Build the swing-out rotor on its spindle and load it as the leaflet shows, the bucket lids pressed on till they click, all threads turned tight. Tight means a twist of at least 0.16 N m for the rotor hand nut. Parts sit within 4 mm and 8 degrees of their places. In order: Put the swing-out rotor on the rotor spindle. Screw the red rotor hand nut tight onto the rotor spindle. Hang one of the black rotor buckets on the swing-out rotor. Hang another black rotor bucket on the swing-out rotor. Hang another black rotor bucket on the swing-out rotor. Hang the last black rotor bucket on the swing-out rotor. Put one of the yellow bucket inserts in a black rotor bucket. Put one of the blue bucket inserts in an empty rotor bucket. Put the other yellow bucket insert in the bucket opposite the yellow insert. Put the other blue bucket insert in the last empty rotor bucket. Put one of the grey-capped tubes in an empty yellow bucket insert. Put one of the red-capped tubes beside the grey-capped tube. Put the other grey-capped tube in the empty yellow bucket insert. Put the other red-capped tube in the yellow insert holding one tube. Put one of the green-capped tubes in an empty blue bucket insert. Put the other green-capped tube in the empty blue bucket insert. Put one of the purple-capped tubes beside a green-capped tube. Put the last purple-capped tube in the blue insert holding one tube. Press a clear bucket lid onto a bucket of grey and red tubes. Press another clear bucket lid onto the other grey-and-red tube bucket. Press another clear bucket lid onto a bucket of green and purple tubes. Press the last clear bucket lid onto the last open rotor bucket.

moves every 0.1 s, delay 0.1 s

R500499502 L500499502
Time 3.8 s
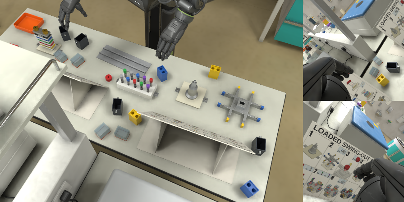C560 R424698456500600500430500429081t513490603i518589604m503590605r489590602l476588586e409641542 L517685409500600500570500572081t513510603i518411604m503410605r489410602l476412586e584663476

hold
Ri501500500r500491501l500498501
Rm501500500r500464495l502480506
Ri502500500m502500500r502447472l505455497
Rr502458456l506449473
Rr502482464l503470461
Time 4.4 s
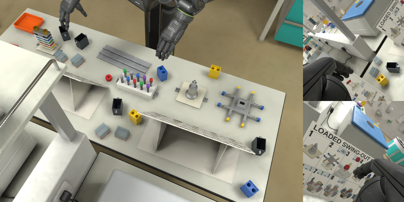C560 R424698456500600500430500429081t513490603i519589604m504590605r490551595l479564591e409641542 L517685409500600500570500572081t513510603i518411604m503410605r489410602l476412586e584663476

Rl502491469
Rl500500489
Rr500500496l500500496
Rr500500498l500500498
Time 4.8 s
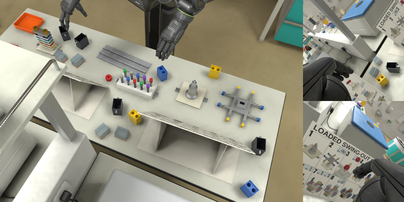C560 R424698456500600500430500429081t513489603i520589604m505590605r491533559l482532552e409641542 L517685409500600500570500571081t513510603i518411604m503410605r489410602l476412586e584663476

Rr500500498 Li501500500r500509501l500502501
Lm501500500r500536496l502520506
Li502500500m502500500r502553473l505545497
Rr500501499 Lr502542457l506551473
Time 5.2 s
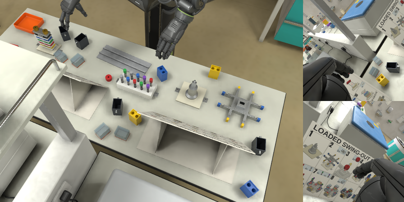C560 R424698456500600500430500429081t513489603i520589604m505590605r492533556l482532550e409641542 L517685409500600500570500571081t513510603i518411604m504410605r489425603l477419589e584663476

Lr502518463l503530461
Ll501509472
Ll500500487
Ri500499500 Li500501500r500500496l501500495
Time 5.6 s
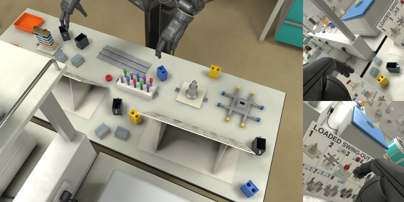C560 R424698456500600500430500429081t513489603i520589604m505590605r492534555l482532550e409641542 L517685409500600500570500571081t513511603i520411604m505410605r491466559l482467555e584663476

Rt500506501i500491501m500494500 Lt500494501i500509501m500506500
Rt500511501i500486501m500488500 Lt500489501i500514501m500512500
Rt500512501i500487500m500488500 Lt500488501i500513500m500512500
Rt500512500i500488500m500488500 Lt500489500i500505500m500511500
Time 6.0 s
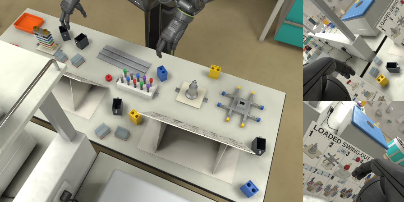C560 R424698456500600500430500429074t513495604i520580605m505583605r492534555l482532550e409641542 L517685409500600500570500571074t513505604i520420605m505417605r491466556l482467550e584663476

Rt500511500i500495500m500489500 Lt500495500i500503500m500505500
Rt500505500i500496500m500495500 Li500502500m500501500
Ri500499500m500499500 Lt500490500i500507500m500504500r500500499l500500499
Rt500511499i500493500m500496499r500500499l500501499 Lt500499500i500501500m500501500l500499500
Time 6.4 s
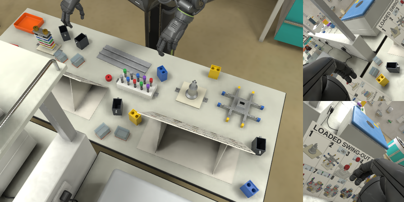C560 R424698456500600500430500429049t513508605i520570605m505570605r492534555l482532550e409641542 L517685409500600500570500571056t513495605i520427605m505426605r491466556l482467550e584663476

Rt500502500i500499500m500498500r500500501l500501500 Lt500491499i500504500m500505499l500500499
Rt500509499i500496499m500494499r500500499l500500499 Lt500503500i500497500m500499500l500500501
Rt500497500i500503500m500500501r500500501l501500500 Lm500499500
Rm500501500 Li500497500r500500501
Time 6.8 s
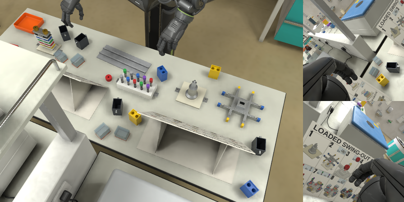C560 R424698456500600500430500429040t513514604i520566605m505567605r492534555l482533550e409641542 L517685409500600500570500571046t513489604i520431605m505429605r492467555l482467549e584663476

hold
Rm500501500
Rt500499500
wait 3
L500499503
R500499503 L500498503
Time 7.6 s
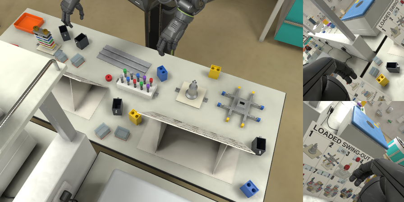C560 R424698456500600500430500429045t513511604i520568605m505568605r492534556l482533550e409641542 L517685409500600500570500571053t513493605i520428605m505428605r492467556l482467550e584663476

hold
hold
hold
hold
B500502501
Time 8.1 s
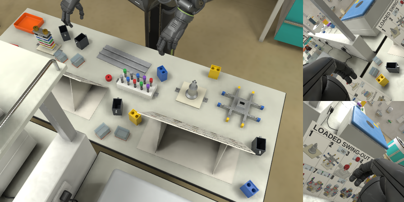C560 R424698456500600500430500429045t513511604i520568605m505568605r492534556l482533550e409641542 L517685410500600500570500572053t513493605i520428605m505428605r492467556l482467550e584663476

B499508504
B497515509
B496523514
B494531518
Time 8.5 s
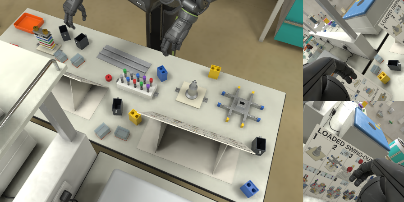C560 R429698453500600500431500427045t513511604i520568605m505568605r492534556l482533550e412641539 L522685408500600500569500573053t513493605i520428605m505428605r492467556l482467550e587663475

B493538521
B492543525
B491548529
B489553531
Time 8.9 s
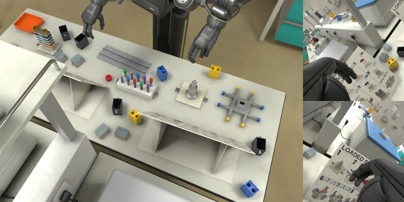C560 R450698439500600500436500423045t513511604i520568605m505568605r492534556l482533550e426641525 L547685400500600500564500577053t513493605i520428605m505428605r492467556l482467550e605663472

B489557533
B488560535
B488561536
B488562536
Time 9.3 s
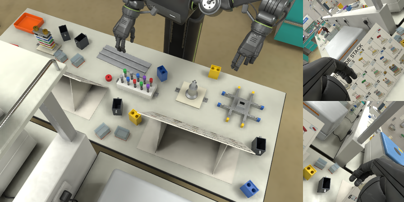C560 R483698421500600500444500417045t513511604i520568605m505568605r492534556l482533550e449641505 L583685393500600500555500583053t513493605i520428605m505428605r492467556l482467550e633663470

B488561536
B488560535
B488558533
B489555531
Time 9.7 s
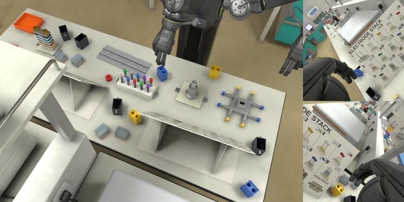C560 R519698407500600500453500412045t513511604i520568605m505568605r492534556l482533550e477641487 L621685389500600500546500589053t513493605i520428605m505428605r492467556l482467550e663663471

B490550529
B492545527
B493539523
B494533519
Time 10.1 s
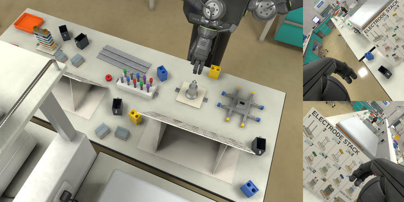C560 R550698398500600500461500408045t513511604i520568605m505568605r492534556l482533550e501641473 L653685389500600500539500592053t513493605i520428605m505428605r492467556l482467550e688663474

B495526515
B497519511
B498511506
hold
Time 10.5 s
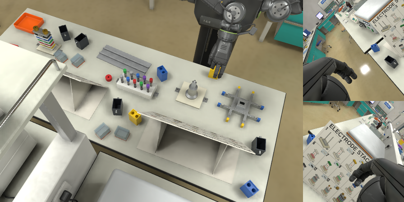C560 R564698394500600500465500406045t513511604i520568605m505568605r492534556l482533550e514641467 L668685389500600500535500594053t513493605i520428605m505428605r492467556l482467550e701663477

hold
hold
hold
hold
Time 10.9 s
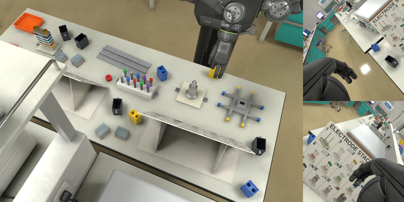C560 R564698394500600500465500406045t513511604i520568605m505568605r492534556l482533550e516641467 L667685390500600500535500594053t513493605i520428605m505428605r492467556l482467550e702663477

hold
hold
hold
R489504506500498500500 L489506503500504500500
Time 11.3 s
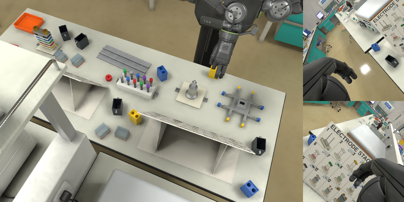C560 R565698394500600500465500406045t513511604i520568605m505568605r492534556l482533550e516641467 L668685389500600500535500594053t513493605i520428605m505428605r492467556l482467550e703663477

R478509510500496500500 L480514505500510500500
R464517516500493500500 L466525507500518500500
R452521520500491500500e453509522 L456532508500525500500
R445525522500489500500e447514527 L449537509500530500500
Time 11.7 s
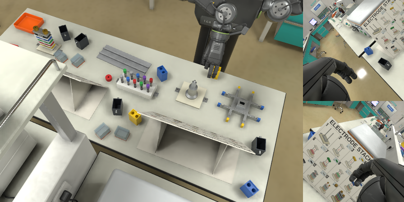C560 R557702397500600500470500405045t513511604i520568605m505568605r492534556l482533550e509642469 L661691391500600501547500588053t513493605i520428605m505428605r492467556l482467550e704665475

R443525523500488500500e446518530 L447539510500532500500
R444526524500488500500e446524532 L447539510500532500500
R444526524501488500500e448528535 L447539510500532501500
R444526524501489500500e451532538 L448540510500532501500
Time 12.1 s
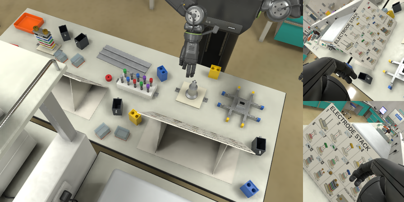C560 R537711405500600499484499401045t513511604i520568605m505568605r492534556l482533550e490648479 L643704393501600501576499565053t513493605i520428605m505428605r492467556l482467550e707673465

R444526524501489500500e451541539 L449541510500532501500
R445525523500489500500e453550540 L452543510500531501500
R446525523500488500500e457558541 L455545509500530501500e480593437
R445525523500488500500e465556544 L458547508500530501500e474586445
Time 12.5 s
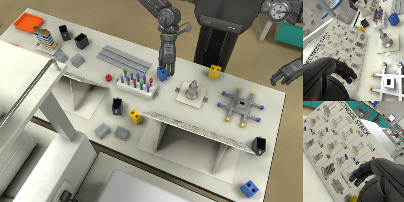C560 R518720412501600499497500400045t513511604i520568605m505568605r492534556l482533550e473661492 L626719396501600501595499532053t513493605i520428605m505428605r492467556l482467550e706689447

R445526523500488501500e473554546 L460549507499531500500e470561457
R444526524500489501500e481551545 L463553508499532500500e473538468
R443526524501489501500 L468556507499532500500e475526474
R443526524501489500500 L474559506500532500500e478519478
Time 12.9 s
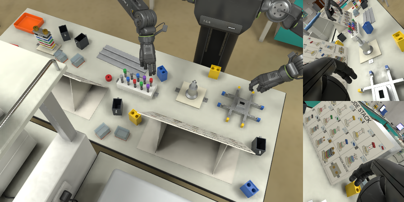C560 R499729420500600499511499401045t513511604i520568605m505568605r492534556l482533550e462680508 L612737398500600500600500495053t513493605i520428605m505428605r492467556l482467550e698713431

R444526523500488500500 L481561504500531500500e479518481
R445526523500488500500 L488554503500524500500
R445526523500488501500 L494544503499516500500
R444525523500488501500 L498527502499509500500
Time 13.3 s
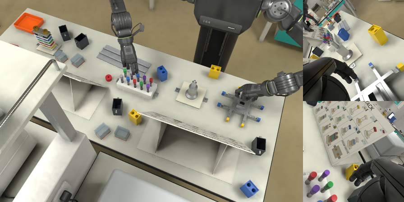C560 R480738427501600500525500403045t513511604i520568605m505568605r492534556l482533550e461693522 L606757399501600501593500462053t513493605i520428605m505428605r492467556l482467550e690720424

R444526523500488501500
R446528523500488501500
R448532522500488501500 L501501501
R454539519500488501500 L501500501
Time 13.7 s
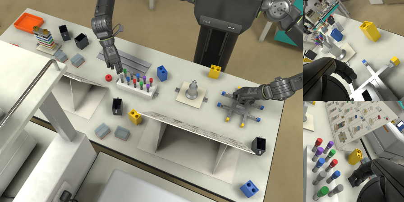C560 R460747435501600500539499408045t513511604i520568605m505568605r492534556l482533550e462699528 L605762399501600500590499457053t513493605i520428605m505428605r492467556l482467550e689723424

R462546516500488501500
R475546511500491501500
R486540506
R495525503500498502500
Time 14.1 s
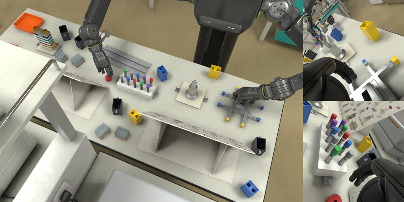C560 R448763440501600500550499413045t513511604i520568605m505568605r492534556l482533550e461700525 L605762399501600500590499457053t513493605i520428605m505428605r492467556l482467550e689723424

R499512502
hold
hold
R501499500500500500500
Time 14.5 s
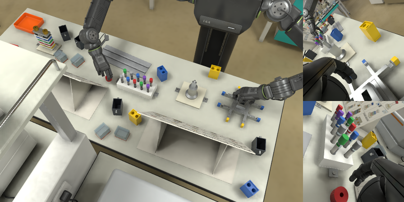C560 R447767440500600500551500414045t513511604i520568605m505568605r492534556l482533550e461700523 L605762399501600500591499457053t513493605i520428605m505428605r492467556l482467550e689723424

R501499500
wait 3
R502499500 L502500500
R503499500
hold
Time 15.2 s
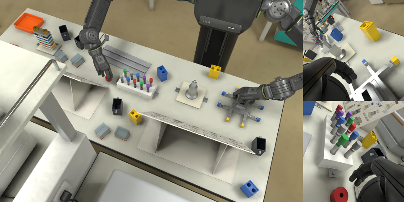C560 R447767440500600500551500414045t513511604i520568605m505568605r492534556l482533550e461700523 L605762399501600500591499457053t513493605i520428605m505428605r492467556l482467550e689723424

hold
hold
L502506501500500501500
L502513502t500498500i500503500m500503500
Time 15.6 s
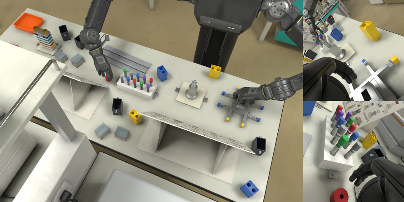C560 R448767440500600500551500414045t513511604i520568605m505568605r492534556l482533550e461700523 L606762399501600500591499457053t513493605i520428605m505428605r492467556l482467550e689722424

L502520502t500492500i500504500m500504500r500500499l500500499
L502522502t500498500i500502500m500502500
L501518501t500496500i500505500m500505500
L501511501t500496500i500505500m500505500
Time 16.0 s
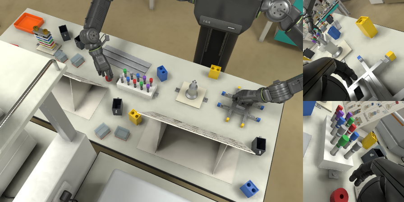C560 R448767440500600500551500414045t513511604i520568605m505568605r492534556l482533550e461700523 L606768400500600500591500457046t513489605i520431605m505431605r492467555l482467550e689724425

L501505501t500496500i500505500m500505500r500500501
Lt500496500i500505500m500505500
Lt500501500i500501500m500502500
Lt501488498i500505499m500505499r500499499
Lt502476494i499511498m500510497r500500497l501500498
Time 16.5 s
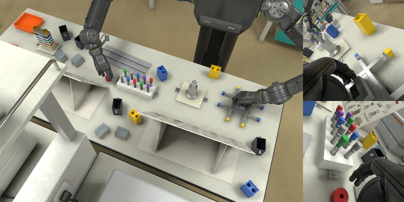C560 R447767440500600500551500414045t513511604i520568605m505568605r492534556l482533550e461700523 L606770400500600500591500458038t513487605i520436605m505436605r492467556l482467550e689725425

Lt503467489i498516496m500515495
Lt503469489r500500498l501500498
L500498501t503468489i499518496m499517495r500500498l501500498
L500488501m499517494r500500498
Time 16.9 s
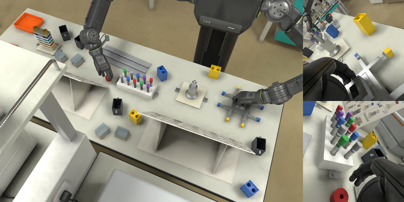C560 R448767440500600500551500414045t513511604i520568605m505568605r492534556l482533550e461700523 L606770400500600500591500458034t513483604i519437605m506437605r492466553l483467547e689725425

L498476501r500500498l500500498
L492459503500499500500
L485445506r500500498l500500498e493482485
L475441509e486476477
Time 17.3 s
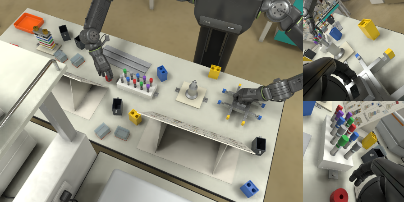C560 R448767440500600500551500414045t513511604i520568605m505568605r492534556l482533550e461700523 L605762400500600500591500458034t513484605i521437605m505437605r492467551l482467545e689724424

R500499501 L466444511e478472471
L457453514500499500500r500499498l500499499e472476469
L451461516e465479468
L447469518e458481468
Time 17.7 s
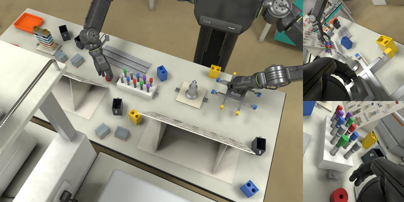C560 R448767440500600500551500414045t513511604i520568605m505568605r492534556l482533550e461700523 L592745403500600500591500459034t513484605i521437605m505437605r492466548l482466544e683715416

L444474519500499501500e454484470
L442479519e447487472
L440482520500498501500
L440486520
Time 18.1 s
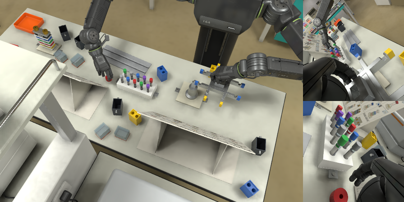C560 R447767440500600500551500414045t513511604i520568605m505568605r492534556l482533550e461700523 L573737409501600500592499460034t513484605i521437605m505437605r492466548l482466543e667710405

L442489520
L451496516
L464503512
L480504507
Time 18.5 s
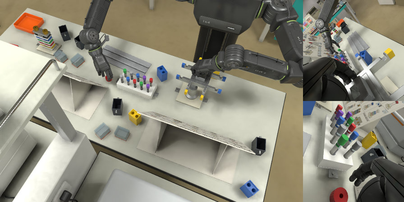C560 R447767440500600500551500414045t513511604i520568605m505568605r492534556l482533550e461700523 L554735415501600500592499461034t513484605i521437605m505437605r492466548l482466543e647708399

L492502504
hold
hold
hold
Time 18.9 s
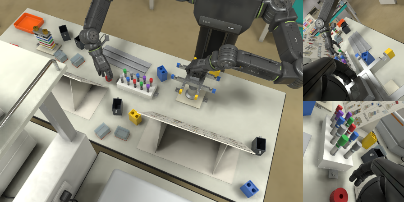C560 R447767440500600500551500414045t513511604i520568605m505568605r492534556l482533550e461700523 L550736416500600500592500461034t513484605i521437605m505437605r492466548l482466543e642709398

L501500501
L501502500
L502506500
L502509500
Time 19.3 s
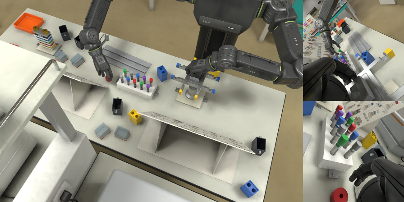C560 R447767440500600500551500414045t513511604i520568605m505568605r492534556l482533550e461700523 L550737416500600500592500461034t513484605i521437605m505437605r492466548l482466543e642709398

L502509501t504467488i497517495r500499499l500499499
L501507501
hold
L501500501
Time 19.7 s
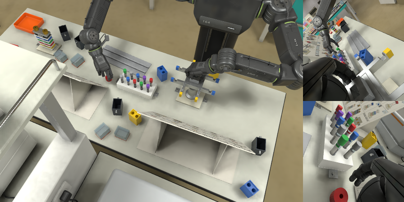C560 R447767440500600500551500414045t513511604i520568605m505568605r492534556l482533550e461700523 L550741416500600500592500461034t514484605i519437605m505438605r492465547l482465543e643711399

Lr499499500
hold
hold
L502497501500501500500
L502498502500503500500
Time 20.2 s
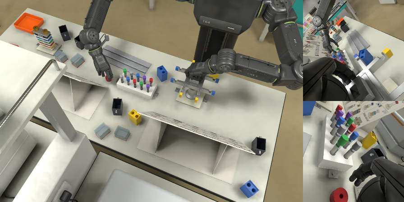C560 R447767440500600500551500414045t513511604i520568605m505568605r492534556l482533550e461700523 L550741416500600500592500461034t514484605i519437605m505438605r491464547l482465542e643712399

L502500502500504500500
L502502502
L502503501
L502504501
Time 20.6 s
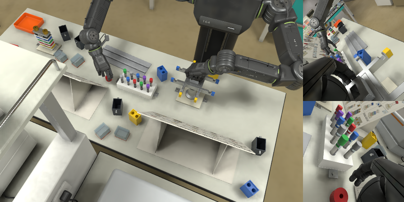C560 R447767440500600500551500414045t513511604i520568605m505568605r492534556l482533550e461700523 L550742416500600500591500458034t514484605i519437605m505438605r491464547l482465542e643712399

L502504501
L501505502t502467488
L501505501
L501505501e501500500
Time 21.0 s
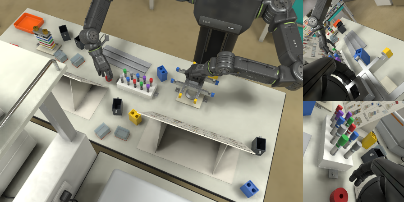C560 R447767440500600500551500414045t513511604i520568605m505568605r492534556l482533550e461700523 L550745417500600500591500457034t514484605i519437605m505438605r491464547l482465542e643714399

L502504501
L502504501
L501504501
L501504501
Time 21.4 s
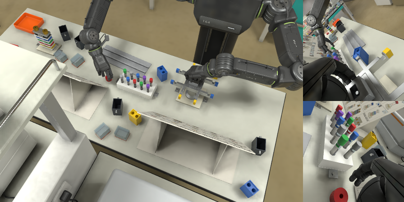C560 R447767440500600500551500414045t513511604i520568605m505568605r492534556l482533550e461700523 L550747417500600500591500457034t513484605i519437605m505438605r491464547l482465542e643714399

L501504501
L502504501
L502505501t501467488
L502505501
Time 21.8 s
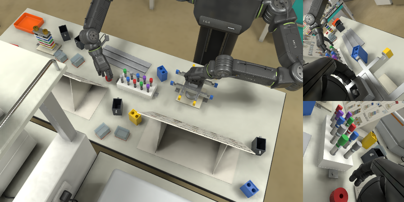C560 R447767440500600500551500414045t513511604i520568605m505568605r492534556l482533550e461700523 L550750417500600500591500457034t513484605i519437605m505438605r491464547l482465542e643715399

L501505501
L501504501
L501503501
L501497501
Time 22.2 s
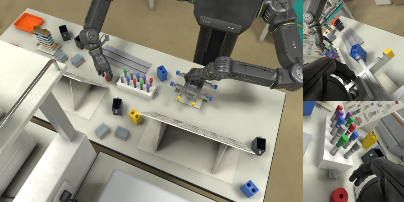C560 R447767440500600500551500414045t513511604i520568605m505568605r492534556l482533550e461700523 L550752417500600500591500458034t512484605i519438605m505437605r491464547l482465542e644717400

hold
hold
hold
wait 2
Lt503470490i500515496m500514495
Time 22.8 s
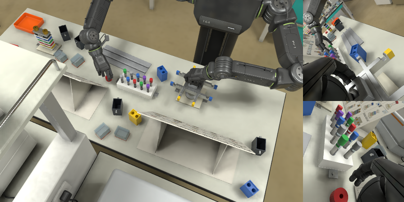C560 R447767440500600500551500414045t513511604i520568605m505568605r492534556l482533550e461700523 L550752417500600500591500458034t512484605i519438605m505438605r491464547l482465542e643717400

L501498500t501486497i500507499m500507498
Lt500501500i499500500m499500500
Li499499500m499499500
Lt500501500i499498500m500499500
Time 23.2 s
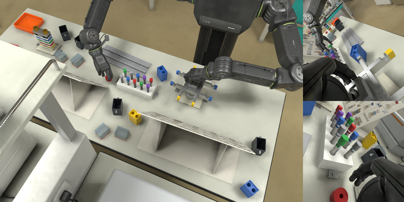C560 R447767440500600500551500414045t513511604i520568605m505568605r492534556l482533550e461700523 L550751417500600500590500457037t512486605i519437605m505436605r491464547l482465542e643717400

L502497500t500501500i500498500m500498500
L503488500t500503500i500496500m500496500
L505477498t500505500i500496500m500496500r500501502l500501501
L514470487500499500500t501507500i501492500m500492500r500502505l500502504
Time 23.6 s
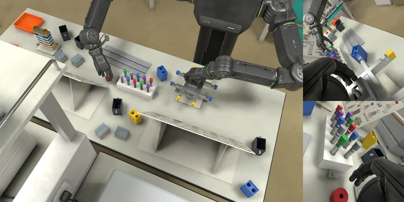C560 R447767440500600500551500414045t513511604i520568605m505568605r492534556l482533550e461700523 L550749416500600500591500458043t512489605i519433605m505433605r491464547l482465542e644716400

L526471475500498500500i501495500m500495500r500500504l500501503
L537483463500496500500t501502500i501498500m500498500r500500502l501501505
L543496457500496500500r500500502
L546506454500496500500l501500503
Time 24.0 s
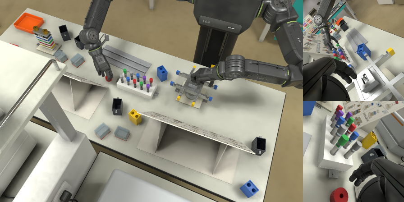C560 R447767440500600500551500414045t513511604i520568605m505568605r492534556l482533550e461700523 L559741407500600500592500460054t513494605i520428605m505428605r491465552l482467547e650712400

L546511453500496500500r500500502e535501511
L546512453500496500500r500500502l500500501
L546513454500496499500
L547513453500496499500
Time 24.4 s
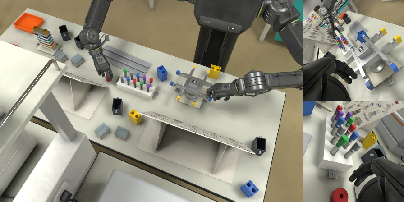C560 R447767440500600500551500414045t513511604i520568605m505568605r492534556l482533550e461700523 L574745391499600501593501464053t513494605i520428605m505428605r491466554l482467550e663713404

L547513453500496500500r500501501e520497509
L547513453499495500500e517493507
L546513453499495500500e512494505
L546513453499496499500e507494503
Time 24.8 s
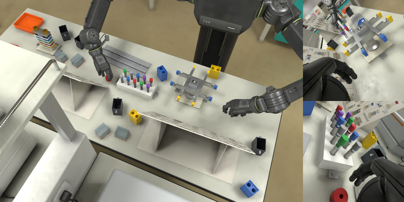C560 R447767440500600500551500414045t513511604i520568605m505568605r492534556l482533550e461700523 L590749375499600501595501469053t513494605i520428605m505428605r491466555l482467550e671712407

L546513453500496499500e503495502
L546513454499496500500e499492498
L545512455499496500500e494492495
L539510461499497500500e490492493
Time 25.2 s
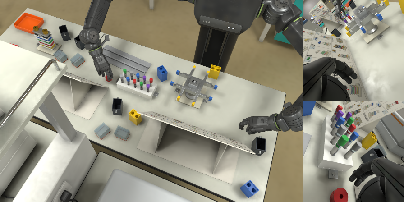C560 R447767440500600500551500414045t513511604i520568605m505568605r492534556l482533550e461700523 L606754359499600501597501474053t513494605i520428605m505428605r491467555l482467550e673710408

L530508470e488494493
L518505482499498499500e492495496
L509502492
hold
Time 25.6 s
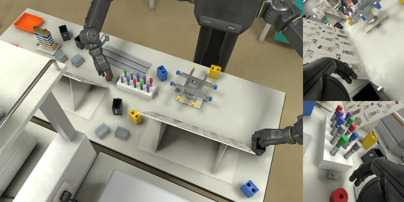C560 R448767440500600500551500414045t513511604i520568605m505568605r492534556l482533550e461700523 L615757349499600501597501477053t513494605i520428605m505428605r491467555l482467550e670708406

hold
hold
hold
R502506501
R503513501t500502500i500497500m500498500
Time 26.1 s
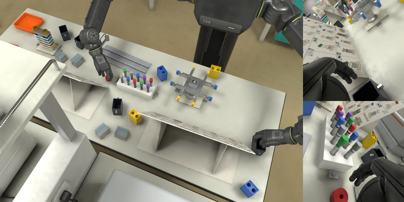C560 R448767440500600500551500414045t513511604i520568605m505568605r492534556l482533550e461700523 L616757348500600500597500477053t513494605i520428605m505428605r491467555l482467550e670708406

R503519501t500504500i500498500r500500499
R502521501t500502500i500498500m500498500e499505492
R501517501t500505500i500495500m500495500e499506494 Le498502500
R500511501m500495500
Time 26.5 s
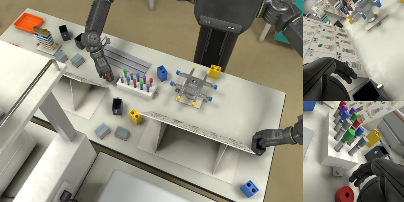C560 R448773440500600500551500414040t513513604i520566605m505566605r492534555l482533550e460701521 L616757348500600500597500477053t513494605i520428605m505428605r491467555l482467550e670708406

Rt500504500i500495500m500495500
R501501501t500504500i500495500m500495500
Ri500495500m500495500
Rt500504500i500495500m500495500
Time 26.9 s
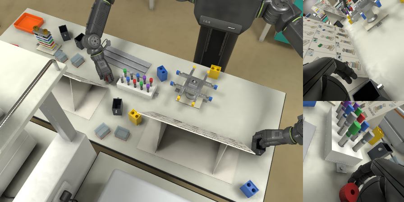C560 R448776440500600500551500414029t513518604i520560605m505560605r492534555l482533550e460702521 L616757348500600500597500477053t513494605i520428605m505428605r491467555l482467550e670708406

Rt500499500i500494500m500499500
Rt500503499i500498499m500498499
Rt501510498i499497499m500496498r500500499l500500499
Rt501515497i499496499m500494498r500500497l500500498
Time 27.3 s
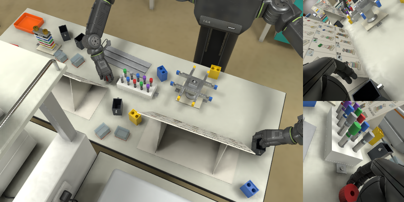C560 R448776440500600500551500414027t513517605i520556606m505557605r492534555l482533550e460702521 L616757348500600500597500477053t513494605i520428605m505428605r491467555l482467550e670708406

R501493501t501511498i499496499m500496499
R502482501t500511498i500494499m500494499l501500498
R505467499500495500500m500494498r500500498l501500498
R511453498500487500500r500500498
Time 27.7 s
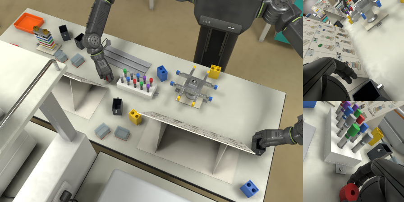C560 R448774440500600500551500414024t513520604i520557606m505557605r492534552l482533547e460702522 L616757348500600500597500477053t513494605i520428605m505428605r491467555l482467550e670708406

R520445496500479500500t501512497i499494498m500493497r500500498l500500498
R529444494500474500500t501514496r500500498l500500498
R539450491500472500500t501515496i498494498m500493497r500500498
R548458489500472500500r500501498l500501498
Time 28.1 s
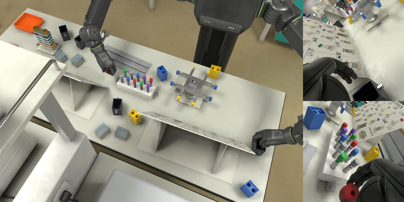C560 R454757439500600500567500426024t513520604i520555605m505557605r492534550l482533545e461699523 L616757348500600500597500477053t513494605i520428605m505428605r491467555l482467550e670708406

R555466488500472500500e499486477
R560475487501472499500
R562482487501472499500
R564488486501472499500r499501499l500501500
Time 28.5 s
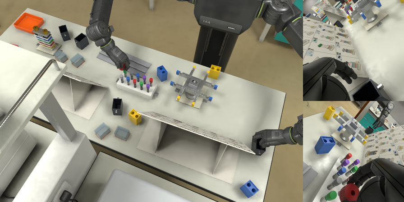C560 R471745434499600500587501451024t513520604i520556605m506557605r492534548l482534543e460696517 L616757348500600500597500477053t513494605i520428605m505428605r491467555l482467550e670708406

R565492486500472499500
R566495486500472499500
R566497486500471499500e507489452
R566498486500471499500e511488447
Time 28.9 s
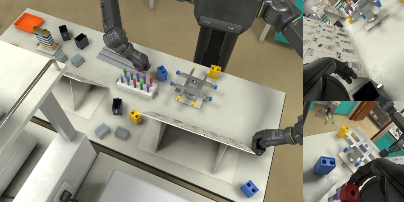C560 R492742429499600500598501482024t513520604i520556605m506557605r491535547l482535543e461692504 L616757348500600500597500477053t513494605i520428605m505428605r491467555l482467550e670708406

R566498487500472499500e515488445
R565498487500472499500e519491444
R565498487499472499500e524493442
R565498486499472499500e529495441
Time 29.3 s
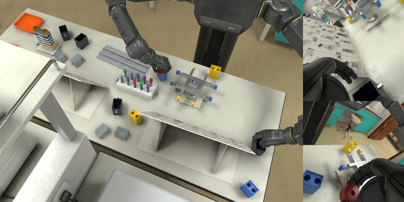C560 R514741424499600501599501516024t513520604i520556605m506557605r491535547l482535543e465688486 L616757348500600500597500477053t513494605i520428605m505428605r491467555l482467550e670708406

R565499486500472499500e535497440
R565500486500473500500e541500440
R559501488500477499500e540501449
R549504491499484499500
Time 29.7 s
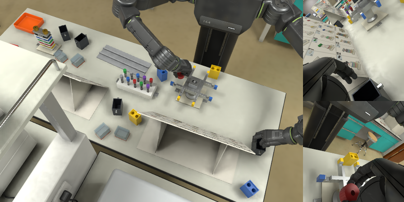C560 R537741419499600501588500547024t513520604i520556605m506557605r491535547l482535543e476686465 L616757348500600500597500477053t513494605i520428605m505428605r491467555l482467550e670708406

R533504494499491499500
R517503498
hold
hold
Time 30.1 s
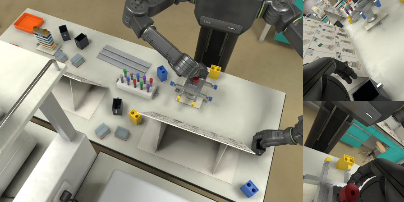C560 R550742416500600500580500560024t513520604i520556605m506557605r491535547l482535543e486687455 L616757348500600500597500477053t513494605i520428605m505428605r491467555l482467550e670708406

hold
hold
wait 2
R498500502
R497500502
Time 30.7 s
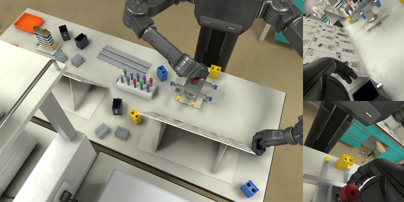C560 R551742416500600500580500560024t513520604i520556605m506557605r491535547l482535543e486687455 L616757348500600500597500477053t513494605i520428605m505428605r491467555l482467550e670708406

hold
hold
hold
R499501502
R499502502
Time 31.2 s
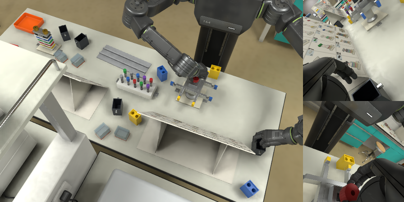C560 R550743416500600500580500560024t513520604i520556605m506557605r491535547l482535543e485687455 L616757348500600500597500477053t513494605i520428605m505428605r491467555l482467550e670708406

R499505502
R499507502
R500507502
R500506501500503500500
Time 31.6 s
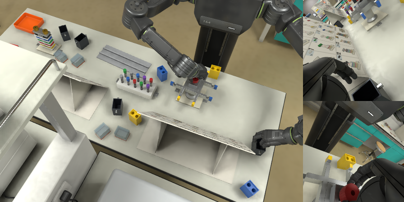C560 R550744417500600500580500560024t513520604i520556605m506557605r491535547l482535543e485688455 L616757348500600500597500477053t513494605i520428605m505428605r491467555l482467550e670708406

R500504501500521500500e490498510
R499502501500542500500e480490523
R499501501499557500500
R499501501499563500500e478474535
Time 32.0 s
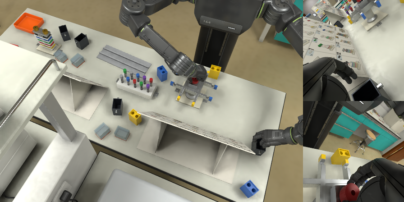C560 R550746417499600500594501534024t512520604i520556605m506557605r491535547l482535543e482687458 L616757348500600500597501477053t513494605i520428605m505428605r491467555l482467550e670708406

R499501501499565499500
R499501501499562499500t503514496i500493498m499492498r500501499e505445523
R499500501499549498500
R499500502500533498500
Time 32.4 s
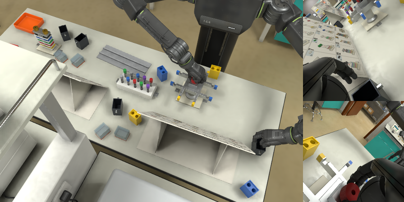C560 R550746416498600500592501462023t513521604i520556605m505557605r491536547l482535543e478675469 L616757348500600500597500477053t513494605i520428605m505428605r491467555l482467550e670708406

R499500502500522499500
R499501501500518500500
R499500501500517500500e544455496
R499501502500516501500e537466497
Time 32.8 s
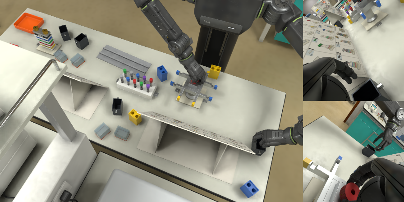C560 R550746416500600500578500437023t514521604i521556605m505557605r491536547l482535543e486659470 L616757348500600500597500477053t513494605i520428605m505428605r491467555l482467550e670708406

R499501503501516500500e514488499
R500501503501519500500e483516501
R499501502500534500500
R498501501499550500500
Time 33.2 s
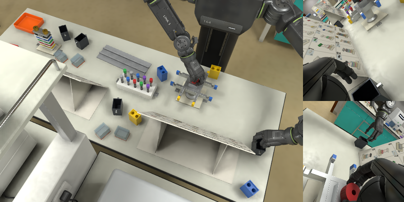C560 R550746417500600501563501423023t513521604i521556605m505558605r491536547l482535543e493652470 L616757348500600500597501477053t513494605i520428605m505428605r491467555l482467550e670708406

R498500501498561500500e494529479
R499499500498565500500
R499500501499565501500t500512497i498492498m500490497e537500464
R499500501499565501500e551489465
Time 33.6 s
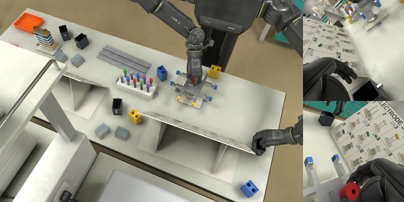C560 R550746416500600501499501400023t514522604i521556605m505558605r491536547l482535543e488663465 L616757348500600500597500477053t513494605i520428605m505428605r491467555l482467550e670708406

R498500502500565501500e565478470
R498500502500560501500e568474479
R499500502499542501500
hold
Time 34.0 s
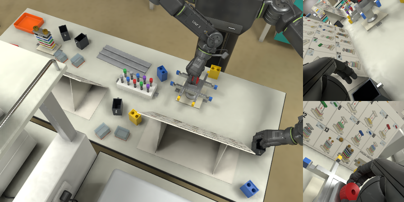C560 R550746416500600501432501426023t515521604i521556605m505557605r491536547l482535543e507657455 L616757348499600500597501477053t513494605i520428605m505428605r491467555l482467550e670708406

hold
hold
hold
R499500501501498500500t499513497i498494498m500493497
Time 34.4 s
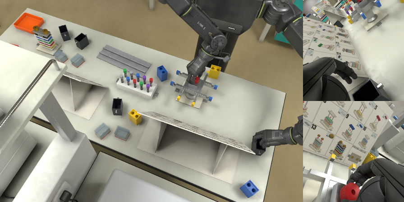C560 R550746416500600500424500435023t515521604i521556605m505557605r491536547l482535543e513655454 L616757348500600500597500477053t513494605i520428605m505428605r491467555l482467550e670708406

R500501492500491500500t499506499i499497499m500496499
R500501483500482500500t501500500i501500500m500500501
R498501476500476500500t501500500i501502500m500501500e487505502
R494501474500473500500t501501500i501504501m500503500e476510504
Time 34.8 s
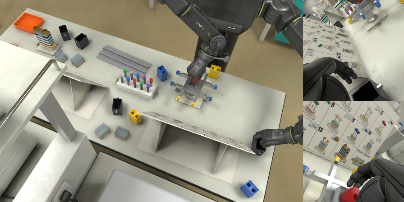C560 R551746413500600500433500426027t514516605i521555605m505556606r491536547l482535543e512655454 L616757348500600500597500477053t513494605i520428605m505428605r491467555l482467550e670708406

R489500478499472500500t500503499i500504500m500504499e466515507
R485500485499472500500t498501499i500504500m500504500
R484499495499472500500t496493500i500510500m500510500r500500501l500500502
R487500505499472500500t494490500i499509500r500498505l501498504
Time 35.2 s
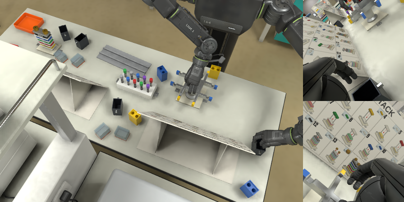C560 R547746405500600501459500409031t518517604i521560605m505561605r491536547l482535543e503659456 L616757348500600500597500477053t513494605i520428605m505428605r491467555l482467550e670708406

R492500513499471500500t492488500r500499504l500499503
R499501519500471499500t490486500r500499505l500499504e471509518
R508501522500471499500t493482500r500499504l500499503e474513514
R517500521499472499500t498483499
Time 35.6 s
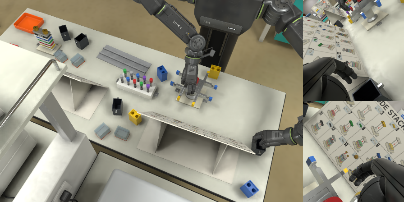C560 R545747408500600501490501400043t508512604i520568605m505569605r491534553l482533548e493660462 L616757348500600500597500477053t513494605i520428605m505428605r491467555l482467550e670708406

R523499513499472500500t502493500
R525499506500472500500t504505500r500500501l501500501
R524500499500472500500t504508501
R522499494500473499500t503507500
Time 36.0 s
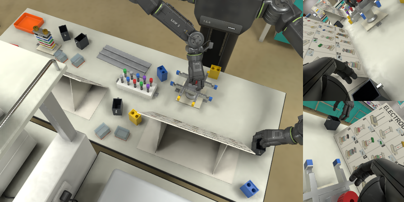C560 R553747413499600500523501403053t510503604i520568605m505569605r491534555l482533550e489663464 L616757348500600500597500477053t513494605i520428605m505428605r491467555l482467550e670708406

R516499489500473499500t503509501
R510499485500473499500t502511500e505501495
R501499485499473500500t499511500e497507498
R494499488499473499500t496510500e486516501
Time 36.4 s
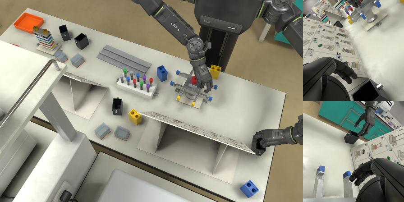C560 R558747409499600501553501415048t518508604i520568605m505569605r491534555l482533550e492662462 L616757348500600500597500477053t513494605i520428605m505428605r491467555l482467550e670708406

R487499495499473499500t493505500e476525506
R483500504499472499500t492500500
R484501513499472499500t493495500
R489501521500472499500t495491500
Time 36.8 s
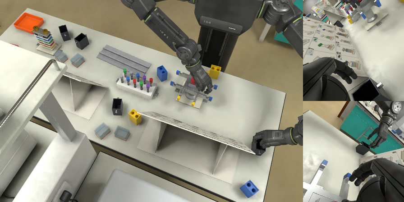C560 R555746407499600500577501436035t512521604i520568605m505569605r491534555l482533550e486669463 L616757348500600500597500477053t513494605i520428605m505428605r491467555l482467550e670708406

R496501526500473499500t499489501
R503500528500473499500t502489501
R510500526500473499500t506491501
R516499522501473500500t510496501e501517491
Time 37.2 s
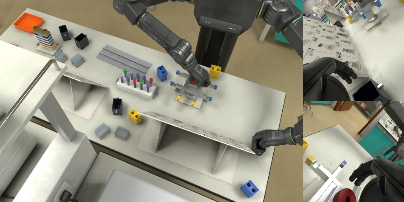C560 R554747415500600499593500464049t503507604i520568605m505569605r491534555l482533550e477679467 L616757348500600500597500477053t513494605i520428605m505428605r491467555l482467550e670708406

R520499515501473500500t511502501e508514484
R521499507501473500500t509507501
R518500499500473499500t505510500
R512500493500473499500t500509500
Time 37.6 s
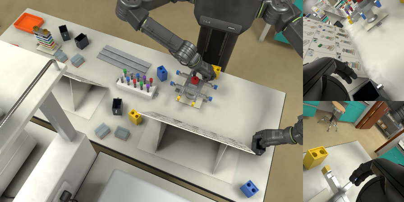C560 R560746420499600500600501496052t518504605i520568605m505569605r491534555l482533550e479684463 L616757348500600500597500477053t513494605i520428605m505428605r491467555l482467550e670708406

R503500490500473500500t496507500
R495500489500472500500t494504500e515515482
R486501492500472500500t492499500e512509487
R480501496500472500500t491494500e508504492
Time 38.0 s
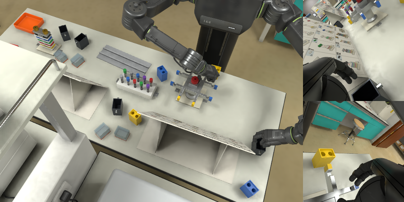C560 R562746417500600500596500528036t519520604i520568605m505569605r491534555l482533550e484690456 L616757348499600500597500477053t513494605i520428605m505428605r491467555l482467550e670708406

R475501504500473500500t493489501e503503497
R475501511500475500500t498486501e501499499
R482500512500482500500t501487501e500499500
Rt506491501e501496500
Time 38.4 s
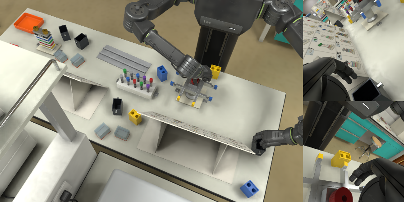C560 R554747417500600500583500556046t505510604i520568605m505569605r491534555l482533550e486691454 L616757348500600500597500477053t513494605i520428605m505428605r491467555l482467550e670708406

Rt508496501
Rt506500500
Rt503504500
Rt502505500
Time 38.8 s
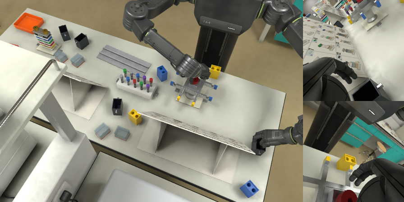C560 R553747419500600500580500560052t513504604i520568605m505569605r491534555l482533550e485690455 L616757348500600500597500477053t513494605i520428605m505428605r491467555l482467550e670708406

R498499505t501506500
R497499512t501506500
R499499517t501507500
R504499520t502508500
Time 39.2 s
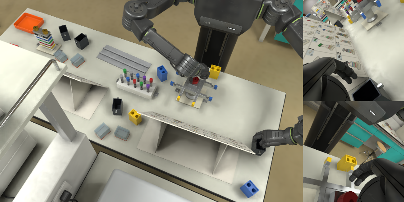C560 R552747420500600500580500560052t512504604i520568605m505569605r491534555l482533550e485690455 L616757348500600500597500477053t513494605i520428605m505428605r491467555l482467550e670708406

R510499518t501510500
R515499513t500511500
R518500505t498511499
R519500497t497508499
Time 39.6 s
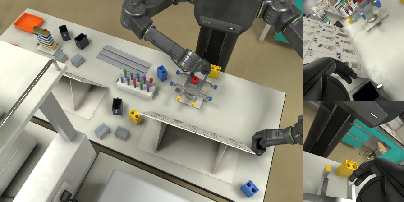C560 R555746425500600500580501560044t516511604i520568605m505569605r491534555l482533550e483690457 L616757348500600500597500477053t513494605i520428605m505428605r491467555l482467550e670708406

R515500490t496503500
R509500485t495499500
R502500484t498495500e510501491
R495500484t499492500e507500494
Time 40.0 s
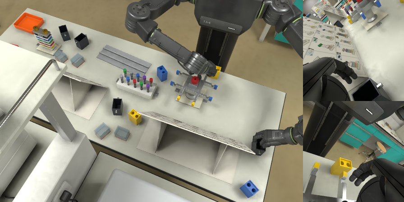C560 R561746422500600500580500560037t512519604i520568605m505569605r491534555l482533550e488690453 L616757348500600500597500477053t513494605i520428605m505428605r491467555l482467550e670708406

R488500488t500491501
R483500492t501490501
R480500499t503490501
R480500507t504491500
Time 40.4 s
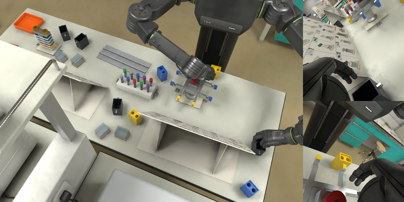C560 R557746417500600500580500560044t509512604i520568605m505569605r491534555l482533550e489690452 L616757348500600500597501477053t513494605i520428605m505428605r491467555l482467550e670708406

R484500514t506494500
R490500519t507498500
R498499520t507503501
R506499519t504505501
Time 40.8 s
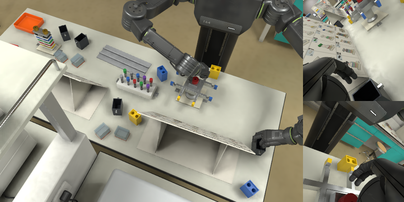C560 R552747421500600499580500560053t513503604i520568605m505569605r491534555l482533550e484691456 L616757348500600500597500477053t513494605i520428605m505428605r491467555l482467550e670708406

R512499514t502506501e502495499
R516500508t500506500
R518500501t497506500
R517499494t496504500
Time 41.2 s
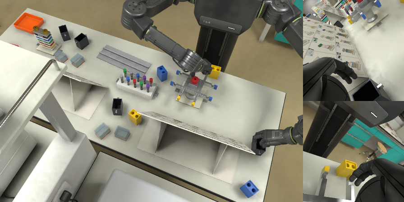C560 R556747425500600500580500560047t519509605i520568605m505569605r491534555l482533550e484690456 L616757348500600500597500477053t513494605i520428605m505428605r491467555l482467550e670708406

R513499488t493503500
R507500483t491500499
R499500481t491497499
R491501483t493493500
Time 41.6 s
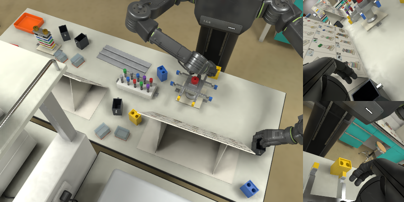C560 R561746421500600500580500560038t514518604i520568605m505569605r491534555l482533550e488690452 L616757348500600500597500477053t513494605i520428605m505428605r491467555l482467550e670708406

R484501489t496491500
R481500496t499491500
R481499503t501494500e491498508
R483499510t504495500
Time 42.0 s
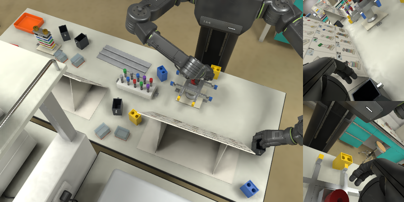C560 R556747417500600500580500560046t506510604i520568605m505569605r491534555l482533550e488691452 L616757348500600500597500477053t513494605i520428605m505428605r491467555l482467550e670708406

R488499516t507497501
R494499520t508500501
R496500511t507502501i500495500m500495500
R493500491t504502500e504500496
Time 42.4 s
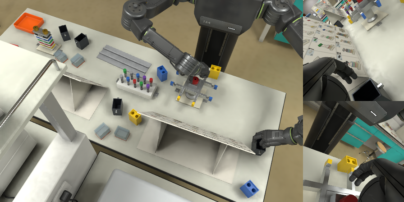C560 R552746421500600499580500560054t510501604i520568605m505569605r491534555l482533550e484690456 L616757348500600500597500477053t513494605i520428605m505428605r491467555l482467550e670708406

R492500480t502502500i500495500m500495500e509497492
R494500483i500496500m500495500
Ri500496500m500495500
R498499499i500496500m500495500
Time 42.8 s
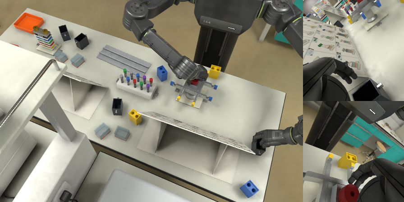C560 R550747416500600500580500560045t513504604i520561605m505562605r491534555l482533550e485690455 L616757348500600500597500477053t513494605i520428605m505428605r491467555l482467550e670708406

Ri500496500m500495500
Ri500496500m500495500
Ri500496500m501500500
Rt500507500i499499500m500498499
Rt500519499i499495498m500493497r500500499l500500499
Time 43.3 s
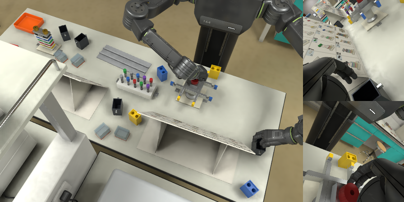C560 R550746416500600500580500560041t513504604i520557605m505557606r491534555l482533550e486689455 L616757348500600500597500477053t513494605i520428605m505428605r491467555l482467550e670708406

Rt502530496i498489497m499487495r500500497l500500498
Rt503533491i498484495m499484493
R499499501500502500500t502525492i498485495l501500498
R499499500500506500500t502529489i497480493m499479491r500500498l501501498
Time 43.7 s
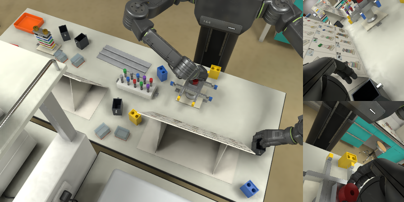C560 R550747416500600500580500560023t513519604i520555605m505555605r492534553l482533548e486689455 L616757348500600500597500477053t513494605i520428605m505428605r491467555l482467550e670708406

R499499500500511500500r500500498
R499499500500516500500r500500498l500500498
R498500500500520500500r500500498l500500498
R497500500500524500500e487496514
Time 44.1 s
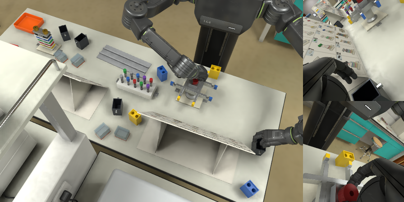C560 R551746417499600500586500551023t513518604i520554605m510554605r492534551l482533546e484689456 L616757348499600500597501477053t513494605i520428605m505428605r491467555l482467550e670708406

R497500500499528500500t504531488i498483494r500501498l500501498
R497500500499529500500e487490517
R497500500499530499500
R497500500500530499500
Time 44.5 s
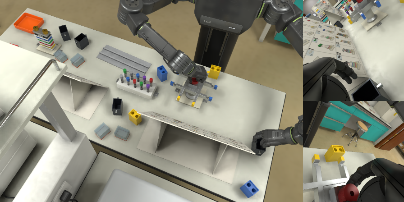C560 R551746416499600500597501524023t512519604i521554605m509555605r492534548l482534544e480687461 L616757348499600500597501477053t513494605i520428605m505428605r491467555l482467550e670708406

R497500501500530499500t506530488m495478489r500501499l500501499e492484516
R497500501500530500500
R498500501500530500500
R498500501500530500500i497482493m499480490r500501499
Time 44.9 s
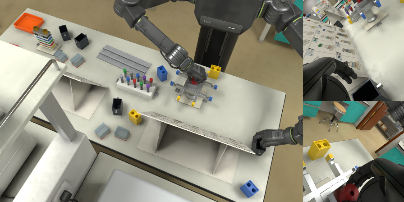C560 R550747416500600500599500489022t514520604i521554605m505554606r492535548l482535543e477682467 L616757348500600500597501477053t513494605i520428605m505428605r491467555l482467550e670708406

R497500501500529500500
R497500502500529500500e510467507
R497500503500530500500t501530488m495478489e513467505
R498500504500530500500e514471503
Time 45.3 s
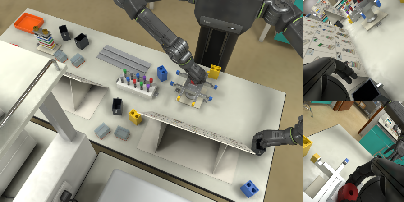C560 R550747416500600500590500456023t515519604i522553605m510555606r492536547l482535543e478672470 L616757348500600500597501477053t513494605i520428605m505428605r491467555l482467550e670708406

R498500503500529500500e508484501
R498500503500529500500t502529489m501480490e498503500
R498500502500530500500e492517498
R498500502500530500500
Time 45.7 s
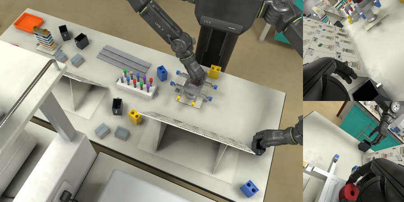C560 R550747416500600501569501428021t516520604i521554605m502553605r492536547l482535543e481666471 L616757348499600500597501477053t513494605i520428605m505428605r491467555l482467550e670708406

R498500502499530500500t500528489m503481491
R498500503499530500500
R498500503499530500500
R499500503500530500500t498528489m500480489e510502485
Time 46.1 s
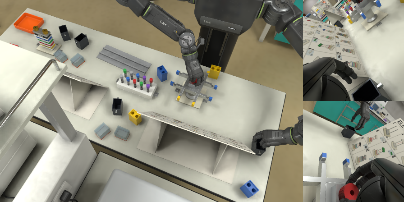C560 R550747416500600500540500408021t516520604i522554605m504554606r492536547l482535543e479671469 L616757348500600500597500477053t513494605i520428605m505428605r491467555l482467550e670708406

R499500503500530500500
R499500503500530500500
R498500503500530500500e522493481
R498500503500530500500e526488481
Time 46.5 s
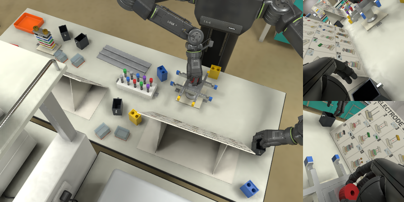C560 R550747416500600500506500400021t515520604i521554605m501553605r492536547l482535543e483672464 L616757348500600500597500477053t513494605i520428605m505428605r491467555l482467550e670708406

R498500504500530500500e532478483
R499499504500529500500e538473485
R499500504500529501500t497528489i496481492m503480489e543470486
R499499504500530501500e543472488
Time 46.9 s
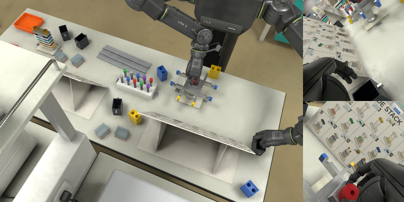C560 R550747416501600500472500404021t515520604i521554605m501553605r492536547l482535543e493666458 L616757348500600500597500477053t513494605i520428605m505428605r491467555l482467550e670708406

R499500504500530501500e538481488
R500500504500530500500m498479490e537485490
R500500504501524500500e531487493
R499499504501515500500t504528490i494484493m498478489
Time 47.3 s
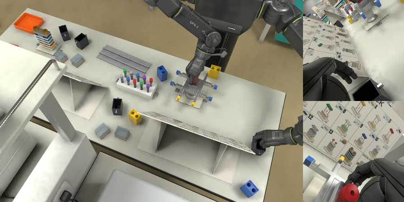C560 R550747416500600499441499419021t510520603i523551605m506555606r492536547l482535543e506658455 L616757348500600500597500477053t513494605i520428605m505428605r491467555l482467550e670708406

R498499505500507500500m503476488
R499499504
Rt505528490i494481492m500478489
hold
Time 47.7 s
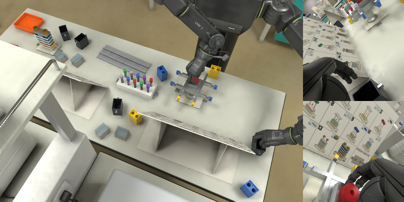C560 R550747416500600500431500428021t510520603i523553605m504554606r492536547l482535543e511656454 L616757348500600500597500477053t513494605i520428605m505428605r491467555l482467550e670708406

Rt504522493i496486494m501482491
Rt502507499i498495499m501494498
R499498504t500499500i500501500m501500500
Rt500498500i500501500m501502500
Rt500498500i500501500m501501500
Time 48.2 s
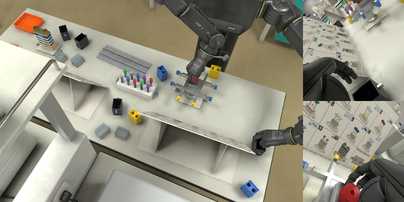C560 R550747416500600500431499428023t510519604i523554606m502556606r492536547l482535543e511655454 L616757348500600500597500477053t513494605i520428605m505428605r491467555l482467550e670708406

Rt500498500i499501500m501501500
Rt501495500i499505499m500506499r500499501l500499501
Rt502491500i499511499m501512498
R499499501500497500500t502493501i497514499m502512499r500498505l500498504
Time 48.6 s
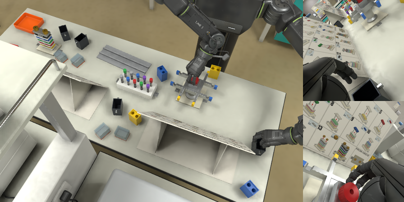C560 R550746417500600500431500428030t510516604i523559606m503559606r492536547l482535543e511655454 L616757348500600500597500477053t513494605i520428605m505428605r491467555l482467550e670708406

R499500501500480500500i497508500m502506500r500499504
R499501501500460500500i498502500e471500516
R499501501500445500500t501500500i499498500r500500502l501500504
R499499502500439499500
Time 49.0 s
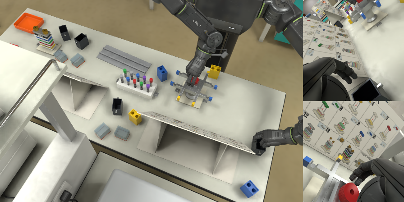C560 R550747416500600500446500416048t512509604i520570605m505569606r492534551l482533546e507655456 L616757348499600500597501477053t513494605i520428605m505428605r491467555l482467550e670708406

R500499502500437499500r500500502l501500502e441522530
R500499502500437499500l500500501e441531530
R499500501500438500500r500500502e450534526
R499500501500440499500
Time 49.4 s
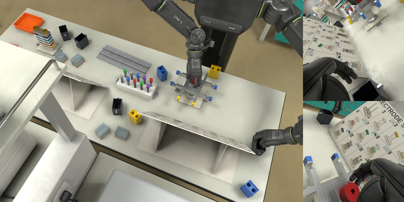C560 R550747417499600501515501401047t513510604i520569605m505569606r492534554l482533550e489660466 L616757348500600500597500477053t513494605i520428605m505428605r491467555l482467550e670708406

R499499500499447498500e491501511
R501497499498455498500m501498499e487514505
R501497499498460498500e476542501
R500499500499457499500
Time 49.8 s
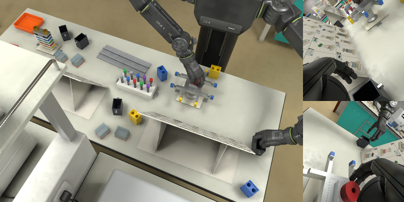C560 R550747417499600501572502431047t513510604i520569605m505570605r492534555l482533550e482664471 L616757348500600500597500477053t513494605i520428605m505428605r491467555l482467550e670708406

R499500501500449499500
R499500501500442499500
R501499502500438498500e509541473
R502499502500436498500t500505500i500495500m500495500
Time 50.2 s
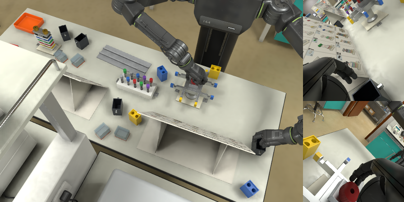C560 R550747416498600500598502480046t513510604i520569605m506569605r492534555l482533550e475684468 L616757348500600500597500477053t513494605i520428605m505428605r491467555l482467550e670708406

R502499502500436499500e530518462
R501499502500447500500t500505500i500495500m500495500e529507468
R501499501501468500500t500504500i500496500m500496500
Rt500504500i500496500m500496500
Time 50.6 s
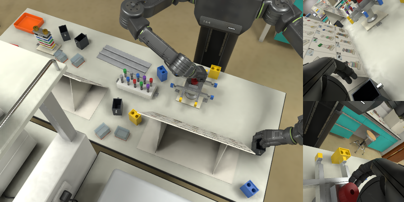C560 R550747416500600499587500550037t513514604i520564605m505564605r492534555l482533550e483691457 L616757348500600500597500477053t513494605i520428605m505428605r491467555l482467550e670708406

R499500502500496501500t500504500i500496500m500496500
Rt500504500i500496500m500496500
Rt500504500i500496500m500496500
Rt500499500i500496500m500496500
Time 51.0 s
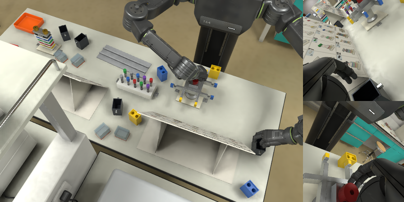C560 R550746416500600500580500560028t513518604i520559605m505559605r492534555l482533550e485691455 L616757348500600500597500477053t513494605i520428605m505428605r491467555l482467550e670708406

Rt501506499i500498500m500498500
Rt502520494i499492498m499492497r500500498l500500498
Rt503532488i498486496m499487494
Rt504533486i498484494m499485493r500500498l501500498
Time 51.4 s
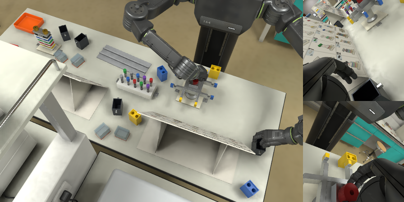C560 R550746416500600500580500560025t513520604i520557605m505557605r492534554l482533550e485691455 L616757348500600500597500477053t513494605i520428605m505428605r491467555l482467550e670708406

R500499502500504500500t504533486i498482494m500484493r500500498l501501498
R500499502500508500500r500500498
R500499502500513500500r500500498l500500498
R499499502500518500500r500500498l500500498
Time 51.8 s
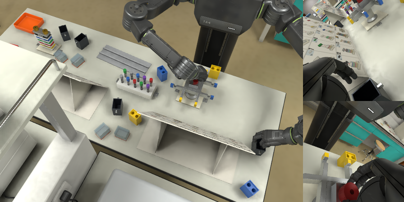C560 R550747416500600500582500557022t512521604i520556605m505556605r492534552l483534547e485691455 L616757348500600500597500477053t513494605i520428605m505428605r491467555l482467550e670708406

R499500502499523500500e488495513
R499500501499526500500t507534485r499500498l500500498
R499499501500528500500
R499499500500529499500t511534485r500501498l500501498
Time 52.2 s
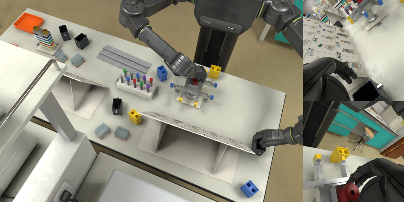C560 R550747416499600500594501535021t507522604i521555605m506556605r492534549l482534545e481689459 L616757348500600500597500477053t513494605i520428605m505428605r491467555l482467550e670708406

R500499500500529499500e489489516
R500499500499529499500t514533485m498483493r500501499
R500499501500523500500
R500500501500500500500t516533485i496484494r499501499
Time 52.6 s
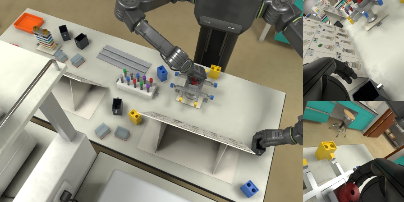C560 R550747416500600500600500502021t505522603i521555605m505556605r492535548l482535543e477686465 L616757348500600500597500477053t513494605i520428605m505428605r491467555l482467550e670708406

hold
Rt517533485
hold
hold
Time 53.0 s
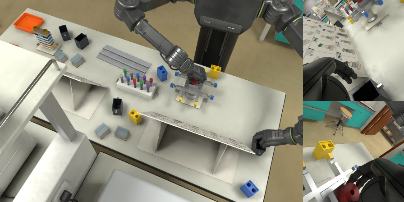C560 R550747416500600500600500502021t507522604i521555605m503555605r491536547l482535543e477687465 L616757348500600500597500477053t513494605i520428605m505428605r491467555l482467550e670708406

Rt515533486m501485494
R500499501t508517496i498492498m501493498
R500498502t500499500i500501500m499500500
Rm499501500
R499497502t500499500i500502500m499501500
R499489502t501499500i500502500m500502500
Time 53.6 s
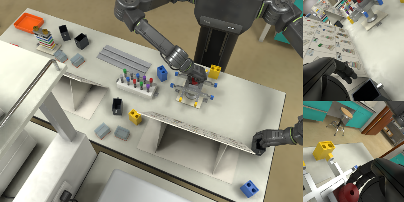C560 R550746416500600500600500503025t506520604i521557605m503557605r491536547l482535543e477686465 L616757348500600500597500477053t513494605i520428605m505428605r491467555l482467550e670708406

R496480504500501500500t501498500i500503500m500503500
R485476513500504500500t504491500i500508500m501509500r500498502l500499502e489488520
R472478524500509500500t504492500i499508500m501509500r500498505l500499505e479488538
R460484534500512500500t504495500m501505500r500499504l500499503e472493553
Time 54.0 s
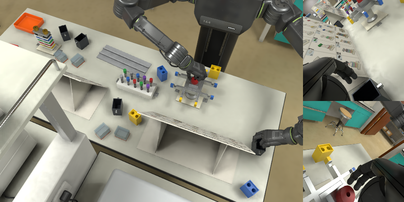C560 R549741417500600500600500501033t508516604i521561605m503561605r491535547l482534543e475684468 L616757348500600500597500477053t513494605i520428605m505428605r491467555l482467550e670708406

R454489539500514500500m501501500e470500563
R458494536500512500500t502500500r500500502l500500501
R467497529500509500500
R480499518501505500500
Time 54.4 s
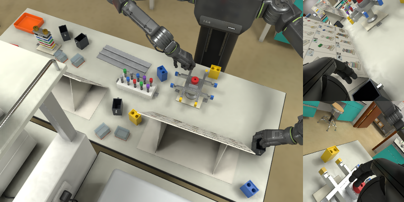C560 R534737429500600499599500486043t512511604i520567605m505567605r491534552l481533547e466683487 L616757348500600500597500477053t513494605i520428605m505428605r491467555l482467550e670708406

Rr500500502l501500501
Rl501500501
Rl500500501
Rr500500502l500500501
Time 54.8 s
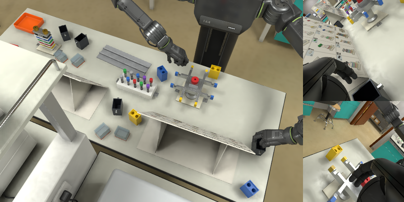C560 R529737433500600500598500482043t513511604i520567605m505567605r491534554l482533548e463685495 L616757348500600500597500477053t513494605i520428605m505428605r491467555l482467550e670708406

Rl500500501
L500503502
L500509502
L499516502500499500500t500499500
L499521501t500494500i500503500m500503500r500500499
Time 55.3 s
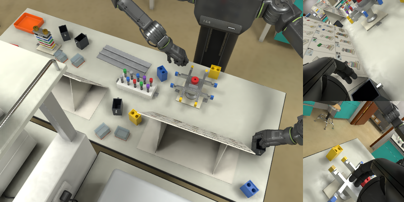C560 R529737433500600500598500482043t513511604i520567605m505567605r491534556l482533549e463685495 L616758348500600500597500477053t513494605i520428605m505428605r491467555l482467550e670709406

L500520501t500499500i500502500m500502500r500499500
L500515501t500496500i500505500m500505500
Lt500496500i500505500m500505500r500500501
Li500505500m500505500
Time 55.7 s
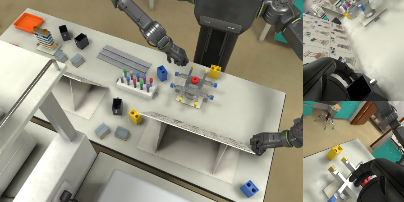C560 R529737433500600500598500482043t513511604i520567605m505567605r491534556l482533549e463685495 L616765348500600500597500478047t513491605i520431605m505431605r491466555l482467550e669712406

L500500501t500496500i500505500m500505500
Lt500496500i500505500m500505500
Lt500499500i500503500m500503500
Lt500493499m500503499r500500499
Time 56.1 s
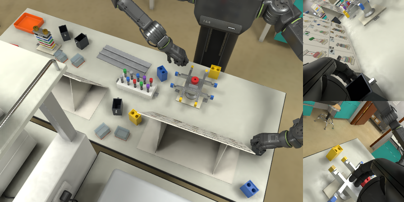C560 R529737433500600500598500482043t513511604i520567605m505567605r491534556l482533549e463685495 L616765348500600500597500478038t513487605i520437606m505437606r491466556l482467550e669712406

L500498502t501486497i499505499m500505498r500500497l500500498
L498490505t501481496i499508498m500508497l501500498
L493480511500501500500r500500497l501500498
L485470522500502500500t501482496i499511498m500510497l501499498
L476465533r500500498
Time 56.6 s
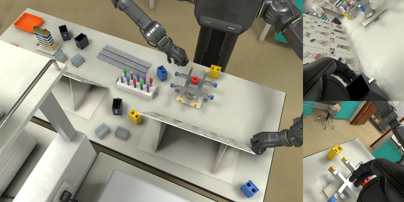C560 R529737433500600500598500482043t513511604i520567605m505567605r491534556l482533549e463685494 L615763349500600500597500478035t513485604i520437605m505437605r492466553l483467548e670711407

L470466541500502500500r500500498l500500498e514485506
L467469545500503500500
L465472548t501481496i499510498r500500498l500500498
L465474549501503500500
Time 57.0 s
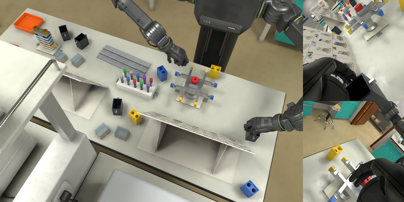C560 R529737433500600500598500482043t513511604i520567605m505567605r491534556l482533549e463685495 L606752361500600499597500475035t513485604i520438605m505437605r492466551l482467545e676706409

L463476549501503500500
L464477550501503500500r500499498l500499499
L463478550501503501500e493489495
L463479550501503501500
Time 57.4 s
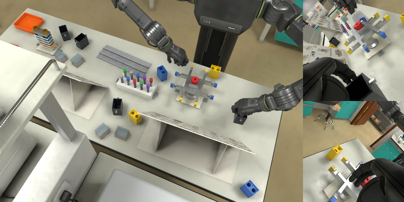C560 R529737433500600500598500482043t513511604i520567605m505567605r491534556l482533549e463685494 L593744377501600499596499472035t513485605i520438605m505437605r492466549l482466544e676704409

L462481551501503501500
L462483551500503500500
L462488551500503500500
R500499501 L464493549500503500500
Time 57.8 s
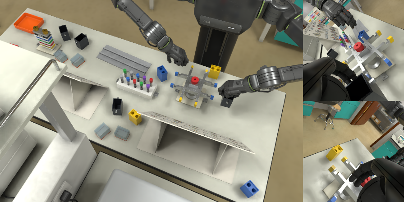C560 R529737433500600500598500482043t513511604i520567605m505567605r491534556l482533549e463685494 L580737394500600500595499469035t513485605i520438605m505437605r492466548l482466543e672700407

L471503540501503501500
L481511529
L490511516
hold
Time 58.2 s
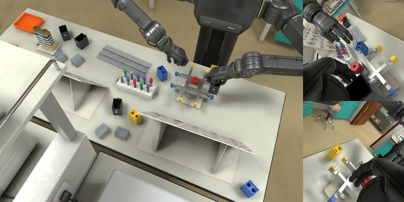C560 R529737433500600500598500482043t513511604i520567605m505567605r491534556l482533549e463685494 L570737408500600500594499466035t513485605i520438605m505437605r492466548l482466543e664699403

hold
hold
hold
L501502503494499502500e503497501
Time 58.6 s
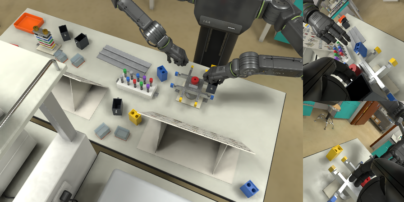C560 R529737433500600500598500482043t513511604i520567605m505567605r491534556l482533549e463685495 L569739410500600500594500466035t513485605i520438605m505437605r492466548l482466543e663700403

L501504505490499504500
L502506506491499504500
L502506504
L502505504498500501500
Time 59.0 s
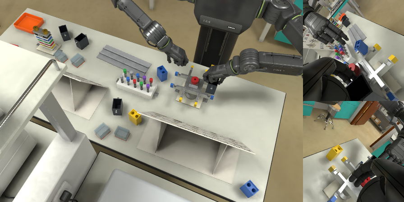C560 R529737433500600500598500482043t513511604i520567605m505567605r491534556l482533549e463684494 L569741411497600491594500467035t513485605i520438605m505437605r492466548l482466543e665700403

L501503503500500500500
L500502500506500498500
L498502495511500496500
L498502495510500496500
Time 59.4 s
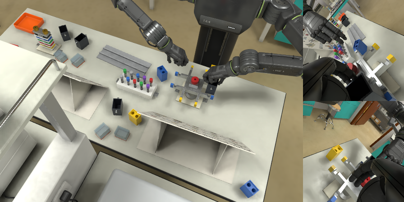C560 R529737433500600500598500482043t513511604i520567605m505567605r491534556l482533549e463684494 L569742411497600494594500467035t513485605i520438605m505437605r492466548l482466543e665700404

hold
L500500500502500499500
hold
hold
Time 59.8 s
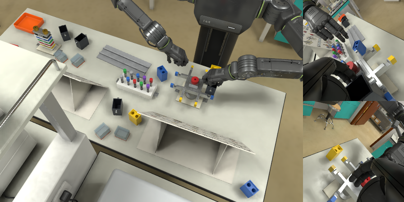C560 R529737433500600500598500482043t513511604i520567605m505567605r491534556l482533549e463684494 L568743410500600501594500467035t513485605i520438605m505437605r492466548l482466543e663701403

hold
L501508500
L501517500
L501526500e499508500
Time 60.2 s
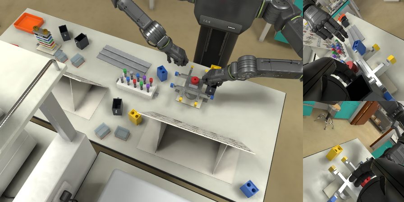C560 R529737433500600500598500482043t513511604i520567605m505567605r491534556l482533549e463684494 L568744410500600502594500467035t513485605i520438605m505437605r492466548l482466543e663702403

L501529501
L500525501
L500519501
L501511501
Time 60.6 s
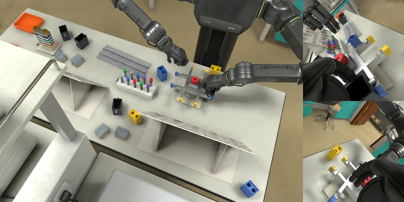C560 R529737433500600500598500482043t513511604i520567605m505567605r491534556l482533549e463685495 L568754410501600502594500467035t513485605i520438605m505437605r492466548l482466543e663705403

L501505501
hold
hold
Rt500498500i500503500m500503500 L500501501t501486497i499507499m500506499r500499500
Rt500495500i500505500m500506500 L500500501t500495500i500502500m500502500
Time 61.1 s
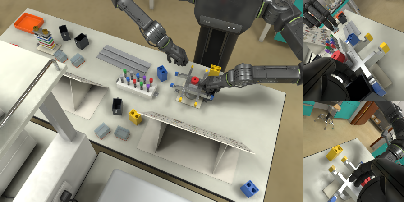C560 R529737433500600500598500482043t513511604i520567605m505567605r491534556l482533549e463685494 L568755410500600501594501467035t513485605i520438605m505438605r492466548l482466543e663706403

Lt500501500i500499500m500499500r500501500
L500498501r500501500
L500488501i500499500m500498500
L501475498t500501500i500499500m500498500
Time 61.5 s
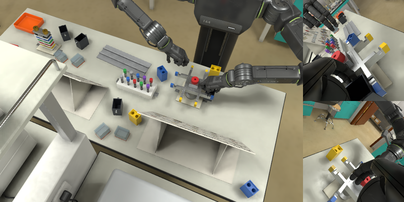C560 R529737433500600500598500482052t512507604i520571605m505572605r491534556l482533549e463685494 L568755410500600501594501467038t513487605i520436605m505437605r492466548l482466543e663706403

L505462485500498500500t500504500i500495500m500495500
L510457471500495500500t500508500i500492500m500492500r500500502l500500502
L514456457499493500500t500506500m500494500r500499504l500501503
L516458451499492500500t500503500r500500504l500501502
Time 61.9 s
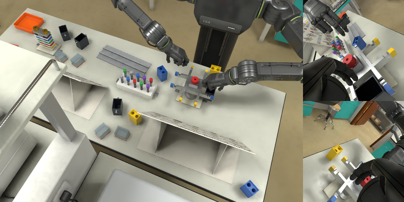C560 R529737433500600500598500482053t512507604i520571605m505572605r491534556l482533549e463685495 L569745405500600501595500469047t513491605i520431605m505431605r492466548l482466544e664702403

L517460447499492500500m500499500l501502503e504484502
L517462448499492500500r500500502e501484501
L515467455499494500500r500500502
L512474465499495500500l500500501
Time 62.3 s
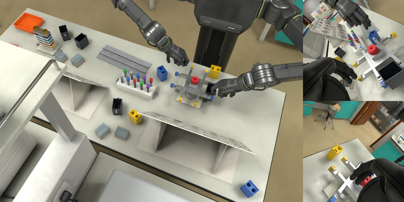C560 R529737433500600500598500482053t512507604i520571605m505572605r491534556l482533549e463685495 L575731388500600501597500478053t513494605i520428605m505428605r492466553l482468548e666697404

L507484478r500500502l500500501
hold
L501497498l500500501
hold
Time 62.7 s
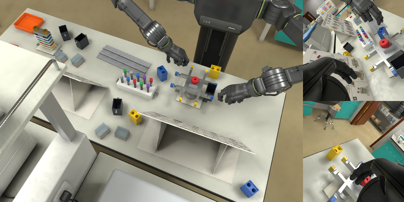C560 R529737433500600500598500482053t512507604i520571605m505572605r491534556l482533549e463685495 L578724378500600501598500482054t513494605i520428605m505428605r492466555l482468549e665695404

Ll500499501
hold
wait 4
B501500496
B504501485
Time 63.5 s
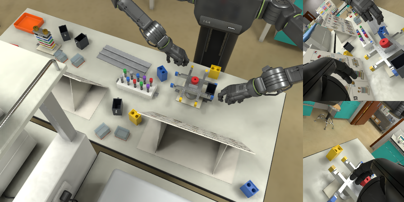C560 R529737433500600500598500482053t512507604i520571605m505572605r491534556l482533549e463685495 L578724378500600500598500482054t513494605i520428605m505428605r492466555l482467550e665695404

Lt500499500 B508502469
B513502454
B516503442
B518503434
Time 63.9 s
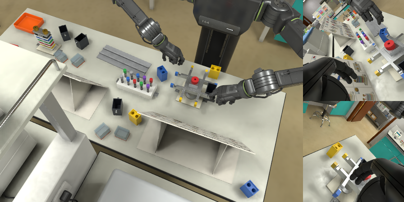C560 R523736436500600500596500474053t512507604i520571605m505572605r491534556l482533549e462685502 L567724376500600500597500474053t513494605i520428605m505428605r492466555l482467550e656695395

B519503430
R501499502 B519503431
B517503436
B515502446
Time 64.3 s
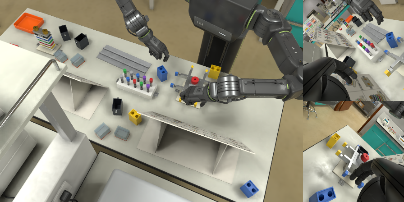C560 R507737443500600500589500455053t512507604i520571605m505572605r491534556l482533549e461685521 L539724376500600500589500455053t513493605i520428605m505428605r492466555l482467550e630695377

B511502459
B507501475
hold
hold
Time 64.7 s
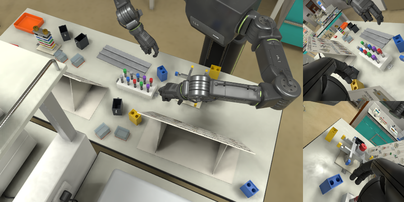C560 R498737449500600500583500444053t512507604i520571605m505572605r491534556l482533549e463685532 L521724379500600500583500444053t513493605i520428605m505428605r492466555l482467550e612695368

hold
hold
hold
hold
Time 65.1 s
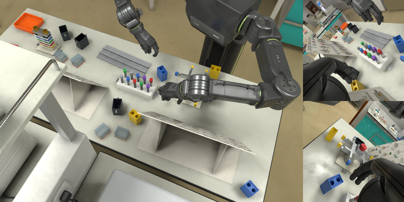C560 R499736450500600500583500444053t512507604i520571605m505572605r491534556l482533549e463685532 L521724379500600500583500444053t513493605i520428605m505428605r492466555l482467550e611695368

hold
hold
R491501506500501500500
R479503512500502500500
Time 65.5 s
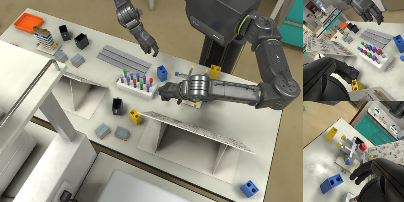C560 R498737450500600500583500444053t512507604i520571605m505572605r491534556l482533549e463685532 L521724379500600500583500444053t513493605i520428605m505428605r492466555l482467550e611695368

R464506520500504500500
R453508527500507500500
R446509530500511500500
R444509531500514501500e511514534
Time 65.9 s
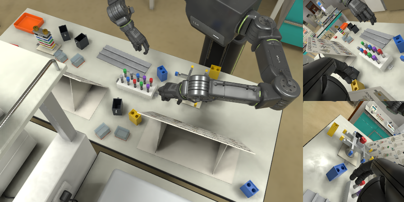C560 R486739456501600500579499439053t512507604i520572605m505572605r491534556l482533549e464689540 L521724379500600500583500444053t513493605i520428605m505428605r492466555l482467550e611695368

R443509531501517501500e512511531
R443509531501520501500e513510530
R443509532501523501500
R443509532500525501500
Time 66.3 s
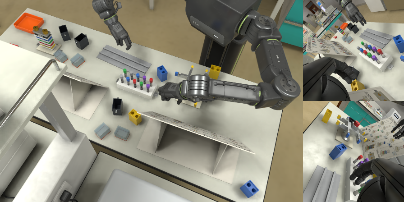C560 R466742466501600500565499424053t512507604i520572605m505572605r491534556l482533549e468694552 L521724379500600500583500444053t513493605i520428605m505428605r492466555l482467550e611695368

R443509532500527501500
R444509531500529501500
R443509531501532501500
R444509531501533501500
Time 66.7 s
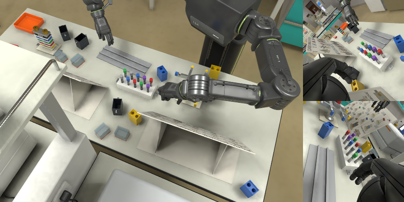C560 R446746477501600499538499407053t512507604i520572605m505572605r491534556l482533549e472698560 L521724379500600500583500444053t513493605i520428605m505428605r492466555l482467550e611695368

R444508531501535501500
R446508530500536501500
R448507529500536501500
R450507527500536501500
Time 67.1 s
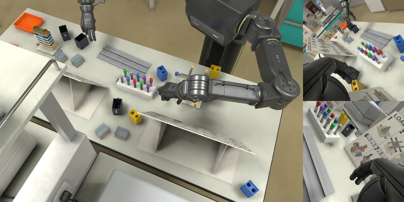C560 R427749487501600500498500400053t512507604i520572605m505572605r491534556l482533549e475700564 L521724379500600500583500444053t513493605i520428605m505428605r492466555l482467550e611695368

R452507526500536501500
R454507525500537502500
R455506524501537502500
R457506523501537501500
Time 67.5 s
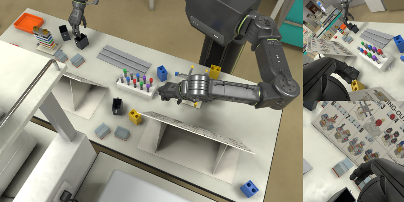C560 R410752496501600500457500410053t512507604i520572605m505572605r491534556l482533549e476700565 L521724379500600500583500444053t513493605i520428605m505428605r492466555l482467550e611695368

R458505522500536501500
R459505521500536501500
R460505521500536502500e489494484 Le499500501
R461505520501535502500e488493480
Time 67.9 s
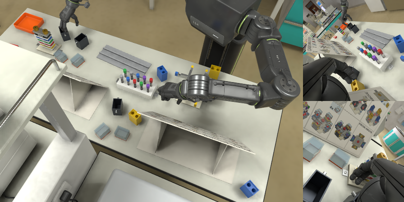C560 R396754504502600500423501436053t512507604i520572605m505572605r491534556l482533549e474700562 L521724379500600500583500444053t513493605i520428605m505428605r492466555l482467550e611695368

R465503518501527502500e488494480
R471502515500517502500e489495480
R481500510500509502500
hold
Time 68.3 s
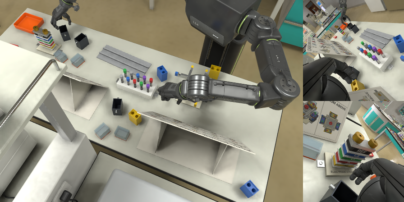C560 R384756510501600500408501461053t512507604i520572605m505572605r491534556l482533549e470698556 L521724379500600500583500444053t513493605i520428605m505428605r492466555l482467550e611695368

hold
hold
R501499499
hold
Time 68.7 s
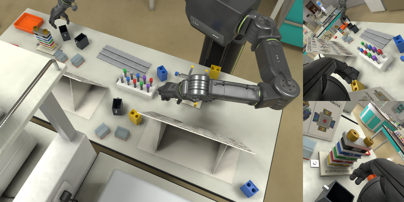C560 R382756511500600500407500463053t512507604i520572605m505572605r491534556l482533549e469698555 L521724380500600500583500444053t513493605i520428605m505428605r492466555l482467550e611695368

R501503499
R502510499
R502517500500500499500t500504500i500499500m500499500l501499501
R501521500t500510500i499496500m500496499r500500499l501500500
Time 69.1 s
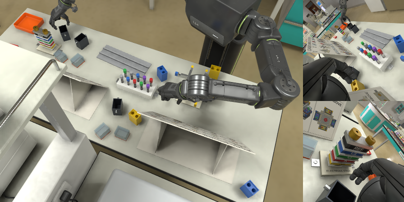C560 R382758511500600500407500463053t512507604i520572605m505572605r491534556l482533549e469698554 L521724379500600500583500444053t513493605i520428605m505428605r492466555l482467550e611695368

R501519500t500506500i500495500m500495500l500500501
R501513500t500505500i500495500m500495500
R502507500t500499500i500495500m500496500
Ri500495500m500495500
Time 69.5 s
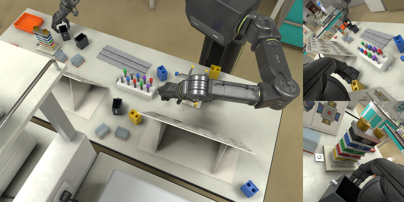C560 R382765511501600500407501463040t513513604i520566605m505567605r491534555l482533550e468699552 L521724379500600500583500444053t513493605i520428605m505428605r492466555l482467550e611695368

Ri500495500m500495500
Ri500501500m500495500
Rm500495500
Rt500505500i500498500m500499500l501500499
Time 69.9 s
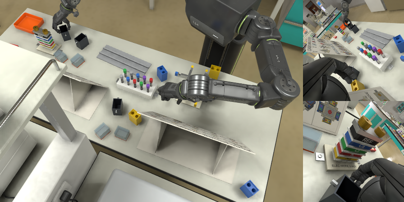C560 R382765511501600500407500463039t512511604i520564605m505562605r491534555l482533550e468700552 L521724379500600500583500444053t513493605i520428605m505428605r492466555l482467550e611695368

Rt501513499i499493499m500497499r500501498l501500498
Rt501520497i499490499m500494498r500500497
Ri499491498m500492497l501500498
R502498499t501519496i499489498m500490497r500500498l500500498
Rr500500498
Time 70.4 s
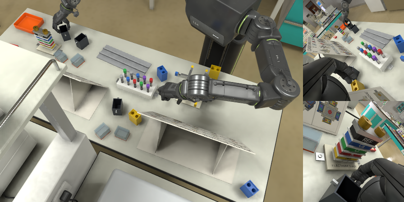C560 R382765511501600500407500463035t513514604i520562605m505562605r491534553l482533548e468700552 L521724379500600500583500444053t513493605i520428605m505428605r492466555l482467550e611695368

Rr500500498l500500498
R502498500i499490498r500500498
hold
Rr500501498l500501498
R502496500
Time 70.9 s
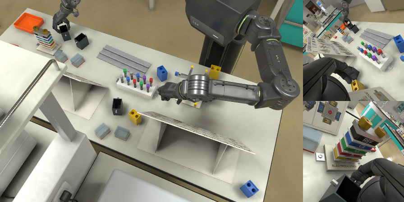C560 R383765511501600500407500463035t512514604i520561605m505562605r492534550l482533546e468699552 L521724379500600500583500444053t513493605i520428605m505428605r492466555l482467550e611695368

R503486499
R505473498500498501500
R511461494500487501500r500501499l500501499
R519454490500475500500
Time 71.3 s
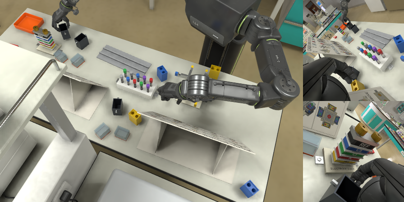C560 R383760510500600500408500462035t512514604i520561605m505562605r492534548l482534544e468699554 L521724379500600500583500444053t513493605i520428605m505428605r492466555l482467550e611695368

R530457483500466500500
R540465478500463500500
R548478473500462500500
R553486470500462499500
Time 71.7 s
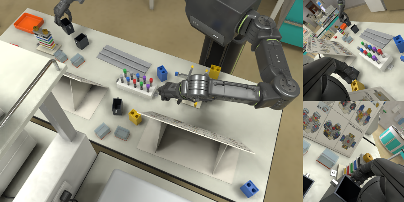C560 R393747504499600500428500430035t512514604i520561605m505562605r492535548l481535543e472698560 L521724379500600500583500444053t513493605i520428605m505428605r492466555l482467550e611695368

R557492468500461499500
R559494466500461499500
R560495466500462499500
R561496465500462499500
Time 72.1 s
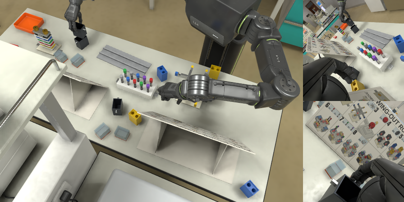C560 R412744493499600501466500406035t512514604i520561605m505562605r492535548l481535543e475699564 L521724379500600500583500444053t513493605i520428605m505428605r492466555l482467550e611695368

R562495465499463499500
R562496465499464498500
R562495465500465498500
R562496465500466498500
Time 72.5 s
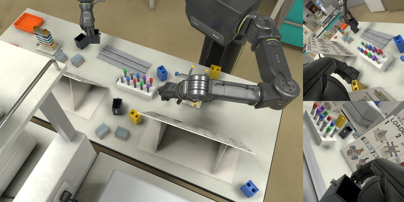C560 R432743482499600500508500400035t512514604i520561605m505562605r492535548l481535543e474699563 L521724379500600500583500444053t513493605i520428605m505428605r492466555l482467550e611695368

R562496464500468499500e488490481 Le499500501
R562496464500469499500e487487478
R562495465500471499500
R562495465500472499500
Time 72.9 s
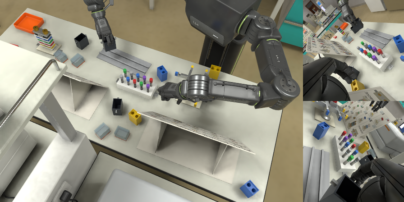C560 R453742469499600501544501410035t512514604i520561605m505562605r492535548l481535543e471697558 L521724379500600500583500444053t513493605i520428605m505428605r492466555l482467550e611695368

R562496465500473499500
R562496465500474499500
R562496465499476499500
R562496465500478499500e486487453
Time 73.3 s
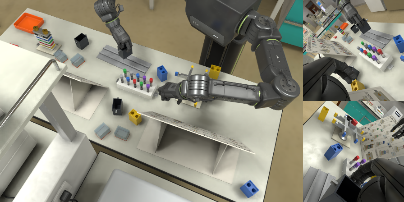C560 R473740458499600501570502429035t512514604i520561605m505562605r492535548l481535543e466693547 L521724379500600500583500444053t513493605i520428605m505428605r492466555l482467550e611695368

R562495465500480499500e488486448
R562495465500481499500e491485444
R562496466499483499500e495486442
R562496465499484499500e499487438
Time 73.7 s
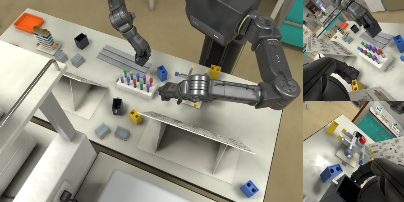C560 R494739445499600501585502447035t512514604i520561605m505562605r492535548l481535543e461688530 L521724379500600500583500444053t513493605i520428605m505428605r492466555l482467550e611694368

R562496466500487499500e503488437
R562496465500488499500e507490435
R562497465499491499500e512490436
R560498467499493499500e515491440
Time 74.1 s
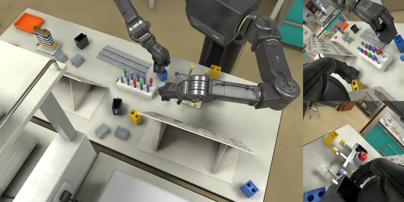C560 R514738433499600501592502462035t512514604i520561605m505562605r492535548l481535543e462683509 L521724379500600500583500444053t513493605i520428605m505428605r492466555l482467550e611695368

R552502472e516493449
R541505478
R526505487
hold
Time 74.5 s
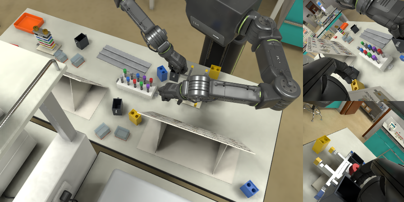C560 R531739424499600501594502466035t512514604i520561605m505562605r492535548l481535543e467680491 L521724379500600500583500444053t513493605i520428605m505428605r492466555l482467550e611695368

hold
hold
hold
hold
hold
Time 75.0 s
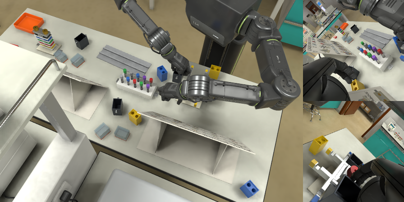C560 R533739423499600500594501466035t512514604i520561605m505562605r492535548l481535543e469680488 L521724379500600500583500444053t513493605i520428605m505428605r492466555l482467550e611695368

hold
R499500502
hold
hold
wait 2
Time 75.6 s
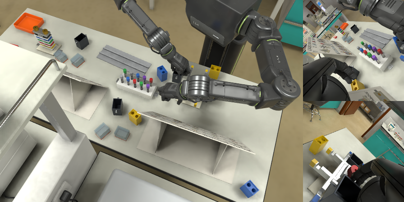C560 R532739423499600500594501466035t512514604i520561605m505562605r492535548l481535543e468680488 L521724379500600500583500444053t513493605i520428605m505428605r492466555l482467550e612695368

R502501503494500502500
R503503505490501504500
R503505506490501504500
R502506505
R501504504
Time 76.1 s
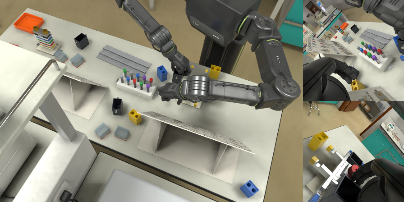C560 R533740424496600492594501465035t512514604i520561605m505562605r492535548l481535543e468679490 L521724379500600500583500444053t513493605i520428605m505428605r492466555l482467550e612695368

R501503503501500499500
R500502500506500497500
R498503496511500496500
R498502495510500497500
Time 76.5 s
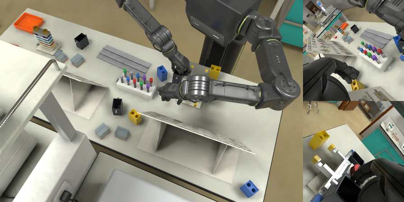C560 R533742424497600492594500465035t512514604i520561605m505562605r492535548l481535543e468679490 L521724379500600500583500444053t513493605i520428605m505428605r492466555l482467550e611695368

R499501497506500498500
hold
hold
hold
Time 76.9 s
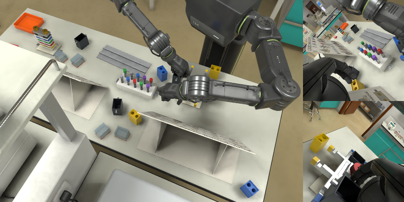C560 R532743423500600501594501465035t512514604i520561605m505562605r492535548l481535543e468682487 L521724379500600500583500444053t513493605i520428605m505428605r492466555l482467550e611695368

hold
R500508501e501503497
R500517501500499500500e500507496
R500526501e500511494
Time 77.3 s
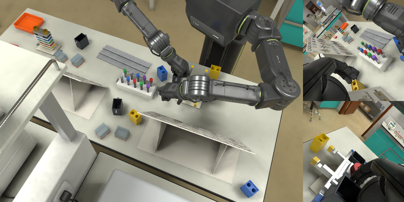C560 R532743423500600501594501465035t512514604i520561605m505562605r492535548l481535543e468682487 L521724379500600500583500444053t513493605i520428605m505428605r492466555l482467550e611695368

R500529501
R501526501
R501520502
R501511502500500500500
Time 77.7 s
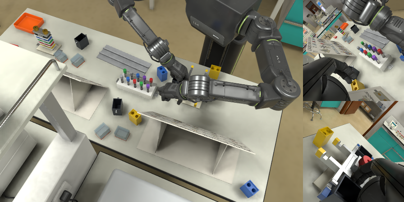C560 R532753423500600502594501466035t512514604i520561605m505562605r492535548l481535543e468687485 L521724379500600500583500444053t513493605i520428605m505428605r492466555l482467550e611695368

hold
hold
hold
Rt501515498i500493499m500494499r500501499 L490505503500497500500
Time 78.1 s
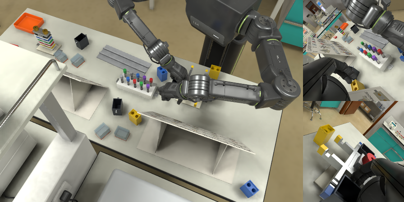C560 R532755423501600501594500465035t512514604i520561605m505561605r492535548l481535543e468688485 L521724379500600500583500444053t513493605i520428605m505428605r492466555l482467550e611695368

R500501501t500505500i500498500m500498500r500501500 L479511507500494500500
Rt500499500i500501500m500501500r500499500 L465519511500490500500
R500500501t500499500i500502500m500502500r500499500 L454525514500487500500
R500492502t500499500i500502500m500502500 L448529516500485500500e458505506
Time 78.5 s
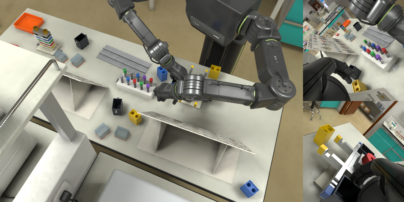C560 R532755423501600501594500466037t512512605i520562606m505562605r492536547l481535543e468688485 L515727381500600500586500449053t513493605i520428605m505428605r492466555l482467550e607695368

R498483503t500499500i500503500m500503500 L445530518499484501500e453503509
R489476511500503501500t500496500i500507500m500507500r500500501l500500501 L445530518499484501500
R478474520500505500500i500507500r500499503l500500502 L445529518499484501500
R466476529499508500500t500498500m500505500l501498504e486490548 L444530518499484501500
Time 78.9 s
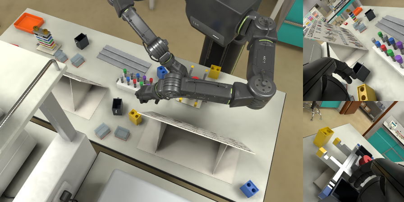C560 R531751424500600502594501465043t512510605i520566606m505566605r492535547l481535543e468686487 L497738386501600501594499465053t513493605i520428605m505428605r492466555l482467550e591697371

R459478534499509500500r500499506l500499502e486491558 L444530518499484501500
R455481537500510500500l501498503 L444530518499484502500
R455483537500510500500l501499503 L446529517499485502500
R455485537500509500500 L454525515499487502500
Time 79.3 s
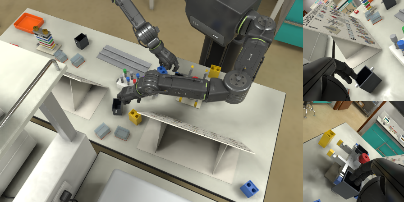C560 R518743434500600500590500456050t512508605i520571606m505570605r492533553l482533547e463682506 L478748391501600501599499483053t513493605i520428605m505428605r492466555l482467550e574700378

R456486536500509500500r500500501e500506559 L464520511499491501500
R463488531501507500500l500500501 L479512507
R472491524501505501500
R484495514501503501500
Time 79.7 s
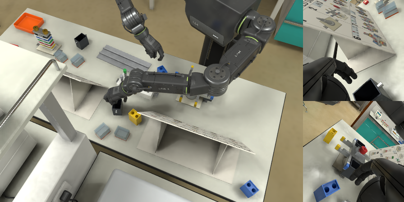C560 R503738446501600499584499446050t512508605i520571606m505571605r492533555l482533549e462685527 L464756396501600500600499495053t513493605i520428605m505428605r492466555l482467550e561704387

L501500500500499501500
R499499502
hold
hold
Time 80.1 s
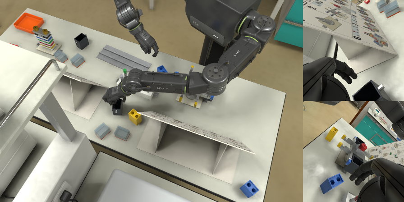C560 R498737450500600500583500444050t512508605i520571606m505571605r492533555l482533550e462686532 L463756396500600500600500496053t513493605i520428605m505428605r492466555l482467550e560704388

hold
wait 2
R502499499
hold
L502499500
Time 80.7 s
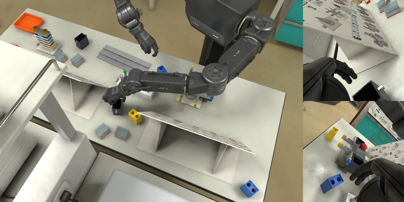C560 R498737450500600500583500444050t512508605i520571606m505571605r492533555l482533550e462686532 L463756396500600500600500496053t513493605i520428605m505428605r492466555l482467550e560704388

hold
hold
L502507500
L502514500t500498500i500502500m500502500
L502521500t500497500e498509503
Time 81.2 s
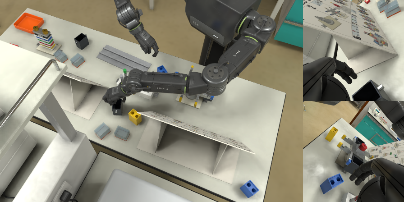C560 R499737450500600500583500444050t512508605i520571606m505571605r492533555l482533550e462685532 L463757396500600500600500496053t513493605i520428605m505428605r492466555l482467550e560705388

L502522500t500492500i500504500m500504500r500500498l500500498
L502517500t500497500i500504500m500504500r500501500l500501500
R502499500 L501511500t500496500i500505500m500505500l500500501
Lt500497500i500505500m500505500l500500501
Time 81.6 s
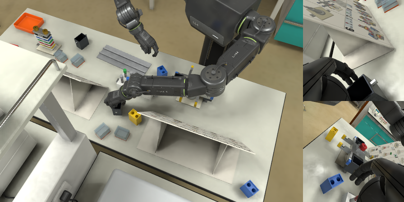C560 R498737450500600500583500444050t512508605i520571606m505571605r492533555l482533550e462686532 L463764396500600500600500496043t513488605i520432605m505433605r492466555l482468549e560708389

L502502500t500496500i500505500m500505500
Lt500496500i500505500m500505500
Lt500498500i500502500m500501500
Lt500491498i499504499m500504499r500499499l500500499
Lt501483497i499507499m500507498r500500498l501500498
Rt500499500i500501500m500502500 L501497500t501481496i499508498m500508497r500500497
L501492500t501481496i499510498m500510497l501500498
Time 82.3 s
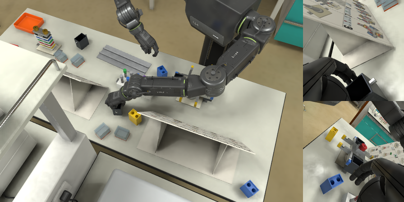C560 R499737450500600500583500444050t512508605i520571606m505571605r492533555l482533550e462686532 L463765396500600500600500496036t513485605i520437605m505437605r492466554l482467549e560708389

L501487500r500500498l501500498
L502485501r500500498l500500498
L502486501t502481496r500500498l500500498
hold
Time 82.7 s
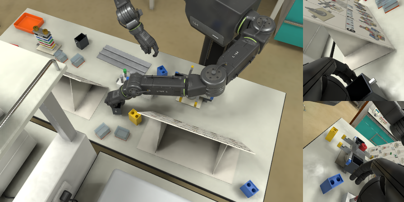C560 R499737449500600500583500444052t512507605i520572606m505572605r492533555l482533550e462686532 L463762396500600500600500496035t512485605i520437605m506437605r492467551l483467547e560707388

Lr500500498l500500498
hold
hold
R502498500 L502497500r499499499l500499499
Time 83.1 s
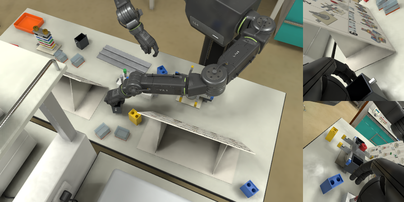C560 R499737449500600500583500444052t512507605i520572606m505572605r492533555l482533550e462686532 L463760396500600500600500496035t513485605i520437605m506437605r492467549l482467544e560706388

R502494500e500493498 L502493500e499494501
R502487500e500486498 L502486500e499487501
R501479500e500480498 L502479500e499481501
R501473500e500477499 L502472501r500499499l500499499e499477501
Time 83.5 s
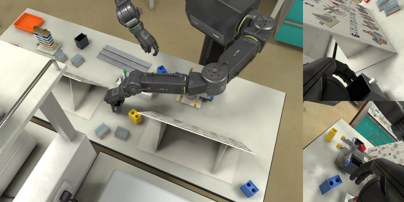C560 R499734449500600500583500444052t512507605i520572606m505572605r492533555l482533550e462684532 L463758395500600500600500496035t513485605i520437605m506437605r491466548l482466544e560704388

R501471500e500476499 L502470500e499476501
R502472500e500476499 L502472500e499476501
R502475500e500477499 L502475500e499478501
R502479500e499479498 L502478500e498480502
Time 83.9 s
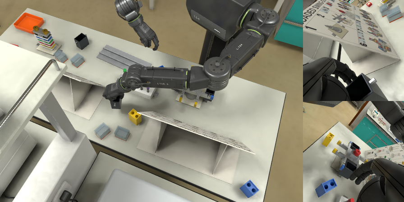C560 R499725449500600500583500444052t512507605i520572606m505572605r492533555l482533550e463676532 L463748395500600500600500496035t513485605i520437605m506437605r492465547l482465543e560696388

R501477500e499477499 L501475501e498478502
R501474501e499475499 L501474501e498476502
R502473501e500473499 L502472501e498474502
R502473501e500473498 L502473500e499474501
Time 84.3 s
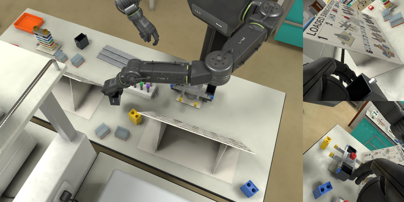C560 R498716449500600500583500444052t512507605i520572606m505572605r492533555l482533550e463667532 L463740396500600500600500496035t513485605i520437605m506437605r492465547l482465543e560688388

R502474500e500474498 L502473500e499475501
R502475500e499476498 L502475500e499477501
R502474500e499475498 L502473500e499476501
R502473500e499473498 L502472500e499474501
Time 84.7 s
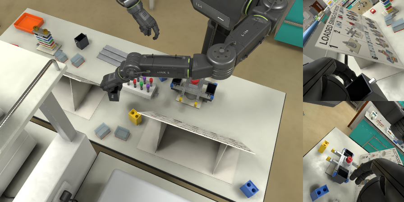C560 R499708449500600500583500444052t512507605i520572606m505572605r492533555l482533550e463658532 L463731396500600500600500496035t513485605i520437605m506437605r492465547l482465543e560679388

R502472500e500472498 L502471500e499473501
R502474500e500475498 L502474501e499476501
R501478500e499478498 L502478501e498480502
R501485500e499481498 L502484500e498483502
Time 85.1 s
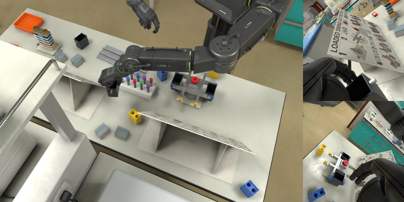C560 R499699449500600500583500444052t512507605i520572606m505572605r492533555l482533550e463649532 L463722396500600500600500496035t513485605i520437605m506437605r492465547l482465543e560669388

hold
hold
hold
hold
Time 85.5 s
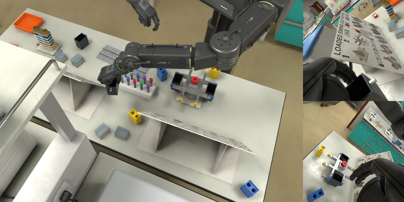C560 R498696449500600500583500444052t512507605i520572606m505572605r492533555l482533550e462644532 L463720395500600500600500496035t513485605i520437605m506437605r492465547l482465543e560665388

R495502504500505500500 L513499505500505500500
R487507508500511500500 L526501511499512500500
R478512513500521500500 L543503518500521500500
R472516516500529500500 L555504522500529500500
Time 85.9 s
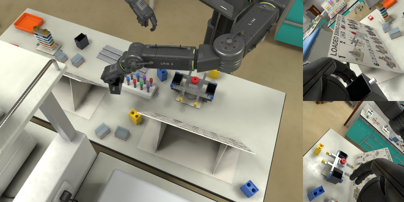C560 R495698451500600500578500438052t512507605i520572606m505572605r492533555l482533550e463646535 L467720397500600499599500488035t513485605i520437605m506437605r492465547l482465543e563665386

R468518518500535501500 L562505525500534500500
R466519519500536501500 L565504526500536500500e540511478
R465519519500537501500 L565505526501537499500e538509482
R465519519500537501500 L565505526501537499500e537508485
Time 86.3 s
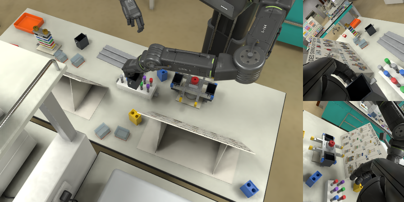C560 R484704457500600500548500412052t512507605i520572606m505572605r492533555l482533550e466651548 L488722406499600499587500452035t513485605i520438605m506437605r492465547l482465543e577668377

R465519519500537501500 L565506526501537499500
R465519519500537501500 L565506526501537499500
R465519519500537501500 L565506526501537499500
R465519518500537501500 L565506526500537499500
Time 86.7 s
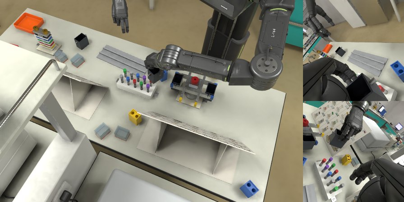C560 R471711463500600500506500400052t512507605i520572606m505572605r492533555l482533550e472657559 L509725415499600499559500419035t513485605i520438605m506437605r492465547l482465543e590671372

R465519518500537501500 L565507526500537498500e522506496
R465519518500537501500 L565507526500537498500e519504497
R464519519501537501500 L564509526501537498500e518504497
R464519519501537501500 L564512526501537499500e514506499
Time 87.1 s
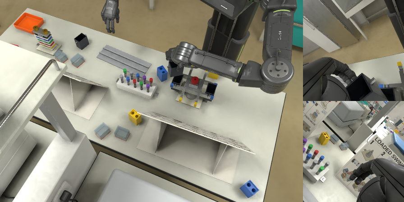C560 R459718470501600500463500407052t512507605i520572606m505572605r492533555l482533550e475660565 L531727424499600499520499402035t513485605i520438605m506437605r492465547l482465543e599673370

R464519519500538501500 L563516525501537499500
R464519519500538501500 L560520523500536499500
R465519519500537501500 L547524519500529499500
R464519518500537501500 L533525513500520499500
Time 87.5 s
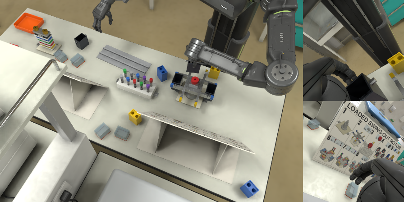C560 R446725476501600500427501432052t512507605i520572606m505572605r492533555l482533550e475661565 L551733432499600499478499402035t513485605i520438605m506437605r492465547l482465543e604676370

R464519518501537501500 L518519507
R464520518501538501500 L509509503
R465520518501537501500
R466520518501537501500
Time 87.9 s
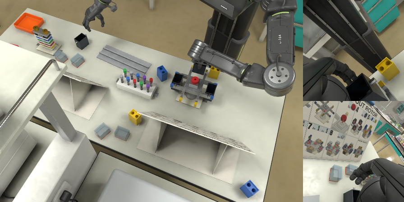C560 R434732482501600500405501470052t512507605i520572606m505572605r492533555l482533550e472661560 L557739434499600499466499406035t513485605i520438605m506437605r492465547l482465543e604680371

R466521518501537501500
R466522517501538501500
R467523517501538502500
R468524516500537501500
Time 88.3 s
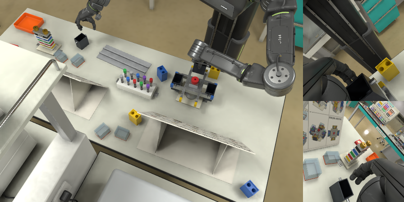C560 R422740489501600500401501513052t512507605i520572606m505572605r492533555l482533550e467661552 L557739435500600499466499406035t513485605i520438605m506437605r492465547l482465543e604680371

R470526516500537501500
R472528514500535501500
R479529511501528501500
R485527507501519501500
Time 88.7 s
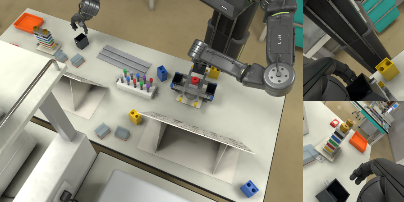C560 R411750494501600499415501553052t512507605i520572606m505572605r492533555l482533550e463665540 L557739434500600499466499406035t513485605i520438605m506437605r492465547l482465543e604680371

R493518504
hold
hold
hold
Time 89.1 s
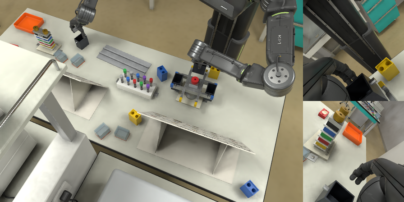C560 R408756496500600500422500563052t512507605i520572606m505572605r492533555l482533550e462669533 L557739434500600499466499406035t513485605i520438605m506437605r492465547l482465543e604680371

hold
L501500500
hold
R501499500
L501500500
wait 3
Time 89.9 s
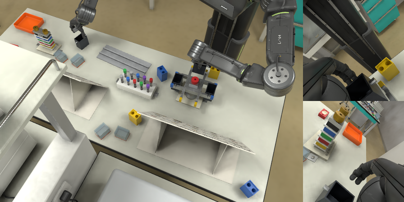C560 R408756495500600500422500563052t512507605i520572606m505572605r492533555l482533550e462669533 L557739434500600499466499406035t513485605i520438605m506437605r492465547l482465543e604680371

L499501502498500494500e483494501
L497503503496500488500e468489503
L497505503496500489500i500509499m499509498r500499500e468488503
L498506502e479492503
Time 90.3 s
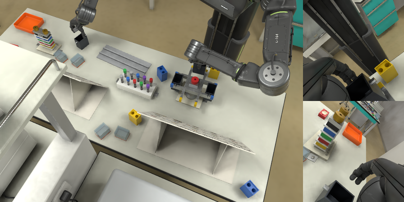C560 R408756495500600500422500563052t512507605i520572606m505572605r492533555l482533550e462669533 L557740435508600497466500406035t513485605i520438605m506437605r492465547l482465543e600679371

L498505501499500498500e488493501
L499502501500500501500e493495501
L503502499502500506500e507497498
L508503498504500511500
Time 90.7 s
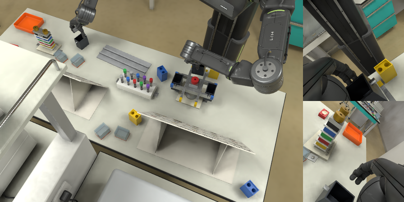C560 R408756495500600500422500563052t512507605i520572606m505572605r492533555l482533550e462669533 L555742435510599496466500406035t513485605i521438606m505437605r492464547l482465543e594676372

L508502498504500510500
L506501499
hold
L501500500500500501500
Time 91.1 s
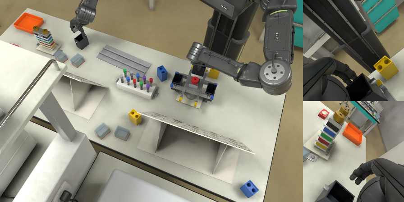C560 R408756495500600500422500563052t512507605i520572606m505572605r492533555l482533550e462669533 L557743435501600499466500406035t513485605i521438606m505437605r492464547l482465543e600676370

hold
L501499500
R501503500 L502504500
R501510500500501500500 L502512500501500500500
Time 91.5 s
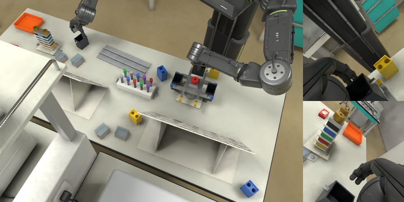C560 R408756495500600500422500563052t512507605i520572606m505572605r492533555l482533550e462669533 L557743435500600499466500406035t513485605i521438606m505437605r492464547l482465543e601676370

R501517500m500499500e499506487 L502522500501500499500
R501521500t501506500i500497500m500497500l500500499 L501528500
R501519500t500501500i500498500m500498501l500500501 L501528500
R501514500t500503500i500496500m500495501l500500501 L502523500
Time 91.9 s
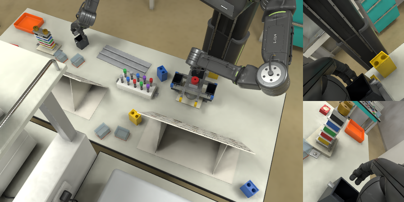C560 R408762495500600500423500563048t513510605i520570606m505571605r492533555l482533550e461671530 L557750435501600501466501406035t513485605i521438606m505437605r492464547l482465543e600679371

R501507501t500503500i500495500m500495500 L502515500
Ri500495500m500494500 L502508501e496501501
Rt500504500i500495500m500494500 Le497499500
Rt500504500i500494500m500494500
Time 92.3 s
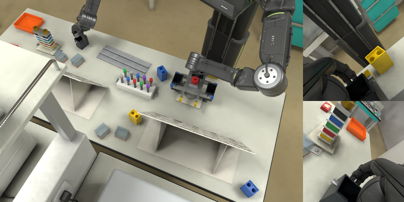C560 R408765495500600500423500563040t513512605i520565606m505565606r492533555l482533551e461673528 L557755435501600500466501406035t513485605i521438606m505438605r492464547l482465543e600683372

Rt500501500i500494500m500499500
Rt500504499i500498499m500498499l500500499
Rt501512498i499496499m500495498r500501498l500500498 Lt501485497i499507498m500507498
Rt501519496i499493498m500491497r500500497l501500498 L501501500t500495500i500502500m500502500
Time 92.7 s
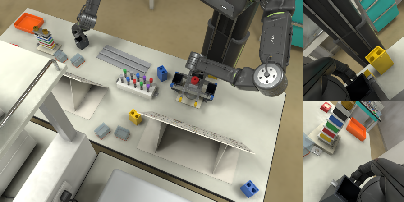C560 R408765495500600500423500563037t513513605i520562605m505562606r492534555l482533550e461673528 L557755435501600500466501406035t513485605i521438606m505438605r492464547l482465543e599682372

R502497500t501519496i499492498l501500498 L501500500t500501500i500499500m500499500
R504487498500497500500t501519496i499490498m500490497r500500498l501500498 Lt500501500i500499500m500499500
R507474495500493500500r500500498l500500498 L501498500t500502500i500498500m500498500
R518461488500483500500r500500498l500500498 L502487500t500502500i500498500m500498500
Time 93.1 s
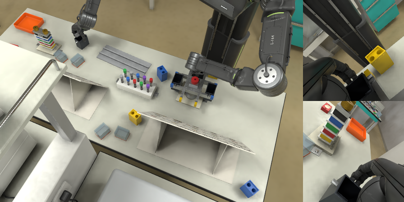C560 R408763495500600500422500562035t513514604i520562605m505562605r492534552l483533547e461673528 L557755435501600500466501406039t513487605i521436606m505436605r492464547l482465543e599682372

R530455480500474500500r500500498l500500498 L503474499t500503500i500497500m500497500
R542458472500468500500 L508467491i500496500m500497500r500500501l500500502
R549465466500466500500r500500498l500501498e505484522 L515467481500499500500t500501500r500502505l500501503
R554474463500466500500e503487513 L525478465500496500500i499499500l500502505
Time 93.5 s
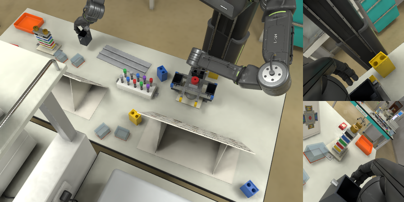C560 R418749488500600500407500536035t513514604i520562605m505562605r492534550l482533545e463666539 L558747433501600500466500406045t513490605i521432606m505433605r492464548l482465544e601679371

R556480461500467500500 L533490453500493500500r500501502
R558486459500468499500r499501499l500501499 L538500445500489500500r500500502l500500502
R558489459500469499500 L541504442500485500500r500501502l501500501e568486507
R558491459500469499500 L541506442500482500500r500501502l501500501e566487512
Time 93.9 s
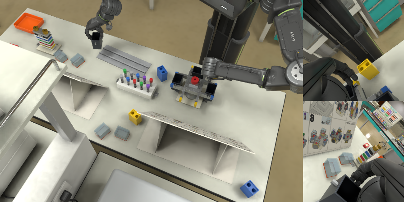C560 R436743475499600501400499498035t513514604i520562605m505562605r492534548l482534544e464662542 L569744418500600501475501403046t513490605i520432606m505432605r492466552l482467548e620673369

R558492460499470499500 L541507442500479500500r500500502l500500501e562487516
R558493460499472499500r500501499l500501499 L541507442499476499500l500500502e556489519
R558493460499473499500 L541507441499473499500
R558493460500474499500e493498463 L541507441499471499500r500500501
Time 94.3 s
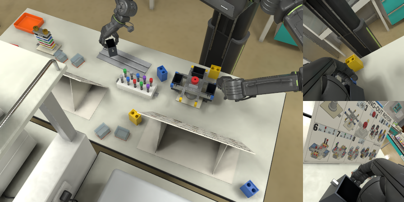C560 R456740461499600500406499465035t513514604i520562605m505562605r491535547l482535543e462662537 L582746398500600501500501400046t513490605i520432606m505432605r492467555l482467550e642668374

R558493460500474499500e494497458 L541507441499469500500
R558493460500475500500 L541507442499466500500
R557492460500477500500 L540507442499464500500
R557492460500478499500e501499448 L537506443499463499500
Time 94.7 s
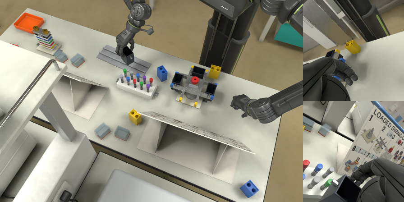C560 R475738447499600500421500438035t513514604i520562605m505562605r491535547l482535543e460661523 L596748378500600501537501407046t513490605i520432606m505432605r492467555l482467550e656666382

R557492460500479499500e504500446 L533506443499462499500
R557493461499481499500e508499444 L527506443499462499500
R556493461499482499500e512500443 L521506444499461500500e501501501
R556492461499483499500e516500443 L514505445499461500500e494502496
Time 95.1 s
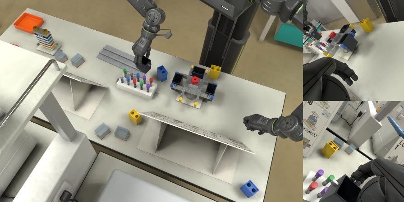C560 R495736433499600500438500421035t513514604i520562605m505562605r491535547l482535543e461662504 L607751358500600502574501432046t513490605i520432606m505432605r492467555l482467550e661665385

R556492461500484500500e520500443 L508505446499461500500
R556493462500486500500e524501444 L502505447499461499500
R556494462499487500500e528500445 L497504448499461499500
R557495461499489499500e534492443 L492503451499461500500
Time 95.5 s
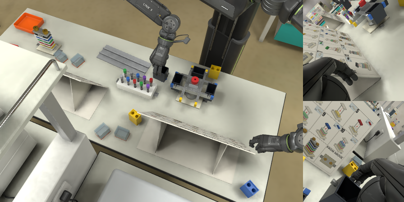C560 R514733419499600501454500411035t513514604i520562605m505562605r491535547l482535543e467661484 L610753339500600502596501472046t513490605i520432606m505432605r492467555l482467550e658666383

R557497461499490499500e539493445 L488503453498461500500
R556501461499493499500e544499448 L484503455498462500500
R554507463499494500500e544511455 L482503457499461499500
R543514471e535524468 L480502458499461500500e480509490
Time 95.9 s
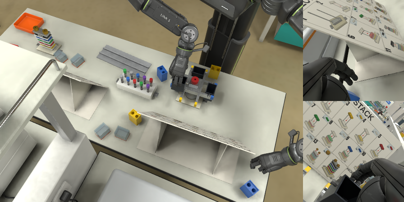C560 R534733405499600501464500407035t513514604i520562605m505562605r491535547l482535543e480660466 L606754322500600501598500518046t513490605i520432606m505432605r492467555l482467550e653668380

R530518480e525532481 L480502460499463500500e478509490
R516515490e514528492 L480502464498472500500
R506508497e505515498 L482500468498482500500
L487500479
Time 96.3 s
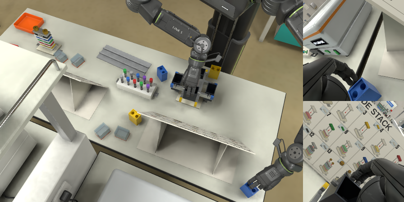C560 R544739398499600500466500406035t513514604i520562605m505562605r491535547l482535543e490668457 L600755308500600501584499554046t513490605i520432606m505432605r492467555l482467550e646671376

hold
hold
hold
hold
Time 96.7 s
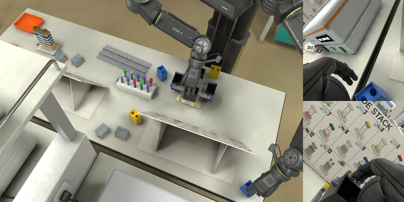C560 R544739398499600500466500406035t513514604i520562605m505562605r491535547l482535543e490669457 L598756303500600500581500558046t513490605i520432606m505432605r492467555l482467550e641673374

hold
Rt502519496r500501500 L499498502
hold
R498499503
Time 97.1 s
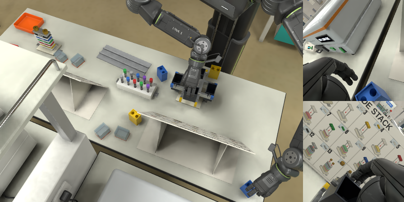C560 R544739398499600500466500406035t513514604i520562605m505562605r491536547l482535543e490669457 L598756303500600500581500558046t513490605i520432606m505432605r492467555l482467550e641673374

R498499503
hold
hold
hold
R496501502498500494500
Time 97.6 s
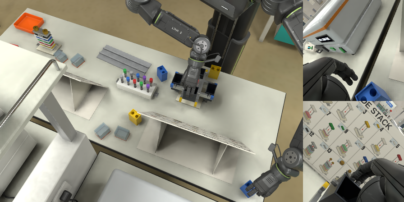C560 R543739398499600500466500406035t513514604i520562605m505562605r492536547l482535542e490669457 L598756304500600500581500558046t513490605i520432606m505432605r492467555l482467550e641672374

R494502502496500489500
R494504502496500490500
R496505502498500494500
R497505503
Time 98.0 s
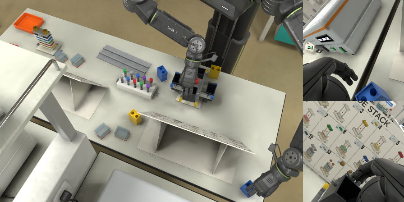C560 R542740398508600497466500406035t513514604i520562605m505562605r492536547l482535542e486672461 L598756303500600500581500558046t513490605i520432606m505432605r492467555l482467550e641672374

R498503502500500500500
R502502501502500506500
R506502499504500511500
R507501499503500511500e518501485
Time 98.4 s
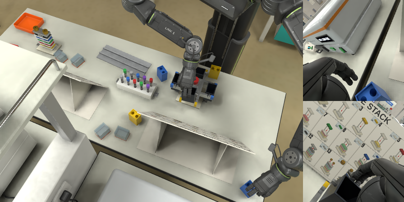C560 R542742398508600497466500406035t513514604i520562605m505562605r492536547l482535542e486673462 L598756303500600500581500558046t513490605i520432606m505432605r492467555l482467550e641672374

hold
hold
hold
hold
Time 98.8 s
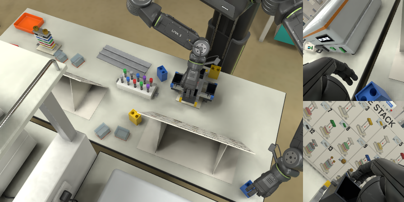C560 R543742397499600500466499406035t513514604i520562605m505562605r492536547l482535542e490673458 L598756303500600500581500558046t513490605i520432606m505432605r492467555l482467550e641672374

R500509501501500500500
R500518501
R501527501e505524503
R501529502e504529506
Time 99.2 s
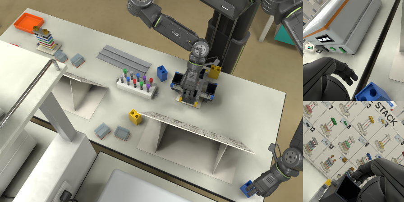C560 R543745397499600501466500406035t513514604i520562605m505562605r492536547l482535542e491675458 L598756304500600500581500558046t513490605i520432606m505432605r492467555l482467550e641672374

R500526502e504527506
R500519502e504518504
R500511502
hold
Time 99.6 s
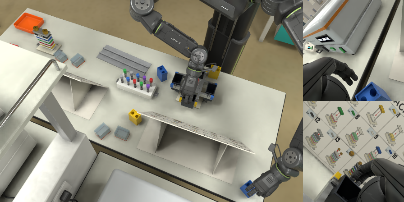C560 R543754398499600501466501406035t513514604i520562605m505562605r492536547l482535542e492683460 L598756303500600500581500558046t513490605i520432606m505432605r492467555l482467550e641673374

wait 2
Rt501510498i500495499m499495499
R500499501t500499500i500499500m500499500
Ri500501500m500501500
R500498502t500499500i500502500m500502500
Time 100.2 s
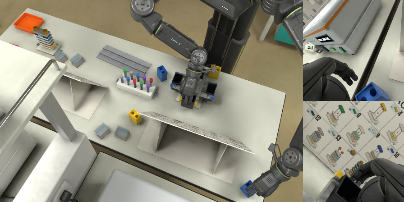C560 R543755397499600501466500406037t513512604i520562605m505562605r492536547l482535542e492684460 L598756304500600500581500558046t513490605i520432606m505432605r492467555l482467550e641672374

R500489502t500499500i500503500m500503500
R496480502t500501500i500501500m500501500
R482477501500502499500t500497500i500503500m500503500
R465480500500505499500e478482512
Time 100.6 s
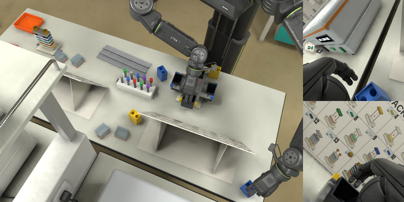C560 R542751398499600501466500406040t513512604i520565605m505565605r492536547l482535542e492683460 L598756303500600500581500558046t513490605i520432606m505432605r492467555l482467550e641672374

R450487500500508500500t500499500i500503500m500503500r500500501l500499501
R441494500500509500500r500498505l500498504
R437499500500510500500r500499504l500499503
R435502499500510500500r500498504l501499505e478494523
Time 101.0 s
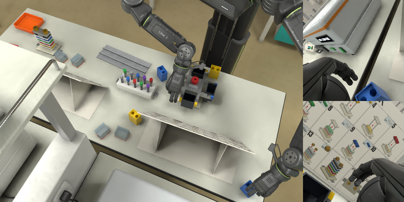C560 R526747397500600501458501409045t513510604i520568605m505568605r492535550l481534545e483678465 L598756304500600500581500558046t513490605i520432606m505432605r492467555l482467550e641672374

R435503498499510500500r500498503e481494521
R435503496499510500500r500499503l501499503e485495518
R436503492499510500500e490497512
R439503487500510500500l500500501
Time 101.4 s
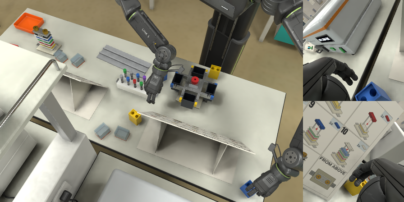C560 R503748395500600500447501415045t513510604i520568605m505568605r492533554l482533549e476676473 L598756304500600500581500558046t513490605i520432606m505432605r492467555l482467550e641673374

R447505476500510500500r500501501
R459507467499510500500
R474513469499508501500
R486518478499505501500
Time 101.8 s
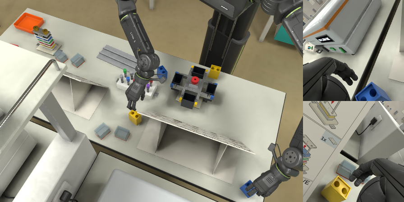C560 R486751387501600501438501422045t513510604i520568605m505568605r492534555l482533550e477677473 L598756304500600500581500558046t513490605i520432606m505432605r492467555l482467550e641673374

R494515489
hold
hold
hold
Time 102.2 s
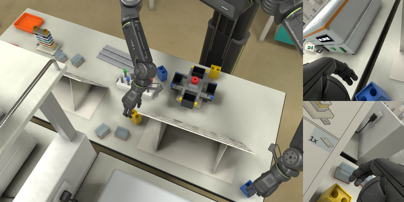C560 R483755382500600500435501424045t513510604i520568605m505568605r492534555l482533550e481681468 L598756303500600500581500558046t513490605i520432606m505432605r492467555l482467550e641672374

hold
hold
hold
hold
R501499502
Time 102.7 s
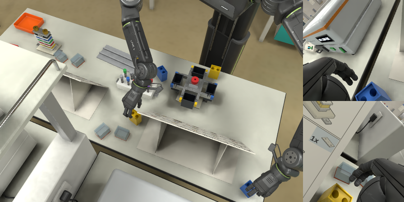C560 R483755382500600500435500424045t513510604i520568605m505568605r492534555l482533550e482681468 L598756304500600500581500558046t513490605i520432606m505432605r492467555l482467550e641673374

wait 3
R501506501500501500500
R500514501t500503500i500498500m500498500e508507494
R500520501t500505500e510510494
R499521502t500502500i500498500m500498500
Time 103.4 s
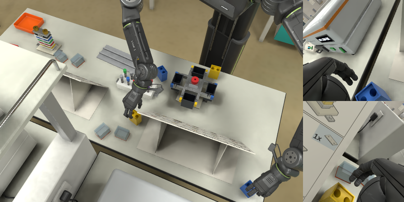C560 R484757382500600500435501424044t513511604i520567605m505568605r492534555l482533550e483682468 L598756304500600500581500558046t513490605i520432606m505432605r492467555l482467550e641673374

R500517502t500505500i500495500m500495500
R501511502m500495500
R500505502i500495500m500495500
Rt499504500i500495500m500495500
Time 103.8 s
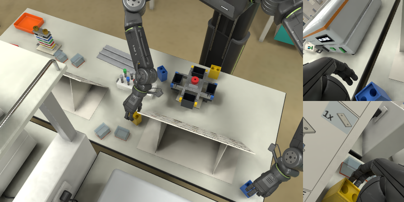C560 R483764382500600500435500424034t513516604i520563605m505563605r492534555l482533550e485685467 L598756303500600500581500558046t513490605i520432606m505432605r492467555l482467550e641673374

Rt499504500i500495500m500495500
Rt499500500i499500500m500499500
Rt501506499i499498500m500498499
Rt501512497i499496499m500495498r500500498l500500498
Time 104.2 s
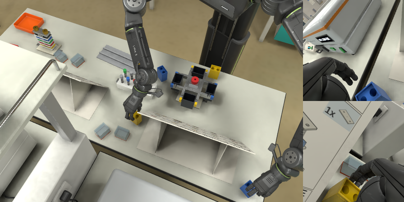C560 R483764382500600500435500424030t512517605i520559605m505559606r492534555l482533550e485686467 L598756304500600500581500558046t513490605i520432606m505432605r492467555l482467550e641673374

R500492502t502516496i500493498m500493497l501500498
R500480502r500500498l501500498
R502463506i499492498m500491497r500500498l501500498
R505449511500499500500r500500498e479468511
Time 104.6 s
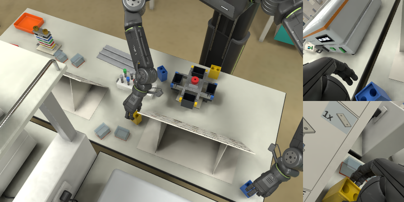C560 R483762382500600500435500424027t513519604i520559605m505559605r492534553l483533548e484685467 L598756303500600500581500558046t513490605i520432606m505432605r492467555l482467550e641673374

R512447521500498500500m499492498r500500498l500500498e476465515
R522456531500496500500r500500498l500500498
R536469535500495500500
R550477530500493500500t500515497r500500498l500500498
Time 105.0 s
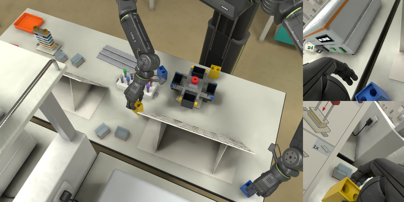C560 R487746388500600500436500423027t513519604i520559605m505559605r492534551l482533546e476674472 L598756304500600500581500558046t513490605i520432606m505432605r492467555l482467550e641672374

R561482521501492499500e503493494
R566483513501490499500e511493483
R569485509501489500500r500501499l500501499e515495479
R569485507501488500500e519495475
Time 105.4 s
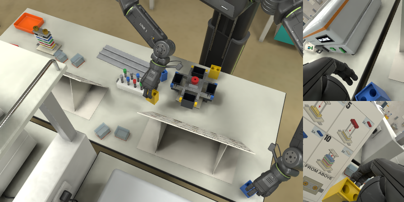C560 R505739396500600499443499418027t513519605i519559605m505559605r492534549l482533544e475671473 L598755304500600500581500558046t513490605i520432606m505432605r492467555l482467550e641673374

R570487505500487500500
R569489504500486499500e527492470
R563495504500487499500t501515496r499501499l500501499e529489470
R551503504500489500500e526492475
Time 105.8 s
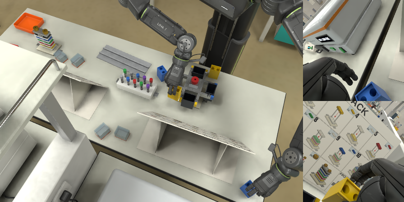C560 R529735397500600500456500410027t513519605i519559605m505559605r492535548l482534543e482669464 L598756304500600500581500558046t513490605i520432606m505432605r492467555l482467550e641673374

R534507503500493500500e519502484
R517505502e509504493
R506502502e503503498
hold
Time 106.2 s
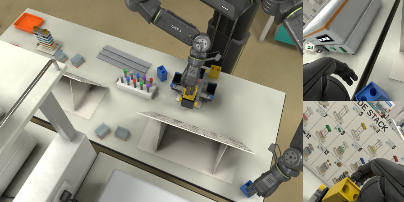C560 R543736398499600500465500406027t513519604i519559605m505559605r491535547l482535542e489668458 L598756303500600500581500558046t513490605i520432606m505432605r492467555l482467550e641672374

hold
hold
R501500501501499501500 L500506503e497510500
R501502501501498502500 L499513503500499500500t500497500i500503500m500502500e495516501
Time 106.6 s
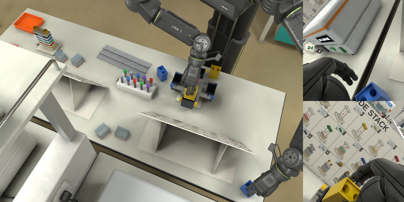C560 R543737398500600500465500406027t513519604i519559605m505559605r491535547l482535542e490668458 L598756304500600500581500558046t513490605i520432606m505432605r492467555l482467550e641672374

R500504501 L500520504t500496500i500502500e493520502
R500506501e501510501 L500521503t500491499i500504499m500505499r500499498l500500498e491522502
R500509502 L500517503t500497500i500504500m500505500r500499500l501500500
R500513502 L500511502t500496500i500505500m500505500r500500501
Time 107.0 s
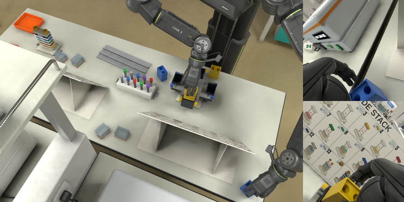C560 R544738398498600501467500406027t513519604i519559605m505559605r491535547l482535542e490669457 L598761304500600500581500559038t513486605i520434605m505435605r492466555l482467550e639678375

R500520502e503520502 L500505502t499497500i500504500m500505500l500500501
R500525502e504524503 Lt500496500i500505500m500505500
R500526502e504527505 Lt500501500i500505500m500501500
R500523502e504522504 Lt500499500i500501500
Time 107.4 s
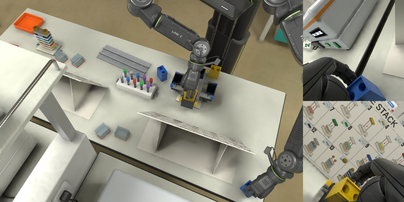C560 R544744398498600501467500406027t513519604i519559605m505559605r491535547l482535542e491676458 L598765304500600500581500559030t513482605i520440605m505440605r492466556l482467550e638681375

R500516501e503515503 Lt500492498i500502499m500503499r500500499l500500499
R500509501 Lt501485497i499504499m500506498r500500497l501500498
Lt501483496i499506499m500507498
Lt501485497r500500497l501500498
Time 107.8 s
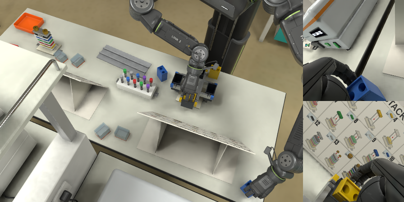C560 R544751398498600501467500406027t513519604i519559605m505559605r491535547l482535542e492682459 L598765304500600500581500559028t513481604i520441605m505440605r492466555l482467549e638681375

Li499508498m500508497l500500498
Rt500515497i500493499r500501500 Lr500500498l500500498
Lr500500498l500500498
hold
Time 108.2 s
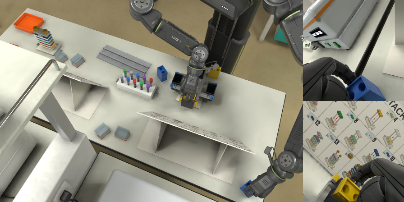C560 R544751398498600501467500406027t513519604i520559605m505559605r491536547l482535542e492682459 L598765304500600500581500559027t513481605i519441605m506441605r492466552l482467547e638681375

Lt501485496i500507499m499508498r500500498l500499498
L499498502
L499497503
L498497503i499507498r500499499l500499498
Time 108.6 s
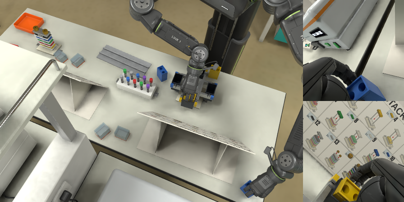C560 R544751398498600501467500406027t513519605i520559605m505559605r491536547l482535542e492682459 L598765304500600500581500559027t513481604i520441605m505441605r492467549l482466544e638681375

L499497503
hold
Lr499499499
hold
hold
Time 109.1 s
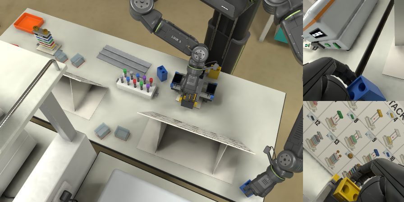C560 R544751398498600501467500406027t513519605i520559605m505559605r491536547l482535542e492682459 L597764304500600500581500559027t513481604i520441605m505441605r491465548l482465543e638680375

R500499502t500511498i500495499m500495499 L501486503
Rt500503500i500498500m500498500 L502473506
Rt500499500i500501500m500501500 L506457515500502500500
R499497502t500499500i500502500m500501500 L511450527500505500500r500499499
R496490506500497500500t500499500i500502500m500502500 L517453541500508500500
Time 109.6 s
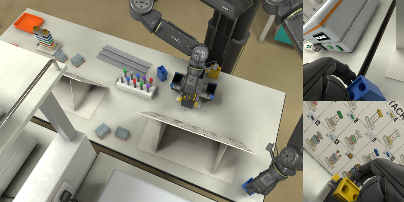C560 R543751398498600501467500406029t513517605i520559606m505559606r491536547l482535542e492682459 L598757306500600500581500558027t513481604i520441605m505441605r491465548l482465543e644675376

R491482512500494500500t500502500i500499500m500499500 L522462552501510500500
R480477525500486500500 L524473559501513501500
R469477536500479499500r500500502l500500502e455470536 L522480563501516501500
R461481544500473499500r500498505l500499503e450466548 L514485566501519500500
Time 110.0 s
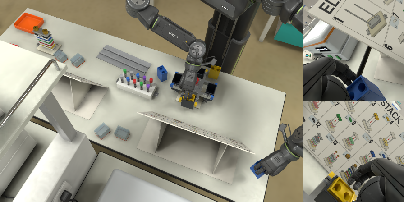C560 R541746401498600501473500404029t513518605i520560606m505559606r491536547l482535542e486678463 L605744321500600499587500549027t513481604i520441605m505441605r491464547l482465543e661664385

R458486548500471499500r500499503l501498505e452465556 L504486568501521500500
R458489549500471499500t500501500r500499505l500499502 L488487565501523500500
R458492550501471499500r500499504l501498503 L474487560501525500500
R457494549501471499500 L460487552501527500500
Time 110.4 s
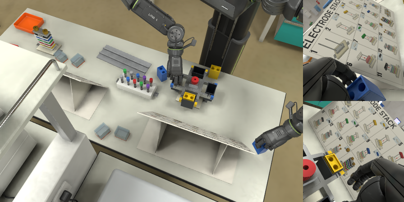C560 R527741416498600499506499400028t513519605i520559606m505559606r491535552l482533547e470667481 L607739343500600499596500528027t513481604i520441605m505441605r491464547l482465543e672658396

R457495550501470499500 L450487544501529500500
R457495550501470499500r500500501l500500501e490453547 L443488538501531500500
R459495549501471499500e499445532 L442489532501531500500
R465496540501477499500e502456523 L450490526501527500500
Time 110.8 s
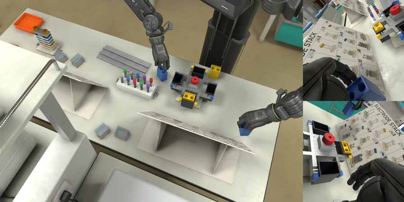C560 R512739433499600500540500408027t513519605i520559606m505559606r491534555l482532549e462654501 L592735358500600499600500495027t513481604i520441605m505441605r491464547l482465543e669659393

R470496530500483500500l500501501e502474520 L461492520501522500500
R476497522500486500500e497500530 L469494516500518501500
R481497521500487500500e494521542 L472494514500517501500
R479497527500484499500e495539556 L467494516500520501500
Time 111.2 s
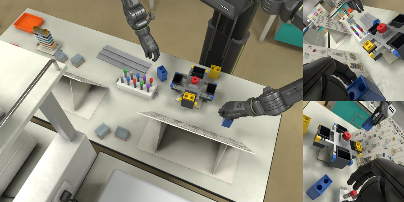C560 R501738444499600500561501420027t513519605i520559606m505559606r492534555l482533550e462644510 L576733366500600500594500467027t513481604i520441605m505441605r491464547l482465543e660663385

R470497537500479499500e500545565 L457492521500527500500e458509474
R466497541500477499500e504537560 L448490525500532500500
R468497538500481499500 L445489526500536500500
R477498527500488500500 L446490526500537500500
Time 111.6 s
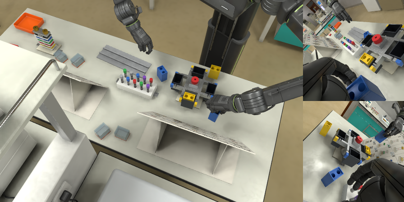C560 R492737455500600500576500436027t513519605i520559606m505559606r492534555l482533550e461657531 L563730372500600500581500441027t513481604i520441605m505441605r491464547l482465543e648666377

R488499515 L448491525500537500500
L453491523500531501500
L459492520500522501500
L471494515499512501500
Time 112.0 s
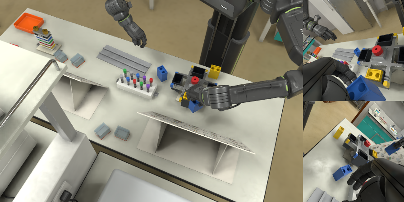C560 R486737461500600500583500444027t513519605i520559606m505559606r492534555l482533550e462660538 L544727380500600500549500413027t513481604i520441605m505441605r491464547l482465543e625670369

R501499501 L484496509
L495498504
L500499501500500500500
hold
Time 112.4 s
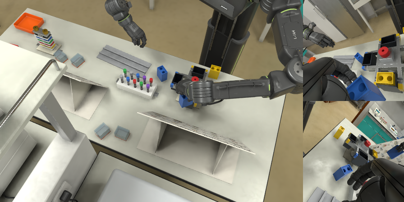C560 R486737461500600500583500444027t513519605i520559606m505559606r492534555l482533550e462659538 L536726384500600500539500408027t513481604i520441605m505441605r491464547l482465543e616670369

hold
hold
hold
hold
L502500500
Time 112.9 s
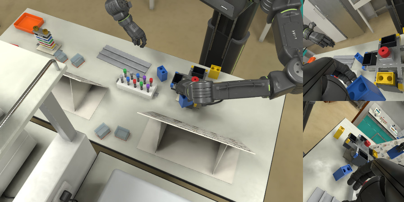C560 R486737461500600500583500444027t513519605i520559606m505559606r492534555l482533550e462659538 L536726383500600500539500408027t513481604i520441605m505441605r491464547l482465543e615671369

hold
L502500500500501500500
hold
hold
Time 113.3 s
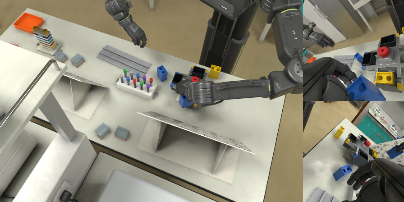C560 R486737461500600500583500444027t513519605i520559606m505559606r492534555l482533550e462659538 L537726383500600500539500408027t513481604i520441605m505441605r491464547l482465543e616671369

hold
B500498503
B500493510
B500487521
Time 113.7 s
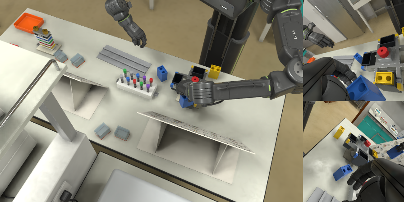C560 R486737461500600500583500444027t513519605i520559606m505559606r492534555l482533550e462659538 L537726383500600500539500408027t513481604i520441605m505441605r491464547l482465543e616671369

B499479533
B499472544
B500466554
B501461562
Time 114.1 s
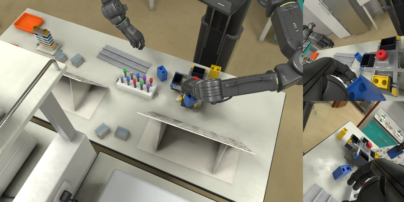C560 R484736457500600500589500454027t513519605i520559606m505559606r492534555l482533550e453659532 L543726385500600500549500413027t513481604i520441605m505441605r491464547l482465543e621671378

B501456568
B500453573
B501451577
B501450580
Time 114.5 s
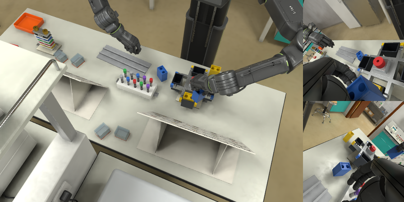C560 R479737449500600500596500473027t513519605i520559606m505559606r492534555l482533550e434659517 L551726391500600500566500425027t513481604i520441605m505441605r491464547l482465543e630671399

B501450580
B501451578
B501453574
B501457569
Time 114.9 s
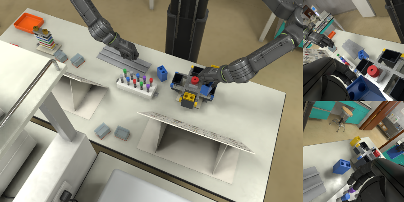C560 R476737439500600500600500496027t513519605i520559606m505559606r492534555l482533550e417659494 L560726400500600500582500442027t513481604i520441605m505441605r491464547l482465543e634671425

B501461562
B500466554
B500472544
B500478534
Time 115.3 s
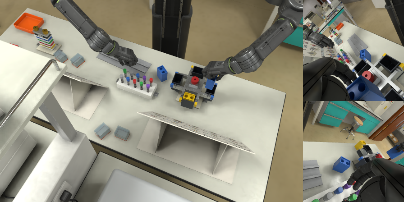C560 R475737431500600500599500514027t513519605i520559606m505559606r492534555l482533550e407659474 L565726407500600500590500457027t513481604i520441605m505441605r491464547l482465543e634671447

B499485523
B499493511
hold
hold
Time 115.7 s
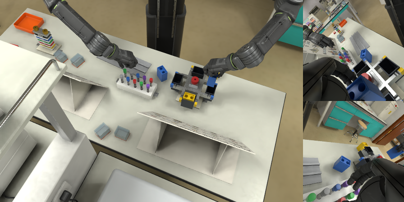C560 R475737428500600500598500520027t513519605i520559606m505559606r492534555l482533550e404659465 L566726410500600500593500463027t513481604i520441605m505441605r491464547l482465543e632671455

hold
Lt500485496
L499499501
hold
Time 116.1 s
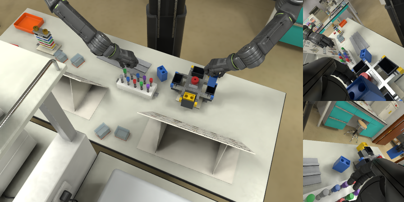C560 R476737428500600500598500519027t513519605i520559606m505559606r492534555l482533550e404659465 L567726409500600500593500463027t512481604i520441605m505441605r491464547l482465543e632671455

hold
hold
L504509502500499500500
L507518502500498500500
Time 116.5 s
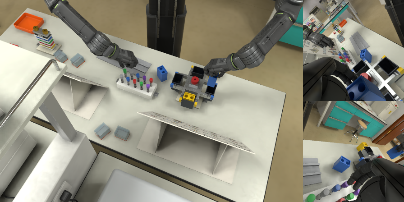C560 R475737428500600500598500519027t513519605i520559606m505559606r492534555l482533550e404659465 L566726409500600500593500463027t512481604i520441605m505441605r491464547l482465543e632671455

L507526503500497500500
L505527502
L502520502499498500500
hold
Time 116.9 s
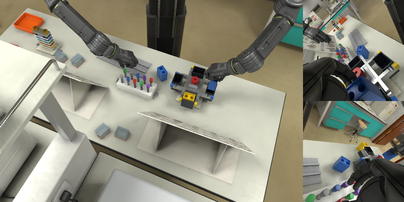C560 R475737428500600500598500519027t513519605i520559606m505559606r492534555l482533550e404659465 L568735410500600500594500465027t512481604i520441605m505441605r491464547l482465543e633674456

hold
L500499501500500500500
hold
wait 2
L500501501500499501500
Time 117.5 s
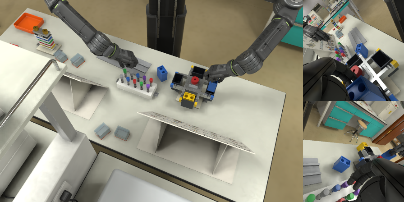C560 R475737428500600500598500519027t513519605i520559606m505559606r492534555l482533550e404659465 L569736410500600500594500466027t512481604i520441605m505441605r491464547l482465543e632675457

L500503500500498501500
L500506500500498501500
L500507501
L500510501500499500500
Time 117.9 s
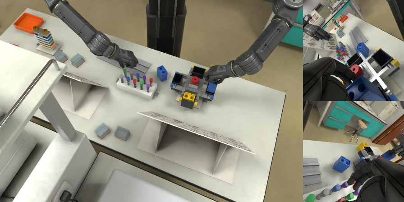C560 R475737428500600500598500519027t513519605i520559606m505559606r492534555l482533550e404659465 L568738409499600500595501467027t512481604i520441605m505441605r491464547l482465543e632676457

L500513501
L500520501
L500525501
L500526502e493510496
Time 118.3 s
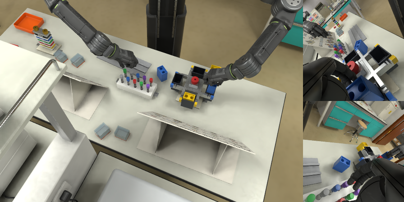C560 R475737428500600500598500519027t513519605i520559606m505559606r492534555l482533550e404659465 L568743409499600500595501468027t512481604i520441605m505441605r491464547l482465543e632678457

L500523501e494508497
L500515501t502485496
L500507501
hold
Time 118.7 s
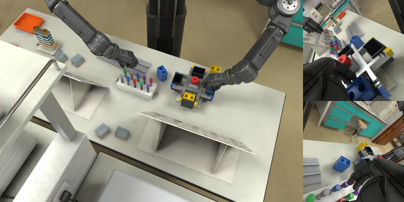C560 R475737428500600500598500519027t513519605i520559606m505559606r492534555l482533550e404659465 L568751409499600500595501468027t512481604i520441605m505441605r491464547l482465543e630681456

hold
hold
Lt500492499i500504500m500504499
L500498501t499500500i500501500m500501500
Lt500501500i500499500m500499500
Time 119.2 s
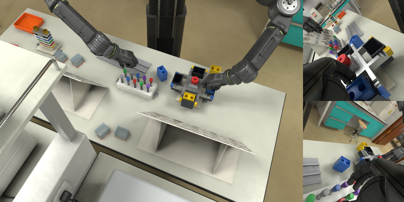C560 R475737428500600500598500519027t513519605i520559606m505559606r492534555l482533550e404659465 L568751409499600500595501468028t513481604i520441605m505441605r491464547l482465543e630681456

L500497502t500501500i500498500m500498500
L502489506t500501500i500497500m500497500
L504481513t500499500i500500499m500501500
L509478529t500504500i500495500m500495500r500500501l500500501
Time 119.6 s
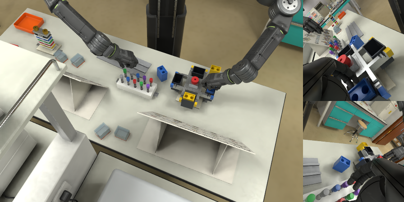C560 R475737428500600500598500519027t513519605i520559606m505559606r492534555l482533550e404660465 L568750410499600500595501468032t512483605i520439605m505439605r491464547l482465543e630681456

L515482546500501500500t500510500i500490500m500490500r500501503l500501503
L519492558t500514500i500486501m500486500l500502505
L520501563i500490500r500501505e529489543
L520513562501501500500l500500503e524491541
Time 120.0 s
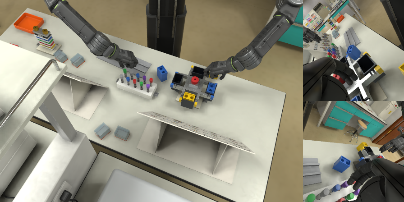C560 R475737428500600500598500520027t513519605i520559606m505559606r492534555l482533550e404660465 L573744422499600499595500468050t512492605i520429606m505429606r491465550l482467545e639677466

L518521557r500500503l500500502
L513528543l501500501
L508528528501501500500r500500502l501500501
L504520514l501500501
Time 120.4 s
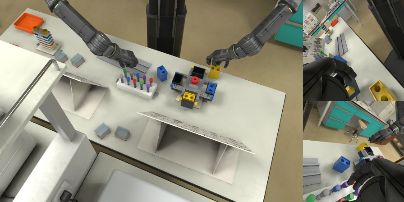C560 R476736429500600500598500519027t513519605i520559606m505559606r492534555l482533550e404659465 L579750442499600499594500467061t512498605i520424605m505424606r491465553l482467549e646674479

L502511506
Lr500501501
hold
hold
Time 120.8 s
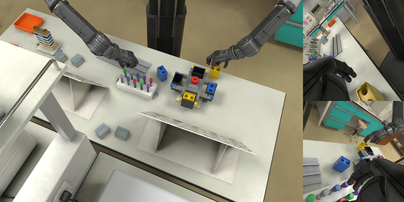C560 R476737428500600500598500520027t513519605i520559606m505559606r492534555l482533550e404659465 L580755445499600500594501466061t512498605i520424605m505424606r492466555l482467550e646676480

L500506501
L500514501t500498500i500502500m500502500
L499520501500500499500t500497500
L499522501t501492500i500504500m500504499r500500498l500500499
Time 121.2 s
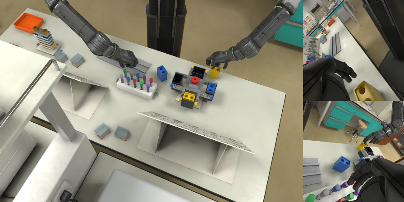C560 R476737429500600500598500519027t513519605i520559606m505559606r492534555l482533550e404659465 L580758445499600500594501466059t512497605i520425605m505425606r492466556l482467550e646677480

L500517501t500496500i500504500m500504500r500499500l500500501
L500511501t500496500i500505500m500505500l500500501
L500505501499500500500t500496500i500505500m500505500r500500501
Lt500496500i500505500m500505500
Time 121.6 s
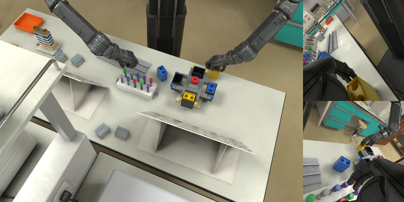C560 R476737428500600500598500519027t513519605i520559606m505559606r492534555l482533550e404659465 L580764445500600500594500466048t513491605i520430605m505431605r492466555l482467550e644680478

Lt500501500i500505500m500505500
Lt500497500i500501500m500501500
Lt500490499i500503500m500502499r500500498l500500498
Lt501483498i499504500m500504499
L500495500t501484498i499506499m500506499r500500497l501500498
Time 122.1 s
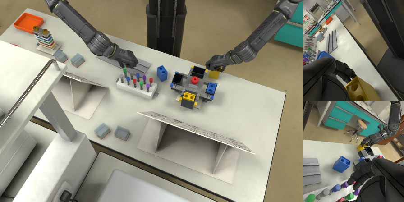C560 R475737428500600500598500519027t513519605i520559606m505559606r492534555l482533550e404659465 L580764445500600500594500466045t513490605i520433605m505433605r492466555l482467550e644680478

L500485501t501484498i499509499m500509499l501499498
L499471500m500510498r500500498
L498456500m500509498r500500498l500500498
L494447499r500500498l500500498
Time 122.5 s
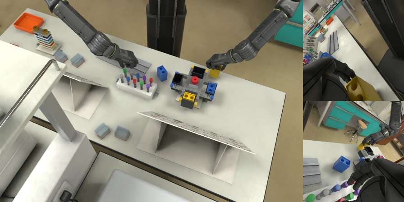C560 R476737428500600500598500520027t513519605i520559606m505559606r492534555l482533550e404659465 L580760445500600500594500466043t513489605i520433605m505433605r492466552l483466547e645678479

L490442497e505479502
L483446494r500500498l500500498
L474453490
L464467485
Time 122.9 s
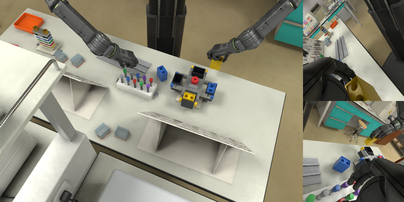C560 R476737429500600500598500519027t513519605i520559606m505559606r492534555l482533550e404659465 L577741443500600499594499466043t513489605i520433605m505433605r492466550l482466545e647671481

L455484481r500499498l500499499
L455499481
L462507485
L475509490
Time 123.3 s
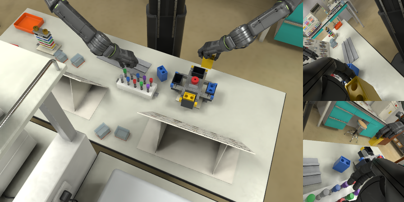C560 R476737428500600500598500519027t513519605i520559606m505559606r492534555l482533550e404659465 L563734437501600500594499466043t513489605i520433605m505433605r492466548l482466544e642673469

L487506496
hold
hold
hold
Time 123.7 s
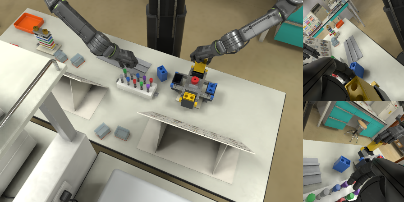C560 R475737428500600500598500519027t513519605i520559606m505559606r492534555l482533550e404659465 L557736435500600500594500466043t513489605i520433605m505433605r492465548l482466543e638675463

hold
L500500501500501501500
L500501501499501501500
L501504502499501501500
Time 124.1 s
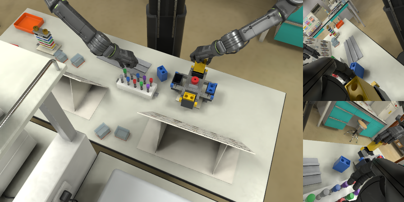C560 R475737428500600500598500519027t513519605i520559606m505559606r492534555l482533550e404659465 L557737435500600500594500466043t513489605i520433605m505433605r492465548l482466543e638675464

L501506502
L501510501
L500513501
L500520501e495506496
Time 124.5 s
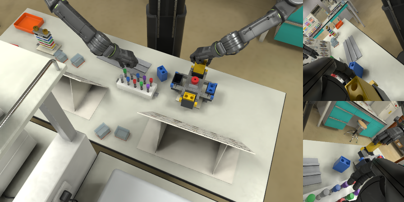C560 R475737429500600500598500519027t513519605i520559606m505559606r492534555l482533550e404659465 L557739435499600499594501465043t513489605i520433605m505433605r492465548l482466543e638676464

L500525501
L500526501
L500523501
L500516501
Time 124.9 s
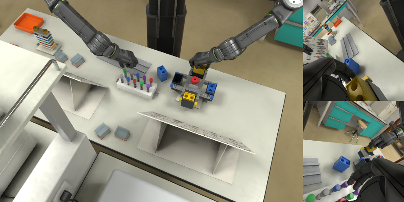C560 R475737428500600500598500519027t513519605i520559606m505559606r492534555l482533550e404659465 L557748435499600499594501465043t513489605i520433605m505433605r492465548l482466543e636679463

L500509501
hold
hold
hold
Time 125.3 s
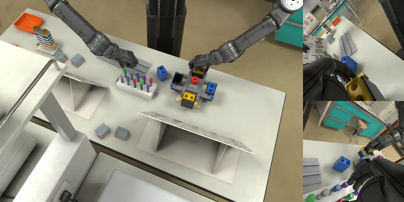C560 R475737428500600500598500519027t513519605i520559606m505559606r492534555l482533550e404659465 L557751435499600499594500465043t513489605i520433605m505433605r492465548l482466543e635681463

Lt501488498i500506499m500506498r500499499
Lt500496500i500502500m500502500r500499500
L500498501t500501500i500499500m500499500r500501500
L500497501t500501500i500498500m500499500r500501500
L500489502t500501500i500498500m500498500
L497482502500498500500t500499500i499500500m499500500
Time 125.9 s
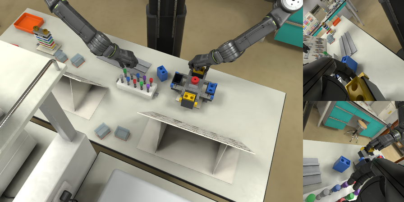C560 R475737428500600500598500519027t513519605i520559606m505559606r492534555l482533550e404659465 L557750435499600499594500465047t513491605i520431605m505432605r492466548l482466543e635681463

L484480504500491500500t500499500i500501500m500501500
L468485507500482500500r500500502l500501502
L454493510500474500500t500499500r500500504l500501505
L445501512501469500500r500501504
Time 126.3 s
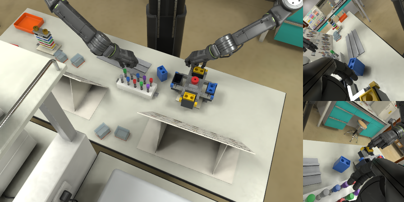C560 R476737429500600500598500519027t513519605i520559606m505559606r492534555l482533550e404659465 L550745436500600499597500478046t513491605i520432605m505432605r492466549l482466545e635680462

L441506513501466501500
L439510514500465501500r500500502
L440513513499465501500r500500502l500500501
L442516512499466502500
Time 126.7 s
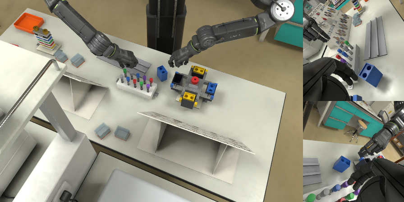C560 R475737428500600500598500519027t513519605i520559606m505559606r492534555l482533550e404659465 L531747440502600501599498516045t513490605i520432605m505432605r492466553l482467548e627687456

L454519509499471502500r500500503l501501502
L468519507499479502500
L483515505499488501500
hold
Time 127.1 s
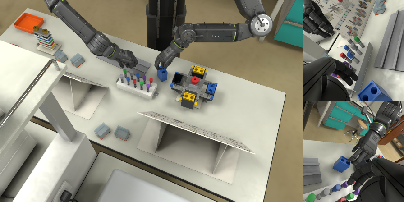C560 R475737428500600500598500520027t513519605i520559606m505559606r492534555l482533550e404659465 L516754442500600501589500546045t513490605i520432605m505432605r492467556l482468550e613704456

L499503501499498500500
hold
hold
L500499501
L500503501
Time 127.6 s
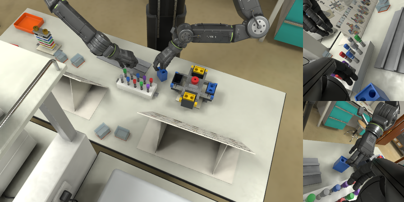C560 R475737428500600500598500519027t513519605i520559606m505559606r492534555l482533550e404659465 L515755442500600500587500549045t513490605i520432605m505432605r492467556l482468550e610707457

L501511501500499500500
L501518501t500498500i500501500m500501500e499505503
L502522501t500493499i500503499m500504499r500500499l500500499e498506504
L501520501t500495500i500505500m500505500r499500500e498505504
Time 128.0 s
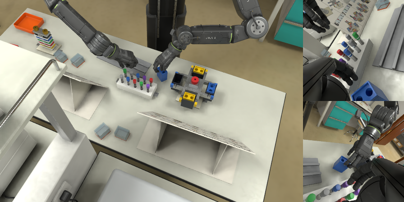C560 R475737429500600500598500519027t513519605i520559606m505559606r492534555l482533550e404659465 L515759442500600500587500549044t513489605i520433605m505433605r492467556l482468550e610708458

L501515502t500496500i500505500m500505500
L500508502t500497500i500504500m500504500
Lt500496500i500505500m500505500
L501501501i500505500m500505500
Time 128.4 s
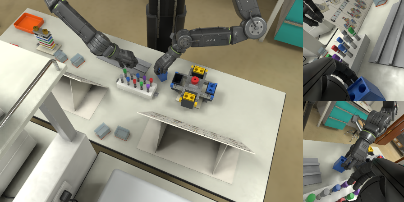C560 R475737428500600500598500519027t513519605i520559606m505559606r492534555l482533550e404659465 L515764443500600500587500549032t513483604i520438605m505439605r491467556l482468550e610710459

Lt500501500i500504500m500500501
Lt500497500i500501500m500501500
Lt500490498i499502499m500504498r500499498l500499499
Lt501484497i499505499m500507498r500500497l501500498
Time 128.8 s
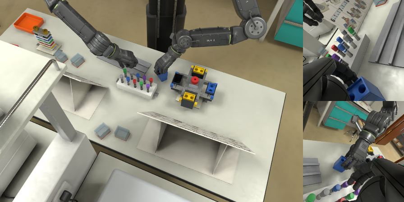C560 R475737428500600500598500519027t513519605i520559606m505559606r492534555l482533550e404659465 L515764443500600500587500549030t513483605i520441605m505441606r491467555l482467550e610710459

Lt501485496i499506498m500507497l501500498
R502502504500497500500 L500493501t501485496i499508498m500508497r500500498l501500498
R504507510500492500500 L501482500r500500498l500500498
R506515515500483500500 L502466499500504500500m499508498r500500498l500500498
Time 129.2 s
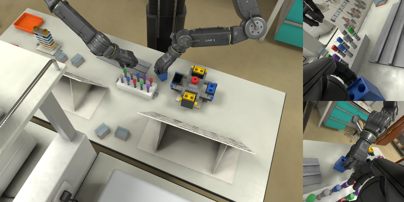C560 R476737429500600500598500521027t513519605i520559606m505559606r492534555l482533550e404660465 L515763443500600500587500549027t513481604i520441605m506441605r491466552l482467547e610710459

R507524517500474500500 L503453498500511500500r500500498l500500498
R507528514500470500500 L505446496500520500500
R505528510500472500500 L508443493500528500500r500499498l500499498
R503521505500479500500 L514448487500534500500
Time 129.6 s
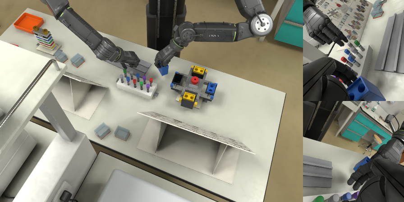C560 R477745434500600500588500548027t513519605i520559606m505559606r492534555l482533550e407663460 L516748441500600500593500536027t513481604i519441605m505441605r492467550l482467545e612702454

L520455479500536500500
R501504502 L527468471500536500500r500499498l500499499
L532483464500535500500
L532496464501532501500
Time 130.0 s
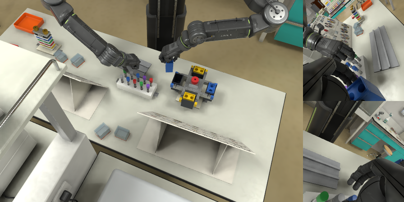C560 R478749434500600500580500560027t513519605i520559606m505559606r492534555l482533550e411666456 L523734434501600499600499495027t513481604i519441605m505441605r492465548l482466543e617684446

L527506469501526501500
L519508479501517501500
L510506489500509501500
hold
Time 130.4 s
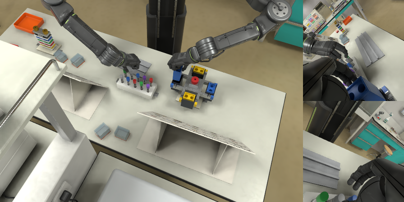C560 R478750434500600500580500560027t513519605i520559606m505559606r492534555l482533550e411666455 L531736424499600500594501467027t513481604i519441605m505441605r492465547l482465543e618681446

hold
hold
hold
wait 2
Re503497496 L501499501
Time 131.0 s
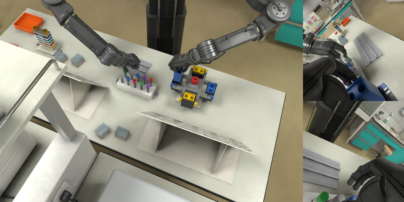C560 R478749435500600500580500560027t513519605i520559606m505559606r492534555l482533550e411666456 L532736423499600500594501466027t513481604i519441605m505441605r492465547l482465543e618681446

R501499501 L501499501500500499500
hold
hold
hold
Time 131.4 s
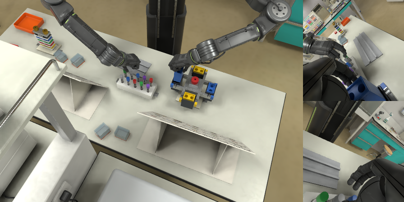C560 R478749434500600500580500560027t513519605i520559606m505559606r492534555l482533550e411665455 L532736423500600500594500466027t513481604i519441605m505441605r492465547l482465543e618681446

R500507500 L500501502499501501500t500486497i500507499r500499499
R500514500500500501500t500502500i500499500m500499500 L500503502
R500520500t500507498i499496499m500497499r500500499 L500505502499501501500t499487497m500507498
R500521500t500504500i500497500m500497500r501500500 L501507501t500487497i499506499
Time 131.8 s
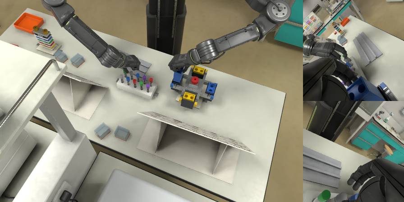C560 R478752434500600500580500560026t513520605i520559606m505558605r492534555l482533550e412666454 L532737423499600499594500465027t512481604i520441605m505441605r492464547l482465543e618681446

R500517501t500505500i500495500m500495500r500500501 L501510501
R500512502i500496500m500496500r500500501 L501513501m500507498
Rt500504500i500494500m500495500 L500519502e496507500
Rt499505500i500495500m500495500 L500525502e495510501
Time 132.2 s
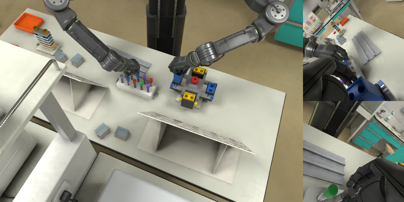C560 R478758434500600500580500560014t513526605i520553605m505553605r492534556l482533550e414670453 L532741423499600499593501464028t512481604i520441605m505441606r492464547l482465543e618683446

Ri500495500m500495500 L500526501e494511501
Rt500502499i500498499m500499499 L500523501e494511501
Rt501507498i499497499m500498499r500500499l500500499 L500516501t501488498
Rt502512496i499496498m500496498r500500497l500500498 L501509501
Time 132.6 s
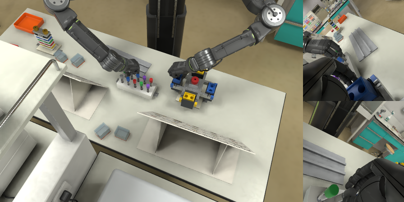C560 R478758434500600500580500560011t513527605i520550605m505550605r492534556l482533550e414670453 L532750423499600500593501464028t512481604i520441605m505441606r492464547l482465543e616687447

Rt502513495i499494498m500495497l501500498
Rt501512496r500500497l501501498
Ri498493498m500494498l501501498
Ri498493498r500500498l500500498
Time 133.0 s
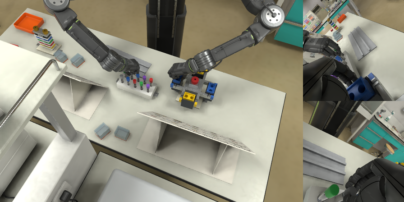C560 R478758434500600500580500560009t513529604i521550605m505550605r492534553l482534547e414670453 L532751423499600499593501465028t512481604i520441605m505441606r492464547l482465543e616688447

Rr500500498l500500498
hold
R501493501r500500498l500500498 Lt501494499i500503499m500503499
R501482501 L500499501t500501500i500501500m500501500
R501467500r500501498l500501498 Li500499500m500499500
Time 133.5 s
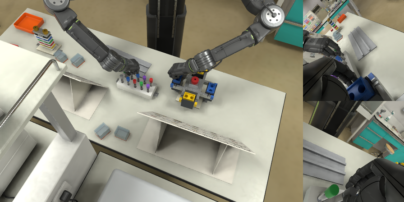C560 R478758434500600500580500560009t513529604i520550606m505550605r492534550l482534545e414670453 L532751423499600499594501465028t512482605i520441605m505441606r492464547l482465543e616688447

R501452501e490477509 Lt500501500i500498500m500498500
R504446501500499500500e491474508 L502493501t500501500i500497500m500497500
R512449502500497500500e497476501 L504481501500499500500t500502500i500497500m500497500
R526460502500494500500r499501499e509484488 L514470499500495500500t500496499i500502499m500503499r500502509l501502507
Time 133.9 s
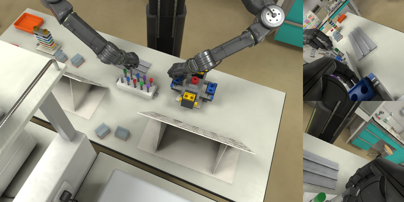C560 R478744434500600500580501560009t513529604i520550606m505550605r492535548l482535543e410663456 L532751423499600499593501465032t512484605i520439605m505439606r492464547l482465543e616687447

R543472502501490500500e525489471 L528463496500490500500t501490498i500506499m500506498r500502508l501502506e513487505
R556482502501487500500e539493460 L544468494501486500500t500498500i500501500m500501500r500501507l500501506e538480523
R564489502500486500500e549497456 L557478492500484500500t500496500i500501500m500501500r500500502l500500501e542480530
R567492502500486500500e555501457 L564488491500483501500t500503501i500499501m500499501r500500501l500500501
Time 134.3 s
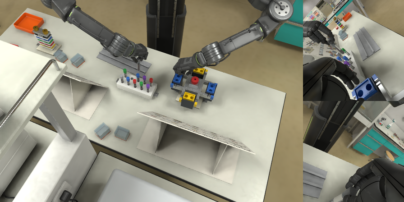C560 R490733434500600500574501568009t513529604i520550606m505550605r491535547l482535543e417658449 L539740422500600499596500473024t513478604i520442605m505442604r492466555l482467549e624682451

R567494503500486499500e558503461 L566494491500483500500
R565494503500486499500e561503466 L565497491501483500500
R565495503500486499500e565505470 L565499490501483499500t500501500
R564495502500485499500e566506475 L565500490501483499500
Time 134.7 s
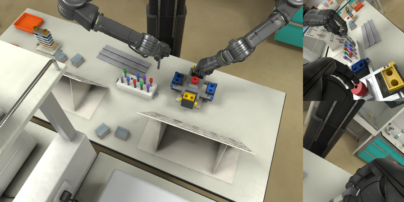C560 R513731435499600500561500579009t513529604i520550606m505550605r491535547l482535543e436658435 L562737418499600499600501493027t513480604i520441606m505441605r492466555l482467550e638676464

R565495502500485499500e568506480 L565499490500483499500
R565495502499485499500 L559499491500485499500
R565496503499486499500 L550499493500489499500
R559499503499488499500e564510498 L534499495500493499500
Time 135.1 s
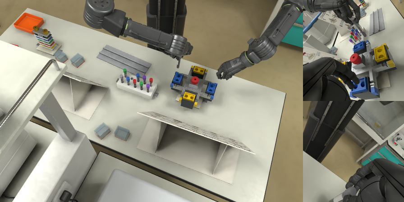C560 R535729435499600500546500589009t513529604i520550606m505550605r491535547l482535543e460660428 L584737415499600500599501513027t513481604i520441606m505441605r492466555l482467550e645673476

R547503502500491499500 L518499498
R531505502
R515504501
L498499501500500500500
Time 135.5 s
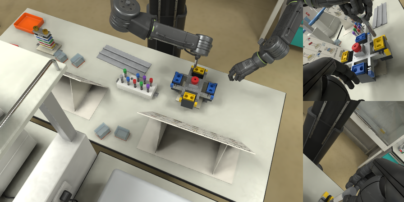C560 R553730436499600501535500594009t513529604i520550606m505550605r491535547l482535543e479664428 L593737413500600500598500520027t513481604i520441606m505441605r492466555l482467550e647671479

R500500500499500499500
hold
L499499501
R499499501
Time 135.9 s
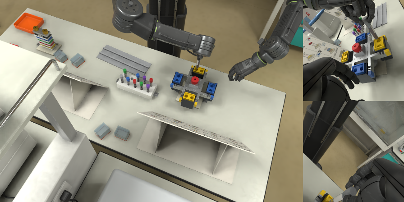C560 R555730436500600500534500594009t513529604i520550606m505550605r491535547l482535543e481664428 L593737413500600500598500520027t513481604i520441606m505441605r492466555l482467550e647671479

hold
L498499501
L497498501
hold
hold
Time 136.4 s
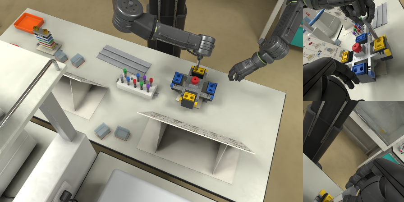C560 R555730436500600500534500594009t513529604i520550606m505550605r491535547l482535543e481664428 L593737413500600500598500520027t513481604i520441606m505441605r492466555l482467550e647671479

hold
R498502500502500500500
R497505499503500499500
R497508499503500499500
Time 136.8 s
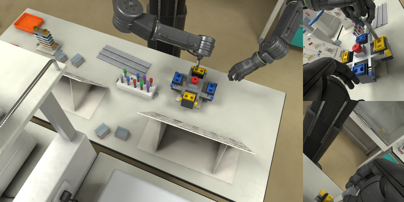C560 R554731436500600501534499594009t513529604i520550606m505550605r491535547l482535543e481664428 L593737413500600500598500520027t513481604i520441606m505441605r492466555l482467550e647671479

R498509500
R499510501
R499509501
R499506501
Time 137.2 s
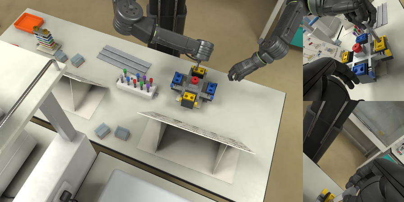C560 R554734435501600503534497594009t513529604i520550606m505550605r491535547l482535543e481668428 L593737413500600500598500520027t513481604i520441606m505441605r492466555l482467550e647671479

hold
hold
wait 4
R498499502t500511497m500494497r500501499
hold
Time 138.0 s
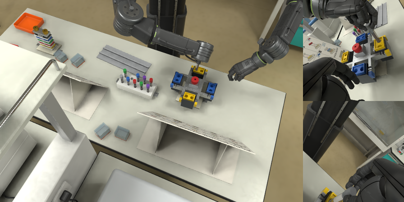C560 R554735435501600503534497594009t513529604i520550606m505550605r491535547l482535543e481669428 L593737413500600500598500520027t513481604i520441606m505441605r492466555l482467550e647671479

hold
hold
R498510501
R499521501
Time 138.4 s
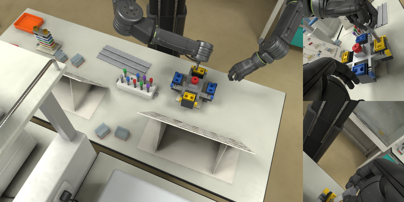C560 R554735435501600503534497594009t513528605i520550605m506550605r491536547l482535543e480669428 L593737413500600500598500520027t513481604i520441606m505441605r492466555l482467550e647671479

R499529501e504527505
R499530501e504530506
R499523502e502526506
R499514502e503517504
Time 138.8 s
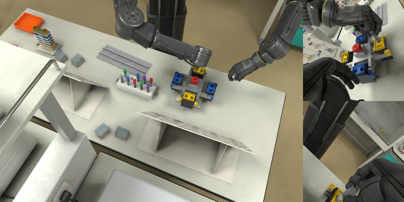C560 R554744435501600503534496594009t513528605i520550605m506550605r491536547l482535543e481676429 L593737413500600500598500520027t513481604i520441606m505441605r492466555l482467550e647671479

R499506502e501509503
hold
hold
hold
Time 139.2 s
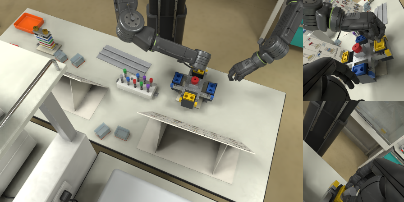C560 R554747435501600503534497594009t513528605i520550605m506550605r491536547l482535543e481680431 L593736413500600500598500520027t513481604i520441606m505441605r492466555l482467550e647671479

Rt501509497i500496498m499496498
R498498501t500503499i500499499m500498499
Rt500499500i500501500m500501500
R498497501t500499500i499501500
R498489501t500498500i499502500m500502500
R495481500500502500500t500499500i499500500m500501500
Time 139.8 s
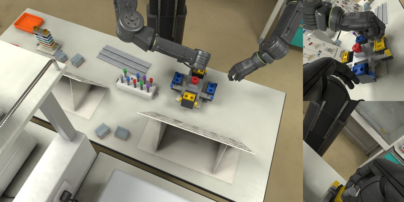C560 R554747435501600503534497594012t513526605i520551605m505551605r491536547l482535543e481680430 L593737413500600500598500520027t513481604i520441606m505441605r492466555l482467550e647671479

R484477498499510500500t500497500i500503500m500503500
R472480495499520500500t500493500i500507500m500507500r500500501l500499502
R459488494499528500500t500494500r500498505l500498505e440485497 L498499501
R451496492500532500500r500499504e432486503
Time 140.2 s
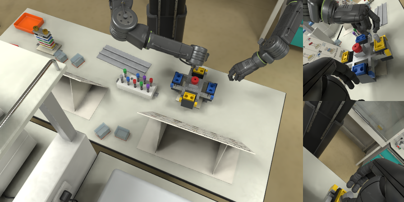C560 R550741434501600502544498590019t513523605i519555605m505555605r491536547l482534543e473676429 L593737413499600500598501520027t513481604i520441606m505441605r492466555l482467550e647671479

R444503491500534501500r500499505l500500502
R441508490500533501500i501501500r500499504l501500501
R439512490500531501500l501500501
R439515489500527501500r500500502l501499502e441496524
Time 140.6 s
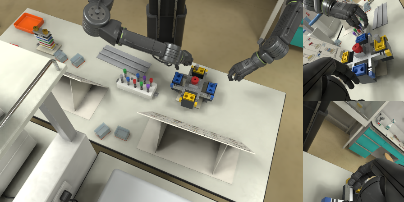C560 R532741431501600501575499566027t513519605i520559605m505559605r491534553l482533547e449672431 L592737413500600500598500520027t513481604i520441606m505441605r492466555l482467550e647671479

R439517489500522501500l500500501e446498527
R441517489499517501500r500500501l500500501e454499527
R450515491499511500500l500500501e464502524
R460512494500506500500
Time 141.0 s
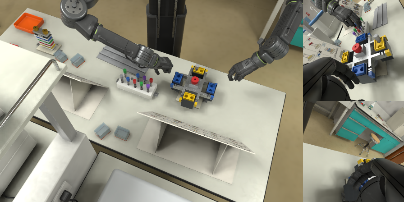C560 R511746426500600500591500542028t513519605i520559605m505559605r491534555l482533549e429671440 L592737413500600500598500520027t513481604i520441606m505441605r492466555l482467550e647671479

R476507497
hold
R497500500500500501500
hold
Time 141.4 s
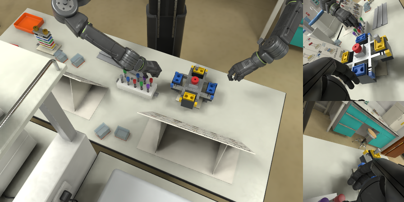C560 R501749425501600500593499537028t513519605i520559605m505559605r492534556l482532550e423672445 L592736413500600500598500520027t513481604i520441606m505441605r492466555l482467550e647671479

hold
hold
R499507501
R500515501t500503500i500497500m500498500
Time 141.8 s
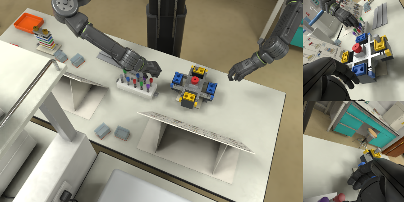C560 R501749424500600500593500538028t513519605i520559605m505559605r492534556l482532550e423672445 L592737413500600500598500520027t513481604i520441606m505441605r492466555l482467550e647671479

R500521501t500505499i499498500
R500522501t500503500i500498500
R499517500t500505500i500495500m500495500
R499511501
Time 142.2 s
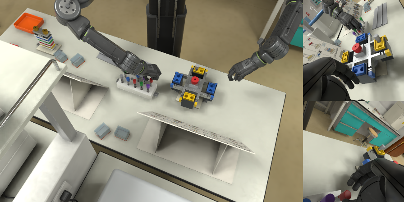C560 R501755424500600500593500538022t513523604i520557605m505557605r492534556l482532550e424675444 L592737413500600500598500520027t513481604i520441606m505441605r492466555l482467550e647671479

R499505501t500504500i500495500m500495500
Rt500504500i500495500m500495500
Rt500504500i500495500m500495500
Rt499500500i500494500m500499500
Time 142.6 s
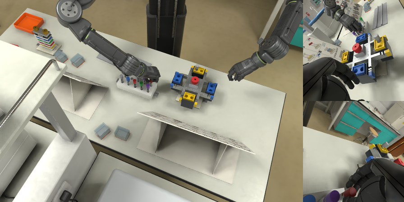C560 R501758424500600500593500538012t513527605i520551606m505551605r492534556l482532550e425677444 L592737413500600500598500520027t513481604i520441606m505441605r492466555l482467550e647671479

Rt500504499i499498499m500499499
Rt501509497i499498498m500497498r500500499l500501499
Rt502513496i499497498m500495498r500500497l501500498
R500498501t501510497m500496498l501500498
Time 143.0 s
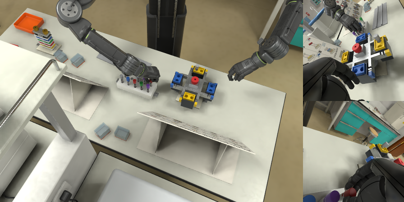C560 R501758424500600500593500538010t512527605i520549605m505550605r492534555l482533550e425677444 L592737413500600500598500520027t513481604i520441606m505441605r492466555l482467550e647671479

R500488501t501508498l501501498
R500475501m499495498r500500498l501500498
R500458501t501509498r500500498l500500498e493476500
R503446501e492469500
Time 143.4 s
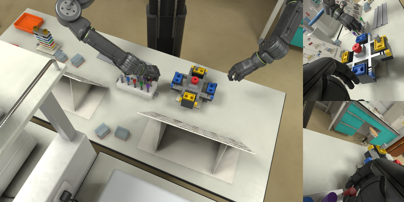C560 R501755424500600500593500538009t513528604i520550605m505550605r492534552l483533547e424676445 L592737413500600500598500520027t513481604i520441606m505441605r492466555l482467550e647671479

R514443503500499500500t500510496i499495498r500500498l500500498
R527446505500497500500t500511496i499494498m500495498r500500498
R542456508501495500500t500512496m500494498r500500498l500501498
R552465509501492500500r500501498e537486474
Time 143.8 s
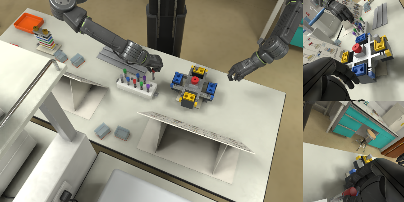C560 R505737425500600499592500539009t513528604i520549605m505550605r492534550l482533545e423666444 L592736413500600500598500520027t513481604i520441606m505441605r492466555l482467550e647671479

R558474510501490500500e547490471
R561478510500488499500e552490472
R561480511500486499500
R562481511500485499500m500494497r500501499l500501499
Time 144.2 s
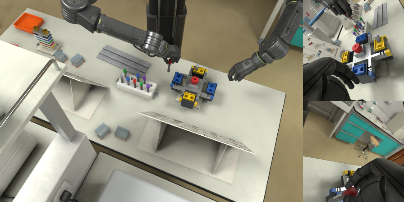C560 R524727428499600500588500548009t513529604i520549605m505550605r492534548l482534543e438661434 L592737413500600500598500520027t513481604i520441606m505441605r492466555l482467550e647671479

R562482511500483499500
R561487511499481499500e566505487
R556500510499480499500e567510492
R549514509499480499500e564517497
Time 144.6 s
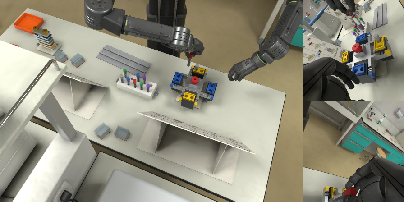C560 R546721431500600500576500565009t513529604i520549605m505550605r492535547l482535542e459661428 L593737413500600500598500520027t513481604i520441606m505441605r492466555l482467550e647671479

R533525507500484499500e549523501
R518529505500489499500
R506521502
hold
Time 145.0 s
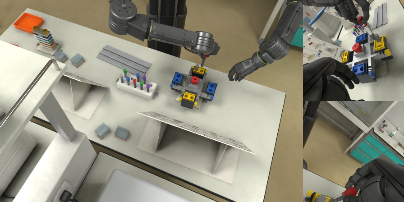C560 R560727433500600501561500579009t513529604i520549605m505550605r492535547l482535542e477667428 L593737413500600500598500520027t513481604i520441606m505441605r492466555l482467550e647671479

hold
R499500501499500500500
hold
hold
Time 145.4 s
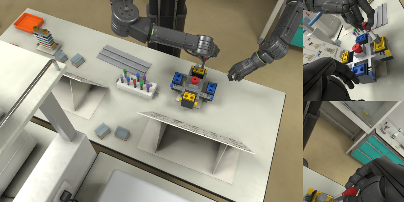C560 R560730433500600500560500580009t513529604i520549605m505550605r492535547l482535542e478669428 L592737413500600500598500520027t513481604i520441606m505441605r492466555l482467550e647671479

R498502500499500499500
R497504500499500498500
R497507500
R498509501
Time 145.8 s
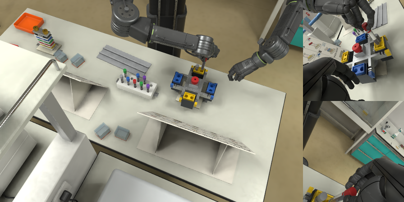C560 R560731433501600499560500580009t513529604i520549605m505550605r492535547l482535542e477670428 L593737413500600500598500520027t513481604i520441606m505441605r492466555l482467550e647671479

R499510501
R499509502
R499506501
hold
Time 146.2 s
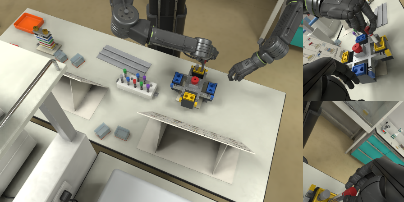C560 R560734433502600499560500580009t513529604i520549605m505550605r492535547l482535542e477672428 L593737413500600500598500520027t513481604i520441606m505441605r492466555l482467550e647671479

hold
hold
R499510501
R499521501
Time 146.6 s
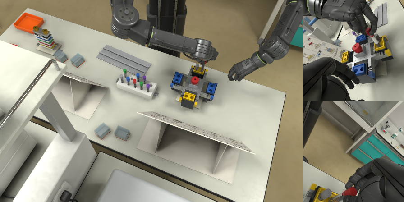C560 R560735433502600499560500580009t513529604i520549605m505550605r492535547l482535542e478672428 L593737413500600500598500520027t513481604i520441606m505441605r492466555l482467550e647671479

R498530502e505516504
R498530501
R499523502
R499514501
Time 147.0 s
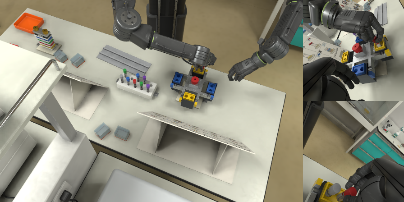C560 R560745433501600499560500580009t513529604i520549605m505550605r492535547l482535542e479677429 L593737413500600500598500520027t513481604i520441606m505441605r492466555l482467550e647671479

hold
hold
hold
R499499501t501509497i499495498m500496498r500501500
R499498501t500503499i499498499m500498499r500501500
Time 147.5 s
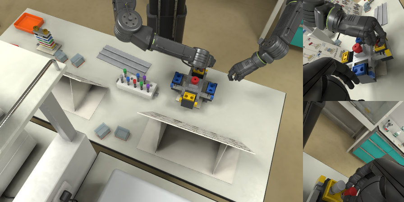C560 R560747433502600499560500580009t513528604i520549605m505550605r492535547l482535542e479679430 L593737413500600500598500520027t513481604i520441606m505441605r492466555l482467550e647671479

Rt500499500i500501500m500501500r500499500
R499496501r500499500
R497486500500501500500t500499500i500501500m500501500
R494474498500503500500t500499500i500502500m500502500
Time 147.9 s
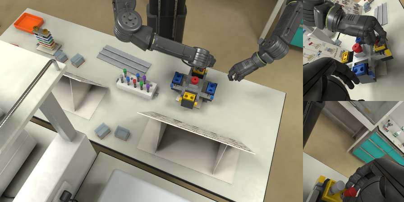C560 R560747433502600499560500580012t513527604i521551605m505551605r492535547l482535542e479679430 L593737413500600500598500520027t513481604i520441606m505441605r492466555l482467550e647671479

R485459493500507500500t500495500i500506500m500505500e477473493
R475450487500512500500t500493500i500508500m500507500r500498502l500500502e464465493 L497499502
R464448481500515500500r500499505l501498503e456464495 L488495503
R457451477501516500500t500497500l501498505e450469500 L475492504500499500500
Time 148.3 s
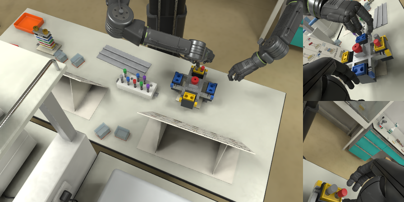C560 R555733430502600498567500574024t513521604i521557605m505557605r492534549l482535543e472671428 L592737413500600500598500520027t513481604i520441606m505441605r492466555l482467550e647671479

R452456474501516500500r500500503l500499503e450474504 L458493506500498500500
R449461472501516501500r500500502 L444497508500497500500
R447465470501516501500l500500501 L436501509
R446468470501516501500i499500500r500500502l500500501e454483514 L433504510500497500500
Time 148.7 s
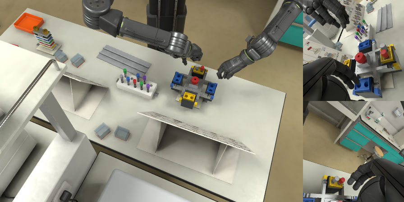C560 R539718420501600499580500560027t512519604i521559605m505559605r492534553l482533547e455661429 L578735415500600500598500522027t513481604i520441606m505441605r492466555l482467550e645672476

R445469469501516501500r500500502l500500503e457484516 L433506510499497500500
R445470469500516501500l500500501e458484519 L432507511499497500500
R444471469500516501500l501500501e463485519 L432507511499497501500
R444471469500516500500 L432507511500497501500
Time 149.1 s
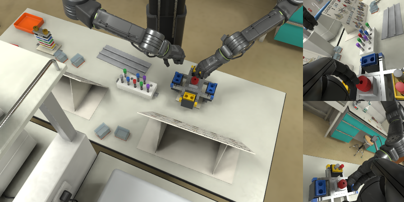C560 R520708409501600499590500543027t512519604i520559605m505559605r492534555l482533549e439655434 L555737418501600500597500525027t513481604i520441606m505441605r492466555l482467550e638676465

R444471469501516500500l500500501 L433508510500497501500
R446472469501516501500 L433508510500497500500e456519465
R453476473501513501500 L433508510500497500500e452520467
R463480479500509501500 L433508510499497501500e448521471
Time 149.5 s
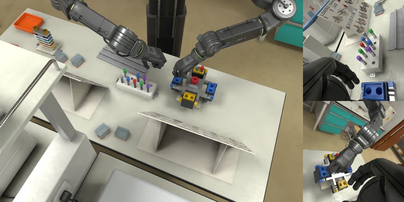C560 R501698398501600500597499525027t512519604i520559605m505559605r492534555l482533550e427652441 L532740421500600500596499528027t513481604i520441606m505441605r492466555l482467550e626683452

R478488488 L434509510499497501500
R490494495 L434509510499497501500
L434509510500497500500
L434509510500497500500
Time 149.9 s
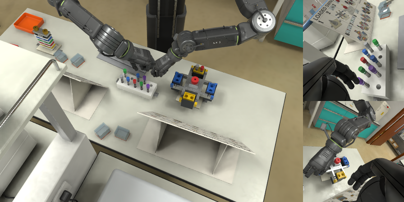C560 R493694394500600500598500520027t512519604i520559605m505559605r492534555l482533550e424650443 L509743424500600500595500532027t513481604i520441606m505441605r492466555l482467550e607690443

L434508511500497500500
L435509510499497500500
R501499502 L435509510499497500500e435511499
L437508510499497501500e436508503
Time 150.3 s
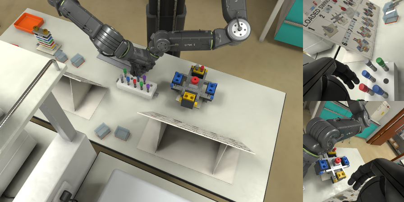C560 R493694393500600500598500520027t512519604i520559605m505559605r492534555l482533550e424650443 L486747427501600500594499535027t513481604i520441606m505441605r492466555l482467550e585697440

L445507509499497501500
L457505507
L475504505
hold
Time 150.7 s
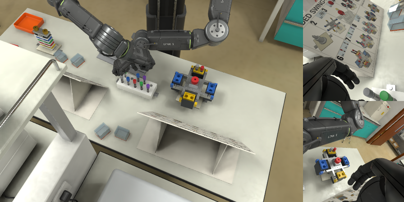C560 R493694394500600500598500520027t512519604i520559605m505559605r492534555l482533550e424650443 L467749429500600500593500537027t513481604i520441606m505441605r492466555l482467550e566699441

hold
L501499500
L501499500500500500500
hold
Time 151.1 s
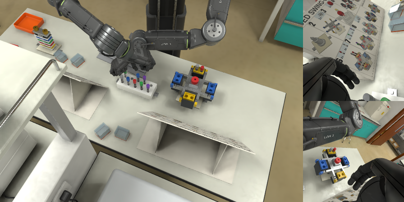C560 R493694394500600500598500520027t512519604i520559605m505559605r492534555l482533550e424650443 L466749429500600500593500538027t513481604i520441606m505441605r492466555l482467550e563699442

hold
hold
hold
R503499501 L503500501
R504499501
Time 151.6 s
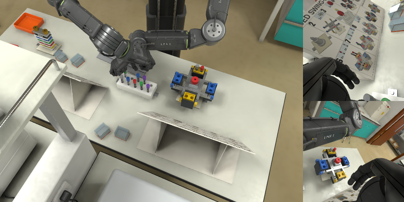C560 R493694394500600500598500520027t512519604i520559605m505559605r492534555l482533550e424650443 L466749429500600500593500537027t513481604i520441606m505441605r492466555l482467550e563699442

L503500502
hold
hold
hold
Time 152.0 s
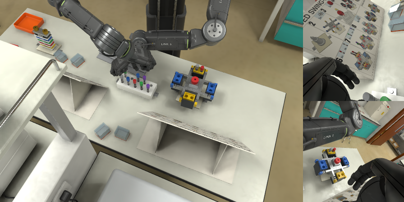C560 R494694393500600500598500520027t512519604i520559605m505559605r492534555l482533550e424650443 L466750429500600500593500537027t513481604i520441606m505441605r492466555l482467550e563699442

L502506501
L502514501t500497500i500503500m500502500
L502520501t500496499i500504499m500502499e499513508
L501521502t500498500m500502500e498518512
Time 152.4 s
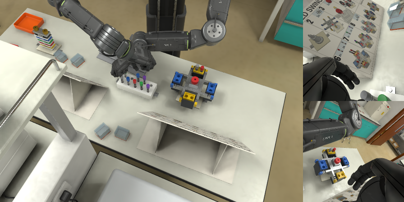C560 R494694393500600500598500520027t512519604i520559605m505559605r492534555l482533550e424650443 L467752429500600500593500538025t513479604i520442606m505442605r492466555l482467550e563700442

L501517501t500496500i500506500m500505500e498515511
R501499502 L501511502i500504500
Lt500497500i500504500m500505500
L501502501t500497500i500505500m500505500
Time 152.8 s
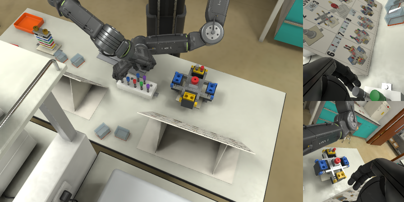C560 R494694394500600500598500520027t512519604i520559605m505559605r492534555l482533550e425650443 L467758429500600500593500537015t513475604i520448605m505447605r492466555l482467550e563705446

Lt500496500m500505500
Lt500498500m500505500
Lm500501499
Lt500493498i499503499m500502498r500500499l500500499
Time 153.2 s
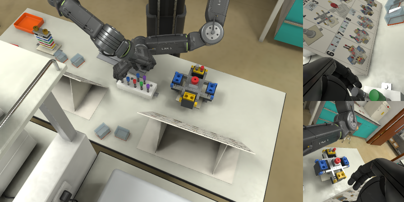C560 R494694394500600500598500520027t512519604i520559605m505559605r492534555l482533550e424650443 L467758429500600500593500537011t513475605i520451606m505451606r492466555l482467550e563705446

Lt501490497i499504498m500503498r500500497l501500498
Lt501491497
L501493501t501491498i499505499m500505499r500500498l501500498
L501481501i499506499r500500498l500500498
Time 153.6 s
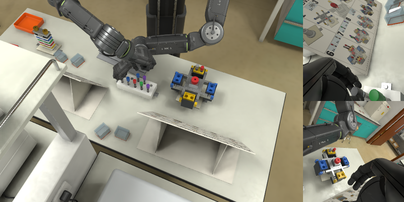C560 R494694394500600500598500520027t512519604i520559605m505559605r492534555l482533550e424650443 L467759429500600500593500537010t513473604i520451605m505451605r492466553l483467548e563705446

L502464501500499500500i499506498m499505498r500500498
L503448500500498500500t501491497r500500498l500500498
L505438499500495500500t501490497r500500498e504475483
L508434498500490500500t501488496r500500498l501499498e504462477
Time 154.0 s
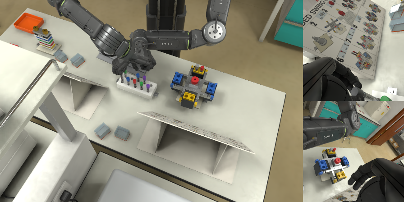C560 R494694394500600500598500520027t512519604i520559605m505559605r492534555l482533550e424650443 L467746429500600500592500539009t513473604i520452605m505452605r492466551l482467546e564702443

L515442495500487500500i499506498m500505498r500500498e510454475
L525457491500486500500t501488496r500499498l500499498e518461479
L537474486501485500500e530477487
L551488480501484499500e542491494
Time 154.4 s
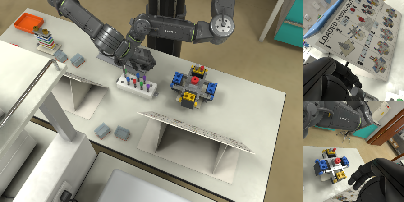C560 R494694394500600500598500520027t512519604i520559605m505559605r492534555l482533550e424650443 L473728427500600499586501552009t513473604i520451605m505451605r492466548l482466544e567689436

L559496477501484499500e550491497
L564500475500483500500i498507498r499499499l500499500e554486499
L564501475500483500500e554486502
L565501474500482499500
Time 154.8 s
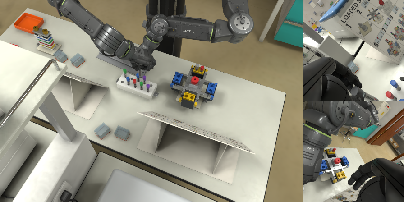C560 R494694394500600500598500520027t512519604i520559605m505559605r492534555l482533550e424650443 L492726419499600500574501567009t513472604i520451606m505451605r492465547l482465543e583685434

L565502475500483499500
L565502475500483499500
L565502475500483499500
L565502475500482500500e545494519
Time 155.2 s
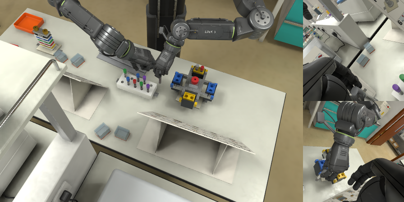C560 R494694394500600500598500520027t512519604i520559605m505559605r492534555l482533550e424650443 L514727410500600500559500581009t513472604i520451606m505451605r491465547l482465543e601683438

L564503475500482500500
L564504475500482500500
L558506477500485499500
L548507481500489499500
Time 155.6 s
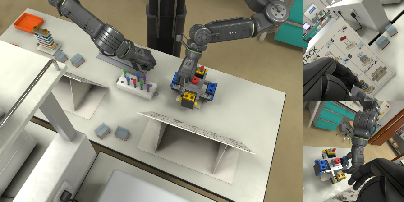C560 R494694394500600500598500520027t512519604i520559605m505559605r492534555l482533550e424650443 L535728401499600500541500591009t513472604i520451606m505451605r491465547l482465543e616682445

L533506488
L518504494
L506502499500499500500
hold
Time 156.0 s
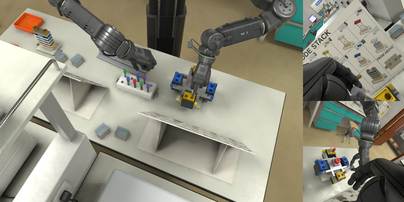C560 R494694394500600500598500520027t512519604i520559605m505559605r492534555l482533550e424650443 L546730397500600500534500594009t513472604i520451606m505451605r491465547l482465543e624681450

hold
L500499501
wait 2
L500499501t500489497i499508497r500499500
L499499501
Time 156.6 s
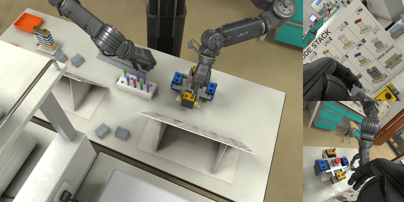C560 R494694394500600500598500520027t512519604i520559605m505559605r492534555l482533550e424650443 L546730397500600500534500594009t513472604i520451606m505451605r491465547l482465543e624681450

hold
hold
hold
L500502502
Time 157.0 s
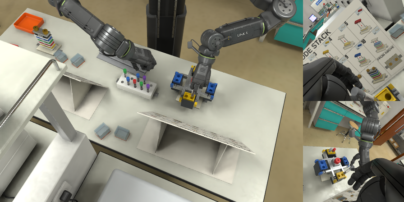C560 R494694394500600500598500520027t512519604i520559605m505559605r492534555l482533550e424650443 L546730397500600500534500594008t512473604i521452605m505451605r491464547l482465543e624681450

L500504503499500499500
L500507503
L500509502
L500510501
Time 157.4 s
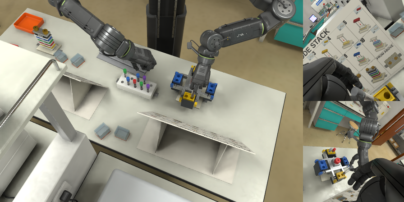C560 R494694394500600500598500520027t512519604i520559605m505559605r492534555l482533550e424650443 L546732397501600499534500594008t512473604i521452605m505451605r491464547l482465543e623682450

L500510501
hold
Lt502488496m500506497
L500500501
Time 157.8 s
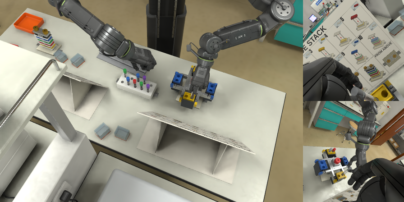C560 R494694394500600500598500520027t512519604i520559605m505559605r492534555l482533550e424650443 L546735397501600500534500594008t512473604i521452605m505451605r491464547l482465543e623684451

hold
hold
L500510501e499502500
L500521501e497507501
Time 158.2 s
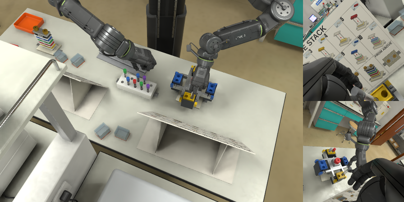C560 R494694394500600500598500520027t512519604i520559605m505559605r492534555l482533550e424650443 L546735397501600499534500594008t512473604i521452605m505451605r491464547l482465543e623684451

L500529501e496512502
L500530502e495514502
L500523502e496511502
L500514501
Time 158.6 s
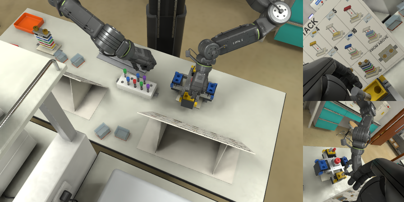C560 R494694394500600500598500520027t512519604i520559605m505559605r492534555l482533550e424650443 L546745397501600500534500594008t512473604i521452605m505451605r491464547l482465543e622687451

L500507501
L500502501t503488496i498507497
hold
hold
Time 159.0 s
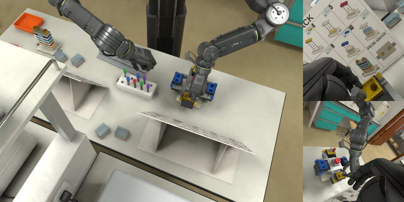C560 R494694394500600500598500520027t512519604i520559605m505559605r492534555l482533550e424650443 L546747397501600499534500594008t513473604i521453605m505452605r491464547l482465543e621689452

Lt501494499i499504499m500503499
L500498501t499500500i500501500m500500501
Lt499501500i500499500m500499500
L500497501t500501500i500498500m500498500
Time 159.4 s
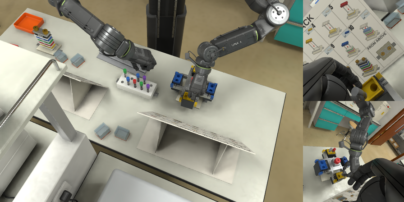C560 R494694394500600500598500520027t512519604i520559605m505559605r492534555l482533550e424650443 L546747397501600499534500594011t513474605i521452606m505451606r491464547l482465543e621689452

L500490501t500501500i500498500m500498500
L497482503500501500500t500499500i500501500m500501500
L484481508500504500500t500504500i500495500m500494500r500500501l500500501
L469486514500508500500t500507500i500491500m500492500
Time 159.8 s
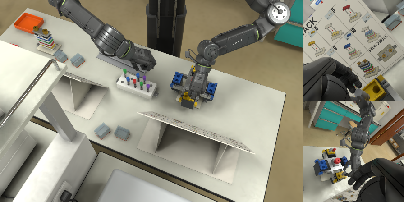C560 R494694394500600500598500520027t512519604i520559605m505559605r492534555l482533550e424650443 L545743398501600499534500594013t512475605i521450606m505450606r491464547l482465543e622688451

L454494519500512500500t500505500i499491500r500502505l501502503
L446499523500515500500r500501504l500501503e469506482
L442504525500516500500r500500502e464507481
L442506525500516501500r500500502l500500501e461508483
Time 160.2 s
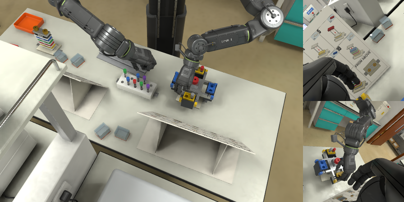C560 R494694394500600500598500520027t512519604i520559605m505559605r492534555l482533550e424650443 L530742404501600499547500588027t512481605i520441606m505442606r491465552l482466546e615689447

L441508525500516501500l500500501e459510485
L442509525500516501500l500500501
L442509525500516500500r500500502l500500501
L442509525500516500500l500500501
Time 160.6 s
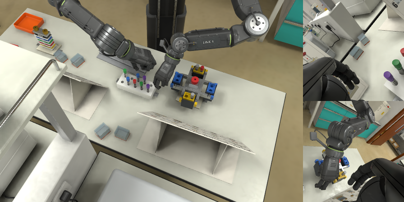C560 R494694394500600500598500520027t512519604i520559605m505559605r492534555l482533550e424650443 L510745412500600499563500578027t512481605i520441606m505441606r492466553l481466548e601692441

L442509525501516500500
L444509525501515501500l501500501e453506495
L452508522500512501500r500501501e459504497
L463506517500509501500
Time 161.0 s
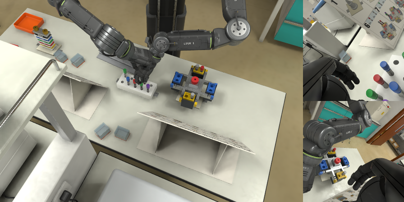C560 R494694394500600500598500520027t512519604i520559605m505559605r492534555l482533550e424650443 L490748420501600500576499565027t512481605i520441606m505441606r492466555l482466549e585695439

L478503511l500501501
hold
hold
hold
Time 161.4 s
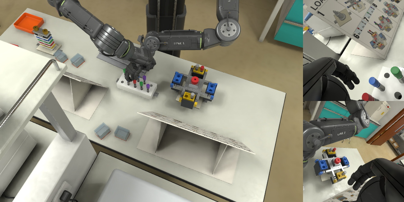C560 R494694394500600500598500520027t512519604i520559605m505559605r492534555l482533550e424650443 L482749423500600500580499560027t512481605i520441606m505441606r492467556l482467550e576696438

hold
hold
L501507501
L502514500t500497500i500503500m500502500
L502521501t501495499i500503499m500503499r500500499
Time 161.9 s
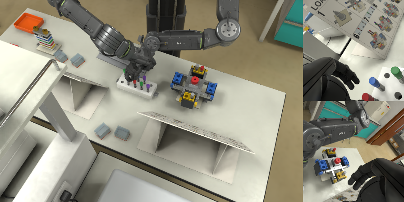C560 R494694394500600500598500520027t512519604i520559605m505559605r492534555l482533550e424650443 L482750423500600500580500560027t512481605i520441606m505441606r492467556l482467550e576696439

L502522501t500497500i500503500r500499500
L501517501t500496500i500505500m500505500
L501511501t500497500
Lt500496500i500505500m500505500
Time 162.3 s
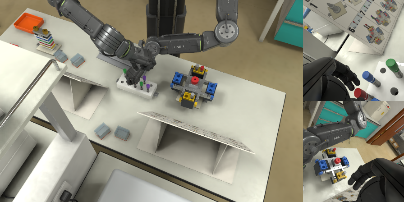C560 R494694394500600500598500520027t512519604i520559605m505559605r492534555l482533550e424650443 L482757423500600501580500560019t513477604i520445605m505445605r492466555l482467550e575700440

L501502501499500500500t500496500i500505500m500505500
Lt500496500i500505500m500505500
Lt500501500i500506500m501500500
Lt500495499i499502499m500502499
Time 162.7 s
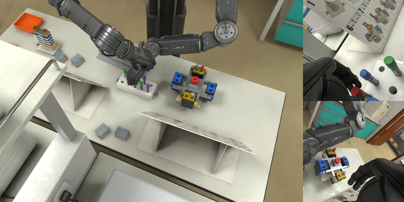C560 R494694394500600500598500520027t512519604i520559605m505559605r492534555l482533550e424650443 L482758423500600500580500560011t513474605i520450606m505450606r492466556l482467550e575700441

Lt501490497i499503498m500503498r500500498l501500498
L501494501t501489497i499502498
L501482501t501491497m500504498r500500498
L501466501i499504499r500500498l501500498e503483490
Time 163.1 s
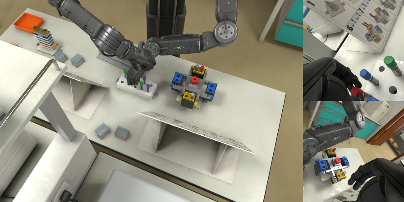C560 R494694394500600500598500520027t512519604i520559605m505559605r492534555l482533550e424650443 L482758423500600500580500560010t513473604i520451605m505450605r492466554l482467548e575700441

L501451501r500500498e504475487
L505445500500497500500i499505499m500505498r500500498l500500498e506472486
L511446497500492500500t501490497i499506498r500500498l500500498
L523457493500487500500t501489497m500506498r500500498
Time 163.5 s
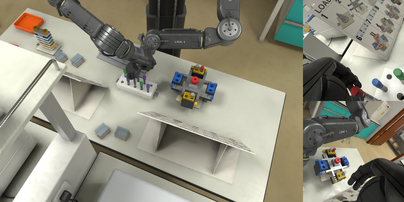C560 R494694394500600500598500520027t512519604i520559605m505559605r492534555l482533550e424650443 L482744423500600500579500561009t513472604i520451606m505450605r492466552l483467546e577694437

L535471487500483500500r500500498l500500498
L547484482500480500500m499506497r500500498l500499498e535486498
L555491479500479500500r500499498e540480498
L559493477501479500500e544471498
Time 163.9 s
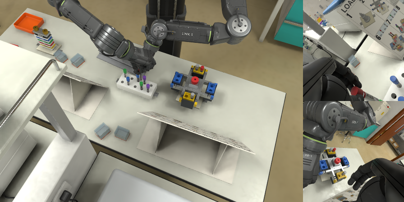C560 R494694394500600500598500520027t512519604i520559605m505559605r492534555l482533550e424650443 L492733419500600499567501574009t513472604i520451605m505451605r492466549l482467544e585689436

L561494477501480500500e546475503
L562494476501482500500e545480508
L562494476500484499500m500505498r500499499l500499500
L561494476500487499500
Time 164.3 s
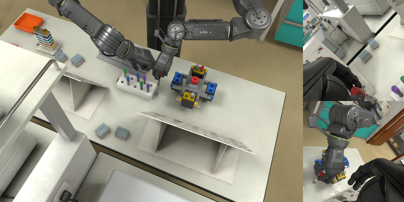C560 R494694394500600500598500520027t512519604i520559605m505559605r492534555l482533550e424650443 L512731411499600500548500588009t513472604i520451605m505451605r492465548l482466543e600680436

L561494477500490499500
L555497479500493500500
L544502483500495500500
L529505489
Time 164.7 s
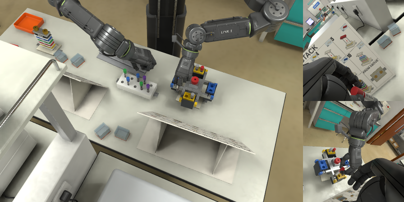C560 R494694394500600500598500520027t512519604i520559605m505559605r492534555l482533550e424650443 L533729402499600500536500593009t513472604i520451605m505451605r492464548l482465543e615677443

L515504495
L506502499
hold
hold
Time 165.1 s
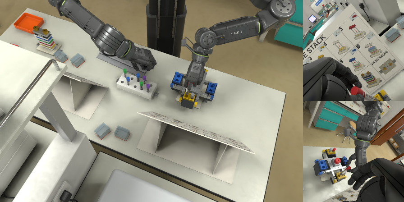C560 R494694394500600500598500520027t512519604i520559605m505559605r492534555l482533550e424650443 L540730399499600500534500594009t513472604i520451605m505451605r492464548l482465543e620677446

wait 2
L499502502499500499500
L499505502e498499498
L499508502
L500509501
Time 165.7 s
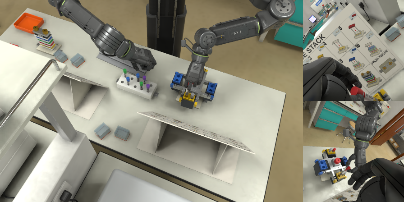C560 R494694394500600500598500520027t512519604i520559605m505559605r492534555l482533550e424650443 L540731400500600500534500594009t513472604i520451605m505451605r492464548l482465543e620677446

L500510501
L501509501
L501506501
hold
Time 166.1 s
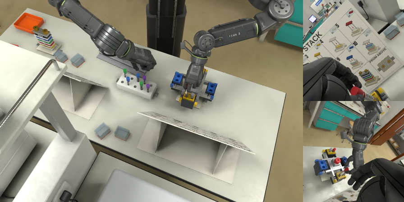C560 R494694394500600500598500520027t512519604i520559605m505559605r492534555l482533550e424650443 L540735400500600500534500594009t513472604i520451605m505451605r492464548l482465543e619679446

hold
hold
L500510501
L500521501
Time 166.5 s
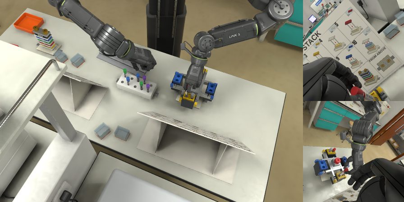C560 R494694394500600500598500520027t512519604i520559605m505559605r492534555l482533550e424650443 L540735400500600499534500594009t513472604i520451605m505451605r492464548l482465543e619679446

L500530501
L500530501
L500523502
L500514502
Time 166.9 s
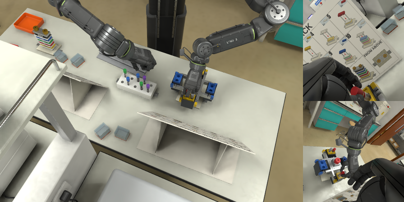C560 R494694394500600500598500520027t512519604i520559605m505559605r492534555l482533550e424650443 L540745399501600500534500594009t513472604i520451605m505451605r492464548l482465543e618684447

hold
L500502501
hold
hold
Lt500492497i499504498m500504498
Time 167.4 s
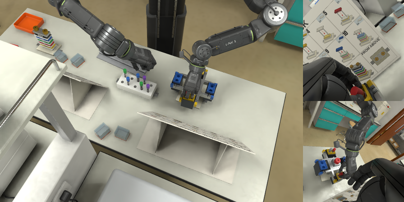C560 R494694394500600500598500520027t512519604i520559605m505559605r492534555l482533550e424650443 L540747399500600499534500594009t513472604i520451605m505451605r492464548l482465543e618686447

L500499501t500497499i500501499m500501499
Lt500501500i500499500m500499500
L500497502500501500500t500501500i500499500m500499500
L496489503500503500500t500502500i500498500m500498500
L489481506500507500500t501500500i500499500m500499500
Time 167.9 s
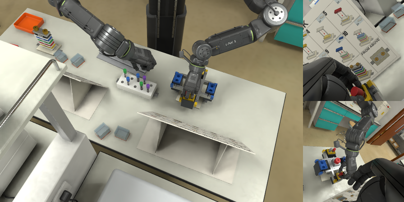C560 R494694394500600500598500520027t512519604i520559605m505559605r492534555l482533550e424650443 L540747400500600499534500594012t513474604i520450605m505449605r492464548l482465543e618686447

L472481512500515500500t500503500i500497500m500497500e489488488
L456487519500522500500t500507500i500492500m500493500r500501503l500501503e478491483
L444497524500527500500t500505500e470497481
L440505525500529500500t500503500l501502503e464502482
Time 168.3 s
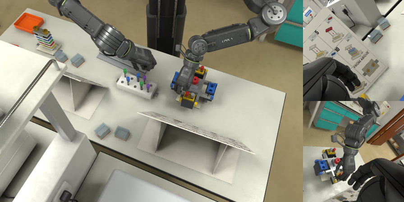C560 R494694394500600500598500520027t512519604i520559605m505559605r492534555l482533550e424650443 L530742404501600499551500586022t513479604i520444605m505444605r492465549l482466545e615682444

L439511526500530501500r500502503l500501504e460504483
L439512526500531501500r500502503
L439513527501531501500
L441512525500529500500r500500502
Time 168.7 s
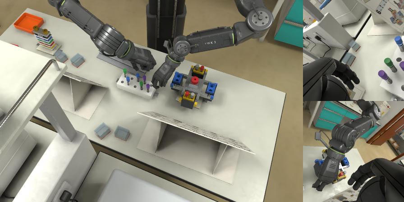C560 R494694394500600500598500520027t512519604i520559605m505559605r492534555l482533550e424650443 L509745412501600500578500563027t513480604i520441605m505441605r492467553l482467549e602683438

L448511522500524501500l501500501
L459508518500517501500r500499502
L475505512500510501500
hold
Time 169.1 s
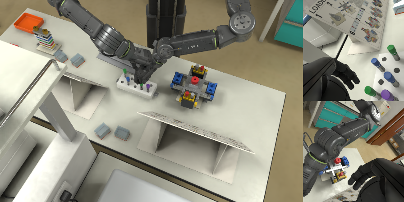C560 R494694394500600500598500520027t512519604i520559605m505559605r492534555l482533550e424650443 L491749419501600500592500540027t513480604i520441605m505441605r492467555l482467550e586684434

hold
hold
hold
hold
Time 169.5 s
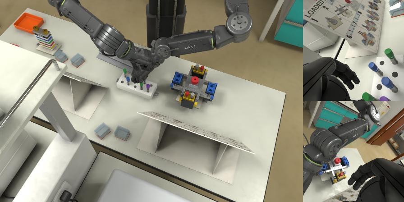C560 R494694394500600500598500520027t512519604i520559605m505559605r492534555l482533550e424650443 L490750420500600500593500537027t513480604i520441605m505441605r492466555l483467550e583685434

L501507501
L501514501t500498500i500502500m501502500
L502520501t500497500i499501500
L502521501500500500500t500492499i499503500m500504499r500500498l500500498e495509503
L501518502t500496500i500504500m500504500r499500500l499500500
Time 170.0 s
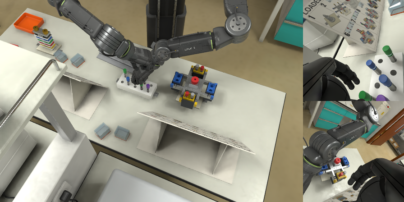C560 R494694394500600500598500520027t512519604i520559605m505559605r492534555l482533550e424650443 L490753419500600500593500537024t513479604i520442605m506443605r492466555l483467550e583687435

L500511501t500497500i500504500m500505500l500500501
L501505501t500498500i500504500r500500501l500500501
Lt500497500i500504500m500505500
Lt500497500i500505500m500505500
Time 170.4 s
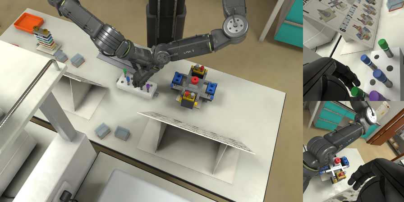C560 R494694394500600500598500520027t512519604i520559605m505559605r492534555l482533550e424650443 L490758420500600500593500537014t513474604i520446605m505448605r491466555l482467550e582689435

Lt500502500i500505500m499500500
Li500505500m500499500
Lt500496499i500501499m500502499
Lt501489498i499501499m500505499r500500498l500500498
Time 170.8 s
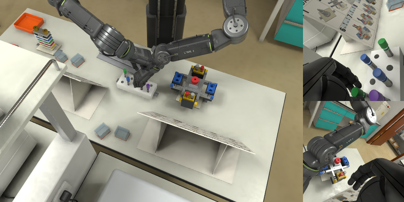C560 R494694394500600500598500520027t512519604i520559605m505559605r492534555l482533550e424650443 L490758419500600500593500537013t513475604i520451606m505449605r492466555l482467550e582689435

L501498501t501491498i500500499m500504499l501500498
L501488502t500494499r500500497l501500498
L501475502t500494498i499504499m500505498l501500498
L501458501t500492498r500500498l500500498
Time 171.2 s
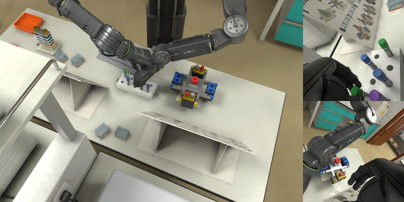C560 R494694394500600500598500520027t512519604i520559605m505559605r492534555l482533550e424650443 L490758419500600500593500537010t513473604i520450605m505450606r492466553l483467548e582689435

L501447501r500500498l500500498
L507448500500503500500t500491497m499505497r500500498l500500498e512465491
L515455500500506500500t501490497i499505498m499506497r500500498
L530465499500512500500t501489496r500500498l500499498
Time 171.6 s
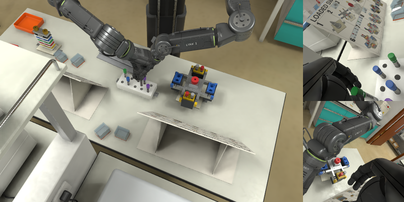C560 R494694394500600500598500520027t512519604i520559605m505559605r492534555l482533550e424650443 L491742419500600500593500537010t513473604i520450605m505451605r492467551l482467546e585680433

R501500502 L543473498501517500500r500499498
R497506509 L554478496501521500500
R492513518500499500500 L559481495501523500500t500489497m500506497l500499499
R485522531500497500500 L562482495500523500500
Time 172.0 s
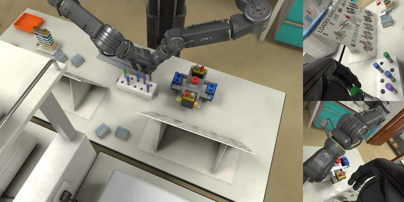C560 R494695394500600500598500520027t512519604i520559605m505559605r492534555l482533550e424650444 L503732419500600500598500520009t513472604i519450605m505451605r492466548l482466544e597670433

R480529540500496500500e473510524 L563482496500522500500r499499499
R477534546500495500500 L564484496500520500500
R476536547500495500500 L564485496501519500500e541500525
R477537547501495500500 L565487495501517500500e536500525
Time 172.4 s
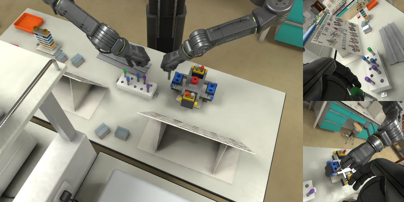C560 R487704406500600499597500523027t512519604i520559605m505559605r492534555l482533550e415654451 L524726417500600499600500495009t513472604i519450605m505451605r491465548l482465543e615667440

R477539545501495500500 L566489495501516500500e534498526
R478541544501496500500 L567492494501514499500e531499526
R478543542500496500500 L567496494500512499500e527500525
R480546540500495500500 L564504495500510499500e523503524
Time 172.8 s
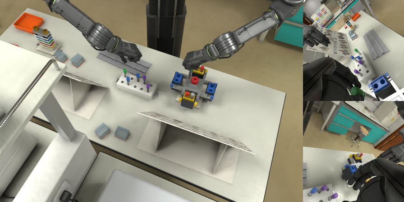C560 R479717421500600499596500529027t512519604i520559605m505559605r492534555l482533550e406659462 L546722415499600500597501476009t513472604i519450605m505451605r491465547l482465543e627666450

R481549536501495500500 L560513496500508500500e518505520
R485552531501495500500 L546522497
R487554525500495500500 L530527498
R491548517 L514520499501501499500
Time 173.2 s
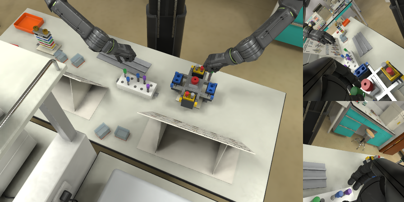C560 R473734433500600500594500534027t512519604i520559605m505559605r492534555l482533550e401664470 L566725413499600499594501466009t513472604i519450605m505451605r491465547l482465543e635667458

R494539511 L506511500
R498524506500499500500
hold
Lt499489497r500499499
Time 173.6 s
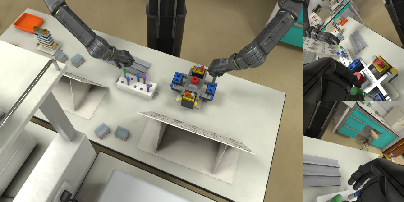C560 R470749438501600500593500537027t512519604i520559605m505559605r492534555l482533550e402669470 L570730412500600500594501466009t513472604i519450605m505451605r491465547l482465543e635670458

hold
hold
hold
hold
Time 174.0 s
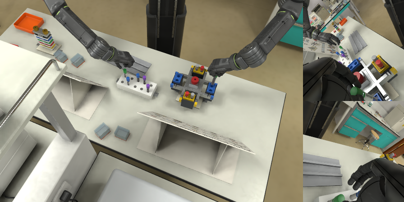C560 R470749438500600500593500537027t512519604i520559605m505559605r492534555l482533550e402669470 L570730413500600500594500466009t512472604i519451605m505451605r491464547l482465543e635669458

R499500500
hold
hold
hold
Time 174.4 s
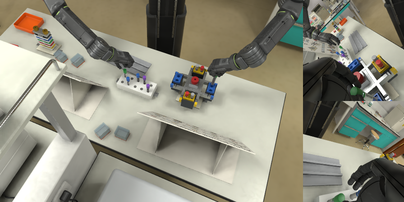C560 R470750438500600500593500537027t512519604i520559605m505559605r492534555l482533550e402669470 L570730413500600500594500466009t512472604i519451605m505451605r491464547l482465543e635669458

R500499501 L499502502499500499500
L499504502498500497500
L499507502
L500509501
L500510501
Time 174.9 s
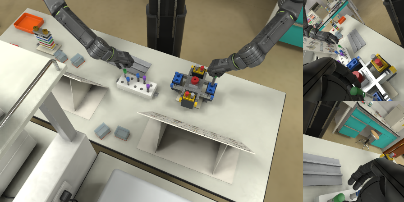C560 R470749438500600500593500537027t512519604i520559605m505559605r492534555l482533550e402669470 L570732413502600499594498466009t512472604i519451605m505451605r491464547l482465543e635670458

L500510501
hold
hold
hold
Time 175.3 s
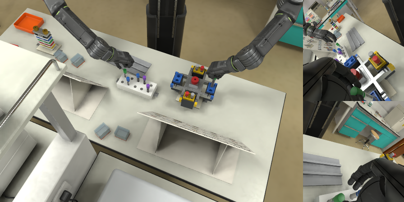C560 R470749438500600500593500537027t512519604i520559605m505559605r492534555l482533550e402669470 L570735413502600499594497466009t512472604i519451605m505451605r491464547l482465543e634671458

hold
R500507501 L500510501
R499514501500500501500t500503500i500498500m500498500 L500521501
R499520501i500499500 L500530501
R500521500t501508499i500497500m500496499r500500499l500500498 L501531501
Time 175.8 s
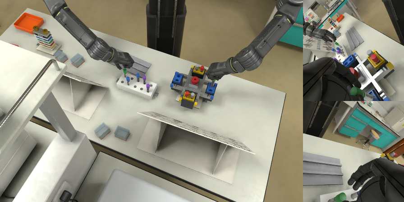C560 R470751438500600500593500537026t513520604i520559605m505559605r492534555l482533550e402670469 L570738413502600499594497466009t512472604i519451605m505451605r491464547l482465543e634673457

R500517501t500504500i500496500m500496500r500500501l501500500 L500523501e494508496
R500511501t500503500m500495500 L500514501
Rt500502500i500496500m500496500l500500501 L500505501
R500502501t500503500i500496500m500495500
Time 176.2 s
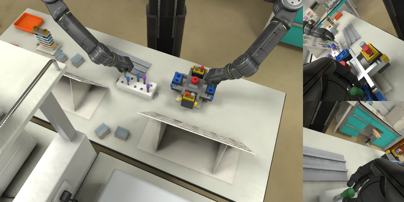C560 R470758438500600500593500537016t513526604i520555605m505554605r492534556l483533550e404673468 L570747413502600499594497466009t512472604i519451605m505451605r491464547l482465543e632676457

Rt500503500i500496500m500495500
Rt500499500i500496500m501500500
Ri500495500m500501500
Rt500503500i500500499m500498500
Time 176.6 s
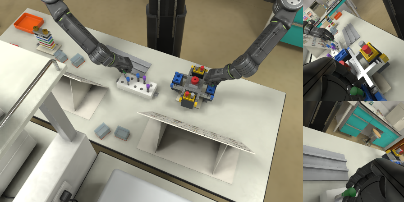C560 R470758438500600500593500537012t513526605i520551605m505550606r492534556l482533550e404673467 L570747413502600499594497466009t512472604i519451605m505451605r491464547l482465543e632676457

Rt500509498i500499499m500495499r500500498l500500499 Lt500494498i500502499m500503499
Rl501500498 L500499501t501500500i500500501m500501500
Rt501509498i499497500m500496498r500500497 Lt500501500i500499500m500499500
Rt500508497i499496499m499495497l501500498 Lt500501500i500498500m500498500
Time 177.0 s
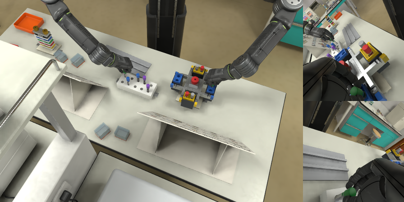C560 R470758437500600500593500537010t513527605i520550605m506550606r492534555l482533549e404673467 L570747413502600499594497466010t512473605i520450605m505450605r491464547l482465543e632676457

R500493501r500500498l500500498 L501493501t500502500m500497500
R500481501t500508497r500500498l500500498 L502483501t500503500i500497500m500497500
R501464501r500500498l500500498e494485507 L508476502500496500500t500505500i500495500m500495500r500500502l500500501
R503449501r499500498e491479511 L517477502500490501500i500495500m500495500r500501503l500501505
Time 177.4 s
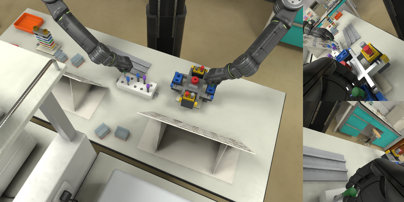C560 R470756437500600500593500537010t513528604i520550605m505549605r492534552l482533547e404672468 L570745413502600499594497466015t512475605i520448605m505447605r491464547l482465543e633675457

R512443498500501500500t500510497m500495498r499500498l500500498e495481505 L527482502500483501500r500502506
R528447494500503500500t501511497i499496499r500500498e503484491 L536488502500479501500r500501503l500501502
R544459489501507500500t501512497m500494498r500501498l500501498 L542492502501477501500l500500501
R556473485501511500500i499495498 L548495502501477501500r500500502l500500501
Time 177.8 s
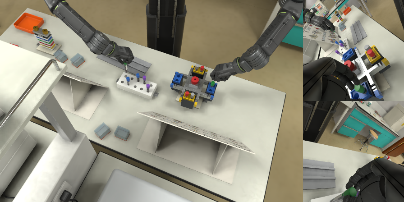C560 R473739437500600499593501536009t513528604i520550605m505550605r492533549l482533545e402666470 L577739413502600499598498481024t512479605i520443605m505442605r492466552l482466547e639671464

R562483483500515499500t500511497 L553497502500477501500
R564490483500518499500r500501499l500501499e531495456 L560497502500478501500l501500501
R563492484499521499500e535494457 L559497503500482501500r500500502l501500501
R560493485500523499500e537490459 L553497503500488501500
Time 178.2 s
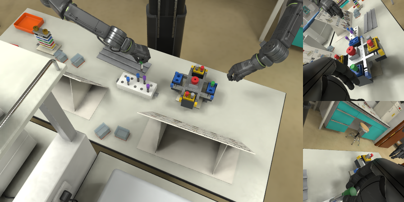C560 R493731431499600500598501521009t513528604i519550605m505550606r492535548l482534543e410664457 L595737413501600500600499509024t512479605i520443605m505442605r492466554l482467549e646669477

R556494486499524499500e538492463 L538498503e504498511
R552495486499524499500e538495467 Ll500501501e502497505
R548496487499523499500r500501499e537500472 L507499501e500498499
R545498488499523498500e535506476
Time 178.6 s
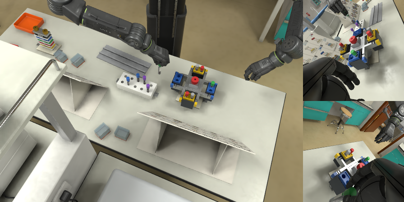C560 R513729425498600501600502494009t513528604i519550605m505550606r492535547l482535543e423661444 L610737414499600500598501519024t512479605i520443605m505442605r492466555l482467550e649667483

R540500490499521498500
R535503492499517498500
R524505494499511499500
R513503497
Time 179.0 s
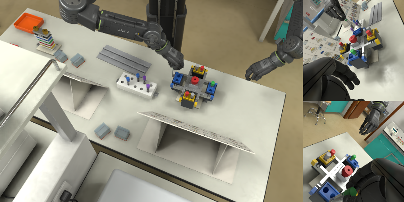C560 R528729421499600501595501470009t513528604i519550605m505550606r492536547l482535543e434663436 L611737414500600500598500519024t512479605i520443605m505442605r492466555l482467550e649667483

hold
Rt499507498i500497499m500495498
hold
Rr499500500
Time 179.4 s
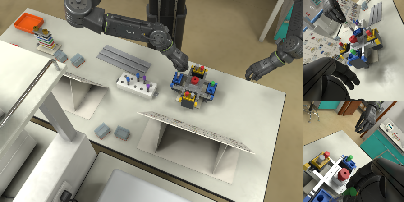C560 R531730420500600500594500465009t513528604i520550605m505550606r492536547l482535543e437665435 L610737414500600500598500519024t512479605i520443605m505442605r492466555l482467550e649667483

hold
hold
R498500501 L498499501
hold
Rt499509497
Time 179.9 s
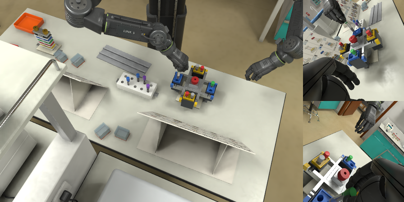C560 R531730420500600500594500465009t513528605i520550605m505550606r491536547l482535543e437665435 L610737414500600500598500519024t512479605i520443605m505442605r492466555l482467550e649667483

hold
R499500501t500509497i499496499m500494497 L499500501
hold
hold
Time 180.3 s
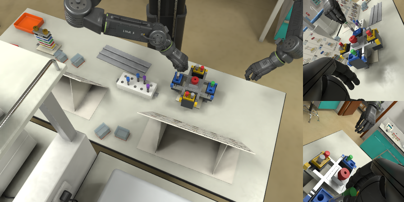C560 R531730420500600500594500465009t513528604i520550605m505550606r491536547l482535543e437665435 L610737414500600500598500519024t512479605i520443605m505442605r492466555l482467550e649667483

R498502501t500510497
R498504501499500500500
R498507501
R499509501
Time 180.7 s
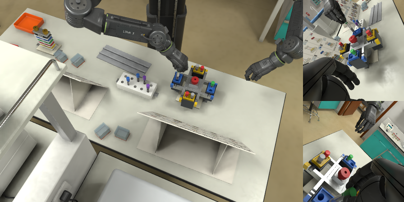C560 R531731420500600500594500465009t513528604i520550605m505550605r491536547l482535543e437666435 L610737414500600500598500519024t512479605i520443605m505442605r492466555l482467550e649667483

R499510501t500511496
R499509501
R499506501i499495498m499493497
R499503501
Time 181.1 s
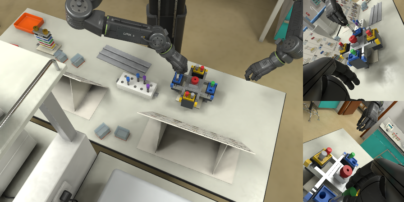C560 R531734420500600499594500465009t513528604i520550605m506550605r491536547l482535543e437668435 L610737414500600500598500519024t512479605i520443605m505442605r492466555l482467550e649667483

hold
hold
hold
R499510501
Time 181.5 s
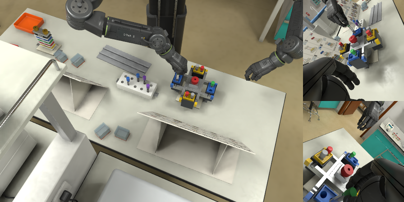C560 R531735420500600499594500465009t513528604i519550605m505549605r491536547l482535543e437669435 L610737414500600500598500519024t512479605i520443605m505442605r492466555l482467550e649667483

R499521501
R499529502
R499530502
R499523502
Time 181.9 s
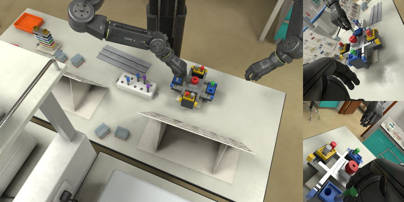C560 R531742420500600499594500465009t513528604i519550605m505549605r491536547l482535543e438673435 L610737414500600500598500519024t512479605i520443605m505442605r492466555l482467550e649667483

R499515502
Re502501499
R499502501
hold
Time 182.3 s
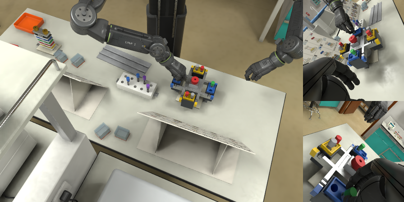C560 R531747420500600499594500465009t513528604i519549605m505549605r491536547l482535543e439677436 L610737414500600500598500519024t512479605i520443605m505442605r492466555l482467550e649667483

hold
R499499501t500508498i500497499m500495498
Rt500503499i500499499m500498499
Rt500499500i500501500m500501500
R499497501
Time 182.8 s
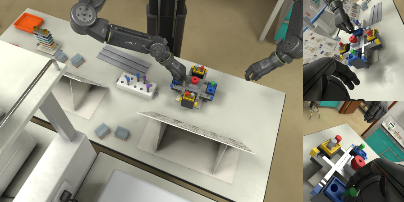C560 R531747420500600499594500465010t513527604i520550605m505549605r491536547l482535543e439676436 L610737414500600500598500519024t512479605i520443605m505442605r492466555l482467550e649667483

R497487501i500501500m500501500
R493476502500498500500t500499500i500501500m500501500
R478473506500489500500t500495500i500505500m500505500
R461479510501478500500t500493500i500507500m500509499r500498502l500499501
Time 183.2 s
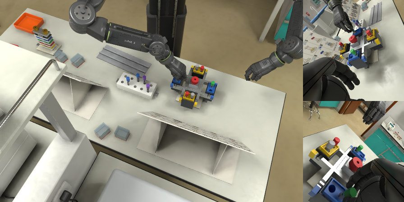C560 R530744420500600499594500466013t513526604i520551605m505551606r491536547l482535543e438674436 L610737414500600500598500519024t512479605i520443605m505442605r492466555l482467550e649667483

R446493512501469500500t500495500r500498505l500498504
R439506512501466500500i500504500m501504500r500499504l500499503
R436516512500464500500r500500506l501499505
R438522513501464500500
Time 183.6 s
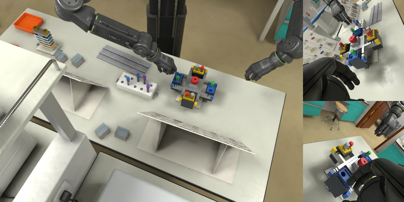C560 R514740424499600499600501496026t513520604i520558605m505560605r491534551l481533546e428662440 L610737414499600500598501519024t512479605i520443605m505442605r492466555l482467550e649667483

R448523513501469499500m500499500l501500503 L499499501
R460522510502476499500
R476515507501486500500l500500501
Rr500500501
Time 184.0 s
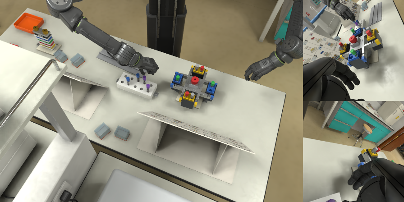C560 R496747427500600499595500532027t513520604i520559605m505559605r491534555l482533549e418669449 L610737414500600500598500519024t512479605i520443605m505442605r492466555l482467550e649667483

hold
R499500501
hold
hold
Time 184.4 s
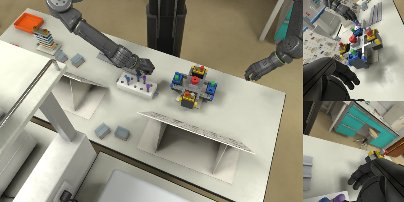C560 R493749428500600500593500538027t513520604i520559605m505559605r491534556l482533550e417670450 L610737414500600500598500519024t512479605i520443605m505442605r492466555l482467550e649667483

hold
hold
hold
hold
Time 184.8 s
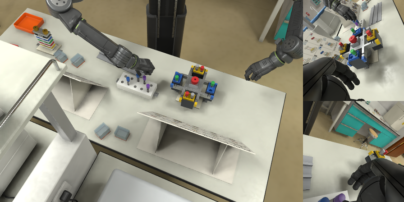C560 R493749428500600500593500537027t513520604i520559605m505559605r491534556l482533550e417670450 L610737414500600500598500519024t512479605i520443605m505442605r492466555l482467550e649667483

hold
hold
hold
R499501501
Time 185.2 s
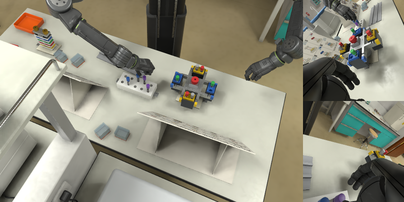C560 R493749428500600500593500537027t513520604i520559605m505559605r491534556l482533550e417670450 L610737414500600500598500519024t512479605i520443605m505442605r492466555l482467550e649667483

R499507501
R498514500t500502500i500499500m500498500
R499519501i500501500m500499500e506509496
R499521501t501507499i500498500m500497499r500500498l500500499e507511496
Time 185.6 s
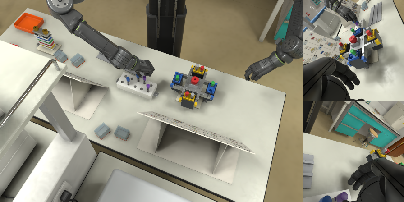C560 R493752428500600500593500537025t513521604i520559605m505558605r491534556l482533550e417672450 L610737414500600500598500519024t512479605i520443605m505442605r492466555l482467550e649667483

R499517501t500503500i500497500m500496500r501500500l501500500e505508497
R499512501t500503500m500496500e504506498
Rt499502501i500497501m500496501r500500501
Ri500497500m500496500
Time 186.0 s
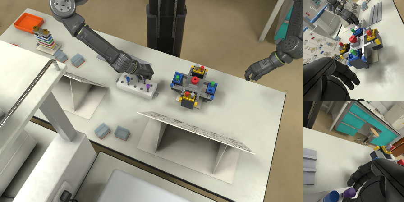C560 R493758428500600500593500537018t513525604i520556605m505554605r492534555l483533550e419674449 L610737414500600500598500519024t512479605i520443605m505442605r492466555l482467550e649667483

Rt500503500i500496500m500495500
Rt500505500i500495500m500495500
Rt500501500i500496500m499500500
Ri500495500m500501500
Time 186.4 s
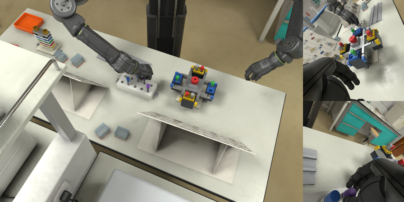C560 R493758428500600500593500537012t513527605i520552605m505550606r492534556l483533550e419675448 L610737414500600500598500519024t512479605i520443605m505442605r492466555l482467550e649667483

Ri500495500
Rt500504499i500499500m500498499
Rt501509498i499499499m500496499r500500499l500500499
Rt501510497i499498498m500496498r500500497l500500498
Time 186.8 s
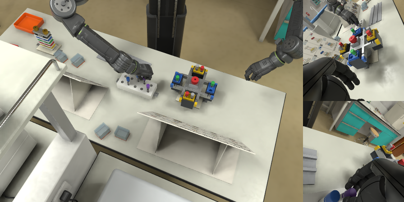C560 R493758428500600500593500537011t512527605i520549606m505551606r492534556l483533550e419675448 L610737414500600500598500519024t512479605i520443605m505442605r492466555l482467550e649667483

R500494501i499496498m500495498
R500483501t501509498r500500498l501500498
R500468501r500500498l501500498
R501456501r500500498
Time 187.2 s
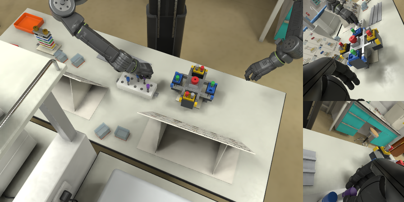C560 R493755428500600500593500537010t513528605i520550605m505551605r492534553l483533548e419674449 L610737414500600500598500519024t512479605i520443605m505442605r492466555l482467550e649667483

R507454501500504499500t501509497r500500498l500500498e494477502
R517460501500510499500t501510496i499495498m500494497r500500498l500500498
R528468500500517500500t501512496i499494498r500500498
R537473499501520500500t500510497i499495499r500500498l500501498
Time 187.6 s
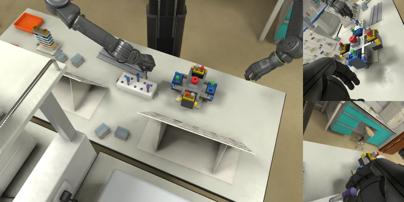C560 R497741428500600499595500531009t513528604i520549605m506551605r492534550l483533545e416666450 L610737414500600500598500519024t512479605i520443605m505442605r492466555l482467550e649667483

R545476499501522500500t501512497m499494498r500501498e524478478
R552476499500522499500t501512496i499495498e533474473
R557478499500520499500l500501499e542474470
R561480499500517499500i499494498m500493497r500501499e548480470
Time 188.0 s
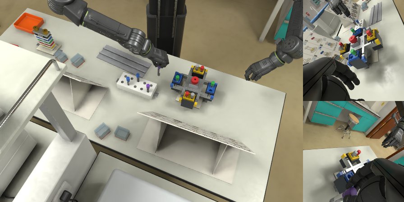C560 R512732427499600500600501506009t513529605i520550605m505551606r492534548l482534543e423658443 L610737414500600500598500519024t512479605i520443605m505442605r492466555l482467550e649667483

R556488500500512499500e546489474
R545498500499507499500
R528504500499504499500
R513505501
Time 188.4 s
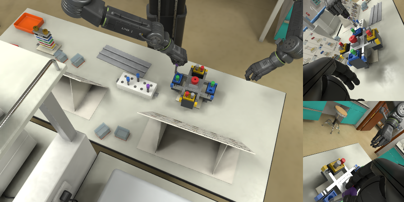C560 R531729426499600500600501492009t513529604i520549605m505551605r492535547l482534543e439653434 L610737414500600500598500519024t512479605i520443605m505442605r492466555l482467550e649667483

R504502501
Rt500508498i499496499m500495498r499501499l500501500
Rr499501500
hold
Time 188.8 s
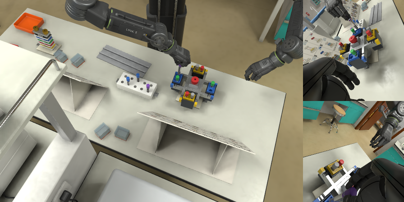C560 R533730426500600500600500491009t513528605i520549605m506551605r492536547l482535543e442655433 L610737414500600500598500519024t512479605i520443605m505442605r492466555l482467550e649667483

R499500501
R498502501499500499500
R497505502
R497508502499500499500
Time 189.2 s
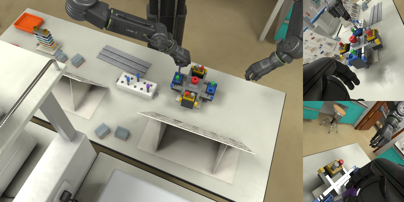C560 R533731426501600499600499491010t513528605i520549605m506551605r491536547l482535543e442655433 L610737414500600500598500519024t512479605i520443605m505442605r492466555l482467550e649667483

R498510502
R499510501
R499509501
R499506501
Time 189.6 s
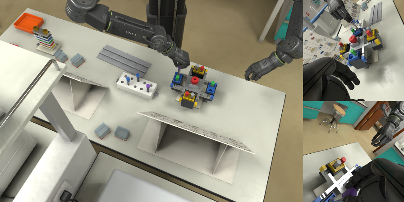C560 R532734426501600499600499491010t513528605i520549605m506551605r491536547l482535543e442658433 L610737414500600500598500519024t512479605i520443605m505442605r492466555l482467550e649667483

hold
hold
hold
R499510501
R499521501
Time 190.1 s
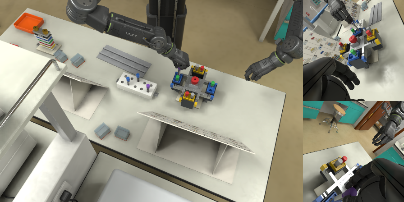C560 R532735426501600499600499491010t513528605i520549605m506551605r491536547l482535543e442659433 L610737414500600500598500519024t512479605i520443605m505442605r492466555l482467550e649667483

R499530502
R499531502
R499524502
R499514502
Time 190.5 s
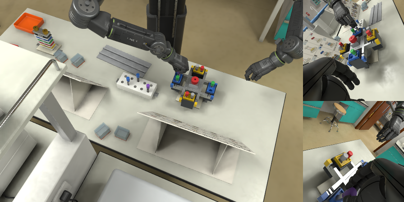C560 R532744426501600499600499491010t513528605i520549605m506551605r491536547l482535543e443665432 L610737414500600500598500519024t512479605i520443605m505442605r492466555l482467550e649667483

R499506501
hold
hold
Rt500510497
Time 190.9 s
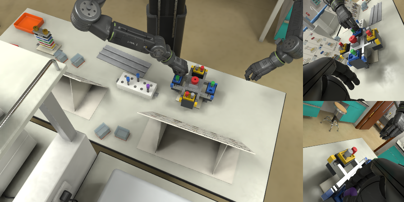C560 R532747426501600499600499491009t512528605i520549605m506551605r491536547l482535543e443668432 L610737414500600500598500519024t512479605i520443605m505442605r492466555l482467550e649667483

Rt501511496i500495498m499494497
Rt501512496m499493497
Rt500506498i499498499m500497499
R499499502t500499500i499501500m501500500
R499498502t500499500i499501500m501501500
Rt500498500i500502500m500502500
R498492501t500498500i500502500m500502500e500491499
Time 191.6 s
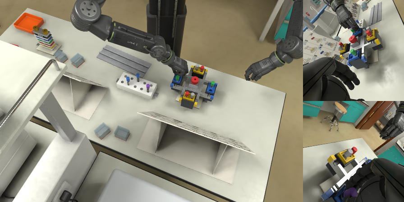C560 R532747426501600499600499491012t512527605i520550605m506551605r491536547l482535543e443668432 L610737414500600500598500519024t512479605i520443605m505442605r492466555l482467550e649667483

R497481501t500497500i500503500m500503500e499483499
R488475498500494500500t500495500i500506500m500505500r500499501l500499501e493473501
R474476494500485501500t500494500i500507500m500506500r500499504l500500502e482476506
R459485489500475501500t500496500r500499503l500499503e471492513
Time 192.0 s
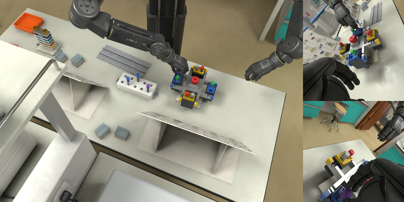C560 R531743426501600499600499493019t512523605i520554605m506555605r491536548l482535543e442664432 L610737414500600500598500519024t512479605i520443605m505442605r492466555l482467550e649667483

R448498486500468501500l501498505e466515518
R442510485501464500500m499500500r500498503e469529519
R439519485502462499500l500500502e478532516
R444523487502465499500r500499503l500500502
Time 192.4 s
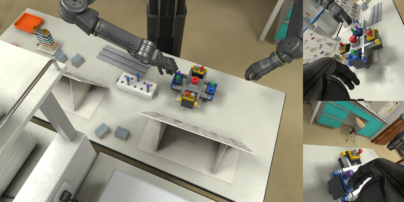C560 R516740421499600498597501525027t512519605i520559605m506559605r491534551l482533548e432665438 L610737414500600500598500519024t512479605i520443605m505442605r492466555l482467550e649667483

R455523489501472500500
R469519493501480500500
R482512497r500501501
hold
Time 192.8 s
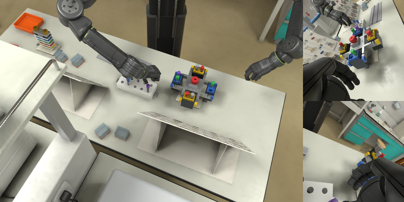C560 R500748417501600500582499557027t512519605i520559605m505559605r491533554l482533550e428673441 L610737414500600500598500519024t512479605i520443605m505442605r492466555l482467550e649667483

hold
hold
hold
R499507500499500501500
R499515500t500503500i500498500m500498500
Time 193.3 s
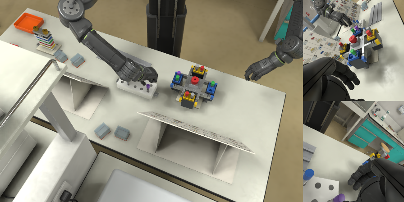C560 R498749416501600500580499560027t512519605i520559605m505559605r491534555l482533550e428674441 L610737414500600500598500519024t512479605i520443605m505442605r492466555l482467550e649667483

R499521500t501504499i500499500m500498499
R499522501t501509498i500497499m500496498r500500498l500500498
R499517501t500504500i500496500m500495500r500500501l501500500
R499511501m500497501r500500501
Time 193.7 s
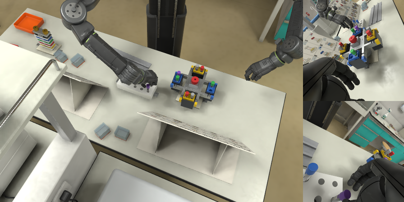C560 R498755416500600500580500560021t513524604i520557605m505556604r491534555l482533550e430677441 L610737414500600500598500519024t512479605i520443605m505442605r492466555l482467550e649667483

Rt500501501i500497501m500497501l500500501
R499502501t500503500i500496500m500495500
Rt500504500i500495500m500495500
Rt500504500i500495500m500495500
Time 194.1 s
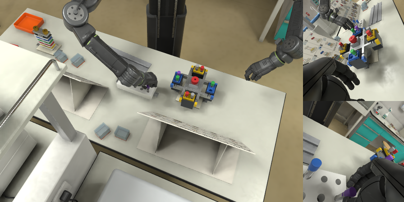C560 R498758416500600500580500560013t513527604i520553605m505552605r491534555l482533550e431679441 L610737414500600500598500519024t512479605i520443605m505442605r492466555l482467550e649667483

Rt500499500i500495500m500501500
Rt500505498i500499499m500498498
Rt501510497i499498499m500496498r500500498l501500498
hold
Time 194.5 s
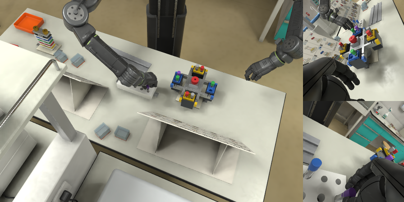C560 R498758416500600500580500560011t513526605i520549606m505550605r491534555l482533550e431679441 L610737414500600500598500519024t512479605i520443605m505442605r492466555l482467550e649667483

R499493501i499496499r500500497l501500498e500493498
R499482502m500495498l500500498
R500468501t500507498r500500498
R502455501r500500498l500500498
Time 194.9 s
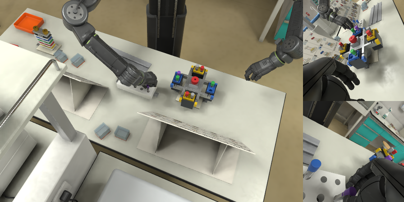C560 R497756416500600499580501560010t513528604i520551606m505550605r492534553l482533548e430677441 L610737414500600500598500519024t512479605i520443605m505442605r492466555l482467550e649667483

R511452499500505500500
R526455498500511500500t501510497i499495498r500500498l501501498e505477493
R541464496501518500500t501511497i499494498m500494498r500500498e516480487
R552471494501521499500t501511496m500494497r500501498l500501498e523482484
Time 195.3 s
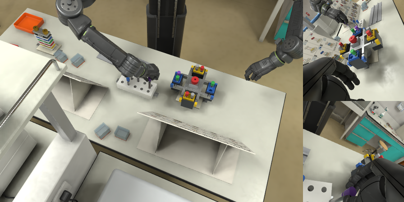C560 R501741415499600499583501556009t513528604i520550606m505550605r492534550l482533545e428669440 L610737414500600500598500519024t512479605i520443605m505442605r492466555l482467550e649667483

R557476493501522499500r500501498
R559477493500523499500
R559478493500523499500r500501499l500501499
R559478493499523499500e543475483
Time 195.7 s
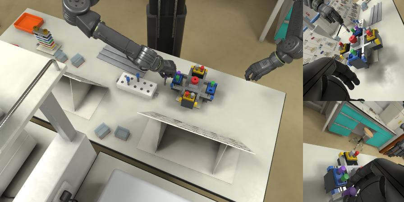C560 R520732413499600500594501533009t513528604i520550605m506549605r492534548l482534544e437663435 L610737414500600500598500519024t512479605i520443605m505442605r492466555l482467550e649667483

R559479493499523499500
R559479493499523499500
R560480494499523499500
R560481493499523499500
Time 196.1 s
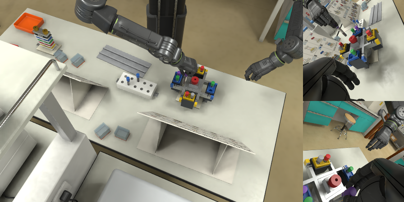C560 R540725410499600500600501507009t513528604i520550605m506549605r492535548l482535543e453654429 L610737414500600500598500519024t512479605i520443605m505442605r492466555l482467550e649668484

R557490493499522499500
R553504494499522499500e556493500
R542518496499519499500e546512499
R527528498499514499500e530522499
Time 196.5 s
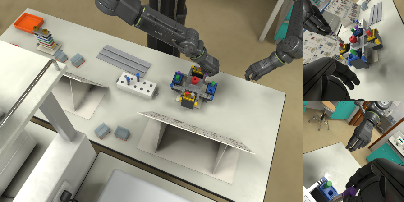C560 R560722408499600501598501481009t513528604i520550605m506549605r492535548l482535543e472646428 L610737414500600500598500519024t512479605i520443605m505442605r492466555l482467550e649668484

R512526499499508499500e516521499
R503517500499504499500e507515499
hold
hold
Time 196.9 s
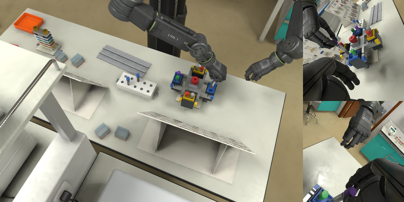C560 R568730407500600500595500468009t513528604i520550605m506549605r492535548l482535543e480652428 L610737414500600500598500519024t512479605i520443605m505442605r492466555l482467550e649667483

hold
hold
R499502501499500498500
R498504501499500497500e493510499
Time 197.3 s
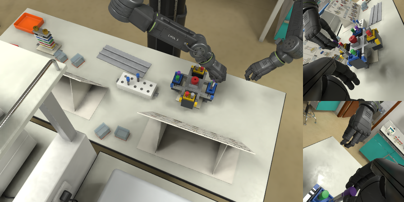C560 R568730407500600500595500468009t513528604i520550605m506549605r492535548l482535543e480652428 L610737414500600500598500519024t512479605i520443605m505442605r492466555l482467550e649667483

R497507501499500497500e494516498
R497509501e495519498
R498510501e497518499
R499510501e499515499
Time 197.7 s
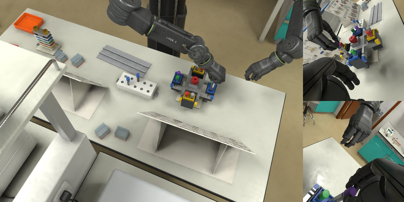C560 R567732406503600499595497468009t513528604i520550605m506549605r492535548l482535543e478656427 L610737414500600500598500519024t512479605i520443605m505442605r492466555l482467550e649667483

Re500512500
hold
hold
R498500502
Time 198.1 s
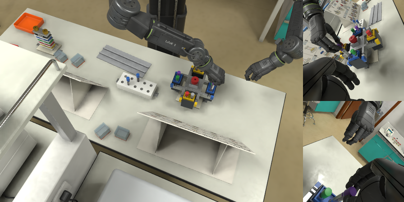C560 R568735406503600499595497468009t513528604i520550605m506549605r492535548l482535543e477660427 L610737414500600500598500519024t512479605i520443605m505442605r492466555l482467550e649667483

hold
hold
R499510502
R499521502
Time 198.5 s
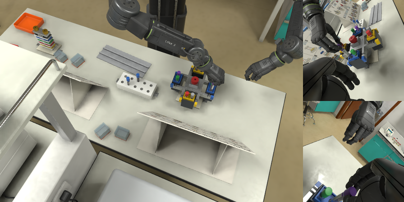C560 R567735406503600499595497468009t513528604i520550605m506549605r492535548l482535543e477660427 L610737414500600500598500519024t512479605i520443605m505442605r492466555l482467550e649667483

R499529502
R499530501e502531503
R499523501
R498515501
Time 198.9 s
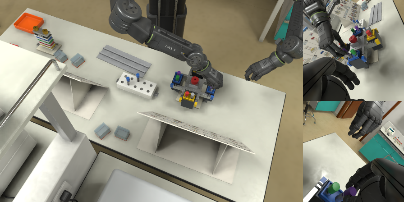C560 R567744406503600499595497468009t513528604i520550605m506549605r492535548l482535543e478667428 L610737414500600500598500519024t512479605i520443605m505442605r492466555l482467550e649667483

hold
hold
hold
R499499501t500505499i500497499m500497499
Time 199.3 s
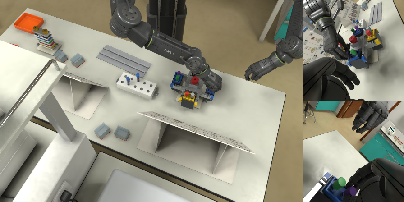C560 R567747406503600499595497468009t513528604i520550605m506549605r492535548l482535543e478671428 L610737414500600500598500519024t512479605i520443605m505442605r492466555l482467550e649667483

Rt500500501i500499500m500499500
Rt500499500i500501500m500501500
R499497502t500501500
R498487502t500500499
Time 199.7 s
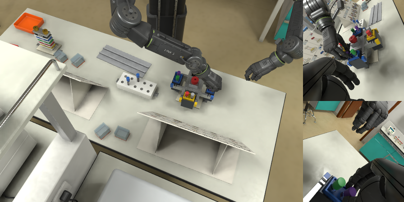C560 R567747406503600499595497468011t513526605i520551606m506550605r492535548l482535543e478671428 L610737414500600500598500519024t512479605i520443605m505442605r492466555l482467550e649667483

R494475501500502500500t500499499i500501500m500501500
R479468498500510500500t500493500i500509500m500509500r500500501l500500501
R461470497500519500500t500486500i500515500m500516500r500498503l500498502
R445481495500526500500t500483501i500517500m500518500r500499505l501498505
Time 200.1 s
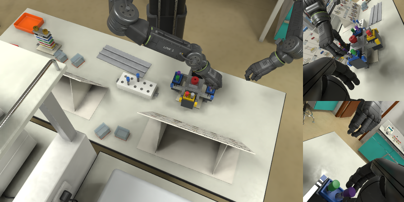C560 R565741406503600499593497465017t513524604i520554606m506553605r492535548l482535543e475667427 L610737414499600500598501519024t512479605i520443605m505442605r492466555l482467550e649667483

R436494494500529500500t500482500i500516500m500517500l500499503
R433505493501530500500t500484500i500514500m500515500r500500502e447510509
R432510492501530501500t500490500r500500502l500500501
R432511492501530501500
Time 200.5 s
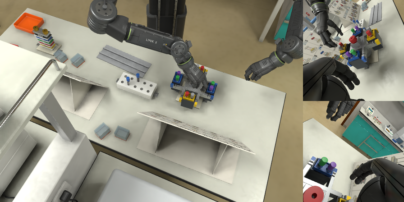C560 R546737404503600498578497437060t513503605i520575606m506576605r492534552l482534547e456667429 L610737414500600500598500519024t512479605i520443605m505442605r492466555l482467550e649667483

R431511493500530501500r500500502l500500501
R431512493500530501500r500500502l500500501e457510519
R430512492500530501500l500500501e461508520
R431512490501530501500l501499502e465506520
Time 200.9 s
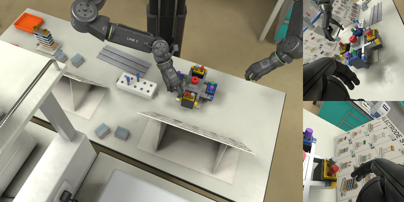C560 R523741400502600498551497414069t513498605i520579606m506580605r492534555l482533548e439671435 L610737414499600500598501519024t512479605i520443605m505442605r492466555l482467550e649667483

R431512488501530501500e468507521
R432512485501531501500e473505519
R433511482501531501500e476504518
R434511478501530501500e481503515
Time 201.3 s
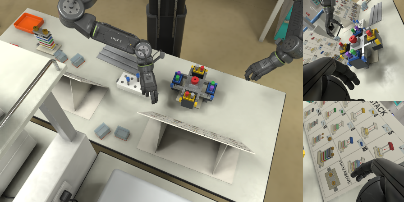C560 R500745396501600498518498402069t513498605i520579606m506580605r492534556l482533550e427673442 L610737414500600500598500519024t512479605i520443605m505442605r492466555l482467550e649667483

R435510475501530501500e486503512
R437509471500530501500e491502508
R439508467500530500500e497502503
R441509464500530500500
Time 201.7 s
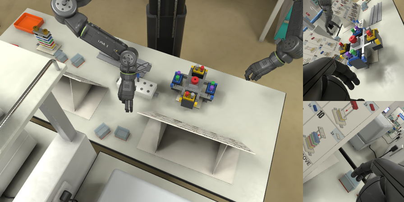C560 R478748387500600499482499402069t513498605i520579606m506580605r492534556l482532550e421674446 L610737414500600500598500519024t512479605i520443605m505442605r492466555l482467550e649667483

R443509462500530500500
R445515463500530501500
R449521465500529501500
R462527474500522501500
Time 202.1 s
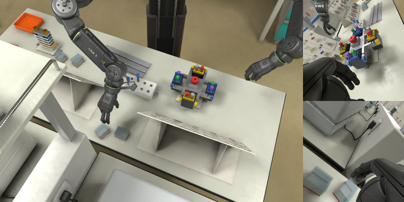C560 R458752374501600500449500414069t513498605i520579606m506580605r492534556l482532550e423676446 L610737414500600500598500519024t512479605i520443605m505442605r492466555l482467550e649667483

R476529484499514500500e522517489
R488522493499507500500
hold
hold
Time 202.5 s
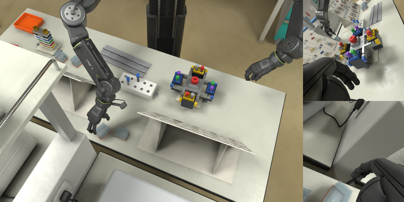C560 R448761367501600501432501426069t513498605i520579606m506580605r492534556l482532550e429681443 L610737414500600500598500519024t512479605i520443605m505442605r492466555l482467550e649667483

hold
hold
R499508501
R498516501500500501500t500501500i500499500m500497500
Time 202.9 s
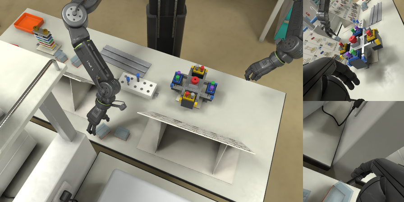C560 R447762367500600500432500427069t513498605i520579606m506580605r492534556l482532550e430681442 L610737414500600500598500519024t512479605i520443605m505442605r492466555l482467550e649667483

R498522501t500503500i499500500m500498500
R500522501t500514501i499494501m500493500r500500498l500500498
R500517501t500502500i500497500m500496500r499500500l500501500
R500511501t500501499m500495500
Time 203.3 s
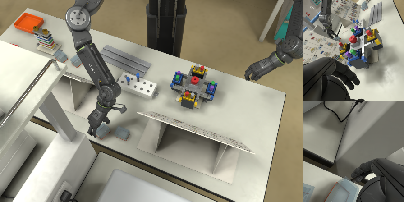C560 R447768366500600500432500427062t513503605i519578606m506577605r492534555l482533550e433685442 L610737414500600500598500519024t512479605i520443605m505442605r492466555l482467550e649667483

R499505501t500499499m500495500r500500501l500500501
Rt500502499i500498499m500495500
Rt500504500m500495500
Rt499500500i500497500m499500500
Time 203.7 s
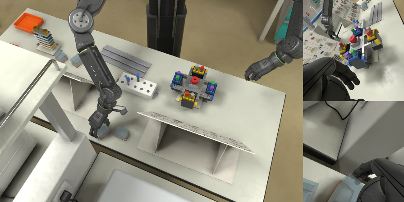C560 R447771366499600500432500427055t513505604i520574605m506571605r492534556l482533550e434687442 L610737414500600500598500519024t512479605i520443605m505442605r492466555l482467550e649667483

Ri500495500m500501500
Ri500495500
Ri500495500
Rt501515500i500495500m500493499r500500499l500500499
Rt502531495i499488499m499486497r500500497l500500498
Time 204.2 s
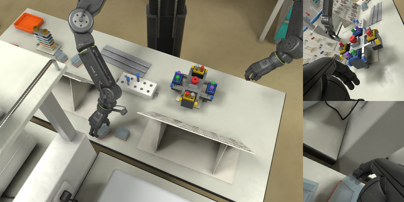C560 R447771366499600500432500427055t512504604i520570605m506572606r492534556l482533550e434687442 L610737414500600500598500519024t512479605i520443605m505442605r492466555l482467550e649667483

Rt504541489i499482497m499481495l501500498
R500493502i498481497l501500498
R502481502500499500500t503539489i498478496m500479494r500500498l501500498
R508466506500492500500r500500498
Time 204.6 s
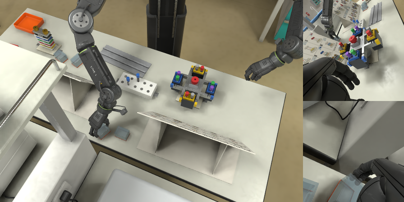C560 R447771367499600500432500427050t513508605i520570605m505570605r492534553l483533548e434687442 L610737414500600500598500519024t512479605i520443605m505442605r492466555l482467550e649667483

R517454511500481499500r500500498l500500498e472470508
R528451519500471499500e469467511
R539455525500466499500r500500498l500500498
R547464530500464500500
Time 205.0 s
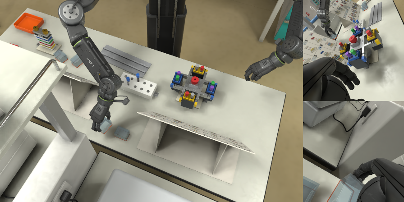C560 R452758369500600500446499416050t513508605i520570605m506570605r492534551l482533546e425678445 L610737414500600500598500519024t512479605i520443605m505442605r492466555l482467550e649667483

R552472532501464500500
R556479533501464500500r500501498l500501499
R558482532501464499500e499488498
R560484531501464499500
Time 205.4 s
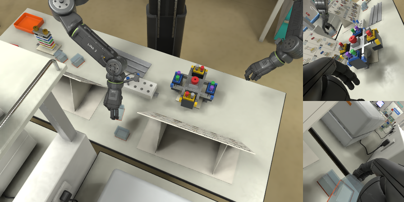C560 R469747379499600499485499401050t513508605i520570605m506570605r492534549l482533544e419672448 L610737414500600500598500519024t512479605i520443605m505442605r492466555l482467550e649667483

R561484529501464499500
R563485526501464499500
R564484522500464499500e521490482
R565485519500463499500r499501499l500501499e527485478
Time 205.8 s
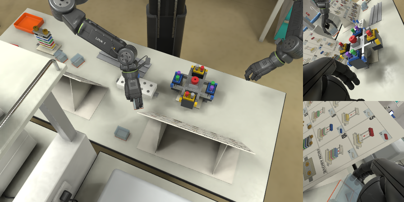C560 R490742389499600500526500403050t513508605i520570605m506570605r492534548l482534543e422669445 L610737414500600500598500519024t512479605i520443605m505442605r492466555l482467550e649667483

R565484516500463499500
R566485513500464500500
R567485510500464500500
R567487508500464499500
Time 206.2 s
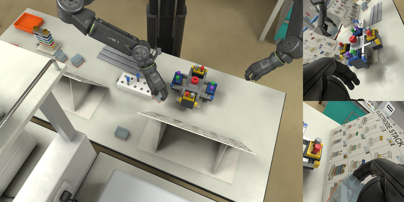C560 R512737395499600500564500423050t512508605i520570605m506570605r491535547l482535543e432664438 L610737414500600500598500519024t512479605i520443605m505442605r492466555l482467550e649667483

R567489508500464499500
R561494507500469499500e553493482
R550502506500478499500e546502487
R533506504500487498500e530508493
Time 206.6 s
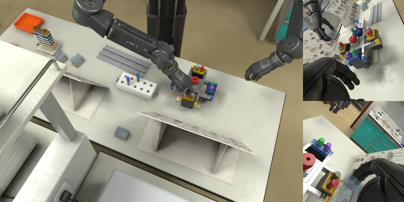C560 R535733397499600500589501455050t512508605i520570605m506570605r491535547l482535543e449659430 L610737414500600500598500519024t512479605i520443605m505442605r492466555l482467550e649667483

R517506503e516506497
Re506505499
hold
hold
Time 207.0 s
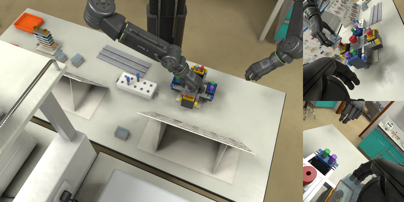C560 R543735398500600500594500466050t512508605i520570605m506570605r491535547l482535543e457661428 L610737414500600500598500519024t512479605i520443605m505442605r492466555l482467550e649667483

hold
hold
hold
R500503503498500504500
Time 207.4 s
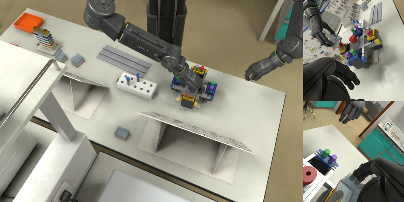C560 R544735398500600500594500466050t512508605i520570605m506570605r491535547l482535543e457661428 L610737414500600500598500519024t512479605i520443605m505442605r492466555l482467550e649667483

R502507504495501507500
R504513506493501510500e519501497 Le499501497
R505517506492500511500e518510498
R504517505494500508500
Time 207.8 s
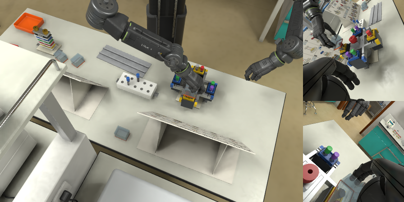C560 R544737398494600496594504465050t512508605i520570605m506570605r491535547l482535543e460660428 L610737414500600500598500519024t512479605i520443605m505442605r492466555l482467550e649667483

R502513502
R500508502
R498504501
R496501500
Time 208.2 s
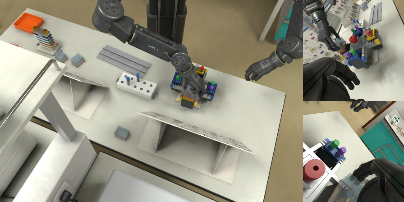C560 R545743399487599491593509465050t512508605i520570605m506570605r491535547l482535543e464664427 L610737414500600500598500519024t512479605i520443605m505442605r492466555l482467550e649667483

R494500499500500499500
R493501498503500496500
R494502498505500493500
R495503498507500490500
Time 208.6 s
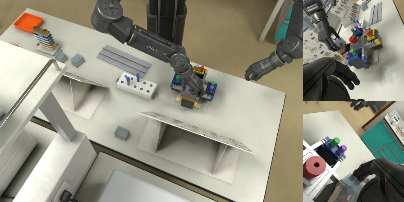C560 R544743399488599492593508465050t512508605i520570605m506570605r491535547l482535543e462665428 L610737414500600500598500519024t512479605i520443605m505442605r492466555l482467550e649667483

R496504498507500489500
R497502499505500492500
R498501500
hold
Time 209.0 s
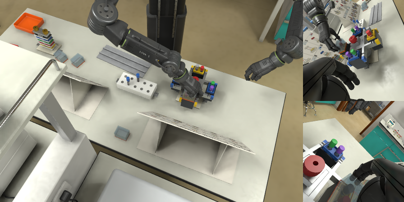C560 R543745398499600500594501465050t512508605i520570605m506570605r491535547l482535543e458668428 L610737414500600500598500519024t512479605i520443605m505442605r492466555l482467550e649667483

hold
hold
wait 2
R499499503
hold
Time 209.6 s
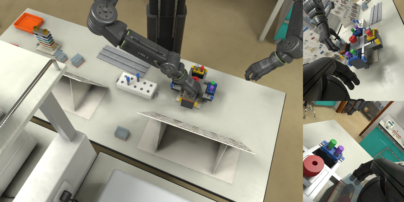C560 R543745398500600500594500465050t512508605i520570605m506570605r491535547l482535543e458669429 L610737414500600500598500519024t512479605i520443605m505442605r492466555l482467550e649667483

hold
hold
R499502501
R500505501
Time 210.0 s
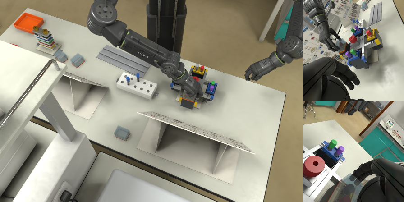C560 R543745398500600500594500465050t512508605i520570605m506570605r491535547l482535543e458669429 L610737414500600500598500519024t512479605i520443605m505442605r492466555l482467550e649667483

R500508501
R500510502
R500511502t504540488i499480496m499481495r500501500
R499512502
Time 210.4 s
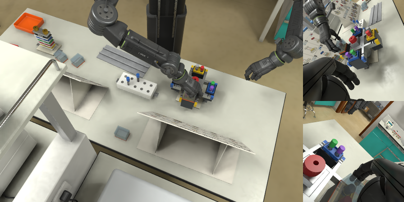C560 R543746398500600500594500465050t512507605i519569605m506569605r491535547l482535543e458670429 L610737414500600500598500519024t512479605i520443605m505442605r492466555l482467550e649667483

R499512501
hold
hold
R498502502
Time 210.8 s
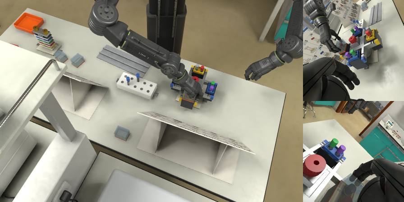C560 R544746398500600500594500465050t512506604i520568605m505568604r491536547l482535543e459670429 L610737414500600500598500519024t512479605i520443605m505442605r492466555l482467550e649667483

R497496502
R496495502
R496496502t503532494i499486498m500486497
R496498503t501511500i500495500m500495499
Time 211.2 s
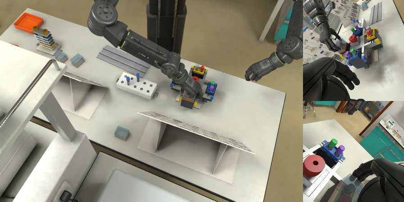C560 R543745398500600500594500465050t512507604i520569605m505569605r491536547l482535543e458670429 L610737414499600500598500519024t512479605i520443605m505442605r492466555l482467550e649667483

R497499503t500499500i499500500m500500499
R498500503t499499500i500501500m500501500
Rt499498500i500501500m500501500
Rt499498500i500501500m500502500
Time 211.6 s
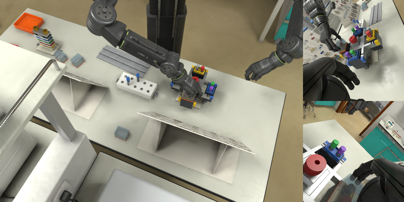C560 R543745398500600500594500465055t513504604i520571605m505571605r491536547l482535543e457670429 L610737414500600500598500519024t512479605i520443605m505442605r492466555l482467550e649667484

R499498501t500495499i500505500m500505500r500499501l500500501e503496499
R499487502t500494499i500510500m500509500r500500503
R498476502t500504500i500499500m500499500r500498508l501498507
R492469505t501511501i500492500m500493500
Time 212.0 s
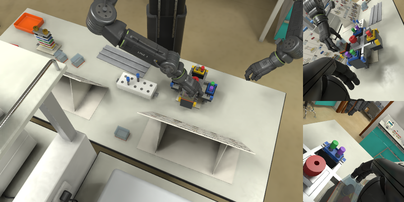C560 R543743398500600500594500465066t512499604i520578605m505578605r491535549l482535544e457668429 L610737414500600500598500519024t512479605i520443605m505442605r492466555l482467550e649667483

R482470510500501500500t500504501i500498500m500498501
R466477518500502500500t500505500i500497500m500498500
R451486525500503500500t500499500i500501500m500500501e452485514
R441494530501503500500i500499500m500499500e444491521
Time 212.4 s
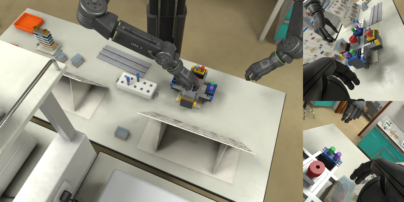C560 R536734402500600500593500464052t513508605i520572605m505573605r491534555l482533550e450662430 L610737414499600500598501519024t512479605i520443605m505442605r492466555l482467550e649667483

R438499532501504500500t500499500e442495527
R437502532501504500500e443498533
R438503532501504501500e444499537
R438503532501504501500e446500542
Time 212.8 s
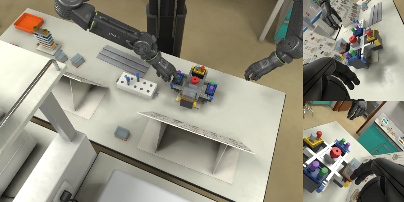C560 R515734412501600499591499460053t513507604i520572605m505572605r491534555l482533550e430659438 L610737414500600500598501519024t512479605i520443605m505442605r492466555l482467550e649667483

R438504533501504501500e448500547
R438505533501504500500e451499552
R438505533501503500500e455503559
R438505532501503500500e457508568
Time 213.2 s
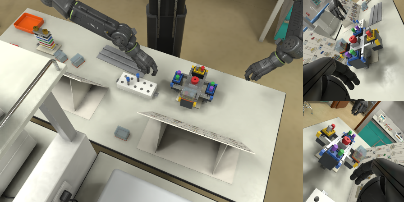C560 R494735422500600500589500455053t513507604i520572605m505572605r491534555l482533550e412660454 L610737414499600500598501519024t512479605i520443605m505442605r492466555l482467550e649667483

R438505532500504501500e462511575
R438505532500504501500
R437505533501504501500
R438505532501504500500
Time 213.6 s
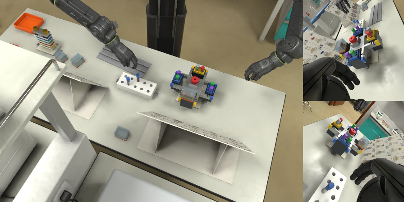C560 R473736432500600499587499451053t513507604i520572605m505572605r491534555l482533550e398663479 L610737414500600500598500519024t512479605i520443605m505442605r492466555l482467550e649667483

R438504532501504500500
R438504532500504501500
R437505532501504501500e505502573
R438506532501504501500e510503565
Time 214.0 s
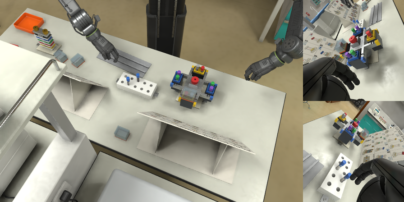C560 R452738443500600499585499447053t513507604i520572605m505572605r491534555l482533550e394664507 L610737414500600500598500519024t512479605i520443605m505442605r492466555l482467550e649667483

R438506532501504500500e514505558
R438509532500504500500
R438512531500504500500
R440518531500504501500
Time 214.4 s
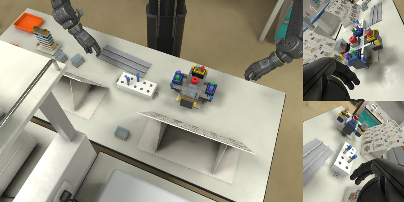C560 R431740453501600500582499443053t513507604i520572605m505572605r491534555l482533550e398665528 L610737414500600500598500519024t512479605i520443605m505442605r492466555l482467550e649667483

R442524530501504501500
R448534527501504501500e507514512
R456542523
R470544516500502501500
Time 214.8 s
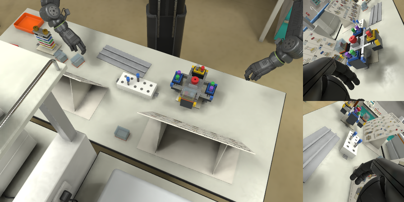C560 R412749462501600500579499439053t513507604i520572605m505572605r491534555l482533550e401667537 L610737414500600500598500519024t512479605i520443605m505442605r492466555l482467550e649667483

R482539510
R492525505500501501500
R497512503
hold
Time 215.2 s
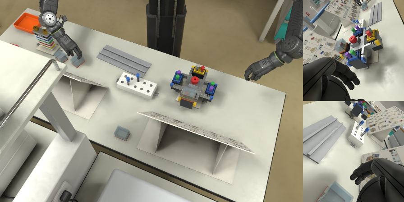C560 R405761465500600500579500438053t513507604i520572605m505572605r491534555l482533550e401674535 L610737414500600500598500519024t512479605i520443605m505442605r492466555l482467550e649667483

hold
hold
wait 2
R501500500
hold
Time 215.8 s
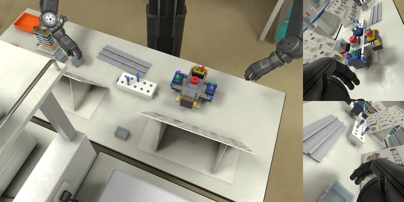C560 R405762466500600500579500438053t513507604i520572605m505572605r491534555l482533550e401674535 L610737414500600500598500519024t512479605i520443605m505442605r492466555l482467550e649667483

hold
hold
R501507501
R501513501t500502500i500498500m500498500e496501491
R501519501499500499500t500508500i500496500m500496500e485482469
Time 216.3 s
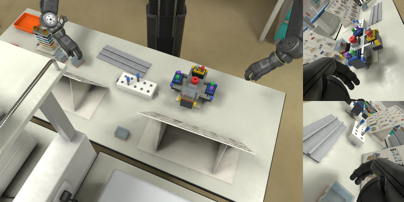C560 R406762465500600500579500438053t513507604i520572605m505572605r491534555l482533550e401674534 L610737414500600500598500519024t512479605i520443605m505442605r492466555l482467550e649667483

R500521501500500500500t500502500i500498500m500498500e480471453
R500519502t500504500i500495500m500495500e483473454
R499514501t500504500i500495500m500495500e490485466
Ri500495500m500495500
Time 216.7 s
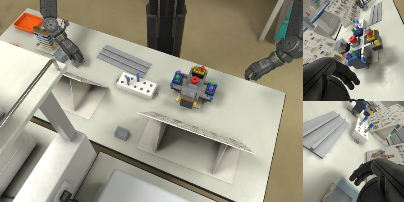C560 R406769465500600500579500438045t513511605i520568605m505569605r491534555l482533550e396667522 L610737414500600500598500519024t512479605i520443605m505442605r492466555l482467550e649667483

R500502502t500504500i500495500m500495500
Rt500499500i500498500m500497500
Rt501514497i500494499m500494498r500500499l500500499
Rt503529492i499488498m499488496r500500497l500500498
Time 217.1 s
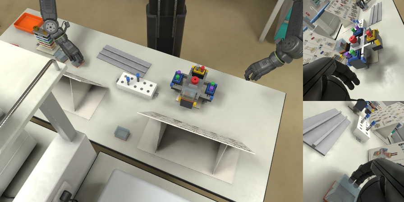C560 R406771466500600500578500438038t512513605i520564605m505564606r491534555l482533550e395666518 L610737414500600500598500519024t512479605i520443605m505442605r492466555l482467550e649667483

R500500500t504538485i498482495m499483493
R501493500t504536486l501500498
R503480500500499500500t503537485i498480494m500480493r500500498l501501498
R510465499500494500500r500500498
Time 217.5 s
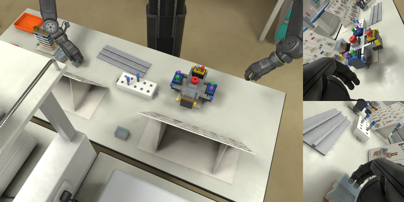C560 R406770465500600500579500438034t513517604i519563605m505563605r491534553l482533548e395666518 L610737414500600500598500519024t512479605i520443605m505442605r492466555l482467550e649667483

R519452497500487500500r500500498l500500498
R532448494500481500500
R544451491500477500500t504537485r500500498l500500498
R554459489500476500500
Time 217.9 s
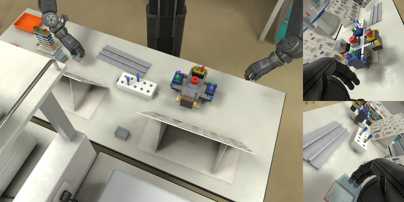C560 R411756464500600500585500448034t512516604i520563605m506563605r492534550l482533545e396658524 L610737414500600500598500519024t512479605i520443605m505442605r492466555l482467550e649667483

R560468488500476499500
R564476488500476499500r500501498l500501499
R567483487500476499500
R568487487500476499500
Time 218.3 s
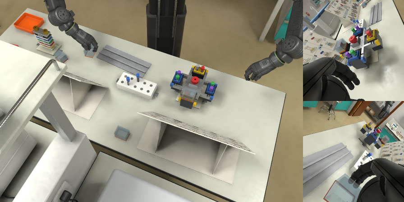C560 R431744460499600500597501474034t512516604i520562605m506563605r492534549l482534544e395655520 L610737414500600500598500519024t512479605i520443605m505442605r492466555l482467550e649667483

R569490487500476499500
R569491487500476499500
R569491487500476499500
R568491487500476499500
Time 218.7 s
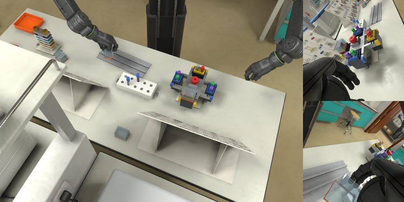C560 R454741455500600500600500503034t512516604i520562605m506563605r492535548l482534543e394660504 L610737414500600500598500519024t512479605i520443605m505442605r492466555l482467550e649667483

R568492487500476499500
R568492486499477500500e526524421
R569492487499477500500e535519419
R568492487499477500500
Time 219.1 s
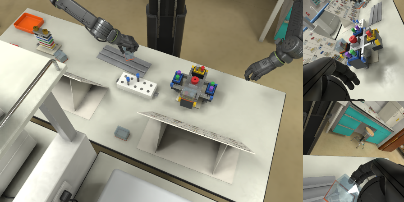C560 R478738450500600500595500531034t512516604i520562605m506563605r492535547l482534543e398670479 L610737414500600500598500519024t512479605i520443605m505442605r492466555l482467550e649667483

R568492487500476499500
R568492487500476499500
R568491487500476499500t505537485i498481495r500501499l500501500
R568491487499477499500
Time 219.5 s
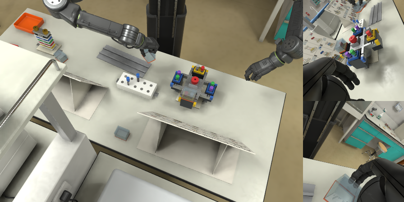C560 R501736445499600500583500556034t512516604i520562605m506563605r492535547l482534543e416676452 L610737414500600500598500519024t512479605i520443605m505442605r492466555l482467550e649667483

R568492488499477499500e576505453
R568493488499477499500e580504461
R568494487500476499500e584500468
R568495487500476499500e587491475
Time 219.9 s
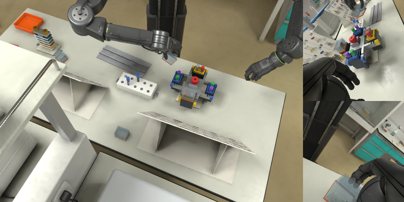C560 R525733441499600500564500577034t513516604i520563605m506563605r492535547l482535543e441678435 L610737414500600500598500519024t512479605i520443605m505442605r492466555l482467550e649667483

R568498486499476499500e591486483
R561502488499480499500e583491493
R549507491499487499500
R532509494499494499500
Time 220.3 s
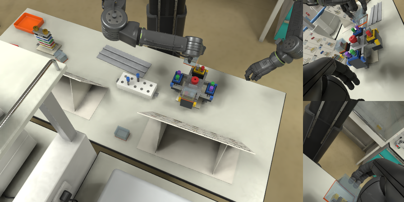C560 R549733436499600501540499592034t513516604i520563605m506563605r492535547l482535543e471675429 L610737414500600500598500519024t512479605i520443605m505442605r492466555l482467550e649667483

R515507497
hold
hold
hold
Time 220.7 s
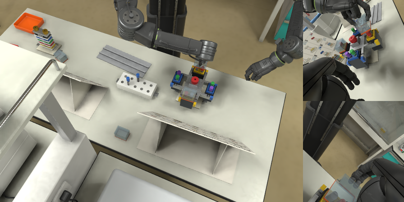C560 R557735434500600501534500594034t513516604i520563605m506563605r492535547l482535543e482677430 L610737414500600500598500519024t512479605i520443605m505442605r492466555l482467550e649667483

hold
hold
hold
R498499501
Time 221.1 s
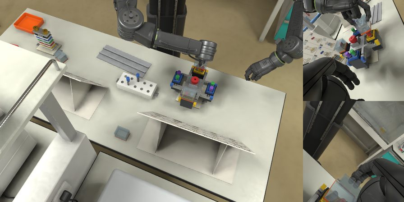C560 R557735434500600500535500594034t513516604i520563605m506563605r492535547l482535543e482677430 L610737414500600500598500519024t512479605i520443605m505442605r492466555l482467550e649667483

hold
R498499501
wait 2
R498502500501502497500e497498499
R497506498503505494500
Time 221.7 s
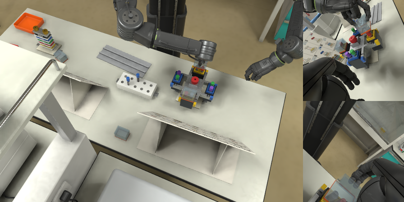C560 R557735434500600500535500594034t513516604i520563605m506563605r492535547l482535543e482677430 L610737414500600500598500519024t512479605i520443605m505442605r492466555l482467550e649667483

R494512497505505491500e485509501
R492516496507503489500e486517503
R493516498
R496514499503500495500
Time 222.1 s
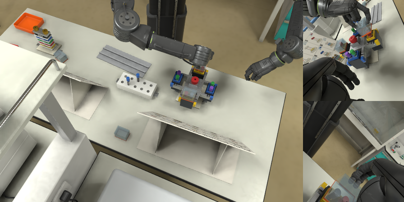C560 R556738433509599505539492592034t513516604i520563605m506562605r492535547l482535543e477679430 L610737414500600500598500519024t512479605i520443605m505442605r492466555l482467550e649667483

R499509501
hold
R502501503
R503500503499500501500
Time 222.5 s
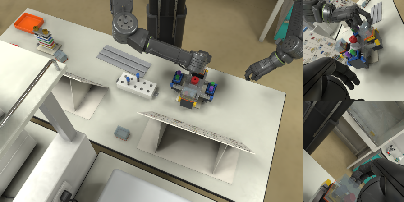C560 R556742433513599508538487592034t513516604i520563605m506562605r492535547l482535543e477683431 L610737414500600500598500519024t512479605i520443605m505442605r492466555l482467550e649667483

R504500504497500504500
R504501504495500507500
R504503504493500510500
R503504504493500510500e517498501
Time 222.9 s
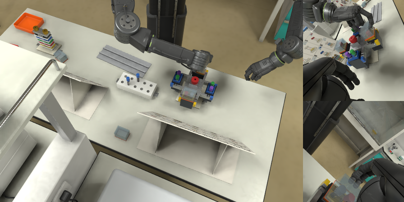C560 R557743434509599505538491592034t513516604i520563605m506562605r492535547l482535543e479682431 L610737414500600500598500519024t512479605i520443605m505442605r492466555l482467550e649667483

R501502503495500508500e511502502
hold
hold
hold
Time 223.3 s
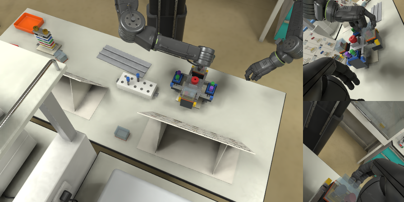C560 R558744434499600499539501592034t513516604i520563605m506562605r492535547l482535543e483681431 L610737414500600500598500519024t512479605i520443605m505442605r492466555l482467550e649667483

R499500501
hold
R499501501
R498503501500498500500
R498506501
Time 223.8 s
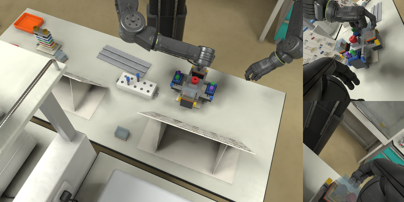C560 R558744434499600499539501592034t513516604i520563605m506562605r492535547l482535543e483681431 L610737414500600500598500519024t512479605i520443605m505442605r492466555l482467550e649667483

R498508501
R499510501
R499511500
R498512500
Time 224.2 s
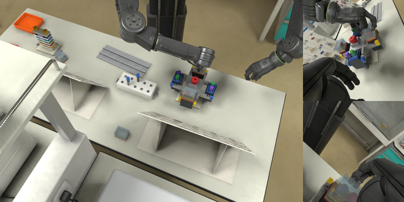C560 R558745434499600499537501593034t513516604i519563605m506562605r492535547l482535543e484682431 L610737414500600500598500519024t512479605i520443605m505442605r492466555l482467550e649667483

hold
R498510500
hold
hold
R498502500 L494498495500497500500
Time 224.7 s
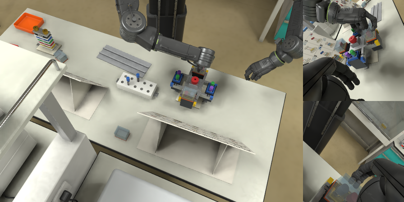C560 R558746434499600499537501593034t513516604i519562605m506562605r492535547l482535543e484683432 L610737414500600500598500519024t512479605i520443605m505442605r492466555l482467550e649667483

R498495500 L489497490500493500500t500502500i500497500m500498500
R499495500 L481495483500488500500t500508500i500491500m500492500
R499496500t502529491i499485497m499486496r500501500 L476492479500484500500t500513500i500486500m500487500
R499498501t500510498i500495499m500495499r500501500 L472491476499482499500t500512500m500489500
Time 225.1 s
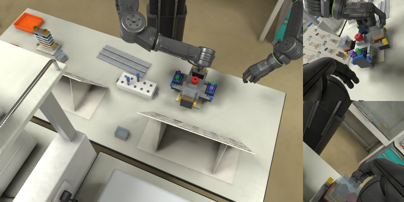C560 R558745434499600499537501593034t514516604i520563605m506563605r492535547l482535543e483682431 L606736410500600500596500528034t512484605i520437605m505437605r492466555l482467550e648668482

R498499501t500499500i499500500m500500499r500499500 L471491476499481500500
R498500501t500499500i500501500m500501500r500499500 L474493479499484500500
Rt500499500i500501500m500501500 L479494483499488500500
Rt500499500i500502500m500502500 L487496490499493500500
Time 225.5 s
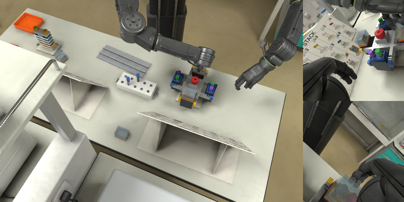C560 R558745434499600499537501593038t514514605i520565605m506564605r492535547l482535543e483682431 L598734402500600500588500547053t512494605i520428605m505429605r492466555l482467550e646668477

R499498501t500494500i500505500m500505500r500500501l500499501
R497489502499502500500t499493500i500509500m500508500r500498502
R493478501499506500500t499497500i500504500m500504500r500499505l501498503 L499499501
R482472500500516500500t499497500i500504500m500504500r500499503l501498503e466482492 L499499501500500500500
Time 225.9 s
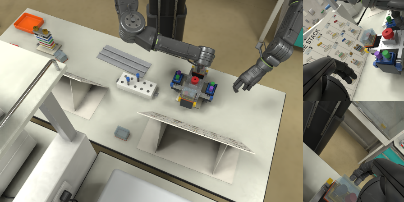C560 R557743434499600499538501592051t513508605i520572605m506571605r492534549l481534544e483682431 L595733400500600499586500551053t512494605i520428605m505429605r492466555l482467550e645668475

R470472499500526499500i500501500m499501500r500500502l501499504e448479492
R457481498501533499500i501500500r500501503
R450492498501535499500i500499500l500500502
R446502498501536500500r500500503
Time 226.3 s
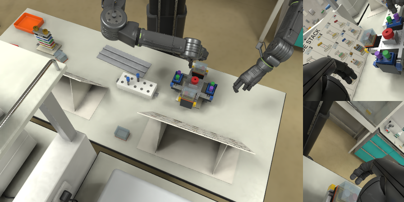C560 R547735433499600498564502577054t512506605i520573605m505572605r492534553l482533548e467675429 L595733400500600500586500551053t512494605i520428605m505429605r492466555l482467550e645668474

R446508498501537500500l500500501e432491516
R447510498501537500500l500500501
R447511498501537499500
R447511498500536499500
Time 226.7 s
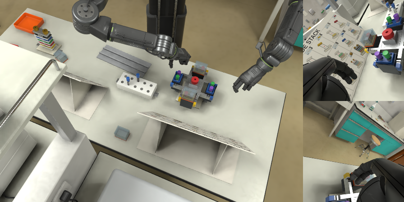C560 R529737431499600499591501542054t512506605i520572605m505572605r492534555l482533550e443672433 L595733400500600500586500551053t512494605i520428605m505429605r492466555l482467550e645668475

R446511498500536500500
R446511498500536500500
R446511498501537500500
R447512498501537500500
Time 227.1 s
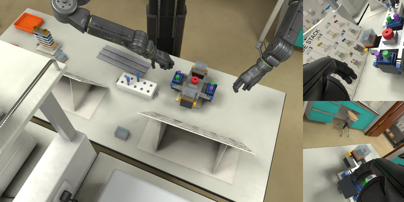C560 R510742430499600500600501500054t512506605i520572605m505572605r492534555l482533550e423670444 L595733400500600500586500551053t512494605i520428605m505429605r492466555l482467550e645668475

R447512498500537500500
R447512498500537500500
R447511497500537500500
R447511497500537500500
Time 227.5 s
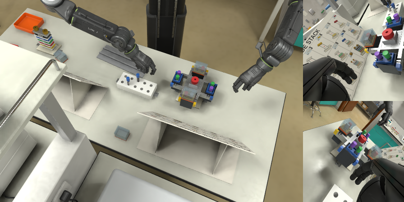C560 R492746429500600500590500457054t512506605i520572605m505572605r492534555l482533550e408673461 L595733400500600500586500551053t512494605i520428605m505429605r492466555l482467550e645668474

R447512497500537501500
R447512497500537501500
R448511497499535501500
R454510498499528500500
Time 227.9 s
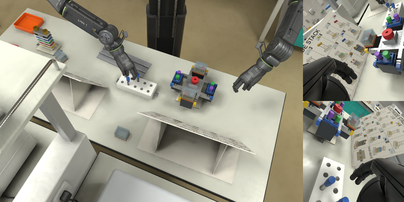C560 R474750428500600501563501422054t512506605i520572605m505572605r492534555l482533550e400674477 L595733400500600500586500551053t512494605i520428605m505429605r492466555l482467550e645668474

R462508499499519500500
R476506499
R488502500500504501500
hold
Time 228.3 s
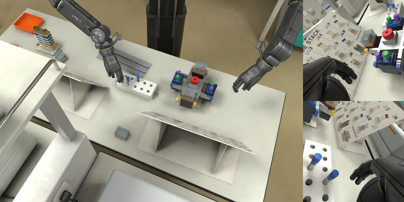C560 R462752427500600500545500411054t512506605i520572605m505572605r492534555l482533550e397672485 L595733400500600500586500551053t512494605i520428605m505429605r492466555l482467550e645668474

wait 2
R500500501
hold
B500499496
B499495484
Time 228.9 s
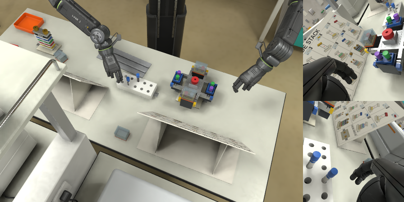C560 R462752427500600500544500410054t512506605i520572605m505572605r492534555l482533550e397672485 L595733400500600500586500551053t512494605i520428605m505429605r492466555l482467550e645668474

B498489467
B496484452
B495480441
B495477434
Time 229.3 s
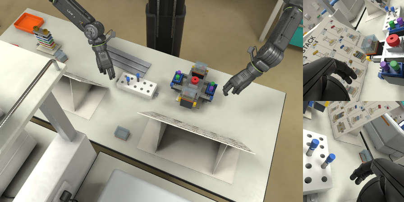C560 R450752433499600500536501407054t512506605i520572605m505572605r492534555l482533550e390672497 L581733394500600500590501543053t512494605i520428605m505429605r492466555l482467550e637668465

B495477431
B495479435
B495481443
B497485456
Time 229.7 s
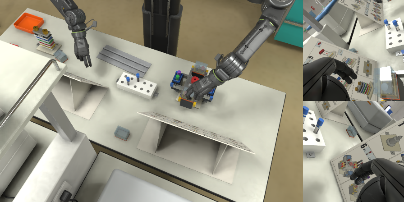C560 R423753452500600500518500402054t512506605i520572605m505572605r492534555l482533550e378672526 L544733388500600500597500525053t512494605i520428605m505429605r492466555l482467550e614668446

B498491472
B499496488
hold
hold
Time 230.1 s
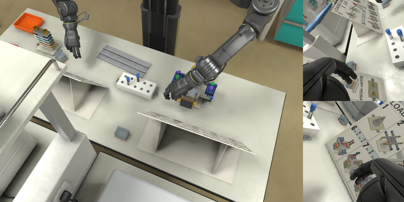C560 R413753463500600500508500400054t512506605i520572605m505572605r492534555l482533550e375672540 L527733388500600500599500516053t512494605i520428605m505428605r492466555l482467550e601668439

hold
hold
hold
hold
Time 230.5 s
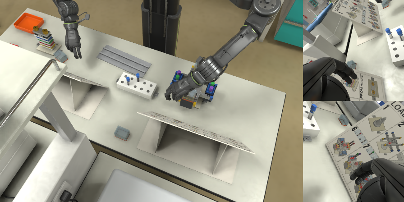C560 R414752462500600500508500400054t512506605i520572605m505572605r492534555l482533550e375672540 L528733388500600500599500516053t512494605i520428605m505428605r492466555l482467550e602668439

hold
R500500501500501500500 L499500501
R493502503500505500500 L491503502500497500500
R485504506500512500500 L481507503500494500500
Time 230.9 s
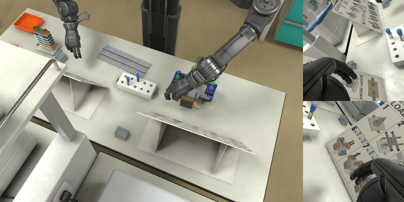C560 R413752462500600500508500400054t512506605i520572605m505572605r492534555l482533550e375672540 L528733388500600500599500516053t512494605i520428605m505428605r492466555l482467550e602668439

R473508510500520500500 L467512504500488500500
R464510513500527500500 L457515504500483500500
R458512515500531500500 L451518505500479500500
R456513515499533501500 L449518505499478501500
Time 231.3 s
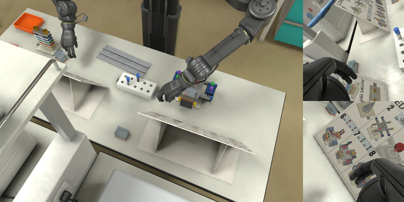C560 R406755465500600501488501401054t512506605i520572605m505572605r492534555l482533550e375672543 L518737388501600500596499527053t512494605i520428605m505428605r492466555l482467550e597669435

R456513515499533501500 L448519504499478501500
R458512514500532501500 L448519502499478501500
R464510512500527500500 L448520498499478501500
R472508510500520500500 L449520493499477501500
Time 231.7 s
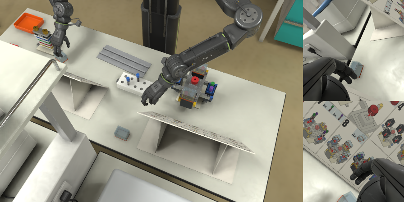C560 R391759469500600500451500413054t512506605i520572605m505572605r492534555l482533550e375671546 L501744389501600500586499551053t512494605i520428605m505428605r492466555l482467550e585673428

R483505507500511501500 L451520487499477501500e447525487
R492502504500505501500 L455520480499477500500
L460519472499478500500
L467518464499478500500
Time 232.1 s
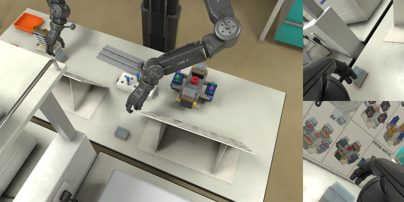C560 R383762472500600500437500423054t512506605i520572605m505572605r492534555l482533550e375671546 L484751385500600501570499572053t512494605i520428605m505428605r492466555l482467550e568682423

R502499500 L473517458499477500500
R502499500 L478517456499478500500
L484517462499482500500
L489516471498488500500
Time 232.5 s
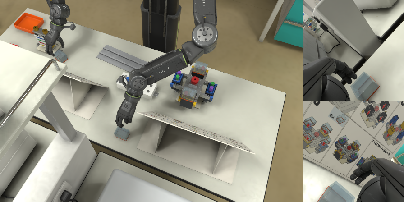C560 R383762472500600500436500423054t512506605i520572605m505572605r492534555l482533550e375671546 L473757372500600501549499587053t512494605i520428605m505428605r492466555l482467550e549688423

L495511483498493500500
L499505492
hold
hold
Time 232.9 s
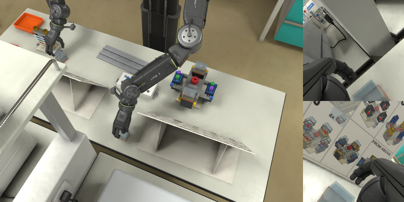C560 R383762472500600500436500423054t512506605i520572605m505572605r492534555l482533550e375671546 L470762364500600500539500592053t512494605i520428605m505428605r492466555l482467550e538691425

hold
hold
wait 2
R503499500 L503499501
hold
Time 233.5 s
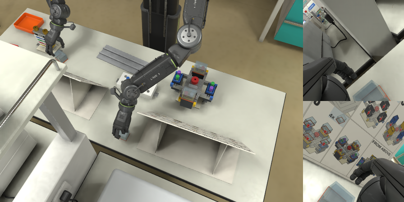C560 R383762472500600500436500423054t512506605i520572605m505572605r492534555l482533550e375671546 L470762364500600500539500592053t512494605i520428605m505428605r492466555l482467550e538691425

hold
hold
hold
L501506502
L500514502501501501500t500498500i500502500m500502500
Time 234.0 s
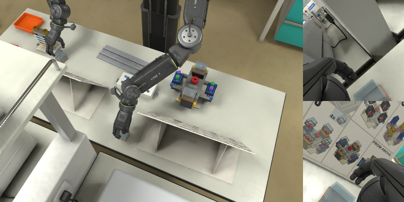C560 R383762472500600500436500423054t512506605i520572605m505572605r492534555l482533550e375672546 L470762364500600500539500592053t512494605i520428605m505428605r492466555l482467550e539691425

L500520502t501495500i500503500
L501521502t501485499i500507500m500507499r500500498l500499498
L501517502t500497500i500504500m500504500r500500501l501500500
L501511502t500496500i500505500m500505500r500500501
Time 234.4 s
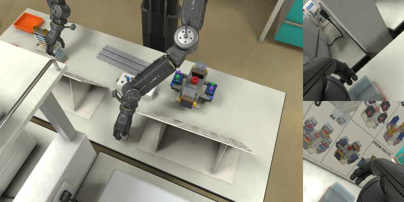C560 R383762472500600500436500423054t512506605i520572605m505572605r492534555l482533550e375672546 L470769364500600501540499592039t513485604i520433605m505433605r492466554l482467549e536694426

L501505501499500500500t500496500i500503500m500502500r500500501l500500501
Lt501480496i499509499m500509498r500500498l500500499
Lt503467488i499516496m500515495l500500498
Lt504464485i498518495m500517494r500500497
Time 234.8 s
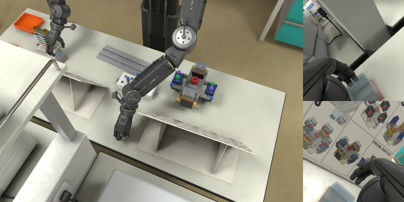C560 R383762472500600500436500423054t512506605i520572605m505572605r492534555l482533550e375672546 L470771364500600500540500592035t513483604i520436605m505436605r492466555l482467549e534695428

Lt504463485i498521495m500519494l501500498
Lt504464485r500500498l501499498
L502493501r500500498
L502481501r500500498l500500498e509488492
L502464502500503500500
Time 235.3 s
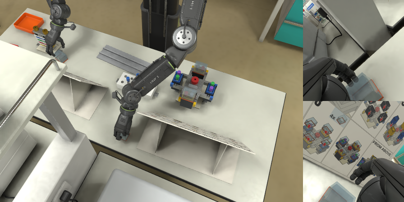C560 R383762472500600500436500423054t512506605i520572605m505572605r492534555l482533550e375672546 L470770364500600500540500592034t513482604i520436605m506436605r492466551l483466546e534695427

L503447505500508500500m499519493r500500498l500500498
L506438511500514500500
L509434518501519500500
L514441528501523500500r500499498l500499499e547467490
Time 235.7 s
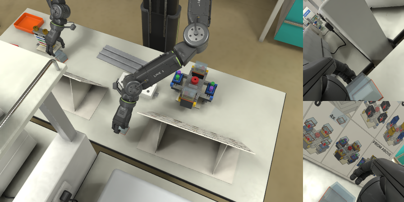C560 R383762472500600500436500423054t512506605i520572605m505572605r492534555l482533550e375672546 L470753366500600499549501587034t513482604i520436605m506436605r492466549l482467544e544687422

L519452540501524500500e550471495
L528466548501524500500e554478501
L537479552501524500500e559484508
L547487548501525500500
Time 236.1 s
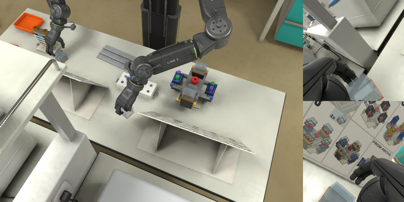C560 R383762472500600500436500423054t512506605i520572605m505572605r492534555l482533550e375672546 L477737379500600499570501571034t513482604i520436605m506436605r492465548l482466543e561678420

L555491542501525500500r499499499l500499499
L561492534502525500500
L565492527502524500500
L567492522501524500500
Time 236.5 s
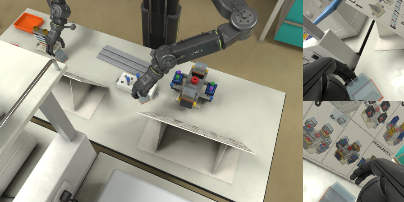C560 R383762472500600500436500423054t512506605i520572605m505572605r492534555l482533550e375672546 L495734393500600499588501548034t513482604i520436605m506436605r491465547l482465543e582673426

L568492518501524500500
L568492516501524500500
L568491514501525500500
L569492514501525500500
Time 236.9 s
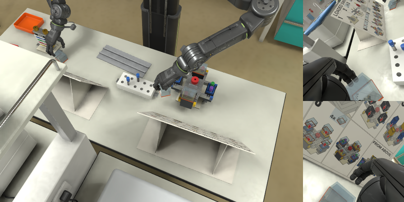C560 R383762472500600500436500423054t512506605i520572605m505572605r492534555l482533550e375672546 L518731399500600500598500522034t513482604i520436605m506436605r491465547l482465543e601668438

L569492513501525500500
L569494514501524500500
L569495514501524500500
L568499514500524500500
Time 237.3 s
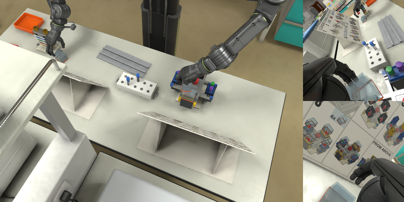C560 R383762472500600500436500423054t512506605i520572605m505572605r492534555l482533550e375672546 L542729404500600500600500493034t513482604i520436605m506436605r491465547l482465543e612665450

L568504514500524500500
L560510512500521499500
L547517509501515499500
L530518506
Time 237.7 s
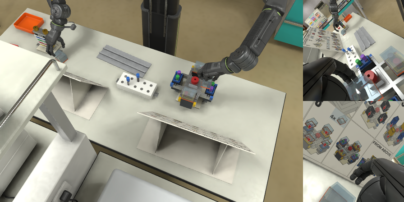C560 R383762472500600500436500423054t512506605i520572605m505572605r492534555l482533550e375672545 L563731408499600499594500467034t513482604i520436605m506436605r491465547l482465543e617663459

L515513503
hold
L501501502500501500500
hold
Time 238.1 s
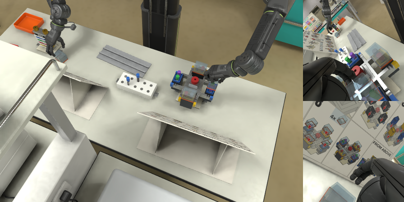C560 R383762471500600500436500423054t512506605i520572605m505572605r492534555l482533550e375672545 L569735409500600500593500463034t513482604i520436605m506436605r491465547l482465543e617663459

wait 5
L499499501
hold
hold
hold
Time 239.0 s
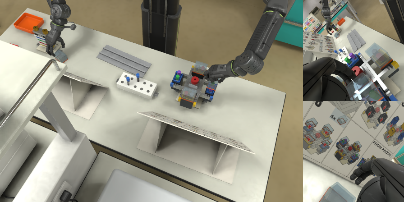C560 R383762471500600500436500423054t512506605i520572605m505572605r492534555l482533550e375672545 L568735409500600500593501462034t513482604i520436605m506436605r491465547l482465543e617663459

L497502499501500495500
L495505498502500491500
L492511498503500487500
L492515498503500487500
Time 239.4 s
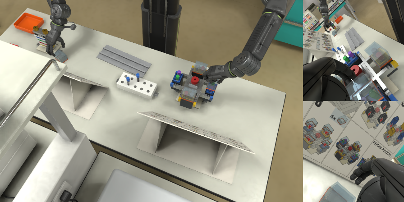C560 R383762472500600500436500423054t512506605i520572605m505572605r492534555l482533550e375672545 L568736408506600502593495462034t513482604i520436605m506436605r491465547l482465543e616664458

L494516500502500490500
L497513501
L499508502
L501504502
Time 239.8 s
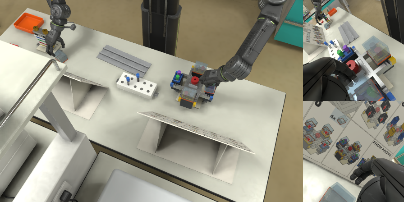C560 R383762471500600500436500423054t512506605i520572605m505572605r492534555l482533550e375672545 L566742408517599505592486462034t513482604i520436605m506436605r491465547l482465543e613666453

L503502502
L505501502
L506501502499500504500
L507501502498500509500
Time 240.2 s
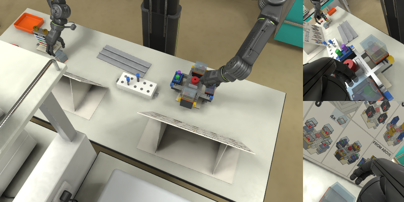C560 R383762472500600500436500423054t512506605i520572605m505572605r492534555l482533550e375672545 L567743408516599505592487462034t513482604i520436605m506436605r491465547l482465543e613667453

L506503502497500512500t505464484i499520494m498519493r500499500
L505504502497500512500
L503503501498500509500
hold
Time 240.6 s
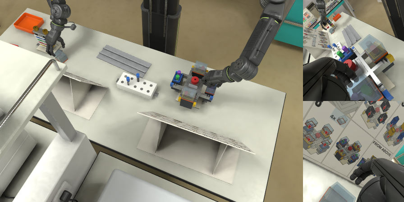C560 R383762472500600500436500423054t512506605i520572605m505572605r492534555l482533550e375672545 L568744409504600502593497462034t514483604i521436605m504436605r491464547l482465543e615666456

hold
hold
hold
R500506502 L500502502
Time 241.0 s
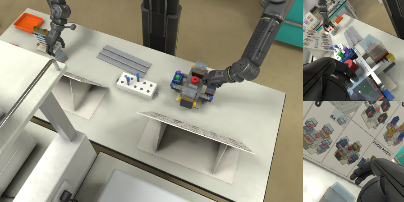C560 R383762471500600500436500423054t512506605i520572605m505572605r492534555l482533550e375672545 L568744408501600501593500462034t514483604i521436605m504436605r491464547l482465543e615666456

R499514502t500502500i500497500m500497500 L500505502500501500500
R499521502t500505500 L500508502
R500522502t501516499i500493500m500493499r500500498l500500498 L500510501t503463485i498520495m500517494
R501517501t500503500i500496500m500496500r500500501l500500501 L500511501
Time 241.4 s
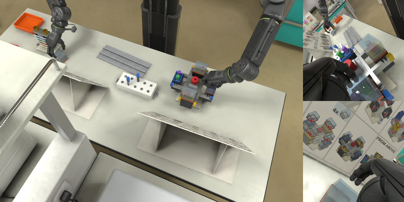C560 R383767472500600500436500423048t513510605i520570605m505570605r492534555l482533550e376674544 L568745409501600501592500462034t514483604i520437605m504437604r491464547l482465543e615667456

R501511501t500503500i500495500m500495500l500500501 L501512501
R501506500t500504500m500498500r500500501
Rt501521496i499491499m500492498r500500498l500500498
Rt503533488i499484496m500486495l501500498
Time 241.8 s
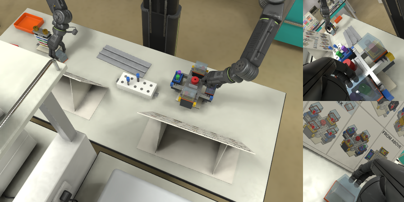C560 R383771472500600500436500423037t513515605i520565605m505565605r492534555l482533550e376676542 L568746409501600501592500462034t514483604i520437605m504437604r491464547l482465543e615667455

Rt504536485i498482495m500483494r500500497
Rt504536485i498479495m500481494l501501498
Ri498479495m499481494r500500498
R503493498r500500498l500500498 L501506500
R507482497500498500500r500500498l500500498 L501499500
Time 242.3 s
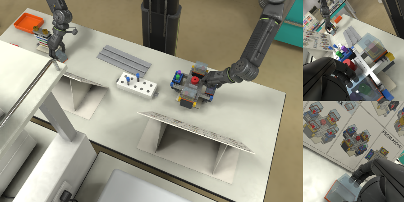C560 R383771472500600500436500423034t513518604i520564605m506564605r492534552l483534547e376677542 L568746409501600501592500462034t514483604i520437605m504437604r491464547l482465543e615667455

R519472493500493500500 L501496500
R536468488500486500500r500500498l500500498 L501496500
R550470484500480500500 L500498500t501480495i499510498m500509498
R558476482500477500500e498502485 L500499500t500501500i500501500m500501500
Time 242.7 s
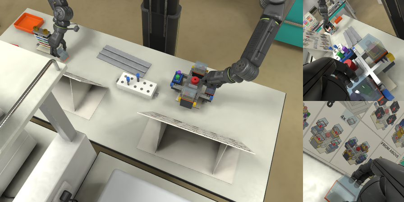C560 R388763470500600500442500419034t513518604i519564605m505564605r492534550l482533545e375674544 L568745409501600501592500461034t514483604i520436605m504437604r491464547l482465543e615667456

R562481481500476500500r499501499l500501499e499509479 L500500501t500501500i500499500m500499500
R563484480500476500500e500513472 Lt500501500i500499500
R564486480500476499500 Lt500501500i500498500m500498500
R564486480500477499500r500501499l500501499 Lt500502500i500498500m500498500
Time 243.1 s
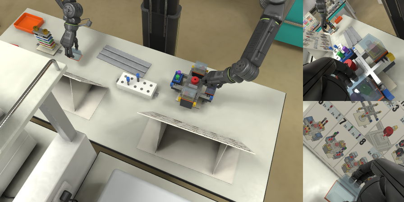C560 R409756463499600500466500406034t513518604i519564605m505564605r492534548l482534543e375676538 L568745408501600501592500461038t515486605i520435605m504435605r491464547l482465543e615667455

R564486480500477499500 L500493499500499500500t499508500i500492500m500492500r500501503l500501503
R565486480500477499500 L499481496500498500500t499507500
R564486480500476499500e510516452 L495473484499493500500t499504500i500496500m501496500r500502506l501502505
R564486481500476500500e513514448 L490472467499488500500t499500500i500501500m501500500r500500503l500500503e493497488
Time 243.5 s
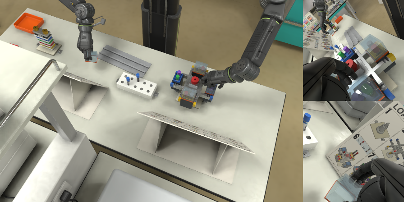C560 R431751456500600500493500400034t513518604i519564605m505564605r492535547l482535543e377683525 L568743408501600501593500462051t514492605i520428605m504429605r491465549l481466545e615666456

R563486480499476500500e517512445 L487481456499484501500m501502500r500500503l500500502e485501479
R563486480499477500500e521510444 L487493456499485501500l500500501
R564486480500477499500 L490502468499489500500r500500502
R564485481500477499500 L494503484499494500500l501500501
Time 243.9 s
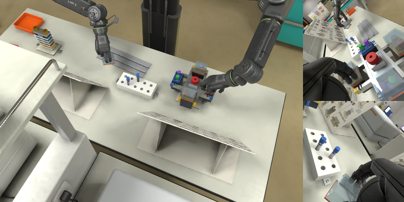C560 R453747449499600500522500402034t513518604i519564605m505564605r492535547l482535543e382687507 L565736395500600501597500477051t513492605i520429605m505429605r491465553l481466548e612666451

R564485481500476499500
R564485481499476499500e536496446 Lr500501501
R564485481499476499500 Ll500501501
R563485481500477499500 L499500501
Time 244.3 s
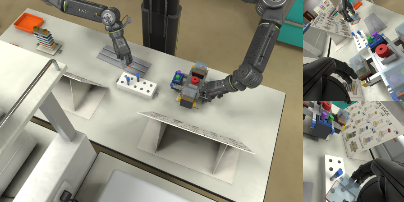C560 R475742442499600500548501412034t513518605i519564605m505564605r492535547l482535543e393689487 L563737390500600500598500482050t513492605i520429605m505430605r491466555l482466549e610667448

R563486480500477500500
R563485480500477499500
R563485480499477499500e552484460
R563485480499477499500
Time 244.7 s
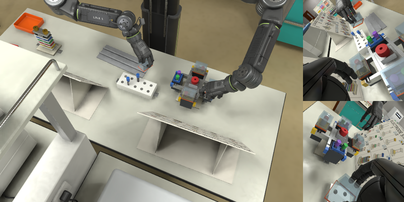C560 R497737435499600501570501429034t513518605i519564605m505564605r492535547l482535543e409685471 L563737390500600500598500482050t513492605i520429605m505430605r491466555l482467550e610667448

R563486480499477499500
R564489480499477499500
R557495482499480499500e558503484
R544504486499487499500e548517494
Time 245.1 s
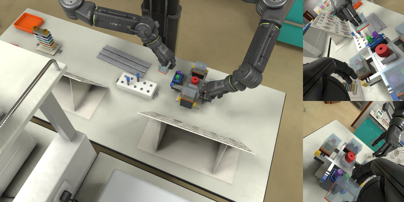C560 R520733428499600501587501451034t513518605i519564605m505564605r492535547l482535543e428680459 L563737390500600500598500482050t513492605i520429605m505430605r491466555l482467550e610667448

R528509492e531522501
R513508496
hold
R499501500500500499500
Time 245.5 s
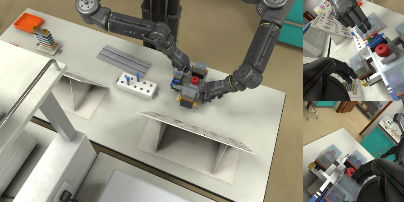C560 R532735424499600500592501462034t513518605i519564605m505564605r492535547l482535543e441684458 L563737390500600500598500482050t513492605i520429605m505430605r491466555l482467550e610667448

hold
hold
hold
hold
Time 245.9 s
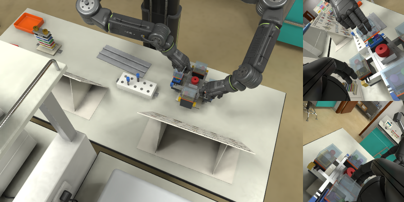C560 R532735423500600501592500462034t513518605i519564605m505564605r492535547l482535543e441685458 L563737390500600500598500482050t513492605i520429605m505430605r491466555l482467550e610667448

hold
R498499502
R497499502 L499498502
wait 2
L499499502
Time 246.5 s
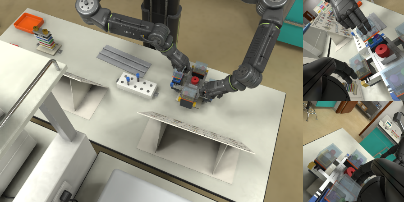C560 R532735423500600500592500462034t513518605i519564605m505564605r492535547l482535543e440685458 L563737390500600500598500482050t513492605i520429605m505430605r491466555l482467550e610667448

Rt503536484r500501499
hold
R499500502
R500502501503500502500
R501505499506500504500
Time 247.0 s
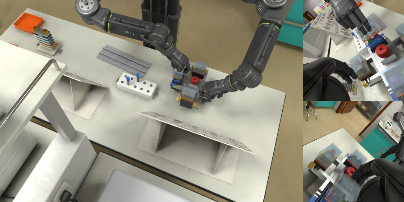C560 R532735423500600501592500462034t512518604i519564605m505564605r492536547l482535542e440685458 L563737391500600500598500482050t513492605i520429605m505430605r491466555l482467550e610667448

R502510497510500506500
R503515495511499507500
R503516497508499506500
R501513499504500503500
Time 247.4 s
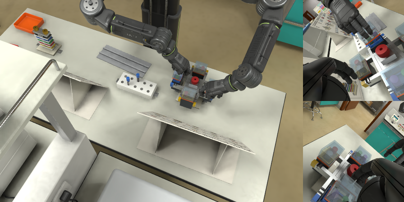C560 R532739423494599510592510463034t512518604i519564605m505564605r492536547l482535542e446685458 L563737391500600500598500482050t513492605i520429605m505430605r491466555l482467550e610667448

R499508501
R499504502
R498502504e502508503
R498501506e499510504
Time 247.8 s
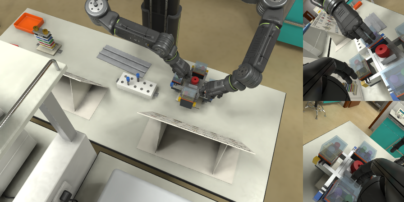C560 R532742422491599514592514463034t512518604i519564605m505564605r492536547l482535542e449687458 L563737391500600500598500482050t513492605i520429605m505430605r491466555l482467550e610667448

R497501507496500498500e492511505
R496501506493500495500
R496503506490500493500
R496503506489500493500
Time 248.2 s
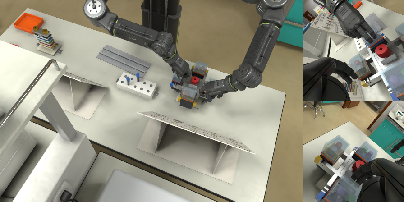C560 R532743423493599511592510463034t512518604i519564605m505564605r492536547l482535542e446690460 L563737390500600500598500482050t513492605i520429605m505430605r491466555l482467550e610667448

R497503505492500495500
hold
hold
R500499501
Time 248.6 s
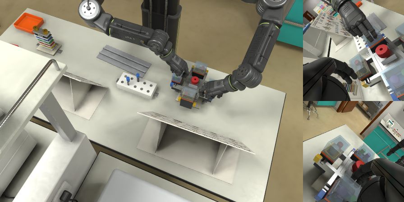C560 R531744424500600501592500462034t512518604i519564605m505564605r492536547l482535542e441693462 L563737391500600500598500482050t513492605i520429605m505430605r491466555l482467550e610667448

hold
hold
hold
hold
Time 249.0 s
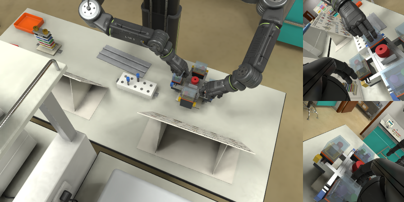C560 R531744424500600501592500462034t512518604i519564605m505564605r492536547l482535542e441693462 L563737391500600500598500482050t513492605i520429605m505430605r491466555l482467550e610667448

hold
R500503501
R500506501
R500508501
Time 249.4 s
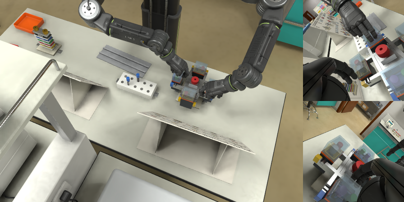C560 R531744424500600501592500462034t512518604i519564605m505564605r492536547l482535542e442693462 L563737391500600500598500482050t513492605i520429605m505430605r491466555l482467550e610667448

R499510501e504510504
R500511501e505513506
R499512501e505515507
R499512500
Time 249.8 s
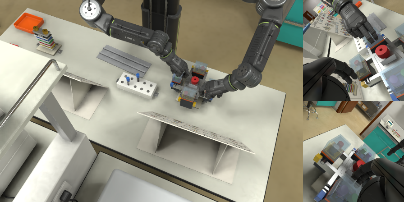C560 R532745424500600500592500462034t512517604i519564605m505564604r492536547l482535542e442695462 L563736391500600500598500482050t513492605i520429605m505430605r491466555l482467550e610667448

hold
hold
hold
R499503501
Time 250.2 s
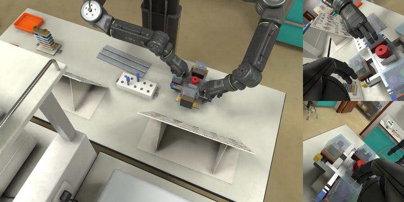C560 R532746424500600500593500462034t512517604i519563605m505563604r492536547l482535542e443696463 L563737391500600500598500482050t513492605i520429605m505430605r491466555l482467550e610667448

R499496501
R499495501
Rt503529491i499486497m500487497
R499499502t501510498i500495499m500495499
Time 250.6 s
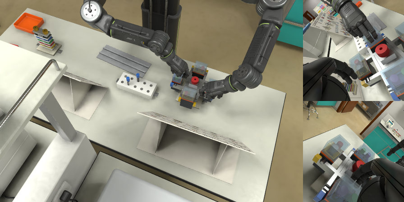C560 R532745424500600501593501462034t512517604i519563605m505564605r492536547l482535542e443696463 L563737390500600500598500482050t513492605i520429605m505430605r491466555l482467550e610667448

R499500502t500499500i500501500m500500499
Rt500499500m500501500
R499500502t500499500i500502500m500501500
Rt500499500i500502500m500502500
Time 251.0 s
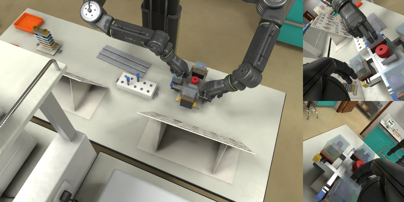C560 R532745424500600501592500462038t511514604i519565605m505565605r492536547l482535542e442696463 L563737391500600500598500482050t513492605i520429605m505430605r491466555l482467550e610667448

R499498502t500494500i500505500m500506500r500499501l500499501
R498488502t501492500i500506500m500508500
R495477503t501494500i500504500m500505500r500500504l500499503
R483468507t501498500i500501500m500500501r500499503
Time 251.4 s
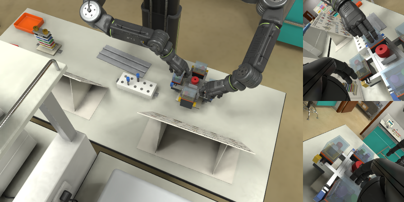C560 R531743424500600501592500462051t512508604i520571605m505572605r492535548l482534543e442696463 L563737391500600500598500482050t513492605i520429605m505430605r491466555l482467550e610667448

R468466512500501500500r500499506l501499505
R453474517500502500500
R443485520500503500500r500500504l500499503
R439496522500503500500e442497522
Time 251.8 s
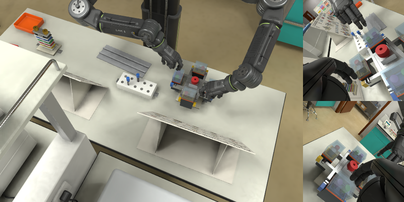C560 R520733428500600500592500460051t513507604i520571605m505571606r492534554l482533548e432692463 L563737391500600500598500482050t513492605i520429605m505430605r491466555l482467550e610667448

R438501522501503500500r500500501l500500501
R437503522501503500500
R437504523
R437504523501502501500
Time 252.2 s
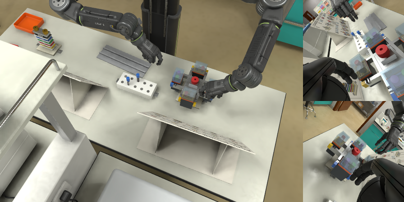C560 R499733434501600500590499457051t513508604i520571605m505571606r492534555l482533550e412691472 L563737391500600500598500482050t513492605i520429605m505430605r491466555l482467550e610667448

R437504523500503501500
R437504522500503501500
R437504522500503500500
R437504523501503500500
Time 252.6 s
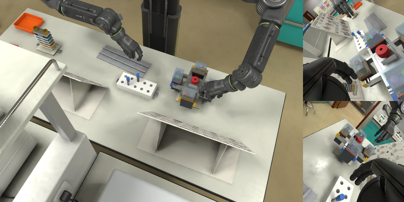C560 R478734442500600499589500454051t513508604i520571605m505571606r492534555l482533550e394690487 L563737391500600500598500482050t513492605i520429605m505430605r491466555l482467550e610667448

R437504523501503500500
R437504522
R438504521501502501500e475477551
R446503519500502501500
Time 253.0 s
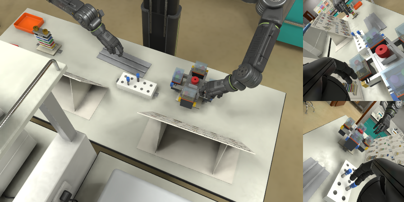C560 R457736449500600500587499451051t513508604i520571605m505571606r492534555l482533550e382685506 L563737391500600500598500482050t513492605i520429605m505430605r491466555l482467550e610667448

R458503515
R475502510500501500500
R488501505
hold
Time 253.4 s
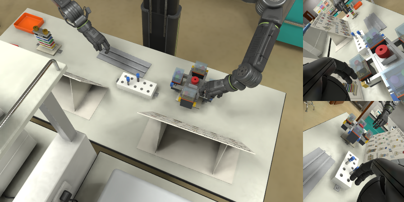C560 R443737453500600499586500450051t513508604i520571605m505571606r492534555l482533550e376679519 L563737391500600500598500482050t513492605i520429605m505430605r491466555l482467550e610667448

hold
hold
hold
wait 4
R500500501 L504489504
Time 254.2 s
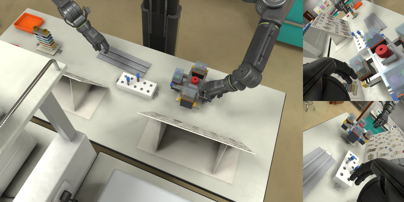C560 R443737453500600500586500450051t513508604i520571605m505571606r492534555l482533550e376678520 L563737391500600500598500482050t513492605i520429605m505430605r491466555l482467550e610667448

L511478507t500503500i499497500m500497500
L524469514t500505500i499496500m500495500
L536466522i500496500
L547468527
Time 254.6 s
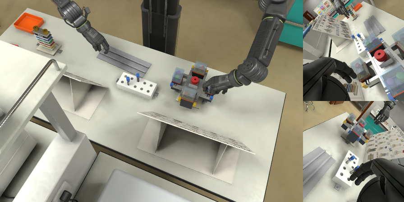C560 R443737453500600500586500450051t513508604i520571605m505571606r492534555l482533550e376678520 L568730393500600500598500482057t513495605i520426605m505426605r491466555l482467550e613665452

L551472529
L545478526
L536484521
L522491513
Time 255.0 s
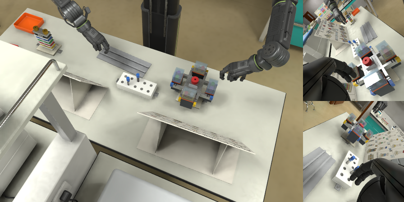C560 R443737453500600500586500450051t513508604i520571605m505571606r492534555l482533550e376678520 L584721402500600499598500482060t513497605i520424605m505425605r491466555l482467550e620660465

hold
hold
hold
hold
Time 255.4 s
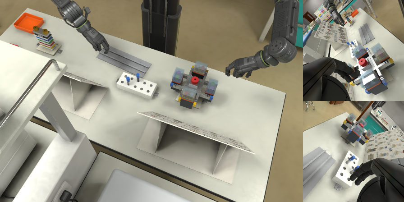C560 R443737453500600500586500450051t513508604i520571605m505571606r492534555l482533550e376678520 L588719404500600500598500482060t513497605i520424605m505425605r491466555l482467550e621659468

hold
hold
hold
hold
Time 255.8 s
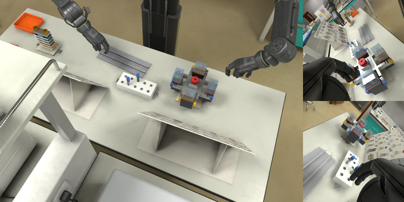C560 R443737453500600500586500450051t513508604i520571605m505571606r492534555l482533550e376678520 L588719404500600500598500482060t513497605i520424605m505425605r491466555l482467550e621659468

hold
hold
hold
hold
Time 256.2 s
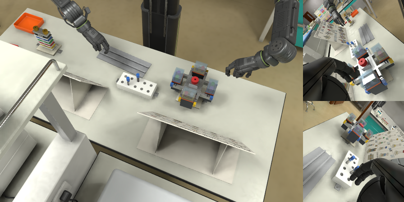C560 R443737453500600500586500450051t513508604i520571605m505571606r492534555l482533550e376678520 L588719404500600500598500482060t513497605i520424605m505425605r491466555l482467550e621659468

done
